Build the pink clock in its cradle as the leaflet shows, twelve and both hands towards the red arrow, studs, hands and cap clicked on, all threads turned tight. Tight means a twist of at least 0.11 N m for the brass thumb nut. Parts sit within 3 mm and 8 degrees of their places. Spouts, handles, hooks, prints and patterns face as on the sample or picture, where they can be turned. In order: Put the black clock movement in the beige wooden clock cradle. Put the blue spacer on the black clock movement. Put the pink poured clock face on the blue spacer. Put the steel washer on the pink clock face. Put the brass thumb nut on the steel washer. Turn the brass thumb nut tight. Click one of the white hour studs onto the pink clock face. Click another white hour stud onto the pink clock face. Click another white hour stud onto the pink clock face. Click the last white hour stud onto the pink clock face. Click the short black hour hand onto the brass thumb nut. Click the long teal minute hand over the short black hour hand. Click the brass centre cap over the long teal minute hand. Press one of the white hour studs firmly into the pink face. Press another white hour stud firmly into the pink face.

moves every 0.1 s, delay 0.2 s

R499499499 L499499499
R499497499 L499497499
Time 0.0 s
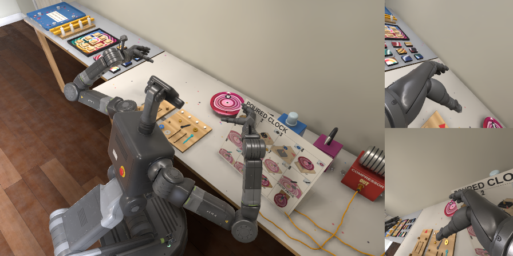C546 R544695458439525575577496564096t515488623i521606624m504606625r487607622l472604602e550751363 L446695567587545522526497404096t515512623i521394624m504394625r487393622l472396602e352726531

R498493499e498494499 L498493499e496492495
R498487498e495488498 L498488498e492483491
R497481498501500499500e492482497 L497483498501500499500e489476489
R497479498e491478496 L497479497e489471492
R498476499e491475497 L498475498e491467495
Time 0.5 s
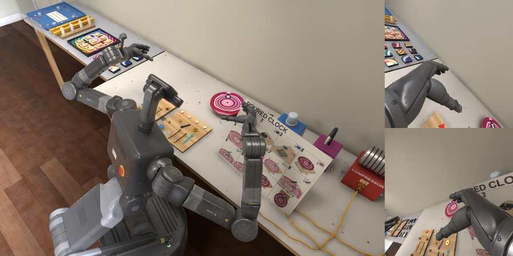C546 R544691457439525575577496564096t515488623i521606624m504606625r487607622l472604602e550748363 L445692566587545522526497403096t515512623i521394624m504394625r487393622l472396602e351723530

R499472499e492471499 L499472499e492464498
R500471499e492470499 L500471500e493463499
R500474499e491473498 L500474500e493467500
R500476499e491474498 L500475499e494468500
R500476500e492474498 L500476499e494470501
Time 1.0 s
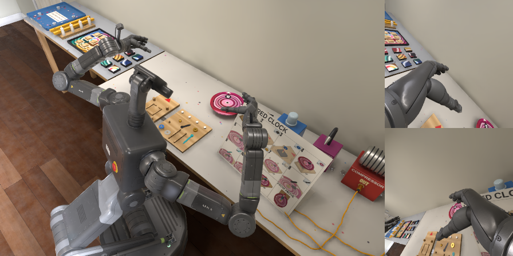C546 R543677457439525575577495564096t515488623i521606624m504606625r487607622l472604602e545733361 L444678566587544522526498403096t515512623i521394624m504394625r487393622l472396602e346703527

R501478500500500499500e492475498 L500478499e495471501
R501478500e492476498 L501478500e495471501
R501478500e492476498 L501478500e495471501
R500477500e493475499 L501477500e496471502
R501478500e493476499 L500477500e496473502
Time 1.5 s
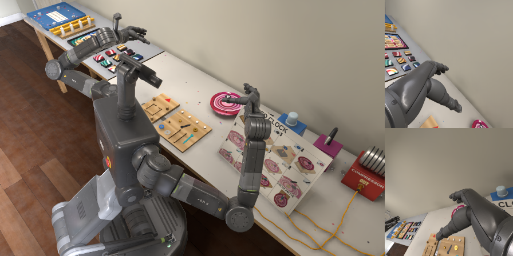C546 R543667457439525575577495564096t515488623i521606624m504606625r487607622l472604602e542723361 L444668566587544522526498403096t515512623i521394624m504394625r487393622l472396602e344691528

R501479499e493476498 L501478500e497473502
R501480500e493478498 L501479500e497474502
R501478500e494476499 L501478500e498473502
R502478500e494476499 L501477500e497473502
R501478500500500501500e495475499 L501476500e498472502
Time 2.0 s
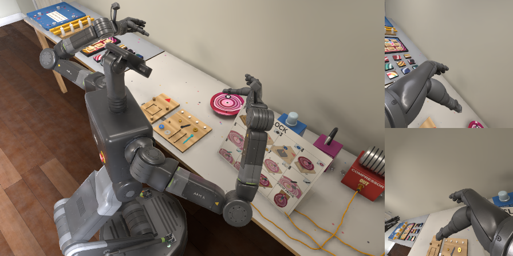C546 R543657457439525575577495564096t515488623i521606624m504606625r487607622l472604602e538711360 L444657566587544522526498403096t515512623i521394624m504394625r487393622l472396602e342677529

R501479500e495477499 L502478500e498474502
R502478500e496476500 L502478500e499475503
R502478500e496476500 L502478500e499475503
R502478500e496476500 L502478500e499474502
R502480500e496477499 L501478500e499474501
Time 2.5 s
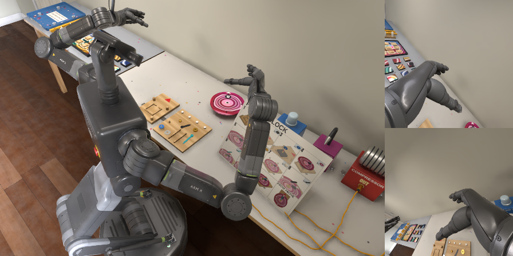C546 R543646457439525575577495564096t515488623i521606624m504606625r487607622l472604602e536699360 L445646566587544522526498403096t515512623i521394624m504394625r487393622l472396602e341664530

R502479500e497477499 L501478500e499475501
R501479500e497476500 L502478500e500475502
R501479500e497476500 L502479500e499474501
R502478500499500501500e497475499 L502477500499500501500e499472501
R502479500e497476499 L502478500e499473499
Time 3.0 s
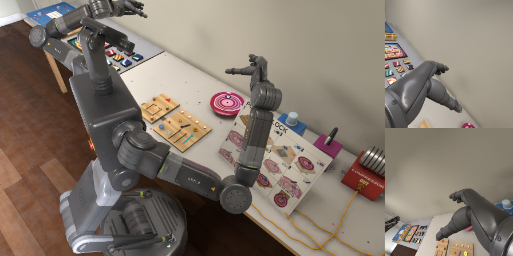C546 R543635457439525575577495564096t515488623i521606624m504606625r487607622l472604602e534688360 L445636566587544522526498403096t515512623i521394624m504394625r487393622l472396602e341652531

R502482500e497479499 L502481500e498475498
R502487501e496484498 L501487500e496479496
R502491500e497489498 L501491500e497485496
R501496500e499495498 Le498492498
hold
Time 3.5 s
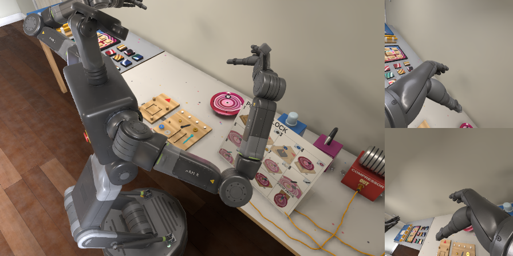C546 R544626457438525575577496564096t515488623i521606624m504606625r487607622l472604602e532676359 L445627566587545522526497404096t515512623i521394624m504394625r487393622l472396602e339638530

hold
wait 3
R500498499501500501500
R497495499502500504500
R494490499504499508500e499499497
R490485499506498513500e499498494
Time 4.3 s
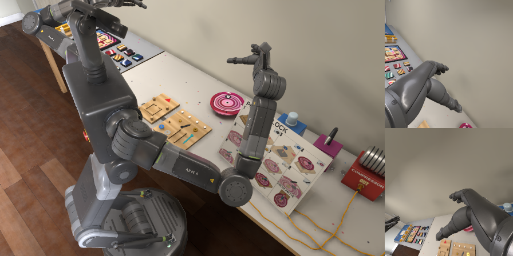C546 R544626457438524575577497564096t515488623i521606624m504606625r487607622l472604602e532676359 L445626566587545522526497404096t515512623i521394624m504394625r487393622l472396602e339637530

R487480497508496518500e498498492
R484476495510495524500e497499491
R483471493511493529500e496500489
R483469491512492534500e496499488
R484466489512490539500e495499486
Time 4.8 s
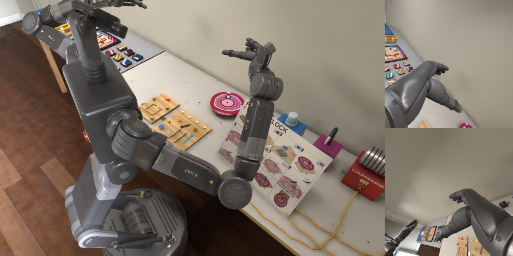C546 R537616456431495573572510569096t515488623i521606624m504606625r487607622l472604602e531675355 L445626566587545522526497404096t515512623i521394624m504394625r487393622l472396602e339637530

R487465486512488545500e494499485
R491466484511486549500e494498485
R498469482510484553500e493498484
R504473482509482557500e493497485
R511480484508480561500e492496483
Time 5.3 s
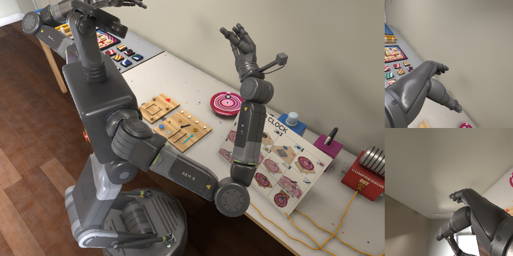C546 R531598449446435553538537584096t515488623i521606624m504606625r487607622l472604602e528674348 L445626566587545522526497404096t515512623i521394624m504394625r487393622l472396602e339638530

R517489487507478563500
R522498489507478566500
R525508492506478567500
R526520496505479568500
R525531499506481568500
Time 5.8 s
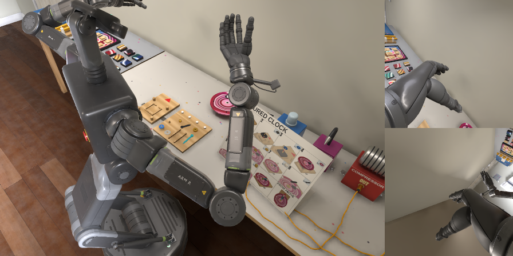C546 R540590441521409536466528590096t515488623i521606624m504606625r487607622l472604602e524671339 L445626566587545522526497404096t515512623i521394624m504394625r487393622l472396602e339638530

R521540501506484567500
R516547502505486565500e490492485
R511553502505489564500e490489485
R506556501505493561500e490488484
R500557499504496557500e491491488
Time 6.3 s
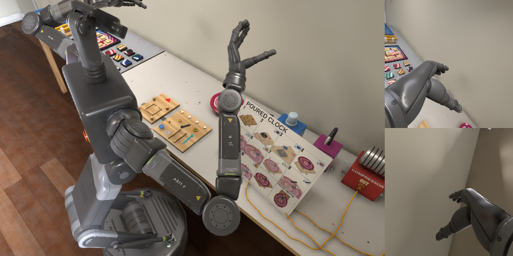C546 R552610442584473547446461575096t515488623i521606624m504606625r487607622l472604602e519668331 L445626566587545522526497404096t515512623i521394624m504394625r487393622l472396602e339637530

R495555497503499553500e492493490
R492552495501502548500e493493491
R489547494501504542500e493491490
R488543493500504537500e493493491
R489536493500505530500e495496494
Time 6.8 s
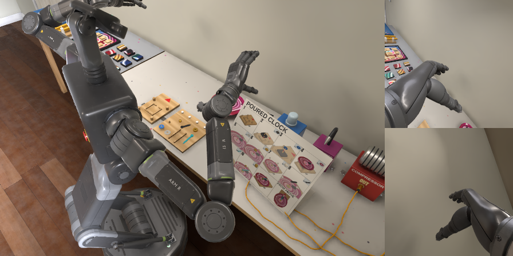C546 R550640440574546550498429570096t515488623i521606624m504606625r487607622l472604602e515664326 L445626566587545522526497404096t515512623i521394624m504394625r487393622l472396602e339637530

R491528494499505524500
R492521495499504518500
R495513497499502512500
R498506498
R500501499500501502500
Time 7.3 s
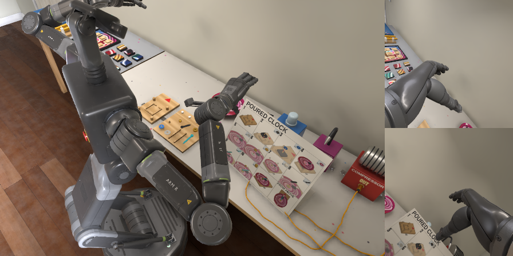C546 R544656437552573545532435569096t515488623i521606624m504606625r487607622l472604602e513663324 L445626566587545522526497404096t515512623i521394624m504394625r487393622l472396602e339637530

hold
hold
hold
hold
hold
R502500501
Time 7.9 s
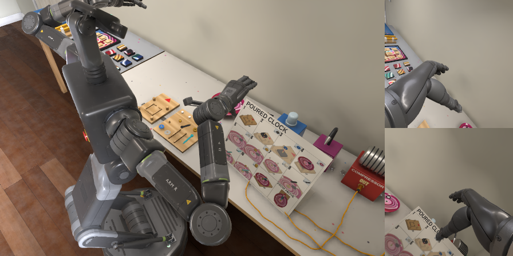C546 R543657437549575544536437568096t515488623i521606624m504606625r487607622l472604602e513663324 L445626566587545522526497404096t515512623i521394624m504394625r487393622l472396602e339637530

hold
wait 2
R502499500 B500499500
B503494500
R502500500 B507483500
B512470500
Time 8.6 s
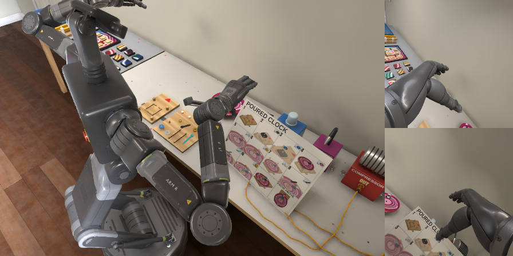C546 R543657437549575544536437568096t515488623i521606624m504606625r487607622l472604602e513663324 L445626566587545522526497404096t515512623i521394624m504394625r487393622l472396602e339637530

B517458500
B520450500
B522445500
B523442499
B524442499
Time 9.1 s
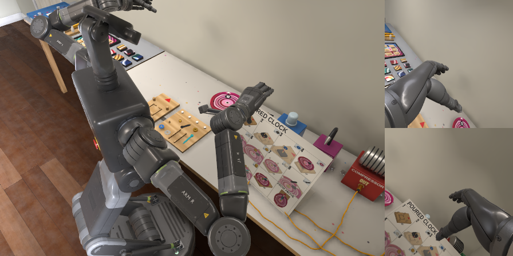C546 R561658423548575544536437568096t515488623i521606624m504606625r487607622l472604602e532662308 L463626552587545522526497403096t515512623i521394624m504394625r487393622l472396602e360637515

B522445500
B519452500
B516459500
B512471500
B507483500
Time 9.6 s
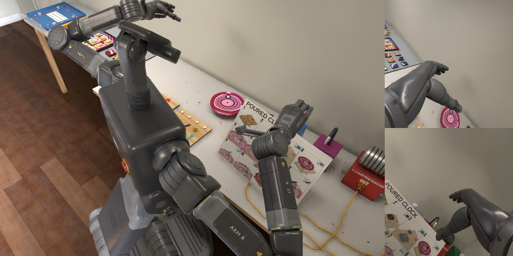C546 R583658404548575544536437568096t515488623i521606624m504606625r487607622l472604602e552663292 L485626534587545522526497403096t515512623i521394624m504394625r487393622l472396602e379637498

hold
hold
hold
hold
hold
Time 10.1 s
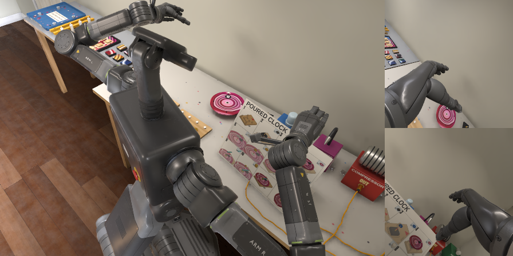C546 R590658399548575544536437568096t515488623i521606624m504606625r487607622l472604602e560663287 L492626529587545522526497404096t515512623i521394624m504394625r487393622l472396602e385638492

hold
hold
hold
hold
hold
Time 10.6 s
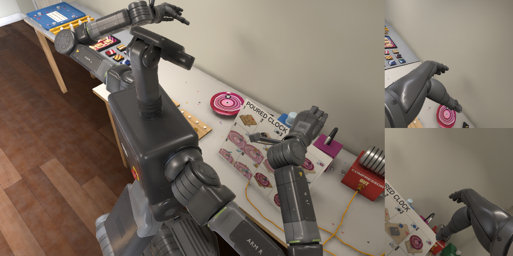C546 R590658399549575544536437568096t515488623i521606624m504606625r487607622l472604602e559663286 L492626528587545522526497403096t515512623i521394624m504394625r487393622l472396602e386637492

hold
hold
Li499500500m500513500r500505501
Li496500500m500539491r500528499l501515506
Li495500500m501556468r501560478l505546502
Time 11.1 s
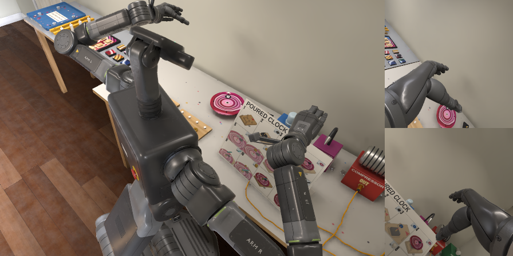C546 R590658399549575544536437568096t515488623i521606624m504606625r487607622l472604602e559663286 L492626528587545522526497403096t515512623i521394624m504397625r487394622l472396602e386637492

Li496500500m502545454r502558452l507562477
Lm502521461r505532448l506545454
Ll503516461
Ll500501479
Ll501500494
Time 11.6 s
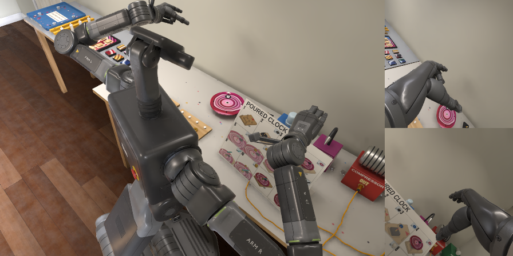C546 R589657399549575544536437568096t515488623i521606624m504606625r487607622l472604602e559663286 L492626528587545522526497403072t515512623i516395624m506456578r490461572l479462572e386637492

L506504501502502502500t500496501i499509501l501500497
L516514502506508506500t500490501i499515501
L528526504511515512500t500489501i500508501
L540538506517522517500t500492500i500505500l500500499
L548546507520526521500t500490501i501511501m500500499r500500499
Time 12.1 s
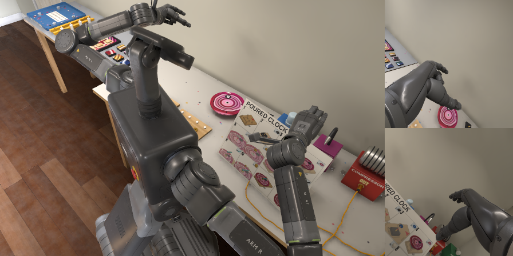C546 R589657399549575544536437568096t515488623i521606624m504606625r487607622l472604602e559663286 L495630529586548519520503402058t515505624i515407625m506456575r490460566l479461560e386638493

L551550506522528522500t500498500i500501500
L552551505522529522500t500493500i500505500
L552551505522529522500t500500499i500496500
L552550505522528522500t500501500i500498500r500500501
L553550505523528522500
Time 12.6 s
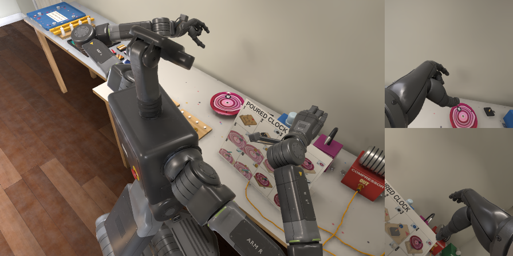C546 R590658399549575544536437568096t515488623i521606624m504606625r487607622l472604602e559663286 L520656531566575503463536414045t515494624i515413626m506456574r490460566l479461559e401641508

L553550504523528522500
L553551504522528522500
L553551503522528522500
L552550502522528522500e564535512
L551550501522528521500e565526507
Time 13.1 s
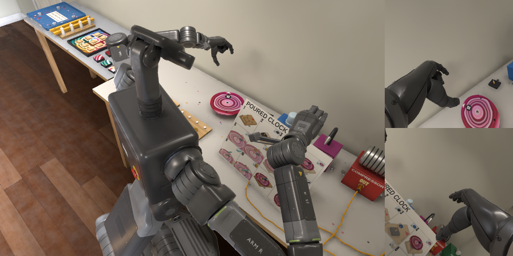C546 R590658399549575544536437568096t515488623i521606624m504606625r487607622l472604602e559663286 L542680534540591508421539453049t515497625i515410626m506456574r491460566l479461559e422656520

L550549499521527520500
L550550496519526518500
L550548492517525515500
L548547489514523512500
L547546484512521509500
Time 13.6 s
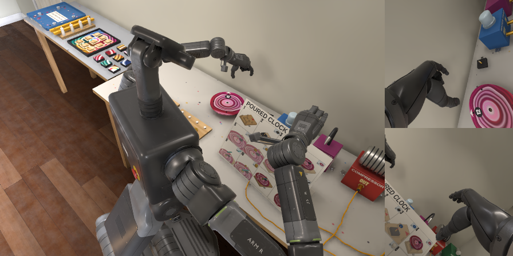C546 R590658399549575544536437568096t515488623i521606624m504606625r487607622l472604602e559663286 L566705534516595528401515506049t515497625i515410626m506456574r491460566l479461559e454670523

L545543480508518506500
L543541476505516503500
L541540473502514501500
L540539472501513500500
L536537474500511500500
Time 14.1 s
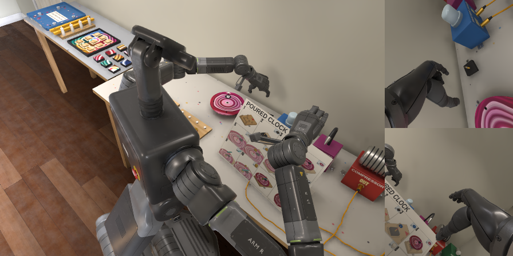C546 R590658399549576544536437568096t515488623i521606624m504606625r487607622l472604602e559663286 L589727525515592537408499539049t515497625i515410626m506456574r491460566l479461559e481678514

L524530482500508499500
L512521491500504499500
L503510497
hold
L499499501
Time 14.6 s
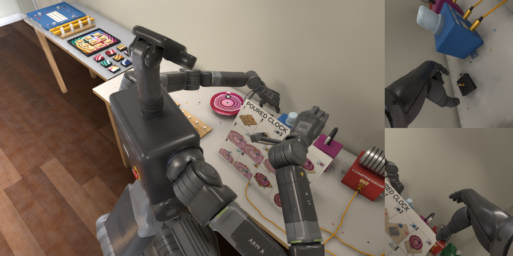C546 R590658399548576544536437568096t515488623i521606624m504606625r487607622l472604602e559663286 L602743516520592535414499551049t515497625i515410626m506456574r491460566l479461559e498684502

L499499501
hold
hold
hold
L498498500
L498497501
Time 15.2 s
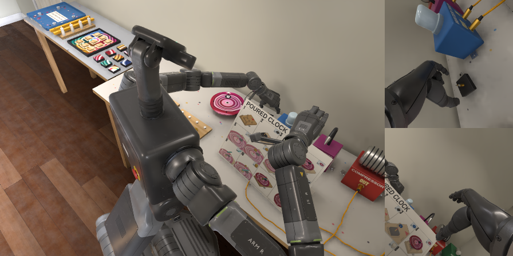C546 R590658399548576544536437568096t515488623i521606624m504606625r487607622l472604602e559663286 L603743516520592535414499551049t515497625i515410626m506456574r491460566l479461559e498685501

hold
hold
hold
hold
hold
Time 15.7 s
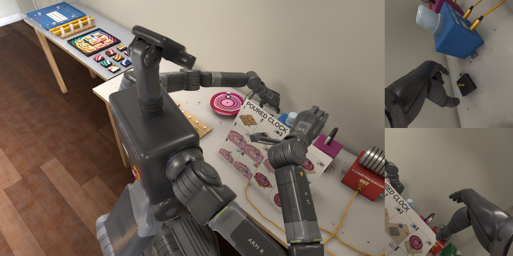C546 R590658399548576544536437568096t515488623i521606624m504606625r487607622l472604602e559663286 L602743516520592535414499551049t515497625i515410626m506456574r491460566l479461559e498684501

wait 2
L497509500
L497519499
L496526499
L497524499
L497522499
L498516500
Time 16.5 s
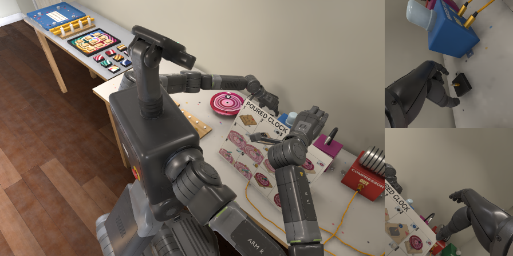C546 R590658399548576544536437568096t515488623i521606624m504606625r487607622l472604602e559663286 L602749516520592535414499551049t515497625i515410626m506456574r491460566l479461559e499687499

L499508500
Lm500500501
hold
hold
Lt500496500i500504500
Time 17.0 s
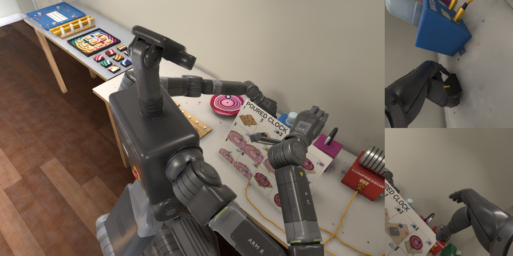C546 R590658399548575544536437568096t515488623i521606624m504606625r487607622l472604602e559663286 L601756515520591535414499551049t515497625i515410626m506456574r491460566l479461559e500690496

hold
Lt500496500i500504500
Lt500496500i500504500
Li500504500
Lt499497500i500504500
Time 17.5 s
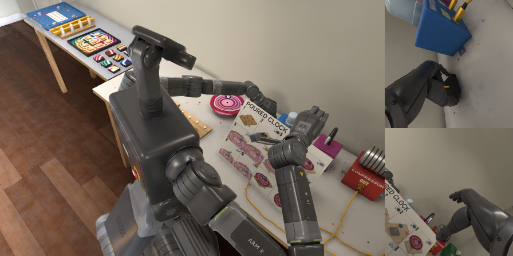C546 R590658399548576544536437568096t515488623i521606624m504606625r487607622l472604602e559663286 L601756515520592535414499551041t515491625i515415625m506456575r491460566l479461559e500690496

Lt499497500i500505500
Lt500497500
Lt500502500i500505500
Li500505500
Li501505500
Li501505500
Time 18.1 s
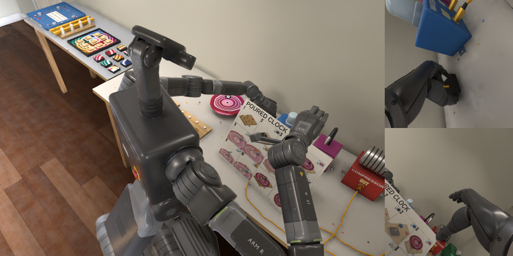C546 R590658399548575544536437568096t515488623i521606624m504606625r487607622l472604602e559663286 L601756515520591535414499551038t515491625i514420625m506456575r491460566l479461559e500690496

Li501506500
hold
Lt500497500i500503500m500500499r500499499
Lt501491500i501506499m500500497r500499498l500499498
Lt501488499i501509498r500500497l501500497
Lm500500497r500500497l501500497
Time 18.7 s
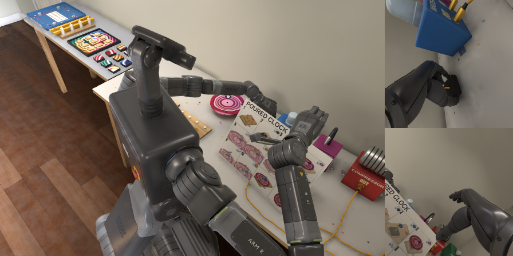C546 R590658399548575544536437568096t515488623i521606624m504606625r487607622l472604602e559663286 L601756515520591535414499551038t515493625i515424626m506456574r491460566l479461559e500690496

Lt500488499i501510498m500500497r499500497l501500497
Lm500500497r499500497
Lm500500497r500500497l500500498
Lm500500497r500500497l500500498
hold
L499498500t500489500m500500497r500499497l500499498
L499493500
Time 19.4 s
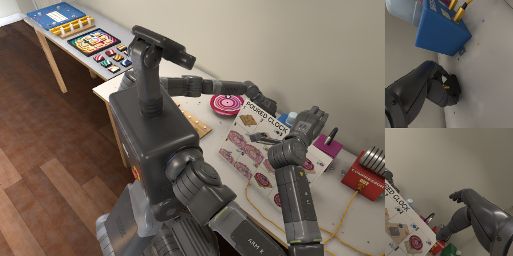C546 R590658399548575544536437568096t515488623i521606624m504606625r487607622l472604602e559663286 L601756515520592535414499551036t515491624i514425625m507456567r490460559l479461554e500690496

L499485501m500500497e496491510
L497470502501499500500e491486517
L493459503500498500500m500499498r499499499l500499499e485483523
L481455508500495500500
L468460513500492500500
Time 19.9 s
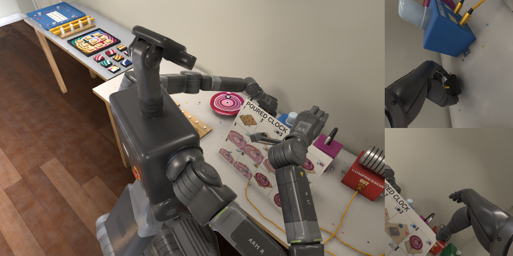C546 R590658399548575544536437568096t515488623i521606624m504606625r487607622l472604602e559663286 L600746516520591536413499550036t515491625i515425625m507456563r490459557l478459552e496685502

L458463517500490500500r500498499
L455466518499489500500
L461472516499490500500
L470479512500492500500
L483487506
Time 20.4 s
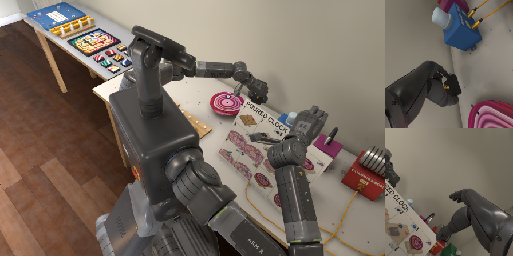C546 R590658399549575544536437568096t515488623i521606624m504606625r487607622l472604602e559663286 L582729524514591538407499536036t515491625i515425625m507455562r490457556l478459551e476679516

L493494502
hold
L500499500
hold
hold
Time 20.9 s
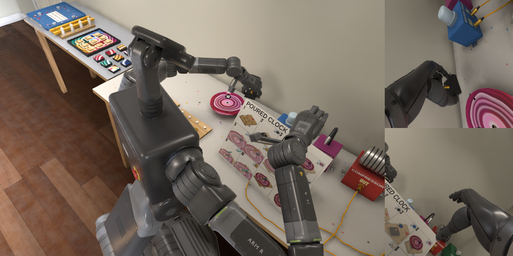C546 R590658399548576544536437568096t515488623i521606624m504606625r487607622l472604602e559663286 L578726525512591539405499532036t515491625i515425625m507455562r490457556l478459551e472678518

hold
B497506506
B490517515
B483530526
L493499504499499499500 B477540535
B472548543
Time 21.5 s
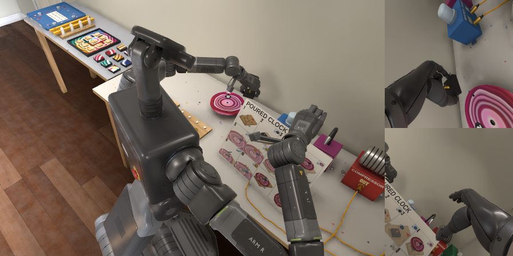C546 R587659404547576546535437569096t515488623i521606624m504606625r487607622l472604602e558663294 L571726530511591540405498530036t515491625i515425625m507455562r490457556l478459551e461678522

B469552547
B469553547
B469552547
B472547543
B477538536
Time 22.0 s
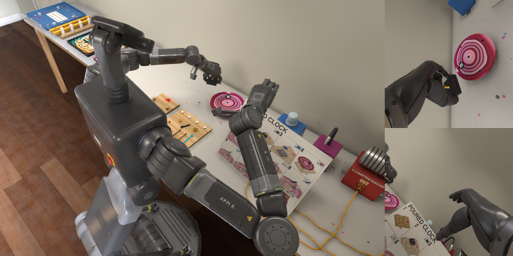C546 R558657435540575552524437574096t515488623i521606624m504606625r487607622l472604602e548663318 L524726557505591540401499515036t515491625i515425625m507455562r490457556l478459551e422678531

B483529526
B490518516
hold
hold
hold
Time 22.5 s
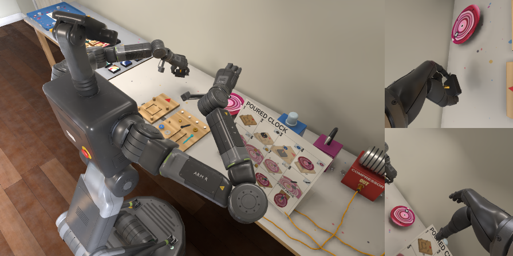C546 R532657455534575556514437576096t515488623i521606624m504606625r487607622l472604602e537662338 L484726572501591540400500503036t515491625i515425625m507455562r490457556l478459551e386678534

hold
L496499502500500500500
hold
hold
hold
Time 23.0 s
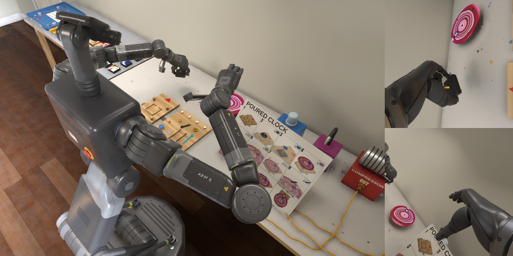C546 R534658455533576556515437576096t515488623i521606624m504606625r487607622l472604602e538663338 L486726572500591541400499503036t515491625i515425625m507455562r490457556l478459551e387678534

hold
hold
hold
L490501489500494500500
L481504477500488500500
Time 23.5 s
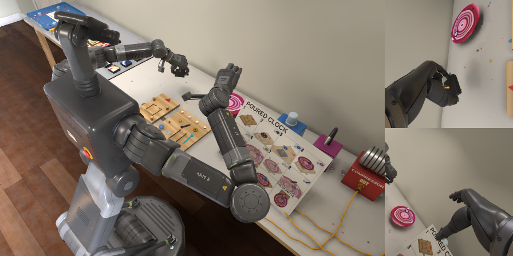C546 R534658455534575556515437576096t515488623i521606624m504606625r487607622l472604602e538663338 L486726572500591541400499503036t515491625i515425625m507455562r490457556l478459551e387678534

L470508463500481500500
L464510456500476500500
L460511452500473500500
L460511452500473500500
L460511451500473500500
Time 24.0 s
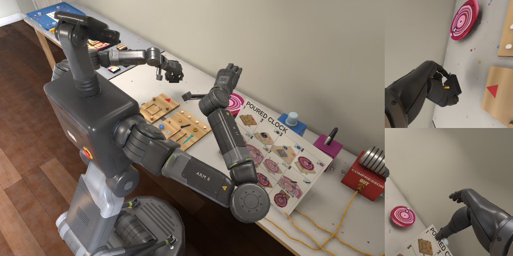C546 R534658455534576556515437576096t515488623i521606624m504606625r487607622l472604602e538663338 L475729560491591540402499480036t515491625i515425625m507455562r490457556l478459551e378681532

L461512452500473500500
L462514454500474500500e498518490
L466517459499477501500
L477520473499485501500
L488523486499492501500
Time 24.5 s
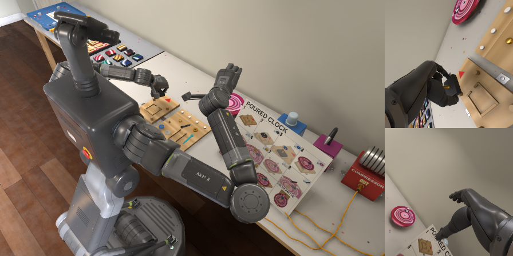C546 R534658455534575556515437576096t515488623i521606624m504606625r487607622l472604602e538663338 L456735536476592532420501440036t515491625i515425625m507455562r490457556l478459551e371690527

L497516496
L499508499
L500501500500500501500
hold
hold
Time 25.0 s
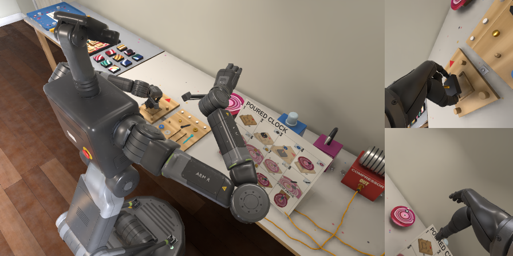C546 R534658455534575556515437576096t515488623i521606624m504606625r487607622l472604602e538663338 L449743529472592528430500429036t515491625i515425625m507455562r490457556l478459551e371695524

hold
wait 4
L501500501
hold
hold
hold
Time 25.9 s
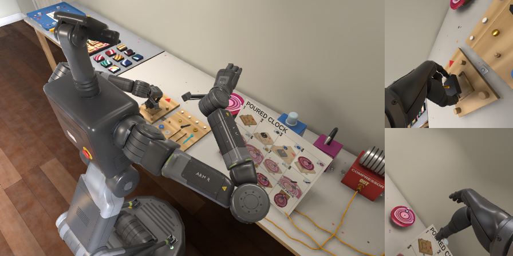C546 R534658455534575556515437576096t515488623i521606624m504606625r487607622l472604602e538663338 L450743529471591528430499429036t515491625i515425625m507455562r490457556l478459551e372695524

L500505501502498498500
L500511501504497496500
L500515501505496496500
L501514501504496496500
L501511501503497497500
L500508500
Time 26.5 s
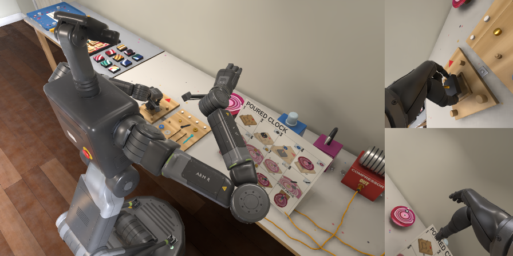C546 R534658455534575556515437576096t515488623i521606624m504606625r487607622l472604602e538663338 L450747529474591531433506426036t515491625i515425625m507455562r490457556l478459551e372698522

L500506500
L500505500
L499505500
L499506500
L499506500
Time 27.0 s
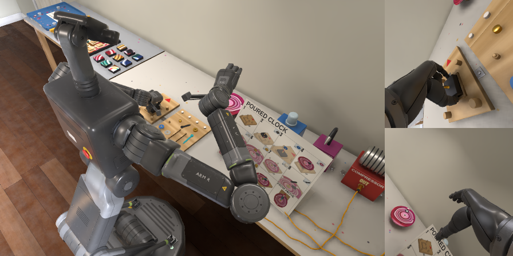C546 R534658455534575556515437576096t515488623i521606624m504606625r487607622l472604602e538663338 L450751529475591533434509425036t514492625i514425625m507455562r490457556l478459551e372700521

hold
hold
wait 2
L499502500
L498498500
L499497501
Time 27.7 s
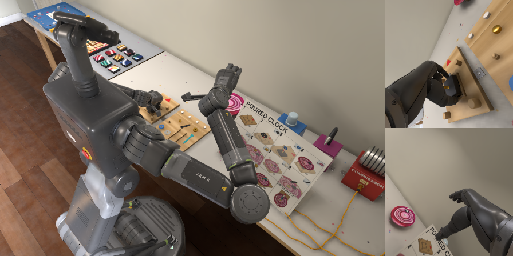C546 R534658454534575556515437576096t515488623i521606624m504606625r487607622l472604602e538663338 L450751529475591533435510425036t513491624i514425625m507455562r490457556l478459551e372700521

hold
L500500500
L499503500
L499505500
L499506500e501499501
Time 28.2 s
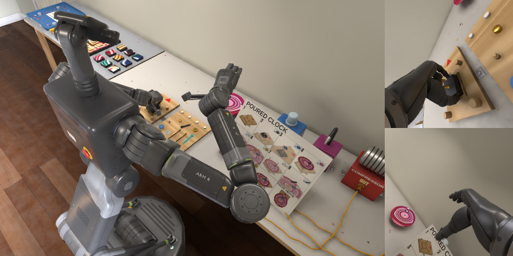C546 R534658455534575556515437576096t515488623i521606624m504606625r487607622l472604602e538663338 L450751529475591533434509425036t514491625i514425625m507455562r490457556l478459551e371700521

hold
L499506501
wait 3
L499502501
L498498501
L499497501
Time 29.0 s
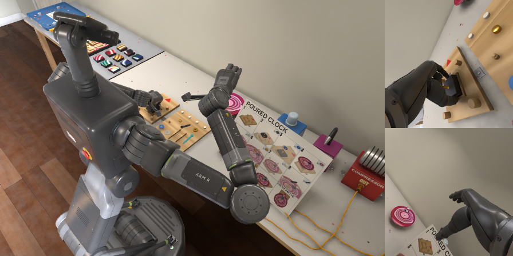C546 R534658454534575557515437576096t515488623i521606624m504606625r487607622l472604602e538663338 L450751529475591533434510425036t513491625i514425625m507455562r490457556l478459551e372699521

L499498501
L500501500
L500503500
L500505499
L499506500
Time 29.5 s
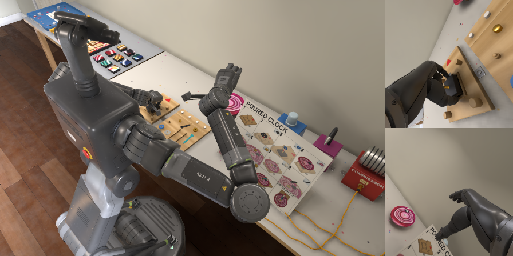C546 R534658455534575556515437576096t515488623i521606624m504606625r487607622l472604602e538663338 L450751530475591533434509425036t514491625i514425625m507455562r490457556l478459551e371699522

L499506500
L499506500
Lt503489499i502510499
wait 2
L499502500
L499498500
L500497500
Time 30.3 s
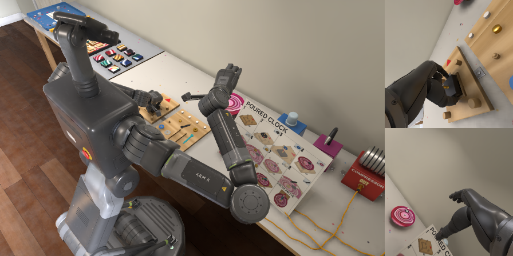C546 R534658454534575556515437576096t515488623i521606624m504606625r487607622l472604602e538663338 L450751529475591533435510425036t513491624i514425625m507455562r490457556l478459551e372699521

hold
L500501500
L500503500
L500505500
L500506500
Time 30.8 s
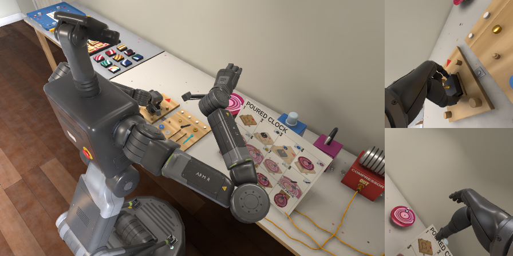C546 R534658455534575556515437576096t515488623i521606624m504606625r487607622l472604602e538663338 L450751529475591532434508425036t515491624i515424625m507455562r490457556l478459551e372699521

hold
L499506500
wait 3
L499502501
L499498501
L499497501
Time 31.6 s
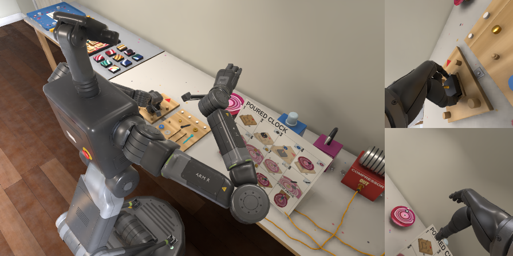C546 R534658454534575556515437576096t515488623i521606624m504606625r487607622l472604602e538663338 L450751529475591533435510425036t514491624i514425625m507455562r490457556l478459551e372700521

L499498501
L499501500
L499503500
L500505500
L500506500
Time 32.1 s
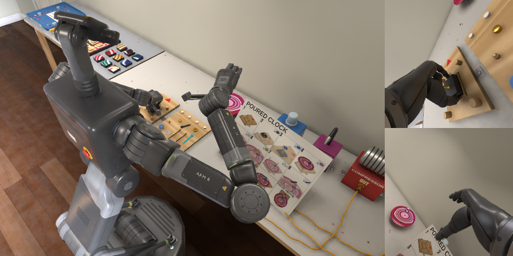C546 R534658455534575556515437576096t515488623i521606624m504606625r487607622l472604602e538663338 L450751529475591533434509425036t515491624i515425625m507455562r490457556l478459551e371699521

L499506500
hold
hold
hold
hold
L499502501
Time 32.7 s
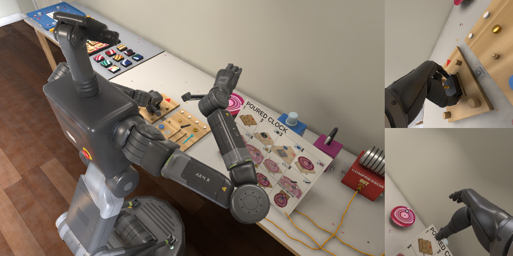C546 R534658454534575556515437576096t515488623i521606624m504606625r487607622l472604602e538663338 L450751529475591533434510425036t514491624i514425625m507455562r490457556l478459551e371700521

L499498500
L499497500
hold
L500501501
L500503500
L500505500
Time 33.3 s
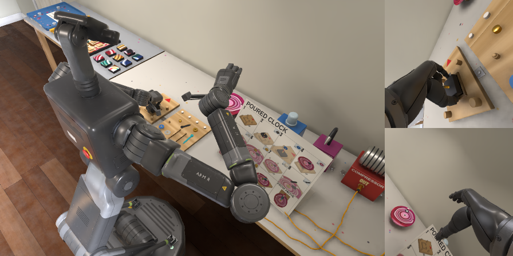C546 R534658455534575556515437576096t515488623i521606624m504606625r487607622l472604602e538663338 L450751529475591533434509425036t515491624i515425625m507455562r490457556l478459551e371700521

L499506500
L499506500
hold
hold
hold
Lt500489500
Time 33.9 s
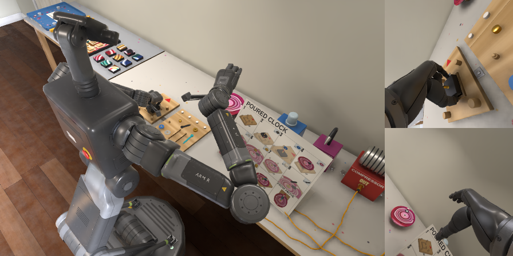C546 R534658454534575556515437576096t515488623i521606624m504606625r487607622l472604602e538663338 L450751529475591533434510425036t514491624i514425625m507455562r490457556l478459551e371700521

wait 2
L500503501498500501500
L500500501498500502500
L501501501497500503500
L501502501496500505500e506497504
L501504501495500505500
L500505501496500505500
L500506500497500504500
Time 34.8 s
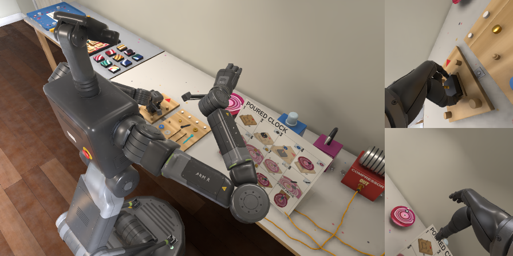C546 R534658454534575556515437576096t515488623i521606624m504606625r487607622l472604602e538663338 L451751529471591530434504425036t514491624i514425625m507455562r490457556l478459551e374699522

hold
L499506500
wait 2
L499502500
L499499500
L499498500
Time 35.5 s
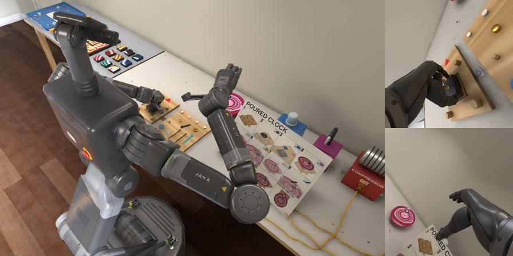C546 R534658454534575556515437576096t515488623i521606624m504606625r487607622l472604602e538663338 L451751529468591528435501424036t513491624i514425625m507455562r490457556l478459551e375699522

L499499499
L499501499
L499503499
L500504500
L500504500t502489499
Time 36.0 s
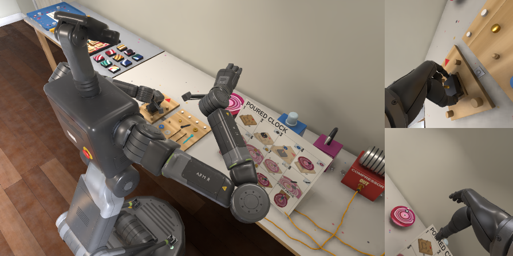C546 R534658455534575556515437576096t515488623i521606624m504606625r487607622l472604602e538663338 L450751529468591527434499424036t514491624i515424625m507455562r490457556l478459551e375699522

hold
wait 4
Lt501495500i501505500
L499500500t500501500i500501500
Li500499500
Lt500502500i500499500
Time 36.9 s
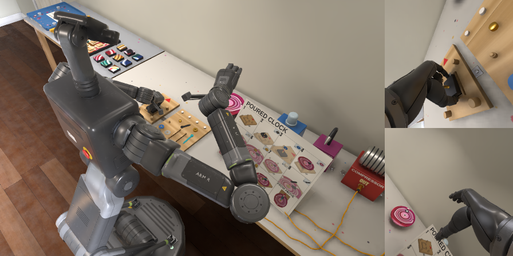C546 R534658455534575556515437576096t515488623i521606624m504606625r487607622l472604602e538663338 L450752529468591527434499425037t514492624i515424625m507455562r490457556l478459551e375699522

Lt500502500i500498500
Lt500503500i500497500
Lt500506500i500489500m500501504r500502504l500500502
L500500501t501504500i501488500m500501506r500501503l500501503
Lt501501500i501490500m500500507r500502507l501502506
Lt500498500i501494499m500500506r500500504
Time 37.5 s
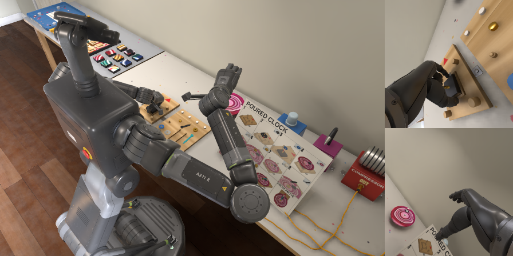C546 R534658455534575556515437576096t515488623i521606624m504606625r487607622l472604602e538663338 L450752529468591527434499425044t514496624i514418625m507456563r490457557l478459551e375699522

Lt500496500i501500500m500500505r500500504l500500503
Li500503500m500500504r500500502l500500502
Lr500500502
Li500503500
Lt501498500r500501501l501500501
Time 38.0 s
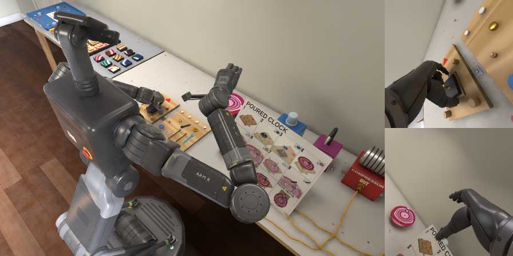C546 R534658455534575556515437576096t515488623i521606624m504606625r487607622l472604602e538663338 L450752529468591527434499425046t514495624i515411625m506456573r490459564l478461558e375699522

Li500501500r500501501
hold
Lt501498501
Lr500500501
hold
Li499502501
Lt501498500
Ri499500500m500493500r500499500
Ri497500500m500467494r500480501l501492504
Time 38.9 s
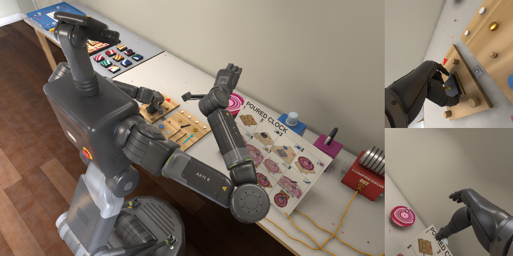C546 R534658455534575556515437576096t515488623i521606624m504606625r487607622l472604602e538663338 L450752529468591527434499425045t515494625i515412625m506456574r490460566l479461559e375699522

Ri495500500m501445473r501448487l503463506
Ri495500500m502450457r502438457l507439486 Li501502500
Rm502474462r502460447l506448460
Rl504475456 Lt501497499
Rm500498493r501499488l500497475
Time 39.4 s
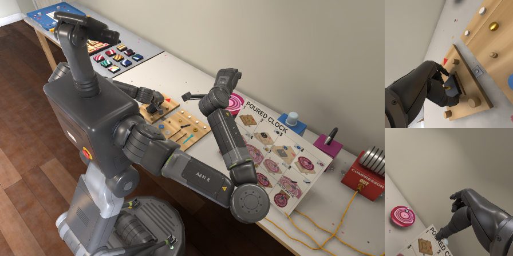C546 R534658455534575556515437576073t515488623i516605624m505547590r489544593l477550599e538663338 L450752529468591527434499425045t515494625i514412626m506456574r490460566l479461559e375699522

Rm500499494r500500498l500500492 Lt502497499i501502499
Rr500500498l501500498
Rr500500498l501500498 Lt501498500
Rr500500498
Rr500500498l500500498 Lt501498501
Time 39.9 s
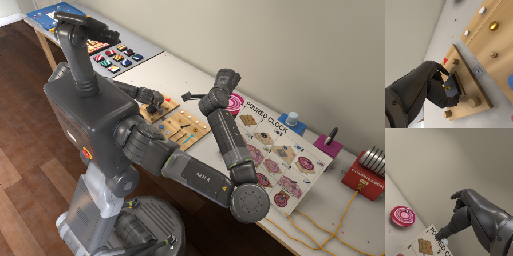C546 R534658455534575556515437576072t515488623i515605624m506543574r490540568l479539562e538663338 L450752529468591527434499425045t515494623i515412625m506456574r490460566l479461559e374699522

Rl500500498 Li500503501
Rt500502501i500494502 L500499500
R500507506499500502500t500507502i500487502 L500491500
R500516513497500505500t500512501i500484498 L499480500i500503500
R499531524495499509500t500513501i500489496 L497466503500502500500t501499500i500501500
R497543533492499512500i500491488 L494456506501506501500t499501500i499499500
R491552538490498513500i501489485 L482456516503516503500i500498500e470463515
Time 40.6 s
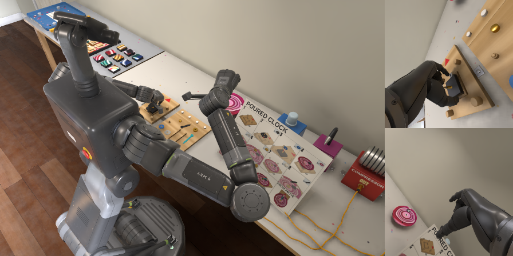C546 R534662458530578555517439577055t515496625i515589624m506543574r490540566l479539560e540668344 L450747529468591527434499425042t516492624i515415626m506456574r490460566l479461559e374697523

R484553539489498512500t500501497i501489488 L468461527505528506500
R476552537489497511500t500505492i501491494 L457466535506537507500i500499500
R469550535489497509500t500510484i500498498 L453468537506541507500t500501500
R465546531489496507500t500511484i500497499 L453470535506540507500
R462544527489495506500t501510489i500498500 L455471534506539507500
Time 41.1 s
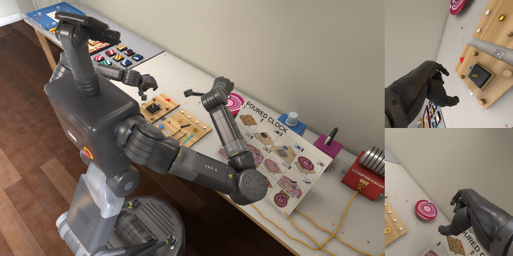C546 R528685474512590542525456586038t515506623i516574608m506543574r490540566l479539560e542682363 L440730539474587543413498451043t515493624i515413626m506456574r490460566l479461559e355678527

R466537521491496505500t500500501i500498500 L463474530505533505500
R473528514493497503500t500502501i501495499m500500499r500501499l500500498 L472479524504526503500
R479521510495497502500t500503498i500500501m500501500r500501500l500500499e494508519 L478483519503520503500
R481519508496497501500t501502497i500501501 L480486517503518503500
R479520509495497501500i500502500m500500501r500500501l500500501 L481486517503518503500
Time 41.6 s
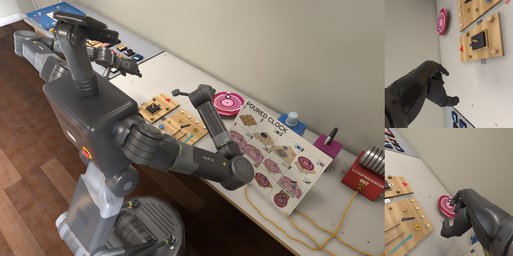C546 R509707486501596526522474594024t516517609i517569607m506543574r490540565l479539559e537694384 L420716556498580560401489511044t515494624i515413626m506456574r490460566l479461559e327645512

R472524510494496501500t500500499i500500499 L480486517503517503500
R467527511494495501500t500504499i500496498m500500499r500500499l500500499 L481486517503517503500
R460531511493494501500t500503500i500501500m500500499r500499500l501500500 L484488514503515503500
R455535510492494500500t500502500i500498500
R450538510492493499500i499502501m500500501r500500501 L499497501500504501500
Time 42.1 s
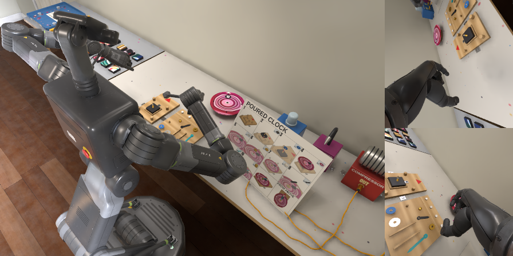C546 R498717491498598518516482597022t516520606i517570607m506544574r490541566l478539559e533699393 L411710564510577563408484535044t515494624i515413626m506456574r490460566l479461559e324638507

R448538508493493498500i500501501
R450537506493492498500e473514527
R453536504494493498500i500501500e474512523
R461535503495494498500
R476530501
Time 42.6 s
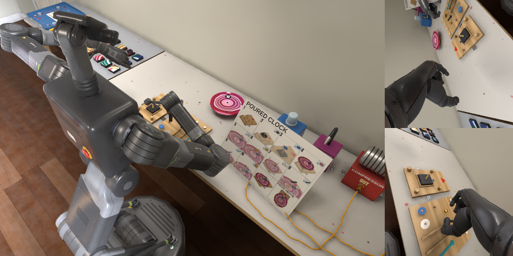C546 R471737495499600503503497600020t516522606i517571608m506544574r490540566l479539560e518708409 L409708566514577562411482543044t515494624i515413626m506456574r490460566l479461559e324638507

R490522500499498500500
R499512499
hold
L501499499
hold
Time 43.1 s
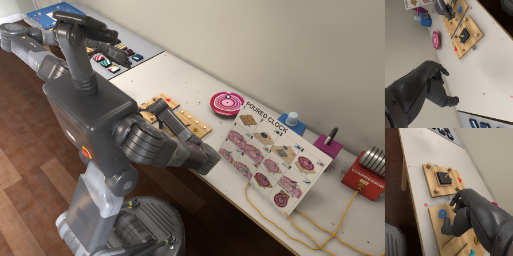C546 R463749496500600500499500600021t516522606i517572608m506544575r490540567l479539560e513711410 L409708566514577562411482543044t515494624i515413626m506456574r490460566l479461559e324638507

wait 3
R500499499 L502498498
hold
R500499499
hold
hold
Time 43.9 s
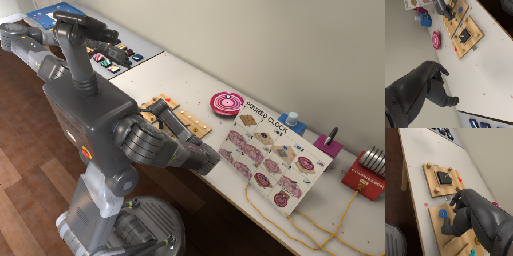C546 R462749495500600500499500600021t516522606i517572608m506544575r490540567l479539560e513712410 L410708565514577563411482543044t515494624i515413626m506456574r490460566l479461559e324638507

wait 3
R502509500
R502517501
R502518501
R501512501
R501509500
R501507499
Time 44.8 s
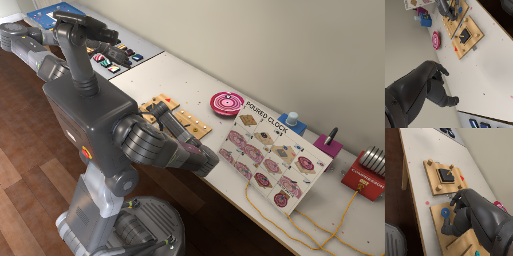C546 R463754496500600500499500600021t516522606i517572608m506544575r490540567l479539560e512713409 L410708565514577562411482543044t515494624i515413626m506456574r490460566l479461559e324638507

R501505499
hold
hold
hold
Rt500502500i500497500
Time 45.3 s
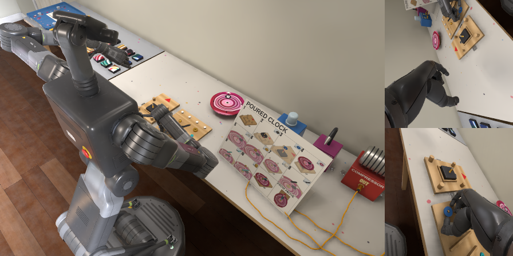C546 R463757496500600500499500600021t516522606i517572608m506544575r490540567l479539560e511714408 L410708565514577562411482543044t515494624i515413626m506456574r490460566l479461559e324638507

Rt501505500i501495500
Ri501495500
Ri501495500
Rt500502500i500495500
Rt500498500i500499500
Rt500499499i500499499m500500498r500500498l500501498
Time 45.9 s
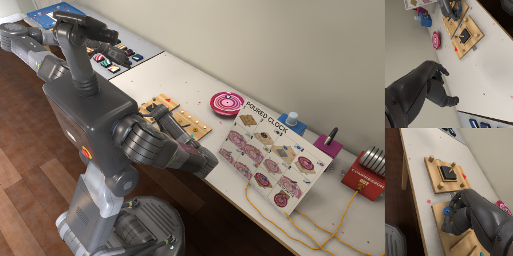C546 R463757496500600500499500600013t517526606i518566608m506544575r490540567l479539560e511714408 L410708565514577562411482543044t515494624i515413626m506456574r490460566l479461559e324638507

Rt500500499m500500497r500500497l500500498
Rt500502500i500497499m500500497r500500497l500500497
Rm500500497r500500497l500500498
Rm500500497l500501498
Rt500502499r500501498
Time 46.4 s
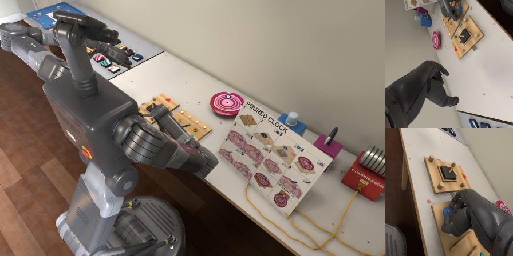C546 R463757496500600500499500600012t517526606i518564607m506544571r490540563l479539557e511714408 L410708565514577562411482543044t515494624i515413626m506456574r490460566l479461559e324638507

hold
Rm500500499
R501497500
R501492500
R501483500
R500472500e506491509
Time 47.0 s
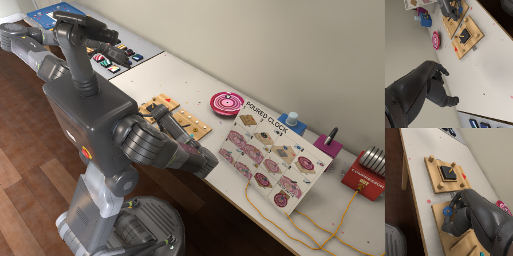C546 R463757496500600500499500600012t517527606i518564608m506544568r490541561l479540555e512714408 L410708565514577562411482543044t515494624i515413626m506456574r490460566l479461559e324638507

R497465508500498500500e504487519
R491465523500495500500e497484532
R483472540500491500500e487482543
R477482552500488500500e480478550
R475490558500487500500e482465555
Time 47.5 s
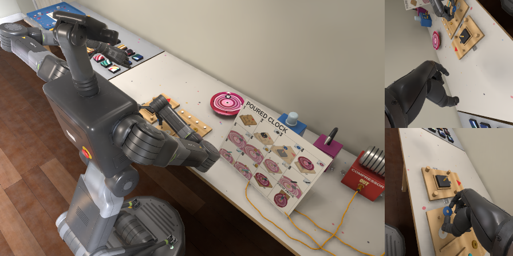C546 R461743501500600500494500600012t517527606i518564608m506544568r490541561l479540555e511707419 L410708565514577563411482543044t515494624i515413626m506456574r490460566l479461559e324638506

R474493559501486500500e484450557
R481499549501489500500e484454546
R489509530501494500500t500502499i501497499r500500499l500500499e483477525
R496515512i501496499m500500499r500501498
R499510502501499501500t500503499i501495499m500500498l500501498
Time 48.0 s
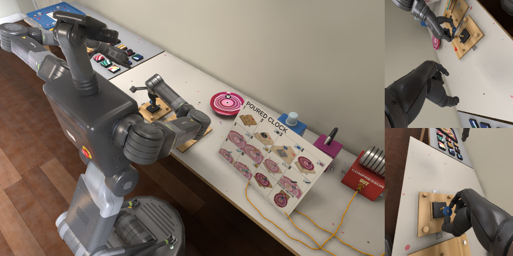C546 R449740528501600499474501597012t517527606i518564608m506544568r490541561l479540555e503690442 L409708566514577563411482543044t515494624i515413626m506456574r490460566l479461559e324638507

Rt500502499i500496499
Ri500497499l501500500
Rm500500501r500500501
hold
hold
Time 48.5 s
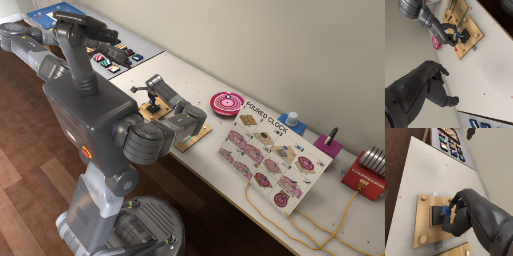C546 R448743529500600500473500596011t518528607i518564608m506544566r490542559l479541554e501691442 L410708565514577562411482543044t515494624i515413626m506456574r490460566l479461559e324638507

R501499499 L501499499
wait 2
R503504501
R506509501
R505512501
R502510500
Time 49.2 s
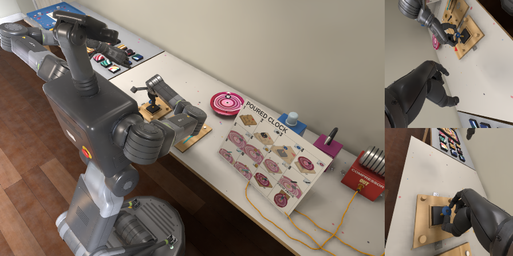C546 R449744530500600500473500596011t518528607i518564608m506544567r490542560l479540554e501691442 L410708566514577562411482543044t515494624i515413626m506456574r490460566l479461559e324638507

R501509499
R500508499
R500508499
R500508499
R501508499
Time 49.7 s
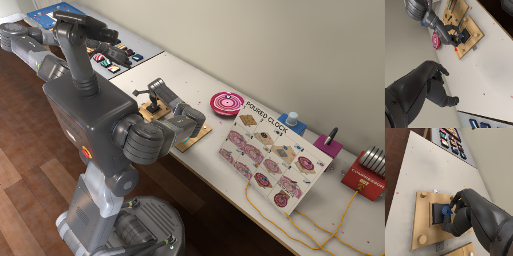C546 R450750530500600500473500596011t518528607i518564608m506544567r490542560l479540554e500693441 L410708566514577562411482543044t515494624i515413626m506456574r490460566l479461559e324638507

R500508499
R500505499
hold
Rt499502498i500497499m500500501l500500501
Rt499502499
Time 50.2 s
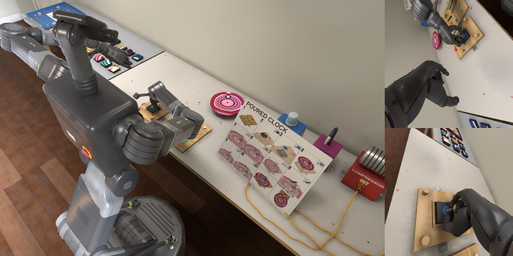C546 R450753530500600500473500596010t518529606i518563608m506544567r490542560l479540554e499695440 L410708566514577562411482543044t515494624i515413626m506456574r490460566l479461559e324638507

hold
Ri501496499
hold
hold
hold
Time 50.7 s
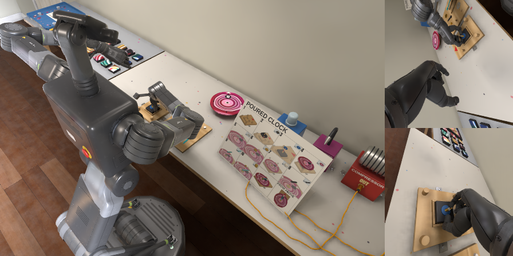C546 R450753530500600500473500596009t517530606i518563608m506544568r490542560l479540555e499695440 L410708566514577562411482543044t515494624i515413626m506456574r490460566l479461559e324638507

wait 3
Li500499500m500500501
Lt500505501i502494501m499500512
Lt500511500i505488500m498487534
Lt500515499i506486499m499456547
Lt500513498i507488498m501443536
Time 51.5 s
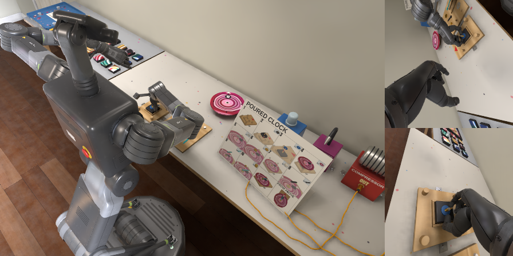C546 R450753530500600500473500596009t517530606i518563608m506544568r490542560l479540555e499695441 L410708566514577562411482543054t515499625i517406626m505455590r490460566l479461559e324638507

Lm502460514
Lm501476501
hold
hold
Rt500501499i500498499 L510500496495495498500t500495501i500505501m500509500
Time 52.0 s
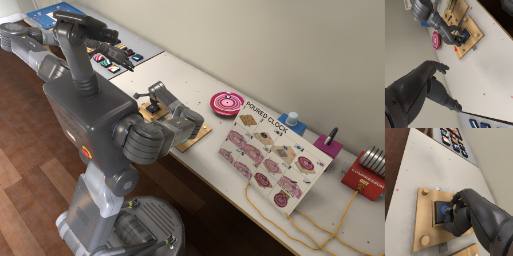C546 R450753530500600500473500596009t517530606i518563608m506544568r490542560l479540555e499695441 L410708566514577562411482543096t515512623i524394624m506395626r490460566l479461559e324638507

Rt501500500i500499500 L522502493488489496500t500490501i500511501m500512500
R500499499t500499500i500501500 L538506489479480493500t500487501i500512501m500511500
R500497499t500498500i500502500 L549508486472473491500t500487500i500512500m500511500
R500489499t499497500i500503500 L556510485467469489500t500488500i500511500m500512500
R503477498t500496500i500505500m500500501r500500501 L558509485465467489500t500488500i500511500m500512500
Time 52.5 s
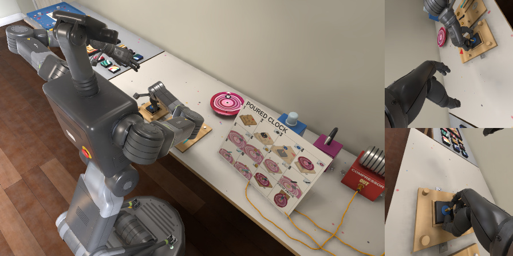C546 R450753530500600500473500596010t517529606i518564608m506544568r490542560l479540555e499695441 L422711561509589544403498523075t515498624i524408626m506408625r490460566l479461559e329647514

R511464492503497497500t500496500i499505499m500500503r500499503l500500502e522485499 L558510485464465490500t500487500i500511500m500512500
R521455484505494495500m500500504r500498503l500499503e534480492 L556509486465465491500t500489500i500511500m500512500e536540522
R531451477507491493500m500500504r500499503 L556510487465465492500t500490500i500512500m500512500
R536450473508489492500l500499502 L555509488466464492500t500491500i500506500m500505500
R539452471508488491500m500500502r500500502 L553511489465464493500t500498500i500506500m500504500
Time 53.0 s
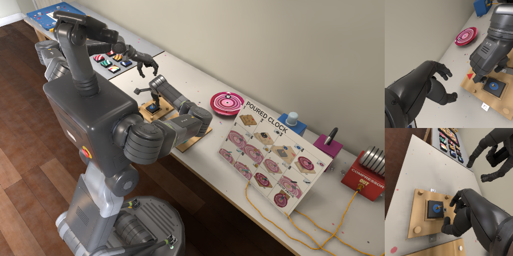C546 R457736526505600506466496594018t516524606i517570608m506544572r490540564l478540558e511688437 L450717553514599492408510463038t515480624i524427626m506428626r490460566l479461559e346668526

R539452471508488491500 L550510490465464494500t500497500
R538452471508488491500l501500501 L549510492466464495500t500497499i499503499m500503499
R538452471509488491500 L547509492466464496500t501486497i499507498m500507498r500500498l500500498
R539452471509488491500e536468462 L547509492466463497500t500498500i500502500m500501500r500500499l500501500
R540452471508488491500 L546509493466463498500t500493499i500504500m500503499r500500498l500500499
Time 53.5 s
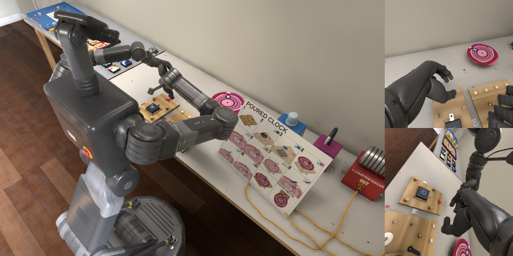C546 R476713513518596523447489584018t516524606i517570608m506544574r490540566l479539559e532676422 L476722548541579454446480418022t516471623i523434625m506435625r490460566l479461559e367684529

R540452471508488491500 L545510493466463499500t499506501i500497501m500496501r500500501l500500501e543520497
R539453471508488492500 L543510494466464500500e543517495
R539453472509488492500 L542511493467464501500e544516492
R539453471509488491500 L541512493467463502500
R539454471508488491500 L539513492468464504500
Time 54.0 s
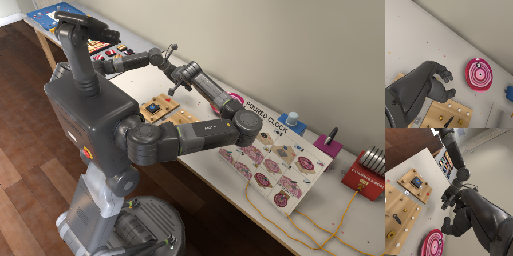C546 R494692501524589539431487571018t516524606i517570608m506544574r490540566l479539560e544664405 L497726545570551450492436423024t515473624i523434625m506433625r490460566l479461559e383692528

R538455472508488492500 L537513492468464506500
R533460476507490493500 L535514493470465507500
R526468481506492494500 L531517493472468507500
R515481489503495496500 L522519495480477505500
L512519497489487502500
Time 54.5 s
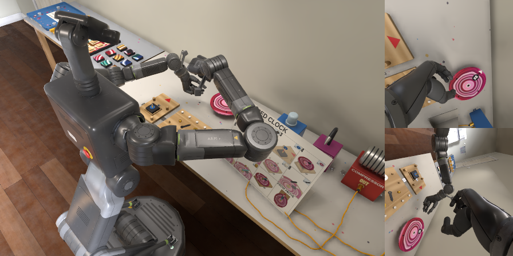C546 R513669488527578557417489554018t516524606i517570608m506544574r490540566l479539560e549653380 L519733542590537479534408481026t515474624i523433625m506432625r490460566l479461559e411698520

L503513499
L499505500
L498499500500500500500
hold
hold
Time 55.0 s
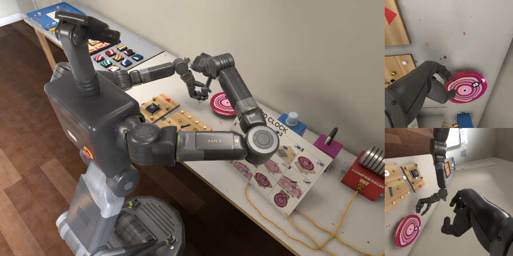C546 R515668487527577558416490553018t516524606i517570608m506544574r490540566l479539560e549653379 L522739542592537486537407494026t515474624i523433625m506432625r490460566l479461559e415700517

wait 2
R498499500 L498498500
hold
R498499500
hold
L499499500
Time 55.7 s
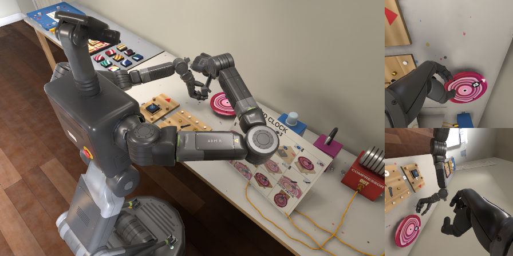C546 R514668487527577558416490553018t516524606i517570608m506544574r490540566l479539560e549653379 L522739542592538486537407494026t515474624i523433625m506432625r490460566l479461559e415700517

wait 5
L498508499
L497517499
L499524499e502505496
L503523499e506503495
L508516498
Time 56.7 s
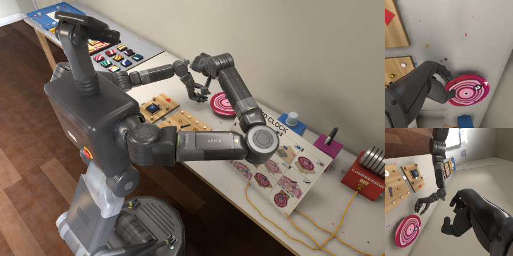C546 R514668487527577558416490553018t516524606i517570608m506544574r490540566l479539560e549653379 L521743542592538485537407494026t515474624i523433625m506432625r490460566l479461559e415701516

L512507497
L516500497
L516499497
L516498497
L513499497
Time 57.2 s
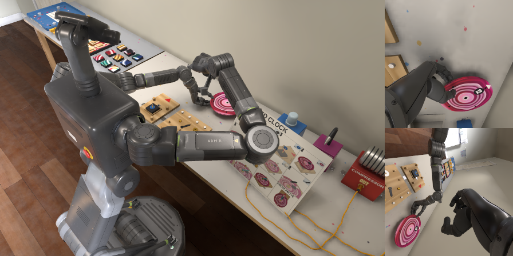C546 R515668487527577558416490553018t516524606i517570608m506544574r490540566l479539560e549653379 L527749541592537485537407494026t515474624i523433625m506432625r490460566l479461559e420700513

L508498498
L502499499
hold
hold
hold
L499499500500500498500t500498500i500503500m500503500
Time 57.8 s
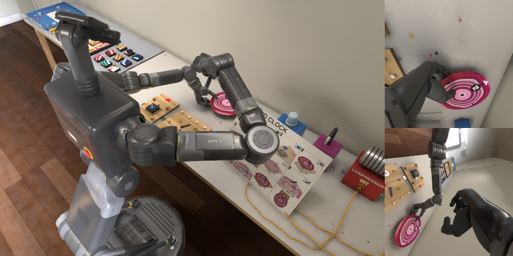C546 R514668487527577558416490553018t516524606i517570608m506544574r490540566l479539560e549653379 L532749540592538486537407494026t515474624i523433625m506432625r490460566l479461559e427698511

L499499500499500495500t500496500i500505500m500505500
L498499499499500492500i500505500m500505500
L498498500499500490500t500496501i500505500m500505500
L498498500499500489500i500499500m500505500
L499498500498500488500t500496500i500499500m500505500
L498499500498500488500t500494500i500498500m500501500
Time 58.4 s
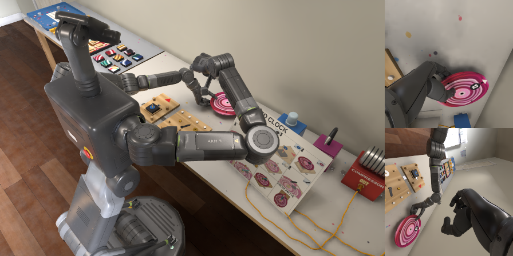C546 R515668487527577558416490553018t516524606i517570608m506544574r490540566l479539560e549653379 L532749540595529485529404495017t515470624i523438626m506438626r490460566l479461559e424701511

L499499500498500489500t500494500
L499499499499500492500t500495500
Lt500494500
Lt500494500
Lt500495498i500504499m500504498
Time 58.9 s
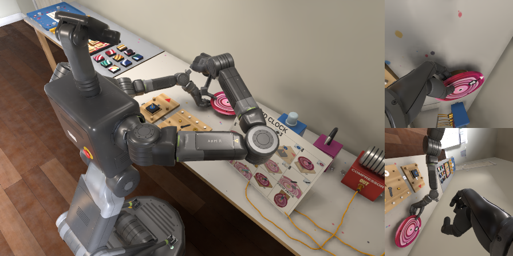C546 R515668487527577558416490553018t516524606i517570608m506544574r490540566l479539560e549653379 L532748540598511484510401498009t515462625i523437626m506440626r490460566l479461559e419706509

Lt502482491i499511496m500511495r500500498l500500498
Lt505467480i497519492m499519490r500500497l501500497
Lt507459472i496522490m498523487r500500497
L498495500t506461473r500500497l501499497
L498489500r500500497
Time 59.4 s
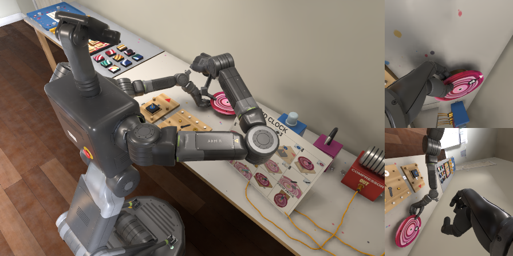C546 R515668487527577558416490553018t516524606i517570608m506544574r490540566l479539560e549653379 L532748540598510485510401498000t515456623i523441624m506441625r490460564l479461557e419706509

L498480500r500500497l500500498
L498469499r500500497l500500498
L489465500500502500500e485494513
L474471501499505500500t505462474r500499497l500499498e473497515
L460482501499507499500e462501514
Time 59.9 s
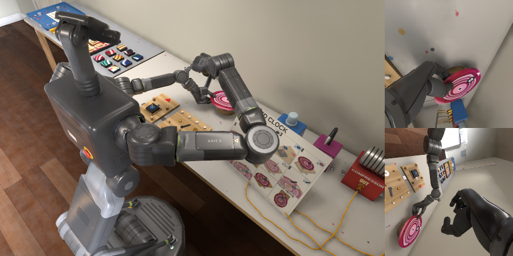C546 R515668487527577558416490553018t516524606i517570608m506544574r490540566l479539560e549653379 L531741540598511485510401498000t516455623i521440624m507442625r490460560l479460554e417706511

L451492501500508499500
L448496502500509499500r499499499l500499499
L448499502500509499500
L449500502500509499500
L448500501500509499500r500498499
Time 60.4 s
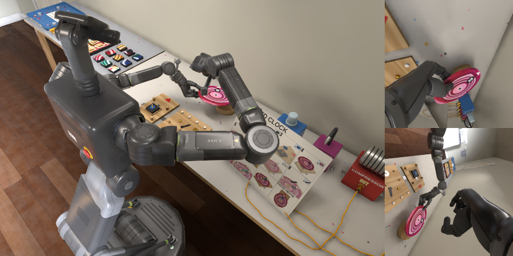C546 R514668487527577558416490553018t516524606i517570608m506544574r490540566l479539560e549653379 L513733541596511474510401497000t516455623i521440624m507443624r490459557l478459552e399706517

L448499501500509499500
L448499501499510499500
L449499502499510499500t504462475
L450499502500509499500
L449499501500509499500
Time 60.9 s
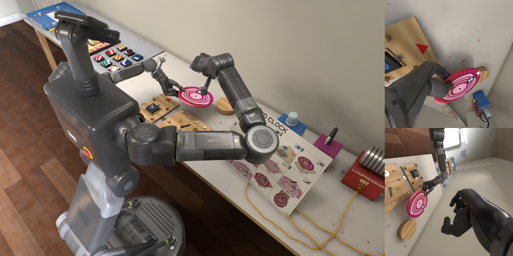C546 R514668487527577558416490553018t516524606i517570608m506544574r490540566l479539560e549653379 L487734541591510460509401496000t516455623i521440624m507443624r490457556l478458551e378705518

L449500501500509499500
L449500501500509499500
L449499501500509499500
L449499500500509500500
L449499501500509500500t503463475
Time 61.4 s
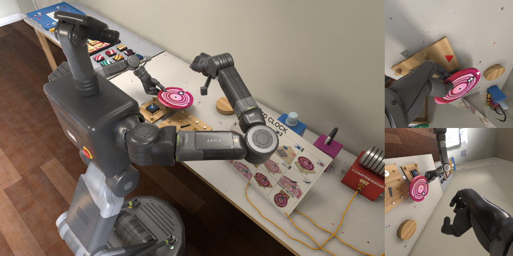C546 R514668487527577558416490553018t516524606i517570608m506544574r490540566l479539560e549653379 L462734542584509447507400495000t516456623i521440624m507443624r490457556l478458551e361700517

L453499501500508500500
L459499501499508499500
L471499499
L485499499500503500500
hold
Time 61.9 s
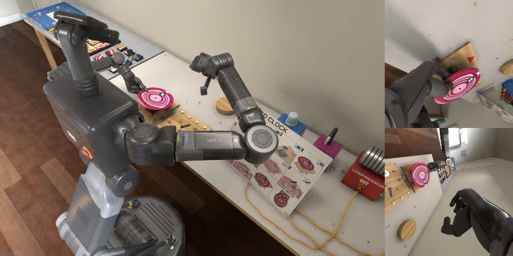C546 R514668487527577558416490553018t516524606i517570608m506544574r490540566l479539560e549653379 L438734542576509436506400494000t516456623i521440624m507443624r490457556l478458551e348693515

hold
hold
hold
Lt502463475i499522489
L501500498
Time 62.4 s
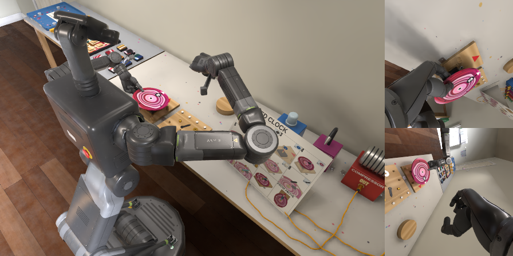C546 R514668487527577558416490553018t516524606i517570608m506544574r490540566l479539560e549653379 L434734542574509434506400494000t516456623i521440624m507443624r490457556l478458551e346692515

hold
L501499498i501523489
hold
hold
Lt501462475i499521490
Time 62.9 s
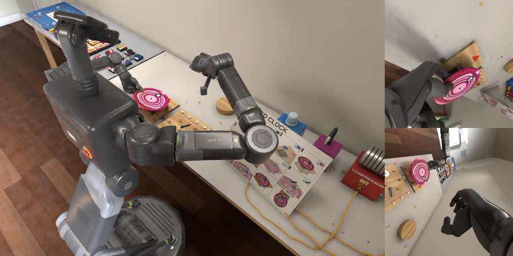C546 R514668487527577558416490553018t516524606i517570608m506544574r490540566l479539560e549653379 L434734542574509434506400494000t516456623i521441624m507443624r490457556l478458551e346692515

hold
hold
Li502524489m499520488
hold
Li501523489
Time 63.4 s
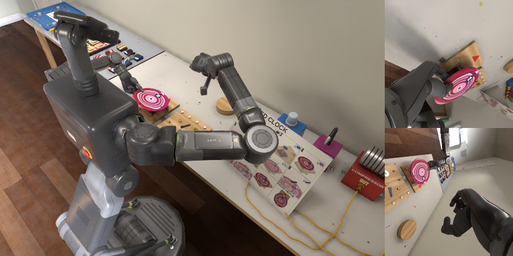C546 R514668487527577558416490553018t516524606i517570608m506544574r490540566l479539560e549653379 L434734542574509434506400494000t515456623i517441624m506443624r490457556l478458551e346692515

Li498519491
hold
Li500521490
L501500499499500499500t502462475i501523489
L501502499
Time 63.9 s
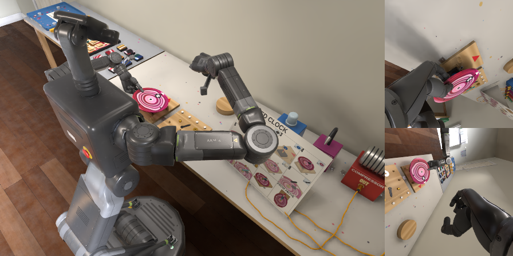C546 R514668487527577558416490553018t516524606i517570608m506544574r490540566l479539560e549653379 L434734542574509434506400494000t514457623i518441624m505443624r490457556l478458551e346692515

L501504499i500522490m500519489
L501504499i497515493m500520488
L501504500i496512495m499521488
L501504500500500499500
L500503499t505461475i498515493
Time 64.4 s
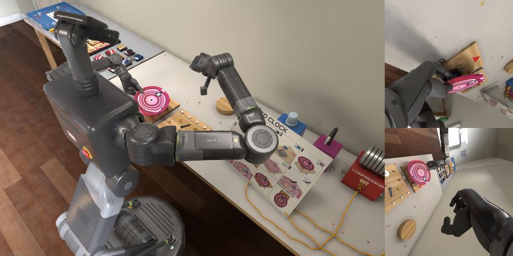C546 R514668487527577558416490553018t516524606i517570608m506544574r490540566l479539560e549653379 L435737542574508434506400494000t512457623i523444624m506442624r490457556l478458551e347694514

L500502499
Li497514494m498523487
L501499499i496511495
hold
Lt505461475i496513494
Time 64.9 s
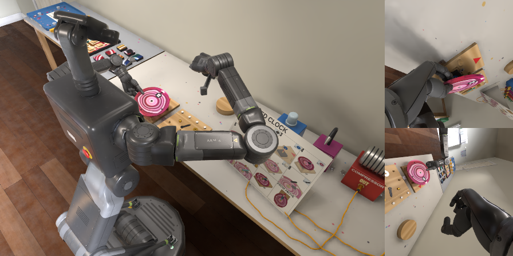C546 R514668487527577558416490553018t516524606i517570608m506544574r490540566l479539560e549653379 L435738542574507434505400494000t513457623i524444624m506442624r490457556l478458551e348694514

hold
Lt506461475i497515493
hold
hold
L501501498497499502500
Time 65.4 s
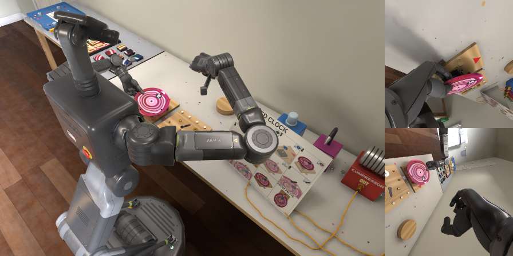C546 R514668487527577558416490553018t516524606i517570608m506544574r490540566l479539560e549653379 L435738542574507434505400494000t513457623i524444624m506442624r490457556l478458551e348694514

L501504497494497504500i496514494
L501506497495497504500
L500507497
L500507498t507461475i497516493
L500508499
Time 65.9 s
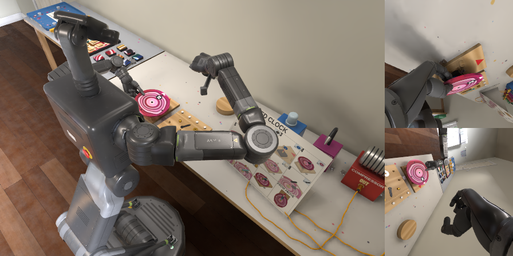C546 R514668487527577558416490553018t516524606i517570608m506544574r490540566l479539560e549653379 L435740541576507435509400500000t513457623i523443624m506442624r490457556l478458551e349695514

L500507499
L500506499
L500505499
L500504499
L500502499
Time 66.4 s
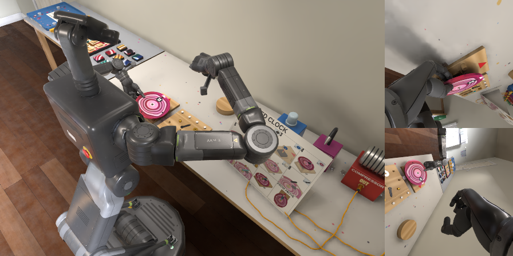C546 R514668487527577558416490553018t516524606i517570608m506544574r490540566l479539560e549653379 L435744541576507435509400500000t514457623i524444624m506442624r490457556l478458551e350697514

hold
hold
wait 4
Lt508461475i496516492
hold
L501498499
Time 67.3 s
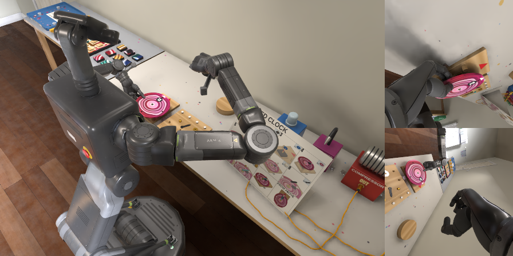C546 R514668487527577558416490553018t516524606i517570608m506544574r490540566l479539560e549653379 L435745541576507435509400500000t514457623i524443624m506442624r490457556l478458551e350697514

L500497500
L500496500i497518491
L500497501
hold
L500500500
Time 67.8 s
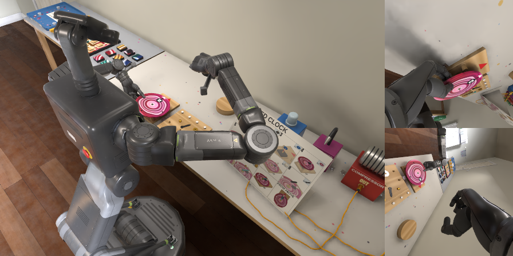C546 R514668487527577558416490553018t516524606i517570608m506544574r490540566l479539560e549653379 L435745542576507436509400500000t515457623i523442624m506443624r490457556l478458551e350697514

L500501499
hold
L500500499
hold
hold
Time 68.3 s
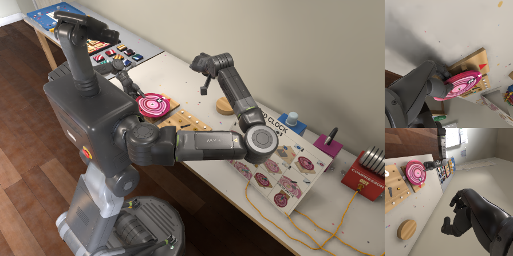C546 R514668487527577558416490553018t516524606i517570608m506544574r490540566l479539560e549653379 L435745542576507435509400500000t515457623i523443624m506443624r490457556l478458551e351697514

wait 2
R493511499499505503500t500497500i500503500 Lt504472486i498512495m499514493
R486524500497511506500 Lt501493498i500503499m500504499
R477538500495517509500 L500500499502501502500t500501500i500499500m500499500
R473545500494520511500 L500501499504501503500t500501500i500498500
R470550500493522512500 L500501499506501504500t500501499i500498500m500499499
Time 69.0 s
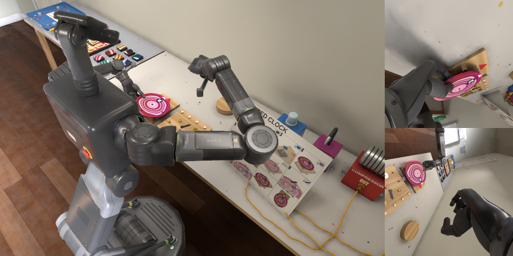C546 R512672487528579555420488558022t517521606i517572608m506544574r490540566l479539560e549654380 L435745542576507435509400500001t515458624i523442624m506443625r490457556l478458551e351698514

R469552501493523513500 L500501498506501504500t500501499i500497500m500499499
R469551501493524513500 L500500499506501504500t500510500i500493501m500494500r500501502l500501501
R470551501493524513500 L500501499505501504500t500512501i500491501m500490500r500500504l500501503
R471550501493524513500e483541530 L500501499505500504500t500510501i500494501m500491500r500501504
R471551501493524513500e479542528 L500501498506501504500m500494500r500502507l501501506
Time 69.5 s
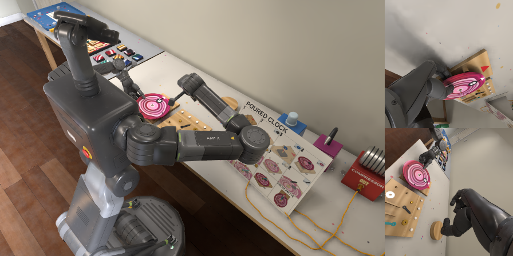C546 R496699488527591532453483587023t517521606i517573608m506544574r490540566l479539560e545672394 L435747542574518435516402491015t515466623i523436625m506436625r490457557l478459552e349695514

R472551500493523512500e475543525 L500501498506501504500t500503500i501500500m500499500
R471552500493523512500e471544522 L500501498506501504500m500503500r500502503l500500503
R471552500493523512500 L500501499506500504500r500500502l500500502
R472551500493523512500 L499500500505501504500i500501500
R474550500493521511500 L493500505503501503500r500500501
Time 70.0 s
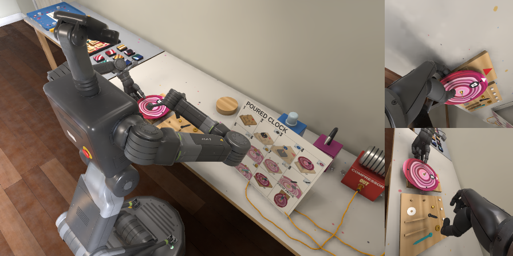C546 R481726488515598512494489599023t517521606i517573608m506544574r490540566l479539560e532693405 L435748542572529437522404481027t515473624i524432625m506431625r490460564l478460558e348693515

R478546500495518510500 L487500511l501501501
R485538500497512507500e479522501 L482498516
R493528499499506503500 L481494516
R499516499 L485479513
R501506499500500500500 L490465508501501500500
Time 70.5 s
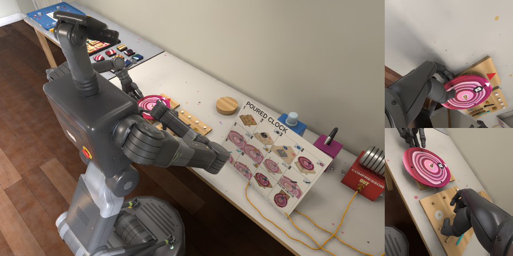C546 R470747488501600500523499597023t517521606i517573608m506544574r490540566l479539560e521706407 L430749546570534437525406477026t514474624i524433625m506432625r490460566l479461560e347692516

L494456503505506497500e487474506
L496456501509513493500
L496468499516524487500
L496481497522533483500
L496491497526537481500
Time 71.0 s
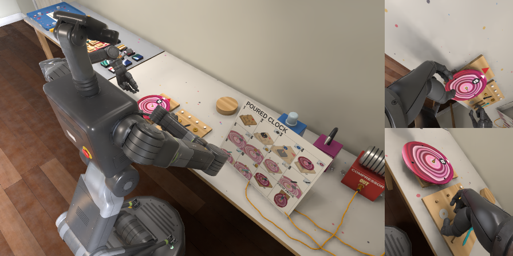C546 R470751487500600500525500597023t517521606i517573608m506544574r490540566l479539560e520708407 L424734550566535434520407470026t514474624i524433625m506432625r490460566l479461560e342682518

R500499499 L496494497528538481500
L495495498530539481500
L494495498532539482500
L494494500533538484500
L494494501533537486500
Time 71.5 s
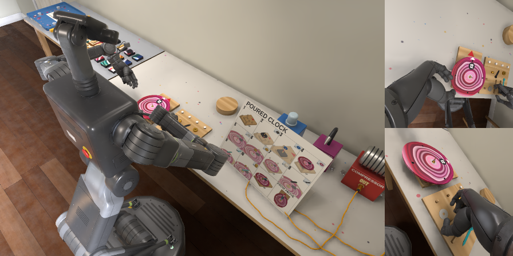C546 R470751488500600500525500597023t517521606i517573608m506544574r490540566l479539560e520708407 L421729548534552422464430438026t515474624i524433625m506432625r490460566l479461560e339680516

L494494503534537487500
L493494504536537488500
L493494505537536490500
L493495506537535492500
L494496507539534494500
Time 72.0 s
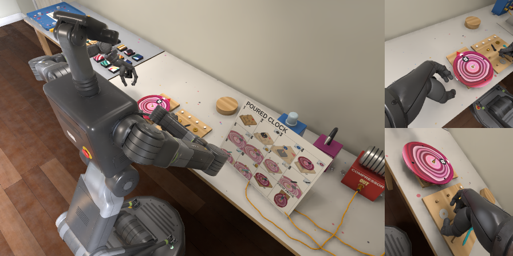C546 R470751487500600500524500597023t517521606i517573608m506544574r490540566l479539560e520708407 L417728551507586450415479452026t515474624i524433625m506432625r490460566l479461560e334678513

L493496509539533496500
L493497510540533499500
L493498512541532501500
L493499512540530503500
L493499512538527504500
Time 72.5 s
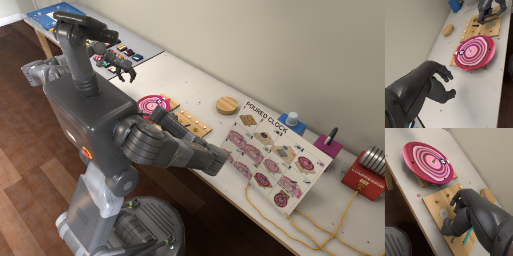C546 R469751487500600500525500597023t517521606i517573608m506544574r490540566l479539560e520708407 L413727557504599511400503504026t515474624i524433625m506432625r490460566l479461560e329681506

L494500510530521505500
L496500507522515504500
L498499504512508502500
L500499501
hold
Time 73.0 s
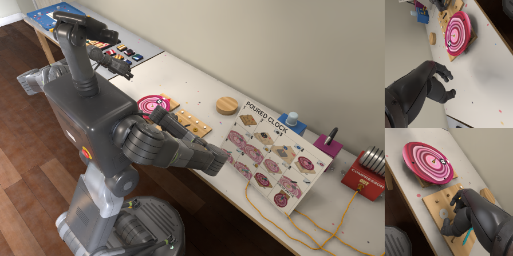C546 R469751487500600500525500597023t517521606i517573608m506544574r490540566l479539560e520708407 L410726565513579560410484540026t515474624i524433625m506432625r490460566l479461560e326686498

hold
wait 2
R502499500
L502499500
hold
hold
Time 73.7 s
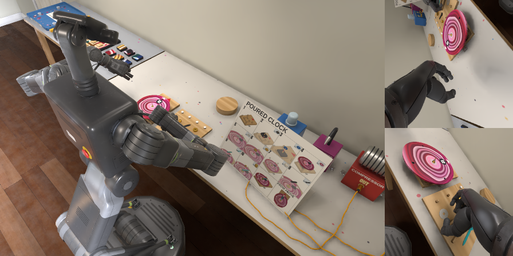C546 R469751487500600500524500597023t517521606i517573608m506544574r490540566l479539560e520708407 L409726565515577563411482542026t515474624i524433625m506432625r490460566l479461560e325687497

R501500499
hold
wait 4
R503509500
R505517501
R504518500
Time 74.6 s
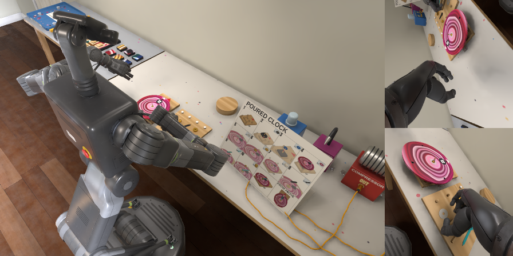C546 R470751487500600500524500597023t517521606i517573608m506544574r490540566l479539560e520708407 L410726565515577563411483542026t515474624i524433625m506432625r490460566l479461560e325687497

R502512500
R501509500
R501508500
hold
hold
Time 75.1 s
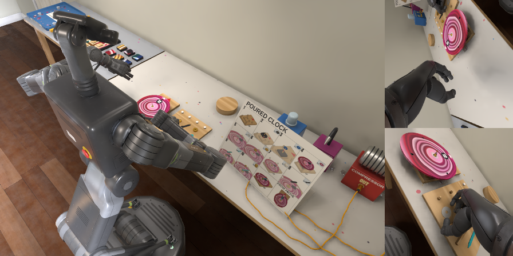C546 R471758488500600500525500597023t517521606i517573608m506544574r490540566l479539560e519710405 L410726565515577563411483542026t515474624i524433625m506432625r490460566l479461560e325687497

hold
Rt500505500i500496501
hold
Ri500495500
Rt501502500i501495500
Ri501495500
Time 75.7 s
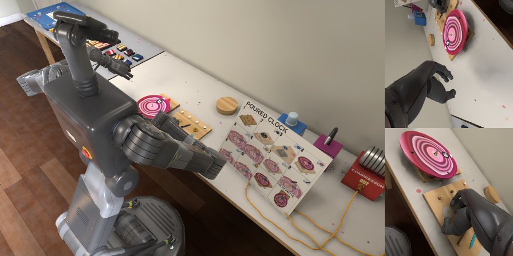C546 R471759488500600500525500597018t517524606i517571608m506544574r490540566l479539560e519710404 L410726565515577563411483542026t515474624i524433625m506432625r490460566l479461560e325687497

Rt501502500i501495500
Rt500499500i500499500
Rt499501499i500497499m500500498r500500498l500500499
Rt499502498i500497498m500500497r500500497l500500497
Rt500504499i501495499m500500497
R501500499m500500497r500500497l501500497
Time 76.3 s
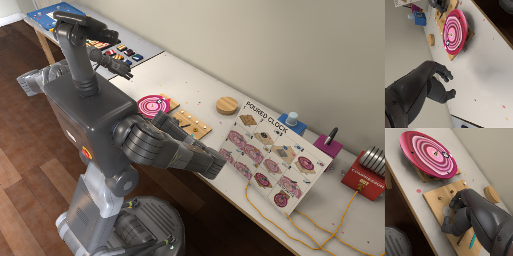C546 R471759488500600500525500597015t517525606i517567607m506544573r490540565l479539559e518710404 L410726565515577563411483542026t515474624i524433625m506432625r490460566l479461560e325687497

Rm500500497r500500497
Rm500500497l500500498
R501500499m500500497r499500497l500500498
R501496499
R501489499m500500497r500501498l500501498
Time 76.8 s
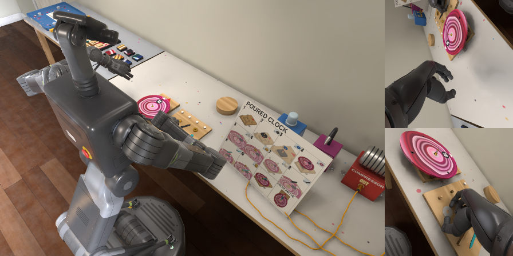C546 R471759488500600500525500597015t517526607i518567608m506544568r491540560l479539555e519710404 L410726565515577563411483542026t515474624i524433625m506432625r490460566l479461560e325687497

R501477500e506491507
R499466502
R495461511500496500500m500501499r499501499l500501499
R488462523500492500500
R479471539500486500500
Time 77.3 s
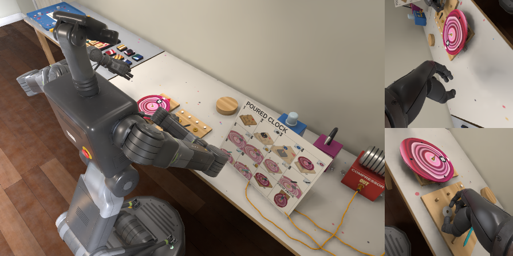C546 R471751488500600500525500597015t517526607i518567608m506544565r490541558l479540553e520707406 L410726565515577563411483542026t515474624i524433625m506432625r490460566l479461560e325687497

R472482550500482500500e484480547
R469489557500479501500
R469490558500478501500e475475549
R469491557500479501500e474467549
R471492553501480500500e471468545
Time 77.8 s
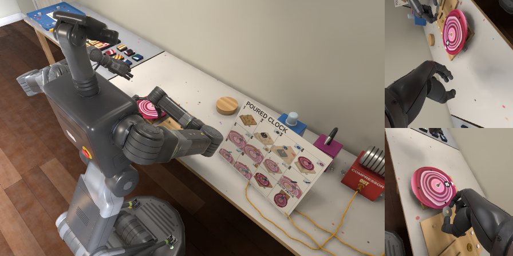C546 R460739507500600499501501600015t517526607i518567608m506545564r490541557l478541552e515699426 L410726566514577563411482542026t515474624i524433625m506432625r490460566l479461560e325687497

R480502539502486500500e473482530
R489513520501492500500
R497513506
hold
hold
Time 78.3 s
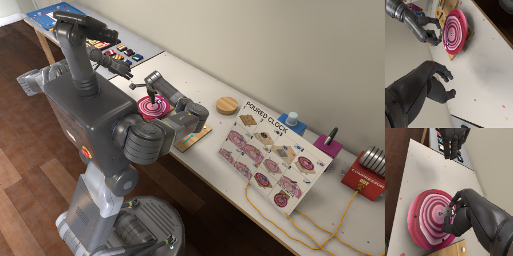C546 R448740529501600499473501596015t517526607i518567608m506545564r490541557l478541552e502689443 L410726566515577562411483542026t515474624i524433625m506432625r490460566l479461560e325687497

hold
hold
hold
hold
hold
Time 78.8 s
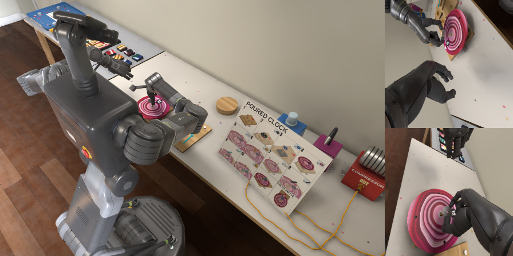C546 R448741529500600500473501596015t517526607i518567608m506545564r490541557l478541552e502689443 L410726566515577563411482542026t515474624i524433625m506432625r490460566l479461560e325687497

R502510501
R503519502
R503520501
R501512500
R501508499
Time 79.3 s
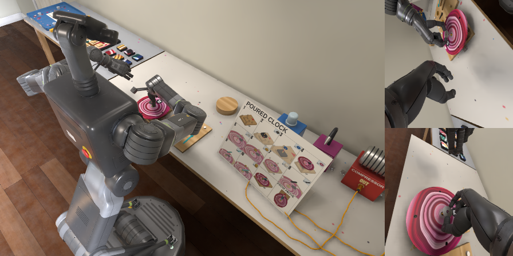C546 R449746530500600499473501596015t517526607i518567608m506545564r490541557l478541552e501690442 L410726566515577563411483542026t515474624i524433625m506432625r490460566l479461560e325687497

R500507499
R500507499
R500507499
Rt502503499i500497498r500501500
Rt502502499i500498499m500499501r500501501l501500501
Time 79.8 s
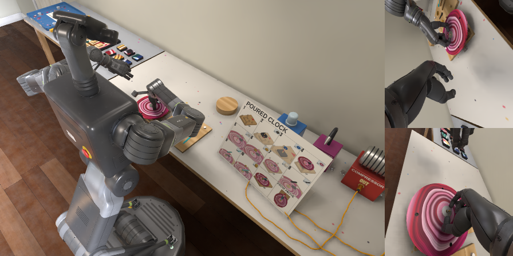C546 R449750530500600500473500596014t517526607i518566608m506545564r490541557l478541552e500693442 L410726566515577562411483542026t515474624i524433625m506432625r490460566l479461560e325687497

Rm500499502r500500502l501500502
R500499499m500499503
Rt500501499r500499502l500499502
hold
hold
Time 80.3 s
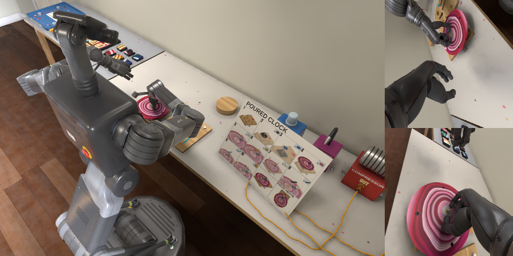C546 R449751530500600500473500596014t518526607i517566608m506544567r490542559l479541554e499693441 L410726566515577562411482542026t515474624i524433625m506432625r490460566l479461560e325687497

hold
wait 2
R499499499
hold
hold
Lt501501501i500498501m500501500
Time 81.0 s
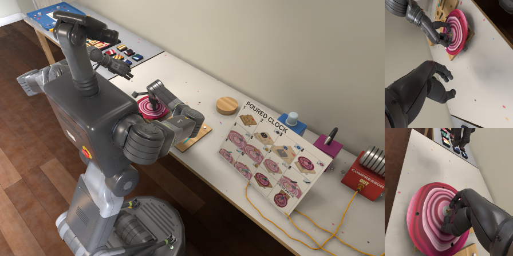C546 R448751530500600500473500596014t518526607i517566608m506544567r490541560l478540555e499693441 L410726566515577562411482542026t515474624i524433625m506432625r490460566l479461560e325687497

Lt500509502i498489502m499510494
Lt500522502i497475502m499518479
Lt500532499i495469498m500523460
Lt500529497i494475496m500512461
Lm500502476
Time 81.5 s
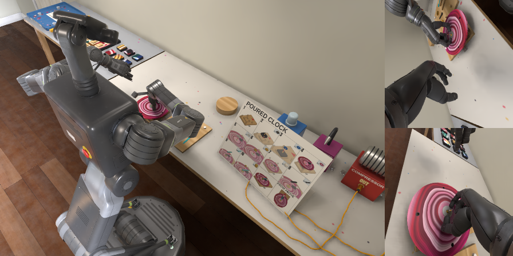C546 R448751530500600500473500596014t518526607i517566608m506544567r490541560l478540555e499693441 L410726566515577562411483542050t515495626i521408627m505452601r490460566l479461560e325687497

Li496495498m501500490
Lm501501496
hold
hold
hold
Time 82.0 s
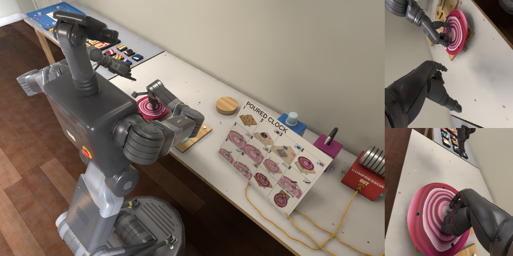C546 R448751530500600500473500596014t518526607i517566608m506544567r490541560l478540555e499693441 L410726566515577562411483542072t515512623i515395623m506456575r490460566l479461560e325687497

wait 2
Lt500493501i500509502
Rt500501500i500499500 Lt500487501i500515502
Rt500499500i500501500 Lt500486500i500517495
Rt500498500i500502500 Lt500488496i500513491
Rt500497500i500503500 Lt500489489i501511483
Rt499495500i499506500m500500503r500500502l500500502 Lt501488484i501510488
Rm500500505r500499503l501499503 Lt501491487i501510493
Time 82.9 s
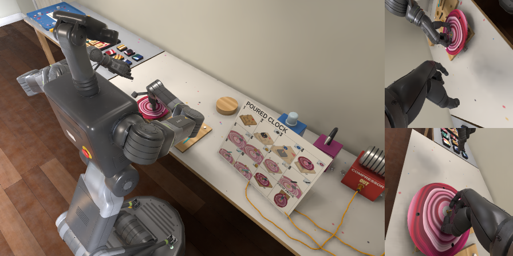C546 R448751530500600500473500596015t518525607i517567608m506544567r490541560l478540555e499693441 L410726566515577562411483542045t515496623i515415620m507457575r490460566l479461560e325687497

Rm500500505r500499503 Lt501491492i501503498
Rr500499503l501499502 Lt500497497i500503499
Rm500500502r500500502l500500502 Lt500496499i500502500
Rr500500502 Lt500499500i500502500
Rm500500501 Lt500496500i500504499m500500498r500500498l500499498
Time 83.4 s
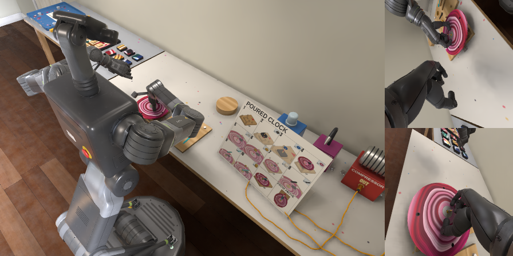C546 R448751530500600500473500596023t517520607i516573608m506543573r490540564l479539558e499693441 L410726566515577562411483542024t516481606i517427607m507457575r490460566l479461560e325687497

Lt501498500i500501500m499500500r500500501l500500499
Ri500500499 Li500503499m500500499r500499500
Li500498501m500500501r500500501l500500501
hold
R501497499
R501489499
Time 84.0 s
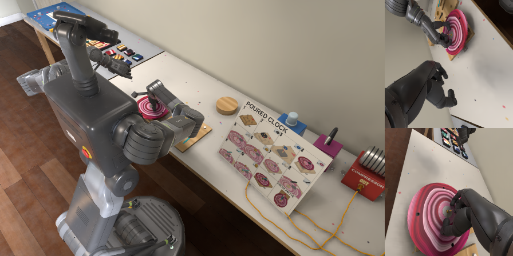C546 R448751530500600500473500596023t517520607i517573607m506543574r490540566l478539559e499693441 L410726566515577562411483542019t517478606i517431607m506457574r490459566l479461559e325687497

R503478498501499500500
R512465491503496498500
R524456483505493495500e537480489 L503499497
R534453476507491493500e545476483 L514501489498499500500
R538453473508489492500 L527504480495497500500
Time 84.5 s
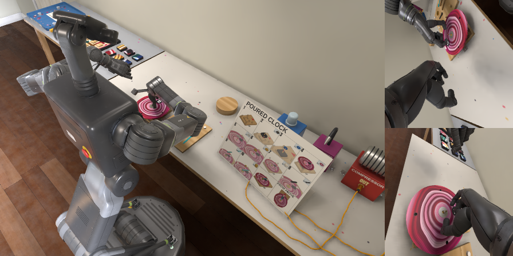C546 R451742528502600502470498595023t517520607i517573607m506543574r490540566l478539559e508689439 L410726566515577562411483542020t517478606i517428608m506457574r490460566l479461560e325687497

R539454472509488492500 L539506471492494500500
R540453472509488491500 L546508466490493500500
R540454473508488491500 L549508463490493500500
R540454472508488491500 L551508462489493499500e534529515
R539454472508488491500 L551508461489492499500e541541508
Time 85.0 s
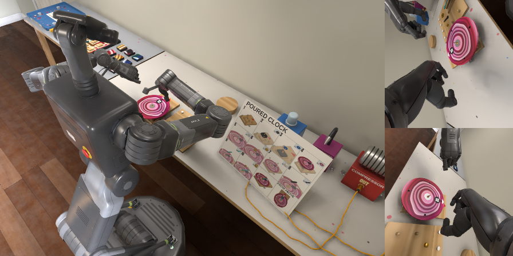C546 R470719516514597519452490587023t517520607i517573607m506543574r490540566l478539559e529677425 L425729554510583554408487537020t517478606i517428608m506457574r490460566l479461560e332687506

R539453471508488491500 L552509461489492499500e548545503
R540453472509488491500 L552508461489492499500e551542500
R541454472509489492500 L551509461489493499500e553539496
R540455472508489492500 L550509462490493500500
R539454472508488492500 L550509462490493500500
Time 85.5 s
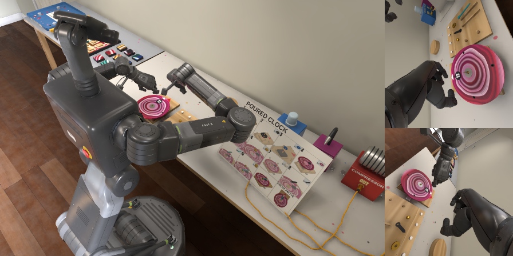C546 R488698504523591535435488575023t517520607i517573607m506543574r490540566l478539559e542665410 L448734537505591541404493527020t517478606i517428608m506457574r490460566l479461560e350704508

R538454472508488491500 L551509462489492499500
R538456473508489491500 L550509462489492499500
R533462477507490493500 L550508462490493499500
R526470482506492494500e502491470 L549508463490493499500
R515482489 L549509463490493499500
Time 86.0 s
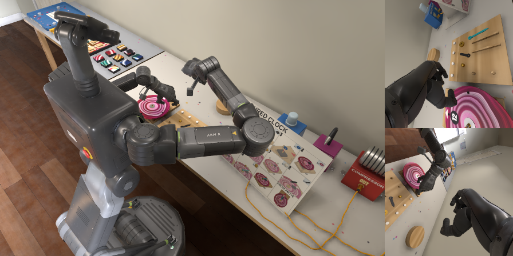C546 R507676492527581552420488559023t517520607i517573607m506543574r490540566l478539559e549655386 L473739517501597524401497515020t517478606i517428608m506457574r490460566l479461560e378718503

L549510463489492499500
L547511464490493499500e542504480
R498500501500500500500 L543513467491493499500e535497492
L529517478494495499500e519493504
L514519490e505494509
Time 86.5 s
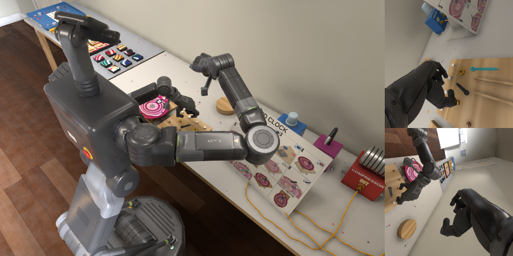C546 R515668487527577558416489553023t517520607i517573607m506543574r490540566l478539559e549652379 L498744499500600506400499503020t517478606i517428608m506457574r490460566l479461560e401723493

L503514497e498497507
L498506499499500499500
R498498500
hold
L499499500500500500500
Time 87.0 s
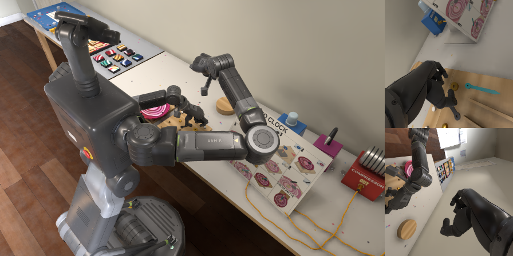C546 R515668487527577558416489553023t517520607i517573607m506543574r490540566l478539559e549652379 L506751492500600500400500499020t517478606i517428608m506457574r490460566l479461560e406721495

hold
hold
R498499500
hold
L499498500
R498499500
hold
L499499500
R498499500
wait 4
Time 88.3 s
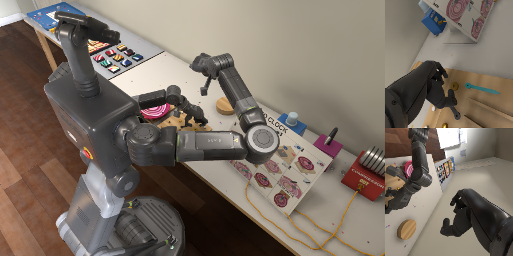C546 R514668487527577558416489553023t517520607i517573607m506543574r490540566l478539559e549652379 L506751492500600500400500499020t517478606i517428608m506457574r490460566l479461560e406721495

hold
L497499501
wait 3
L498507500
L498515501
L498516501
L499511500
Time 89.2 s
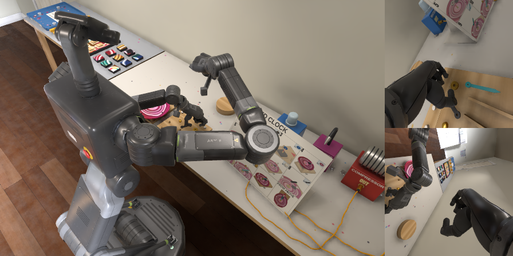C546 R514668487527577558416489553023t517520607i517573607m506543574r490540566l478539559e549652379 L505753493500600500400500499020t517478606i517428608m506457574r490460566l479461560e405722495

L499508500
L499507499
L499504500
hold
hold
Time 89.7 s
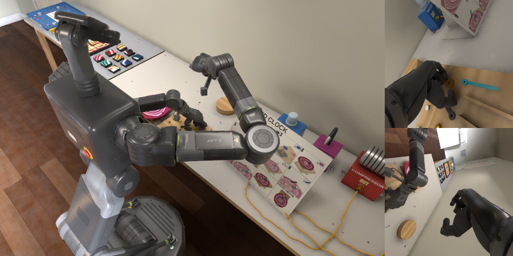C546 R514668487527577558416489553023t517520607i517573607m506543574r490540566l478539559e549652379 L505759493500600500400500499020t517478606i517429608m506457574r490460566l479461560e404723494

Lt500495500i500505500
hold
hold
L498499500t500498500i500505500
hold
Lt500498500i500505500
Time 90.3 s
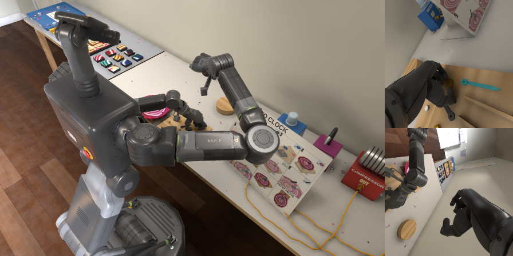C546 R515668487527577558416489553023t517520607i517573607m506543574r490540566l478539559e549652379 L505759493500600500400500499014t517473606i517432607m506457574r490460566l479461560e404723494

Lt500501500i500501500
Lt500499499i500502499m500500499r500500499l500500499
Lt501497498i501504498m500500497r500500497l500500497
Lt501495498i501505498l501500497
Lm500500497r500500497
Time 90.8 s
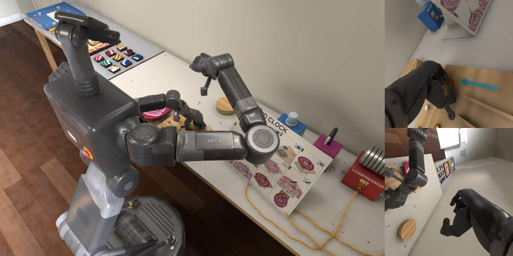C546 R514668487527577558416489553023t517520607i517573607m506543574r490540566l478539559e549652379 L505759493500600500400500499011t517472606i518436607m506457573r490460565l479461558e404723494

Lt500495499i501506498m500500497r500500497l501499498
Li501507498m500500497l500500498
Lt500495498m500500497r500500497l500500498
Lm500500497l500500498
L499499500m500500497r500499497l500499498
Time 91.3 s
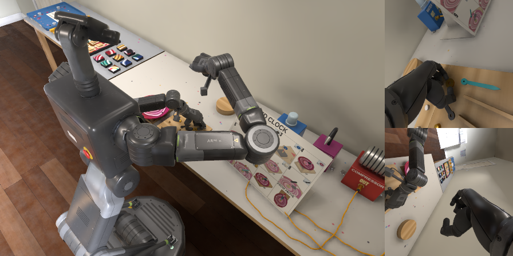C546 R514668487527577558416489553023t517520607i517573607m506543574r490540566l478539559e549652379 L505759493500600500400500499010t518471606i518436608m506456568r490460561l479460555e404723494

L499495500
L499489500m500500497r500499498l500499498
L500478500
L498469500500499500500
L490463505500492500500m500499499r499499499l500499499
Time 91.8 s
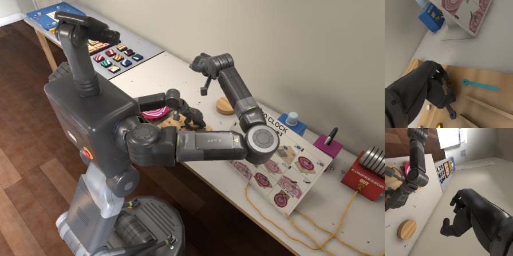C546 R514668487527577558416489553023t517520607i517573607m506543574r490540566l478539559e549652379 L505756493500600500400500499010t518471606i518436608m506456564r490459557l478459552e404722494

L479463512500483500500
L464473522500470500500
L452485529500460500500
R498499500 L446493533500455500500r500499499
L445494534500453500500
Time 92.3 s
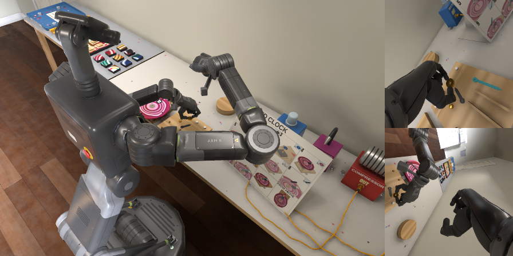C546 R514668487527577558416489553023t517520607i517573607m506543574r490540566l478539559e549652379 L493741500500600500407500464010t518471606i518436608m506455563r490458556l478458551e398724494

L445495534500453501500
L445495533500453501500
L446495533500453501500
L445494533500453501500
L446495533500454501500
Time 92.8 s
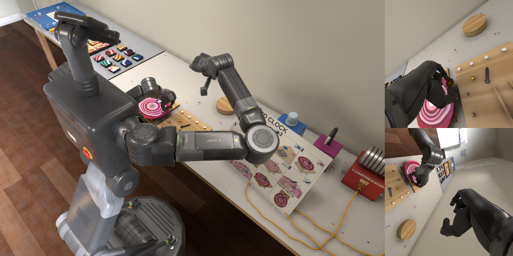C546 R514668487527577558416489553023t517520607i517573607m506543574r490540566l478539559e549652379 L467738517501600500460500408010t518471606i518436608m506455563r490457556l478458551e388728486

L451497530501458501500
L465507521501470501500e500503488
L481515511500484501500
L493514504
hold
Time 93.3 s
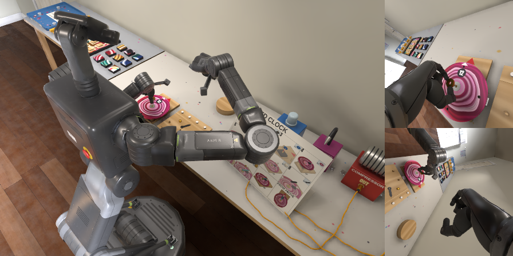C546 R514668487527577558416489553023t517520607i517573607m506543574r490540566l478539559e549652379 L447740529501600500518500402010t518471606i518436608m506455563r490457556l478458551e386730480

L500501500
hold
hold
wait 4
L498509500
L497518501
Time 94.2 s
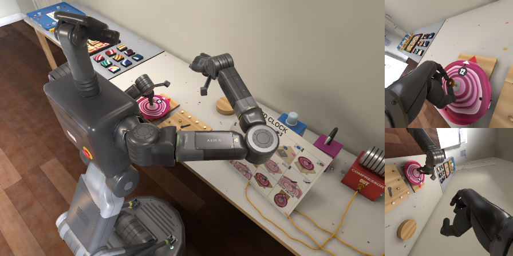C546 R514668487527577558416489553023t517520607i517573607m506543574r490540566l478539559e549652379 L447741529500600500518500402010t518471606i518436608m506455563r490457556l478458551e386730479

L497517500
L498510500
L499506500
L499505500
L500505500
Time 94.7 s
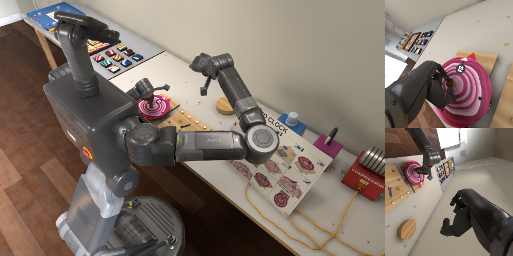C546 R514668487527577558416489553023t517520607i517573607m506543574r490540566l478539559e549652379 L446748529500600500518500402010t518471606i518436608m506455563r490457556l478458551e383731477

L500505500
hold
hold
L499500500
hold
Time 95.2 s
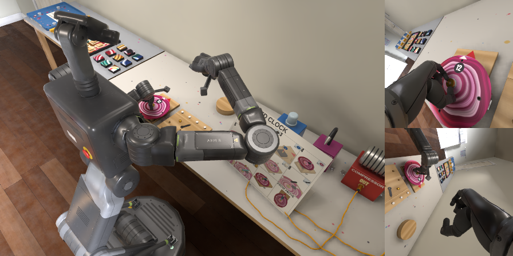C546 R514668487527577558416489553023t517520607i517573607m506543574r490540566l478539559e549652379 L446750529500600500518500402010t518471607i518436608m506455563r490457556l478458551e383731476

hold
L499501500500508500500t500493497i502510495
L499502501500518500500t500492496
L499502502500532500500i502511494e463491516
L500502502500542500500
L500502502500549500500
L500502502500550500500i502511495
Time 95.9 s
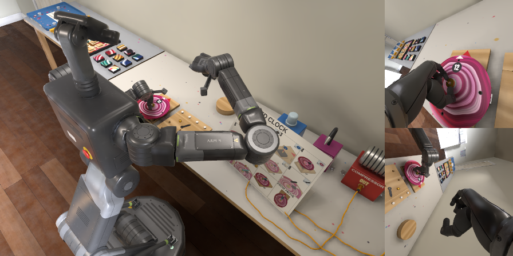C546 R514668487527577558416489553023t517520607i517573607m506543574r490540566l478539559e549652379 L446750530500600500489500401010t517471606i518436608m506455563r490457556l478458551e370728481

L501502502500551500500
L501502501500550500500
L501502501499550500500
L501502501499550500500
L501502500499550500500
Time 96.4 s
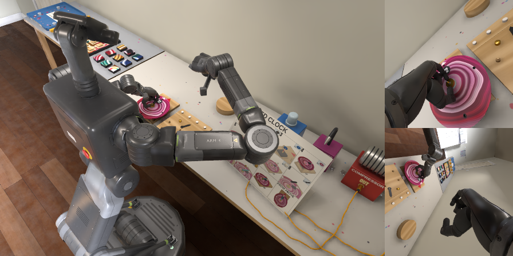C546 R514668487527577558416489553023t517520607i517573607m506543574r490540566l478539559e549652379 L447750530500600501424501435010t517471606i518436607m506455563r490457556l478458551e353716495

L502502500500550500500
L502502500500549500500e515485525
L501502499500550500500
L501502499500551500500
L501502498500550500500
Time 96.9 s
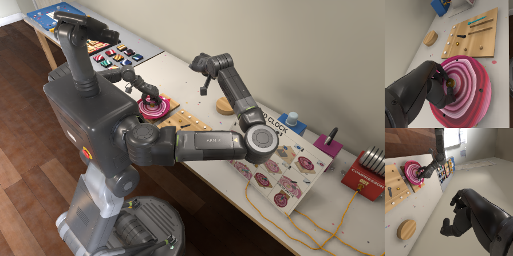C546 R514668487527577558416489553023t517520607i517573607m506543574r490540566l478539559e549652379 L448750531500600500401500513010t517471606i518436607m506455563r490457556l478458551e351700512

L501502498499550500500
L501502498499550500500
L501502497500551501500
L500502497500550500500
L500502497500550500500
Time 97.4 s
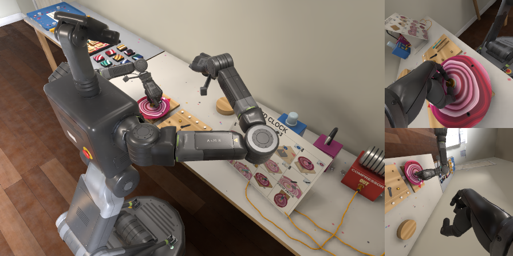C546 R514668487527577558416489553023t517520607i517573607m506543574r490540566l478539559e549652379 L449750530500600500443500582010t517471606i518436607m506455563r490457556l478458551e369700520

L499502497500550500500e538486512
L499502497501551501500e535475516
L499502497501550501500e531469517
L498502497500549501500e529468516
L498502497500549500500e527467514
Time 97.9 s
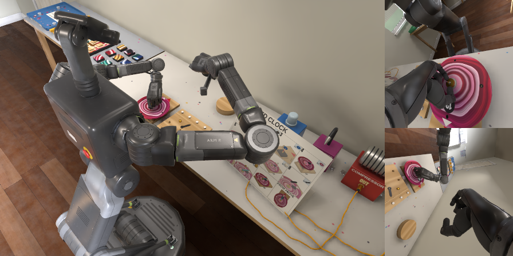C546 R514668487527577558416489553023t517520607i517573607m506543574r490540566l478539559e549652379 L449750529500600501533499594010t517471606i518436607m506455563r490457556l478458551e391691528

L497502498500550500500e526465512
L497502498500549500500e523467509
L497502499500542501500e519473506
L497502499500532501500
L498502499499519500500
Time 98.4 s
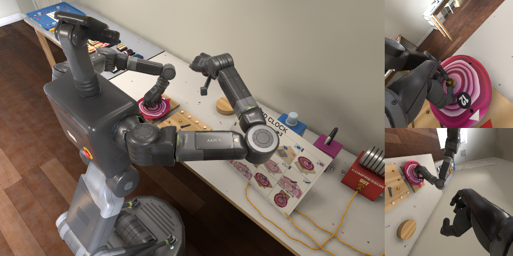C546 R514668487527577558416489553023t517520607i517573607m506543574r490540566l478539559e549652379 L448750528500600501591499541010t517471606i518436607m506455563r490457556l478458551e402675534

hold
L499502500500502500500
hold
hold
L499500500500498500500t501496499i501506498
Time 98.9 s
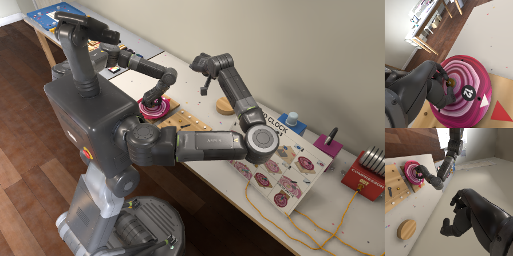C546 R514668487527577558416489553023t517520607i517573607m506543574r490540566l478539559e549652379 L448750528500600500598500519010t517471606i518436607m506455563r490457556l478458551e403674534

L499498500500496500500t501500500i500501500
L500498500500489500500t500501500i500499500e499498500
L500499500500481500500t500502500i500498500
L501498500500470499500t500503500i500497500
L501497500500459499500
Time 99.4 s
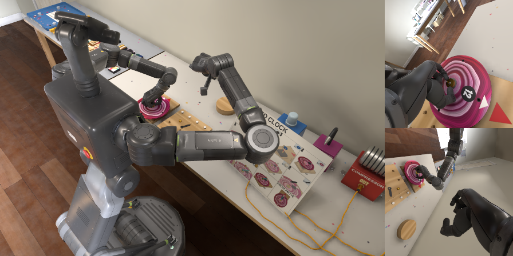C546 R514668487527577558416489553023t517520607i517573607m506543574r490540566l478539559e549652379 L448750528500600501596500529011t517471606i518435608m506455563r490457556l478458551e403674534

L501496502500450500500i500498500m500500501r500500501l500500501e481503502
L501497502500446500500t500501500m500501505r500500503l500502504e475502503
L500497502500444499500m500502507r500503505l500501503
L500498502500444499500m500501507r500502506l500501504
L499498502500444499500m500500506r500501503l500500503e457500500
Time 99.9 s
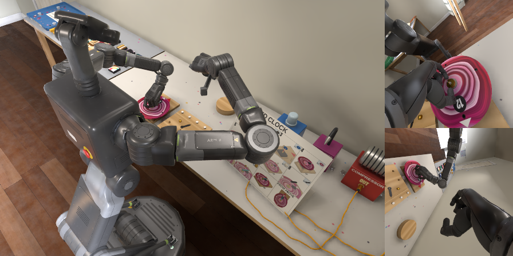C546 R514668487527577558416489553023t517520607i517573607m506543574r490540566l478539559e549652379 L449749529500600501549500587015t517475607i518432608m506456566r490458558l478459553e393676535

L499499502500444500500r500500502l501502504
L499499502500443499500m500499503r500500502
L498499501500444499500l501501503e451492494
L497499501500443499500r500500502
L497499500500445499500r500500502
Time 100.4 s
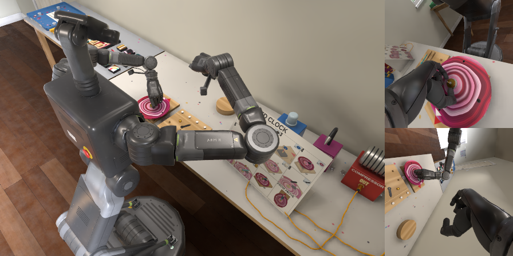C546 R514668487527577558416489553023t517520607i517573607m506543574r490540566l478539559e549652379 L449749530499600500457499590015t517475606i518432608m506456574r490460563l478461558e370674533

L498499500500452499500r500500502
L498499499501460499500
L499499499501465500500
L499499498500467500500
L499498498500467499500e487503493
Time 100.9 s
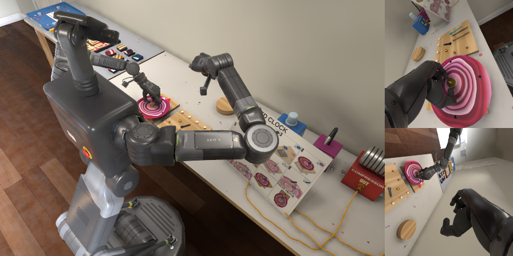C546 R514668487527577558416489553023t517520607i517573607m506543574r490540566l478539559e549652379 L448749531500600501405499530016t517475606i518432608m506456574r490460566l479461560e355669530

L498499497500467499500e487513490
L498499498500464500500e488523487
L498499499500459500500e492532485
L499499500500455500500
L499500500501454499500e506535488
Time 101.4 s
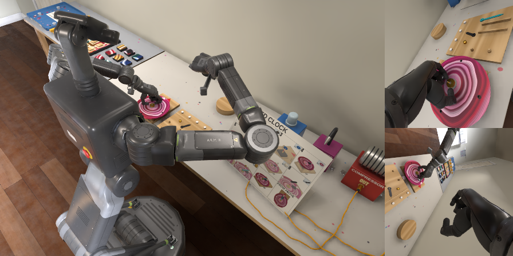C546 R514668487527577558416489553023t517520607i517573607m506543574r490540566l478539559e549652379 L447749530499600500404499473016t517475606i518432608m506456574r490460566l479461560e349676525

L499500499501458500500
L499501498501467500500
L500502499501478501500
L500502499500489501500
L500501500500496500500
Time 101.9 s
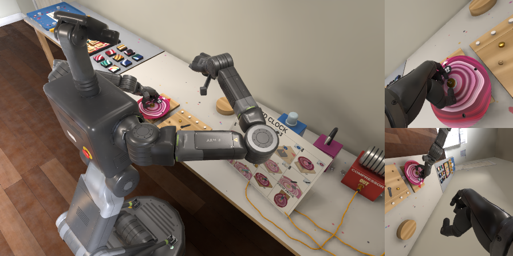C546 R514668487527577558416489553023t517520607i517573607m506543574r490540566l478539559e549652379 L446749530501600500438500422016t517475606i518432608m506456574r490460566l479461560e352688521

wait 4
L500499499
hold
L501499499
hold
hold
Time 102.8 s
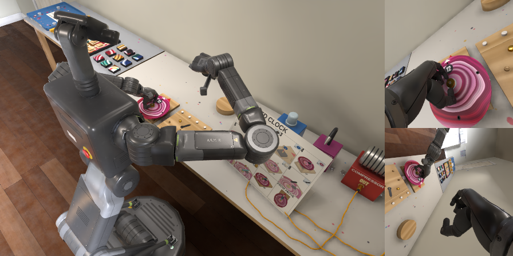C546 R514668487527577558416489553023t517520607i517573607m506543574r490540566l478539559e549652379 L446750530500600500446500416016t517475606i518432608m506456574r490460566l479461560e354691520

hold
L500499499500502500500t500495500i500505500
L501499499500504500500
L501499499500509500500i500505500
L501499499500514500500t500501499i500501499
L500499500500522500500t501498498i501504498m500500499r500500499l500500499
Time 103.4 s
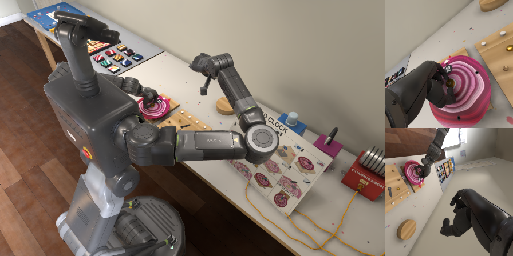C546 R514668487527577558416489553023t517520607i517573607m506543574r490540566l478539559e549652379 L447750530500600500444500417011t517472607i517435608m506456574r490460566l479461560e354691520

L500500500500529500500m500500497r500500497l500500498
L501500500500538501500i501504498l501500497
L501500499500544501500t500496499i501506498m500500497r500500497e495470511
L502500499500543500500m500500497r500499497l501499498
L501500500500539499500t500496498i501507497m500500497l500499498
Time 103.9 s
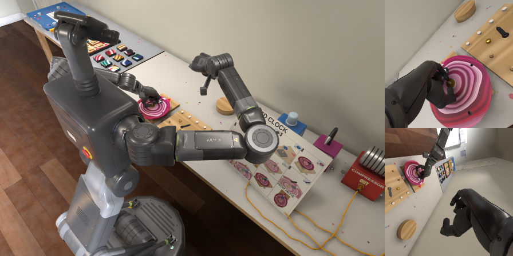C546 R514668487527577558416489553023t517520607i517573607m506543574r490540566l478539559e549652379 L447750530499600500412499453010t518471606i518436608m506456572r490460563l479461557e350680524

L501500499500536500500t500495498i501508497m500500497r500499498
L501500499500535500500t500494498m500500497r500499498l500500498
L501500499500536500500i502509496r500499498l500499498
L501500499500538500500t500493497i502510496m500500498r500499498
L501500498500543500500
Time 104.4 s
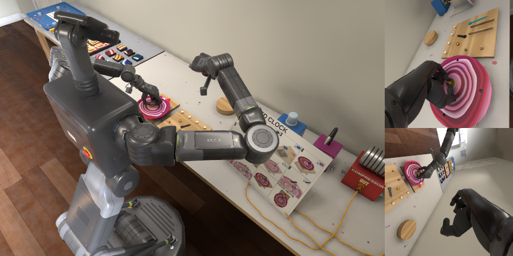C546 R514668487527577558416489553023t517520607i517573607m506543574r490540566l478539559e549652379 L448750531500600500401500516010t518471606i518436608m506456567r490459560l479460554e354675528

L502500497500548500500t500492496i502511495m500499498r500499498l500499498
L502500497499550500500
L501500496499552500500
L501500496500551500500
L500500496500551500500e547504507
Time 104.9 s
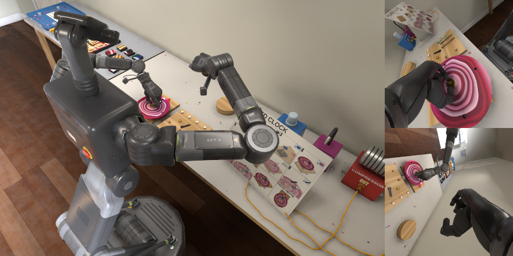C546 R514668487527577558416489553023t517520607i517573607m506543574r490540566l478539559e549652379 L449750530500600500439500579010t518471606i518436608m506455564r490457557l478458552e368680531

L500500496500551501500t500491496m500500499r499500499l500500499
L499500496501551501500e545497504
L499500496501551501500e540496502
L498500497501550500500e537496501
L498500497500551501500
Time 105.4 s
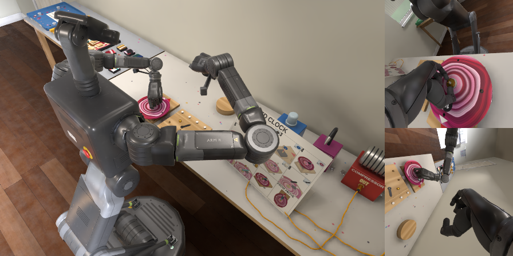C546 R514668488527577558416489553023t517520607i517573607m506543574r490540566l478539559e549652379 L449750529500600500511500599010t518471606i518436608m507455563r490457556l478458551e386681533

L498500498500551501500
L498500498500550500500e524488501
L498500498501547500500e519482503
L498500499501539500500e516480503
L498500499500529500500
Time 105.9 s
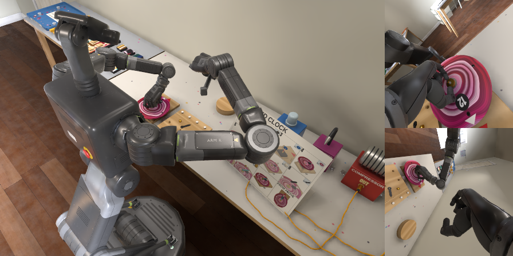C546 R514668487527577558416489553023t517520607i517573607m506543574r490540566l478539559e549652379 L449750528500600500586500550010t517471606i518436608m507455563r490457556l478458551e402676534

L499500499500515500500
L499500499
hold
hold
L500500499500498500500t500495498i501507497
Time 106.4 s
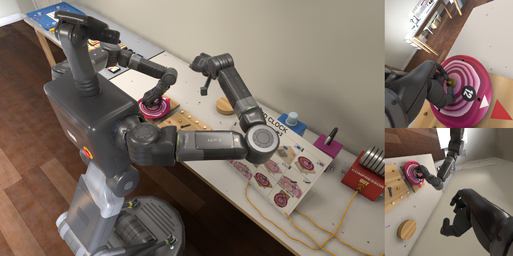C546 R514668487527577558416489553023t517520607i517573607m506543574r490540566l478539559e549652379 L448750528500600500598500518010t517471606i518436608m507455563r490457556l478458551e404673534

L500499499500495500500t500499500i500501500
L501499500500488500500t500501500i500499500
L501499500500480500500t500502500i500498500
L501499500500469500500t500503500i500497500e494502501
L501498500500459500500t500503500i500497500
L501496502500450499500m500501504r500501502l500501503
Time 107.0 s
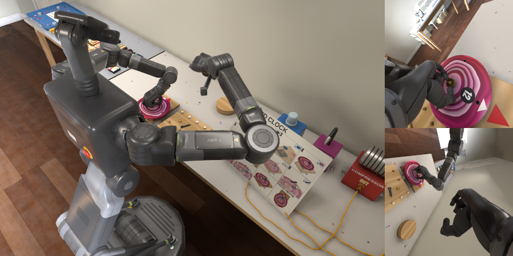C546 R514668487527577558416489553023t517520607i517573607m506543574r490540566l478539559e549652379 L449750528500600500595500532012t517472606i518435608m507455563r490457556l478458551e404674534

L500496502500445499500m500502507r500502506
L499497502500443499500m500502507l501502506e465502503
L499498502500443500500m500500506l501501503
L499499502500443500500m500499504r500500502l500500503
L499499502500443500500r500500502l500500502e452497498
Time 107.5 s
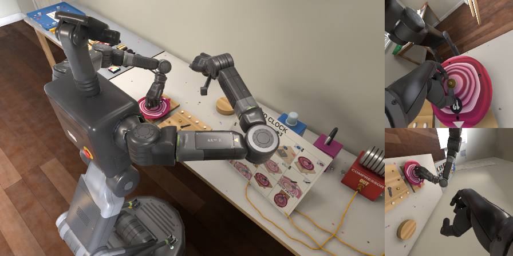C546 R514668487527577558416489553023t517520607i517573607m506543574r490540566l478539559e549652379 L449749529500600500540500592015t517475606i518432608m507457570r490459561l478460555e393676535

L499499502500443499500
L498499501500443499500m500500501r500500502l501500501
L498499501500443499500r500500502l501500501e452489492
L497499500501445499500
L498499499501452499500
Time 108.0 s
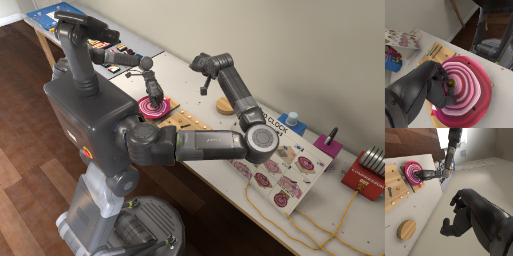C546 R514668488527577558416489553023t517520607i517573607m506543574r490540566l478539559e549652379 L449749531499600500439500579016t517475606i518432608m506456574r490459565l478460558e366673533

L498499498500461499500l500501501
L499498499500466499500
L498499498500468500500
L499499498500468500500e487505493
L499499497500468500500e487515490
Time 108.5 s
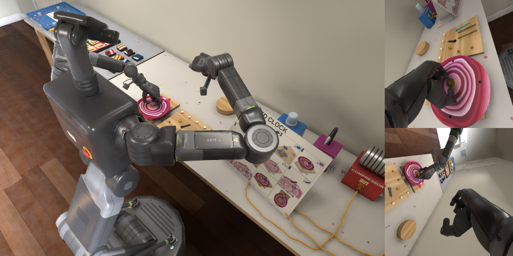C546 R514668487527577558416489553023t517520607i517573607m506543574r490540566l478539559e549652379 L448749531500600500402500518016t517475606i518432608m506456574r490459566l478461560e354668530

L498499499500467500500e489520489
L498499499500462500500e492528486
L499499499501456500500e498536485
L499499499501452500500
L499500499501454499500
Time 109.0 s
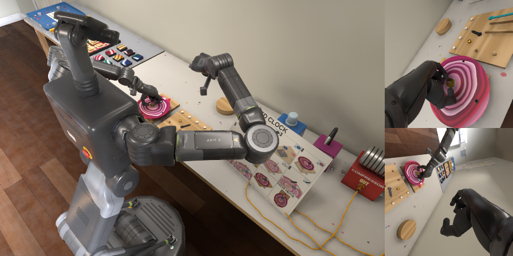C546 R514668487527577558416489553023t517520607i517573607m506543574r490540566l478539559e549652379 L447749530499600499405499468016t517475606i518432608m506456574r490459566l478461560e350675526

L500501499501464500500
L500502499501474500500
L500501499501486501500
L500501499500494500500
L500500499
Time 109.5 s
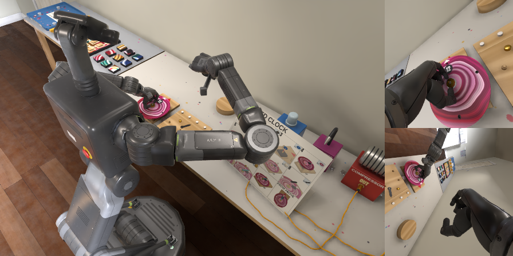C546 R514668487527577558416489553023t517520607i517573607m506543574r490540566l478539559e549652379 L447750530501600500448501415016t517475606i518432608m506456574r490459566l478461560e355692521

hold
hold
L500499499500502501500t500497500i500504499
L500500500500504501500t500495500i500506499
L500500501500508500500i500505500
L500500500500513500500i500499500
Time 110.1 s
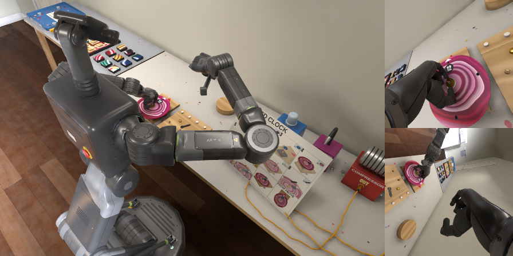C546 R514668487527577558416489553023t517520607i517573607m506543574r490540566l478539559e549652379 L447750530500600500449500414015t517474606i518433608m506456574r490459566l478461560e356692520

L500499500500521500500t500500499i500502499
L501500500500527500500t500498499i501504498m500500498r500500498l501499498
L502500501500536500500t500498499i501506498m500500497r500500497
L502500500500542500500t501497499m500500497l501500497
L502500499500543500500t501495498i501506498m500500497r500500497l500500498e497472511
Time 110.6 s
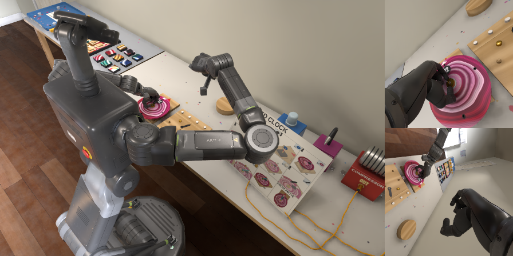C546 R514668487527577558416489553023t517520607i517573607m506543574r490540566l478539559e549652379 L447750530500600500428500431010t517471606i518436607m507456574r490459565l479461559e352686522

L502500499500541500500m500500497l500500498e505470515
L502500499500538500500t500494498i501507498m500500497r500499497l500499498e510473515
L501500499500535500500
L501500499500532500500t500493497i501508497m500500497r500499498l500499498
L501500499500535500500
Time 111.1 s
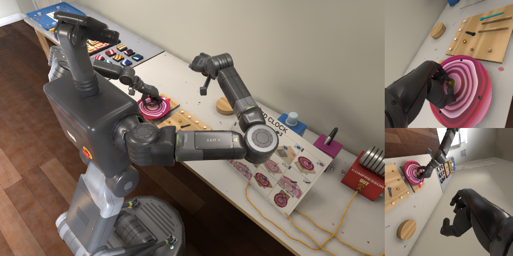C546 R514668488527577558416489553023t517520607i517573607m506543574r490540566l478539559e549652379 L448750531500600500400500498010t518471606i518436608m507456568r490459560l479460555e353671528

L501500499500538500500t500492496i502509496m500499498r500499498l500499498
L502500498499541500500
L502500497499544500500t500490496i502511495m500499498r500499498l500499498
L502500497500547500500e536510508
L501500497500548500500
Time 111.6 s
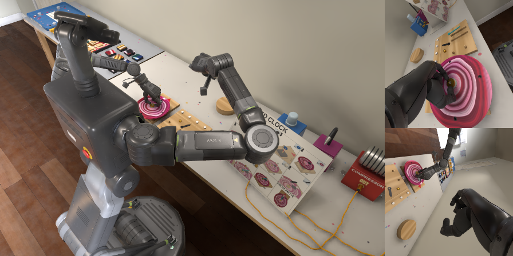C546 R514668487527577558416489553023t517520607i517573607m506543574r490540566l478539559e549652379 L449750531500600500417500556010t518471606i518436608m507455565r490458558l478459552e362675531

L501500497500548500500
L500500496500547501500
L500500496501547501500e542503504
L499500496501548501500e542500503
L499500497500547500500e539498501
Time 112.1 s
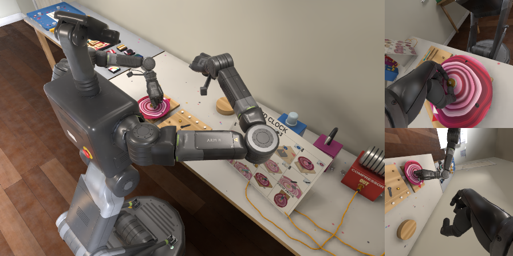C546 R514668488527577558416489553023t517520607i517573607m506543574r490540566l478539559e549652379 L450750530501600500482500598010t518471607i518436608m507455564r490457557l478458551e381678534

L499500497500547501500
L499500497501547501500e533495499
L498500497501547500500
L498500498500547500500
L498500498500547501500
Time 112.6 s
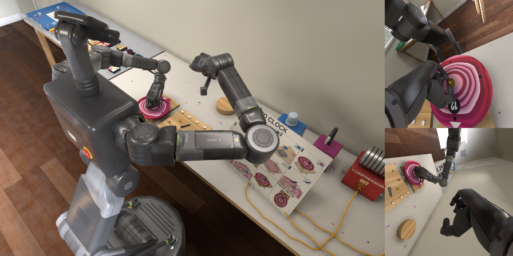C546 R514668487527577558416489553023t517520607i517573607m506543574r490540566l478539559e549652379 L449750528500600500557500582010t518471607i518436608m507455564r490457557l478458551e398676534

L498500499501544501500e516493499
L498500499501536500500
L498499500500525500500e507490501
L499499500500513500500
Lt499492496i502509496m500500499r500499499
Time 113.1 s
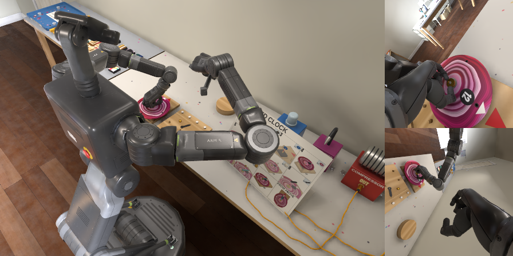C546 R514668487527577558416489553023t517520607i517573607m506543574r490540566l478539559e549652379 L448750528500600500596500530010t518471607i518436608m507455564r490457557l478458551e404674534

Lt499495497i501507497
Lt499496498i501506498
hold
hold
L500500499500498500500t500498499i501503499
L501499500500495500500t500499500i500501500
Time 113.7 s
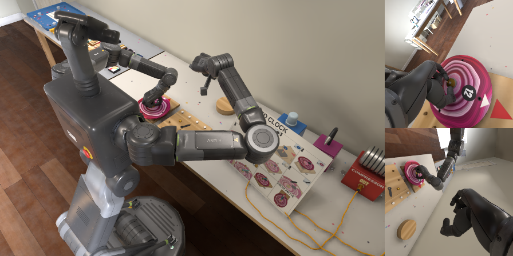C546 R514668487527577558416489553023t517520607i517573607m506543574r490540566l478539559e549652379 L448750528500600500598500518010t517471607i518436608m507455563r490457556l478458551e405672534

L501499500500489500500t500501500i500499500
L501499500500481499500t500502500i500498500
L501499500500469499500t500503500i500498500
L501497500500459500500t500504500i500497500e488503502
L501497501500450500500i499497500
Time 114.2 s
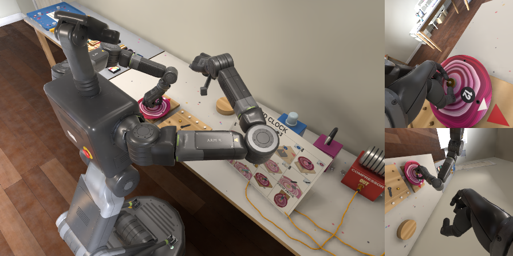C546 R514668487527577558416489553023t517520607i517573607m506543574r490540566l478539559e549652379 L449750528500600500593500537012t517472607i518434609m507455563r490457556l478458551e403674534

L501496502500446500500m500501505r500502503l501502503
L500497502500444500500i500499499m500501506r500501503l500501503
L499498502500443500500i500500499m500500506r500502506l501502505e461500502
L499499502500442499500m500500506r500501503l500501503
L499499502500443499500m500501505
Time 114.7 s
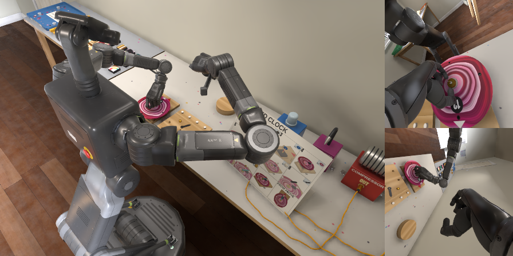C546 R514668487527577558416489553023t517520607i517573607m506543574r490540566l478539559e549652379 L450749529500600500541500591017t517475607i517431608m507456567r490458559l478459553e394676535

L498500502500443499500r500500502l500500502e450496496
L498499502500444499500
L498499501501444499500m500500501r500500502
L497499500501445499500r500500502l501500502
L497499499500452499500e467486493
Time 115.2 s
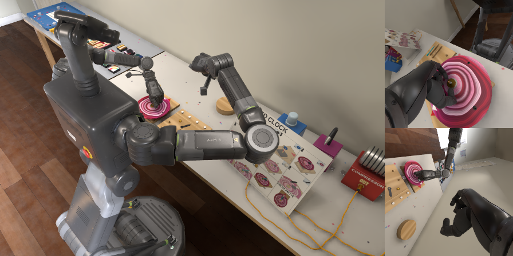C546 R514668488527577558416489553023t517520607i517573607m506543574r490540566l478539559e549652379 L449749531499600500447500585016t517475607i517431608m507457573r490459563l478461558e371674534

L498499499500461499500r500500502
L499499498500467500500r500501501
L499499498500467500500
L499499498500468500500e486507492
L498499497500468499500
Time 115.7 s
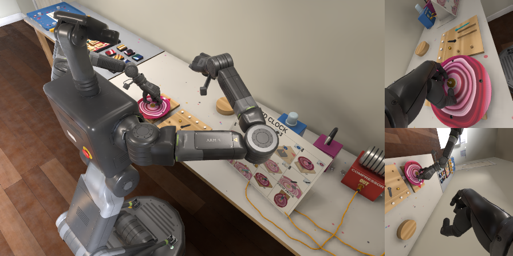C546 R514668487527577558416489553023t517520607i517573607m506543574r490540566l478539559e549652379 L448749531499600500403499524016t517475607i517431608m507457574r490459566l479461560e356668531

L497499498500466500500e488521488
L499499499500461500500e491531485
L499499499501455500500e497539484
L498499500501452500500
L499500500501455499500
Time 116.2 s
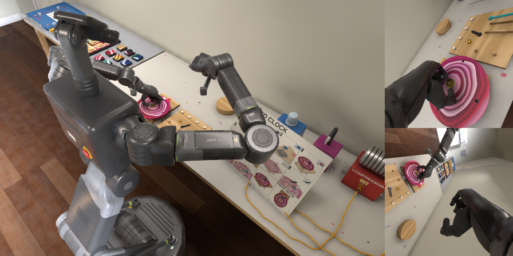C546 R514668487527577558416489553023t517520607i517573607m506543574r490540566l478539559e549652379 L447749530499600499405499468016t517475607i517431608m507457574r490460566l479461560e350676526

L500501499501464500500
L500502498501476500500
L500502498500487501500
hold
hold
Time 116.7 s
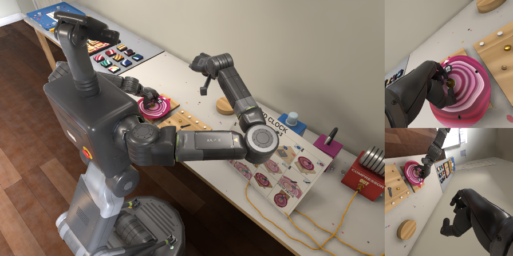C546 R514668487527577558416489553023t517520607i517573607m506543574r490540566l478539559e549652379 L447750530501600500445500417016t517475607i517431608m507457574r490460566l479461560e355690521

hold
L500499500500502500500t500499500i500501500
L500499500500504500500t500495500i500505500
L500499501500508500500
L500499501500513500500i500505500
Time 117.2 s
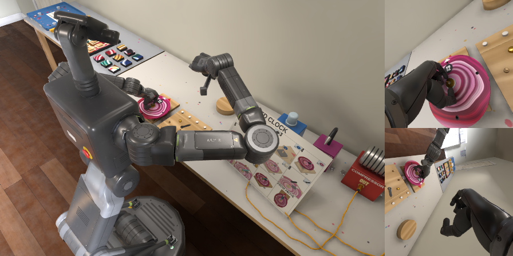C546 R514668487527577558416489553023t517520607i517573607m506543574r490540566l478539559e549652379 L447750530500600500447500415014t517474607i517433608m507457574r490460566l479461560e356691521

L500499500500520500500t500499500i500499500
L501499500500527500500t500500499i501503499m500500499
L501500500500536500500t500496497i501506497m500500497r500500497l500500497
L501500501500541500500t501493497i502509496
L501499500500542500500t500492497i501509496m500500497r500500497e497471511
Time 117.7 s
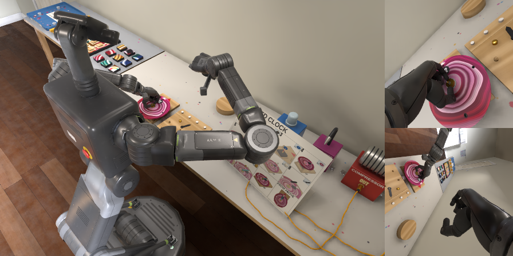C546 R514668487527577558416489553023t517520607i517573607m506543574r490540566l478539559e549652379 L447750530499600500423499436010t517471606i518436608m507457574r490460566l479461559e352686522

L501499500500539499500m500500497r500500497l501499498e505470514
L501499500500537499500t501490497i502511496m500500497r500500497l501499498e510473514
L502499501500535500500m500500497r500500497l501499498
L502499501500532500500i502511495m500500497r500500497l500500498
L501500499500534500500
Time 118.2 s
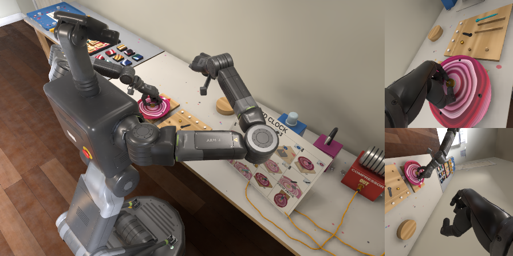C546 R514668487527577558416489553023t517520607i517573607m506543574r490540566l478539559e549652379 L448750531500600501400500503009t518471607i518437608m507457568r490460560l479460555e353671528

L502500499500537500500t500490495m500500497r500499498l500500498
L502500498500541500500
L502500498499544500500
L502500497499546500500m500499498r499499499l500499499e535510508
L502499497500547500500
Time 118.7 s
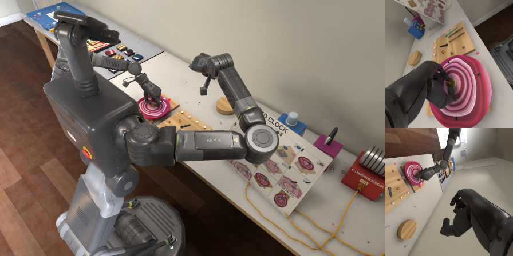C546 R514668487527577558416489553023t517520607i517573607m506543574r490540566l478539559e549652379 L449750531500600501421500562009t519471606i518437608m507457564r491459558l479459552e362675531

L501499497500548500500
L501499497500548501500t499491496m500499500r500499499l500499499
L501499496500548501500
L500499496500547501500e542501502
L500500496500547501500e540497501
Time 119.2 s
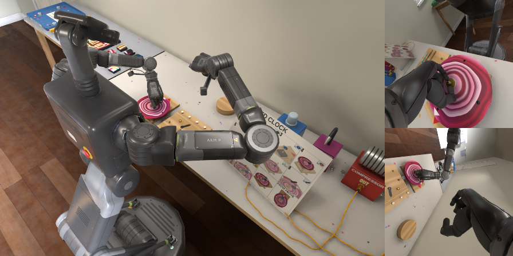C546 R514668488527577558416489553023t517520607i517573607m506543574r490540566l478539559e549652379 L450750530501600500489500599010t519471607i518437608m507455563r490458556l478458551e381678534

L499499497501547501500e538494501
L499499497501548501500
L499499497501548501500
L498499498500547501500e525495498
L498499498500547501500
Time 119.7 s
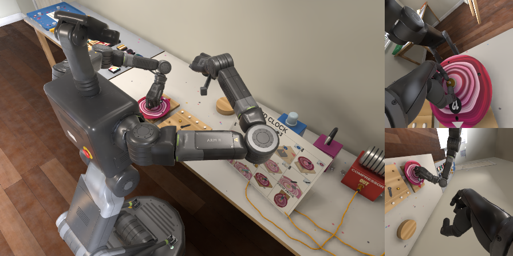C546 R514668487527577558416489553023t517520607i517573607m506543574r490540566l478539559e549652379 L449750529501600500556500583010t519471607i518436608m507455563r490458556l478458551e395677534

L498499498501545501500
L499499499501537501500
L499499499501527500500
L499499500501515500500
hold
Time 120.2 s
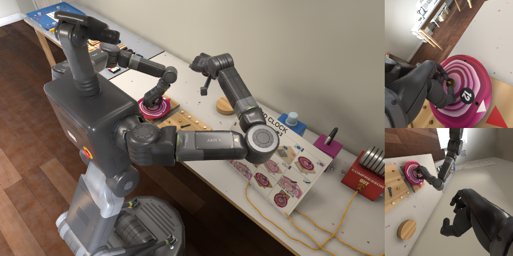C546 R514668487527577558416489553023t517520607i517573607m506543574r490540566l478539559e549652379 L449750528500600500596500527010t518470607i518436608m507455563r490458556l478458551e403674534

L500499500
hold
Lt499492497i502510495r500499500
L500499500500499500500t500497499i501504498
L500499500500496500500t500501500i500499500r500501500
L501499500501490500500r500501500
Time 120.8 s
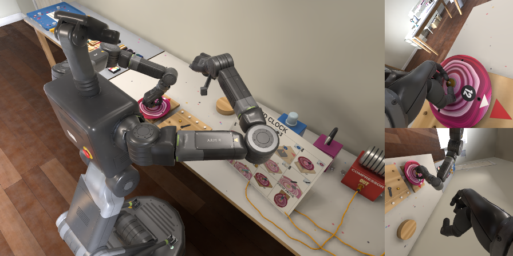C546 R514668487527577558416489553023t517520607i517573607m506543574r490540566l478539559e549652379 L448750528500600500598500519010t518470607i518436608m507455563r490458556l478458551e404674534

L501499499501483500500t500503500i499498500
L501499500501471500500t500503500i500498500e496501501
L501498500500460500500t500504500i500497500
L501496501500450500500t500502500
L500496501500446500500i500498499m500500501
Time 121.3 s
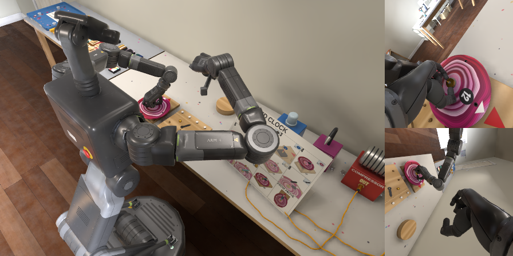C546 R514668487527577558416489553023t517520607i517573607m506543574r490540566l478539559e549652379 L449750528500600500588500547015t518474606i517433609m507455563r490458556l478458551e402675534

L500497502500443500500m500501505r500502503l500501501
L500498503500442500500m500502507r500501506l500502503e461501502
L499499503500442499500t499500500i500501500m500502508r500501505l501502506
L499499502500442499500m500500506l501501503
L498499502500443499500r500500502l500500502e449495496
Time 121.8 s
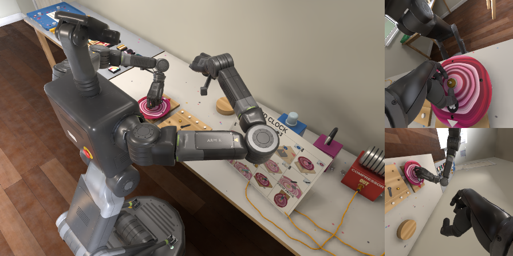C546 R514668487527577558416489553023t517520607i517573607m506543574r490540566l478539559e549652379 L450749529500600501523500597017t518475607i517431608m507456567r490460559l478459552e390677535

L498499501500442500500r500500502l500500502
L497499501500443499500m500500501r500500502
L497500500500444499500r500500502
L497499500501451499500r500500502l500500502
L498499498501459499500r500500502e477485495
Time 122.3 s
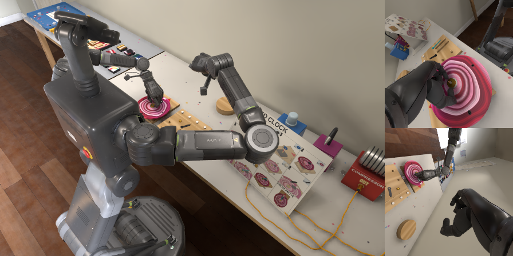C546 R514668488527577558416489553023t517520607i517573607m506543574r490540566l478539559e549652379 L449749531499600500431499573016t517475607i517432608m507456573r490460564l478460557e366674533

L499499498500465499500
L499499498500467500500l501501501e486496495
L498499498499468500500e486509491
L498499498500467500500e486516489
L498499499500466500500e488523487
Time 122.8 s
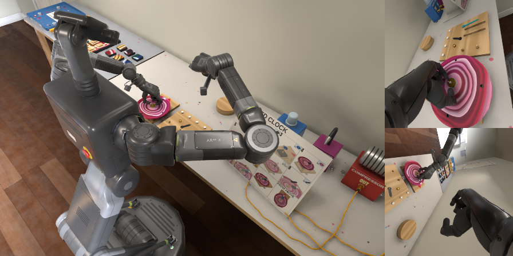C546 R514668487527577558416489553023t517520607i517573607m506543574r490540566l478539559e549652379 L448749531500600500401499511016t517475607i517432608m507456574r490460566l478460559e354669530

L499499498501460500500e493532485
L499499498501452500500e500539484
L499499499501449499500
L499500500501452499500
L499501499501462500500
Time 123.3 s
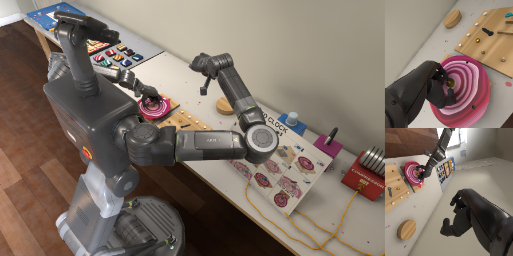C546 R514668487527577558416489553023t517520607i517573607m506543574r490540566l478539559e549652379 L447750530499600499414499450016t517475607i517432608m507456574r490460566l479461560e350682523

L500502498500474501500
L500502498500485501500
hold
hold
hold
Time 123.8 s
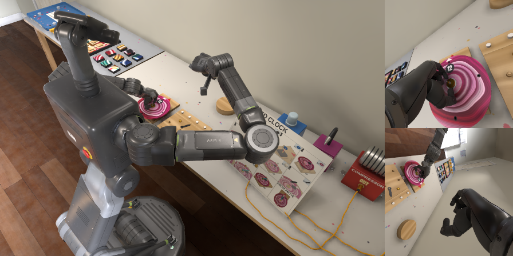C546 R514668487527577558416489553023t517520607i517573607m506543574r490540566l478539559e549652379 L447750530500600500456500410016t517475607i517432608m507456574r490460566l479461560e357695519

L500499499500502500500t500497500i500503500
L500500499500505500500t500495500i500505500
L500500499500509500500i501505500
L500500500500513500500i500503500
L500499500500520500500t500502500i500501500
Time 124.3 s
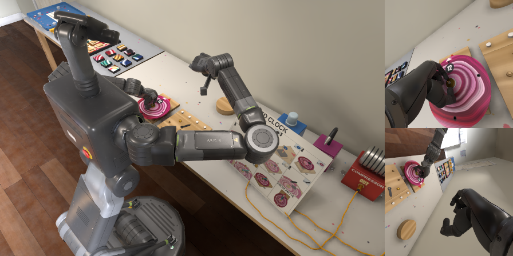C546 R514668487527577558416489553023t517520607i517573607m506543574r490540566l478539559e549652379 L447750530500600500451500413010t517471607i517435608m507456574r490460566l479461560e356694519

L501499500500528500500t501499498i501504498m500500499r500500499l500500499
L501500500500536500500t501494497i502508496m500500497r500500497l500500497
L501500501500542500500t501491496i502510495
L501499500500544500500m500500497r500500497l501500497e494470511
L502499500500543500500t501491497i502511496m500500497r500500497l501499497e502468515
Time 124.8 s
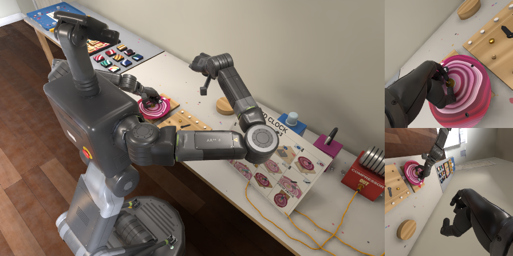C546 R514668487527577558416489553023t517520607i517573607m506543574r490540566l478539559e549652379 L447751530499600500419500441010t518471606i518436607m507456572r490460564l479461558e351687521

L502499500500539499500m500500497r500500497e509470516
L502499501500535499500m500500497r500500497l500500498
L501500501500533500500m500500497r500500497l500500498
L501500500500535500500
L502500499500537500500m500500497r499499498l500499498
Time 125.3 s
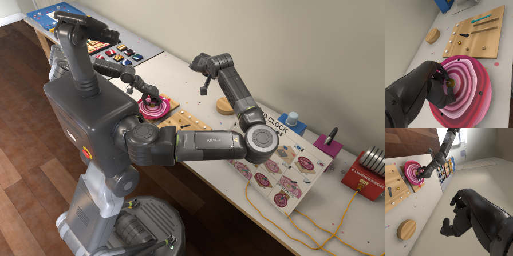C546 R514668487527577558416489553023t517520607i517573607m506543574r490540566l478539559e549652379 L448750531500600500400500504009t518471606i519437608m507456567r491460560l479460554e352673528

L502500498500540500500
L502500498500543500500
L502499497499546500500m500499498r500499499l500499499e534510508
L502499497499548500500
L501499497500549501500
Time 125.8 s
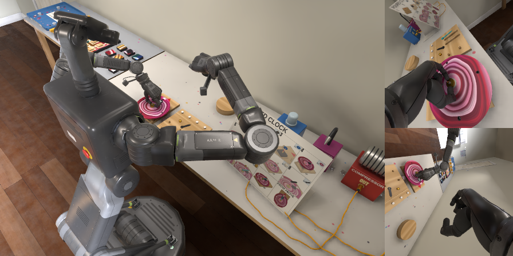C546 R514668487527577558416489553023t517520607i517573607m506543574r490540566l478539559e549652379 L449750531500600501428500570009t518471607i519437608m507456563r490459557l479459552e364676531

L501499497500549501500i501511494r500498499
L501499497500549501500
L500499496500548501500e543501503
L500499496500548501500e541496502
L500499497501548501500e538494501
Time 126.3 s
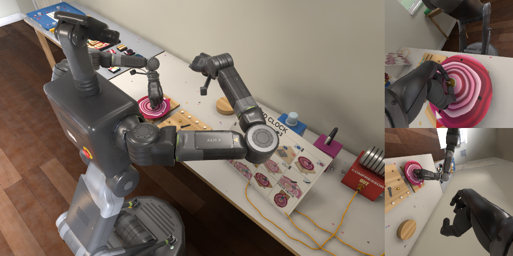C546 R514668487527577558416489553023t517520607i517573607m506543574r490540566l478539559e549652379 L450750530501600500502500600010t518471607i518437608m507455562r490457556l478458551e384679534

L499499497501548500500
L499499497500548500500
L499499497500548501500e526496498
L499499498501548501500
L499499498501545501500
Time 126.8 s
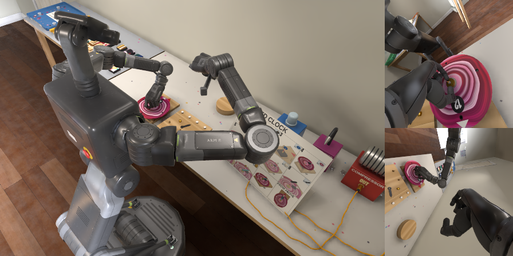C546 R514668487527577558416489553023t517520607i517573607m506543574r490540566l478539559e549652379 L449750529501600499573500568010t518471607i518437608m507455562r490457556l478458551e399677534

L499499498501538501500e514490500
L500499499501528500500e512486501
L500499499501515500500
hold
hold
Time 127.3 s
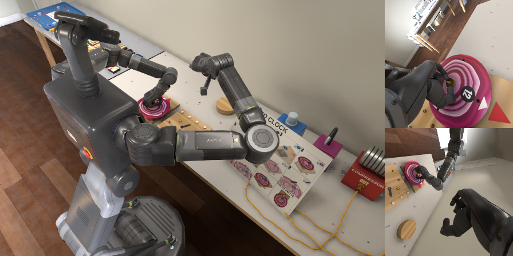C546 R514668487527577558416489553023t517520607i517573607m506543574r490540566l478539559e549652379 L448750528500600500598500520010t518471607i518436608m507455562r490457556l478458551e405672534

hold
L501499500500499500500t500492496i501509495
L500498500501496500500t500497498i501504498
L501498500501490500500t500501500i501500500
L501499500501482500500i500499500
L501498500500470500500t500503500i499498500
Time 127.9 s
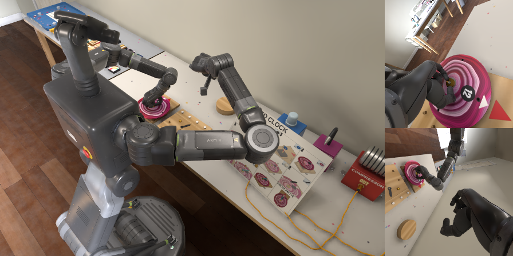C546 R514668487527577558416489553023t517520607i517573607m506543574r490540566l478539559e549652379 L449750528500600500597500523010t517470606i518436608m507455562r490457556l478458551e405672534

L501497500500459500500t500503500i499498499e489503502
L501497500500451500500t500504500i500497499
L500496501500446500500t500502500
L500497501500444500500i500498500m500501505r500501502l501502502
L499498502500444499500m500502507r500502506l500502505e462502502
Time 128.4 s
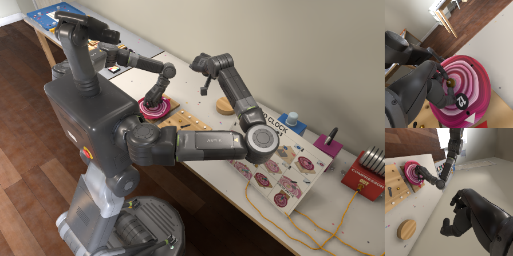C546 R514668487527577558416489553023t517520607i517573607m506543574r490540566l478539559e549652379 L450750529500600500566500575016t518475606i517432608m507455562r490457556l478458551e398675535

L499499502500445499500m500501509r500501504l500501504
L498499502500445499500i500501500r500501502l500501503
L498500501500445500500m499499504r500502503l500500502e452496497
L498500501500445500500r500502504
L498500501500444499500m500500502l501500502
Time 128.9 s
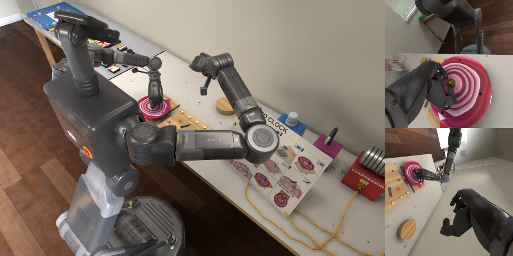C546 R514668487527577558416489553023t517520607i517573607m506543574r490540566l478539559e549652379 L450749530500600500486500599016t518475606i517431608m507457572r490459561l478460555e381675535

L497499500500446499500r500500502
L497499499501452499500l500500502e466486493
L498499499501459500500r500499501l500500502
L499499499500464499500r500499501
L499499498500466499500
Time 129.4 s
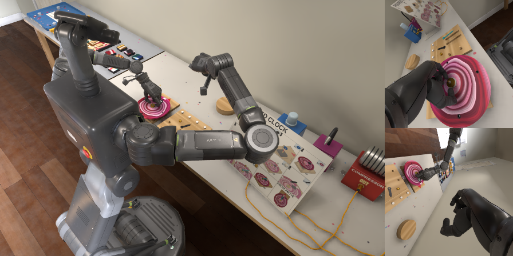C546 R514668488527577558416489553023t517520607i517573607m506543574r490540566l478539559e549652379 L448750531499600501410499544016t518475606i517432608m506457574r490461565l479461559e358669531

L499499497500468500500e486503493
L499499497500468500500e487512491
L498499499500466500500e487521488
L499499499500462500500e489529486
L499499500501457500500e496535485
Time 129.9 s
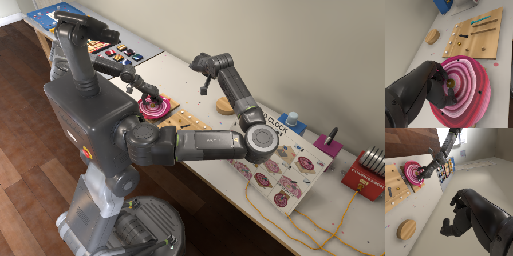C546 R514668488527577558416489553023t517520607i517573607m506543574r490540566l478539559e549652379 L448750530499600500401499489016t518475606i517432608m506457574r490460566l479461560e351672527

L499499499501451500500
L499498499501447499500
L499499498501449499500
L499501498501455500500
L500502498500466501500
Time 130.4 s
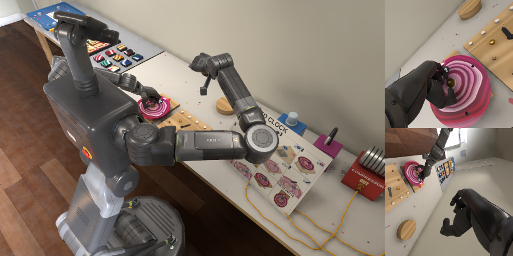C546 R514668487527577558416489553023t517520607i517573607m506543574r490540566l478539559e549652379 L447750530500600499430500428016t518475606i517432608m506457574r490460566l479461560e352686522

L500503498500477501500
L500502499500488501500
hold
hold
L500499499500502501500t500498500i500502500
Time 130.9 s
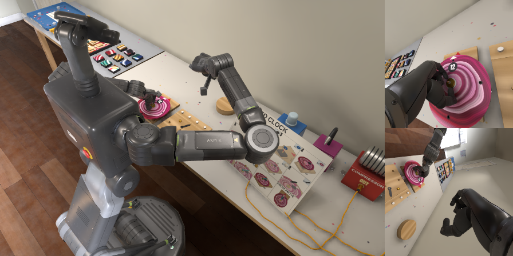C546 R514668487527577558416489553023t517520607i517573607m506543574r490540566l478539559e549652379 L447751530501600500476500403016t518475606i517432608m506457574r490460566l479461560e362698519

L500500499500505500500t500495500i500505500
L500500499500509500500
L500500499500513500500i500501500
L500499499500521500500t499502500i500501499
L500499500500529500500t500499499i501505498m500500499r500500499l500500499
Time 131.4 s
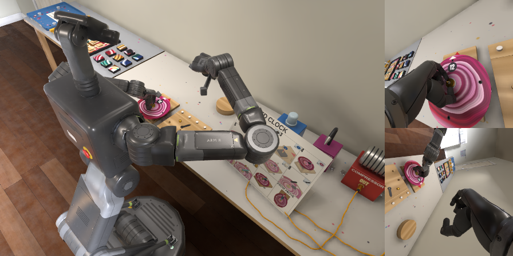C546 R514668487527577558416489553023t517520607i517573607m506543574r490540566l478539559e549652379 L447751530500600500471500404011t518471606i517435608m506457574r490460566l479461560e361697519

L501499501500537500500t500495497i501509496m500500497r500500497l500500497
L501499501500543500500t501491497i502510496l501500497
L501499500500546500500t501492497m500500497r500500497
L501500500500547499500t501490496i502510496m500500497r500500497l501499498e491468510
L501500500500543499500m500500497l501500498
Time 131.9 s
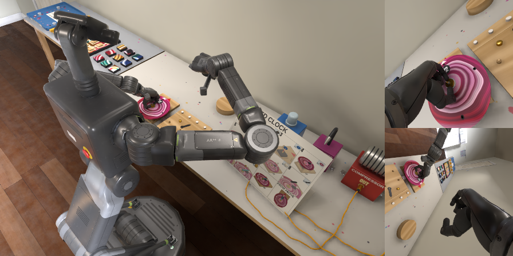C546 R514668487527577558416489553023t517520607i517573607m506543574r490540566l478539559e549652379 L447751530499600500427499432010t517471606i518436607m507457572r490460563l479461557e352686522

L501500500500538499500m500500497r500500497l500500498
L501500500500535500500m500500497r500500497l500500498
L501500500500534500500
L502500500500534500500m500500497r499499498l500499498
L502500500500537500500
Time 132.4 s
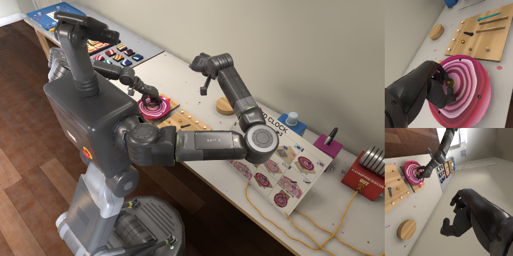C546 R514668487527577558416489553023t517520607i517573607m506543574r490540566l478539559e549652379 L448751530500600500400500495009t518470606i518436608m507457567r491460559l479460554e351675526

L502499499500542500500
L502499498500547500500t500491496m500499498r500499499l500499499
L502499497500549500500e537511509
L502499497500549500500
L501499497500549500500r500499499
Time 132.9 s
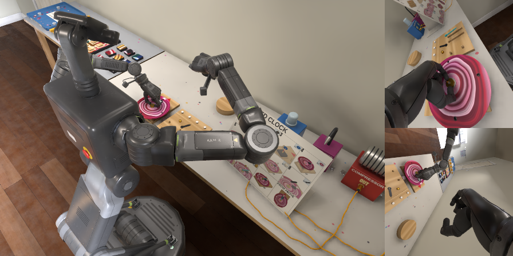C546 R514668487527577558416489553023t517520607i517573607m506543574r490540566l478539559e549652379 L449751531500600501418500557009t518470606i518436608m507456564r490459557l478459552e360677530

L501499497500546500500
L501498497500539501500
L500498498500528501500
L500498499500515501500
hold
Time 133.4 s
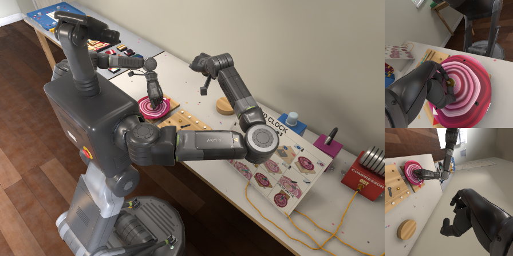C546 R514668488527577558416489553023t517520607i517573607m506543574r490540566l478539559e549652379 L449751530500600500485500599010t518470606i518436608m507456563r490458556l478458551e381681533

L500499499501501500500
hold
hold
L500499499500507500500
L500499499500515500500t500488494i502513493m500499500r500499499l500500499e514497502
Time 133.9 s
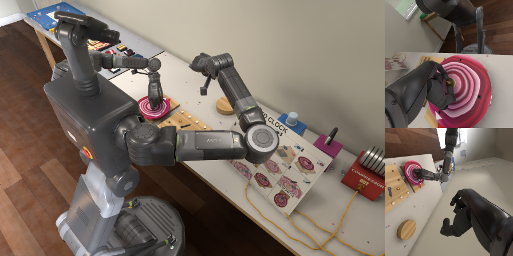C546 R514668487527577558416489553023t517520607i517573607m506543574r490540566l478539559e549652379 L449751530500600500493500600010t518470606i518436608m507456563r490458556l478458551e382682533

L500499498500525500500i502514493
L500499498500532500500t501487494i503515493
L500499498500537500500t500487494
L500499498500538500500
L500499498501532500500
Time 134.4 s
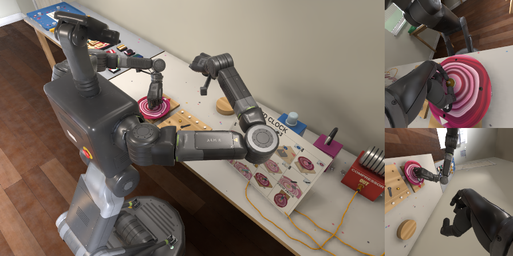C546 R514668487527577558416489553023t517520607i517573607m506543574r490540566l478539559e549652379 L449751529500600500523500597010t518470606i518436608m507455563r490457555l478458551e389681533

L500499499501525500500
L500499500500515500500
L500499500500507501500
hold
hold
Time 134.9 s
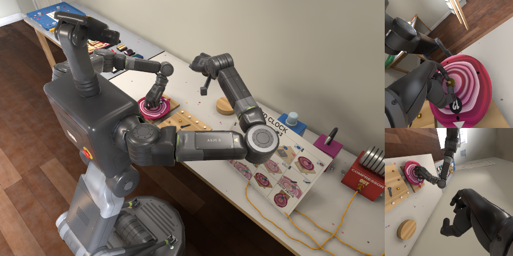C546 R514668487527577558416489553023t517520607i517573607m506543574r490540566l478539559e549652379 L449751528500600500565500576010t519470607i519436609m507455563r490457555l478458551e397681533

L500499500500508499500
L499499499500516499500e507495501
L499499499501522500500
L499499499501523500500
L499499500500516500500
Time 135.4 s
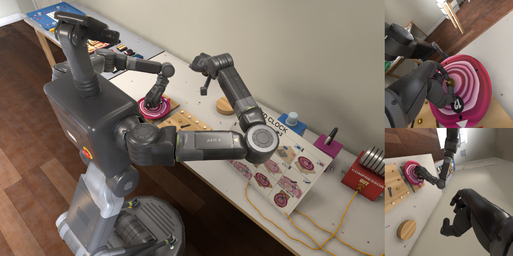C546 R514668487527577558416489553023t517520607i517573607m506543574r490540566l478539559e549652379 L449751528500600500575500566010t519470607i519436609m507455563r490457555l478458551e400679533

L499500500500508500500
hold
hold
L499500500500508500500e505491502
L499500500500516500500
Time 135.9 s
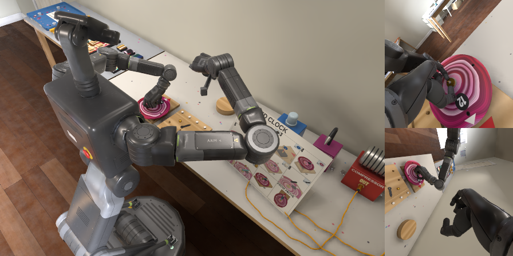C546 R514668487527577558416489553023t517520607i517573607m506543574r490540566l478539559e549652379 L449751528500600500586500551010t519470607i519436609m507455563r490457555l478458551e401679533

L498500500500522500500e508486503
L498500501501523500500e508485503
L498500502501517500500
hold
Lt499489495i502515491
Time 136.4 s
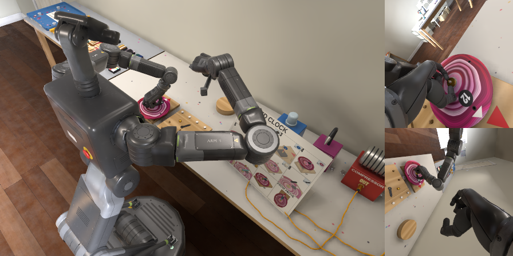C546 R514668487527577558416489553023t517520607i517573607m506543574r490540566l478539559e549652379 L449750527500600500596500528009t519470606i518436609m507455563r490457555l478458551e404674534

hold
L499500502
L499500502500499500500t500495498i502508496
L498499503500498500500t500501500i500501500
L498499504500494500500i500499500
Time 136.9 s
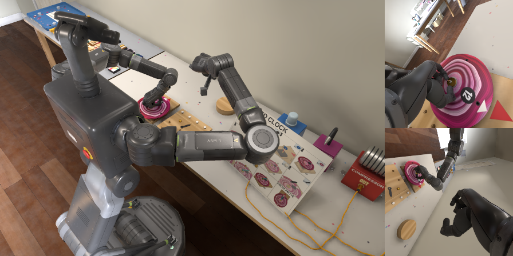C546 R514668487527577558416489553023t517520607i517573607m506543574r490540566l478539559e549652379 L449750527500600500598500522008t518469606i517436609m507455563r490457555l478458551e405673534

L499499504500488500500t500502500i500498500
L499499502500479500500t501503501i500498500
L500498501500469499500t500503500i500498499
L499497500500461500500t500503500i500496499e486502502
L500497500500455500500i499496499m500500501r500500501l500500501
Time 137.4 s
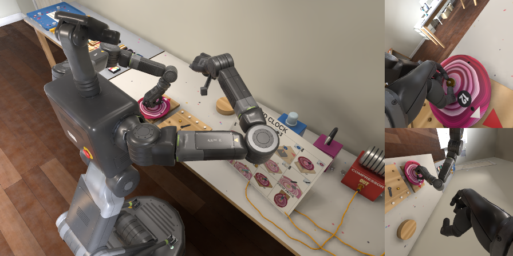C546 R514668487527577558416489553023t517520607i517573607m506543574r490540566l478539559e549652379 L449750529500600500591500542012t518471607i517433609m507455563r490457555l478458551e404674534

L500497501500453500500i500498500m500501505r500502504l500501503
L499498501500452500500t500501500i500501500m500502507r500503505l501503504
L499499501500455499500m500502508r500502506l501501504e469500502
L499500500500460499500m500500506
L500501500500469500500l500500502
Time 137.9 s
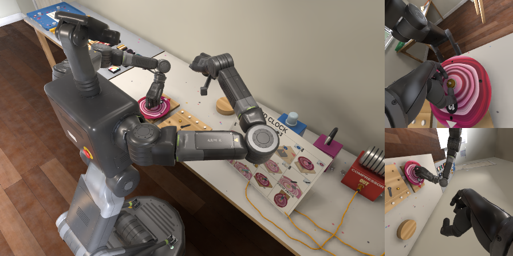C546 R514668487527577558416489553023t517520607i517573607m506543574r490540566l478539559e549652379 L449750529500600500529500596015t518474606i517431608m507457570r490460561l478461555e391676535

L500502500500478500500i500500499m500500502r500500502l500500502
L500502500500488500500t499500500r500500502
Lr500500502l500500502
Lr500500502
hold
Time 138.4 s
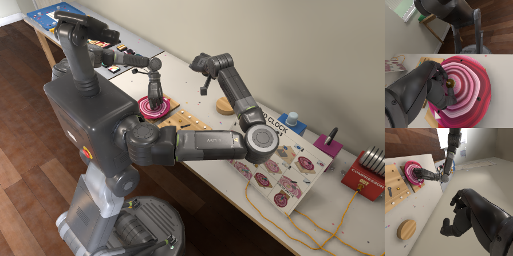C546 R514668487527577558416489553023t517520607i517573607m506543574r490540566l478539559e549652379 L449751530500600500496500600015t517474606i517431607m507457574r490460565l478460558e384676535

Ll501500501
Lt500497500i500502500
Lt501495500i501505500
L501498500500503500500
L501498500500506500500i500505500
L501499499500510500500t500502500i500501500
L500499498501515499500t500499498i501503498m500500499r500500499l500500499
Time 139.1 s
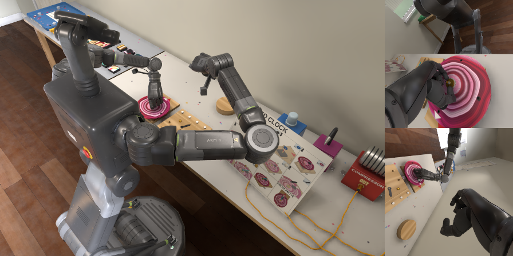C546 R514668487527577558416489553023t517520607i517573607m506543574r490540566l478539559e549652379 L449750530500600500499500600009t518470607i518435608m507457574r490460566l479460559e385676535

L500499499501519500500m500500497r500500497l500500498
L500499499500521500500t500497499i500504499
L500499499500519500500m500500497r500500497l500500498
L499499499500512500500t500497499i501505499m500500497r500499498l500500498e510497501
Lt500496499i501506498r500499498l500499498
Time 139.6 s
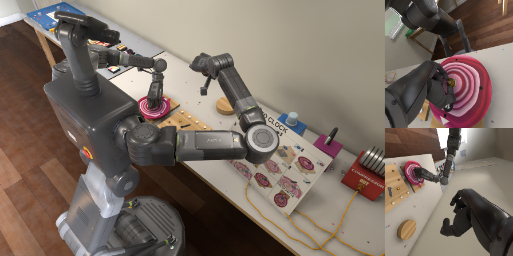C546 R514668487527577558416489553023t517520607i517573607m506543574r490540566l478539559e549652379 L450750529500600500529500596009t518470606i518436607m507457571r490460563l479460557e391677535

Lt499495498i501507497m500499498r499499498l500499498
Lt499494498i501508497m500499498r499499498
L498500500500500500500m500499498r500499498l500500498
L498500500500505500500t500493497i502509496m500500498
L498501499500513500500t500492497
L498501499500521500500i502510495r500500499
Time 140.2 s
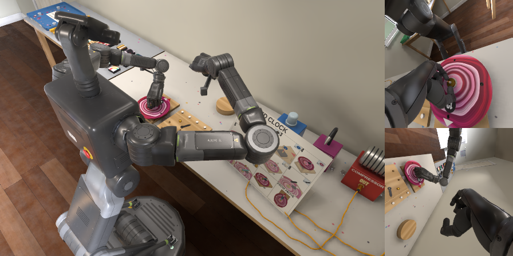C546 R514668487527577558416489553023t517520607i517573607m506543574r490540566l478539559e549652379 L450750529500600500534500594010t518470606i518436608m507456567r490458559l478459554e393676535

L497501499500526500500t499491496
L497501500500522501500t499491496i502511495m500500499
L496500501501512501500t500491496i502511495r499499499l500499499
Lt500490496i502511495
Lt500490495i503512494m500500499r500499499
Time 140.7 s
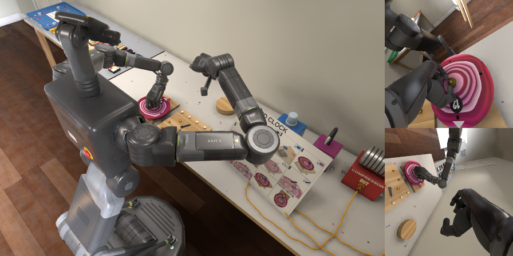C546 R515668487527577558416489553023t517520607i517573607m506543574r490540566l478539559e549652379 L450750528500600500562500578008t518469606i518437607m507456565r490458558l478459553e399676534

Lt500489494m500499499r500500499
R497501502t500503500i500498501 Lt500492496i502510495r500500499
R490510508497504504500t500506500i500495501 Lt499497499i500504499m500500501
R481522516493508510500 Lt499501500i499500500m500501501r500500501
R473534525489512515500i501495500 L496501503t500502500i500498500
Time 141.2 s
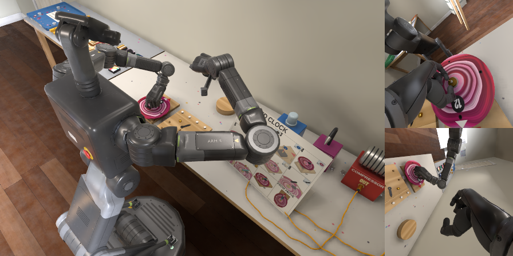C546 R514669488527578557417488554019t517523607i517571608m506543574r490540566l478539559e549652380 L450750528500600500564500577008t518469606i518437608m507455564r490457557l478459552e399676534

R468542530487515518500i501494500 Lt501503500
R466546532487517519500t500501500i501494500 L497500502500498499500t501503501i500498500
R465548532487517520500t500502500i500494500 L497498501500495499500t500503500i500497500
R466548532487517520500t500503500i500494500 L497498500500490500500i499497500
R467547531487517520500t501504500i501494500e481526542 L499498499500487500500
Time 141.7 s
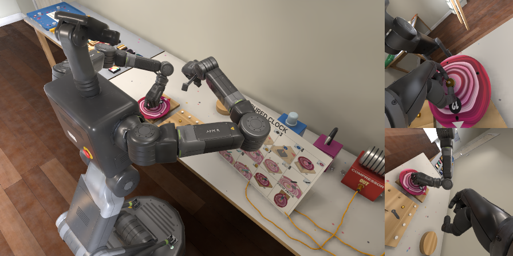C546 R498690502512593534438480576010t517527607i518562608m506543574r490540566l478539559e546660400 L449750529500600500561500579013t519473607i517433608m507456565r490457558l478459552e397676534

R467547530487517520500t501504499i501494499e478527539 L500499499500486500500t499501500i500499500m500500504r500502503l501502503
R468547530487517520500t501504499i501494499e475529537 L500499499500488500500m500500506r500502504l500501503
R468549530487517520500t500504500i501495500e471532536 Lt499501500m500500506r500500502l501502503
R469549530487517520500t499504500i500496500 Lm500500505r500500502l501502503
R469548530487517520500t500504500 Lr500500502l501501503
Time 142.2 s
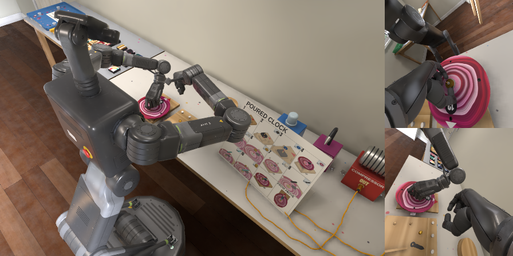C546 R481715516485598511469485594000t518533606i519553608m506543574r490540566l478539559e534674420 L448751530500600500545500589016t517474607i517431608m507456571r490459561l478460555e394676535

R470549529487517519500t500504500
R474548524489514516500t500504500 Lr500500502
R481546518493511512500t500504500 Lm500500501r500500502l500500502
R490539509497507507500t500505500 Lr500500502
R497530502499503503500t500502498i500497498
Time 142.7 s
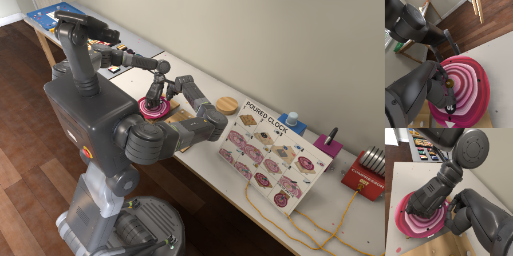C546 R467739529459591499495499600000t517539607i519551608m506543574r490540566l478539559e517689432 L448750530500600500545500589016t517475606i517431608m507456574r490459564l479461558e394676535

R500518499t501502498i501497498m500500498r500501498l501500498 Lr500501501
Rm500500497r500500497l501500497
Rt500502499m500500497r500500497
Rt500502499m500500497r500500497l500501498
Rm500500497r500501498
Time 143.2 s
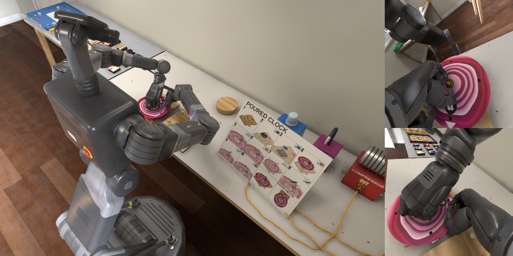C546 R466747530456590499498500600000t518540606i520551608m506543572r490540564l479539557e513693432 L449750529500600500545500589016t517475606i517431608m507456574r490460566l479461560e394676535

Rr500501498l500501499
R501498498
R502498498e503496501 L500498498
R502498498
hold
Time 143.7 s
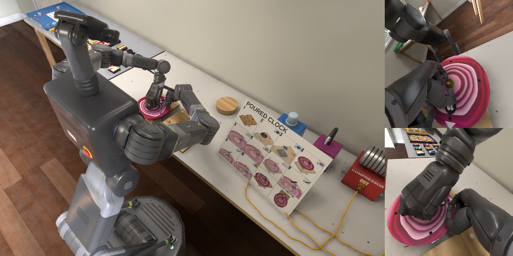C546 R466747530456590499498500600000t518540606i520551608m506543568r490541561l479540555e513693432 L449750530500600500545500589016t517475606i517431608m507456574r490460566l479461560e394676535

hold
Ri500498499
Rt500501499
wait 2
Lt500495500i500505500
hold
Li500505500
Lt500501500i500501500
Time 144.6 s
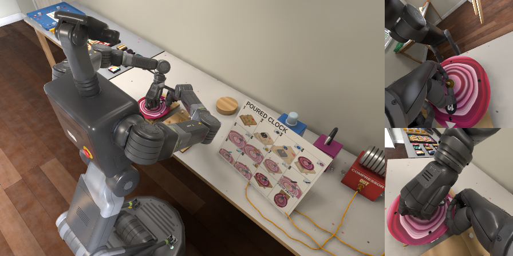C546 R466747530456590499498500600000t517539606i519551608m506543568r490541561l479540555e514692432 L449750529500600500545500589012t517472606i517434608m507456574r490460566l479461560e394676535

Lt500498499i501504498m500500499r500500499l500499499
Lt500498498m500500497r500499498l500499498
Lt501497498i501505498r500500497
Lm500500497r500500497l501500498
L500499499500495500500t501496498i501505498r500500498l501500498
L500500499500487500500t500495498i501506498m500500498r500499498
L500500500500480500500i501507498m500500498r500499498l500499498e487499501
L500500500500477500500
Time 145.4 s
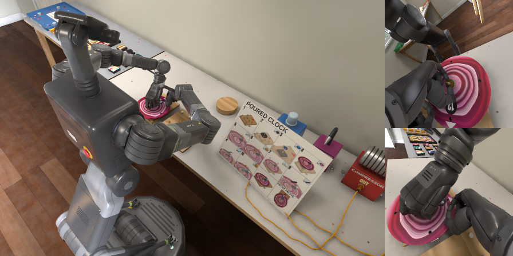C546 R466747530456590499498500600000t517539606i519551608m506543568r490541561l479540555e514692433 L449750529500600500542500591010t517471606i518436608m507456570r490460562l479460556e393676535

L500500499500481500500t502494497i501508497m500500498r500499498
L500500499500489500500t503493497i501508497m500500498l500500499
hold
Lt504492496i501509496m500500498r500500498l500500498
L499501499
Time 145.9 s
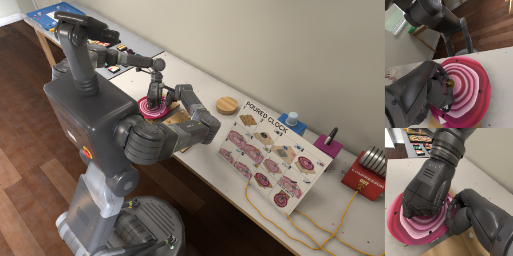C546 R466747530456590499498500600000t517539606i519551608m506543568r490541561l479540555e514692433 L449750529500600500515500599010t515471606i518436608m507456567r490458560l478460554e388676535

Lt504490496i502510496m500499498r499499498l500499498
hold
L499501499501498500500t504489495i502511495m500499498
L498501499501489500500
L498501500500479500500t504488494i502512494r500500499
L498500500500474500500t505487494
L499500500500473500500l500500499e478497499
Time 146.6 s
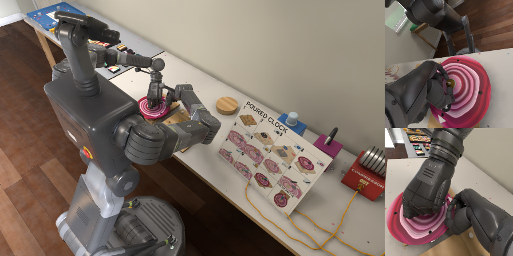C546 R466747530456590499498500600000t517539606i519551608m506543568r490541561l479540555e514692433 L449750530500600500510500599010t515471607i518436608m507455564r489457557l478459552e386676535

L499500500500482500500
hold
Rt500502499
L500501500501499500500
hold
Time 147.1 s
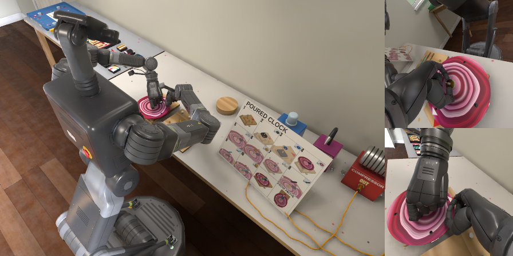C546 R466747530456590499498500600000t517539606i519551608m506543568r490541561l479540555e514692433 L449750530500600500478500598010t515470607i519436608m507455563r490458556l478459551e379675535

hold
L499500500500491500500
L499500500500482500500
L499500500500472500500t506488494i500512495m500500499r500499499
L499501500501464500500
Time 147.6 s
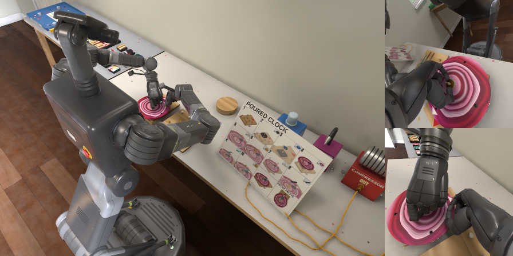C546 R466747530456590499498500600000t517539606i519551608m506543568r490541561l479540555e514692433 L449750530500600500471500596010t515470607i519436608m507455563r490458556l478459551e376675534

L499501500500460500500
L498501499500458500500e467489494
L498501499500459500500
L498501499501459500500
L498502498500462500500
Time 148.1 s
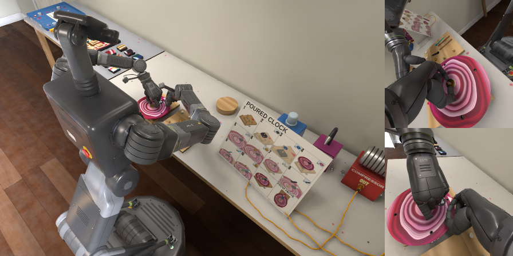C546 R466747530456590499498500600000t517539606i519551608m506543568r490541561l479540555e514692433 L449750530500600500421500561010t518471607i518436608m507455562r490457556l478459551e361671532

L498502498500466500500t503488494i502511495
L499501497500470500500
L499501497500474500500e489504494
L499501497500481499500
L500501497500489500500
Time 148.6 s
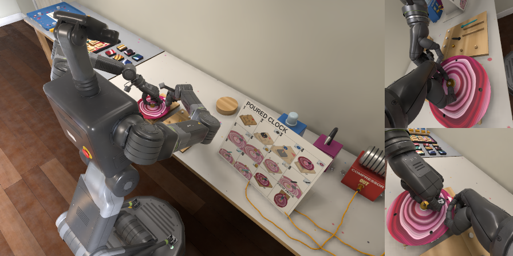C546 R466747530456590499498500600000t517539606i519551608m506543568r490541561l479540555e514692433 L448750531500600500400500508010t519471606i518436608m507455562r490457556l478459551e354669529

hold
hold
hold
R501504498500502500500 Lt502489495i502511496
R502509497500503500500
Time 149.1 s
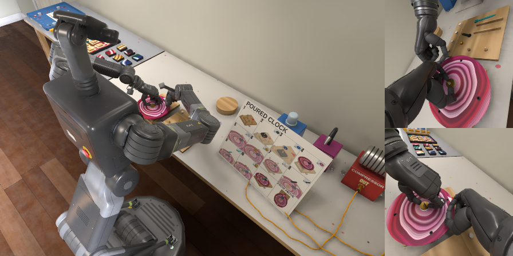C546 R466747530456590499498500600000t517539606i519551608m506543568r490541561l479540555e514692432 L448750531500600500400500494010t519471606i518436608m507455562r490457556l478459551e353670529

R501510496500503500500
R501508498
R500505499
R501504500
R500502500500498500500
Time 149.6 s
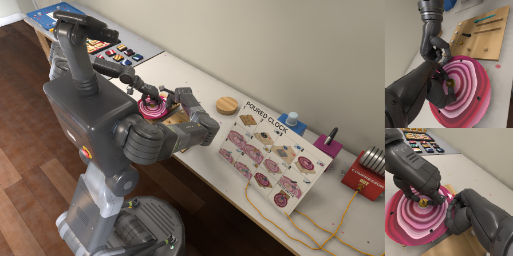C546 R467751529456590500501500600000t517539606i519551608m506543568r490541561l479540555e513694431 L448750531500600500400500494010t519471607i518436608m507455562r490457556l478459551e353670529

R500501501500497500500t501507497i501494496
R500501501500496500500t502516490i503485489
R500501502500496500500t504524483i505479482m500501498r500501498l500500498 Lt501488494
R500501502500496500500t504525481i505479481m500500497r500501497
R501501502500496500500m500500497l500501498e497496506
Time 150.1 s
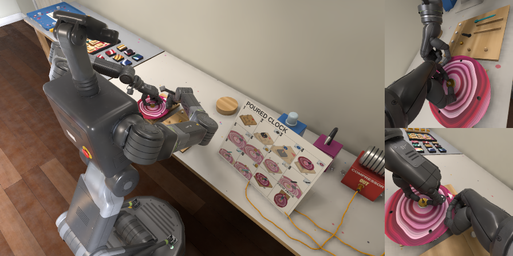C546 R466752530456590499497500600000t518540606i520550607m506543568r490541561l479540555e512694432 L448750530500600500400500494010t519471607i518436608m507455562r490457556l478459551e353670529

Rm500500497r500501498l500501498e499496505
Rm500501498r500501498
Rl500501498
Rm500501499
R500501499t503521485i504482485m500501497r499501498l500501498
Rt502517488i503485489r499501498l500501498
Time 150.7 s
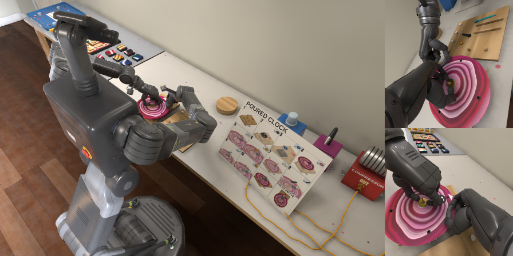C546 R467752531456590497493500600000t518541606i520550607m506545563r490543556l478542551e511693434 L448750530500600500400500494010t519471607i518436608m507455562r490457556l478459551e353670529

Rt502512491i503490492m500501497r500501498
Rt501507495i502494496m500501498r500501498l500501498
Rt500502498i501499499m500501498r500501498
R501499499t500499499i501502500m500500501r500501500l500499500
R503496498500501500500m500499504r500499503l501498503
R508495498500502500500m500498506r500498504l501498504
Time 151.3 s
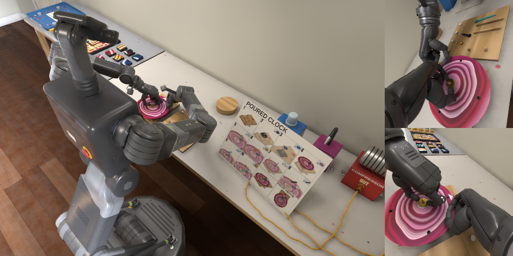C546 R466752531456590497493500600000t518540605i520551607m506546559r490544553l477543548e511693435 L448750530500600500400500494010t519471607i518436608m507455562r490457556l478459551e353670529

R515496497501504500500t500504498i500496498m500498506r500498505l501498505
R518499496501504500500t502514491i502487491
R516502496500504500500t504522484i505481484m500500501r500500501l501500501
R510505497t503519487i504483487m500500497r500501497l501501498
R505508498t503514490i504488491r500501497
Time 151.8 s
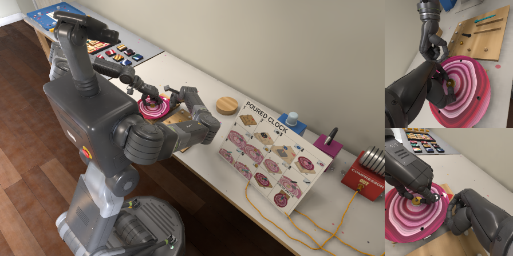C546 R472751530456590499498500600000t517540604i520551606m506544566r490542559l478540554e514693432 L448750530500600500400500494010t519471607i518436608m507455562r490457556l478459551e353670529

R500508499t502510493i503492494m500500497l500501498
R497504499t501505496i502496497m500501497r499501498l500501498
R496500499t500500499i501500500r499501498
R495499499t500498500i500502501m500501499l500501499
R496499499t500498501m500500502r500499501l500499501
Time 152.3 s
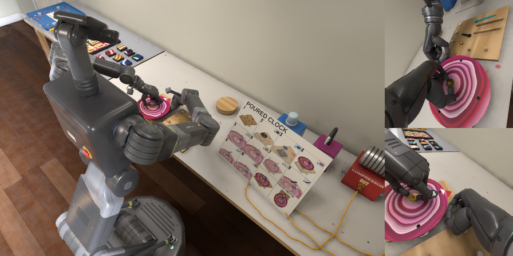C546 R473754530456590499499500600000t518540604i521550605m507545562r490543556l478542550e513694432 L448750530500600500400500494010t519471607i518436608m507455562r490457556l478459551e353670529

Ri499502501m500499504r500499503l501499503
R498499499500499500500t501509495i501493496m500499505r500499504l501498504
R498499501500498500500t503519487i504484488l501499502
R498499502500496500500t504522483i505481484m500501500r500500499
R498498503501495500500t503518487i504484488m500500497l500501498
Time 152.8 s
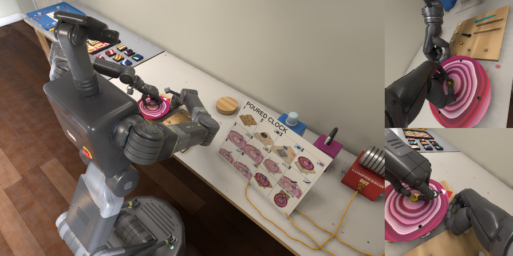C546 R472754530456590499498500600000t518540604i520551605m507544566r490542559l479540553e513694432 L448750530500600500400500494010t519471607i518436608m507455562r490457556l478459551e353670529

R498498502t503514490i504488491m500500497r500501497
R499499501500498500500t502509493i503492494m500500497l500501498 Lt500488494
Rt501505496i502496497m500501497r500501498l500501498
Rt500500499i501500500r500501498
R499498499t499497501i500503502m500501499r500501498l500501499
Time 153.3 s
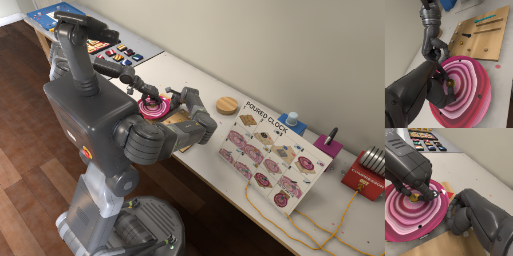C546 R472754531456590497493500600000t518540604i520551605m507545562r490543556l478542551e510694434 L448750530500600500400500494010t518471607i518436608m507455562r490457556l478459551e353670528

Rm500500502r500500501l501499501
Rt500498501m500499504r500499503l501499503
Rt502510495i501492496m500499505r500498504l501498504
Rt504520487i504484488
Rt504523483i505481484m500500501r499500500l501500500
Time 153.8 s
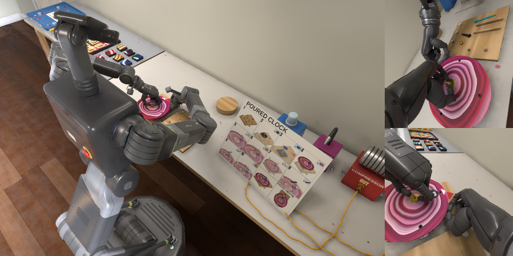C546 R472754531456590497493500600000t517538605i520552606m507545564r490543557l478541552e510694434 L448750530500600500400500494010t518471607i518436608m507455562r490457556l478459551e352670528

Rt503518487i504484488m500500497r500501497l500501498 L500501498500502500500
Rt503518488i504484489 L500501498500509500500t501487493i502512495
Rt503516490i504485491l500501498 L500501498500517501500
R499499498500501500500t502515491i503486492m500501498r500501499 L500501498500525501500
Rt502514491i503487492m500501499 L500501498500530501500
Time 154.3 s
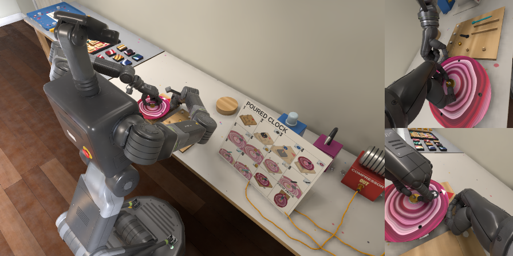C546 R472754532456590497493500600000t518540604i520551606m507544563r490543556l478541551e510694434 L448750530501600500400501501010t518471607i518436608m507455562r490457556l478459551e353670529

Rt502514492i503488492 L500501497500534500500
Ri503489492 L501501497500539500500
Rt502513493i503489493m500500501 L501501497500543500500
L501501496500546500500
L501501496500543500500e534509507
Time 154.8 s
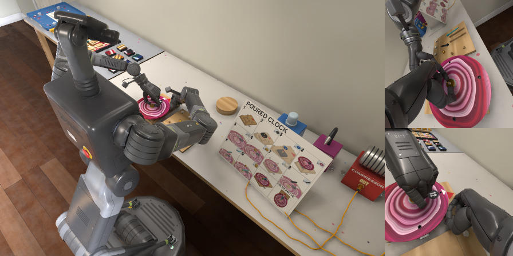C546 R472754531456590497494500600000t518540605i519550607m507545562r490543556l478542551e511694434 L448750530500600500419500559010t519471607i518436608m507455562r490457556l478459551e361672532

Rt501510494i502491494m500501498r500501499l500501499 L500500496500536500500e531505506
Rt501505497i501496497r499501498l500501498 L500500497500526500500
Rt500500499i501500500l500500499 L499500497500515501500
Rm500499502r500499502l501499502
Rm500498504r500498504l501498504
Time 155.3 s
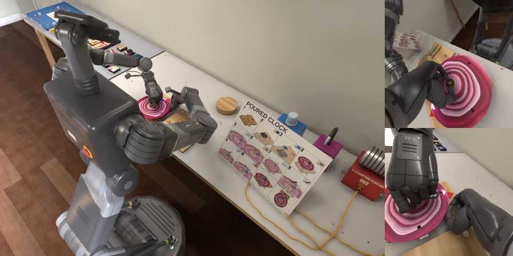C546 R472754531456590497494501600000t517540606i520550607m507546561r490544554l478543549e511694434 L449750530501600500458500591010t519471607i518436608m507455562r490457556l478459551e372675534

Rm500498505r500498504
Rm500499504r500499503l501499503
Rm500500503
Rr500500501 Lt498487492
Ri499499500r500500501 L499501497500509500500
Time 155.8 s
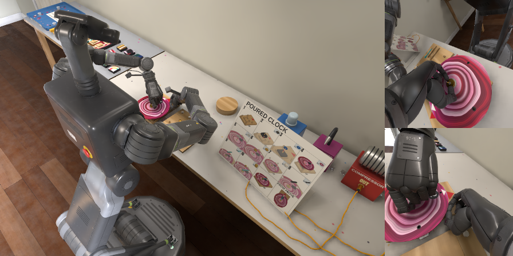C546 R472754531456590497494501600000t517539605i520551607m507544567r490542559l479540554e511694434 L449750530500600500460500592010t519471607i518436608m507455562r490457556l478459551e373675534

L499501498500519500500
L499501497500527500500
L499501497501529500500
L499501498501522500500
L498500498
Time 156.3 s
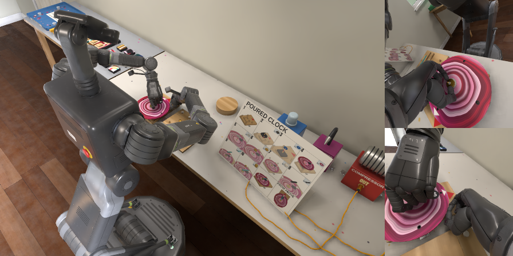C546 R472754531456590497494500600000t517539605i519551607m507544567r490542560l479540554e511694434 L449750530501600500488500599010t519471607i518436608m507455562r490457556l478459551e380676534

hold
hold
hold
R499499499 L498501498500503501500
L498501498501510501500
R499499499501499500500 L498500498501518500500
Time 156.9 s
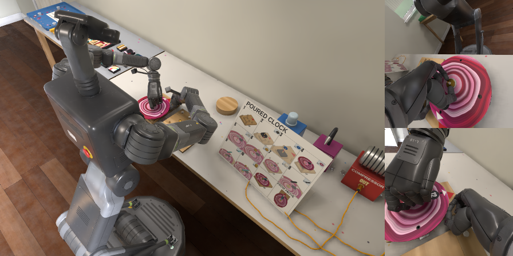C546 R472754531456590497494500600000t517539605i519551607m507544567r490542560l479540554e510694434 L449750529501600500497500600010t520471607i518436608m507455562r490457556l478459551e383677534

L498500498501523500500e518499501
R499499499 L498501498500523500500
L498501499500516501500t497487493i503513494
Rt501502499 L497501499
hold
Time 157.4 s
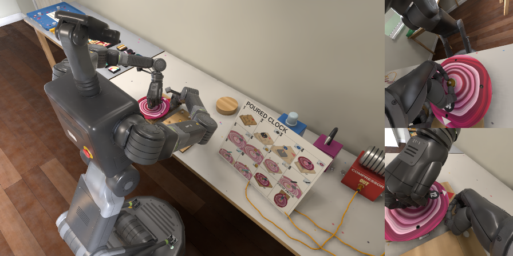C546 R472754531456590497493500600000t517539605i519551607m507544567r490542560l479540554e510694434 L449750529501600499525500597010t520470606i517436609m507455562r490457556l478459551e389676535

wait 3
R498499499
hold
hold
Rt501507497i501494496m500500501l500500501 Lt498494497i501507497
Rt502513494i503489493m500500499r500500499l500500499 Lt500500501i500501500
Rt502514493i503488493m500500497r500500498l500501498 Lt500501500i500499500
Rr500501497 Lt500502500i500498500
Rm500500497l500501498 L498500499501501500500t500503500i500497500
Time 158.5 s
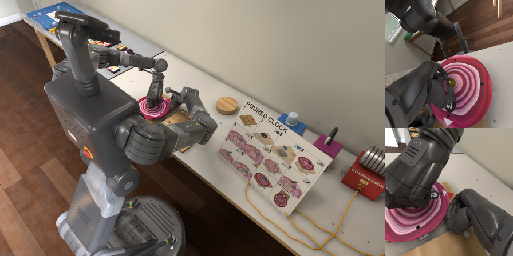C546 R472754532456590497493500600000t517540606i519550607m507544567r490542560l478540554e510694434 L449750529500600499528501596010t518471607i517436609m507455562r490457556l478459551e390676535

Rm500501498r500501498 Lt500503500i500497500
Lt499506500i499493499m500501504r500502504l501501503
Rl500500499 Li499495499m500502507
Rr500500499 Lt499503500m500501508r500502507l501502506
Lt499500500i500500499m499500506r500500504
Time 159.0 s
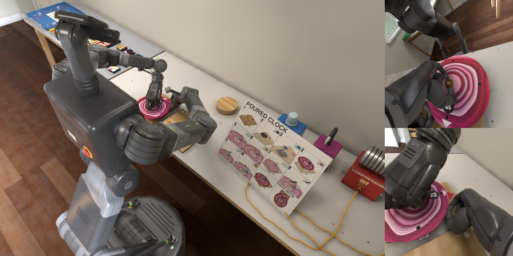C546 R472754532456590497493500600000t517540606i519550607m507545563r490543557l478542552e510694434 L448750529500600500528500596019t518476606i517429608m507456565r490458558l478459552e390676535

Li500501500m499500505r500500504l500500503
Lm500500503l500500502
Lr500500502
R499499499500499500500
L500497499r500501501l501500501
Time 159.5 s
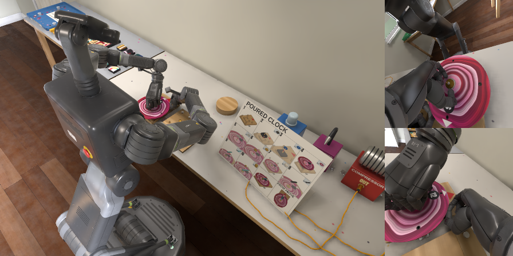C546 R472754532456590497493500600000t517541606i519550607m507545563r490543556l478542551e510694434 L448750529500600500529500596020t517478606i517428608m506457574r490459564l478461558e390676535

R499499500500498500500e498495506 L500495499r500501501
R499499501500497500500e498493507 L500490499
R499499501500497500500e496493508 L500485499
R499499501500498500500e496496505 L500483499
L500482499
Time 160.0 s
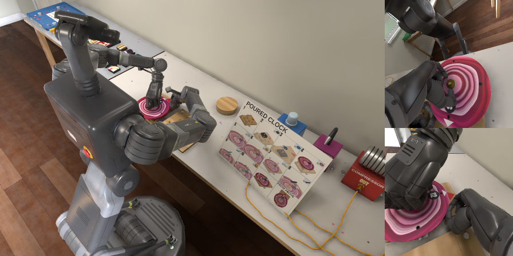C546 R472754532456590496491500600000t517540606i519550607m507545563r490543556l478542551e510693435 L448749529500600500529500596020t517477606i517429608m506456574r490460566l479461559e390676535

R499499500500499500500 L500487498
L500492498
hold
hold
hold
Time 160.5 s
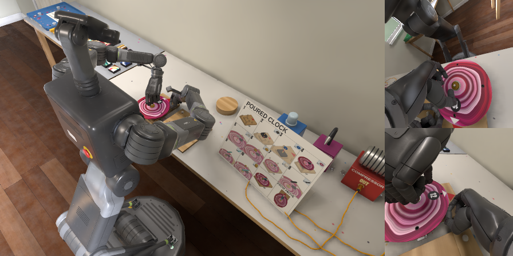C546 R472754533456590495488500599000t517540606i519550607m507545563r490543556l478542551e509692437 L448742529500600500529500596020t517477606i517429608m506456574r490460566l479461559e388673536

hold
R503496499t502512493i502490493 Lt501495500i501505500
R507491499t502511493
R508476499t502509495i502492495m500500498r500501499l500501499 Lt500496500i500505500
R509462497501500499500t501504498i501497498m500501497r500501498l500501498 L501499499500499500500i500502500
R515453491503501495500t500501499i500500499m500500499r500500499l501500500 L508499497500492500500t499502500
R525452483506501491500m499499503r500499502l501499502 L517499494500482500500t500500499i501504498m500500499r500500499e502500500
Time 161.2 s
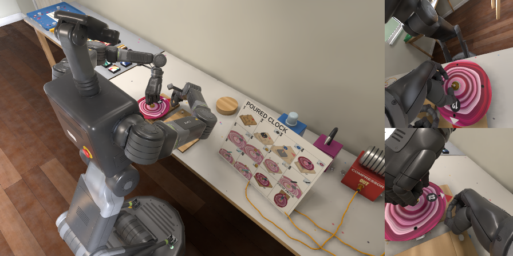C546 R473749533456590495488500599000t517540606i519550607m507545562r490543555l478542550e511690437 L448742529500600500529500596012t517473606i517434608m506457574r490460566l479461559e388673536

R533452476509502488500t500500499m499499505r500498504l501498504 L529500490500469500500t500499500i500501500m500500501r500500501e501502499
R537454472510502486500m500499505r500499504 L537501488501459500500t500498499i500502499m499500500r500499500e498504499
R539455470511502485500l501499502 L543502487500452499500t500499501i499498501m500500501r500500501e495507498
R539455470511502485500t501501499m500500502r500500502l501500501 L544502486500450499500e496505499
R538456471511502485500l500500501 L544501487500450499500
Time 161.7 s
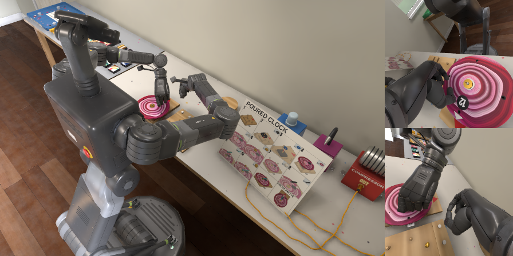C546 R491724523476597510491487599000t517539606i519551607m507544567r490542559l478540553e534674421 L463743525499600500475500597010t517472606i518436607m506457574r490459566l479461559e389675535

R538457471511502485500m500500501l500500501 L544501487501451499500
R535461473509502487500t500502499e519480463 L540501488501455499500
R532465476508502488500e515482466 L537501488500459499500
R530467478508502488500e512484468 L534502489500462499500
R529468478508502488500e510487468 L533503489501464499500e516511495
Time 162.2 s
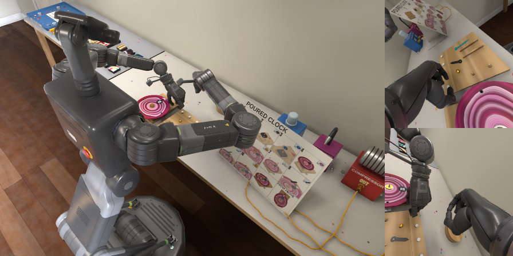C546 R508706512498596526490474596000t517539605i519551607m507544568r490542560l479540555e543666405 L481744520499600500418499557011t517472607i517434608m507457574r490460566l479461559e389675535

R530468477508502488500e508488467 L533504489501464499500e516529489
R528470479508501489500e506489469 L526509491501471499500e513538484
R525473481507501490500 L517515495501480499500e510532486
R516481487505501494500 L507514498501490499500
L502508500
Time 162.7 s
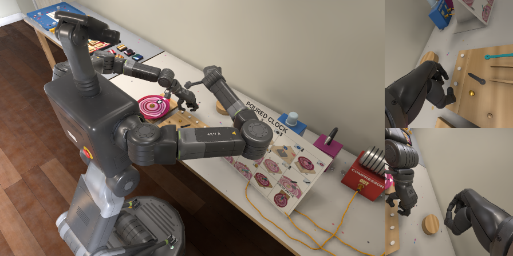C546 R525689501519590540486462591000t517539605i519551607m507544568r490542560l479540555e548658387 L497749515500600500400500502011t517471607i517434608m507457574r490460566l479461559e397686530

hold
hold
R499499500
hold
hold
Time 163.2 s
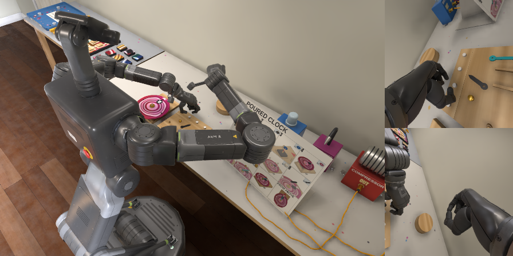C546 R527687500521588542486460591000t517539605i519551607m507544568r490542560l479540555e549658384 L498751516500600500400500499011t517471607i517434608m507457574r490460566l479461559e398688529

Ri501498500 L498499500
hold
Ri500498499
hold
Ri500498499
hold
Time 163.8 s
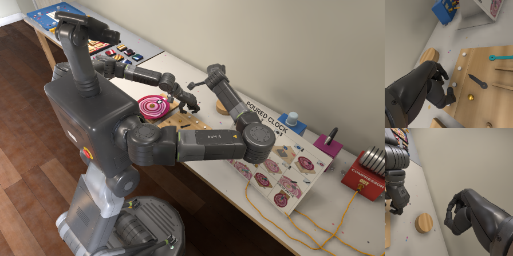C546 R527687500521588542486460591000t517539605i520551607m507544568r490542560l479540555e549658384 L497751516500600500400500499011t517471607i517434608m507457574r490460566l479461559e397688530

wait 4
L501507499
L502514499
L501516498
L500511499
L500508499
Ri500499499 L499507500
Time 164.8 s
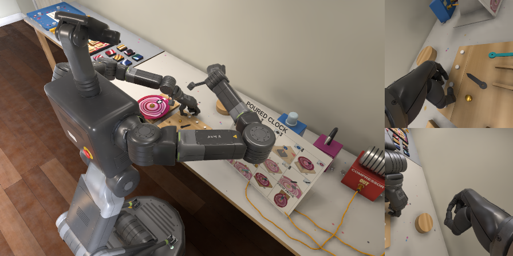C546 R527687500521588542486460591000t517539605i520551607m507544568r490542560l479540555e549658384 L498756516500600500400500499011t517471607i517434608m507457574r490460566l479461559e398690528

hold
L499501500
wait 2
Lt501495500i501505500
hold
Li500505500
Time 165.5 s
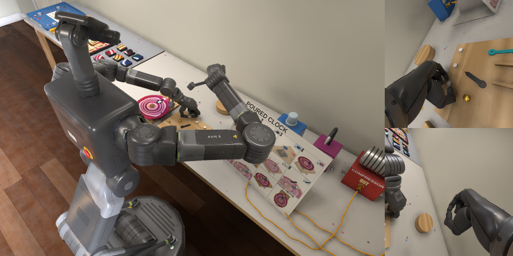C546 R527687500521588542486460591000t517539605i519551607m507544568r490542560l479540555e549658384 L498759516500600500400500499011t517471607i517434608m507457574r490460566l479461559e399691528

Li501505500
Li501505500
Lt499501499i500501499
Lt500500498i500502498m500500499r500500499
Lt500497497i500503497m500500497r500500497l500500498
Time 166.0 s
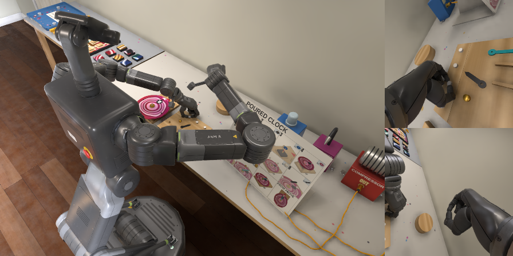C546 R527687500521588542486460591000t517539605i519551607m507544568r490542560l479540555e549658384 L498758516500600500400500499003t518467607i519442609m507457574r490460566l479461559e399691528

Lt501495497i501505497
Li501504498m500500497r500500497l501500497
Lt500495498i501506498m500500497r500500497
Lm500500497r500500497l501499498
Lm500500497r500500497l500500498
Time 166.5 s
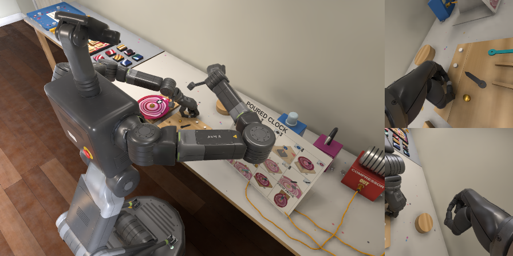C546 R527687500521588542486460591000t517539605i519551607m507544568r490542560l479540555e549658384 L498758516500600500400500499002t518466605i519442607m507456571r490460563l479461557e399691528

Lm500500497r500500497l500500498
hold
R498501500499500500500 L499498499t501494497i502507496m500500497r500499497l500499498
R494513501497501501500t500499500i500503500m500500502r500499501l500500501 L499494499t501492496i502509495m500500497l500499498
R490528503494501503500t500493502i499510501r500498503l500500502 L500488499
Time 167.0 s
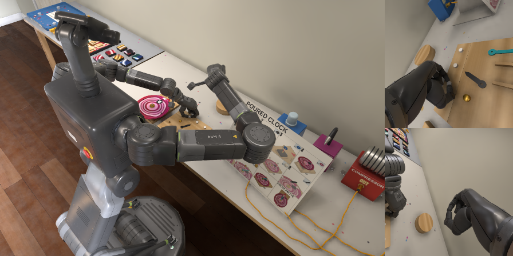C546 R527687500521588542486460591000t517539605i519551607m507544568r490542560l479540555e549658384 L498758516500600500400500499002t518466606i518442608m507456567r490460559l479460554e399691528

R485546505490502506500t500489501i498514501m500500502r500499505 L500476499t501491496i501510495m500499498r500499499l500499499
R481556506488502507500t500490501m500500502l500500502e494519524 L497467501500501500500l500499499
R479562507487503507500i499506500m500500505r500500502e492521528 L484464506500503500500
R479562507487503507500t500498500i500501500r500500501l500500502 L468470513500506500500r499499499
R479563507486503508500 L452482520500509500500
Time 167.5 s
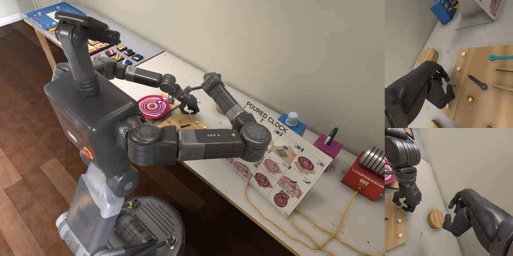C546 R520707502515595528491473596011t517529607i518565608m507544571r490540565l478540557e547665394 L498749516500600500400500500002t518466606i518442608m507455563r490459557l478459551e396686530

R478562507486503508500l501499502 L443493525499511500500
R480560506487503507500 L438500526499512501500
R483557505489502506500e483522526 L438502526500512501500
R489547503493501504500e486517518 L438502526500513500500
R495533501497501502500 L439502526500513500500
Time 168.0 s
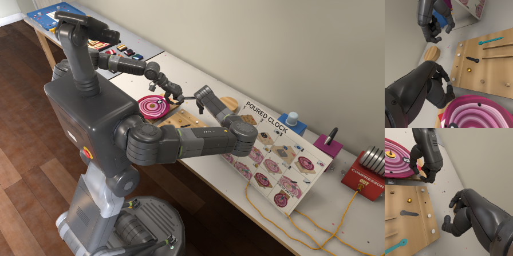C546 R510738505503600505498495600012t517528607i518565608m507544575r490540566l479539560e539678407 L472743527500600500401500516002t518466606i518443608m507455563r490458556l478459551e371676533

R499518499 L438501526500512500500
R500506498500500500500 L440501524500512501500
R500499499 L449500521500511500500
L460500517500509500500
L477500509
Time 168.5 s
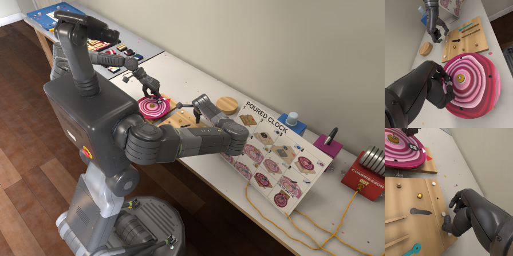C546 R508750505500600500499500600012t517528607i518565608m507544575r490540566l479539560e537682410 L445744539500600500406500534002t518466606i518443608m507455563r490458556l478459551e353670529

hold
L499499499
hold
hold
hold
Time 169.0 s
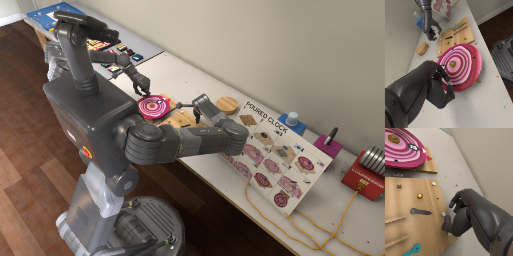C546 R508750505500600500498500600012t517528607i518565608m507544575r490540566l479539560e537681410 L434745543500600500409500541002t518466606i518443608m507455563r490458556l478459551e348668527

hold
R501499499 L501499498
hold
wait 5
R501508499
R502516499
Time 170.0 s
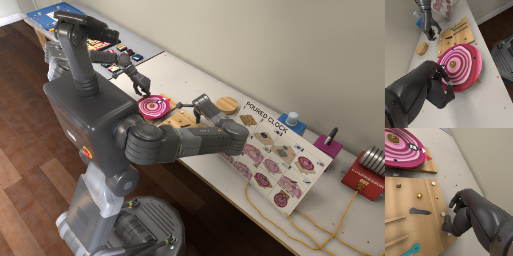C546 R508750505500600500498500600012t517528607i518565608m507544575r490540566l479539560e537681410 L434745543500600500409500541002t518466606i518443608m507455563r490458556l478459551e348668527

R502518498
R501512499
R500508499
R500507499
hold
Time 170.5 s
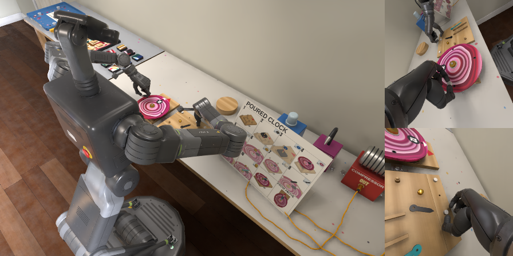C546 R509757505500600500498500600012t517528607i518565608m507544575r490540566l479539560e535685410 L434745543500600500409500541002t518466606i518443608m507455563r490458556l478459551e348668527

R500501499
Lt502491497i502510494r500499500
hold
hold
Rt500505500i500494500
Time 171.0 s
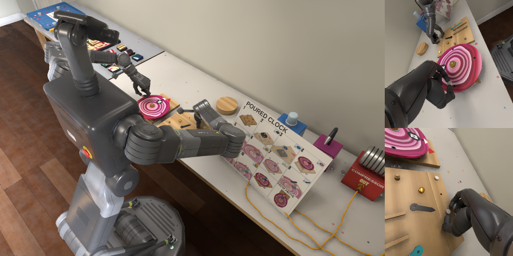C546 R509759505500600500498500600012t517528607i518565608m507544575r490540566l479539560e534686410 L434745543500600500409500541002t518466606i518443608m507455563r490458556l478459551e348668527

hold
Ri501494500
Rt500502500i501494500
Rt500502500i501494500
Rt500498499i500499499
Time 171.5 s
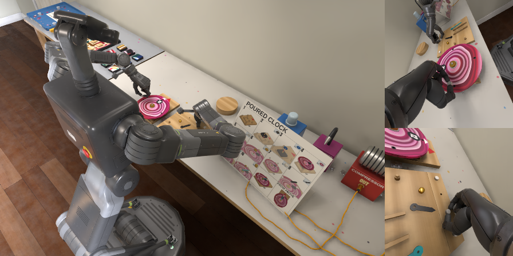C546 R509759505500600500498500600004t517533607i518559608m507544575r490540566l479539560e534686410 L434745543500600500409500541002t519466607i518443608m507455563r490457556l478458551e348668527

Rt501501498i501498497m500500498r500500499l500500499
Rt501504497i501496496m500500497r500500497l500500497
Rt501506497m500500497
Rt500505498i500494498m500500497r500500497l501500497
Ri501493497m500500497r500500497
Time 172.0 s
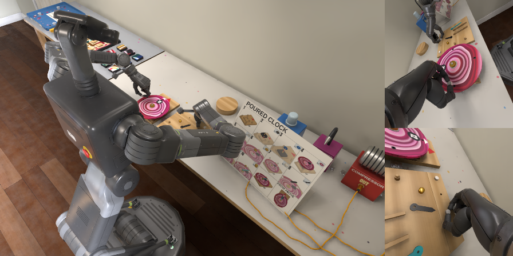C546 R509758505500600500498500600003t518533606i519557607m507544573r490540565l479539558e534686410 L434745543500600500409500541002t519466607i518443608m507455563r490457556l478458551e348668527

Rm500500497l501501498
Rm500500497r500500497l500500498
hold
R500494498m500500497r499500497l500500498
R500488498
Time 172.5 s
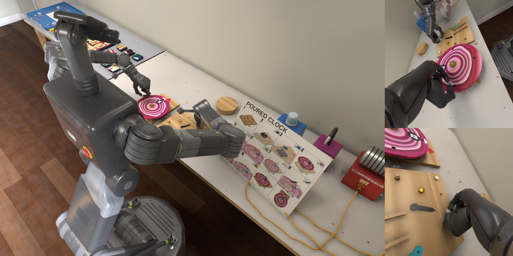C546 R509759505500600500498500600002t518534606i519557608m507544568r491540560l479540554e534686410 L434745543500600500409500541002t519466607i518443608m507455563r490457556l478458551e348668527

R500476499m500500497r500501498l500501498
R498467500
R486462502e506481506
R472465505500499500500m500501499r499501499l500501499
R454475510500497500500
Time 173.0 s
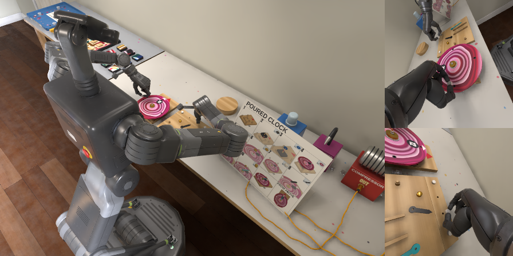C546 R509751505500600500499500600002t518534606i519557608m507544564r490541557l479540552e536682410 L434745543500600500409500541002t519466607i518443608m507455563r490457556l478458551e348668527

R442487513500496500500
R434494514500496500500r500502499
R434496514500497500500e471507537
R436495514500497500500e469505537
R439497513500497500500e467505534
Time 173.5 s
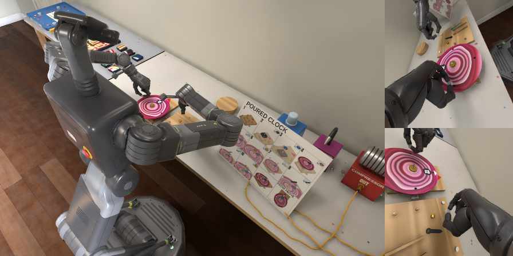C546 R483740511500600500494500600002t518534606i519557608m507545563r490542556l478541551e528681424 L434745543500600500409500541002t519466607i518443608m507455563r490457556l478458551e348668527

R457507508
R477515503501498500500
R493514500
hold
R500499499
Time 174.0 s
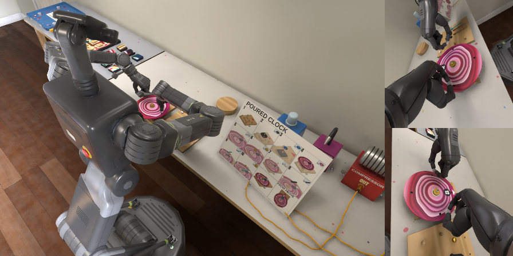C546 R461743516501600500490500599002t518534606i519557608m507545563r490543556l478541551e518685434 L434745543500600500409500541002t519466607i518443608m507455563r490457556l478458551e348668527

hold
hold
hold
hold
hold
R501505499 L501503500
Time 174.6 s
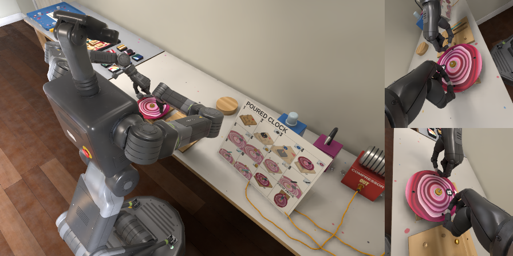C546 R461744516500600500489500599002t518534606i519557608m507545563r490543556l478541551e517685434 L434745543500600500409500541002t519466607i518443608m507455563r490457556l478458551e348668527

R501511499 L501508501
R501512499 L501509500
R500508499 L500507499
R500505498 L500505499t500492496i502510493
R500505498 L500505499
R500505499 L500504498
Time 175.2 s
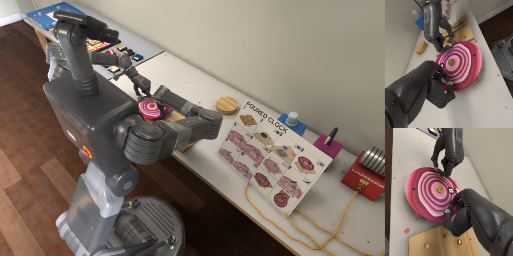C546 R462748517500600500489500599002t518534606i519557608m507545563r490543556l478541551e517687433 L435748544500600500409500541002t519466607i518443608m507455563r490457556l478458551e349670527

R500505499 L500504498
hold
L500501499
R500500499
hold
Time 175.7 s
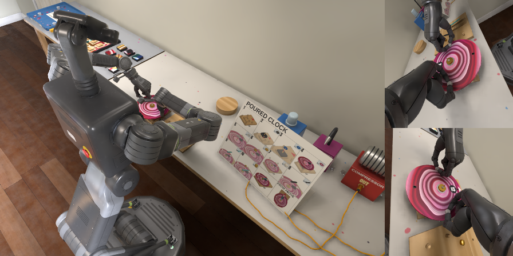C546 R462751516500600500489500599002t518534606i519557608m507545563r490543556l478541551e516689433 L435751544500600500409500541002t518466607i518443608m507455563r490457556l478458551e350671527

hold
R500501499t500510495i502487492m500500501r500500501l500500501 L500501499t501485493i503515490m500500501
R500503499t501517490i504481486 L500503499t502478487i505521484
R500506498t502521487i503478483 L500505499i505522483
R500509498i502478483m500500499 L500508499t503477486
R501512499499501500500t504521487r500500499l501500499 L500512499m500500499e506502503
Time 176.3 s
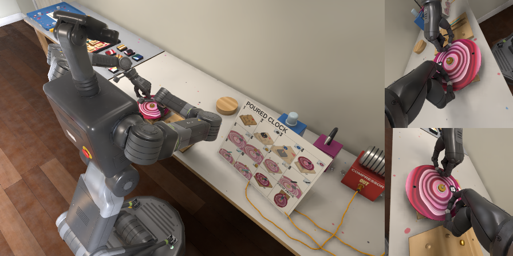C546 R461751516500600501489499599002t516534606i520557608m507545564r490543557l478541552e516689433 L435751544500600500409500541002t518466606i519443608m507455564r490457556l478458551e350671527

R502514499 L500514499t503478487e505503502
R501514499t505521487i505478484 Lt503477486i505522485
L499513499499501501500
R501514499
hold
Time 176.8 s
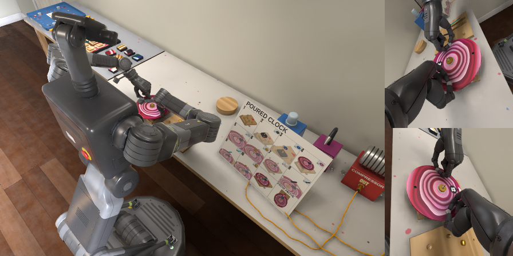C546 R461751516500600502490498599002t516534605i518558608m507545563r490543556l478541551e515690433 L435751544501600501409501541002t517466606i518443607m507455563r490457556l478458551e351671527

R502513499 L499512499
R502511499 L499510499
hold
hold
hold
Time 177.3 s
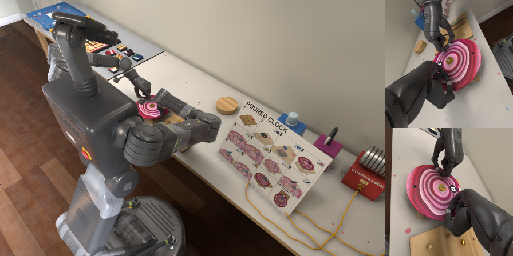C546 R461751516500600501490499599002t517534605i518558608m507545563r490543556l478541551e515690433 L435751544501600500409501541002t517466606i518443607m507455563r490457556l478458551e351671527

R501513499 L499512499
R501515499 L499514499
R500516499
hold
hold
R500515498
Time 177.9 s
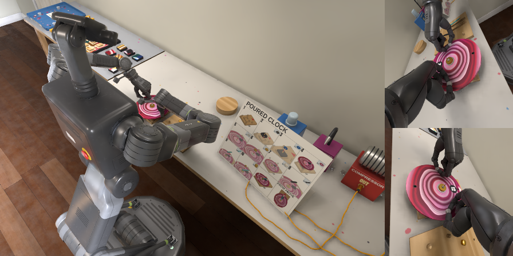C546 R461752516499600502490498599002t517534605i518558608m507545563r490543556l478541551e515690433 L435751544501600501409501541002t517466606i518443607m507455563r490457556l478458551e351671527

R500513499 L499512499
R500512499e498500502 L499510499
R500511499e498500502
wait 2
R501514499 L499512499
R501516500 L499515499
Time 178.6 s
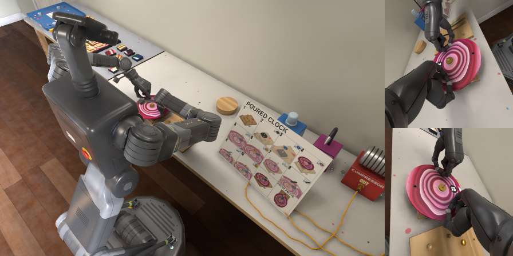C546 R461751516500600501490499599002t517534605i518558608m507545563r490543556l478541551e516689433 L435751544501600500409501541002t517466606i518443607m507455563r490457556l478458551e351671527

R500516500
hold
R500516499
R500516498
R500514498 L499512499
R500512499 L499510499
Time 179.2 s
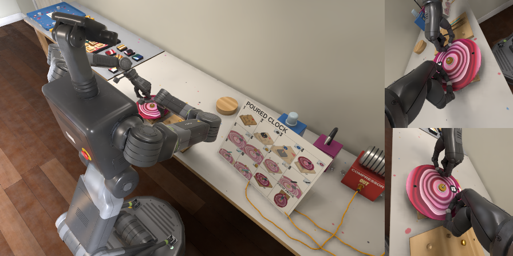C546 R461752516500600502490498599002t517534605i518558608m507545563r490543556l478541551e515689433 L435751544501600500409501541002t517466606i518442607m507455563r490457556l478458551e351671527

hold
R500511499
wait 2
R500505499t502511495i503487494 L499505499
R500500499t500500499i500499500 L499500499
R500499499t500499500i500501500
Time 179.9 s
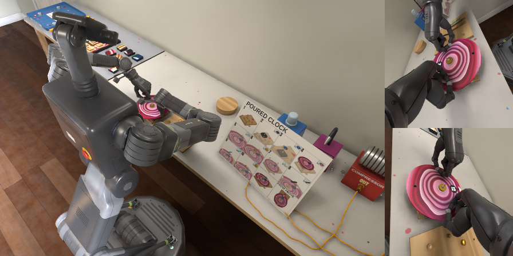C546 R461751516500600501490499599002t517534605i518558608m507545563r490543556l478541551e516689433 L435751544501600500409501541002t517466606i518443608m507455563r490457556l478458551e351671527

R500498499t500498500i500502500 L499500499
R501495499t500497501i500503500
R501493499t500498500
R500492499i499503500m500500502r500499501l500499501
R500492499t501501500m500499505r500497503l501497503
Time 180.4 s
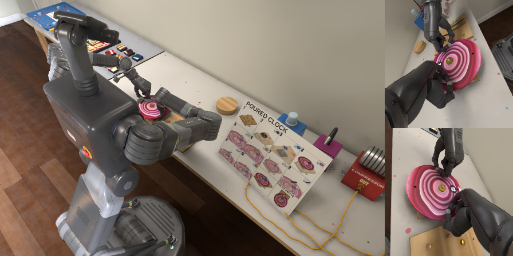C546 R461750516500600500490500600006t517532606i518560608m507545563r490543556l478541551e516689433 L435751544501600500409501541002t517466607i518443608m507455563r490457556l478458551e351671527

Rt501500501m500498507r500498506l500498505
Rm500499507r500499504
Rm499500506r500500503l500500502
Rr500500502l500501503
Rr500500502
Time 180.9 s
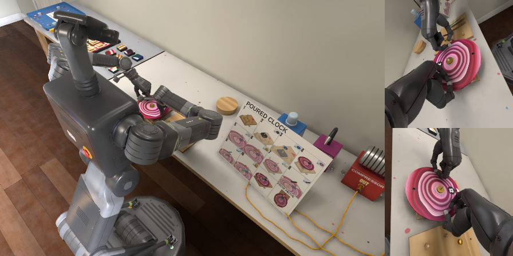C546 R461748516500600500490500600007t517531606i518563608m507543571r490540561l478539556e517688433 L435751544500600500409501541002t517466607i518443608m507455563r490457556l478458551e351671527

Rm500500501r500500502
Rt500503500i500497500r500500503l501499502
Rt500505500i501495500
Ri501495500
Ri501494500
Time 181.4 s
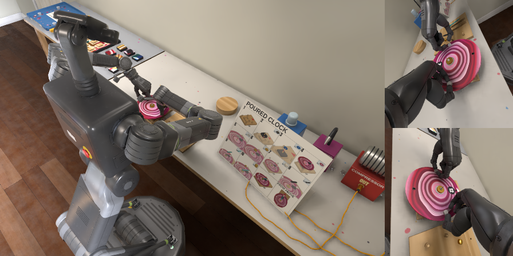C546 R461748516500600500490500600005t517533606i518562608m506543574r490540565l479539559e517688433 L435751544500600500409501541002t517466607i518443608m507455563r490457556l478458551e351671527

Ri500494500
Rt500501500i500494499
Rt500502500
Rt500503500i500497499
Rt500504500i500498500
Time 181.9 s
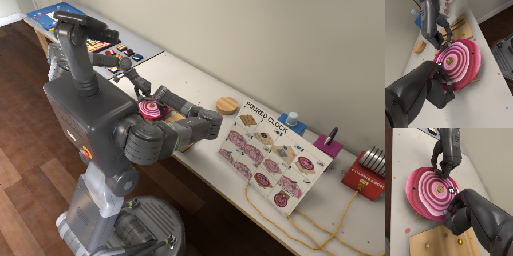C546 R461748516500600500490500600000t517537606i519553608m506543574r490540566l479539560e517688433 L435751544500600500409501541002t517466607i518443608m507455563r490457556l478458551e351671527

Rt500504500
Rt500502500i500499500
R500501499t501502498i501496498m500500499r500500499l500501499
R500503499m500500497r500500497l500500498
R499504499m500500497l500500497 L500502499
R500504499t500502499m500500497r500500497l500500497 L500504499
R500506498i500498499m500500498r500501498 L500506499
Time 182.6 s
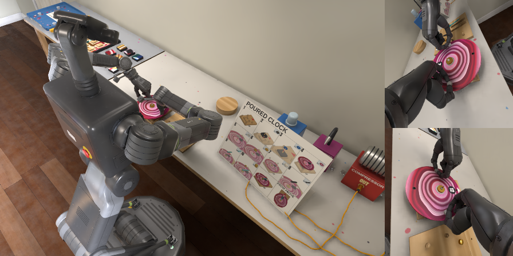C546 R461749516500600500490500600000t518540606i520551608m506543572r490540564l479539558e516688433 L435751544500600500409501541002t517466607i518443608m507455563r490457556l478458551e351671527

R501508498t501506497i501495497l500501499 L499508499
R501509499t502515492i503487492m500501498r500501499l500501499 L499510499
R501510499t503522486i504481486m500500497r499501498l501501498 L499511499
Rt504522485i504481485m500500497r499500497l501501498
R501510499m500500497r500501497l500501498
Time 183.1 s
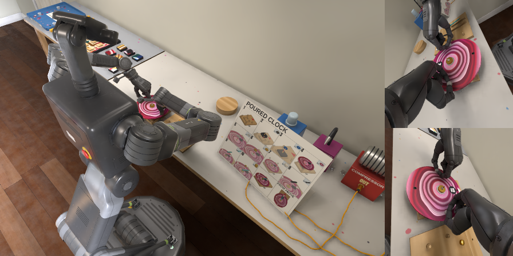C546 R461750516500600501490499599000t517540605i520550606m506544568r490541561l478540555e516689433 L435751544501600500409501541002t517466606i518442608m507455563r490457556l478458551e351671527

R502510498m500500497r500501497l500501498
Rm500501498l500501498
Rm500501498r500501498
Rl500500499
hold
hold
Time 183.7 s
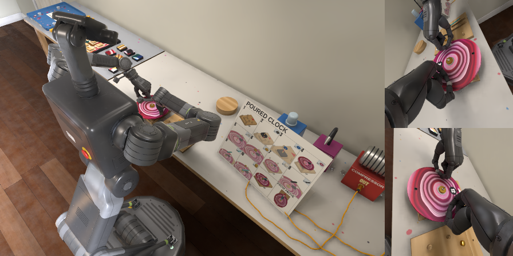C546 R460750516500600501490499599000t517541605i520550606m506545563r490543556l478542551e515689433 L435751544501600500409501541002t517466606i518442608m507455563r490457556l478458551e351671527

R504512499 L499511499
R504514499 L499512499
hold
R503514498i504481486
hold
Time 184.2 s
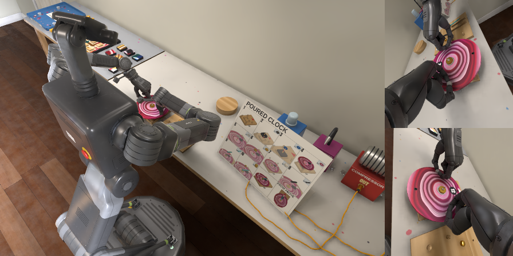C546 R460750517500600501490499599000t517540605i520550606m506545563r490543556l478542551e515689433 L435751544501600500409501541002t517466606i518442608m507455563r490457556l478458551e351671527

R504514497
R504512497
R504510497 L500511499
R504509498
hold
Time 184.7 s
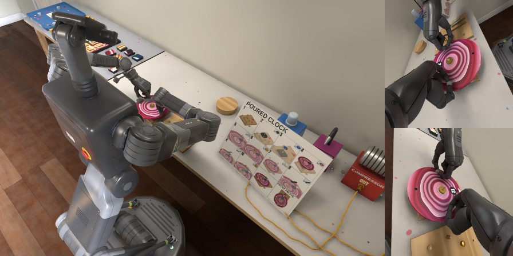C546 R460750517500600501490499599000t517541605i520550606m506545563r490543556l478542551e515689433 L435751544501600500409501541002t517466606i518442608m507455563r490457556l478458551e351671527

hold
R505509498 L499509499
R505508498 L499507499
R506509498 L499505499
R507510497
R507511497 L500504499
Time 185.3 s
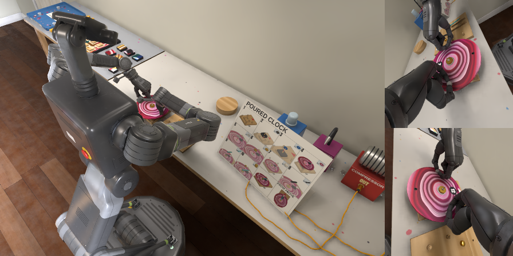C546 R460750517500600501490499599000t517541605i520550606m506545563r490543556l478542551e515689433 L435751544501600500409501541002t517466606i518442608m507455563r490457556l478458551e351671527

R506512497
hold
hold
hold
R504508498 L500503500
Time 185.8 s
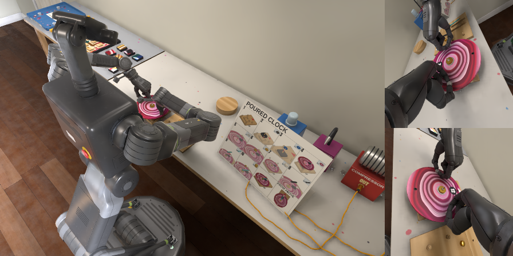C546 R461750517500600501490499599000t517541605i520550606m506545563r490543556l478542551e516689433 L435751544501600500409501541002t517466606i518443608m507455563r490457556l478458551e351671527

R503504498e500498502 L500502500
R501501499 L500501500
R501498499 L500500500
R502497499i504481485
R503497499t504522484
R503498499
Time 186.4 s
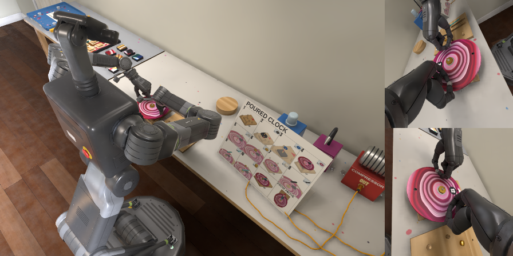C546 R461749517500600500490500600000t517541606i520550607m506545563r490543556l478542551e516688434 L435751544500600500409500541002t517466607i518443608m507455563r490457556l478458551e351671527

hold
R501500499
R500501499
R500502499t504520485i504482485m500501498r499501499l500501499
R500502499t503515489i503486489m500501497r499501498l500501498 L499501499
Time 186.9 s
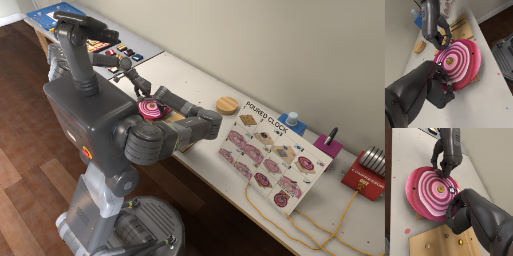C546 R461749516500600500490500600000t517541606i520550607m506545563r490543556l478542551e516688433 L435751544500600500409500541002t517466607i518443608m507455563r490457556l478458551e351671527

R501503498t503516489i503485489
R501505498t504521484i505481484m501500500 L499502499
R502507498m500500501r500500501l501500501 L500503499
R502510497t504522484m500500502 L500504499
R503511497l501499501
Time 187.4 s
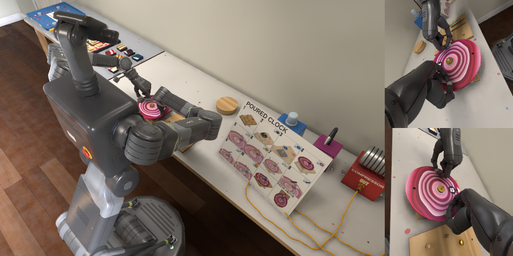C546 R461749517500600500490499599000t517541606i519550607m507546561r489544554l478543549e516688433 L435751544501600500409501541002t517466607i518443608m507455563r490457556l478458551e350671527

R503513497 L500505500
hold
hold
hold
R503514497
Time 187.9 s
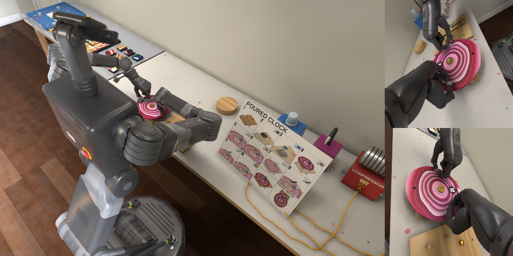C546 R461750516500600501490499599000t517541605i519551606m507546562r490543556l478542551e516689433 L435751544501600500409501541002t517466606i518443608m507455563r490457556l478458551e351671527

R504516497 L499506500
R504518496 L499507500
R505520496
R505520496 L500508499
Rt504521486i504480486m500499500
R505518496 L500507500
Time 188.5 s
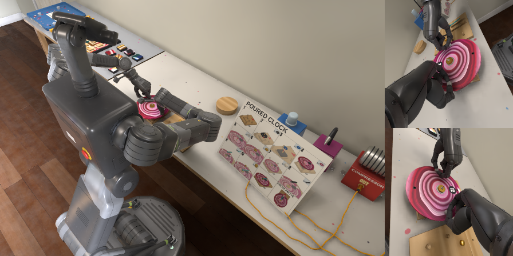C546 R461750516499600502490498599000t517541604i519551606m507546562r490543556l478542551e516689433 L435751544501600500409501541002t517466606i518443608m507455563r490457556l478458551e351671527

R504516497 L500506500
R503513497i504480486 L500505500
R502510497
hold
hold
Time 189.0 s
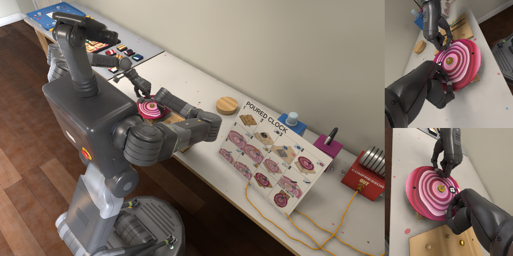C546 R461750516500600501490499599000t517541605i520551606m507545562r490543556l478542551e516689433 L435751544501600500409501541002t517466606i518443608m507455563r490457556l478458551e351671527

R503505497 Lt503482490i504518489
R503500497t503514491i503488491m500500503r500499502l500499501 Lt501493497i501507497
R502499498t501498498i500503498m500499506r500498505l501499503 Lt500501500i500499500
R502498499t500487501i498514501m500498507r501496507l501498507 L499504499t500502500
R501493499t500486503i498515502m500499508r500498507l501499505 L500500499t500503500i500498500
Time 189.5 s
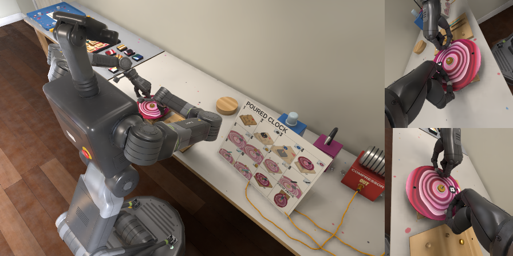C546 R462750516500600500490500600000t517542605i519552606m507544565r490542558l478541552e516689433 L435751544501600500409501541002t517466606i518442608m507455563r490457556l478458551e351671527

R502486498e505490502 L500497499t500503500i500497501
R510477494501500499500t500495501m499501504r500501503l500500502 L500495499t500506500i499492501m500500502r500501501l500501501
R521472487503500499500t500498499r500500502 L501492499t500503500i499492500m500501506r500502504l501502503
R536473478505500498500m500500501l500500502 L504482497501499500500i499496500l501502505
R546478472506500497500 L511475494500497500500m500500506r500501507l500500504
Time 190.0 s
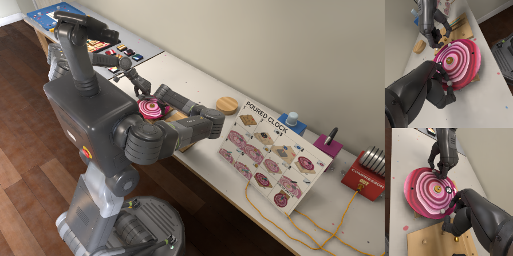C546 R464744515501600501490499600012t517528607i517567608m506543574r490540565l479540558e519686432 L435751544500600500409500541011t517472606i518436608m507456564r490458557l478459552e350671527

R552481469506500497500l500499501e537486456 L530479487500493500500m500500506l500500502
R553482469507500497500e534484452 L550491481500489500500r500500504l500500502e526506511
R552483470507500497500 L562500477500486500500r500500502
R553483470507499497500 L565502477500485500500l500500502
R552483470506499497500 L564502476500485500500r500500501
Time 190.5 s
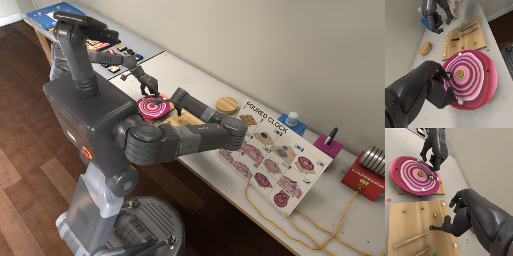C546 R487733502505599512490489599013t517527606i517567608m506543574r490540566l478539560e536679414 L448744539500600500405500531012t517472606i517434608m507456573r490460565l478461557e354670529

R549483471506500497500 L563501476500485500500l501500502
R541485475505500497500e512484456 L561502477501485499500
R533488480504500498500e508486466 L557505478501485499500
R518493488502500499500e504491481 L540512485500489500500
R507498495e501498493 L522518492500494500500
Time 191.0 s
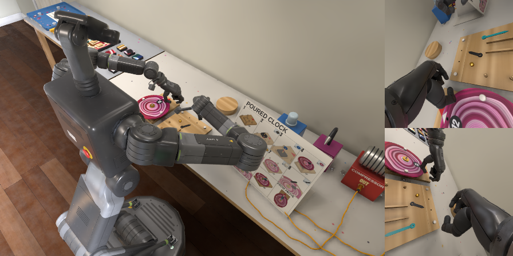C546 R513725488511597523488479597013t517527606i517567608m506543574r490540566l478539560e547671385 L482746527500600500400500504012t517472606i517434608m507456574r490460566l479461559e382680533

Re500499500 L506514498
L500506499
hold
hold
R499499499
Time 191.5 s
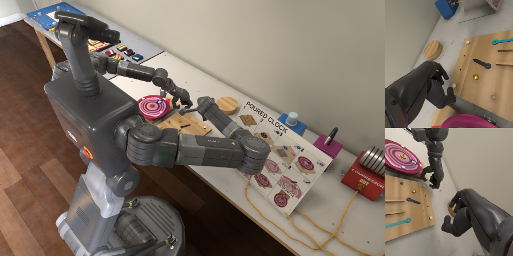C546 R515725487511597523488478597013t517527606i517567608m506543574r490540566l478539560e547670383 L488751525500600500400500499012t517472606i517434608m507456574r490460566l479461560e388684532

hold
hold
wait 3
L500508500
L500515500
L499516500
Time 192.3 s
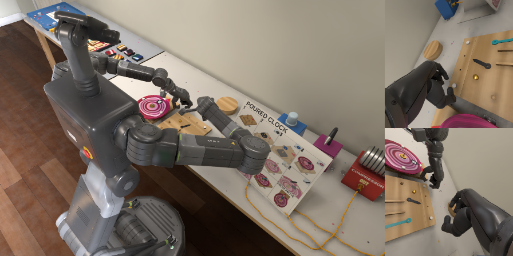C546 R514725487511597523489478597013t517527606i517567608m506543574r490540566l478539560e547670383 L488751525500600500400500499012t517472606i517434608m507456574r490460566l479461560e388684532

L499511500
L500508499
L500507499
L499504499
hold
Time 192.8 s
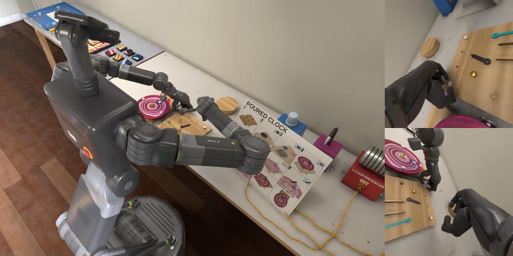C546 R514725487511597523489478597013t517527606i517567608m506543574r490540566l478539560e547670383 L488758525500600500400500499012t517472606i517434608m507456574r490460566l479461560e389687530

L499500499
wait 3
Lt500495500i501505500
hold
Li500505500
Li500505500
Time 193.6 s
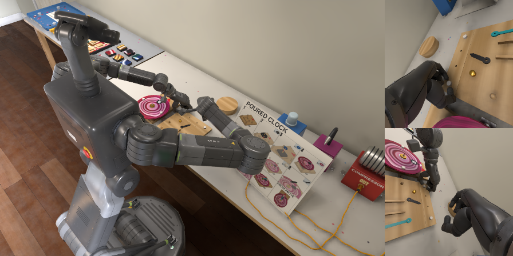C546 R514725487511597523489478597013t517527606i517567608m506543574r490540566l478539560e547670383 L488759525500600500400500499008t517470606i518437608m507456574r490460566l479461560e389688530

Lt500499500i500505500
Lt500498500i501505500
Lt500501500i500501499
Lt501498499i501503498m500500499r500500498l500500499
Lt501495497i501505496m500500497r500500497l500500497
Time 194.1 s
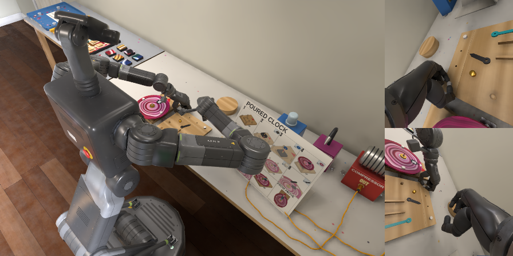C546 R514725487511597523489478597013t517527606i517567608m506543574r490540566l478539560e547670383 L488759525500600500400500499003t517467606i518442609m507456574r490460566l479461560e389688530

Li501505497
Lt500494498i501507497m500500497r500500497l501500497
Lm500500497r500500497
Lm500500497l501499498
Lm500500497r500500497l500500498
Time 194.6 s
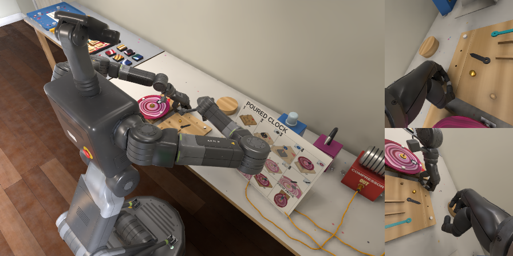C546 R514725487511597523489478597013t517527606i517567608m506543574r490540566l478539560e547670383 L488759525500600500400500499002t518466606i518442608m507456570r490460562l479460556e389688530

hold
Lm500500497r500499497l500500498
hold
hold
L499500500m500499498r500499498l500499499
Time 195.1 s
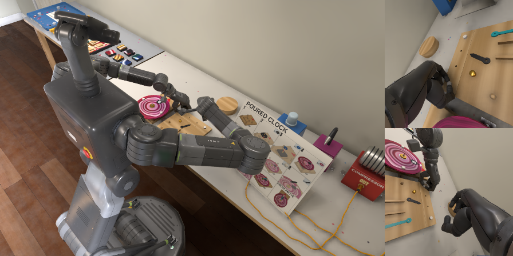C546 R514725487511597523489478597013t517527606i517567608m506543574r490540566l478539560e547670383 L488759525500600500400500499002t517466606i518443608m507456565r490459558l479460553e389688530

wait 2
R502512504497501502500t500501500i500499500 L499495500t501492496i502509495r499498499l500499499
R504527509493503504500t500504499i500496499m500500498r500501498l501501499 L499490500
R506544515489505506500t500501500i500498500m499500500r500501500l501500500 L500481500t501490495i502511494
R507551518486505507500i500500501m500500501r500500501 L499473500500501500500e497485507
R507549517487505506500i500501501 L494465504500505499500
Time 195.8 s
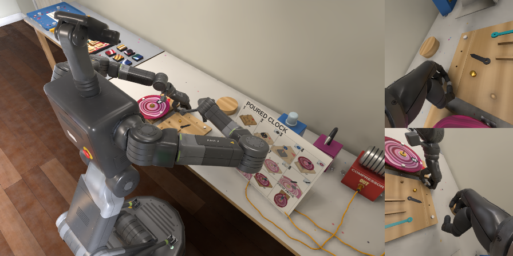C546 R515730489509598519491482598011t517528606i517565608m506543574r490540566l479539559e546671386 L488757525500600500400500499002t518466606i519443608m507455563r490457556l478458551e389687530

R505536513490504505500i500501500e491506529 L486465508500511500500
R502519506 L475477514500520501500
R501505502 L468491519500526501500
L463500524500530500500
L461502526499534500500
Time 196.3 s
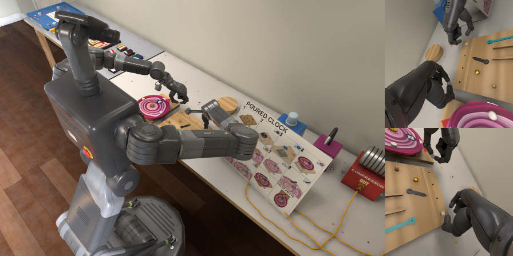C546 R518750496500600500499500600011t517528606i518566608m506543575r490540566l479539560e542676401 L481744530499600501402499518002t518466606i518443609m507455563r490457556l478458551e382677534

L460502525499535500500
L466502521499530499500e498500500
L475501515500522499500
L487500508500513500500
hold
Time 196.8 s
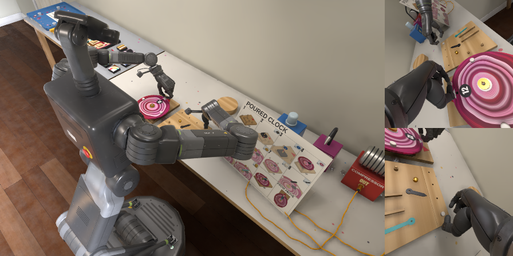C546 R518750496500600500499500600011t517528606i518566608m506543575r490540566l479539560e542676401 L463745542500600500423500564002t517466606i518443609m507455563r490457556l478458551e377677534

hold
hold
hold
hold
L500498498
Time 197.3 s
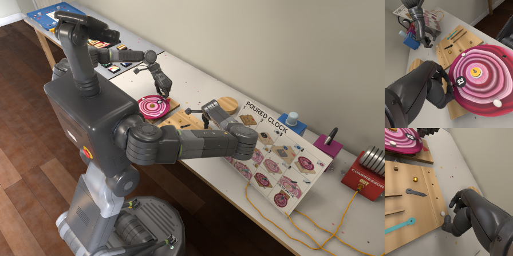C546 R518750496500600500499500600011t517528606i518566608m506543575r490540566l479539560e542676401 L461745543500600500429500570002t517466606i518443609m507455563r490457556l478458551e378677534

hold
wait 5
R501509499
R501518500
R501519499
R500512499
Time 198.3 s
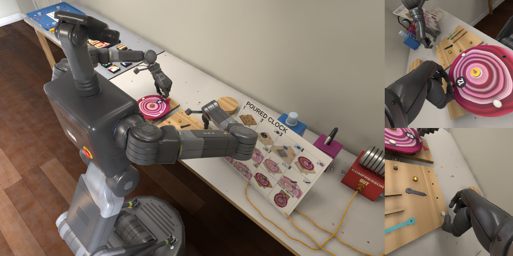C546 R518754496500600500499500600011t517528606i518566608m506543575r490540566l479539560e541678401 L461745543500600500429500570002t517466606i518443609m507455563r490457556l478458551e378677534

R500508499
R499507499
R500504499
hold
hold
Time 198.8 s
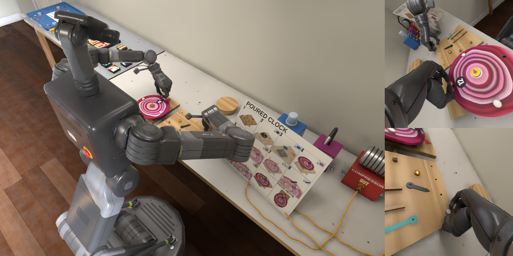C546 R518758496500600500498500600011t517528606i518566608m506543575r490540566l479539560e540680402 L461745543500600500429500570002t517466606i518443609m507455563r490457556l478458551e378677534

hold
Rt500505500i500495500
hold
Ri500495500
Ri501495500
Rt500501500i500495500
Rt501502500i501495500
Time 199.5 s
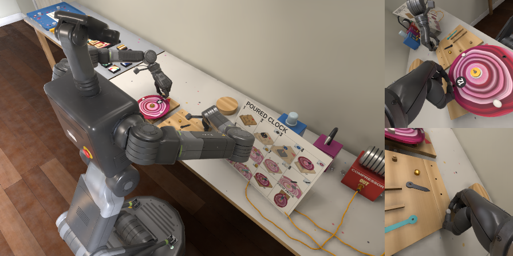C546 R518759496500600500498500600005t517533606i518561608m506543575r490540566l479539560e540681402 L461745543500600500429500570002t517466606i518443609m507455563r490457556l478458551e378677534

Rt500499499i500499498m500500499r500500499
Rt501502498i501497497m500500497r500500498l500501498
Rt501505497i501495496r500500497l500500497
Ri501496498m500500497r500500497l501500497
Rt500505498i501494498m500500497r500500497l501500497
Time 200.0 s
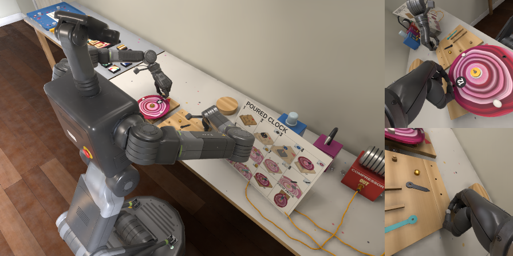C546 R518759496500600500499500600002t518533606i519557607m507543573r490540565l479539558e540680402 L461745543500600500429500570002t517466606i518443609m507455563r490457556l478458551e378677534

Rt500505498m500500497r500500497
Ri501493497m500500497r500500497l500500498
Rm500500497r500500497l500500498
hold
Rm500500497r500501497l500501498
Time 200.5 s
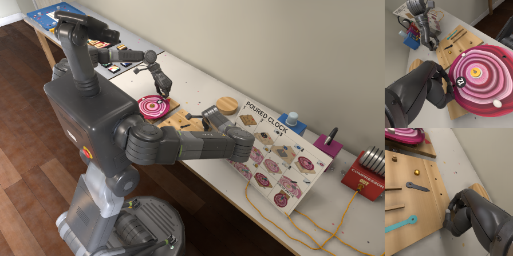C546 R518758496500600500499500600002t518534606i519557608m507543568r490540561l479539555e540680402 L461745543500600500429500570002t517466606i518443609m507455563r490457556l478458551e378677534

R500495499t500504498i501494497m500500497
R500488499t500502499i501496498m500501498
R500476499i501497498m500501500r499502500l500501500
R498467499m500501501l500501501e507481499
R487463502500498500500m500500502r500501501l500500501
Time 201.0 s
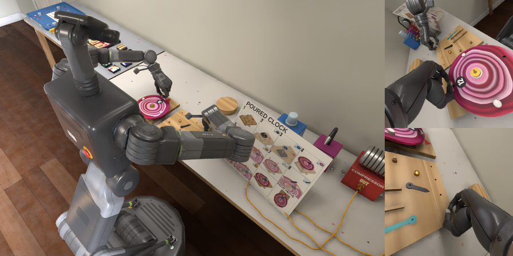C546 R518756496500600500499500600002t518534606i518558608m507544564r490541557l479540552e541678401 L461745543500600500429500570002t517466606i518443609m507455563r490457556l478458551e378677534

R473465505499496500500r500500501
R455476510499493500500
R442488513500491500500
R435496514500490500500e484507534
R435497514500491500500e481507536
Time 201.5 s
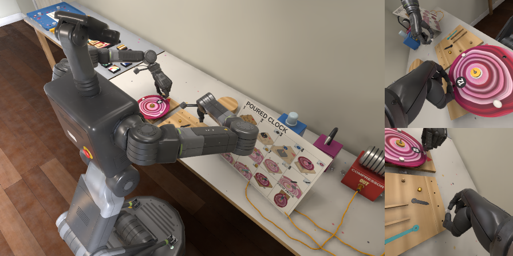C546 R506741499500600500492500600002t518534606i519558608m507544566r490542558l478541553e541673407 L461745543500600500429500570002t517466606i518443609m507455563r490457556l478458551e378677534

R434497515500491500500e477506539
R434497514500491501500e474507539
R436497514501490500500e471506538
R435497514501490500500e467507538
R436497514501490500500e464505537
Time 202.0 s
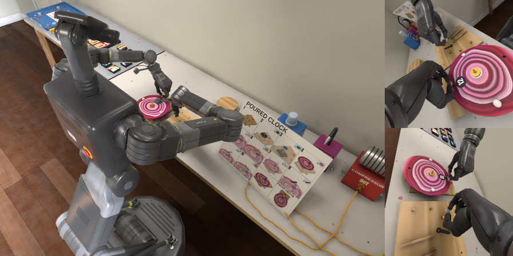C546 R477740506500600499478501598002t518534606i519558608m507544566r490542558l478541553e532676422 L461745543500600500429500570002t517466606i518443609m507455563r490457556l478458551e378677534

R436497514500491500500e461507535
R436497514500491500500e455521528
R440499513500491501500e452535518
R458507508501493501500e461536507
R479515503m500500501r500500501l501500501e475525501 Lt501491496i502511493
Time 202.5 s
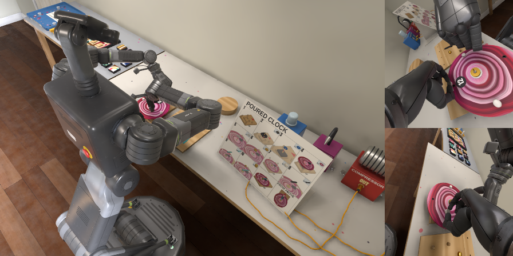C546 R445740513501600499462501593002t518534606i519558608m507544566r490542558l478541553e514681440 L461745543500600500429500570002t517466606i518443609m507455563r490457556l478458551e378677534

R494513500t500503499i501496498m499500500l501500500e489513499
Rm500500499r500500499e496504500
R500500499
hold
Rt500503498m500500499r500501499l500501499
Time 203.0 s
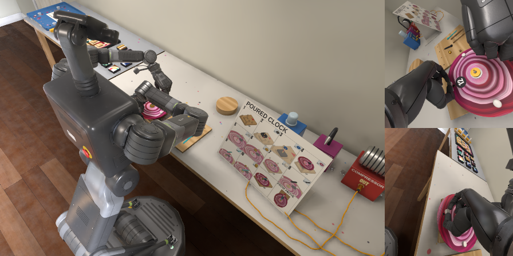C546 R434744516500600500457500590002t518534606i519558608m506544566r490542559l479540553e503691441 L461745543500600500429500570002t518466606i518443609m507455563r490457556l478458551e378677534

Ri500495498
Rt500504498
Rm500501499r500500499
Ri501494497l500500499
hold
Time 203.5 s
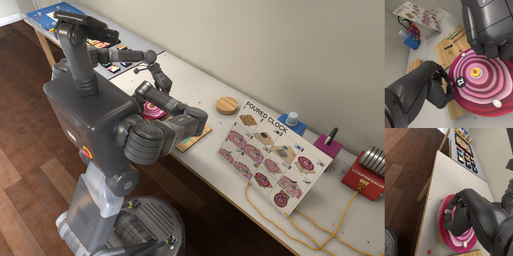C546 R433744516500600500457500590002t517534606i519558608m506544565r490543558l478541552e503691441 L461745543500600500429500570002t518466606i518443609m507455563r490457556l478458551e378677534

hold
R503504500 L500503499
R504510502 L501507499
R504511501 L501508499
R501507500500500500500 L501506498
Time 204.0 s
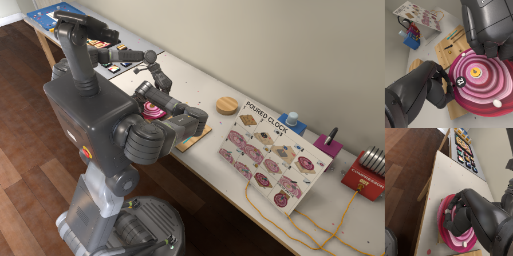C546 R434745516500600500457500590002t517534606i519557608m506545564r490542557l478541551e503691441 L461745543500600500429500570002t518466606i518443609m507455563r490457556l478458551e378677534

R500505498 L500505498
R499505498 L500504499
R500505498 L500504499
R500505499e495508498 L500504499
Re495507498
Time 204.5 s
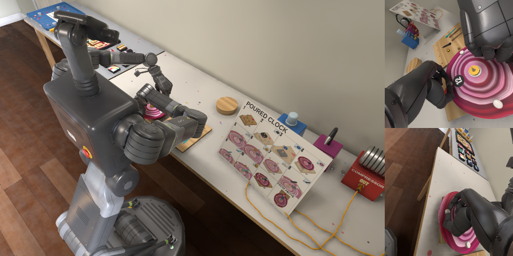C546 R435750517500600500457500590002t517534606i519557608m506545564r490542557l478541551e502694440 L462749543500600500429500570002t518466606i518443609m507455563r490457556l478458551e380679533

hold
Rm500500499r500501499
hold
hold
R500501499t501509496i502490495m500499501r500500501l501500501 L500501499t502485492i503516489r500500501l501500501
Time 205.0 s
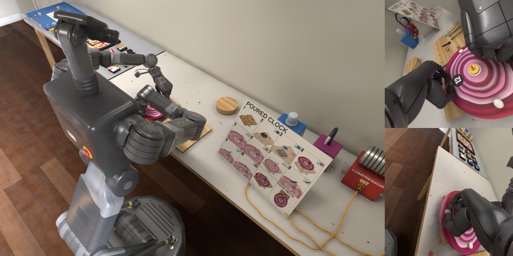C546 R435751517500600500457500590002t517534606i519557608m506545563r490543556l478541551e501695439 L462750543500600500429500570002t517466606i518443609m507455563r490457556l478458551e380679533

R500504499t502515492i503485490 L500503499t503478486i505522483m500500501
R500507499t503519489i504481487 L500506499t503477486
R500510498t503521487i504479485m500501499r499500499l500500499 L499509499i505523482m499500500r500500499
R501512498t504523486i505478484 L499512499t504477486m500500499l500500499
R501515498 L499514500
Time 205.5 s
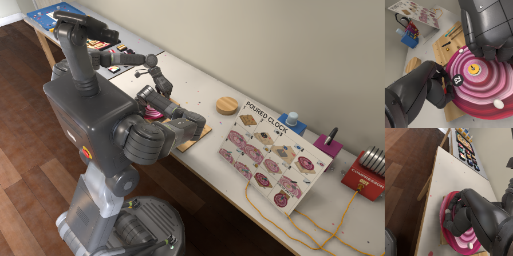C546 R434751517500600501456499590002t517534606i518557608m506544564r490543557l479541552e501696439 L462751543500600500429500570002t517466606i519443608m507455564r490457557l478458552e380680533

R501516499 L499515500t504477485i506523483
R502517499 L499517500
R502518499
hold
R502516498 L498515500
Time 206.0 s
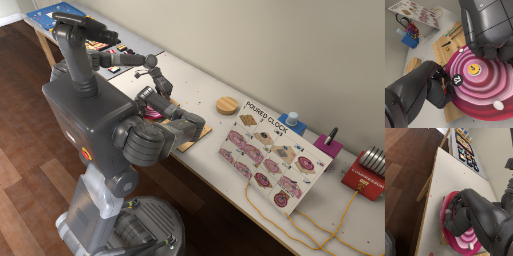C546 R434751517499600502456498590002t517534605i518558608m506545563r489543556l478541551e500696439 L462751543501600500428501570002t517466605i518442608m507455563r490457556l478458551e381680533

R502514498 L498513500
R502511498 L498511500
R502509498 L498509500
L499508500501500501500
hold
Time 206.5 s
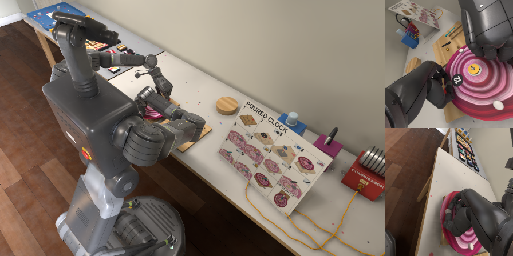C546 R434751517499600501456498590002t517534605i518558607m506545563r489543556l478541551e500696439 L462751543501600500429501570002t517466605i518442608m507455563r490457556l478458551e381681533

hold
R501504499 L499504500
R501500499 L500500499
R501500498 L500500500
R502500498 L500500501
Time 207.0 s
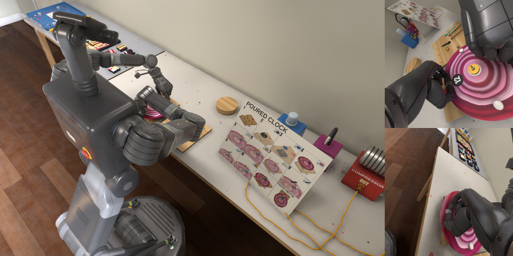C546 R434751517500600501456499590002t517534606i518558608m506545563r489543556l478541551e500696439 L462751543501600500429500570002t517466606i518442608m507455563r490457556l478458551e380680533

R504500497 L499500501
R504501497 L499500501
hold
hold
hold
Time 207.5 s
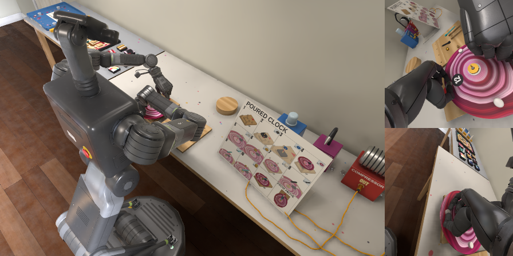C546 R435751517500600500456500590002t517534606i518557608m506545563r489543556l478541551e501696439 L462751543500600500429500570002t517466606i518442609m507455563r490457556l478458551e380680533

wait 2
R501499499t502512494i503488493 Lt502487493i503513492
R501498499t500499500i500499500 Lt500499500i500501500
R499495498i497501500 Lt500501500i500499500
R500489497t499498500i494502500 Lt500502500i500498500
R505477496501499499500t500497500i498502499 L500499499t500503500i500498500
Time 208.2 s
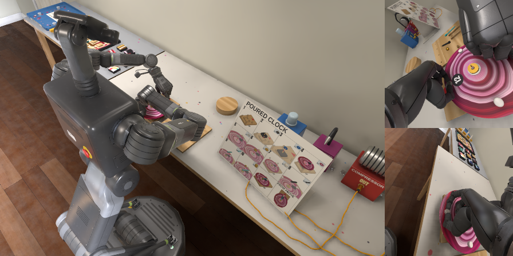C546 R435750517500600500457500590003t517534606i520558609m506545563r489543556l478541551e501696439 L462751544500600500429500570003t517466606i518442609m507455563r490457556l478458551e380680533

R512465494502498498500t500494501i499507499m500499504r500498502l500499502 L500497499t500503500i499497500
R525458490505495496500t500494500i499508499m500499506r500499504l501498505e530478495 L500494499t500507500i499491500m500501504r500501504l500501503
R536455485507493494500t500497500m500500506r501497505l500499504e540474488 L501490498t500504500i499492499m500502507
R543456481508492493500m500500506r500499506e544473481 L505482492i500496499m500501508r500502507l501502506
R545456480509492493500m500499505l500500502e542473477 L510476483500501500500m499500506l500501503
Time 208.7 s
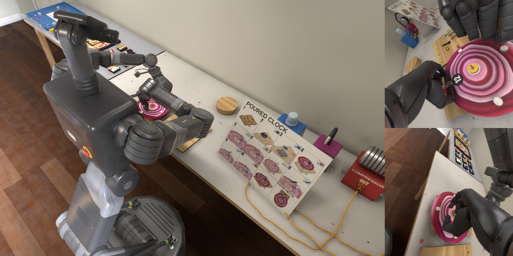C546 R444735514505600506451497587013t517527606i517566608m506544568r490541560l478540555e513688436 L462750544500600500429500570013t517473606i517433608m507457567r490458559l478459553e380679533

R545457480509492492500m500499504r500501503 L518482467i500501500m499499504r500499503l500500503e504492503
R544457481509492492500r500500502 L525494453500502500500r500500502l500500502e512500501
R544456481508491492500r500500502l501500502 L530502444500503500500m500500502r500500502e519505500
R545456481508491493500 L532502444500503500500e524507499
R544456481508492493500 L532502444500503500500r500501501l501500501e527507498
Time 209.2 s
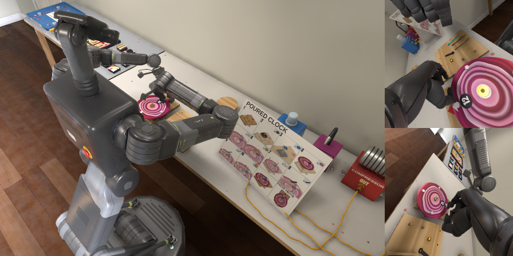C546 R466713505516596523439491579013t517527606i517567608m506543574r490540565l478540557e532674423 L471744527500600500430500572013t517473606i517433608m506456573r490459564l478460558e383678534

R544457480509492493500l500500501 L531502444r500501501e530508496
R544456480509492493500 L530504446500502500500e532508494
R544458481509492493500 L527506452500502499500l500501501e531509493
R544457481508492492500 L518513466500502499500
R544457481508492492500 L509517482
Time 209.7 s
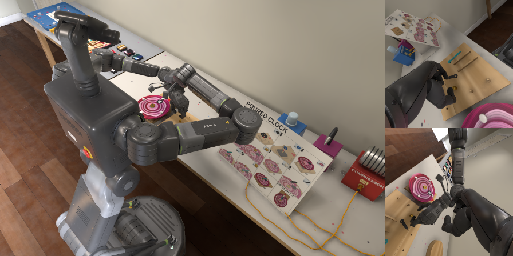C546 R486694497522590538428488569013t517527606i517567608m506543574r490540566l478540559e543663407 L485746504499600501433499574013t517473606i517433608m506457574r490460566l479460559e395680533

R543457482508492492500 L502513494
R542459483509492493500
R537465485508493494500 L499500500
R530471488506494495500
R518482493
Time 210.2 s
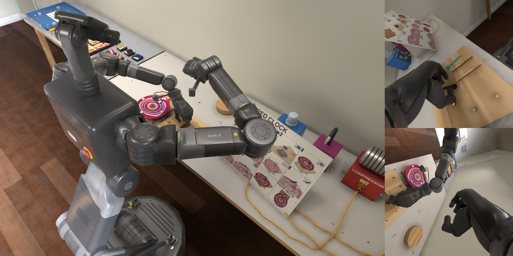C546 R510672489526579555418488556013t517527606i517567608m506543574r490540566l478540559e549653382 L489751497500600500434500575013t517473606i517433608m506457574r490460566l478461560e401684530

R507492497501498498500
hold
R498500500
hold
hold
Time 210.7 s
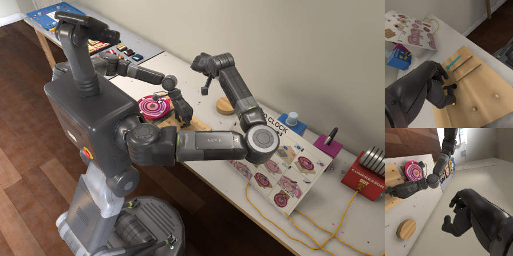C546 R515667487527576559415490552013t517527606i517567608m506543574r490540566l478540559e549652379 L489751497500600500434500575013t517473606i517433608m506457574r490460566l478461560e401685530

hold
R498500500
L499499500
hold
hold
hold
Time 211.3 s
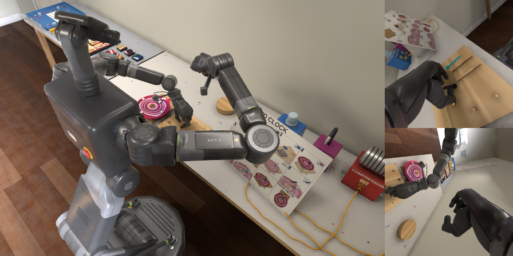C546 R514668487527577558415490552013t517527606i517567608m506543574r490540566l478540559e549652379 L489751497500600500434500575013t517473606i517433608m506457574r490460566l478461560e401684530

R499499499
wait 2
L499507500500501500500
L500515501500502500500
L500516500
L500511500
L499508500
L499507499
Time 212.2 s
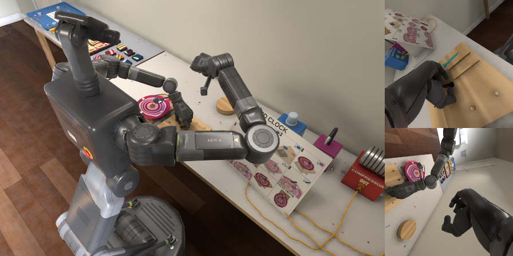C546 R514668487527577558415490552013t517527606i517567608m506543574r490540566l478540559e549652379 L489756497500600500435500576013t517473606i517433608m506457574r490460566l478461560e402687529

L499505499
hold
L499500500
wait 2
Lt500495500i500504501
hold
Li500505500
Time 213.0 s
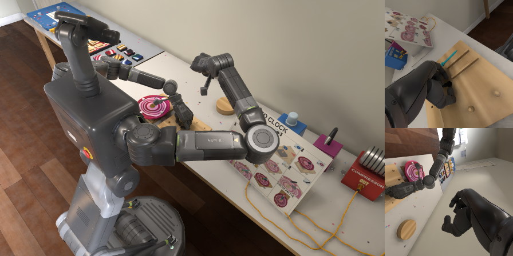C546 R514668487527577558415490552013t517527606i517567608m506543574r490540566l478540559e549652379 L489759497500600500435500576013t517473606i517434607m506457574r490460566l478461560e402688528

Lt500498500i501505500
Li501505500
Lt500499500i500505500
Lt500498500i500505500
Lt500497500i500505500
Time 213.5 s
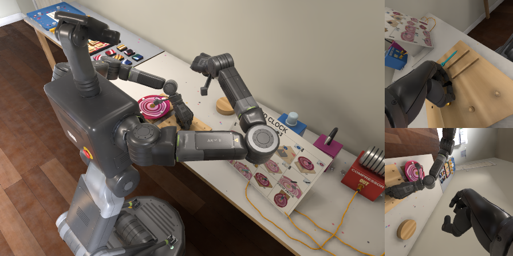C546 R514668487527577558415490552013t517527606i517567608m506543574r490540566l478540559e549652379 L489759497500600500435500576004t517467606i518439608m506457574r490460566l478461560e402688528

Lt500500499i500502499
Lt501498498i501503498m500500498r500499498l501499498
Lm500500497r500500497
Lt501496499i501504499m500500497r500500497l501500497
Lm500500497r500500497l500500498
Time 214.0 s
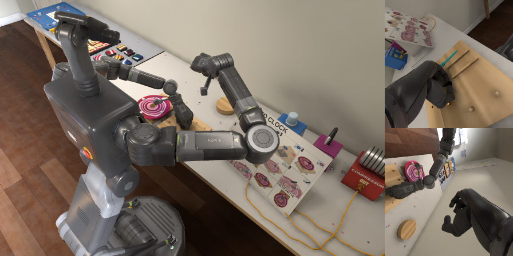C546 R514668487527577558415490552013t517527606i517567608m506543574r490540566l478540559e549652379 L489759497500600500435500576003t517467606i518441608m506457574r490460565l479461559e402688528

Lm500500497l500500498
Li500504498r500499498
hold
L499496500
L499491500
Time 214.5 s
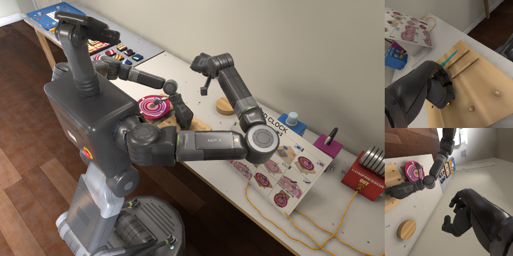C546 R514668487527577558415490552013t517527606i517567608m506543574r490540566l478540559e549652379 L489759497500600500435500576003t518467606i518441608m506457569r490459561l479460556e402688528

L499481500
L498472500t500495497i501505498m500499499l500499499
L494464503500499500500t500494497m500499498r500499499l500499498e492480510
L488461509500496500500e484477512
L474470520500492500500t501493497i501507497m500500498r500499498l500500498e467480512
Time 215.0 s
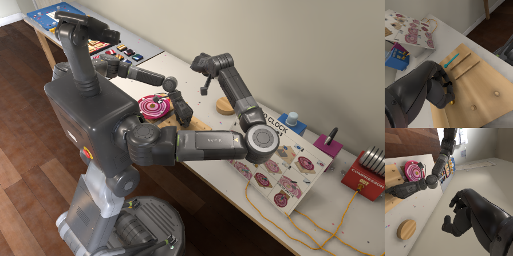C546 R514668487527577558415490552013t517527606i517567608m506543574r490540566l478540559e549652379 L489753497500600500435500576003t518467607i518442608m506456568r490459561l479460555e401686530

L460483531499489500500e451485509
L452492537499487500500t501491496i501508496m500499498r499499497l500499498
L451494538500486500500
L452494537500486501500m500499498
L452494537500486501500
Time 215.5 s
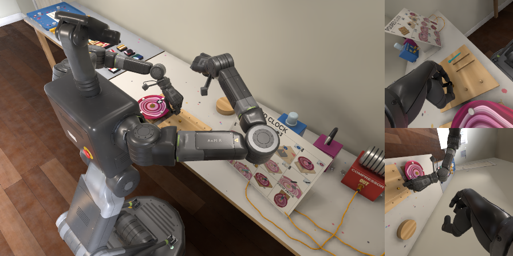C546 R514668487527577558415490552013t517527606i517567608m506543574r490540566l478540559e549652379 L473740510501600500424500565003t518467607i518442608m506455565r490457557l478459552e378675534

L454495536500487500500
L456497534500488500500
L470506523500491500500
L485514511
L496512502e500500500
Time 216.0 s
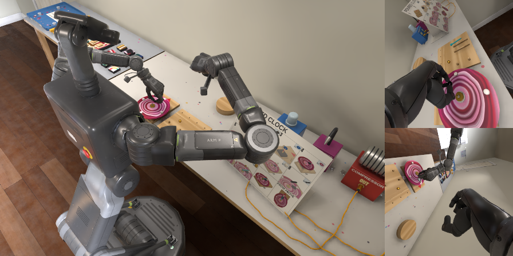C546 R514668487527577558415490552013t517527606i517567608m506543574r490540566l478540559e549652379 L452739527500600500412500548004t518467607i518442608m506455563r489457557l478458551e358670531

L500505500
hold
hold
hold
hold
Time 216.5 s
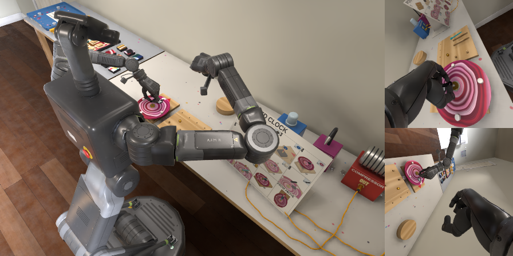C546 R514668487527577558415490552013t517527606i517567608m506543574r490540566l478540559e549652379 L448743530500600500410500544004t518467607i518442608m506455563r489457557l478458551e356669530

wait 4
L501499499
hold
hold
hold
L501502499
L502506499500501501500
L501507499
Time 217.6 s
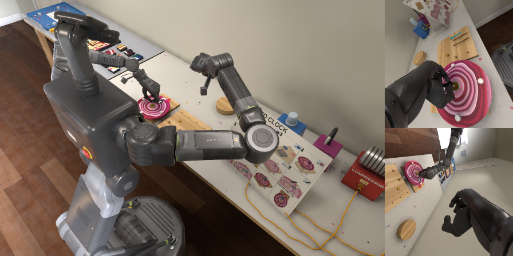C546 R514668487527577558415490552013t517527606i517567608m506543574r490540566l478540559e549652379 L448743530500600500410500544004t518467607i518442608m506455563r489457557l478458551e356669530

L501506499
L500505499
L500505499
L499505499
L500505499
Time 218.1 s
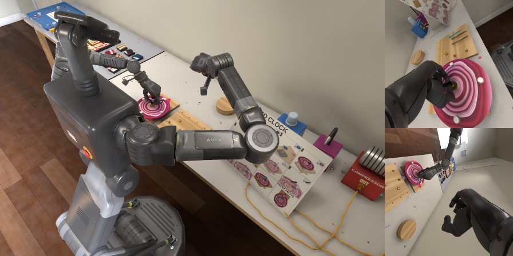C546 R514668487527577558415490552013t517527606i517567608m506543574r490540566l478540559e549652379 L449746530499600500411499545004t518467607i518442608m506455563r489457557l478458551e358671531

L500503499
hold
hold
L499503499500500500500
hold
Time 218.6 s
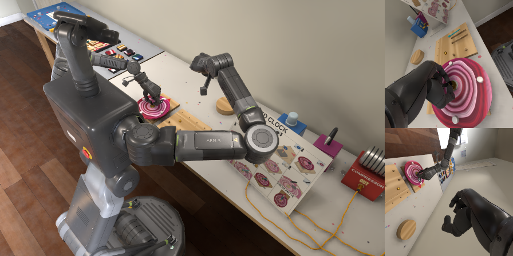C546 R514668487527577558415490552013t517527606i517567608m506543574r490540566l478540559e549652379 L449747530500600500411500545004t518467606i518442608m506455563r489457557l478458551e358672531

hold
L499501499
L499499499
L499499499
L499499499
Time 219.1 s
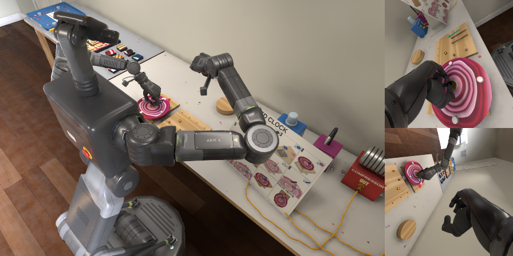C546 R514668487527577558415490552013t517527606i517567608m506543574r490540566l478540559e549652379 L449747530500600500411500545004t517467606i518442608m506455563r489457557l478458551e358671530

L499500499
L499501499
L500502499
L500502499
hold
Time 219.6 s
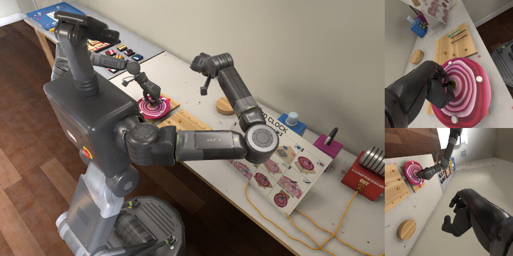C546 R514668487527577558415490552013t517527606i517567608m506543574r490540566l478540559e549652379 L448748530499600500411500545004t517467607i518442608m506455563r489457557l478458551e358672530

hold
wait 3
L500502499t502485492i503514492m500501500
L500504499t503478486i505520486m500501501
L499507499t503476485i505522485m500501500
L499509499m500500499
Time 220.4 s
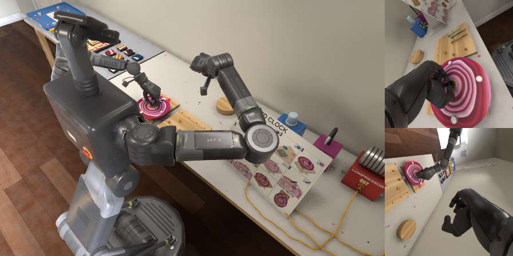C546 R514668487527577558415490552013t517527606i517567608m506543574r490540566l478540559e549652379 L449748530500600500411500545003t518467607i518442608m506455563r489457557l478458551e358672530

L499512499t503476485r500500499
L499514498
L499516498
L499517498
L499518498
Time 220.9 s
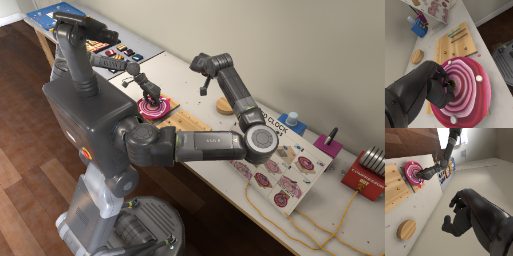C546 R514667487527576559415490552013t517527606i517567608m506543574r490540566l478540559e549652379 L449749530501600501411500545003t518467606i518441608m506455563r490457556l478458551e358672530

hold
L499516498
L499514498
L499511498
L500509498
hold
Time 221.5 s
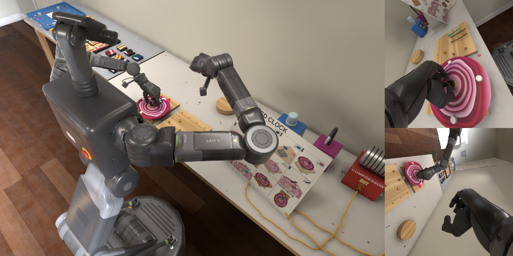C546 R514667487527576559415490552013t517527606i517567608m506543574r490540566l478540559e549652379 L449749530501600501411500545003t518467605i518441607m506455563r490457556l478458551e358673530

L500509498
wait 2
L500504498t501487494i502512494
L500499498t500500499i500501500
L500498498t500501500i500499500
L500497499t500502500i500498500
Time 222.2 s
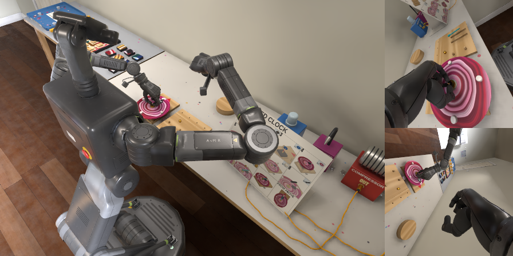C546 R514667487527577558415490552013t517527606i517567608m506543574r490540566l478540559e549652379 L449749530500600500411500545003t518467606i518441608m506455563r490457556l478458551e358672530

L500491499t500503501i500497500
L502484497500501500500t500505501i499494500m500501502r500501502l500500501
L512481488500505500500t500504500i499494500m500501506
L524482477500509500500m500501508r500502506l501502505e520501507
L537490466500514500500m500501507r500501504l501501503e535506510
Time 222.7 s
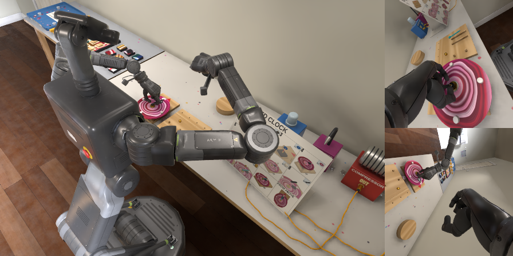C546 R514667487527577558415490552013t517527606i517567608m506543574r490540566l478540559e549652379 L450744529499600500412500547011t517472607i518435608m506456565r490458558l478458552e358671531

L544498460500516500500m500500505l501503504e547512509
L548503456500518500500r500500502l501502503e554516507
L548504455500518499500m500499502e557516503
L546504456500518499500r500500502
L546503456500518500500r500500502l500499501
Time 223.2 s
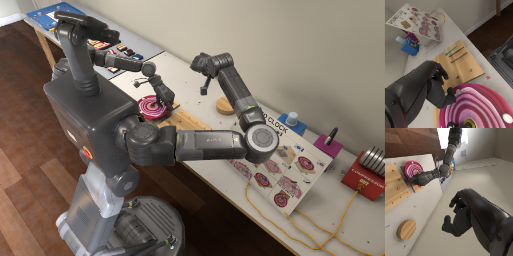C546 R514668487527577558415490552013t517527606i517567608m506543574r490540566l478540559e549652379 L471743510500600500427500569013t517473606i517433608m506457573r490459563l479462558e381677534

L546503456500518500500r500500502
L547504457500518499500l500499501
L545505458500517499500e562509480
L541507462500515499500e557506477
L527513474501511500500
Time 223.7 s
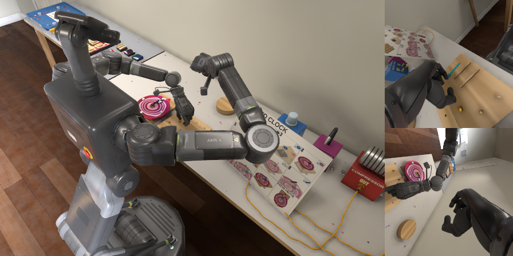C546 R514668487527577558416490552013t517527606i517567608m506543574r490540566l478540559e549652379 L494745489500600500452500588013t517473606i517433608m506456574r490459565l479461559e411683528

L513518486
L503514496500502499500
hold
hold
hold
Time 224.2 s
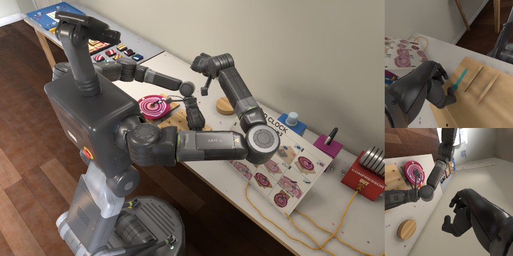C546 R514668487527577558415490552013t517527606i517567608m506543574r490540566l478540559e549652379 L502751481500600500461500592013t517473606i517433608m506456574r490459566l479461559e423686522

hold
hold
hold
L498499500
L497499501
hold
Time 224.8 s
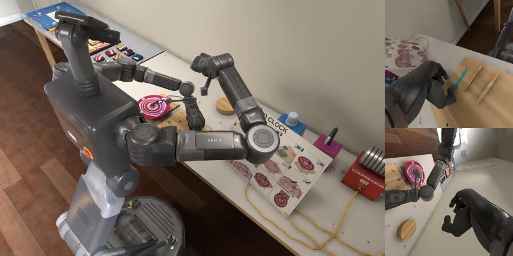C546 R514668487527577558415490552013t517527606i517567608m506543574r490540566l478540559e549652379 L502751481500600500461500592013t517473606i517433608m506456574r490459566l479461559e422686522

hold
hold
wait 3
L499507500500499500500
L500514501
L499516501500499500500
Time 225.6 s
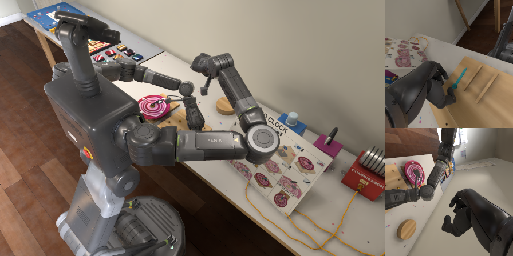C546 R514668487527577558415490552013t517527606i517567608m506543574r490540566l478540559e549652379 L502752482500600500461500592013t517473606i517433608m506456574r490459566l479461559e422687522

L499511500
L499508500
L499507500
L499504500
hold
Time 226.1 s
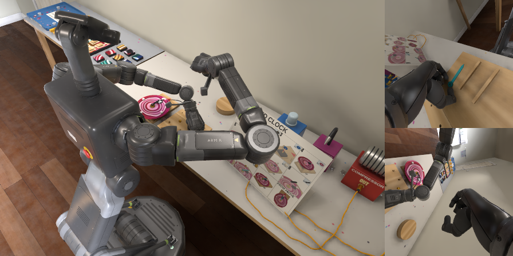C546 R514668487527577558415490552013t517527606i517567608m506543574r490540566l478540559e549652379 L502758482500600500460500592013t517473606i517433608m506456574r490459566l479461559e422690520

hold
Lt500497500i500502500
Lt500495500i500505500
hold
Lt500497500i501505500
Li501505500
Lt500499500
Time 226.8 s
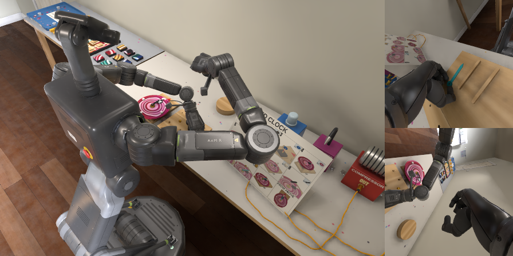C546 R514668487527577558415490552013t517527606i517567608m506543574r490540566l478540559e549652379 L502759482500600500460500592006t518468606i518438607m506456574r490459566l479461559e422690520

Lt500498500i500505500
Lt500499500i499500500
Lt500498499i500502499
Lt501497498i501503498m500500497r500500498l500500498
L499500500i501505498r500500497
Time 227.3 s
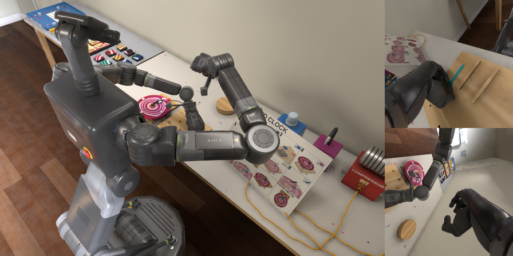C546 R514668487527577558415490552013t517527606i517567608m506543574r490540566l478540559e549652379 L502759482500600500460500592003t517467606i518441608m506456574r490459566l479461559e422690520

Lm500500497l501500497
Lt500497499m500500497r500500497l501499498
Lr500499498
Lt500496498i501505498m500500497r500499498l500499498
hold
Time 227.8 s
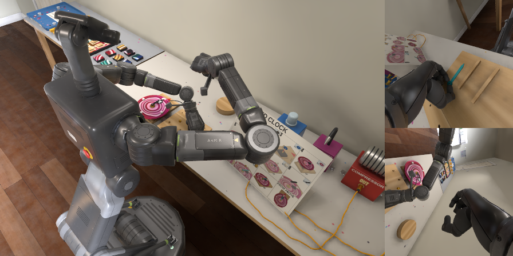C546 R514668487527577558415490552013t517527606i517567608m506543574r490540566l478540559e549652379 L502759482500600500460500592003t518467606i518441608m506456569r490459562l479460556e422690520

L499498500
L499494500m500500499r500500498l500500499
L499485500
L499474499t500495498i501506497m500500499r500499498
L496467501500496500500t500494497i501507496m500499499l500499499
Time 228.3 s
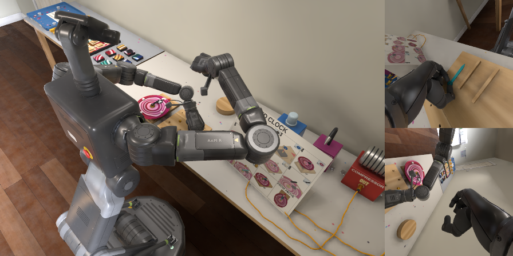C546 R514668487527577558415490552013t517527606i517567608m506543574r490540566l478540559e549652379 L502756482500600500460500592003t518467606i519441608m506456567r490459559l478460554e422689520

L491463506500489500500e484479519
L484468513500477500500t501492496i501508496m500499498r500499498l500499498
L477480519500465500500
L472491523500456500500
L469495525499453500500
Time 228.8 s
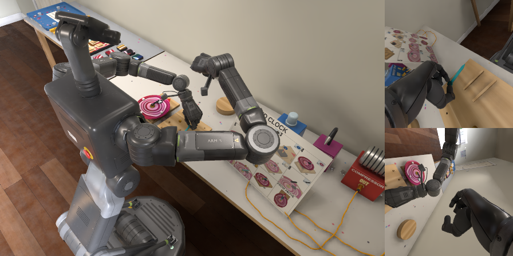C546 R514668487527577558415490552013t517527606i517567608m506543574r490540566l478540559e549652379 L497742487500600501436499577003t518467606i518442608m506455564r490457557l478458552e411681530

L469496524499453500500
L470497524499452500500m500500499r500500499
L472496524500452500500
L471496525500452500500
L471496525501452500500
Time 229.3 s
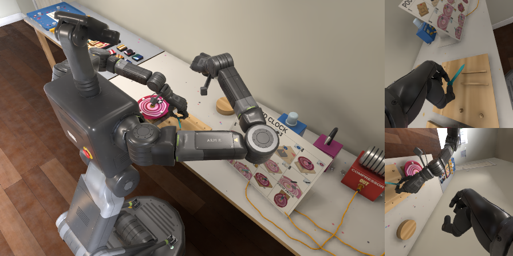C546 R514668487527577558415490552013t517527606i517567608m506543574r490540566l478540559e549652379 L482741499500600500400500508003t518467606i518442608m506455563r490457556l478458551e387682533

L471497525501453500500
L471497525500452500500
L470497526500452500500
L471497526500452501500e500510494
L471497526501452501500e505510495
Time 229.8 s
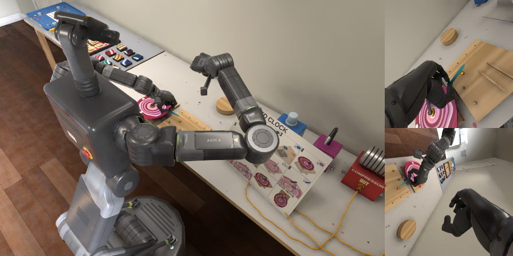C546 R514668487527577558415490552013t517527606i517567608m506543574r490540566l478540559e549652379 L468739511501600499425500434003t518467606i518442608m506455563r490457556l478458551e376689529

L471497525501452501500e507510495
L470498524500452501500e507512495
L471498524500453501500e508511495
L473500522499456502500e508507497
L477503519500463502500e509492505
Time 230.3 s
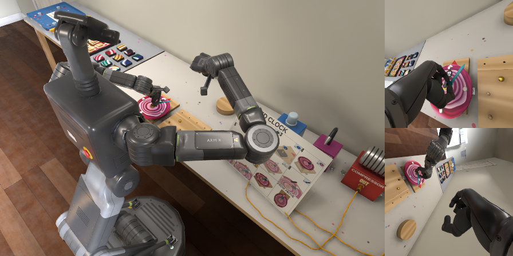C546 R514668487527577558415490552013t517527606i517567608m506543574r490540566l478540559e549652379 L455738523502600500488500401003t518467606i518442608m506455563r490457556l478458551e377692527

L485511512500476501500e506491506
L492514506500488501500
L497511501
hold
hold
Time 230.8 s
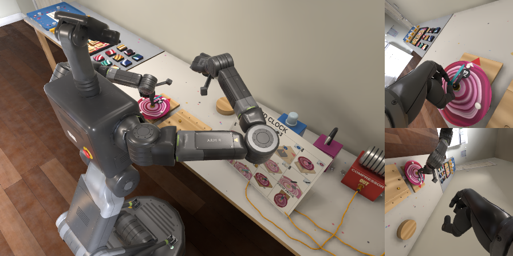C546 R514668487527577558415490552013t517527606i517567608m506543574r490540566l478540559e549652379 L447742529500600500532500405003t518467606i518442608m506455563r490457556l478458551e380692527

hold
hold
hold
L500499499
hold
hold
L500499499
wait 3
L499501499500498500500
L499503499500497500500
L499504499
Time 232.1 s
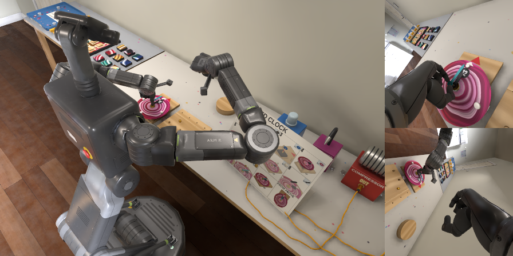C546 R514668487527577558415490552013t517527606i517567608m506543574r490540566l478540559e549652379 L447743529500600500532500405003t518467606i518442608m506455563r490457556l478458551e380693527

L499505499
L499505499
L499505500
L500505500
L500505499
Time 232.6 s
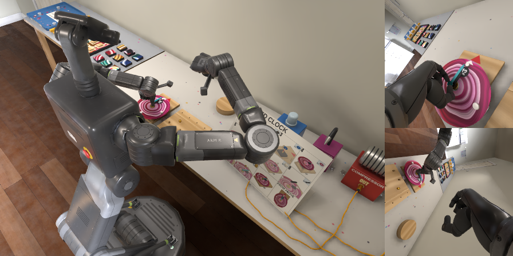C546 R514668487527577558415490552013t517527606i517567608m506543574r490540566l478540559e549652379 L447745529500600500534500406003t518467606i518442608m506455563r490457556l478458551e380694527

L500503499
L499501499
hold
hold
hold
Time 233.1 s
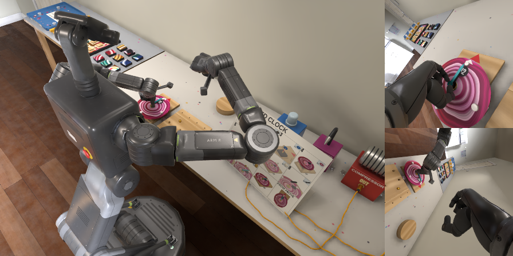C546 R514668487527577558415490552013t517527606i517567608m506543574r490540566l478540559e549652379 L447747529500600500534500406003t518467606i518442608m506455563r490457556l478458551e380694526

L499502499t501487493i503514492r500500501
L500504499t502479488i505520486m500500501
L500507499t502477486i505522484
L499510499500500500500m500500499r499500499
L499511499m500500499
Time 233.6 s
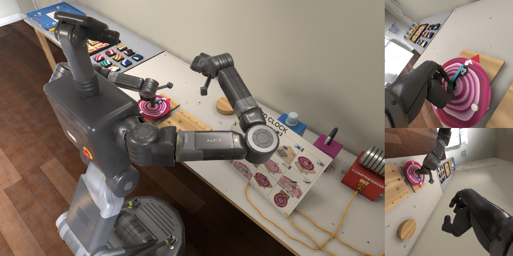C546 R514668487527577558415490552013t517527606i517567608m506543574r490540566l478540559e549652379 L447747529500600500534500406003t517466606i518441608m506455564r490457557l478458551e380695526

L499514499t503477486i505522485
L499515499
L499517499
hold
hold
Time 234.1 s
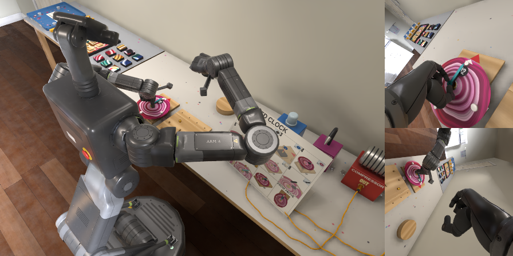C546 R514667486527576559415490552013t517527606i517567608m506543574r490540566l478540559e549652379 L447748529501600501535501406003t518466605i518440606m506455563r489457556l478458551e380695526

L499515500
L499513500
L499510500
L499508500
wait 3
R494513505498505503500t500501499i500499499 L499503499t501488494i502512494
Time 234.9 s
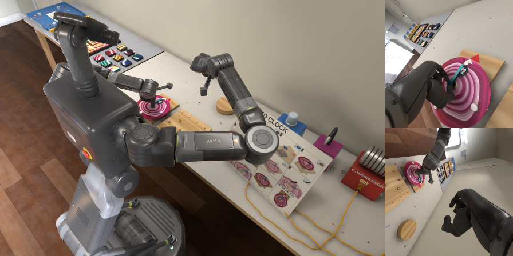C546 R514667487527576559415490552013t517527606i517567608m506543574r490540566l478540559e549652379 L447748529501600501534500406003t518466605i518441607m506455563r489457556l478458551e380695526

R489529510495510507500t501504499i501496499m500500499r500500498l501500499 L499499499t500501500i500501500
R482545515492515510500t501501500i500499500m499500500r500500499l501499500 L499498500i500499500
R479552516491519511500t501503499i501497499m500500499r500500499l500500499 L500496500t500502500i500498500
R476556516491520512500t500499501i500501501m500500501r500500501l500500501 L500487500t500503500i500497500e502493504
R477557516491521513500l500500501 L499478500500503501500t500503500i500497500e500488507
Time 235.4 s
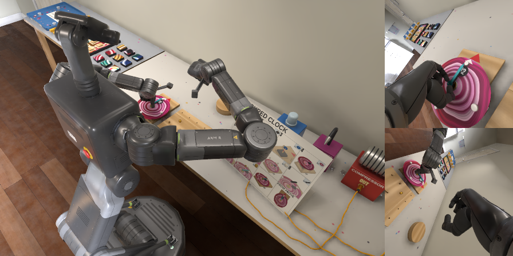C546 R508683492527585546428486568009t518530606i518565607m506543573r490540565l479539559e549657386 L447747529500600500534500406005t517467605i518440607m506455563r489457556l478458551e380695526

R478557516490521513500 L492471507500516505500t500505500i499494500m500501505r500502503l500500502
R478558516490521512500t500499500 L485470515500530509500t500504501m500502507r500502506l501502505
R477558516491521512500 L479472522500541512500m500502507r501502506l500501503
R477559516491521513500e479538529 L476475523500546514500i500499501m500500506r500500502l501502505
R478558516491521513500 L475477523501548515500r500500502l501501504
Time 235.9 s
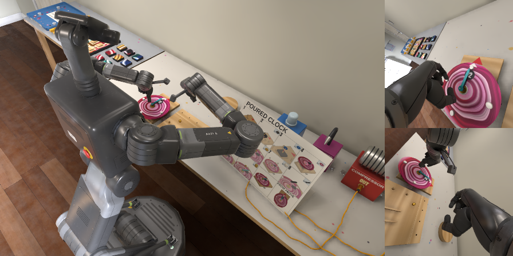C546 R498710498521595524456487589011t517529606i518565608m506543574r490540566l479539559e544670399 L443736533492600501508502400013t517473606i517433607m506457569r490459560l478460555e376687530

R479557516491520512500 L476478522502548514500m500499503r500500502l501501503
R480557514491519512500 L475477522504549514500r500501503l500500502
R483553512492517510500 L474477521506549513500r500500502l500500501
R489544507495512507500 L474477521508549511500r500500502
R495532503498506503500 L474478520509547510500
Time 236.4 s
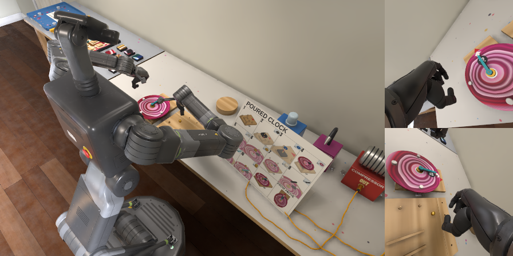C546 R487739506505600504490497599011t517529606i518565608m506543574r490540566l479539559e532688412 L430725546475595519433497426014t517474606i517433608m506456574r490460564l478461559e351667528

R499517500 L475479519510544508500
L477481517510540506500
R501500499 L480484516510536504500
L482486514509532503500
L484488513508528503500
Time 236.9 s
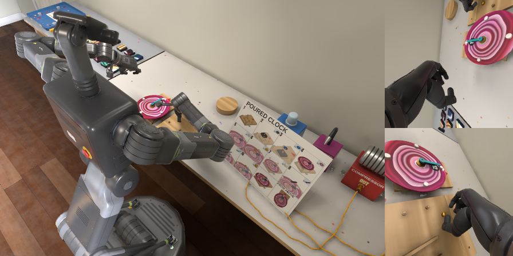C546 R485750507501600500499500600011t517529606i518565608m506543574r490540566l479539559e525696415 L417715557489585551401490495014t517474606i518433608m506456574r490460566l478461560e327649512

L485488513508526503500e490491487
L486489512507525503500e493496490
Re501497502 L487488511507523503500
L492492507505517502500
hold
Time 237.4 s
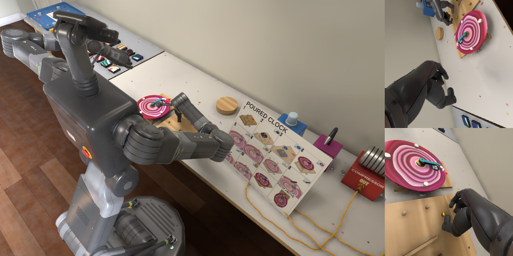C546 R485750507501600500499500600011t517529606i518565608m506543574r490540566l479539559e525696415 L411709564509578561407485533014t517474606i518433608m506456574r490460566l478461560e323644507

hold
hold
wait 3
R501499500
R502498500
hold
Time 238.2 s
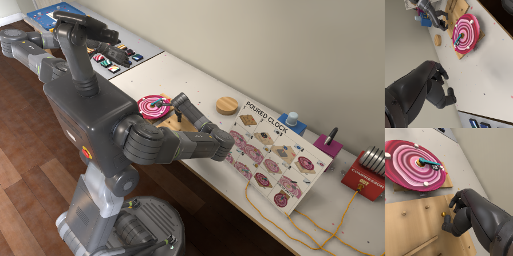C546 R485750507501600500499500600011t517529606i518565608m506543574r490540566l479539559e526696415 L410708566515577563411482542014t517474606i518433608m506456574r490460566l478461560e322644506

R501499499
hold
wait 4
R503509500
R505517500
R504518499
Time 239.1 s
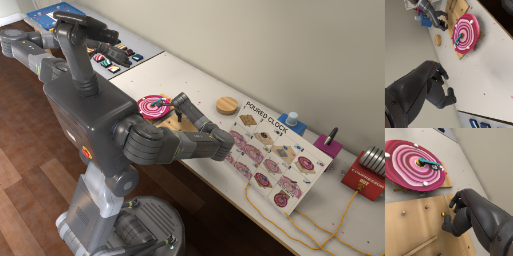C546 R485751508501600500499500600011t517529606i518565608m506543574r490540566l479539559e526696415 L410708565515577563411482542014t517474606i518433608m506456574r490460566l478461560e322644506

R502512499
R500508499
R500507499
R500505499
hold
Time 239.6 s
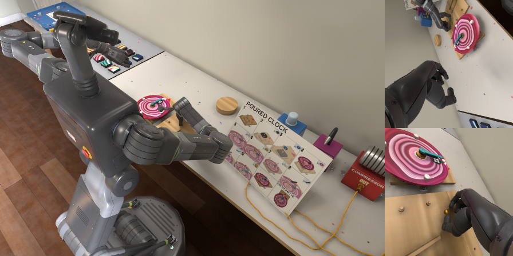C546 R486758507501600500499500600011t517529606i518565608m506543574r490540566l479539559e524699414 L410708565515577563411482542014t517474606i518433608m506456574r490460566l478461560e322644506

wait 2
Rt500505500i500495500
hold
Ri500495500
Ri501495500
Rt500501500i501495500
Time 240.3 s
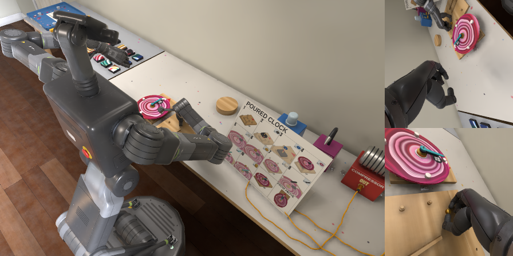C546 R486758507501600500499500600006t517532606i518562608m506543574r490540566l479539559e524699414 L410708565515577563411482542014t517474606i518433608m506456574r490460566l478461560e322644506

Rt500498499i500499499
Rt500501498i500498498m500500498r500500499l500500499
Rt501504497i501496497m500500497r500500497l501500497
Rt501505498m500500497
Rt501505499i501494498m500500497r500500497l501501497
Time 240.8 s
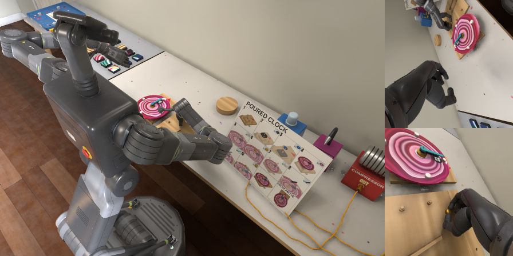C546 R486758508501600500499500600003t517533606i518558607m506543573r490540566l479539559e524699414 L410708565515577563411482542014t517474606i518433608m506456574r490460566l478461560e322644506

Rm500500497r500500497
Rt501505498m500500497l500500498
Rt501506497i501494497m500500497r500500497l500500498
Rm500500497l500500498
R500495499t500506498m500500497r500501497l500501498
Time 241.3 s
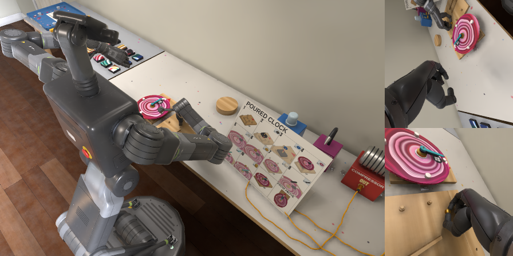C546 R486758507501600500499500600002t518534606i519558608m506544569r490540561l479540555e524699414 L410708565515577563411482542014t517474606i518433608m506456574r490460566l478461560e322644506

R500489499
R501478500m500501497r500501498l500501498
R500470500
R492463504500498501500e506483512
R482462510500496501500m500501499r500501499l500501499
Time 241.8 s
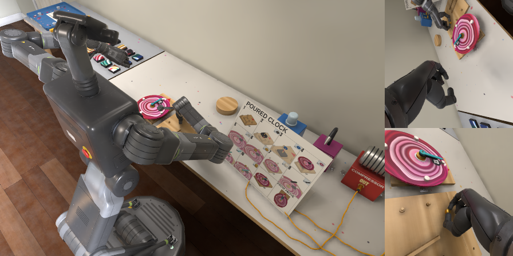C546 R486755507501600500499500600002t517534606i519558608m506544564r490541558l478541552e525698414 L410708565515577563411482542014t517474606i518433608m506456574r490460566l478461560e322644506

R466471519500493500500 L501499499
R453482527499491500500
R446489530499490500500r499501499
R445490531500489500500e464490542
R446491530501489500500e466480542
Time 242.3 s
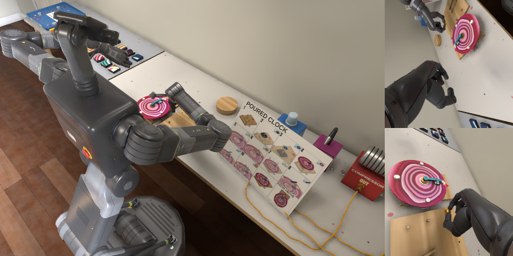C546 R472740516500600499489501599002t517534606i519558608m506545562r490542556l478542551e518691429 L410708565515577563411482542014t517474606i518433608m506456574r490460566l478461560e322644506

R451493528501490500500e465480538
R467503519501493500500e471492524
R483513509e480503510
R495513502
hold
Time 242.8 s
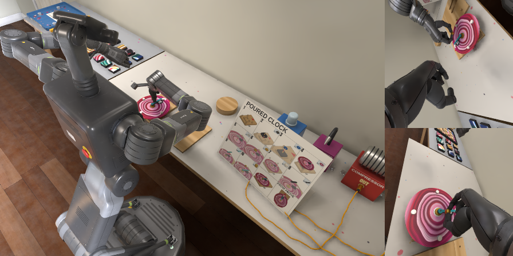C546 R450737529501600500474501596002t517534606i519558608m506545562r490542556l478542550e505685443 L410708566515577563411482542014t517474606i518433608m506456574r490460566l478461560e322644506

hold
hold
hold
hold
hold
hold
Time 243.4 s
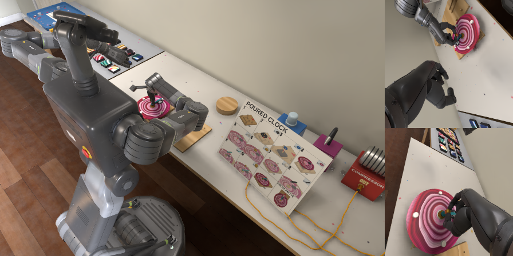C546 R448741529500600500473500596002t517534606i519558608m506545562r490542556l478542550e503686443 L410708565515577563411482542014t517474606i518433608m506456574r490460566l478461560e322644506

R503502500
R504504501
R503506501
R501505500
R500506499
R500505499
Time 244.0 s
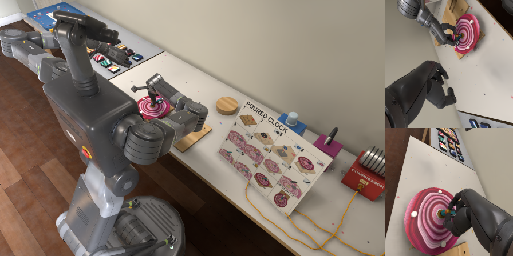C546 R449743530500600500473500596002t517534606i519558608m506545562r490542556l478542550e503687443 L410708565515577563411482542014t517474606i518433608m506456574r490460566l478461560e322644506

R500505499
R501505499
hold
Rt502506497r500501500
hold
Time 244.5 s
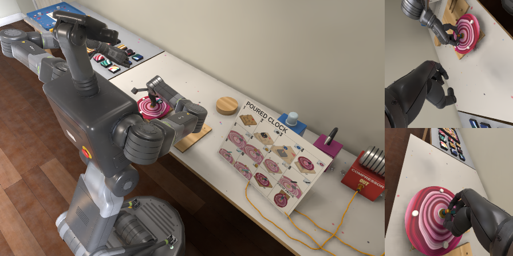C546 R449746530500600500473500596002t517534606i519558608m506545562r490542556l478542550e502689443 L410708565515577563411482542014t517474606i518433608m506456574r490460566l478461560e322644506

hold
hold
R501502499t502512495i502489494m500499502r500499501l501499501
R501504499t503519489i504482488
R501507499t503523486i505479485m500500501
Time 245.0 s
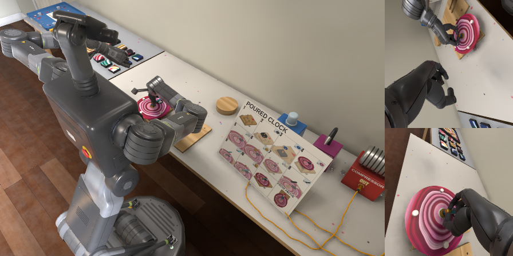C546 R449746530500600500473500596002t518534606i519557608m506545563r490543556l478542551e502689443 L410708565515577563411482542014t517474606i518433608m506456574r490460566l478461560e322644506

R501510499r500501500 L501499499
R501513499m500500499r500501499
R501514499i505478485m500500499
R501516499t503522487
R501517499
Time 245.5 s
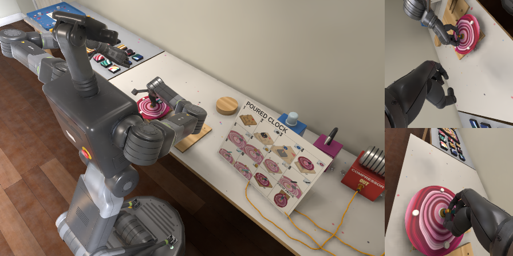C546 R449746530500600501473499596002t517534605i518558607m506545563r490543556l479541551e502689443 L410708565515576563411482542014t517474606i518433608m506456574r490460566l478461560e322644506

R502518499
hold
R502516499
R502514499498500499500
R502511499
R502509499
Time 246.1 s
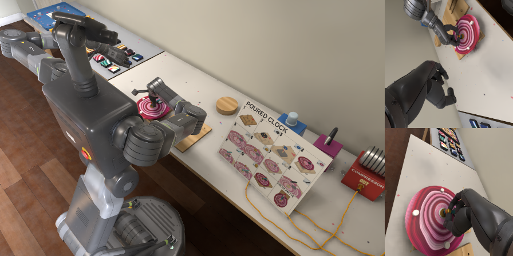C546 R449747530499600502473498596002t516534605i519558607m506545563r490543556l479541551e502689443 L410708565515576563411482542014t517474606i518433608m506456574r490460566l478461560e322644506

hold
hold
R501503499
R501498499
R501498499
R502498499
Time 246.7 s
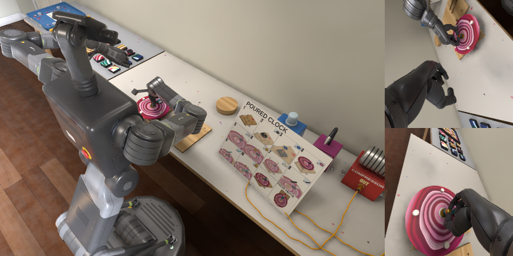C546 R449746530500600501473499596002t516534605i518558607m506545563r490543556l479541551e502689443 L410708565515576563411482542014t517474606i518433608m506456574r490460566l478461560e322644506

R502498499500498500500t504523485l500501499
R502498499500497500500
R501499499500496500500
R501499500500496500500
hold
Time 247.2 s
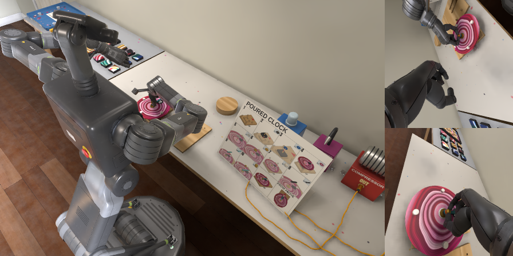C546 R449746530500600500470500595001t516534606i518557608m506545563r490543556l478542551e502689443 L410708565515577563411482542014t517474606i518433608m506456574r490460566l478461560e322644506

hold
R501504499
R501508499
hold
R501508499
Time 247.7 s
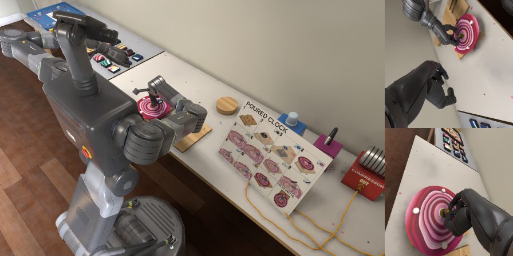C546 R449746530500600500468500595001t516534606i518557608m506545563r490543556l478542550e502688443 L410708565515577563411482542014t517474606i518433608m506456574r490460566l478461560e322644506

hold
hold
R501503499
R501498499
R501497499
hold
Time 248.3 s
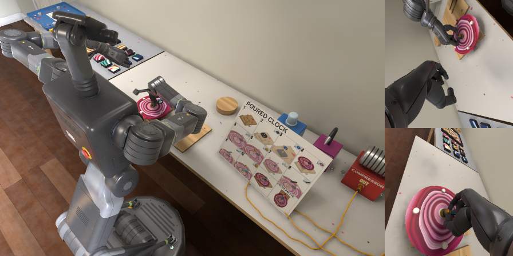C546 R449746530500600500467500595002t516534606i518557608m506545563r490543556l478542550e502689443 L410708565515576563411482542014t517474606i518433608m506456574r490460566l478461560e322644506

R501498499501498500500
R501498499501496500500
R501498499500495500500
R501498499500495500500
hold
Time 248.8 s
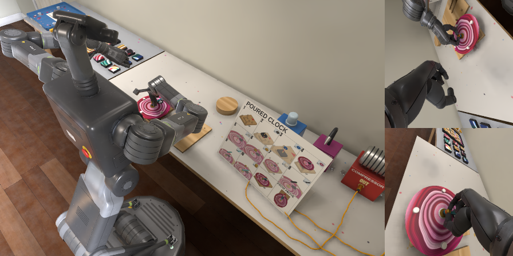C546 R449746530500600500464500593001t516535606i518557608m506545563r490543556l478542550e503688443 L410708565515577563411482542014t517474606i518433608m506456574r490460566l478461560e322644506

R501499499
R501503499e498498503
R501508499
hold
R501507499499500500500
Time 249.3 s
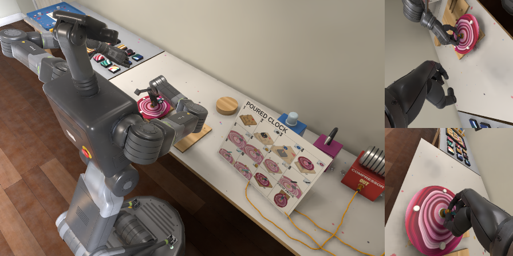C546 R449746530500600501461500592001t517534606i518557608m506545563r490543556l478542550e503688443 L410708565515577563411482542014t517474606i518433608m506456574r490460566l478461560e322644506

hold
hold
hold
R501503499t502512493i503488493
R501499499t500499500i500499500
R501498499i500501500
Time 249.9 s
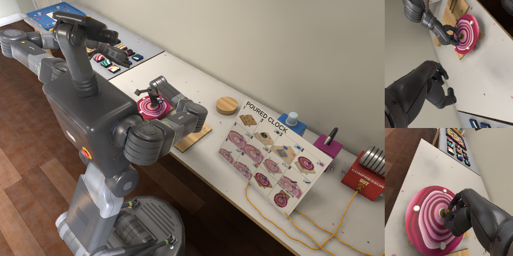C546 R449746530500600501461499592002t516534606i518557608m506545563r490543556l478542550e503688443 L410708565515576563411482542014t517474606i518433608m506456574r490460566l478461560e322644506

R501496499t500498500i500502500
R501489498t500498500i500502500
R503478497t500497500i500502500
R511466491503497498500t500494500i499508499m500499504r500498503l500498503
R522459484505494495500t501496500m500498507r500497504l500499503
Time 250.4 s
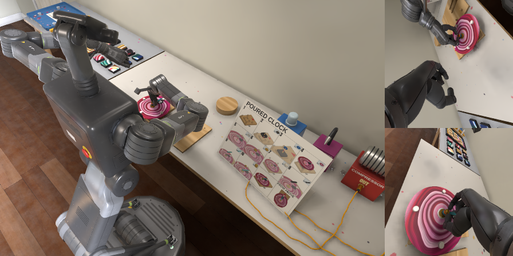C546 R450742530500600500461500592006t516531606i518560608m506545563r490543556l478542550e504686443 L410708565515577563411482542014t517474606i518433608m506456574r490460566l478461560e322644506

R532456477507492493500i499505500m500498507r500500505l501498505
R537456473508491493500m500500506r500499504l500499503e543475476
R539457471509490492500m500501504r500500502e543474472
R539457471509490492500m500501503r500500502l500500502e540474469
R539457472509490492500r500500502e536475467
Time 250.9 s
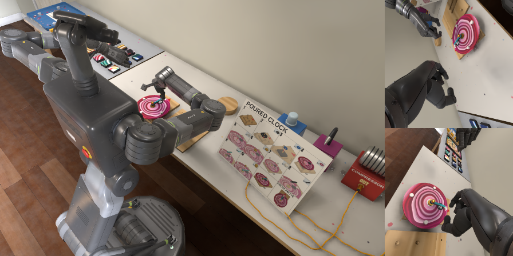C546 R465721520510599513449494586013t517527606i517567608m506543572r490541562l478540556e524675433 L410708565515577563411482542014t517474606i518433608m506456574r490460566l478461560e322644506

R539456472509490492500r500500502e533474464
R539456471509490492500r500500502l501500502e530473462
R540457471509490492500r500500502
R540457471509490492500
R540457472509490492500l500499501
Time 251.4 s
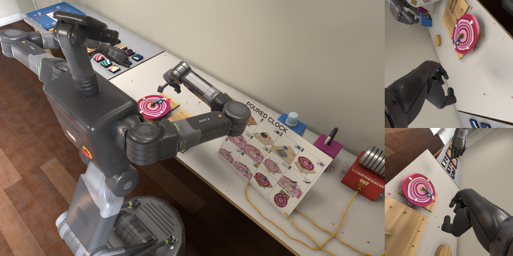C546 R484700507520593531435489575013t517527606i517567608m506544574r490541565l479540559e540663414 L410708565515577563411482542014t517474606i518433608m506456574r490460566l478461560e322644506

R539457472509491492500
R539458472509491492500
R539458472509491492500
R538460473508491492500
R534465477507492493500
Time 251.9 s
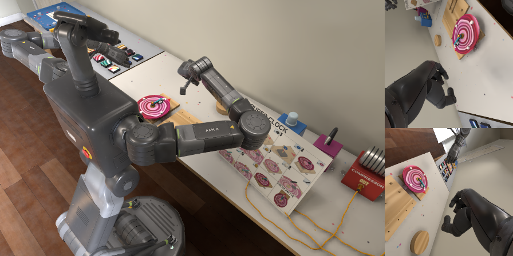C546 R503679494526583549422488561013t517527606i517567608m506544574r490541566l478539560e548654390 L410708565515577563411482542014t517474606i518433608m506456574r490460566l478461560e322644506

R527472482506493494500
R516484489
R507493496
hold
R501500500
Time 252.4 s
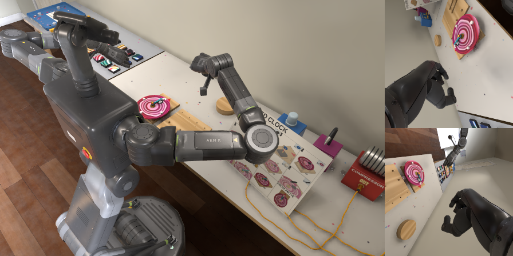C546 R514667487527576558416490553013t517527606i517567608m506544574r490541566l478539560e549652378 L410708565515577563411482542014t517474606i518433608m506456574r490460566l478461560e322644505

hold
hold
hold
R501500498
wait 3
R492512504498504503500t500502499i500498499e500498506 L509508493494499501500t500499500i500502499
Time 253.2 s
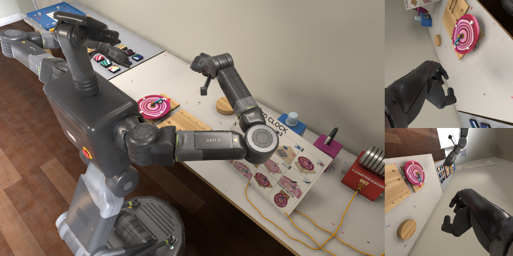C546 R514668487527577558416490553013t517527606i517567608m506544574r490541566l478539560e549652378 L410708565515577563411482542014t517474606i518433608m506456574r490460566l478461560e322644506

R482526510496508506500t500504498i501495498m500500499r500500498l501501498 L518518486487499503500t500495499i500505498m500500498r500500499l501500499
R472541517493513508500t500502499i500498499m500500501r500499500l501500500 L528530479480498504500t500498499i500502499m500501500r500499500l501500500
R467547520491515510500t500500501i500501501m500500501r500500501 L533537476475497505500t500495499i500504499m500500498r500499498l500500499
R464551521491516511500l500500501 L536541473473496505500t500501501i500498501m500500501r500500501l500500501
R464551521491517511500t500499501 L537542472472497505500
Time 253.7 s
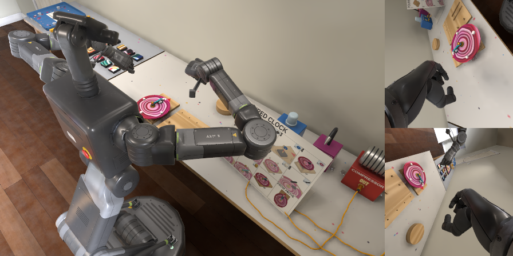C546 R505682492527584547426487566010t517529606i518565607m506543574r490540566l479539559e549654388 L419719558509590543411489544008t517470605i518436607m507457573r490459565l479461559e329650515

R464551520491517511500 L535541473474497505500
R464551520491517511500 L532539474476497505500
R464551520491517511500 L522534482484498503500
R463552520491518511500 L512528490491499502500
R463551520491518511500 L503516496
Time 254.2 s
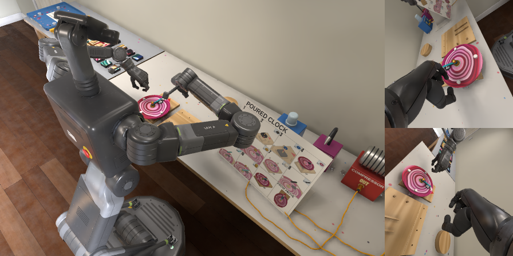C546 R487708502521595525450488586011t517529607i518566608m506544574r490541566l479539560e540670410 L434740544500600503409499542011t517471606i518434608m507456574r490460566l479461560e347666527

R463551519492517511500
R465551519492517511500e463534529
R466551519492516511500
R470544517493514509500
R476535513494511507500 L501499499
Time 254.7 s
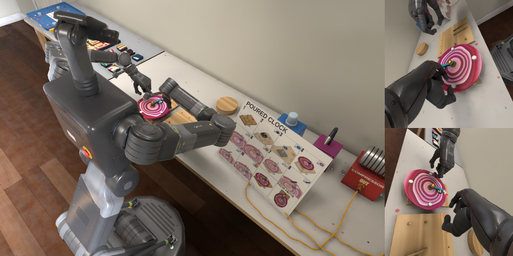C546 R470732511508599508476495597011t517529607i518566608m506544574r490541566l479539560e527685423 L435744543500600500409500541011t517471607i518434608m507456574r490460566l479461560e349668527

R486519507497507504500
R495507501499503502500
hold
hold
hold
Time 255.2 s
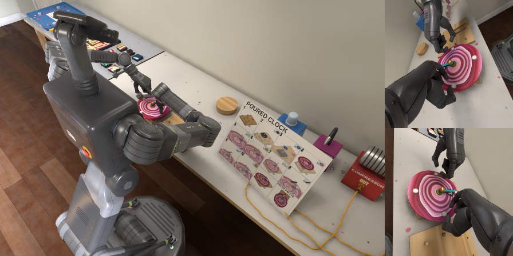C546 R461744515500600500490500599011t517529607i518566608m506544574r490541566l479539560e515694430 L435744543500600500409500541011t517471607i518434608m507456574r490460566l479461560e349668527

hold
R500498500
L499499499
R500497500
R500498499
L500498499
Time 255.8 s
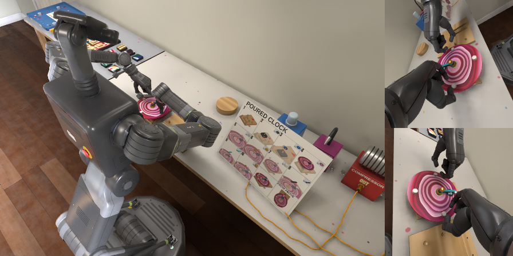C546 R461744516500600500490500599011t517529607i518566608m506544574r490541566l479539560e515694430 L435744544500600500409500541011t517471607i518434608m507456574r490460566l479461560e349668527

hold
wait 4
R502506499 L501505500
R503513499 L501511500e505502502
R503515499 L501513499
R501511499 L501510499
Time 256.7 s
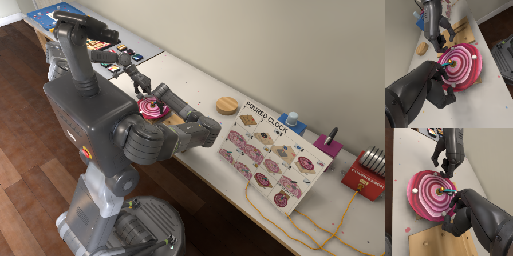C546 R462746516500600500490500599011t517529607i518566608m506544574r490541566l479539560e514695430 L435746544500600500409500541011t517471607i518434608m507456574r490460566l479461560e350669527

R500509499 L500508499
R499507499 L500507499
hold
hold
hold
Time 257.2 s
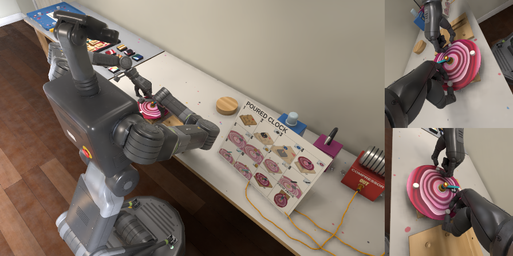C546 R462751516500600500490500599011t517529607i518566608m506544574r490541566l479539560e513697429 L435751544500600500409500541011t517471607i518434608m507456574r490460566l479461560e351670528

L500499498
hold
Rt500505500i500495500 Lt500495500i500505500
hold
Ri501494500 Li500505500
Ri501494500 Li501505500
Rt500501500i501494500 Lt500499500i501505500
Rt500497499i500499499 Lt500498500i500501500
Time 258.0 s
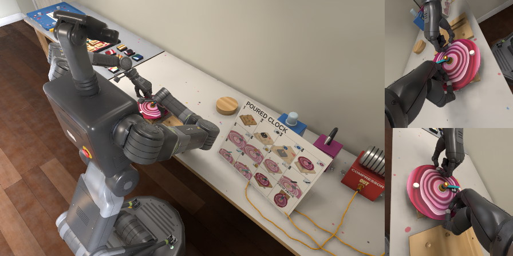C546 R462751516500600500490500599004t517533607i518561608m506544574r490541566l479539560e513697429 L435751544500600500409500541004t517467607i518439608m507456574r490460566l479461560e351670528

Rt501503497i501495496m500500499r500500499l500500499 Lt500499498i500503498l500500499
Rt501509495i502490493m500500497r500500497l500500497 Lt501494496i501508495m500500498r500500497l500500498
Rt502514493i503486491l501500497 Lt502488493i503513492m500500497l501500497
Rm500500497r500500497 Lt502487493i503514492m500500497r500500497
Rt501514493i503485491m500500497r500500497l501501498 L500498499t501486492i502515491m500500497r500500497l501499497
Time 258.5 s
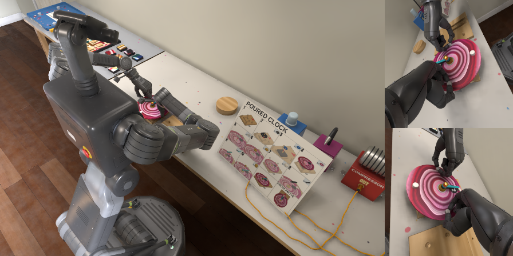C546 R462751516500600500490500599002t518534605i519557607m506544573r490541565l479539558e513697429 L435751544500600500409500541002t518466606i518442608m507456574r490460566l479461559e351670528

Rm500500497r500500497l500500498 Li502515491m500500497r500500497
Rm500500497r500500497l500500498 Lm500500497r500500497l500500498
Rm500500497r500500497l500500498 Lm500500497r500500497l500500498
hold
Rm500500497r500501497l500501498 Lt501490495i502512494m500500497r500499497l500499498
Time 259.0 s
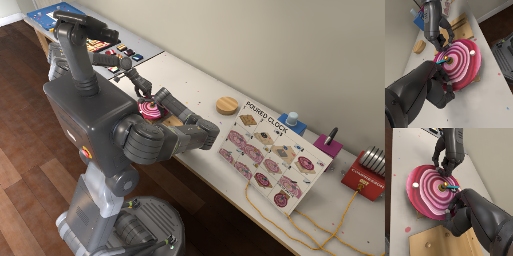C546 R462751516500600500490500599001t518534606i519557608m507544568r490540560l479539554e513697429 L435751544500600500409500541001t517465606i518442608m507456568r490460560l479460555e351670528

R501500499 L500499499t501494497i502508496m500500497l500499498
R502499500 L499499499m500500497l500499498
R503499501m500501498r499501499l500501499 L499499498m500499498r500499499
R503499501 L499499498l500499499
Lt500493497i501509495r499499499
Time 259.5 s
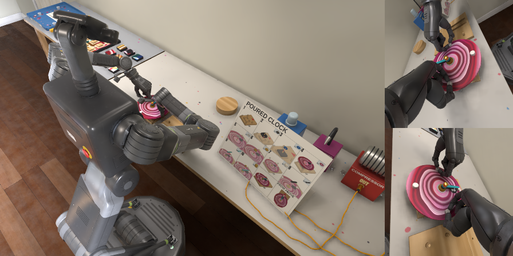C546 R462751516500600500490500599001t518534606i519558608m507544564r490541557l479540552e513697429 L435751544500600500409500541001t518466606i519442608m507456564r490459557l479459552e351670528

Rt502514492r500501499 Lr499499499
Lt500492496r499498499
hold
Lt501492496i502510494r500499500
hold
hold
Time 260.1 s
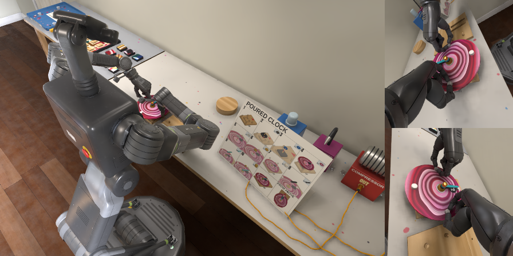C546 R462751517500600500490500599002t517534606i519557608m507545563r490543556l478541551e513697429 L435751543500600500409500541002t518466606i519442608m507455563r490457556l478458551e351670528

R501498499t501507497i501492496 Lt500496498i500505497
R501497499t499500500i500499500 L500497499t499500500i499500500
R501493499t500499500i500501500 L500493499t500501500i500499500
R502488498t500498500i500502500 L499486500501500499500t500502500i500498500
R508478494501500500500t501497500i500504500m500500501r500500501 L493475504506501499500t500503500i500497500m500500501
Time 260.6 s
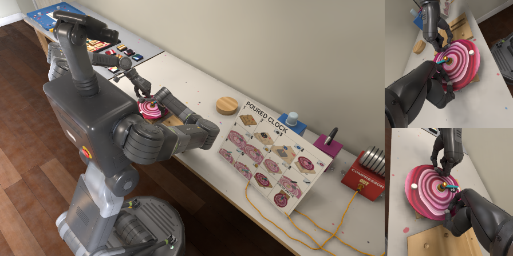C546 R463750517500600500490500599002t517534606i519557608m507545563r490543556l478541551e513696429 L435750544500600500409500541002t518466606i519442609m507455563r490457556l478458551e350670527

R518471488503500499500t500492502i499509500m500499505r500497503l500499504e521486491 L484467511512501498500t500507502i499492500m500501505r500500503l500501501
R533471480505500498500t500495501m500500506r500498506l500499503 L472465520521502496500t500505501m500500506r500502506l501502505
R545476472506500497500t500497500m500500506r500499504l501498506 L462467527529503494500t500503500m500500506r500504505l500502504
R551481468506500497500t500500499m500500506r500500503l501499504 L457470530533505494500i499499499m500500506r500502505l500500504
R553481468507500497500r500500502l501499504 L457472531533505494500m500501505r500499503l500501504
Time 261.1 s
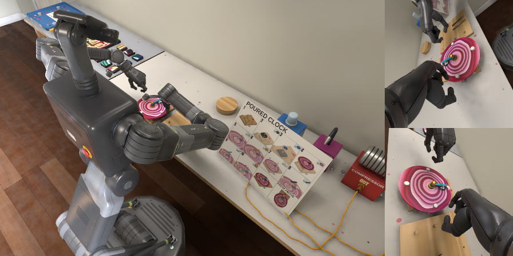C546 R474739510503600506490495599013t517527607i518567608m507544569r490540561l478540555e525691421 L425736552505596526410494543013t518473607i518434608m507456569r490459561l478460555e338659522

R553481468507500497500m500499503r500500502l500500502e533485450 L464477526528504495500r500499503l501501504
R554481469507500497500r500500502e529482449 L473483520521502496500r500500502
R553482469506500497500r500500502l500500501e525481448 L486491511512501498500
R551483470506500497500r500500502e519481448 L495496505r500501501
R543486475505500497500r500500502 L500499500
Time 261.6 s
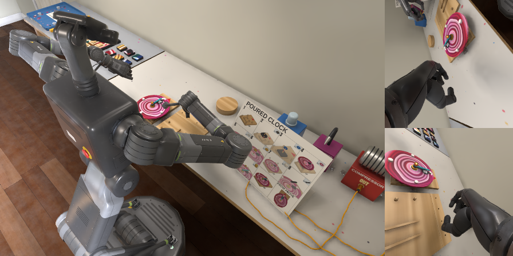C546 R498730497508598516490484598013t518527606i518567608m507543574r490540564l478539559e538686401 L410726565514578561411483543012t518473607i517434607m507457574r490459565l479461559e326647511

R535488480505500498500
R519493489
hold
hold
hold
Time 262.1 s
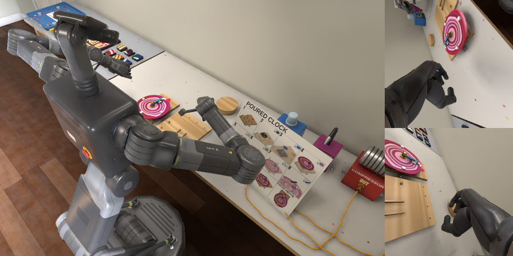C546 R514725487511597524489477597013t518527606i518567608m507543574r490540566l479539560e544679381 L410725565515576563411482542012t518473607i517434607m507457574r490460566l479461559e326646510

hold
R501500499
hold
R502501499 L502499499
L502499499
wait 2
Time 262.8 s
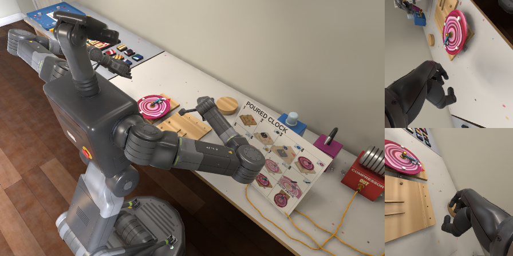C546 R515725488511597524489478597013t518527606i518567608m507543574r490540566l479539560e544679381 L410725565515576563411482542012t518473607i517434607m507457574r490460566l479461559e326646510

hold
hold
hold
hold
hold
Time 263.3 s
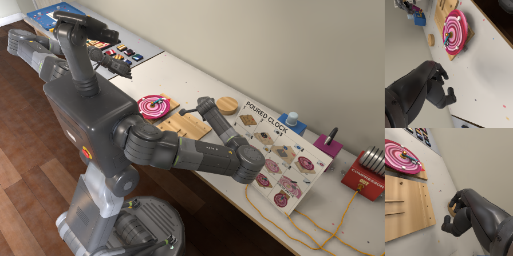C546 R515725488511597524489478597013t518527606i518567608m507543574r490540566l479539560e544679381 L410726565515576563411482543012t518473607i517434607m507457574r490460566l479461559e326646511

R500499499
hold
L500499499
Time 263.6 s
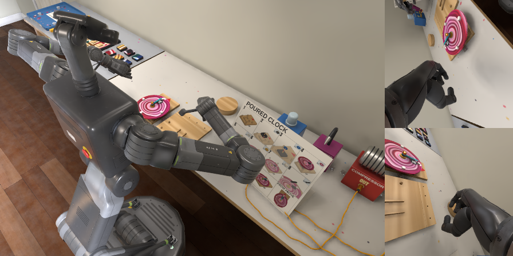C546 R515725488511597523489478597013t518527606i518567608m507543574r490540566l479539560e544679381 L410726565515576563411482542012t518473607i517434607m507457574r490460566l479461559e326646511

hold
hold
hold
hold
hold
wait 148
done
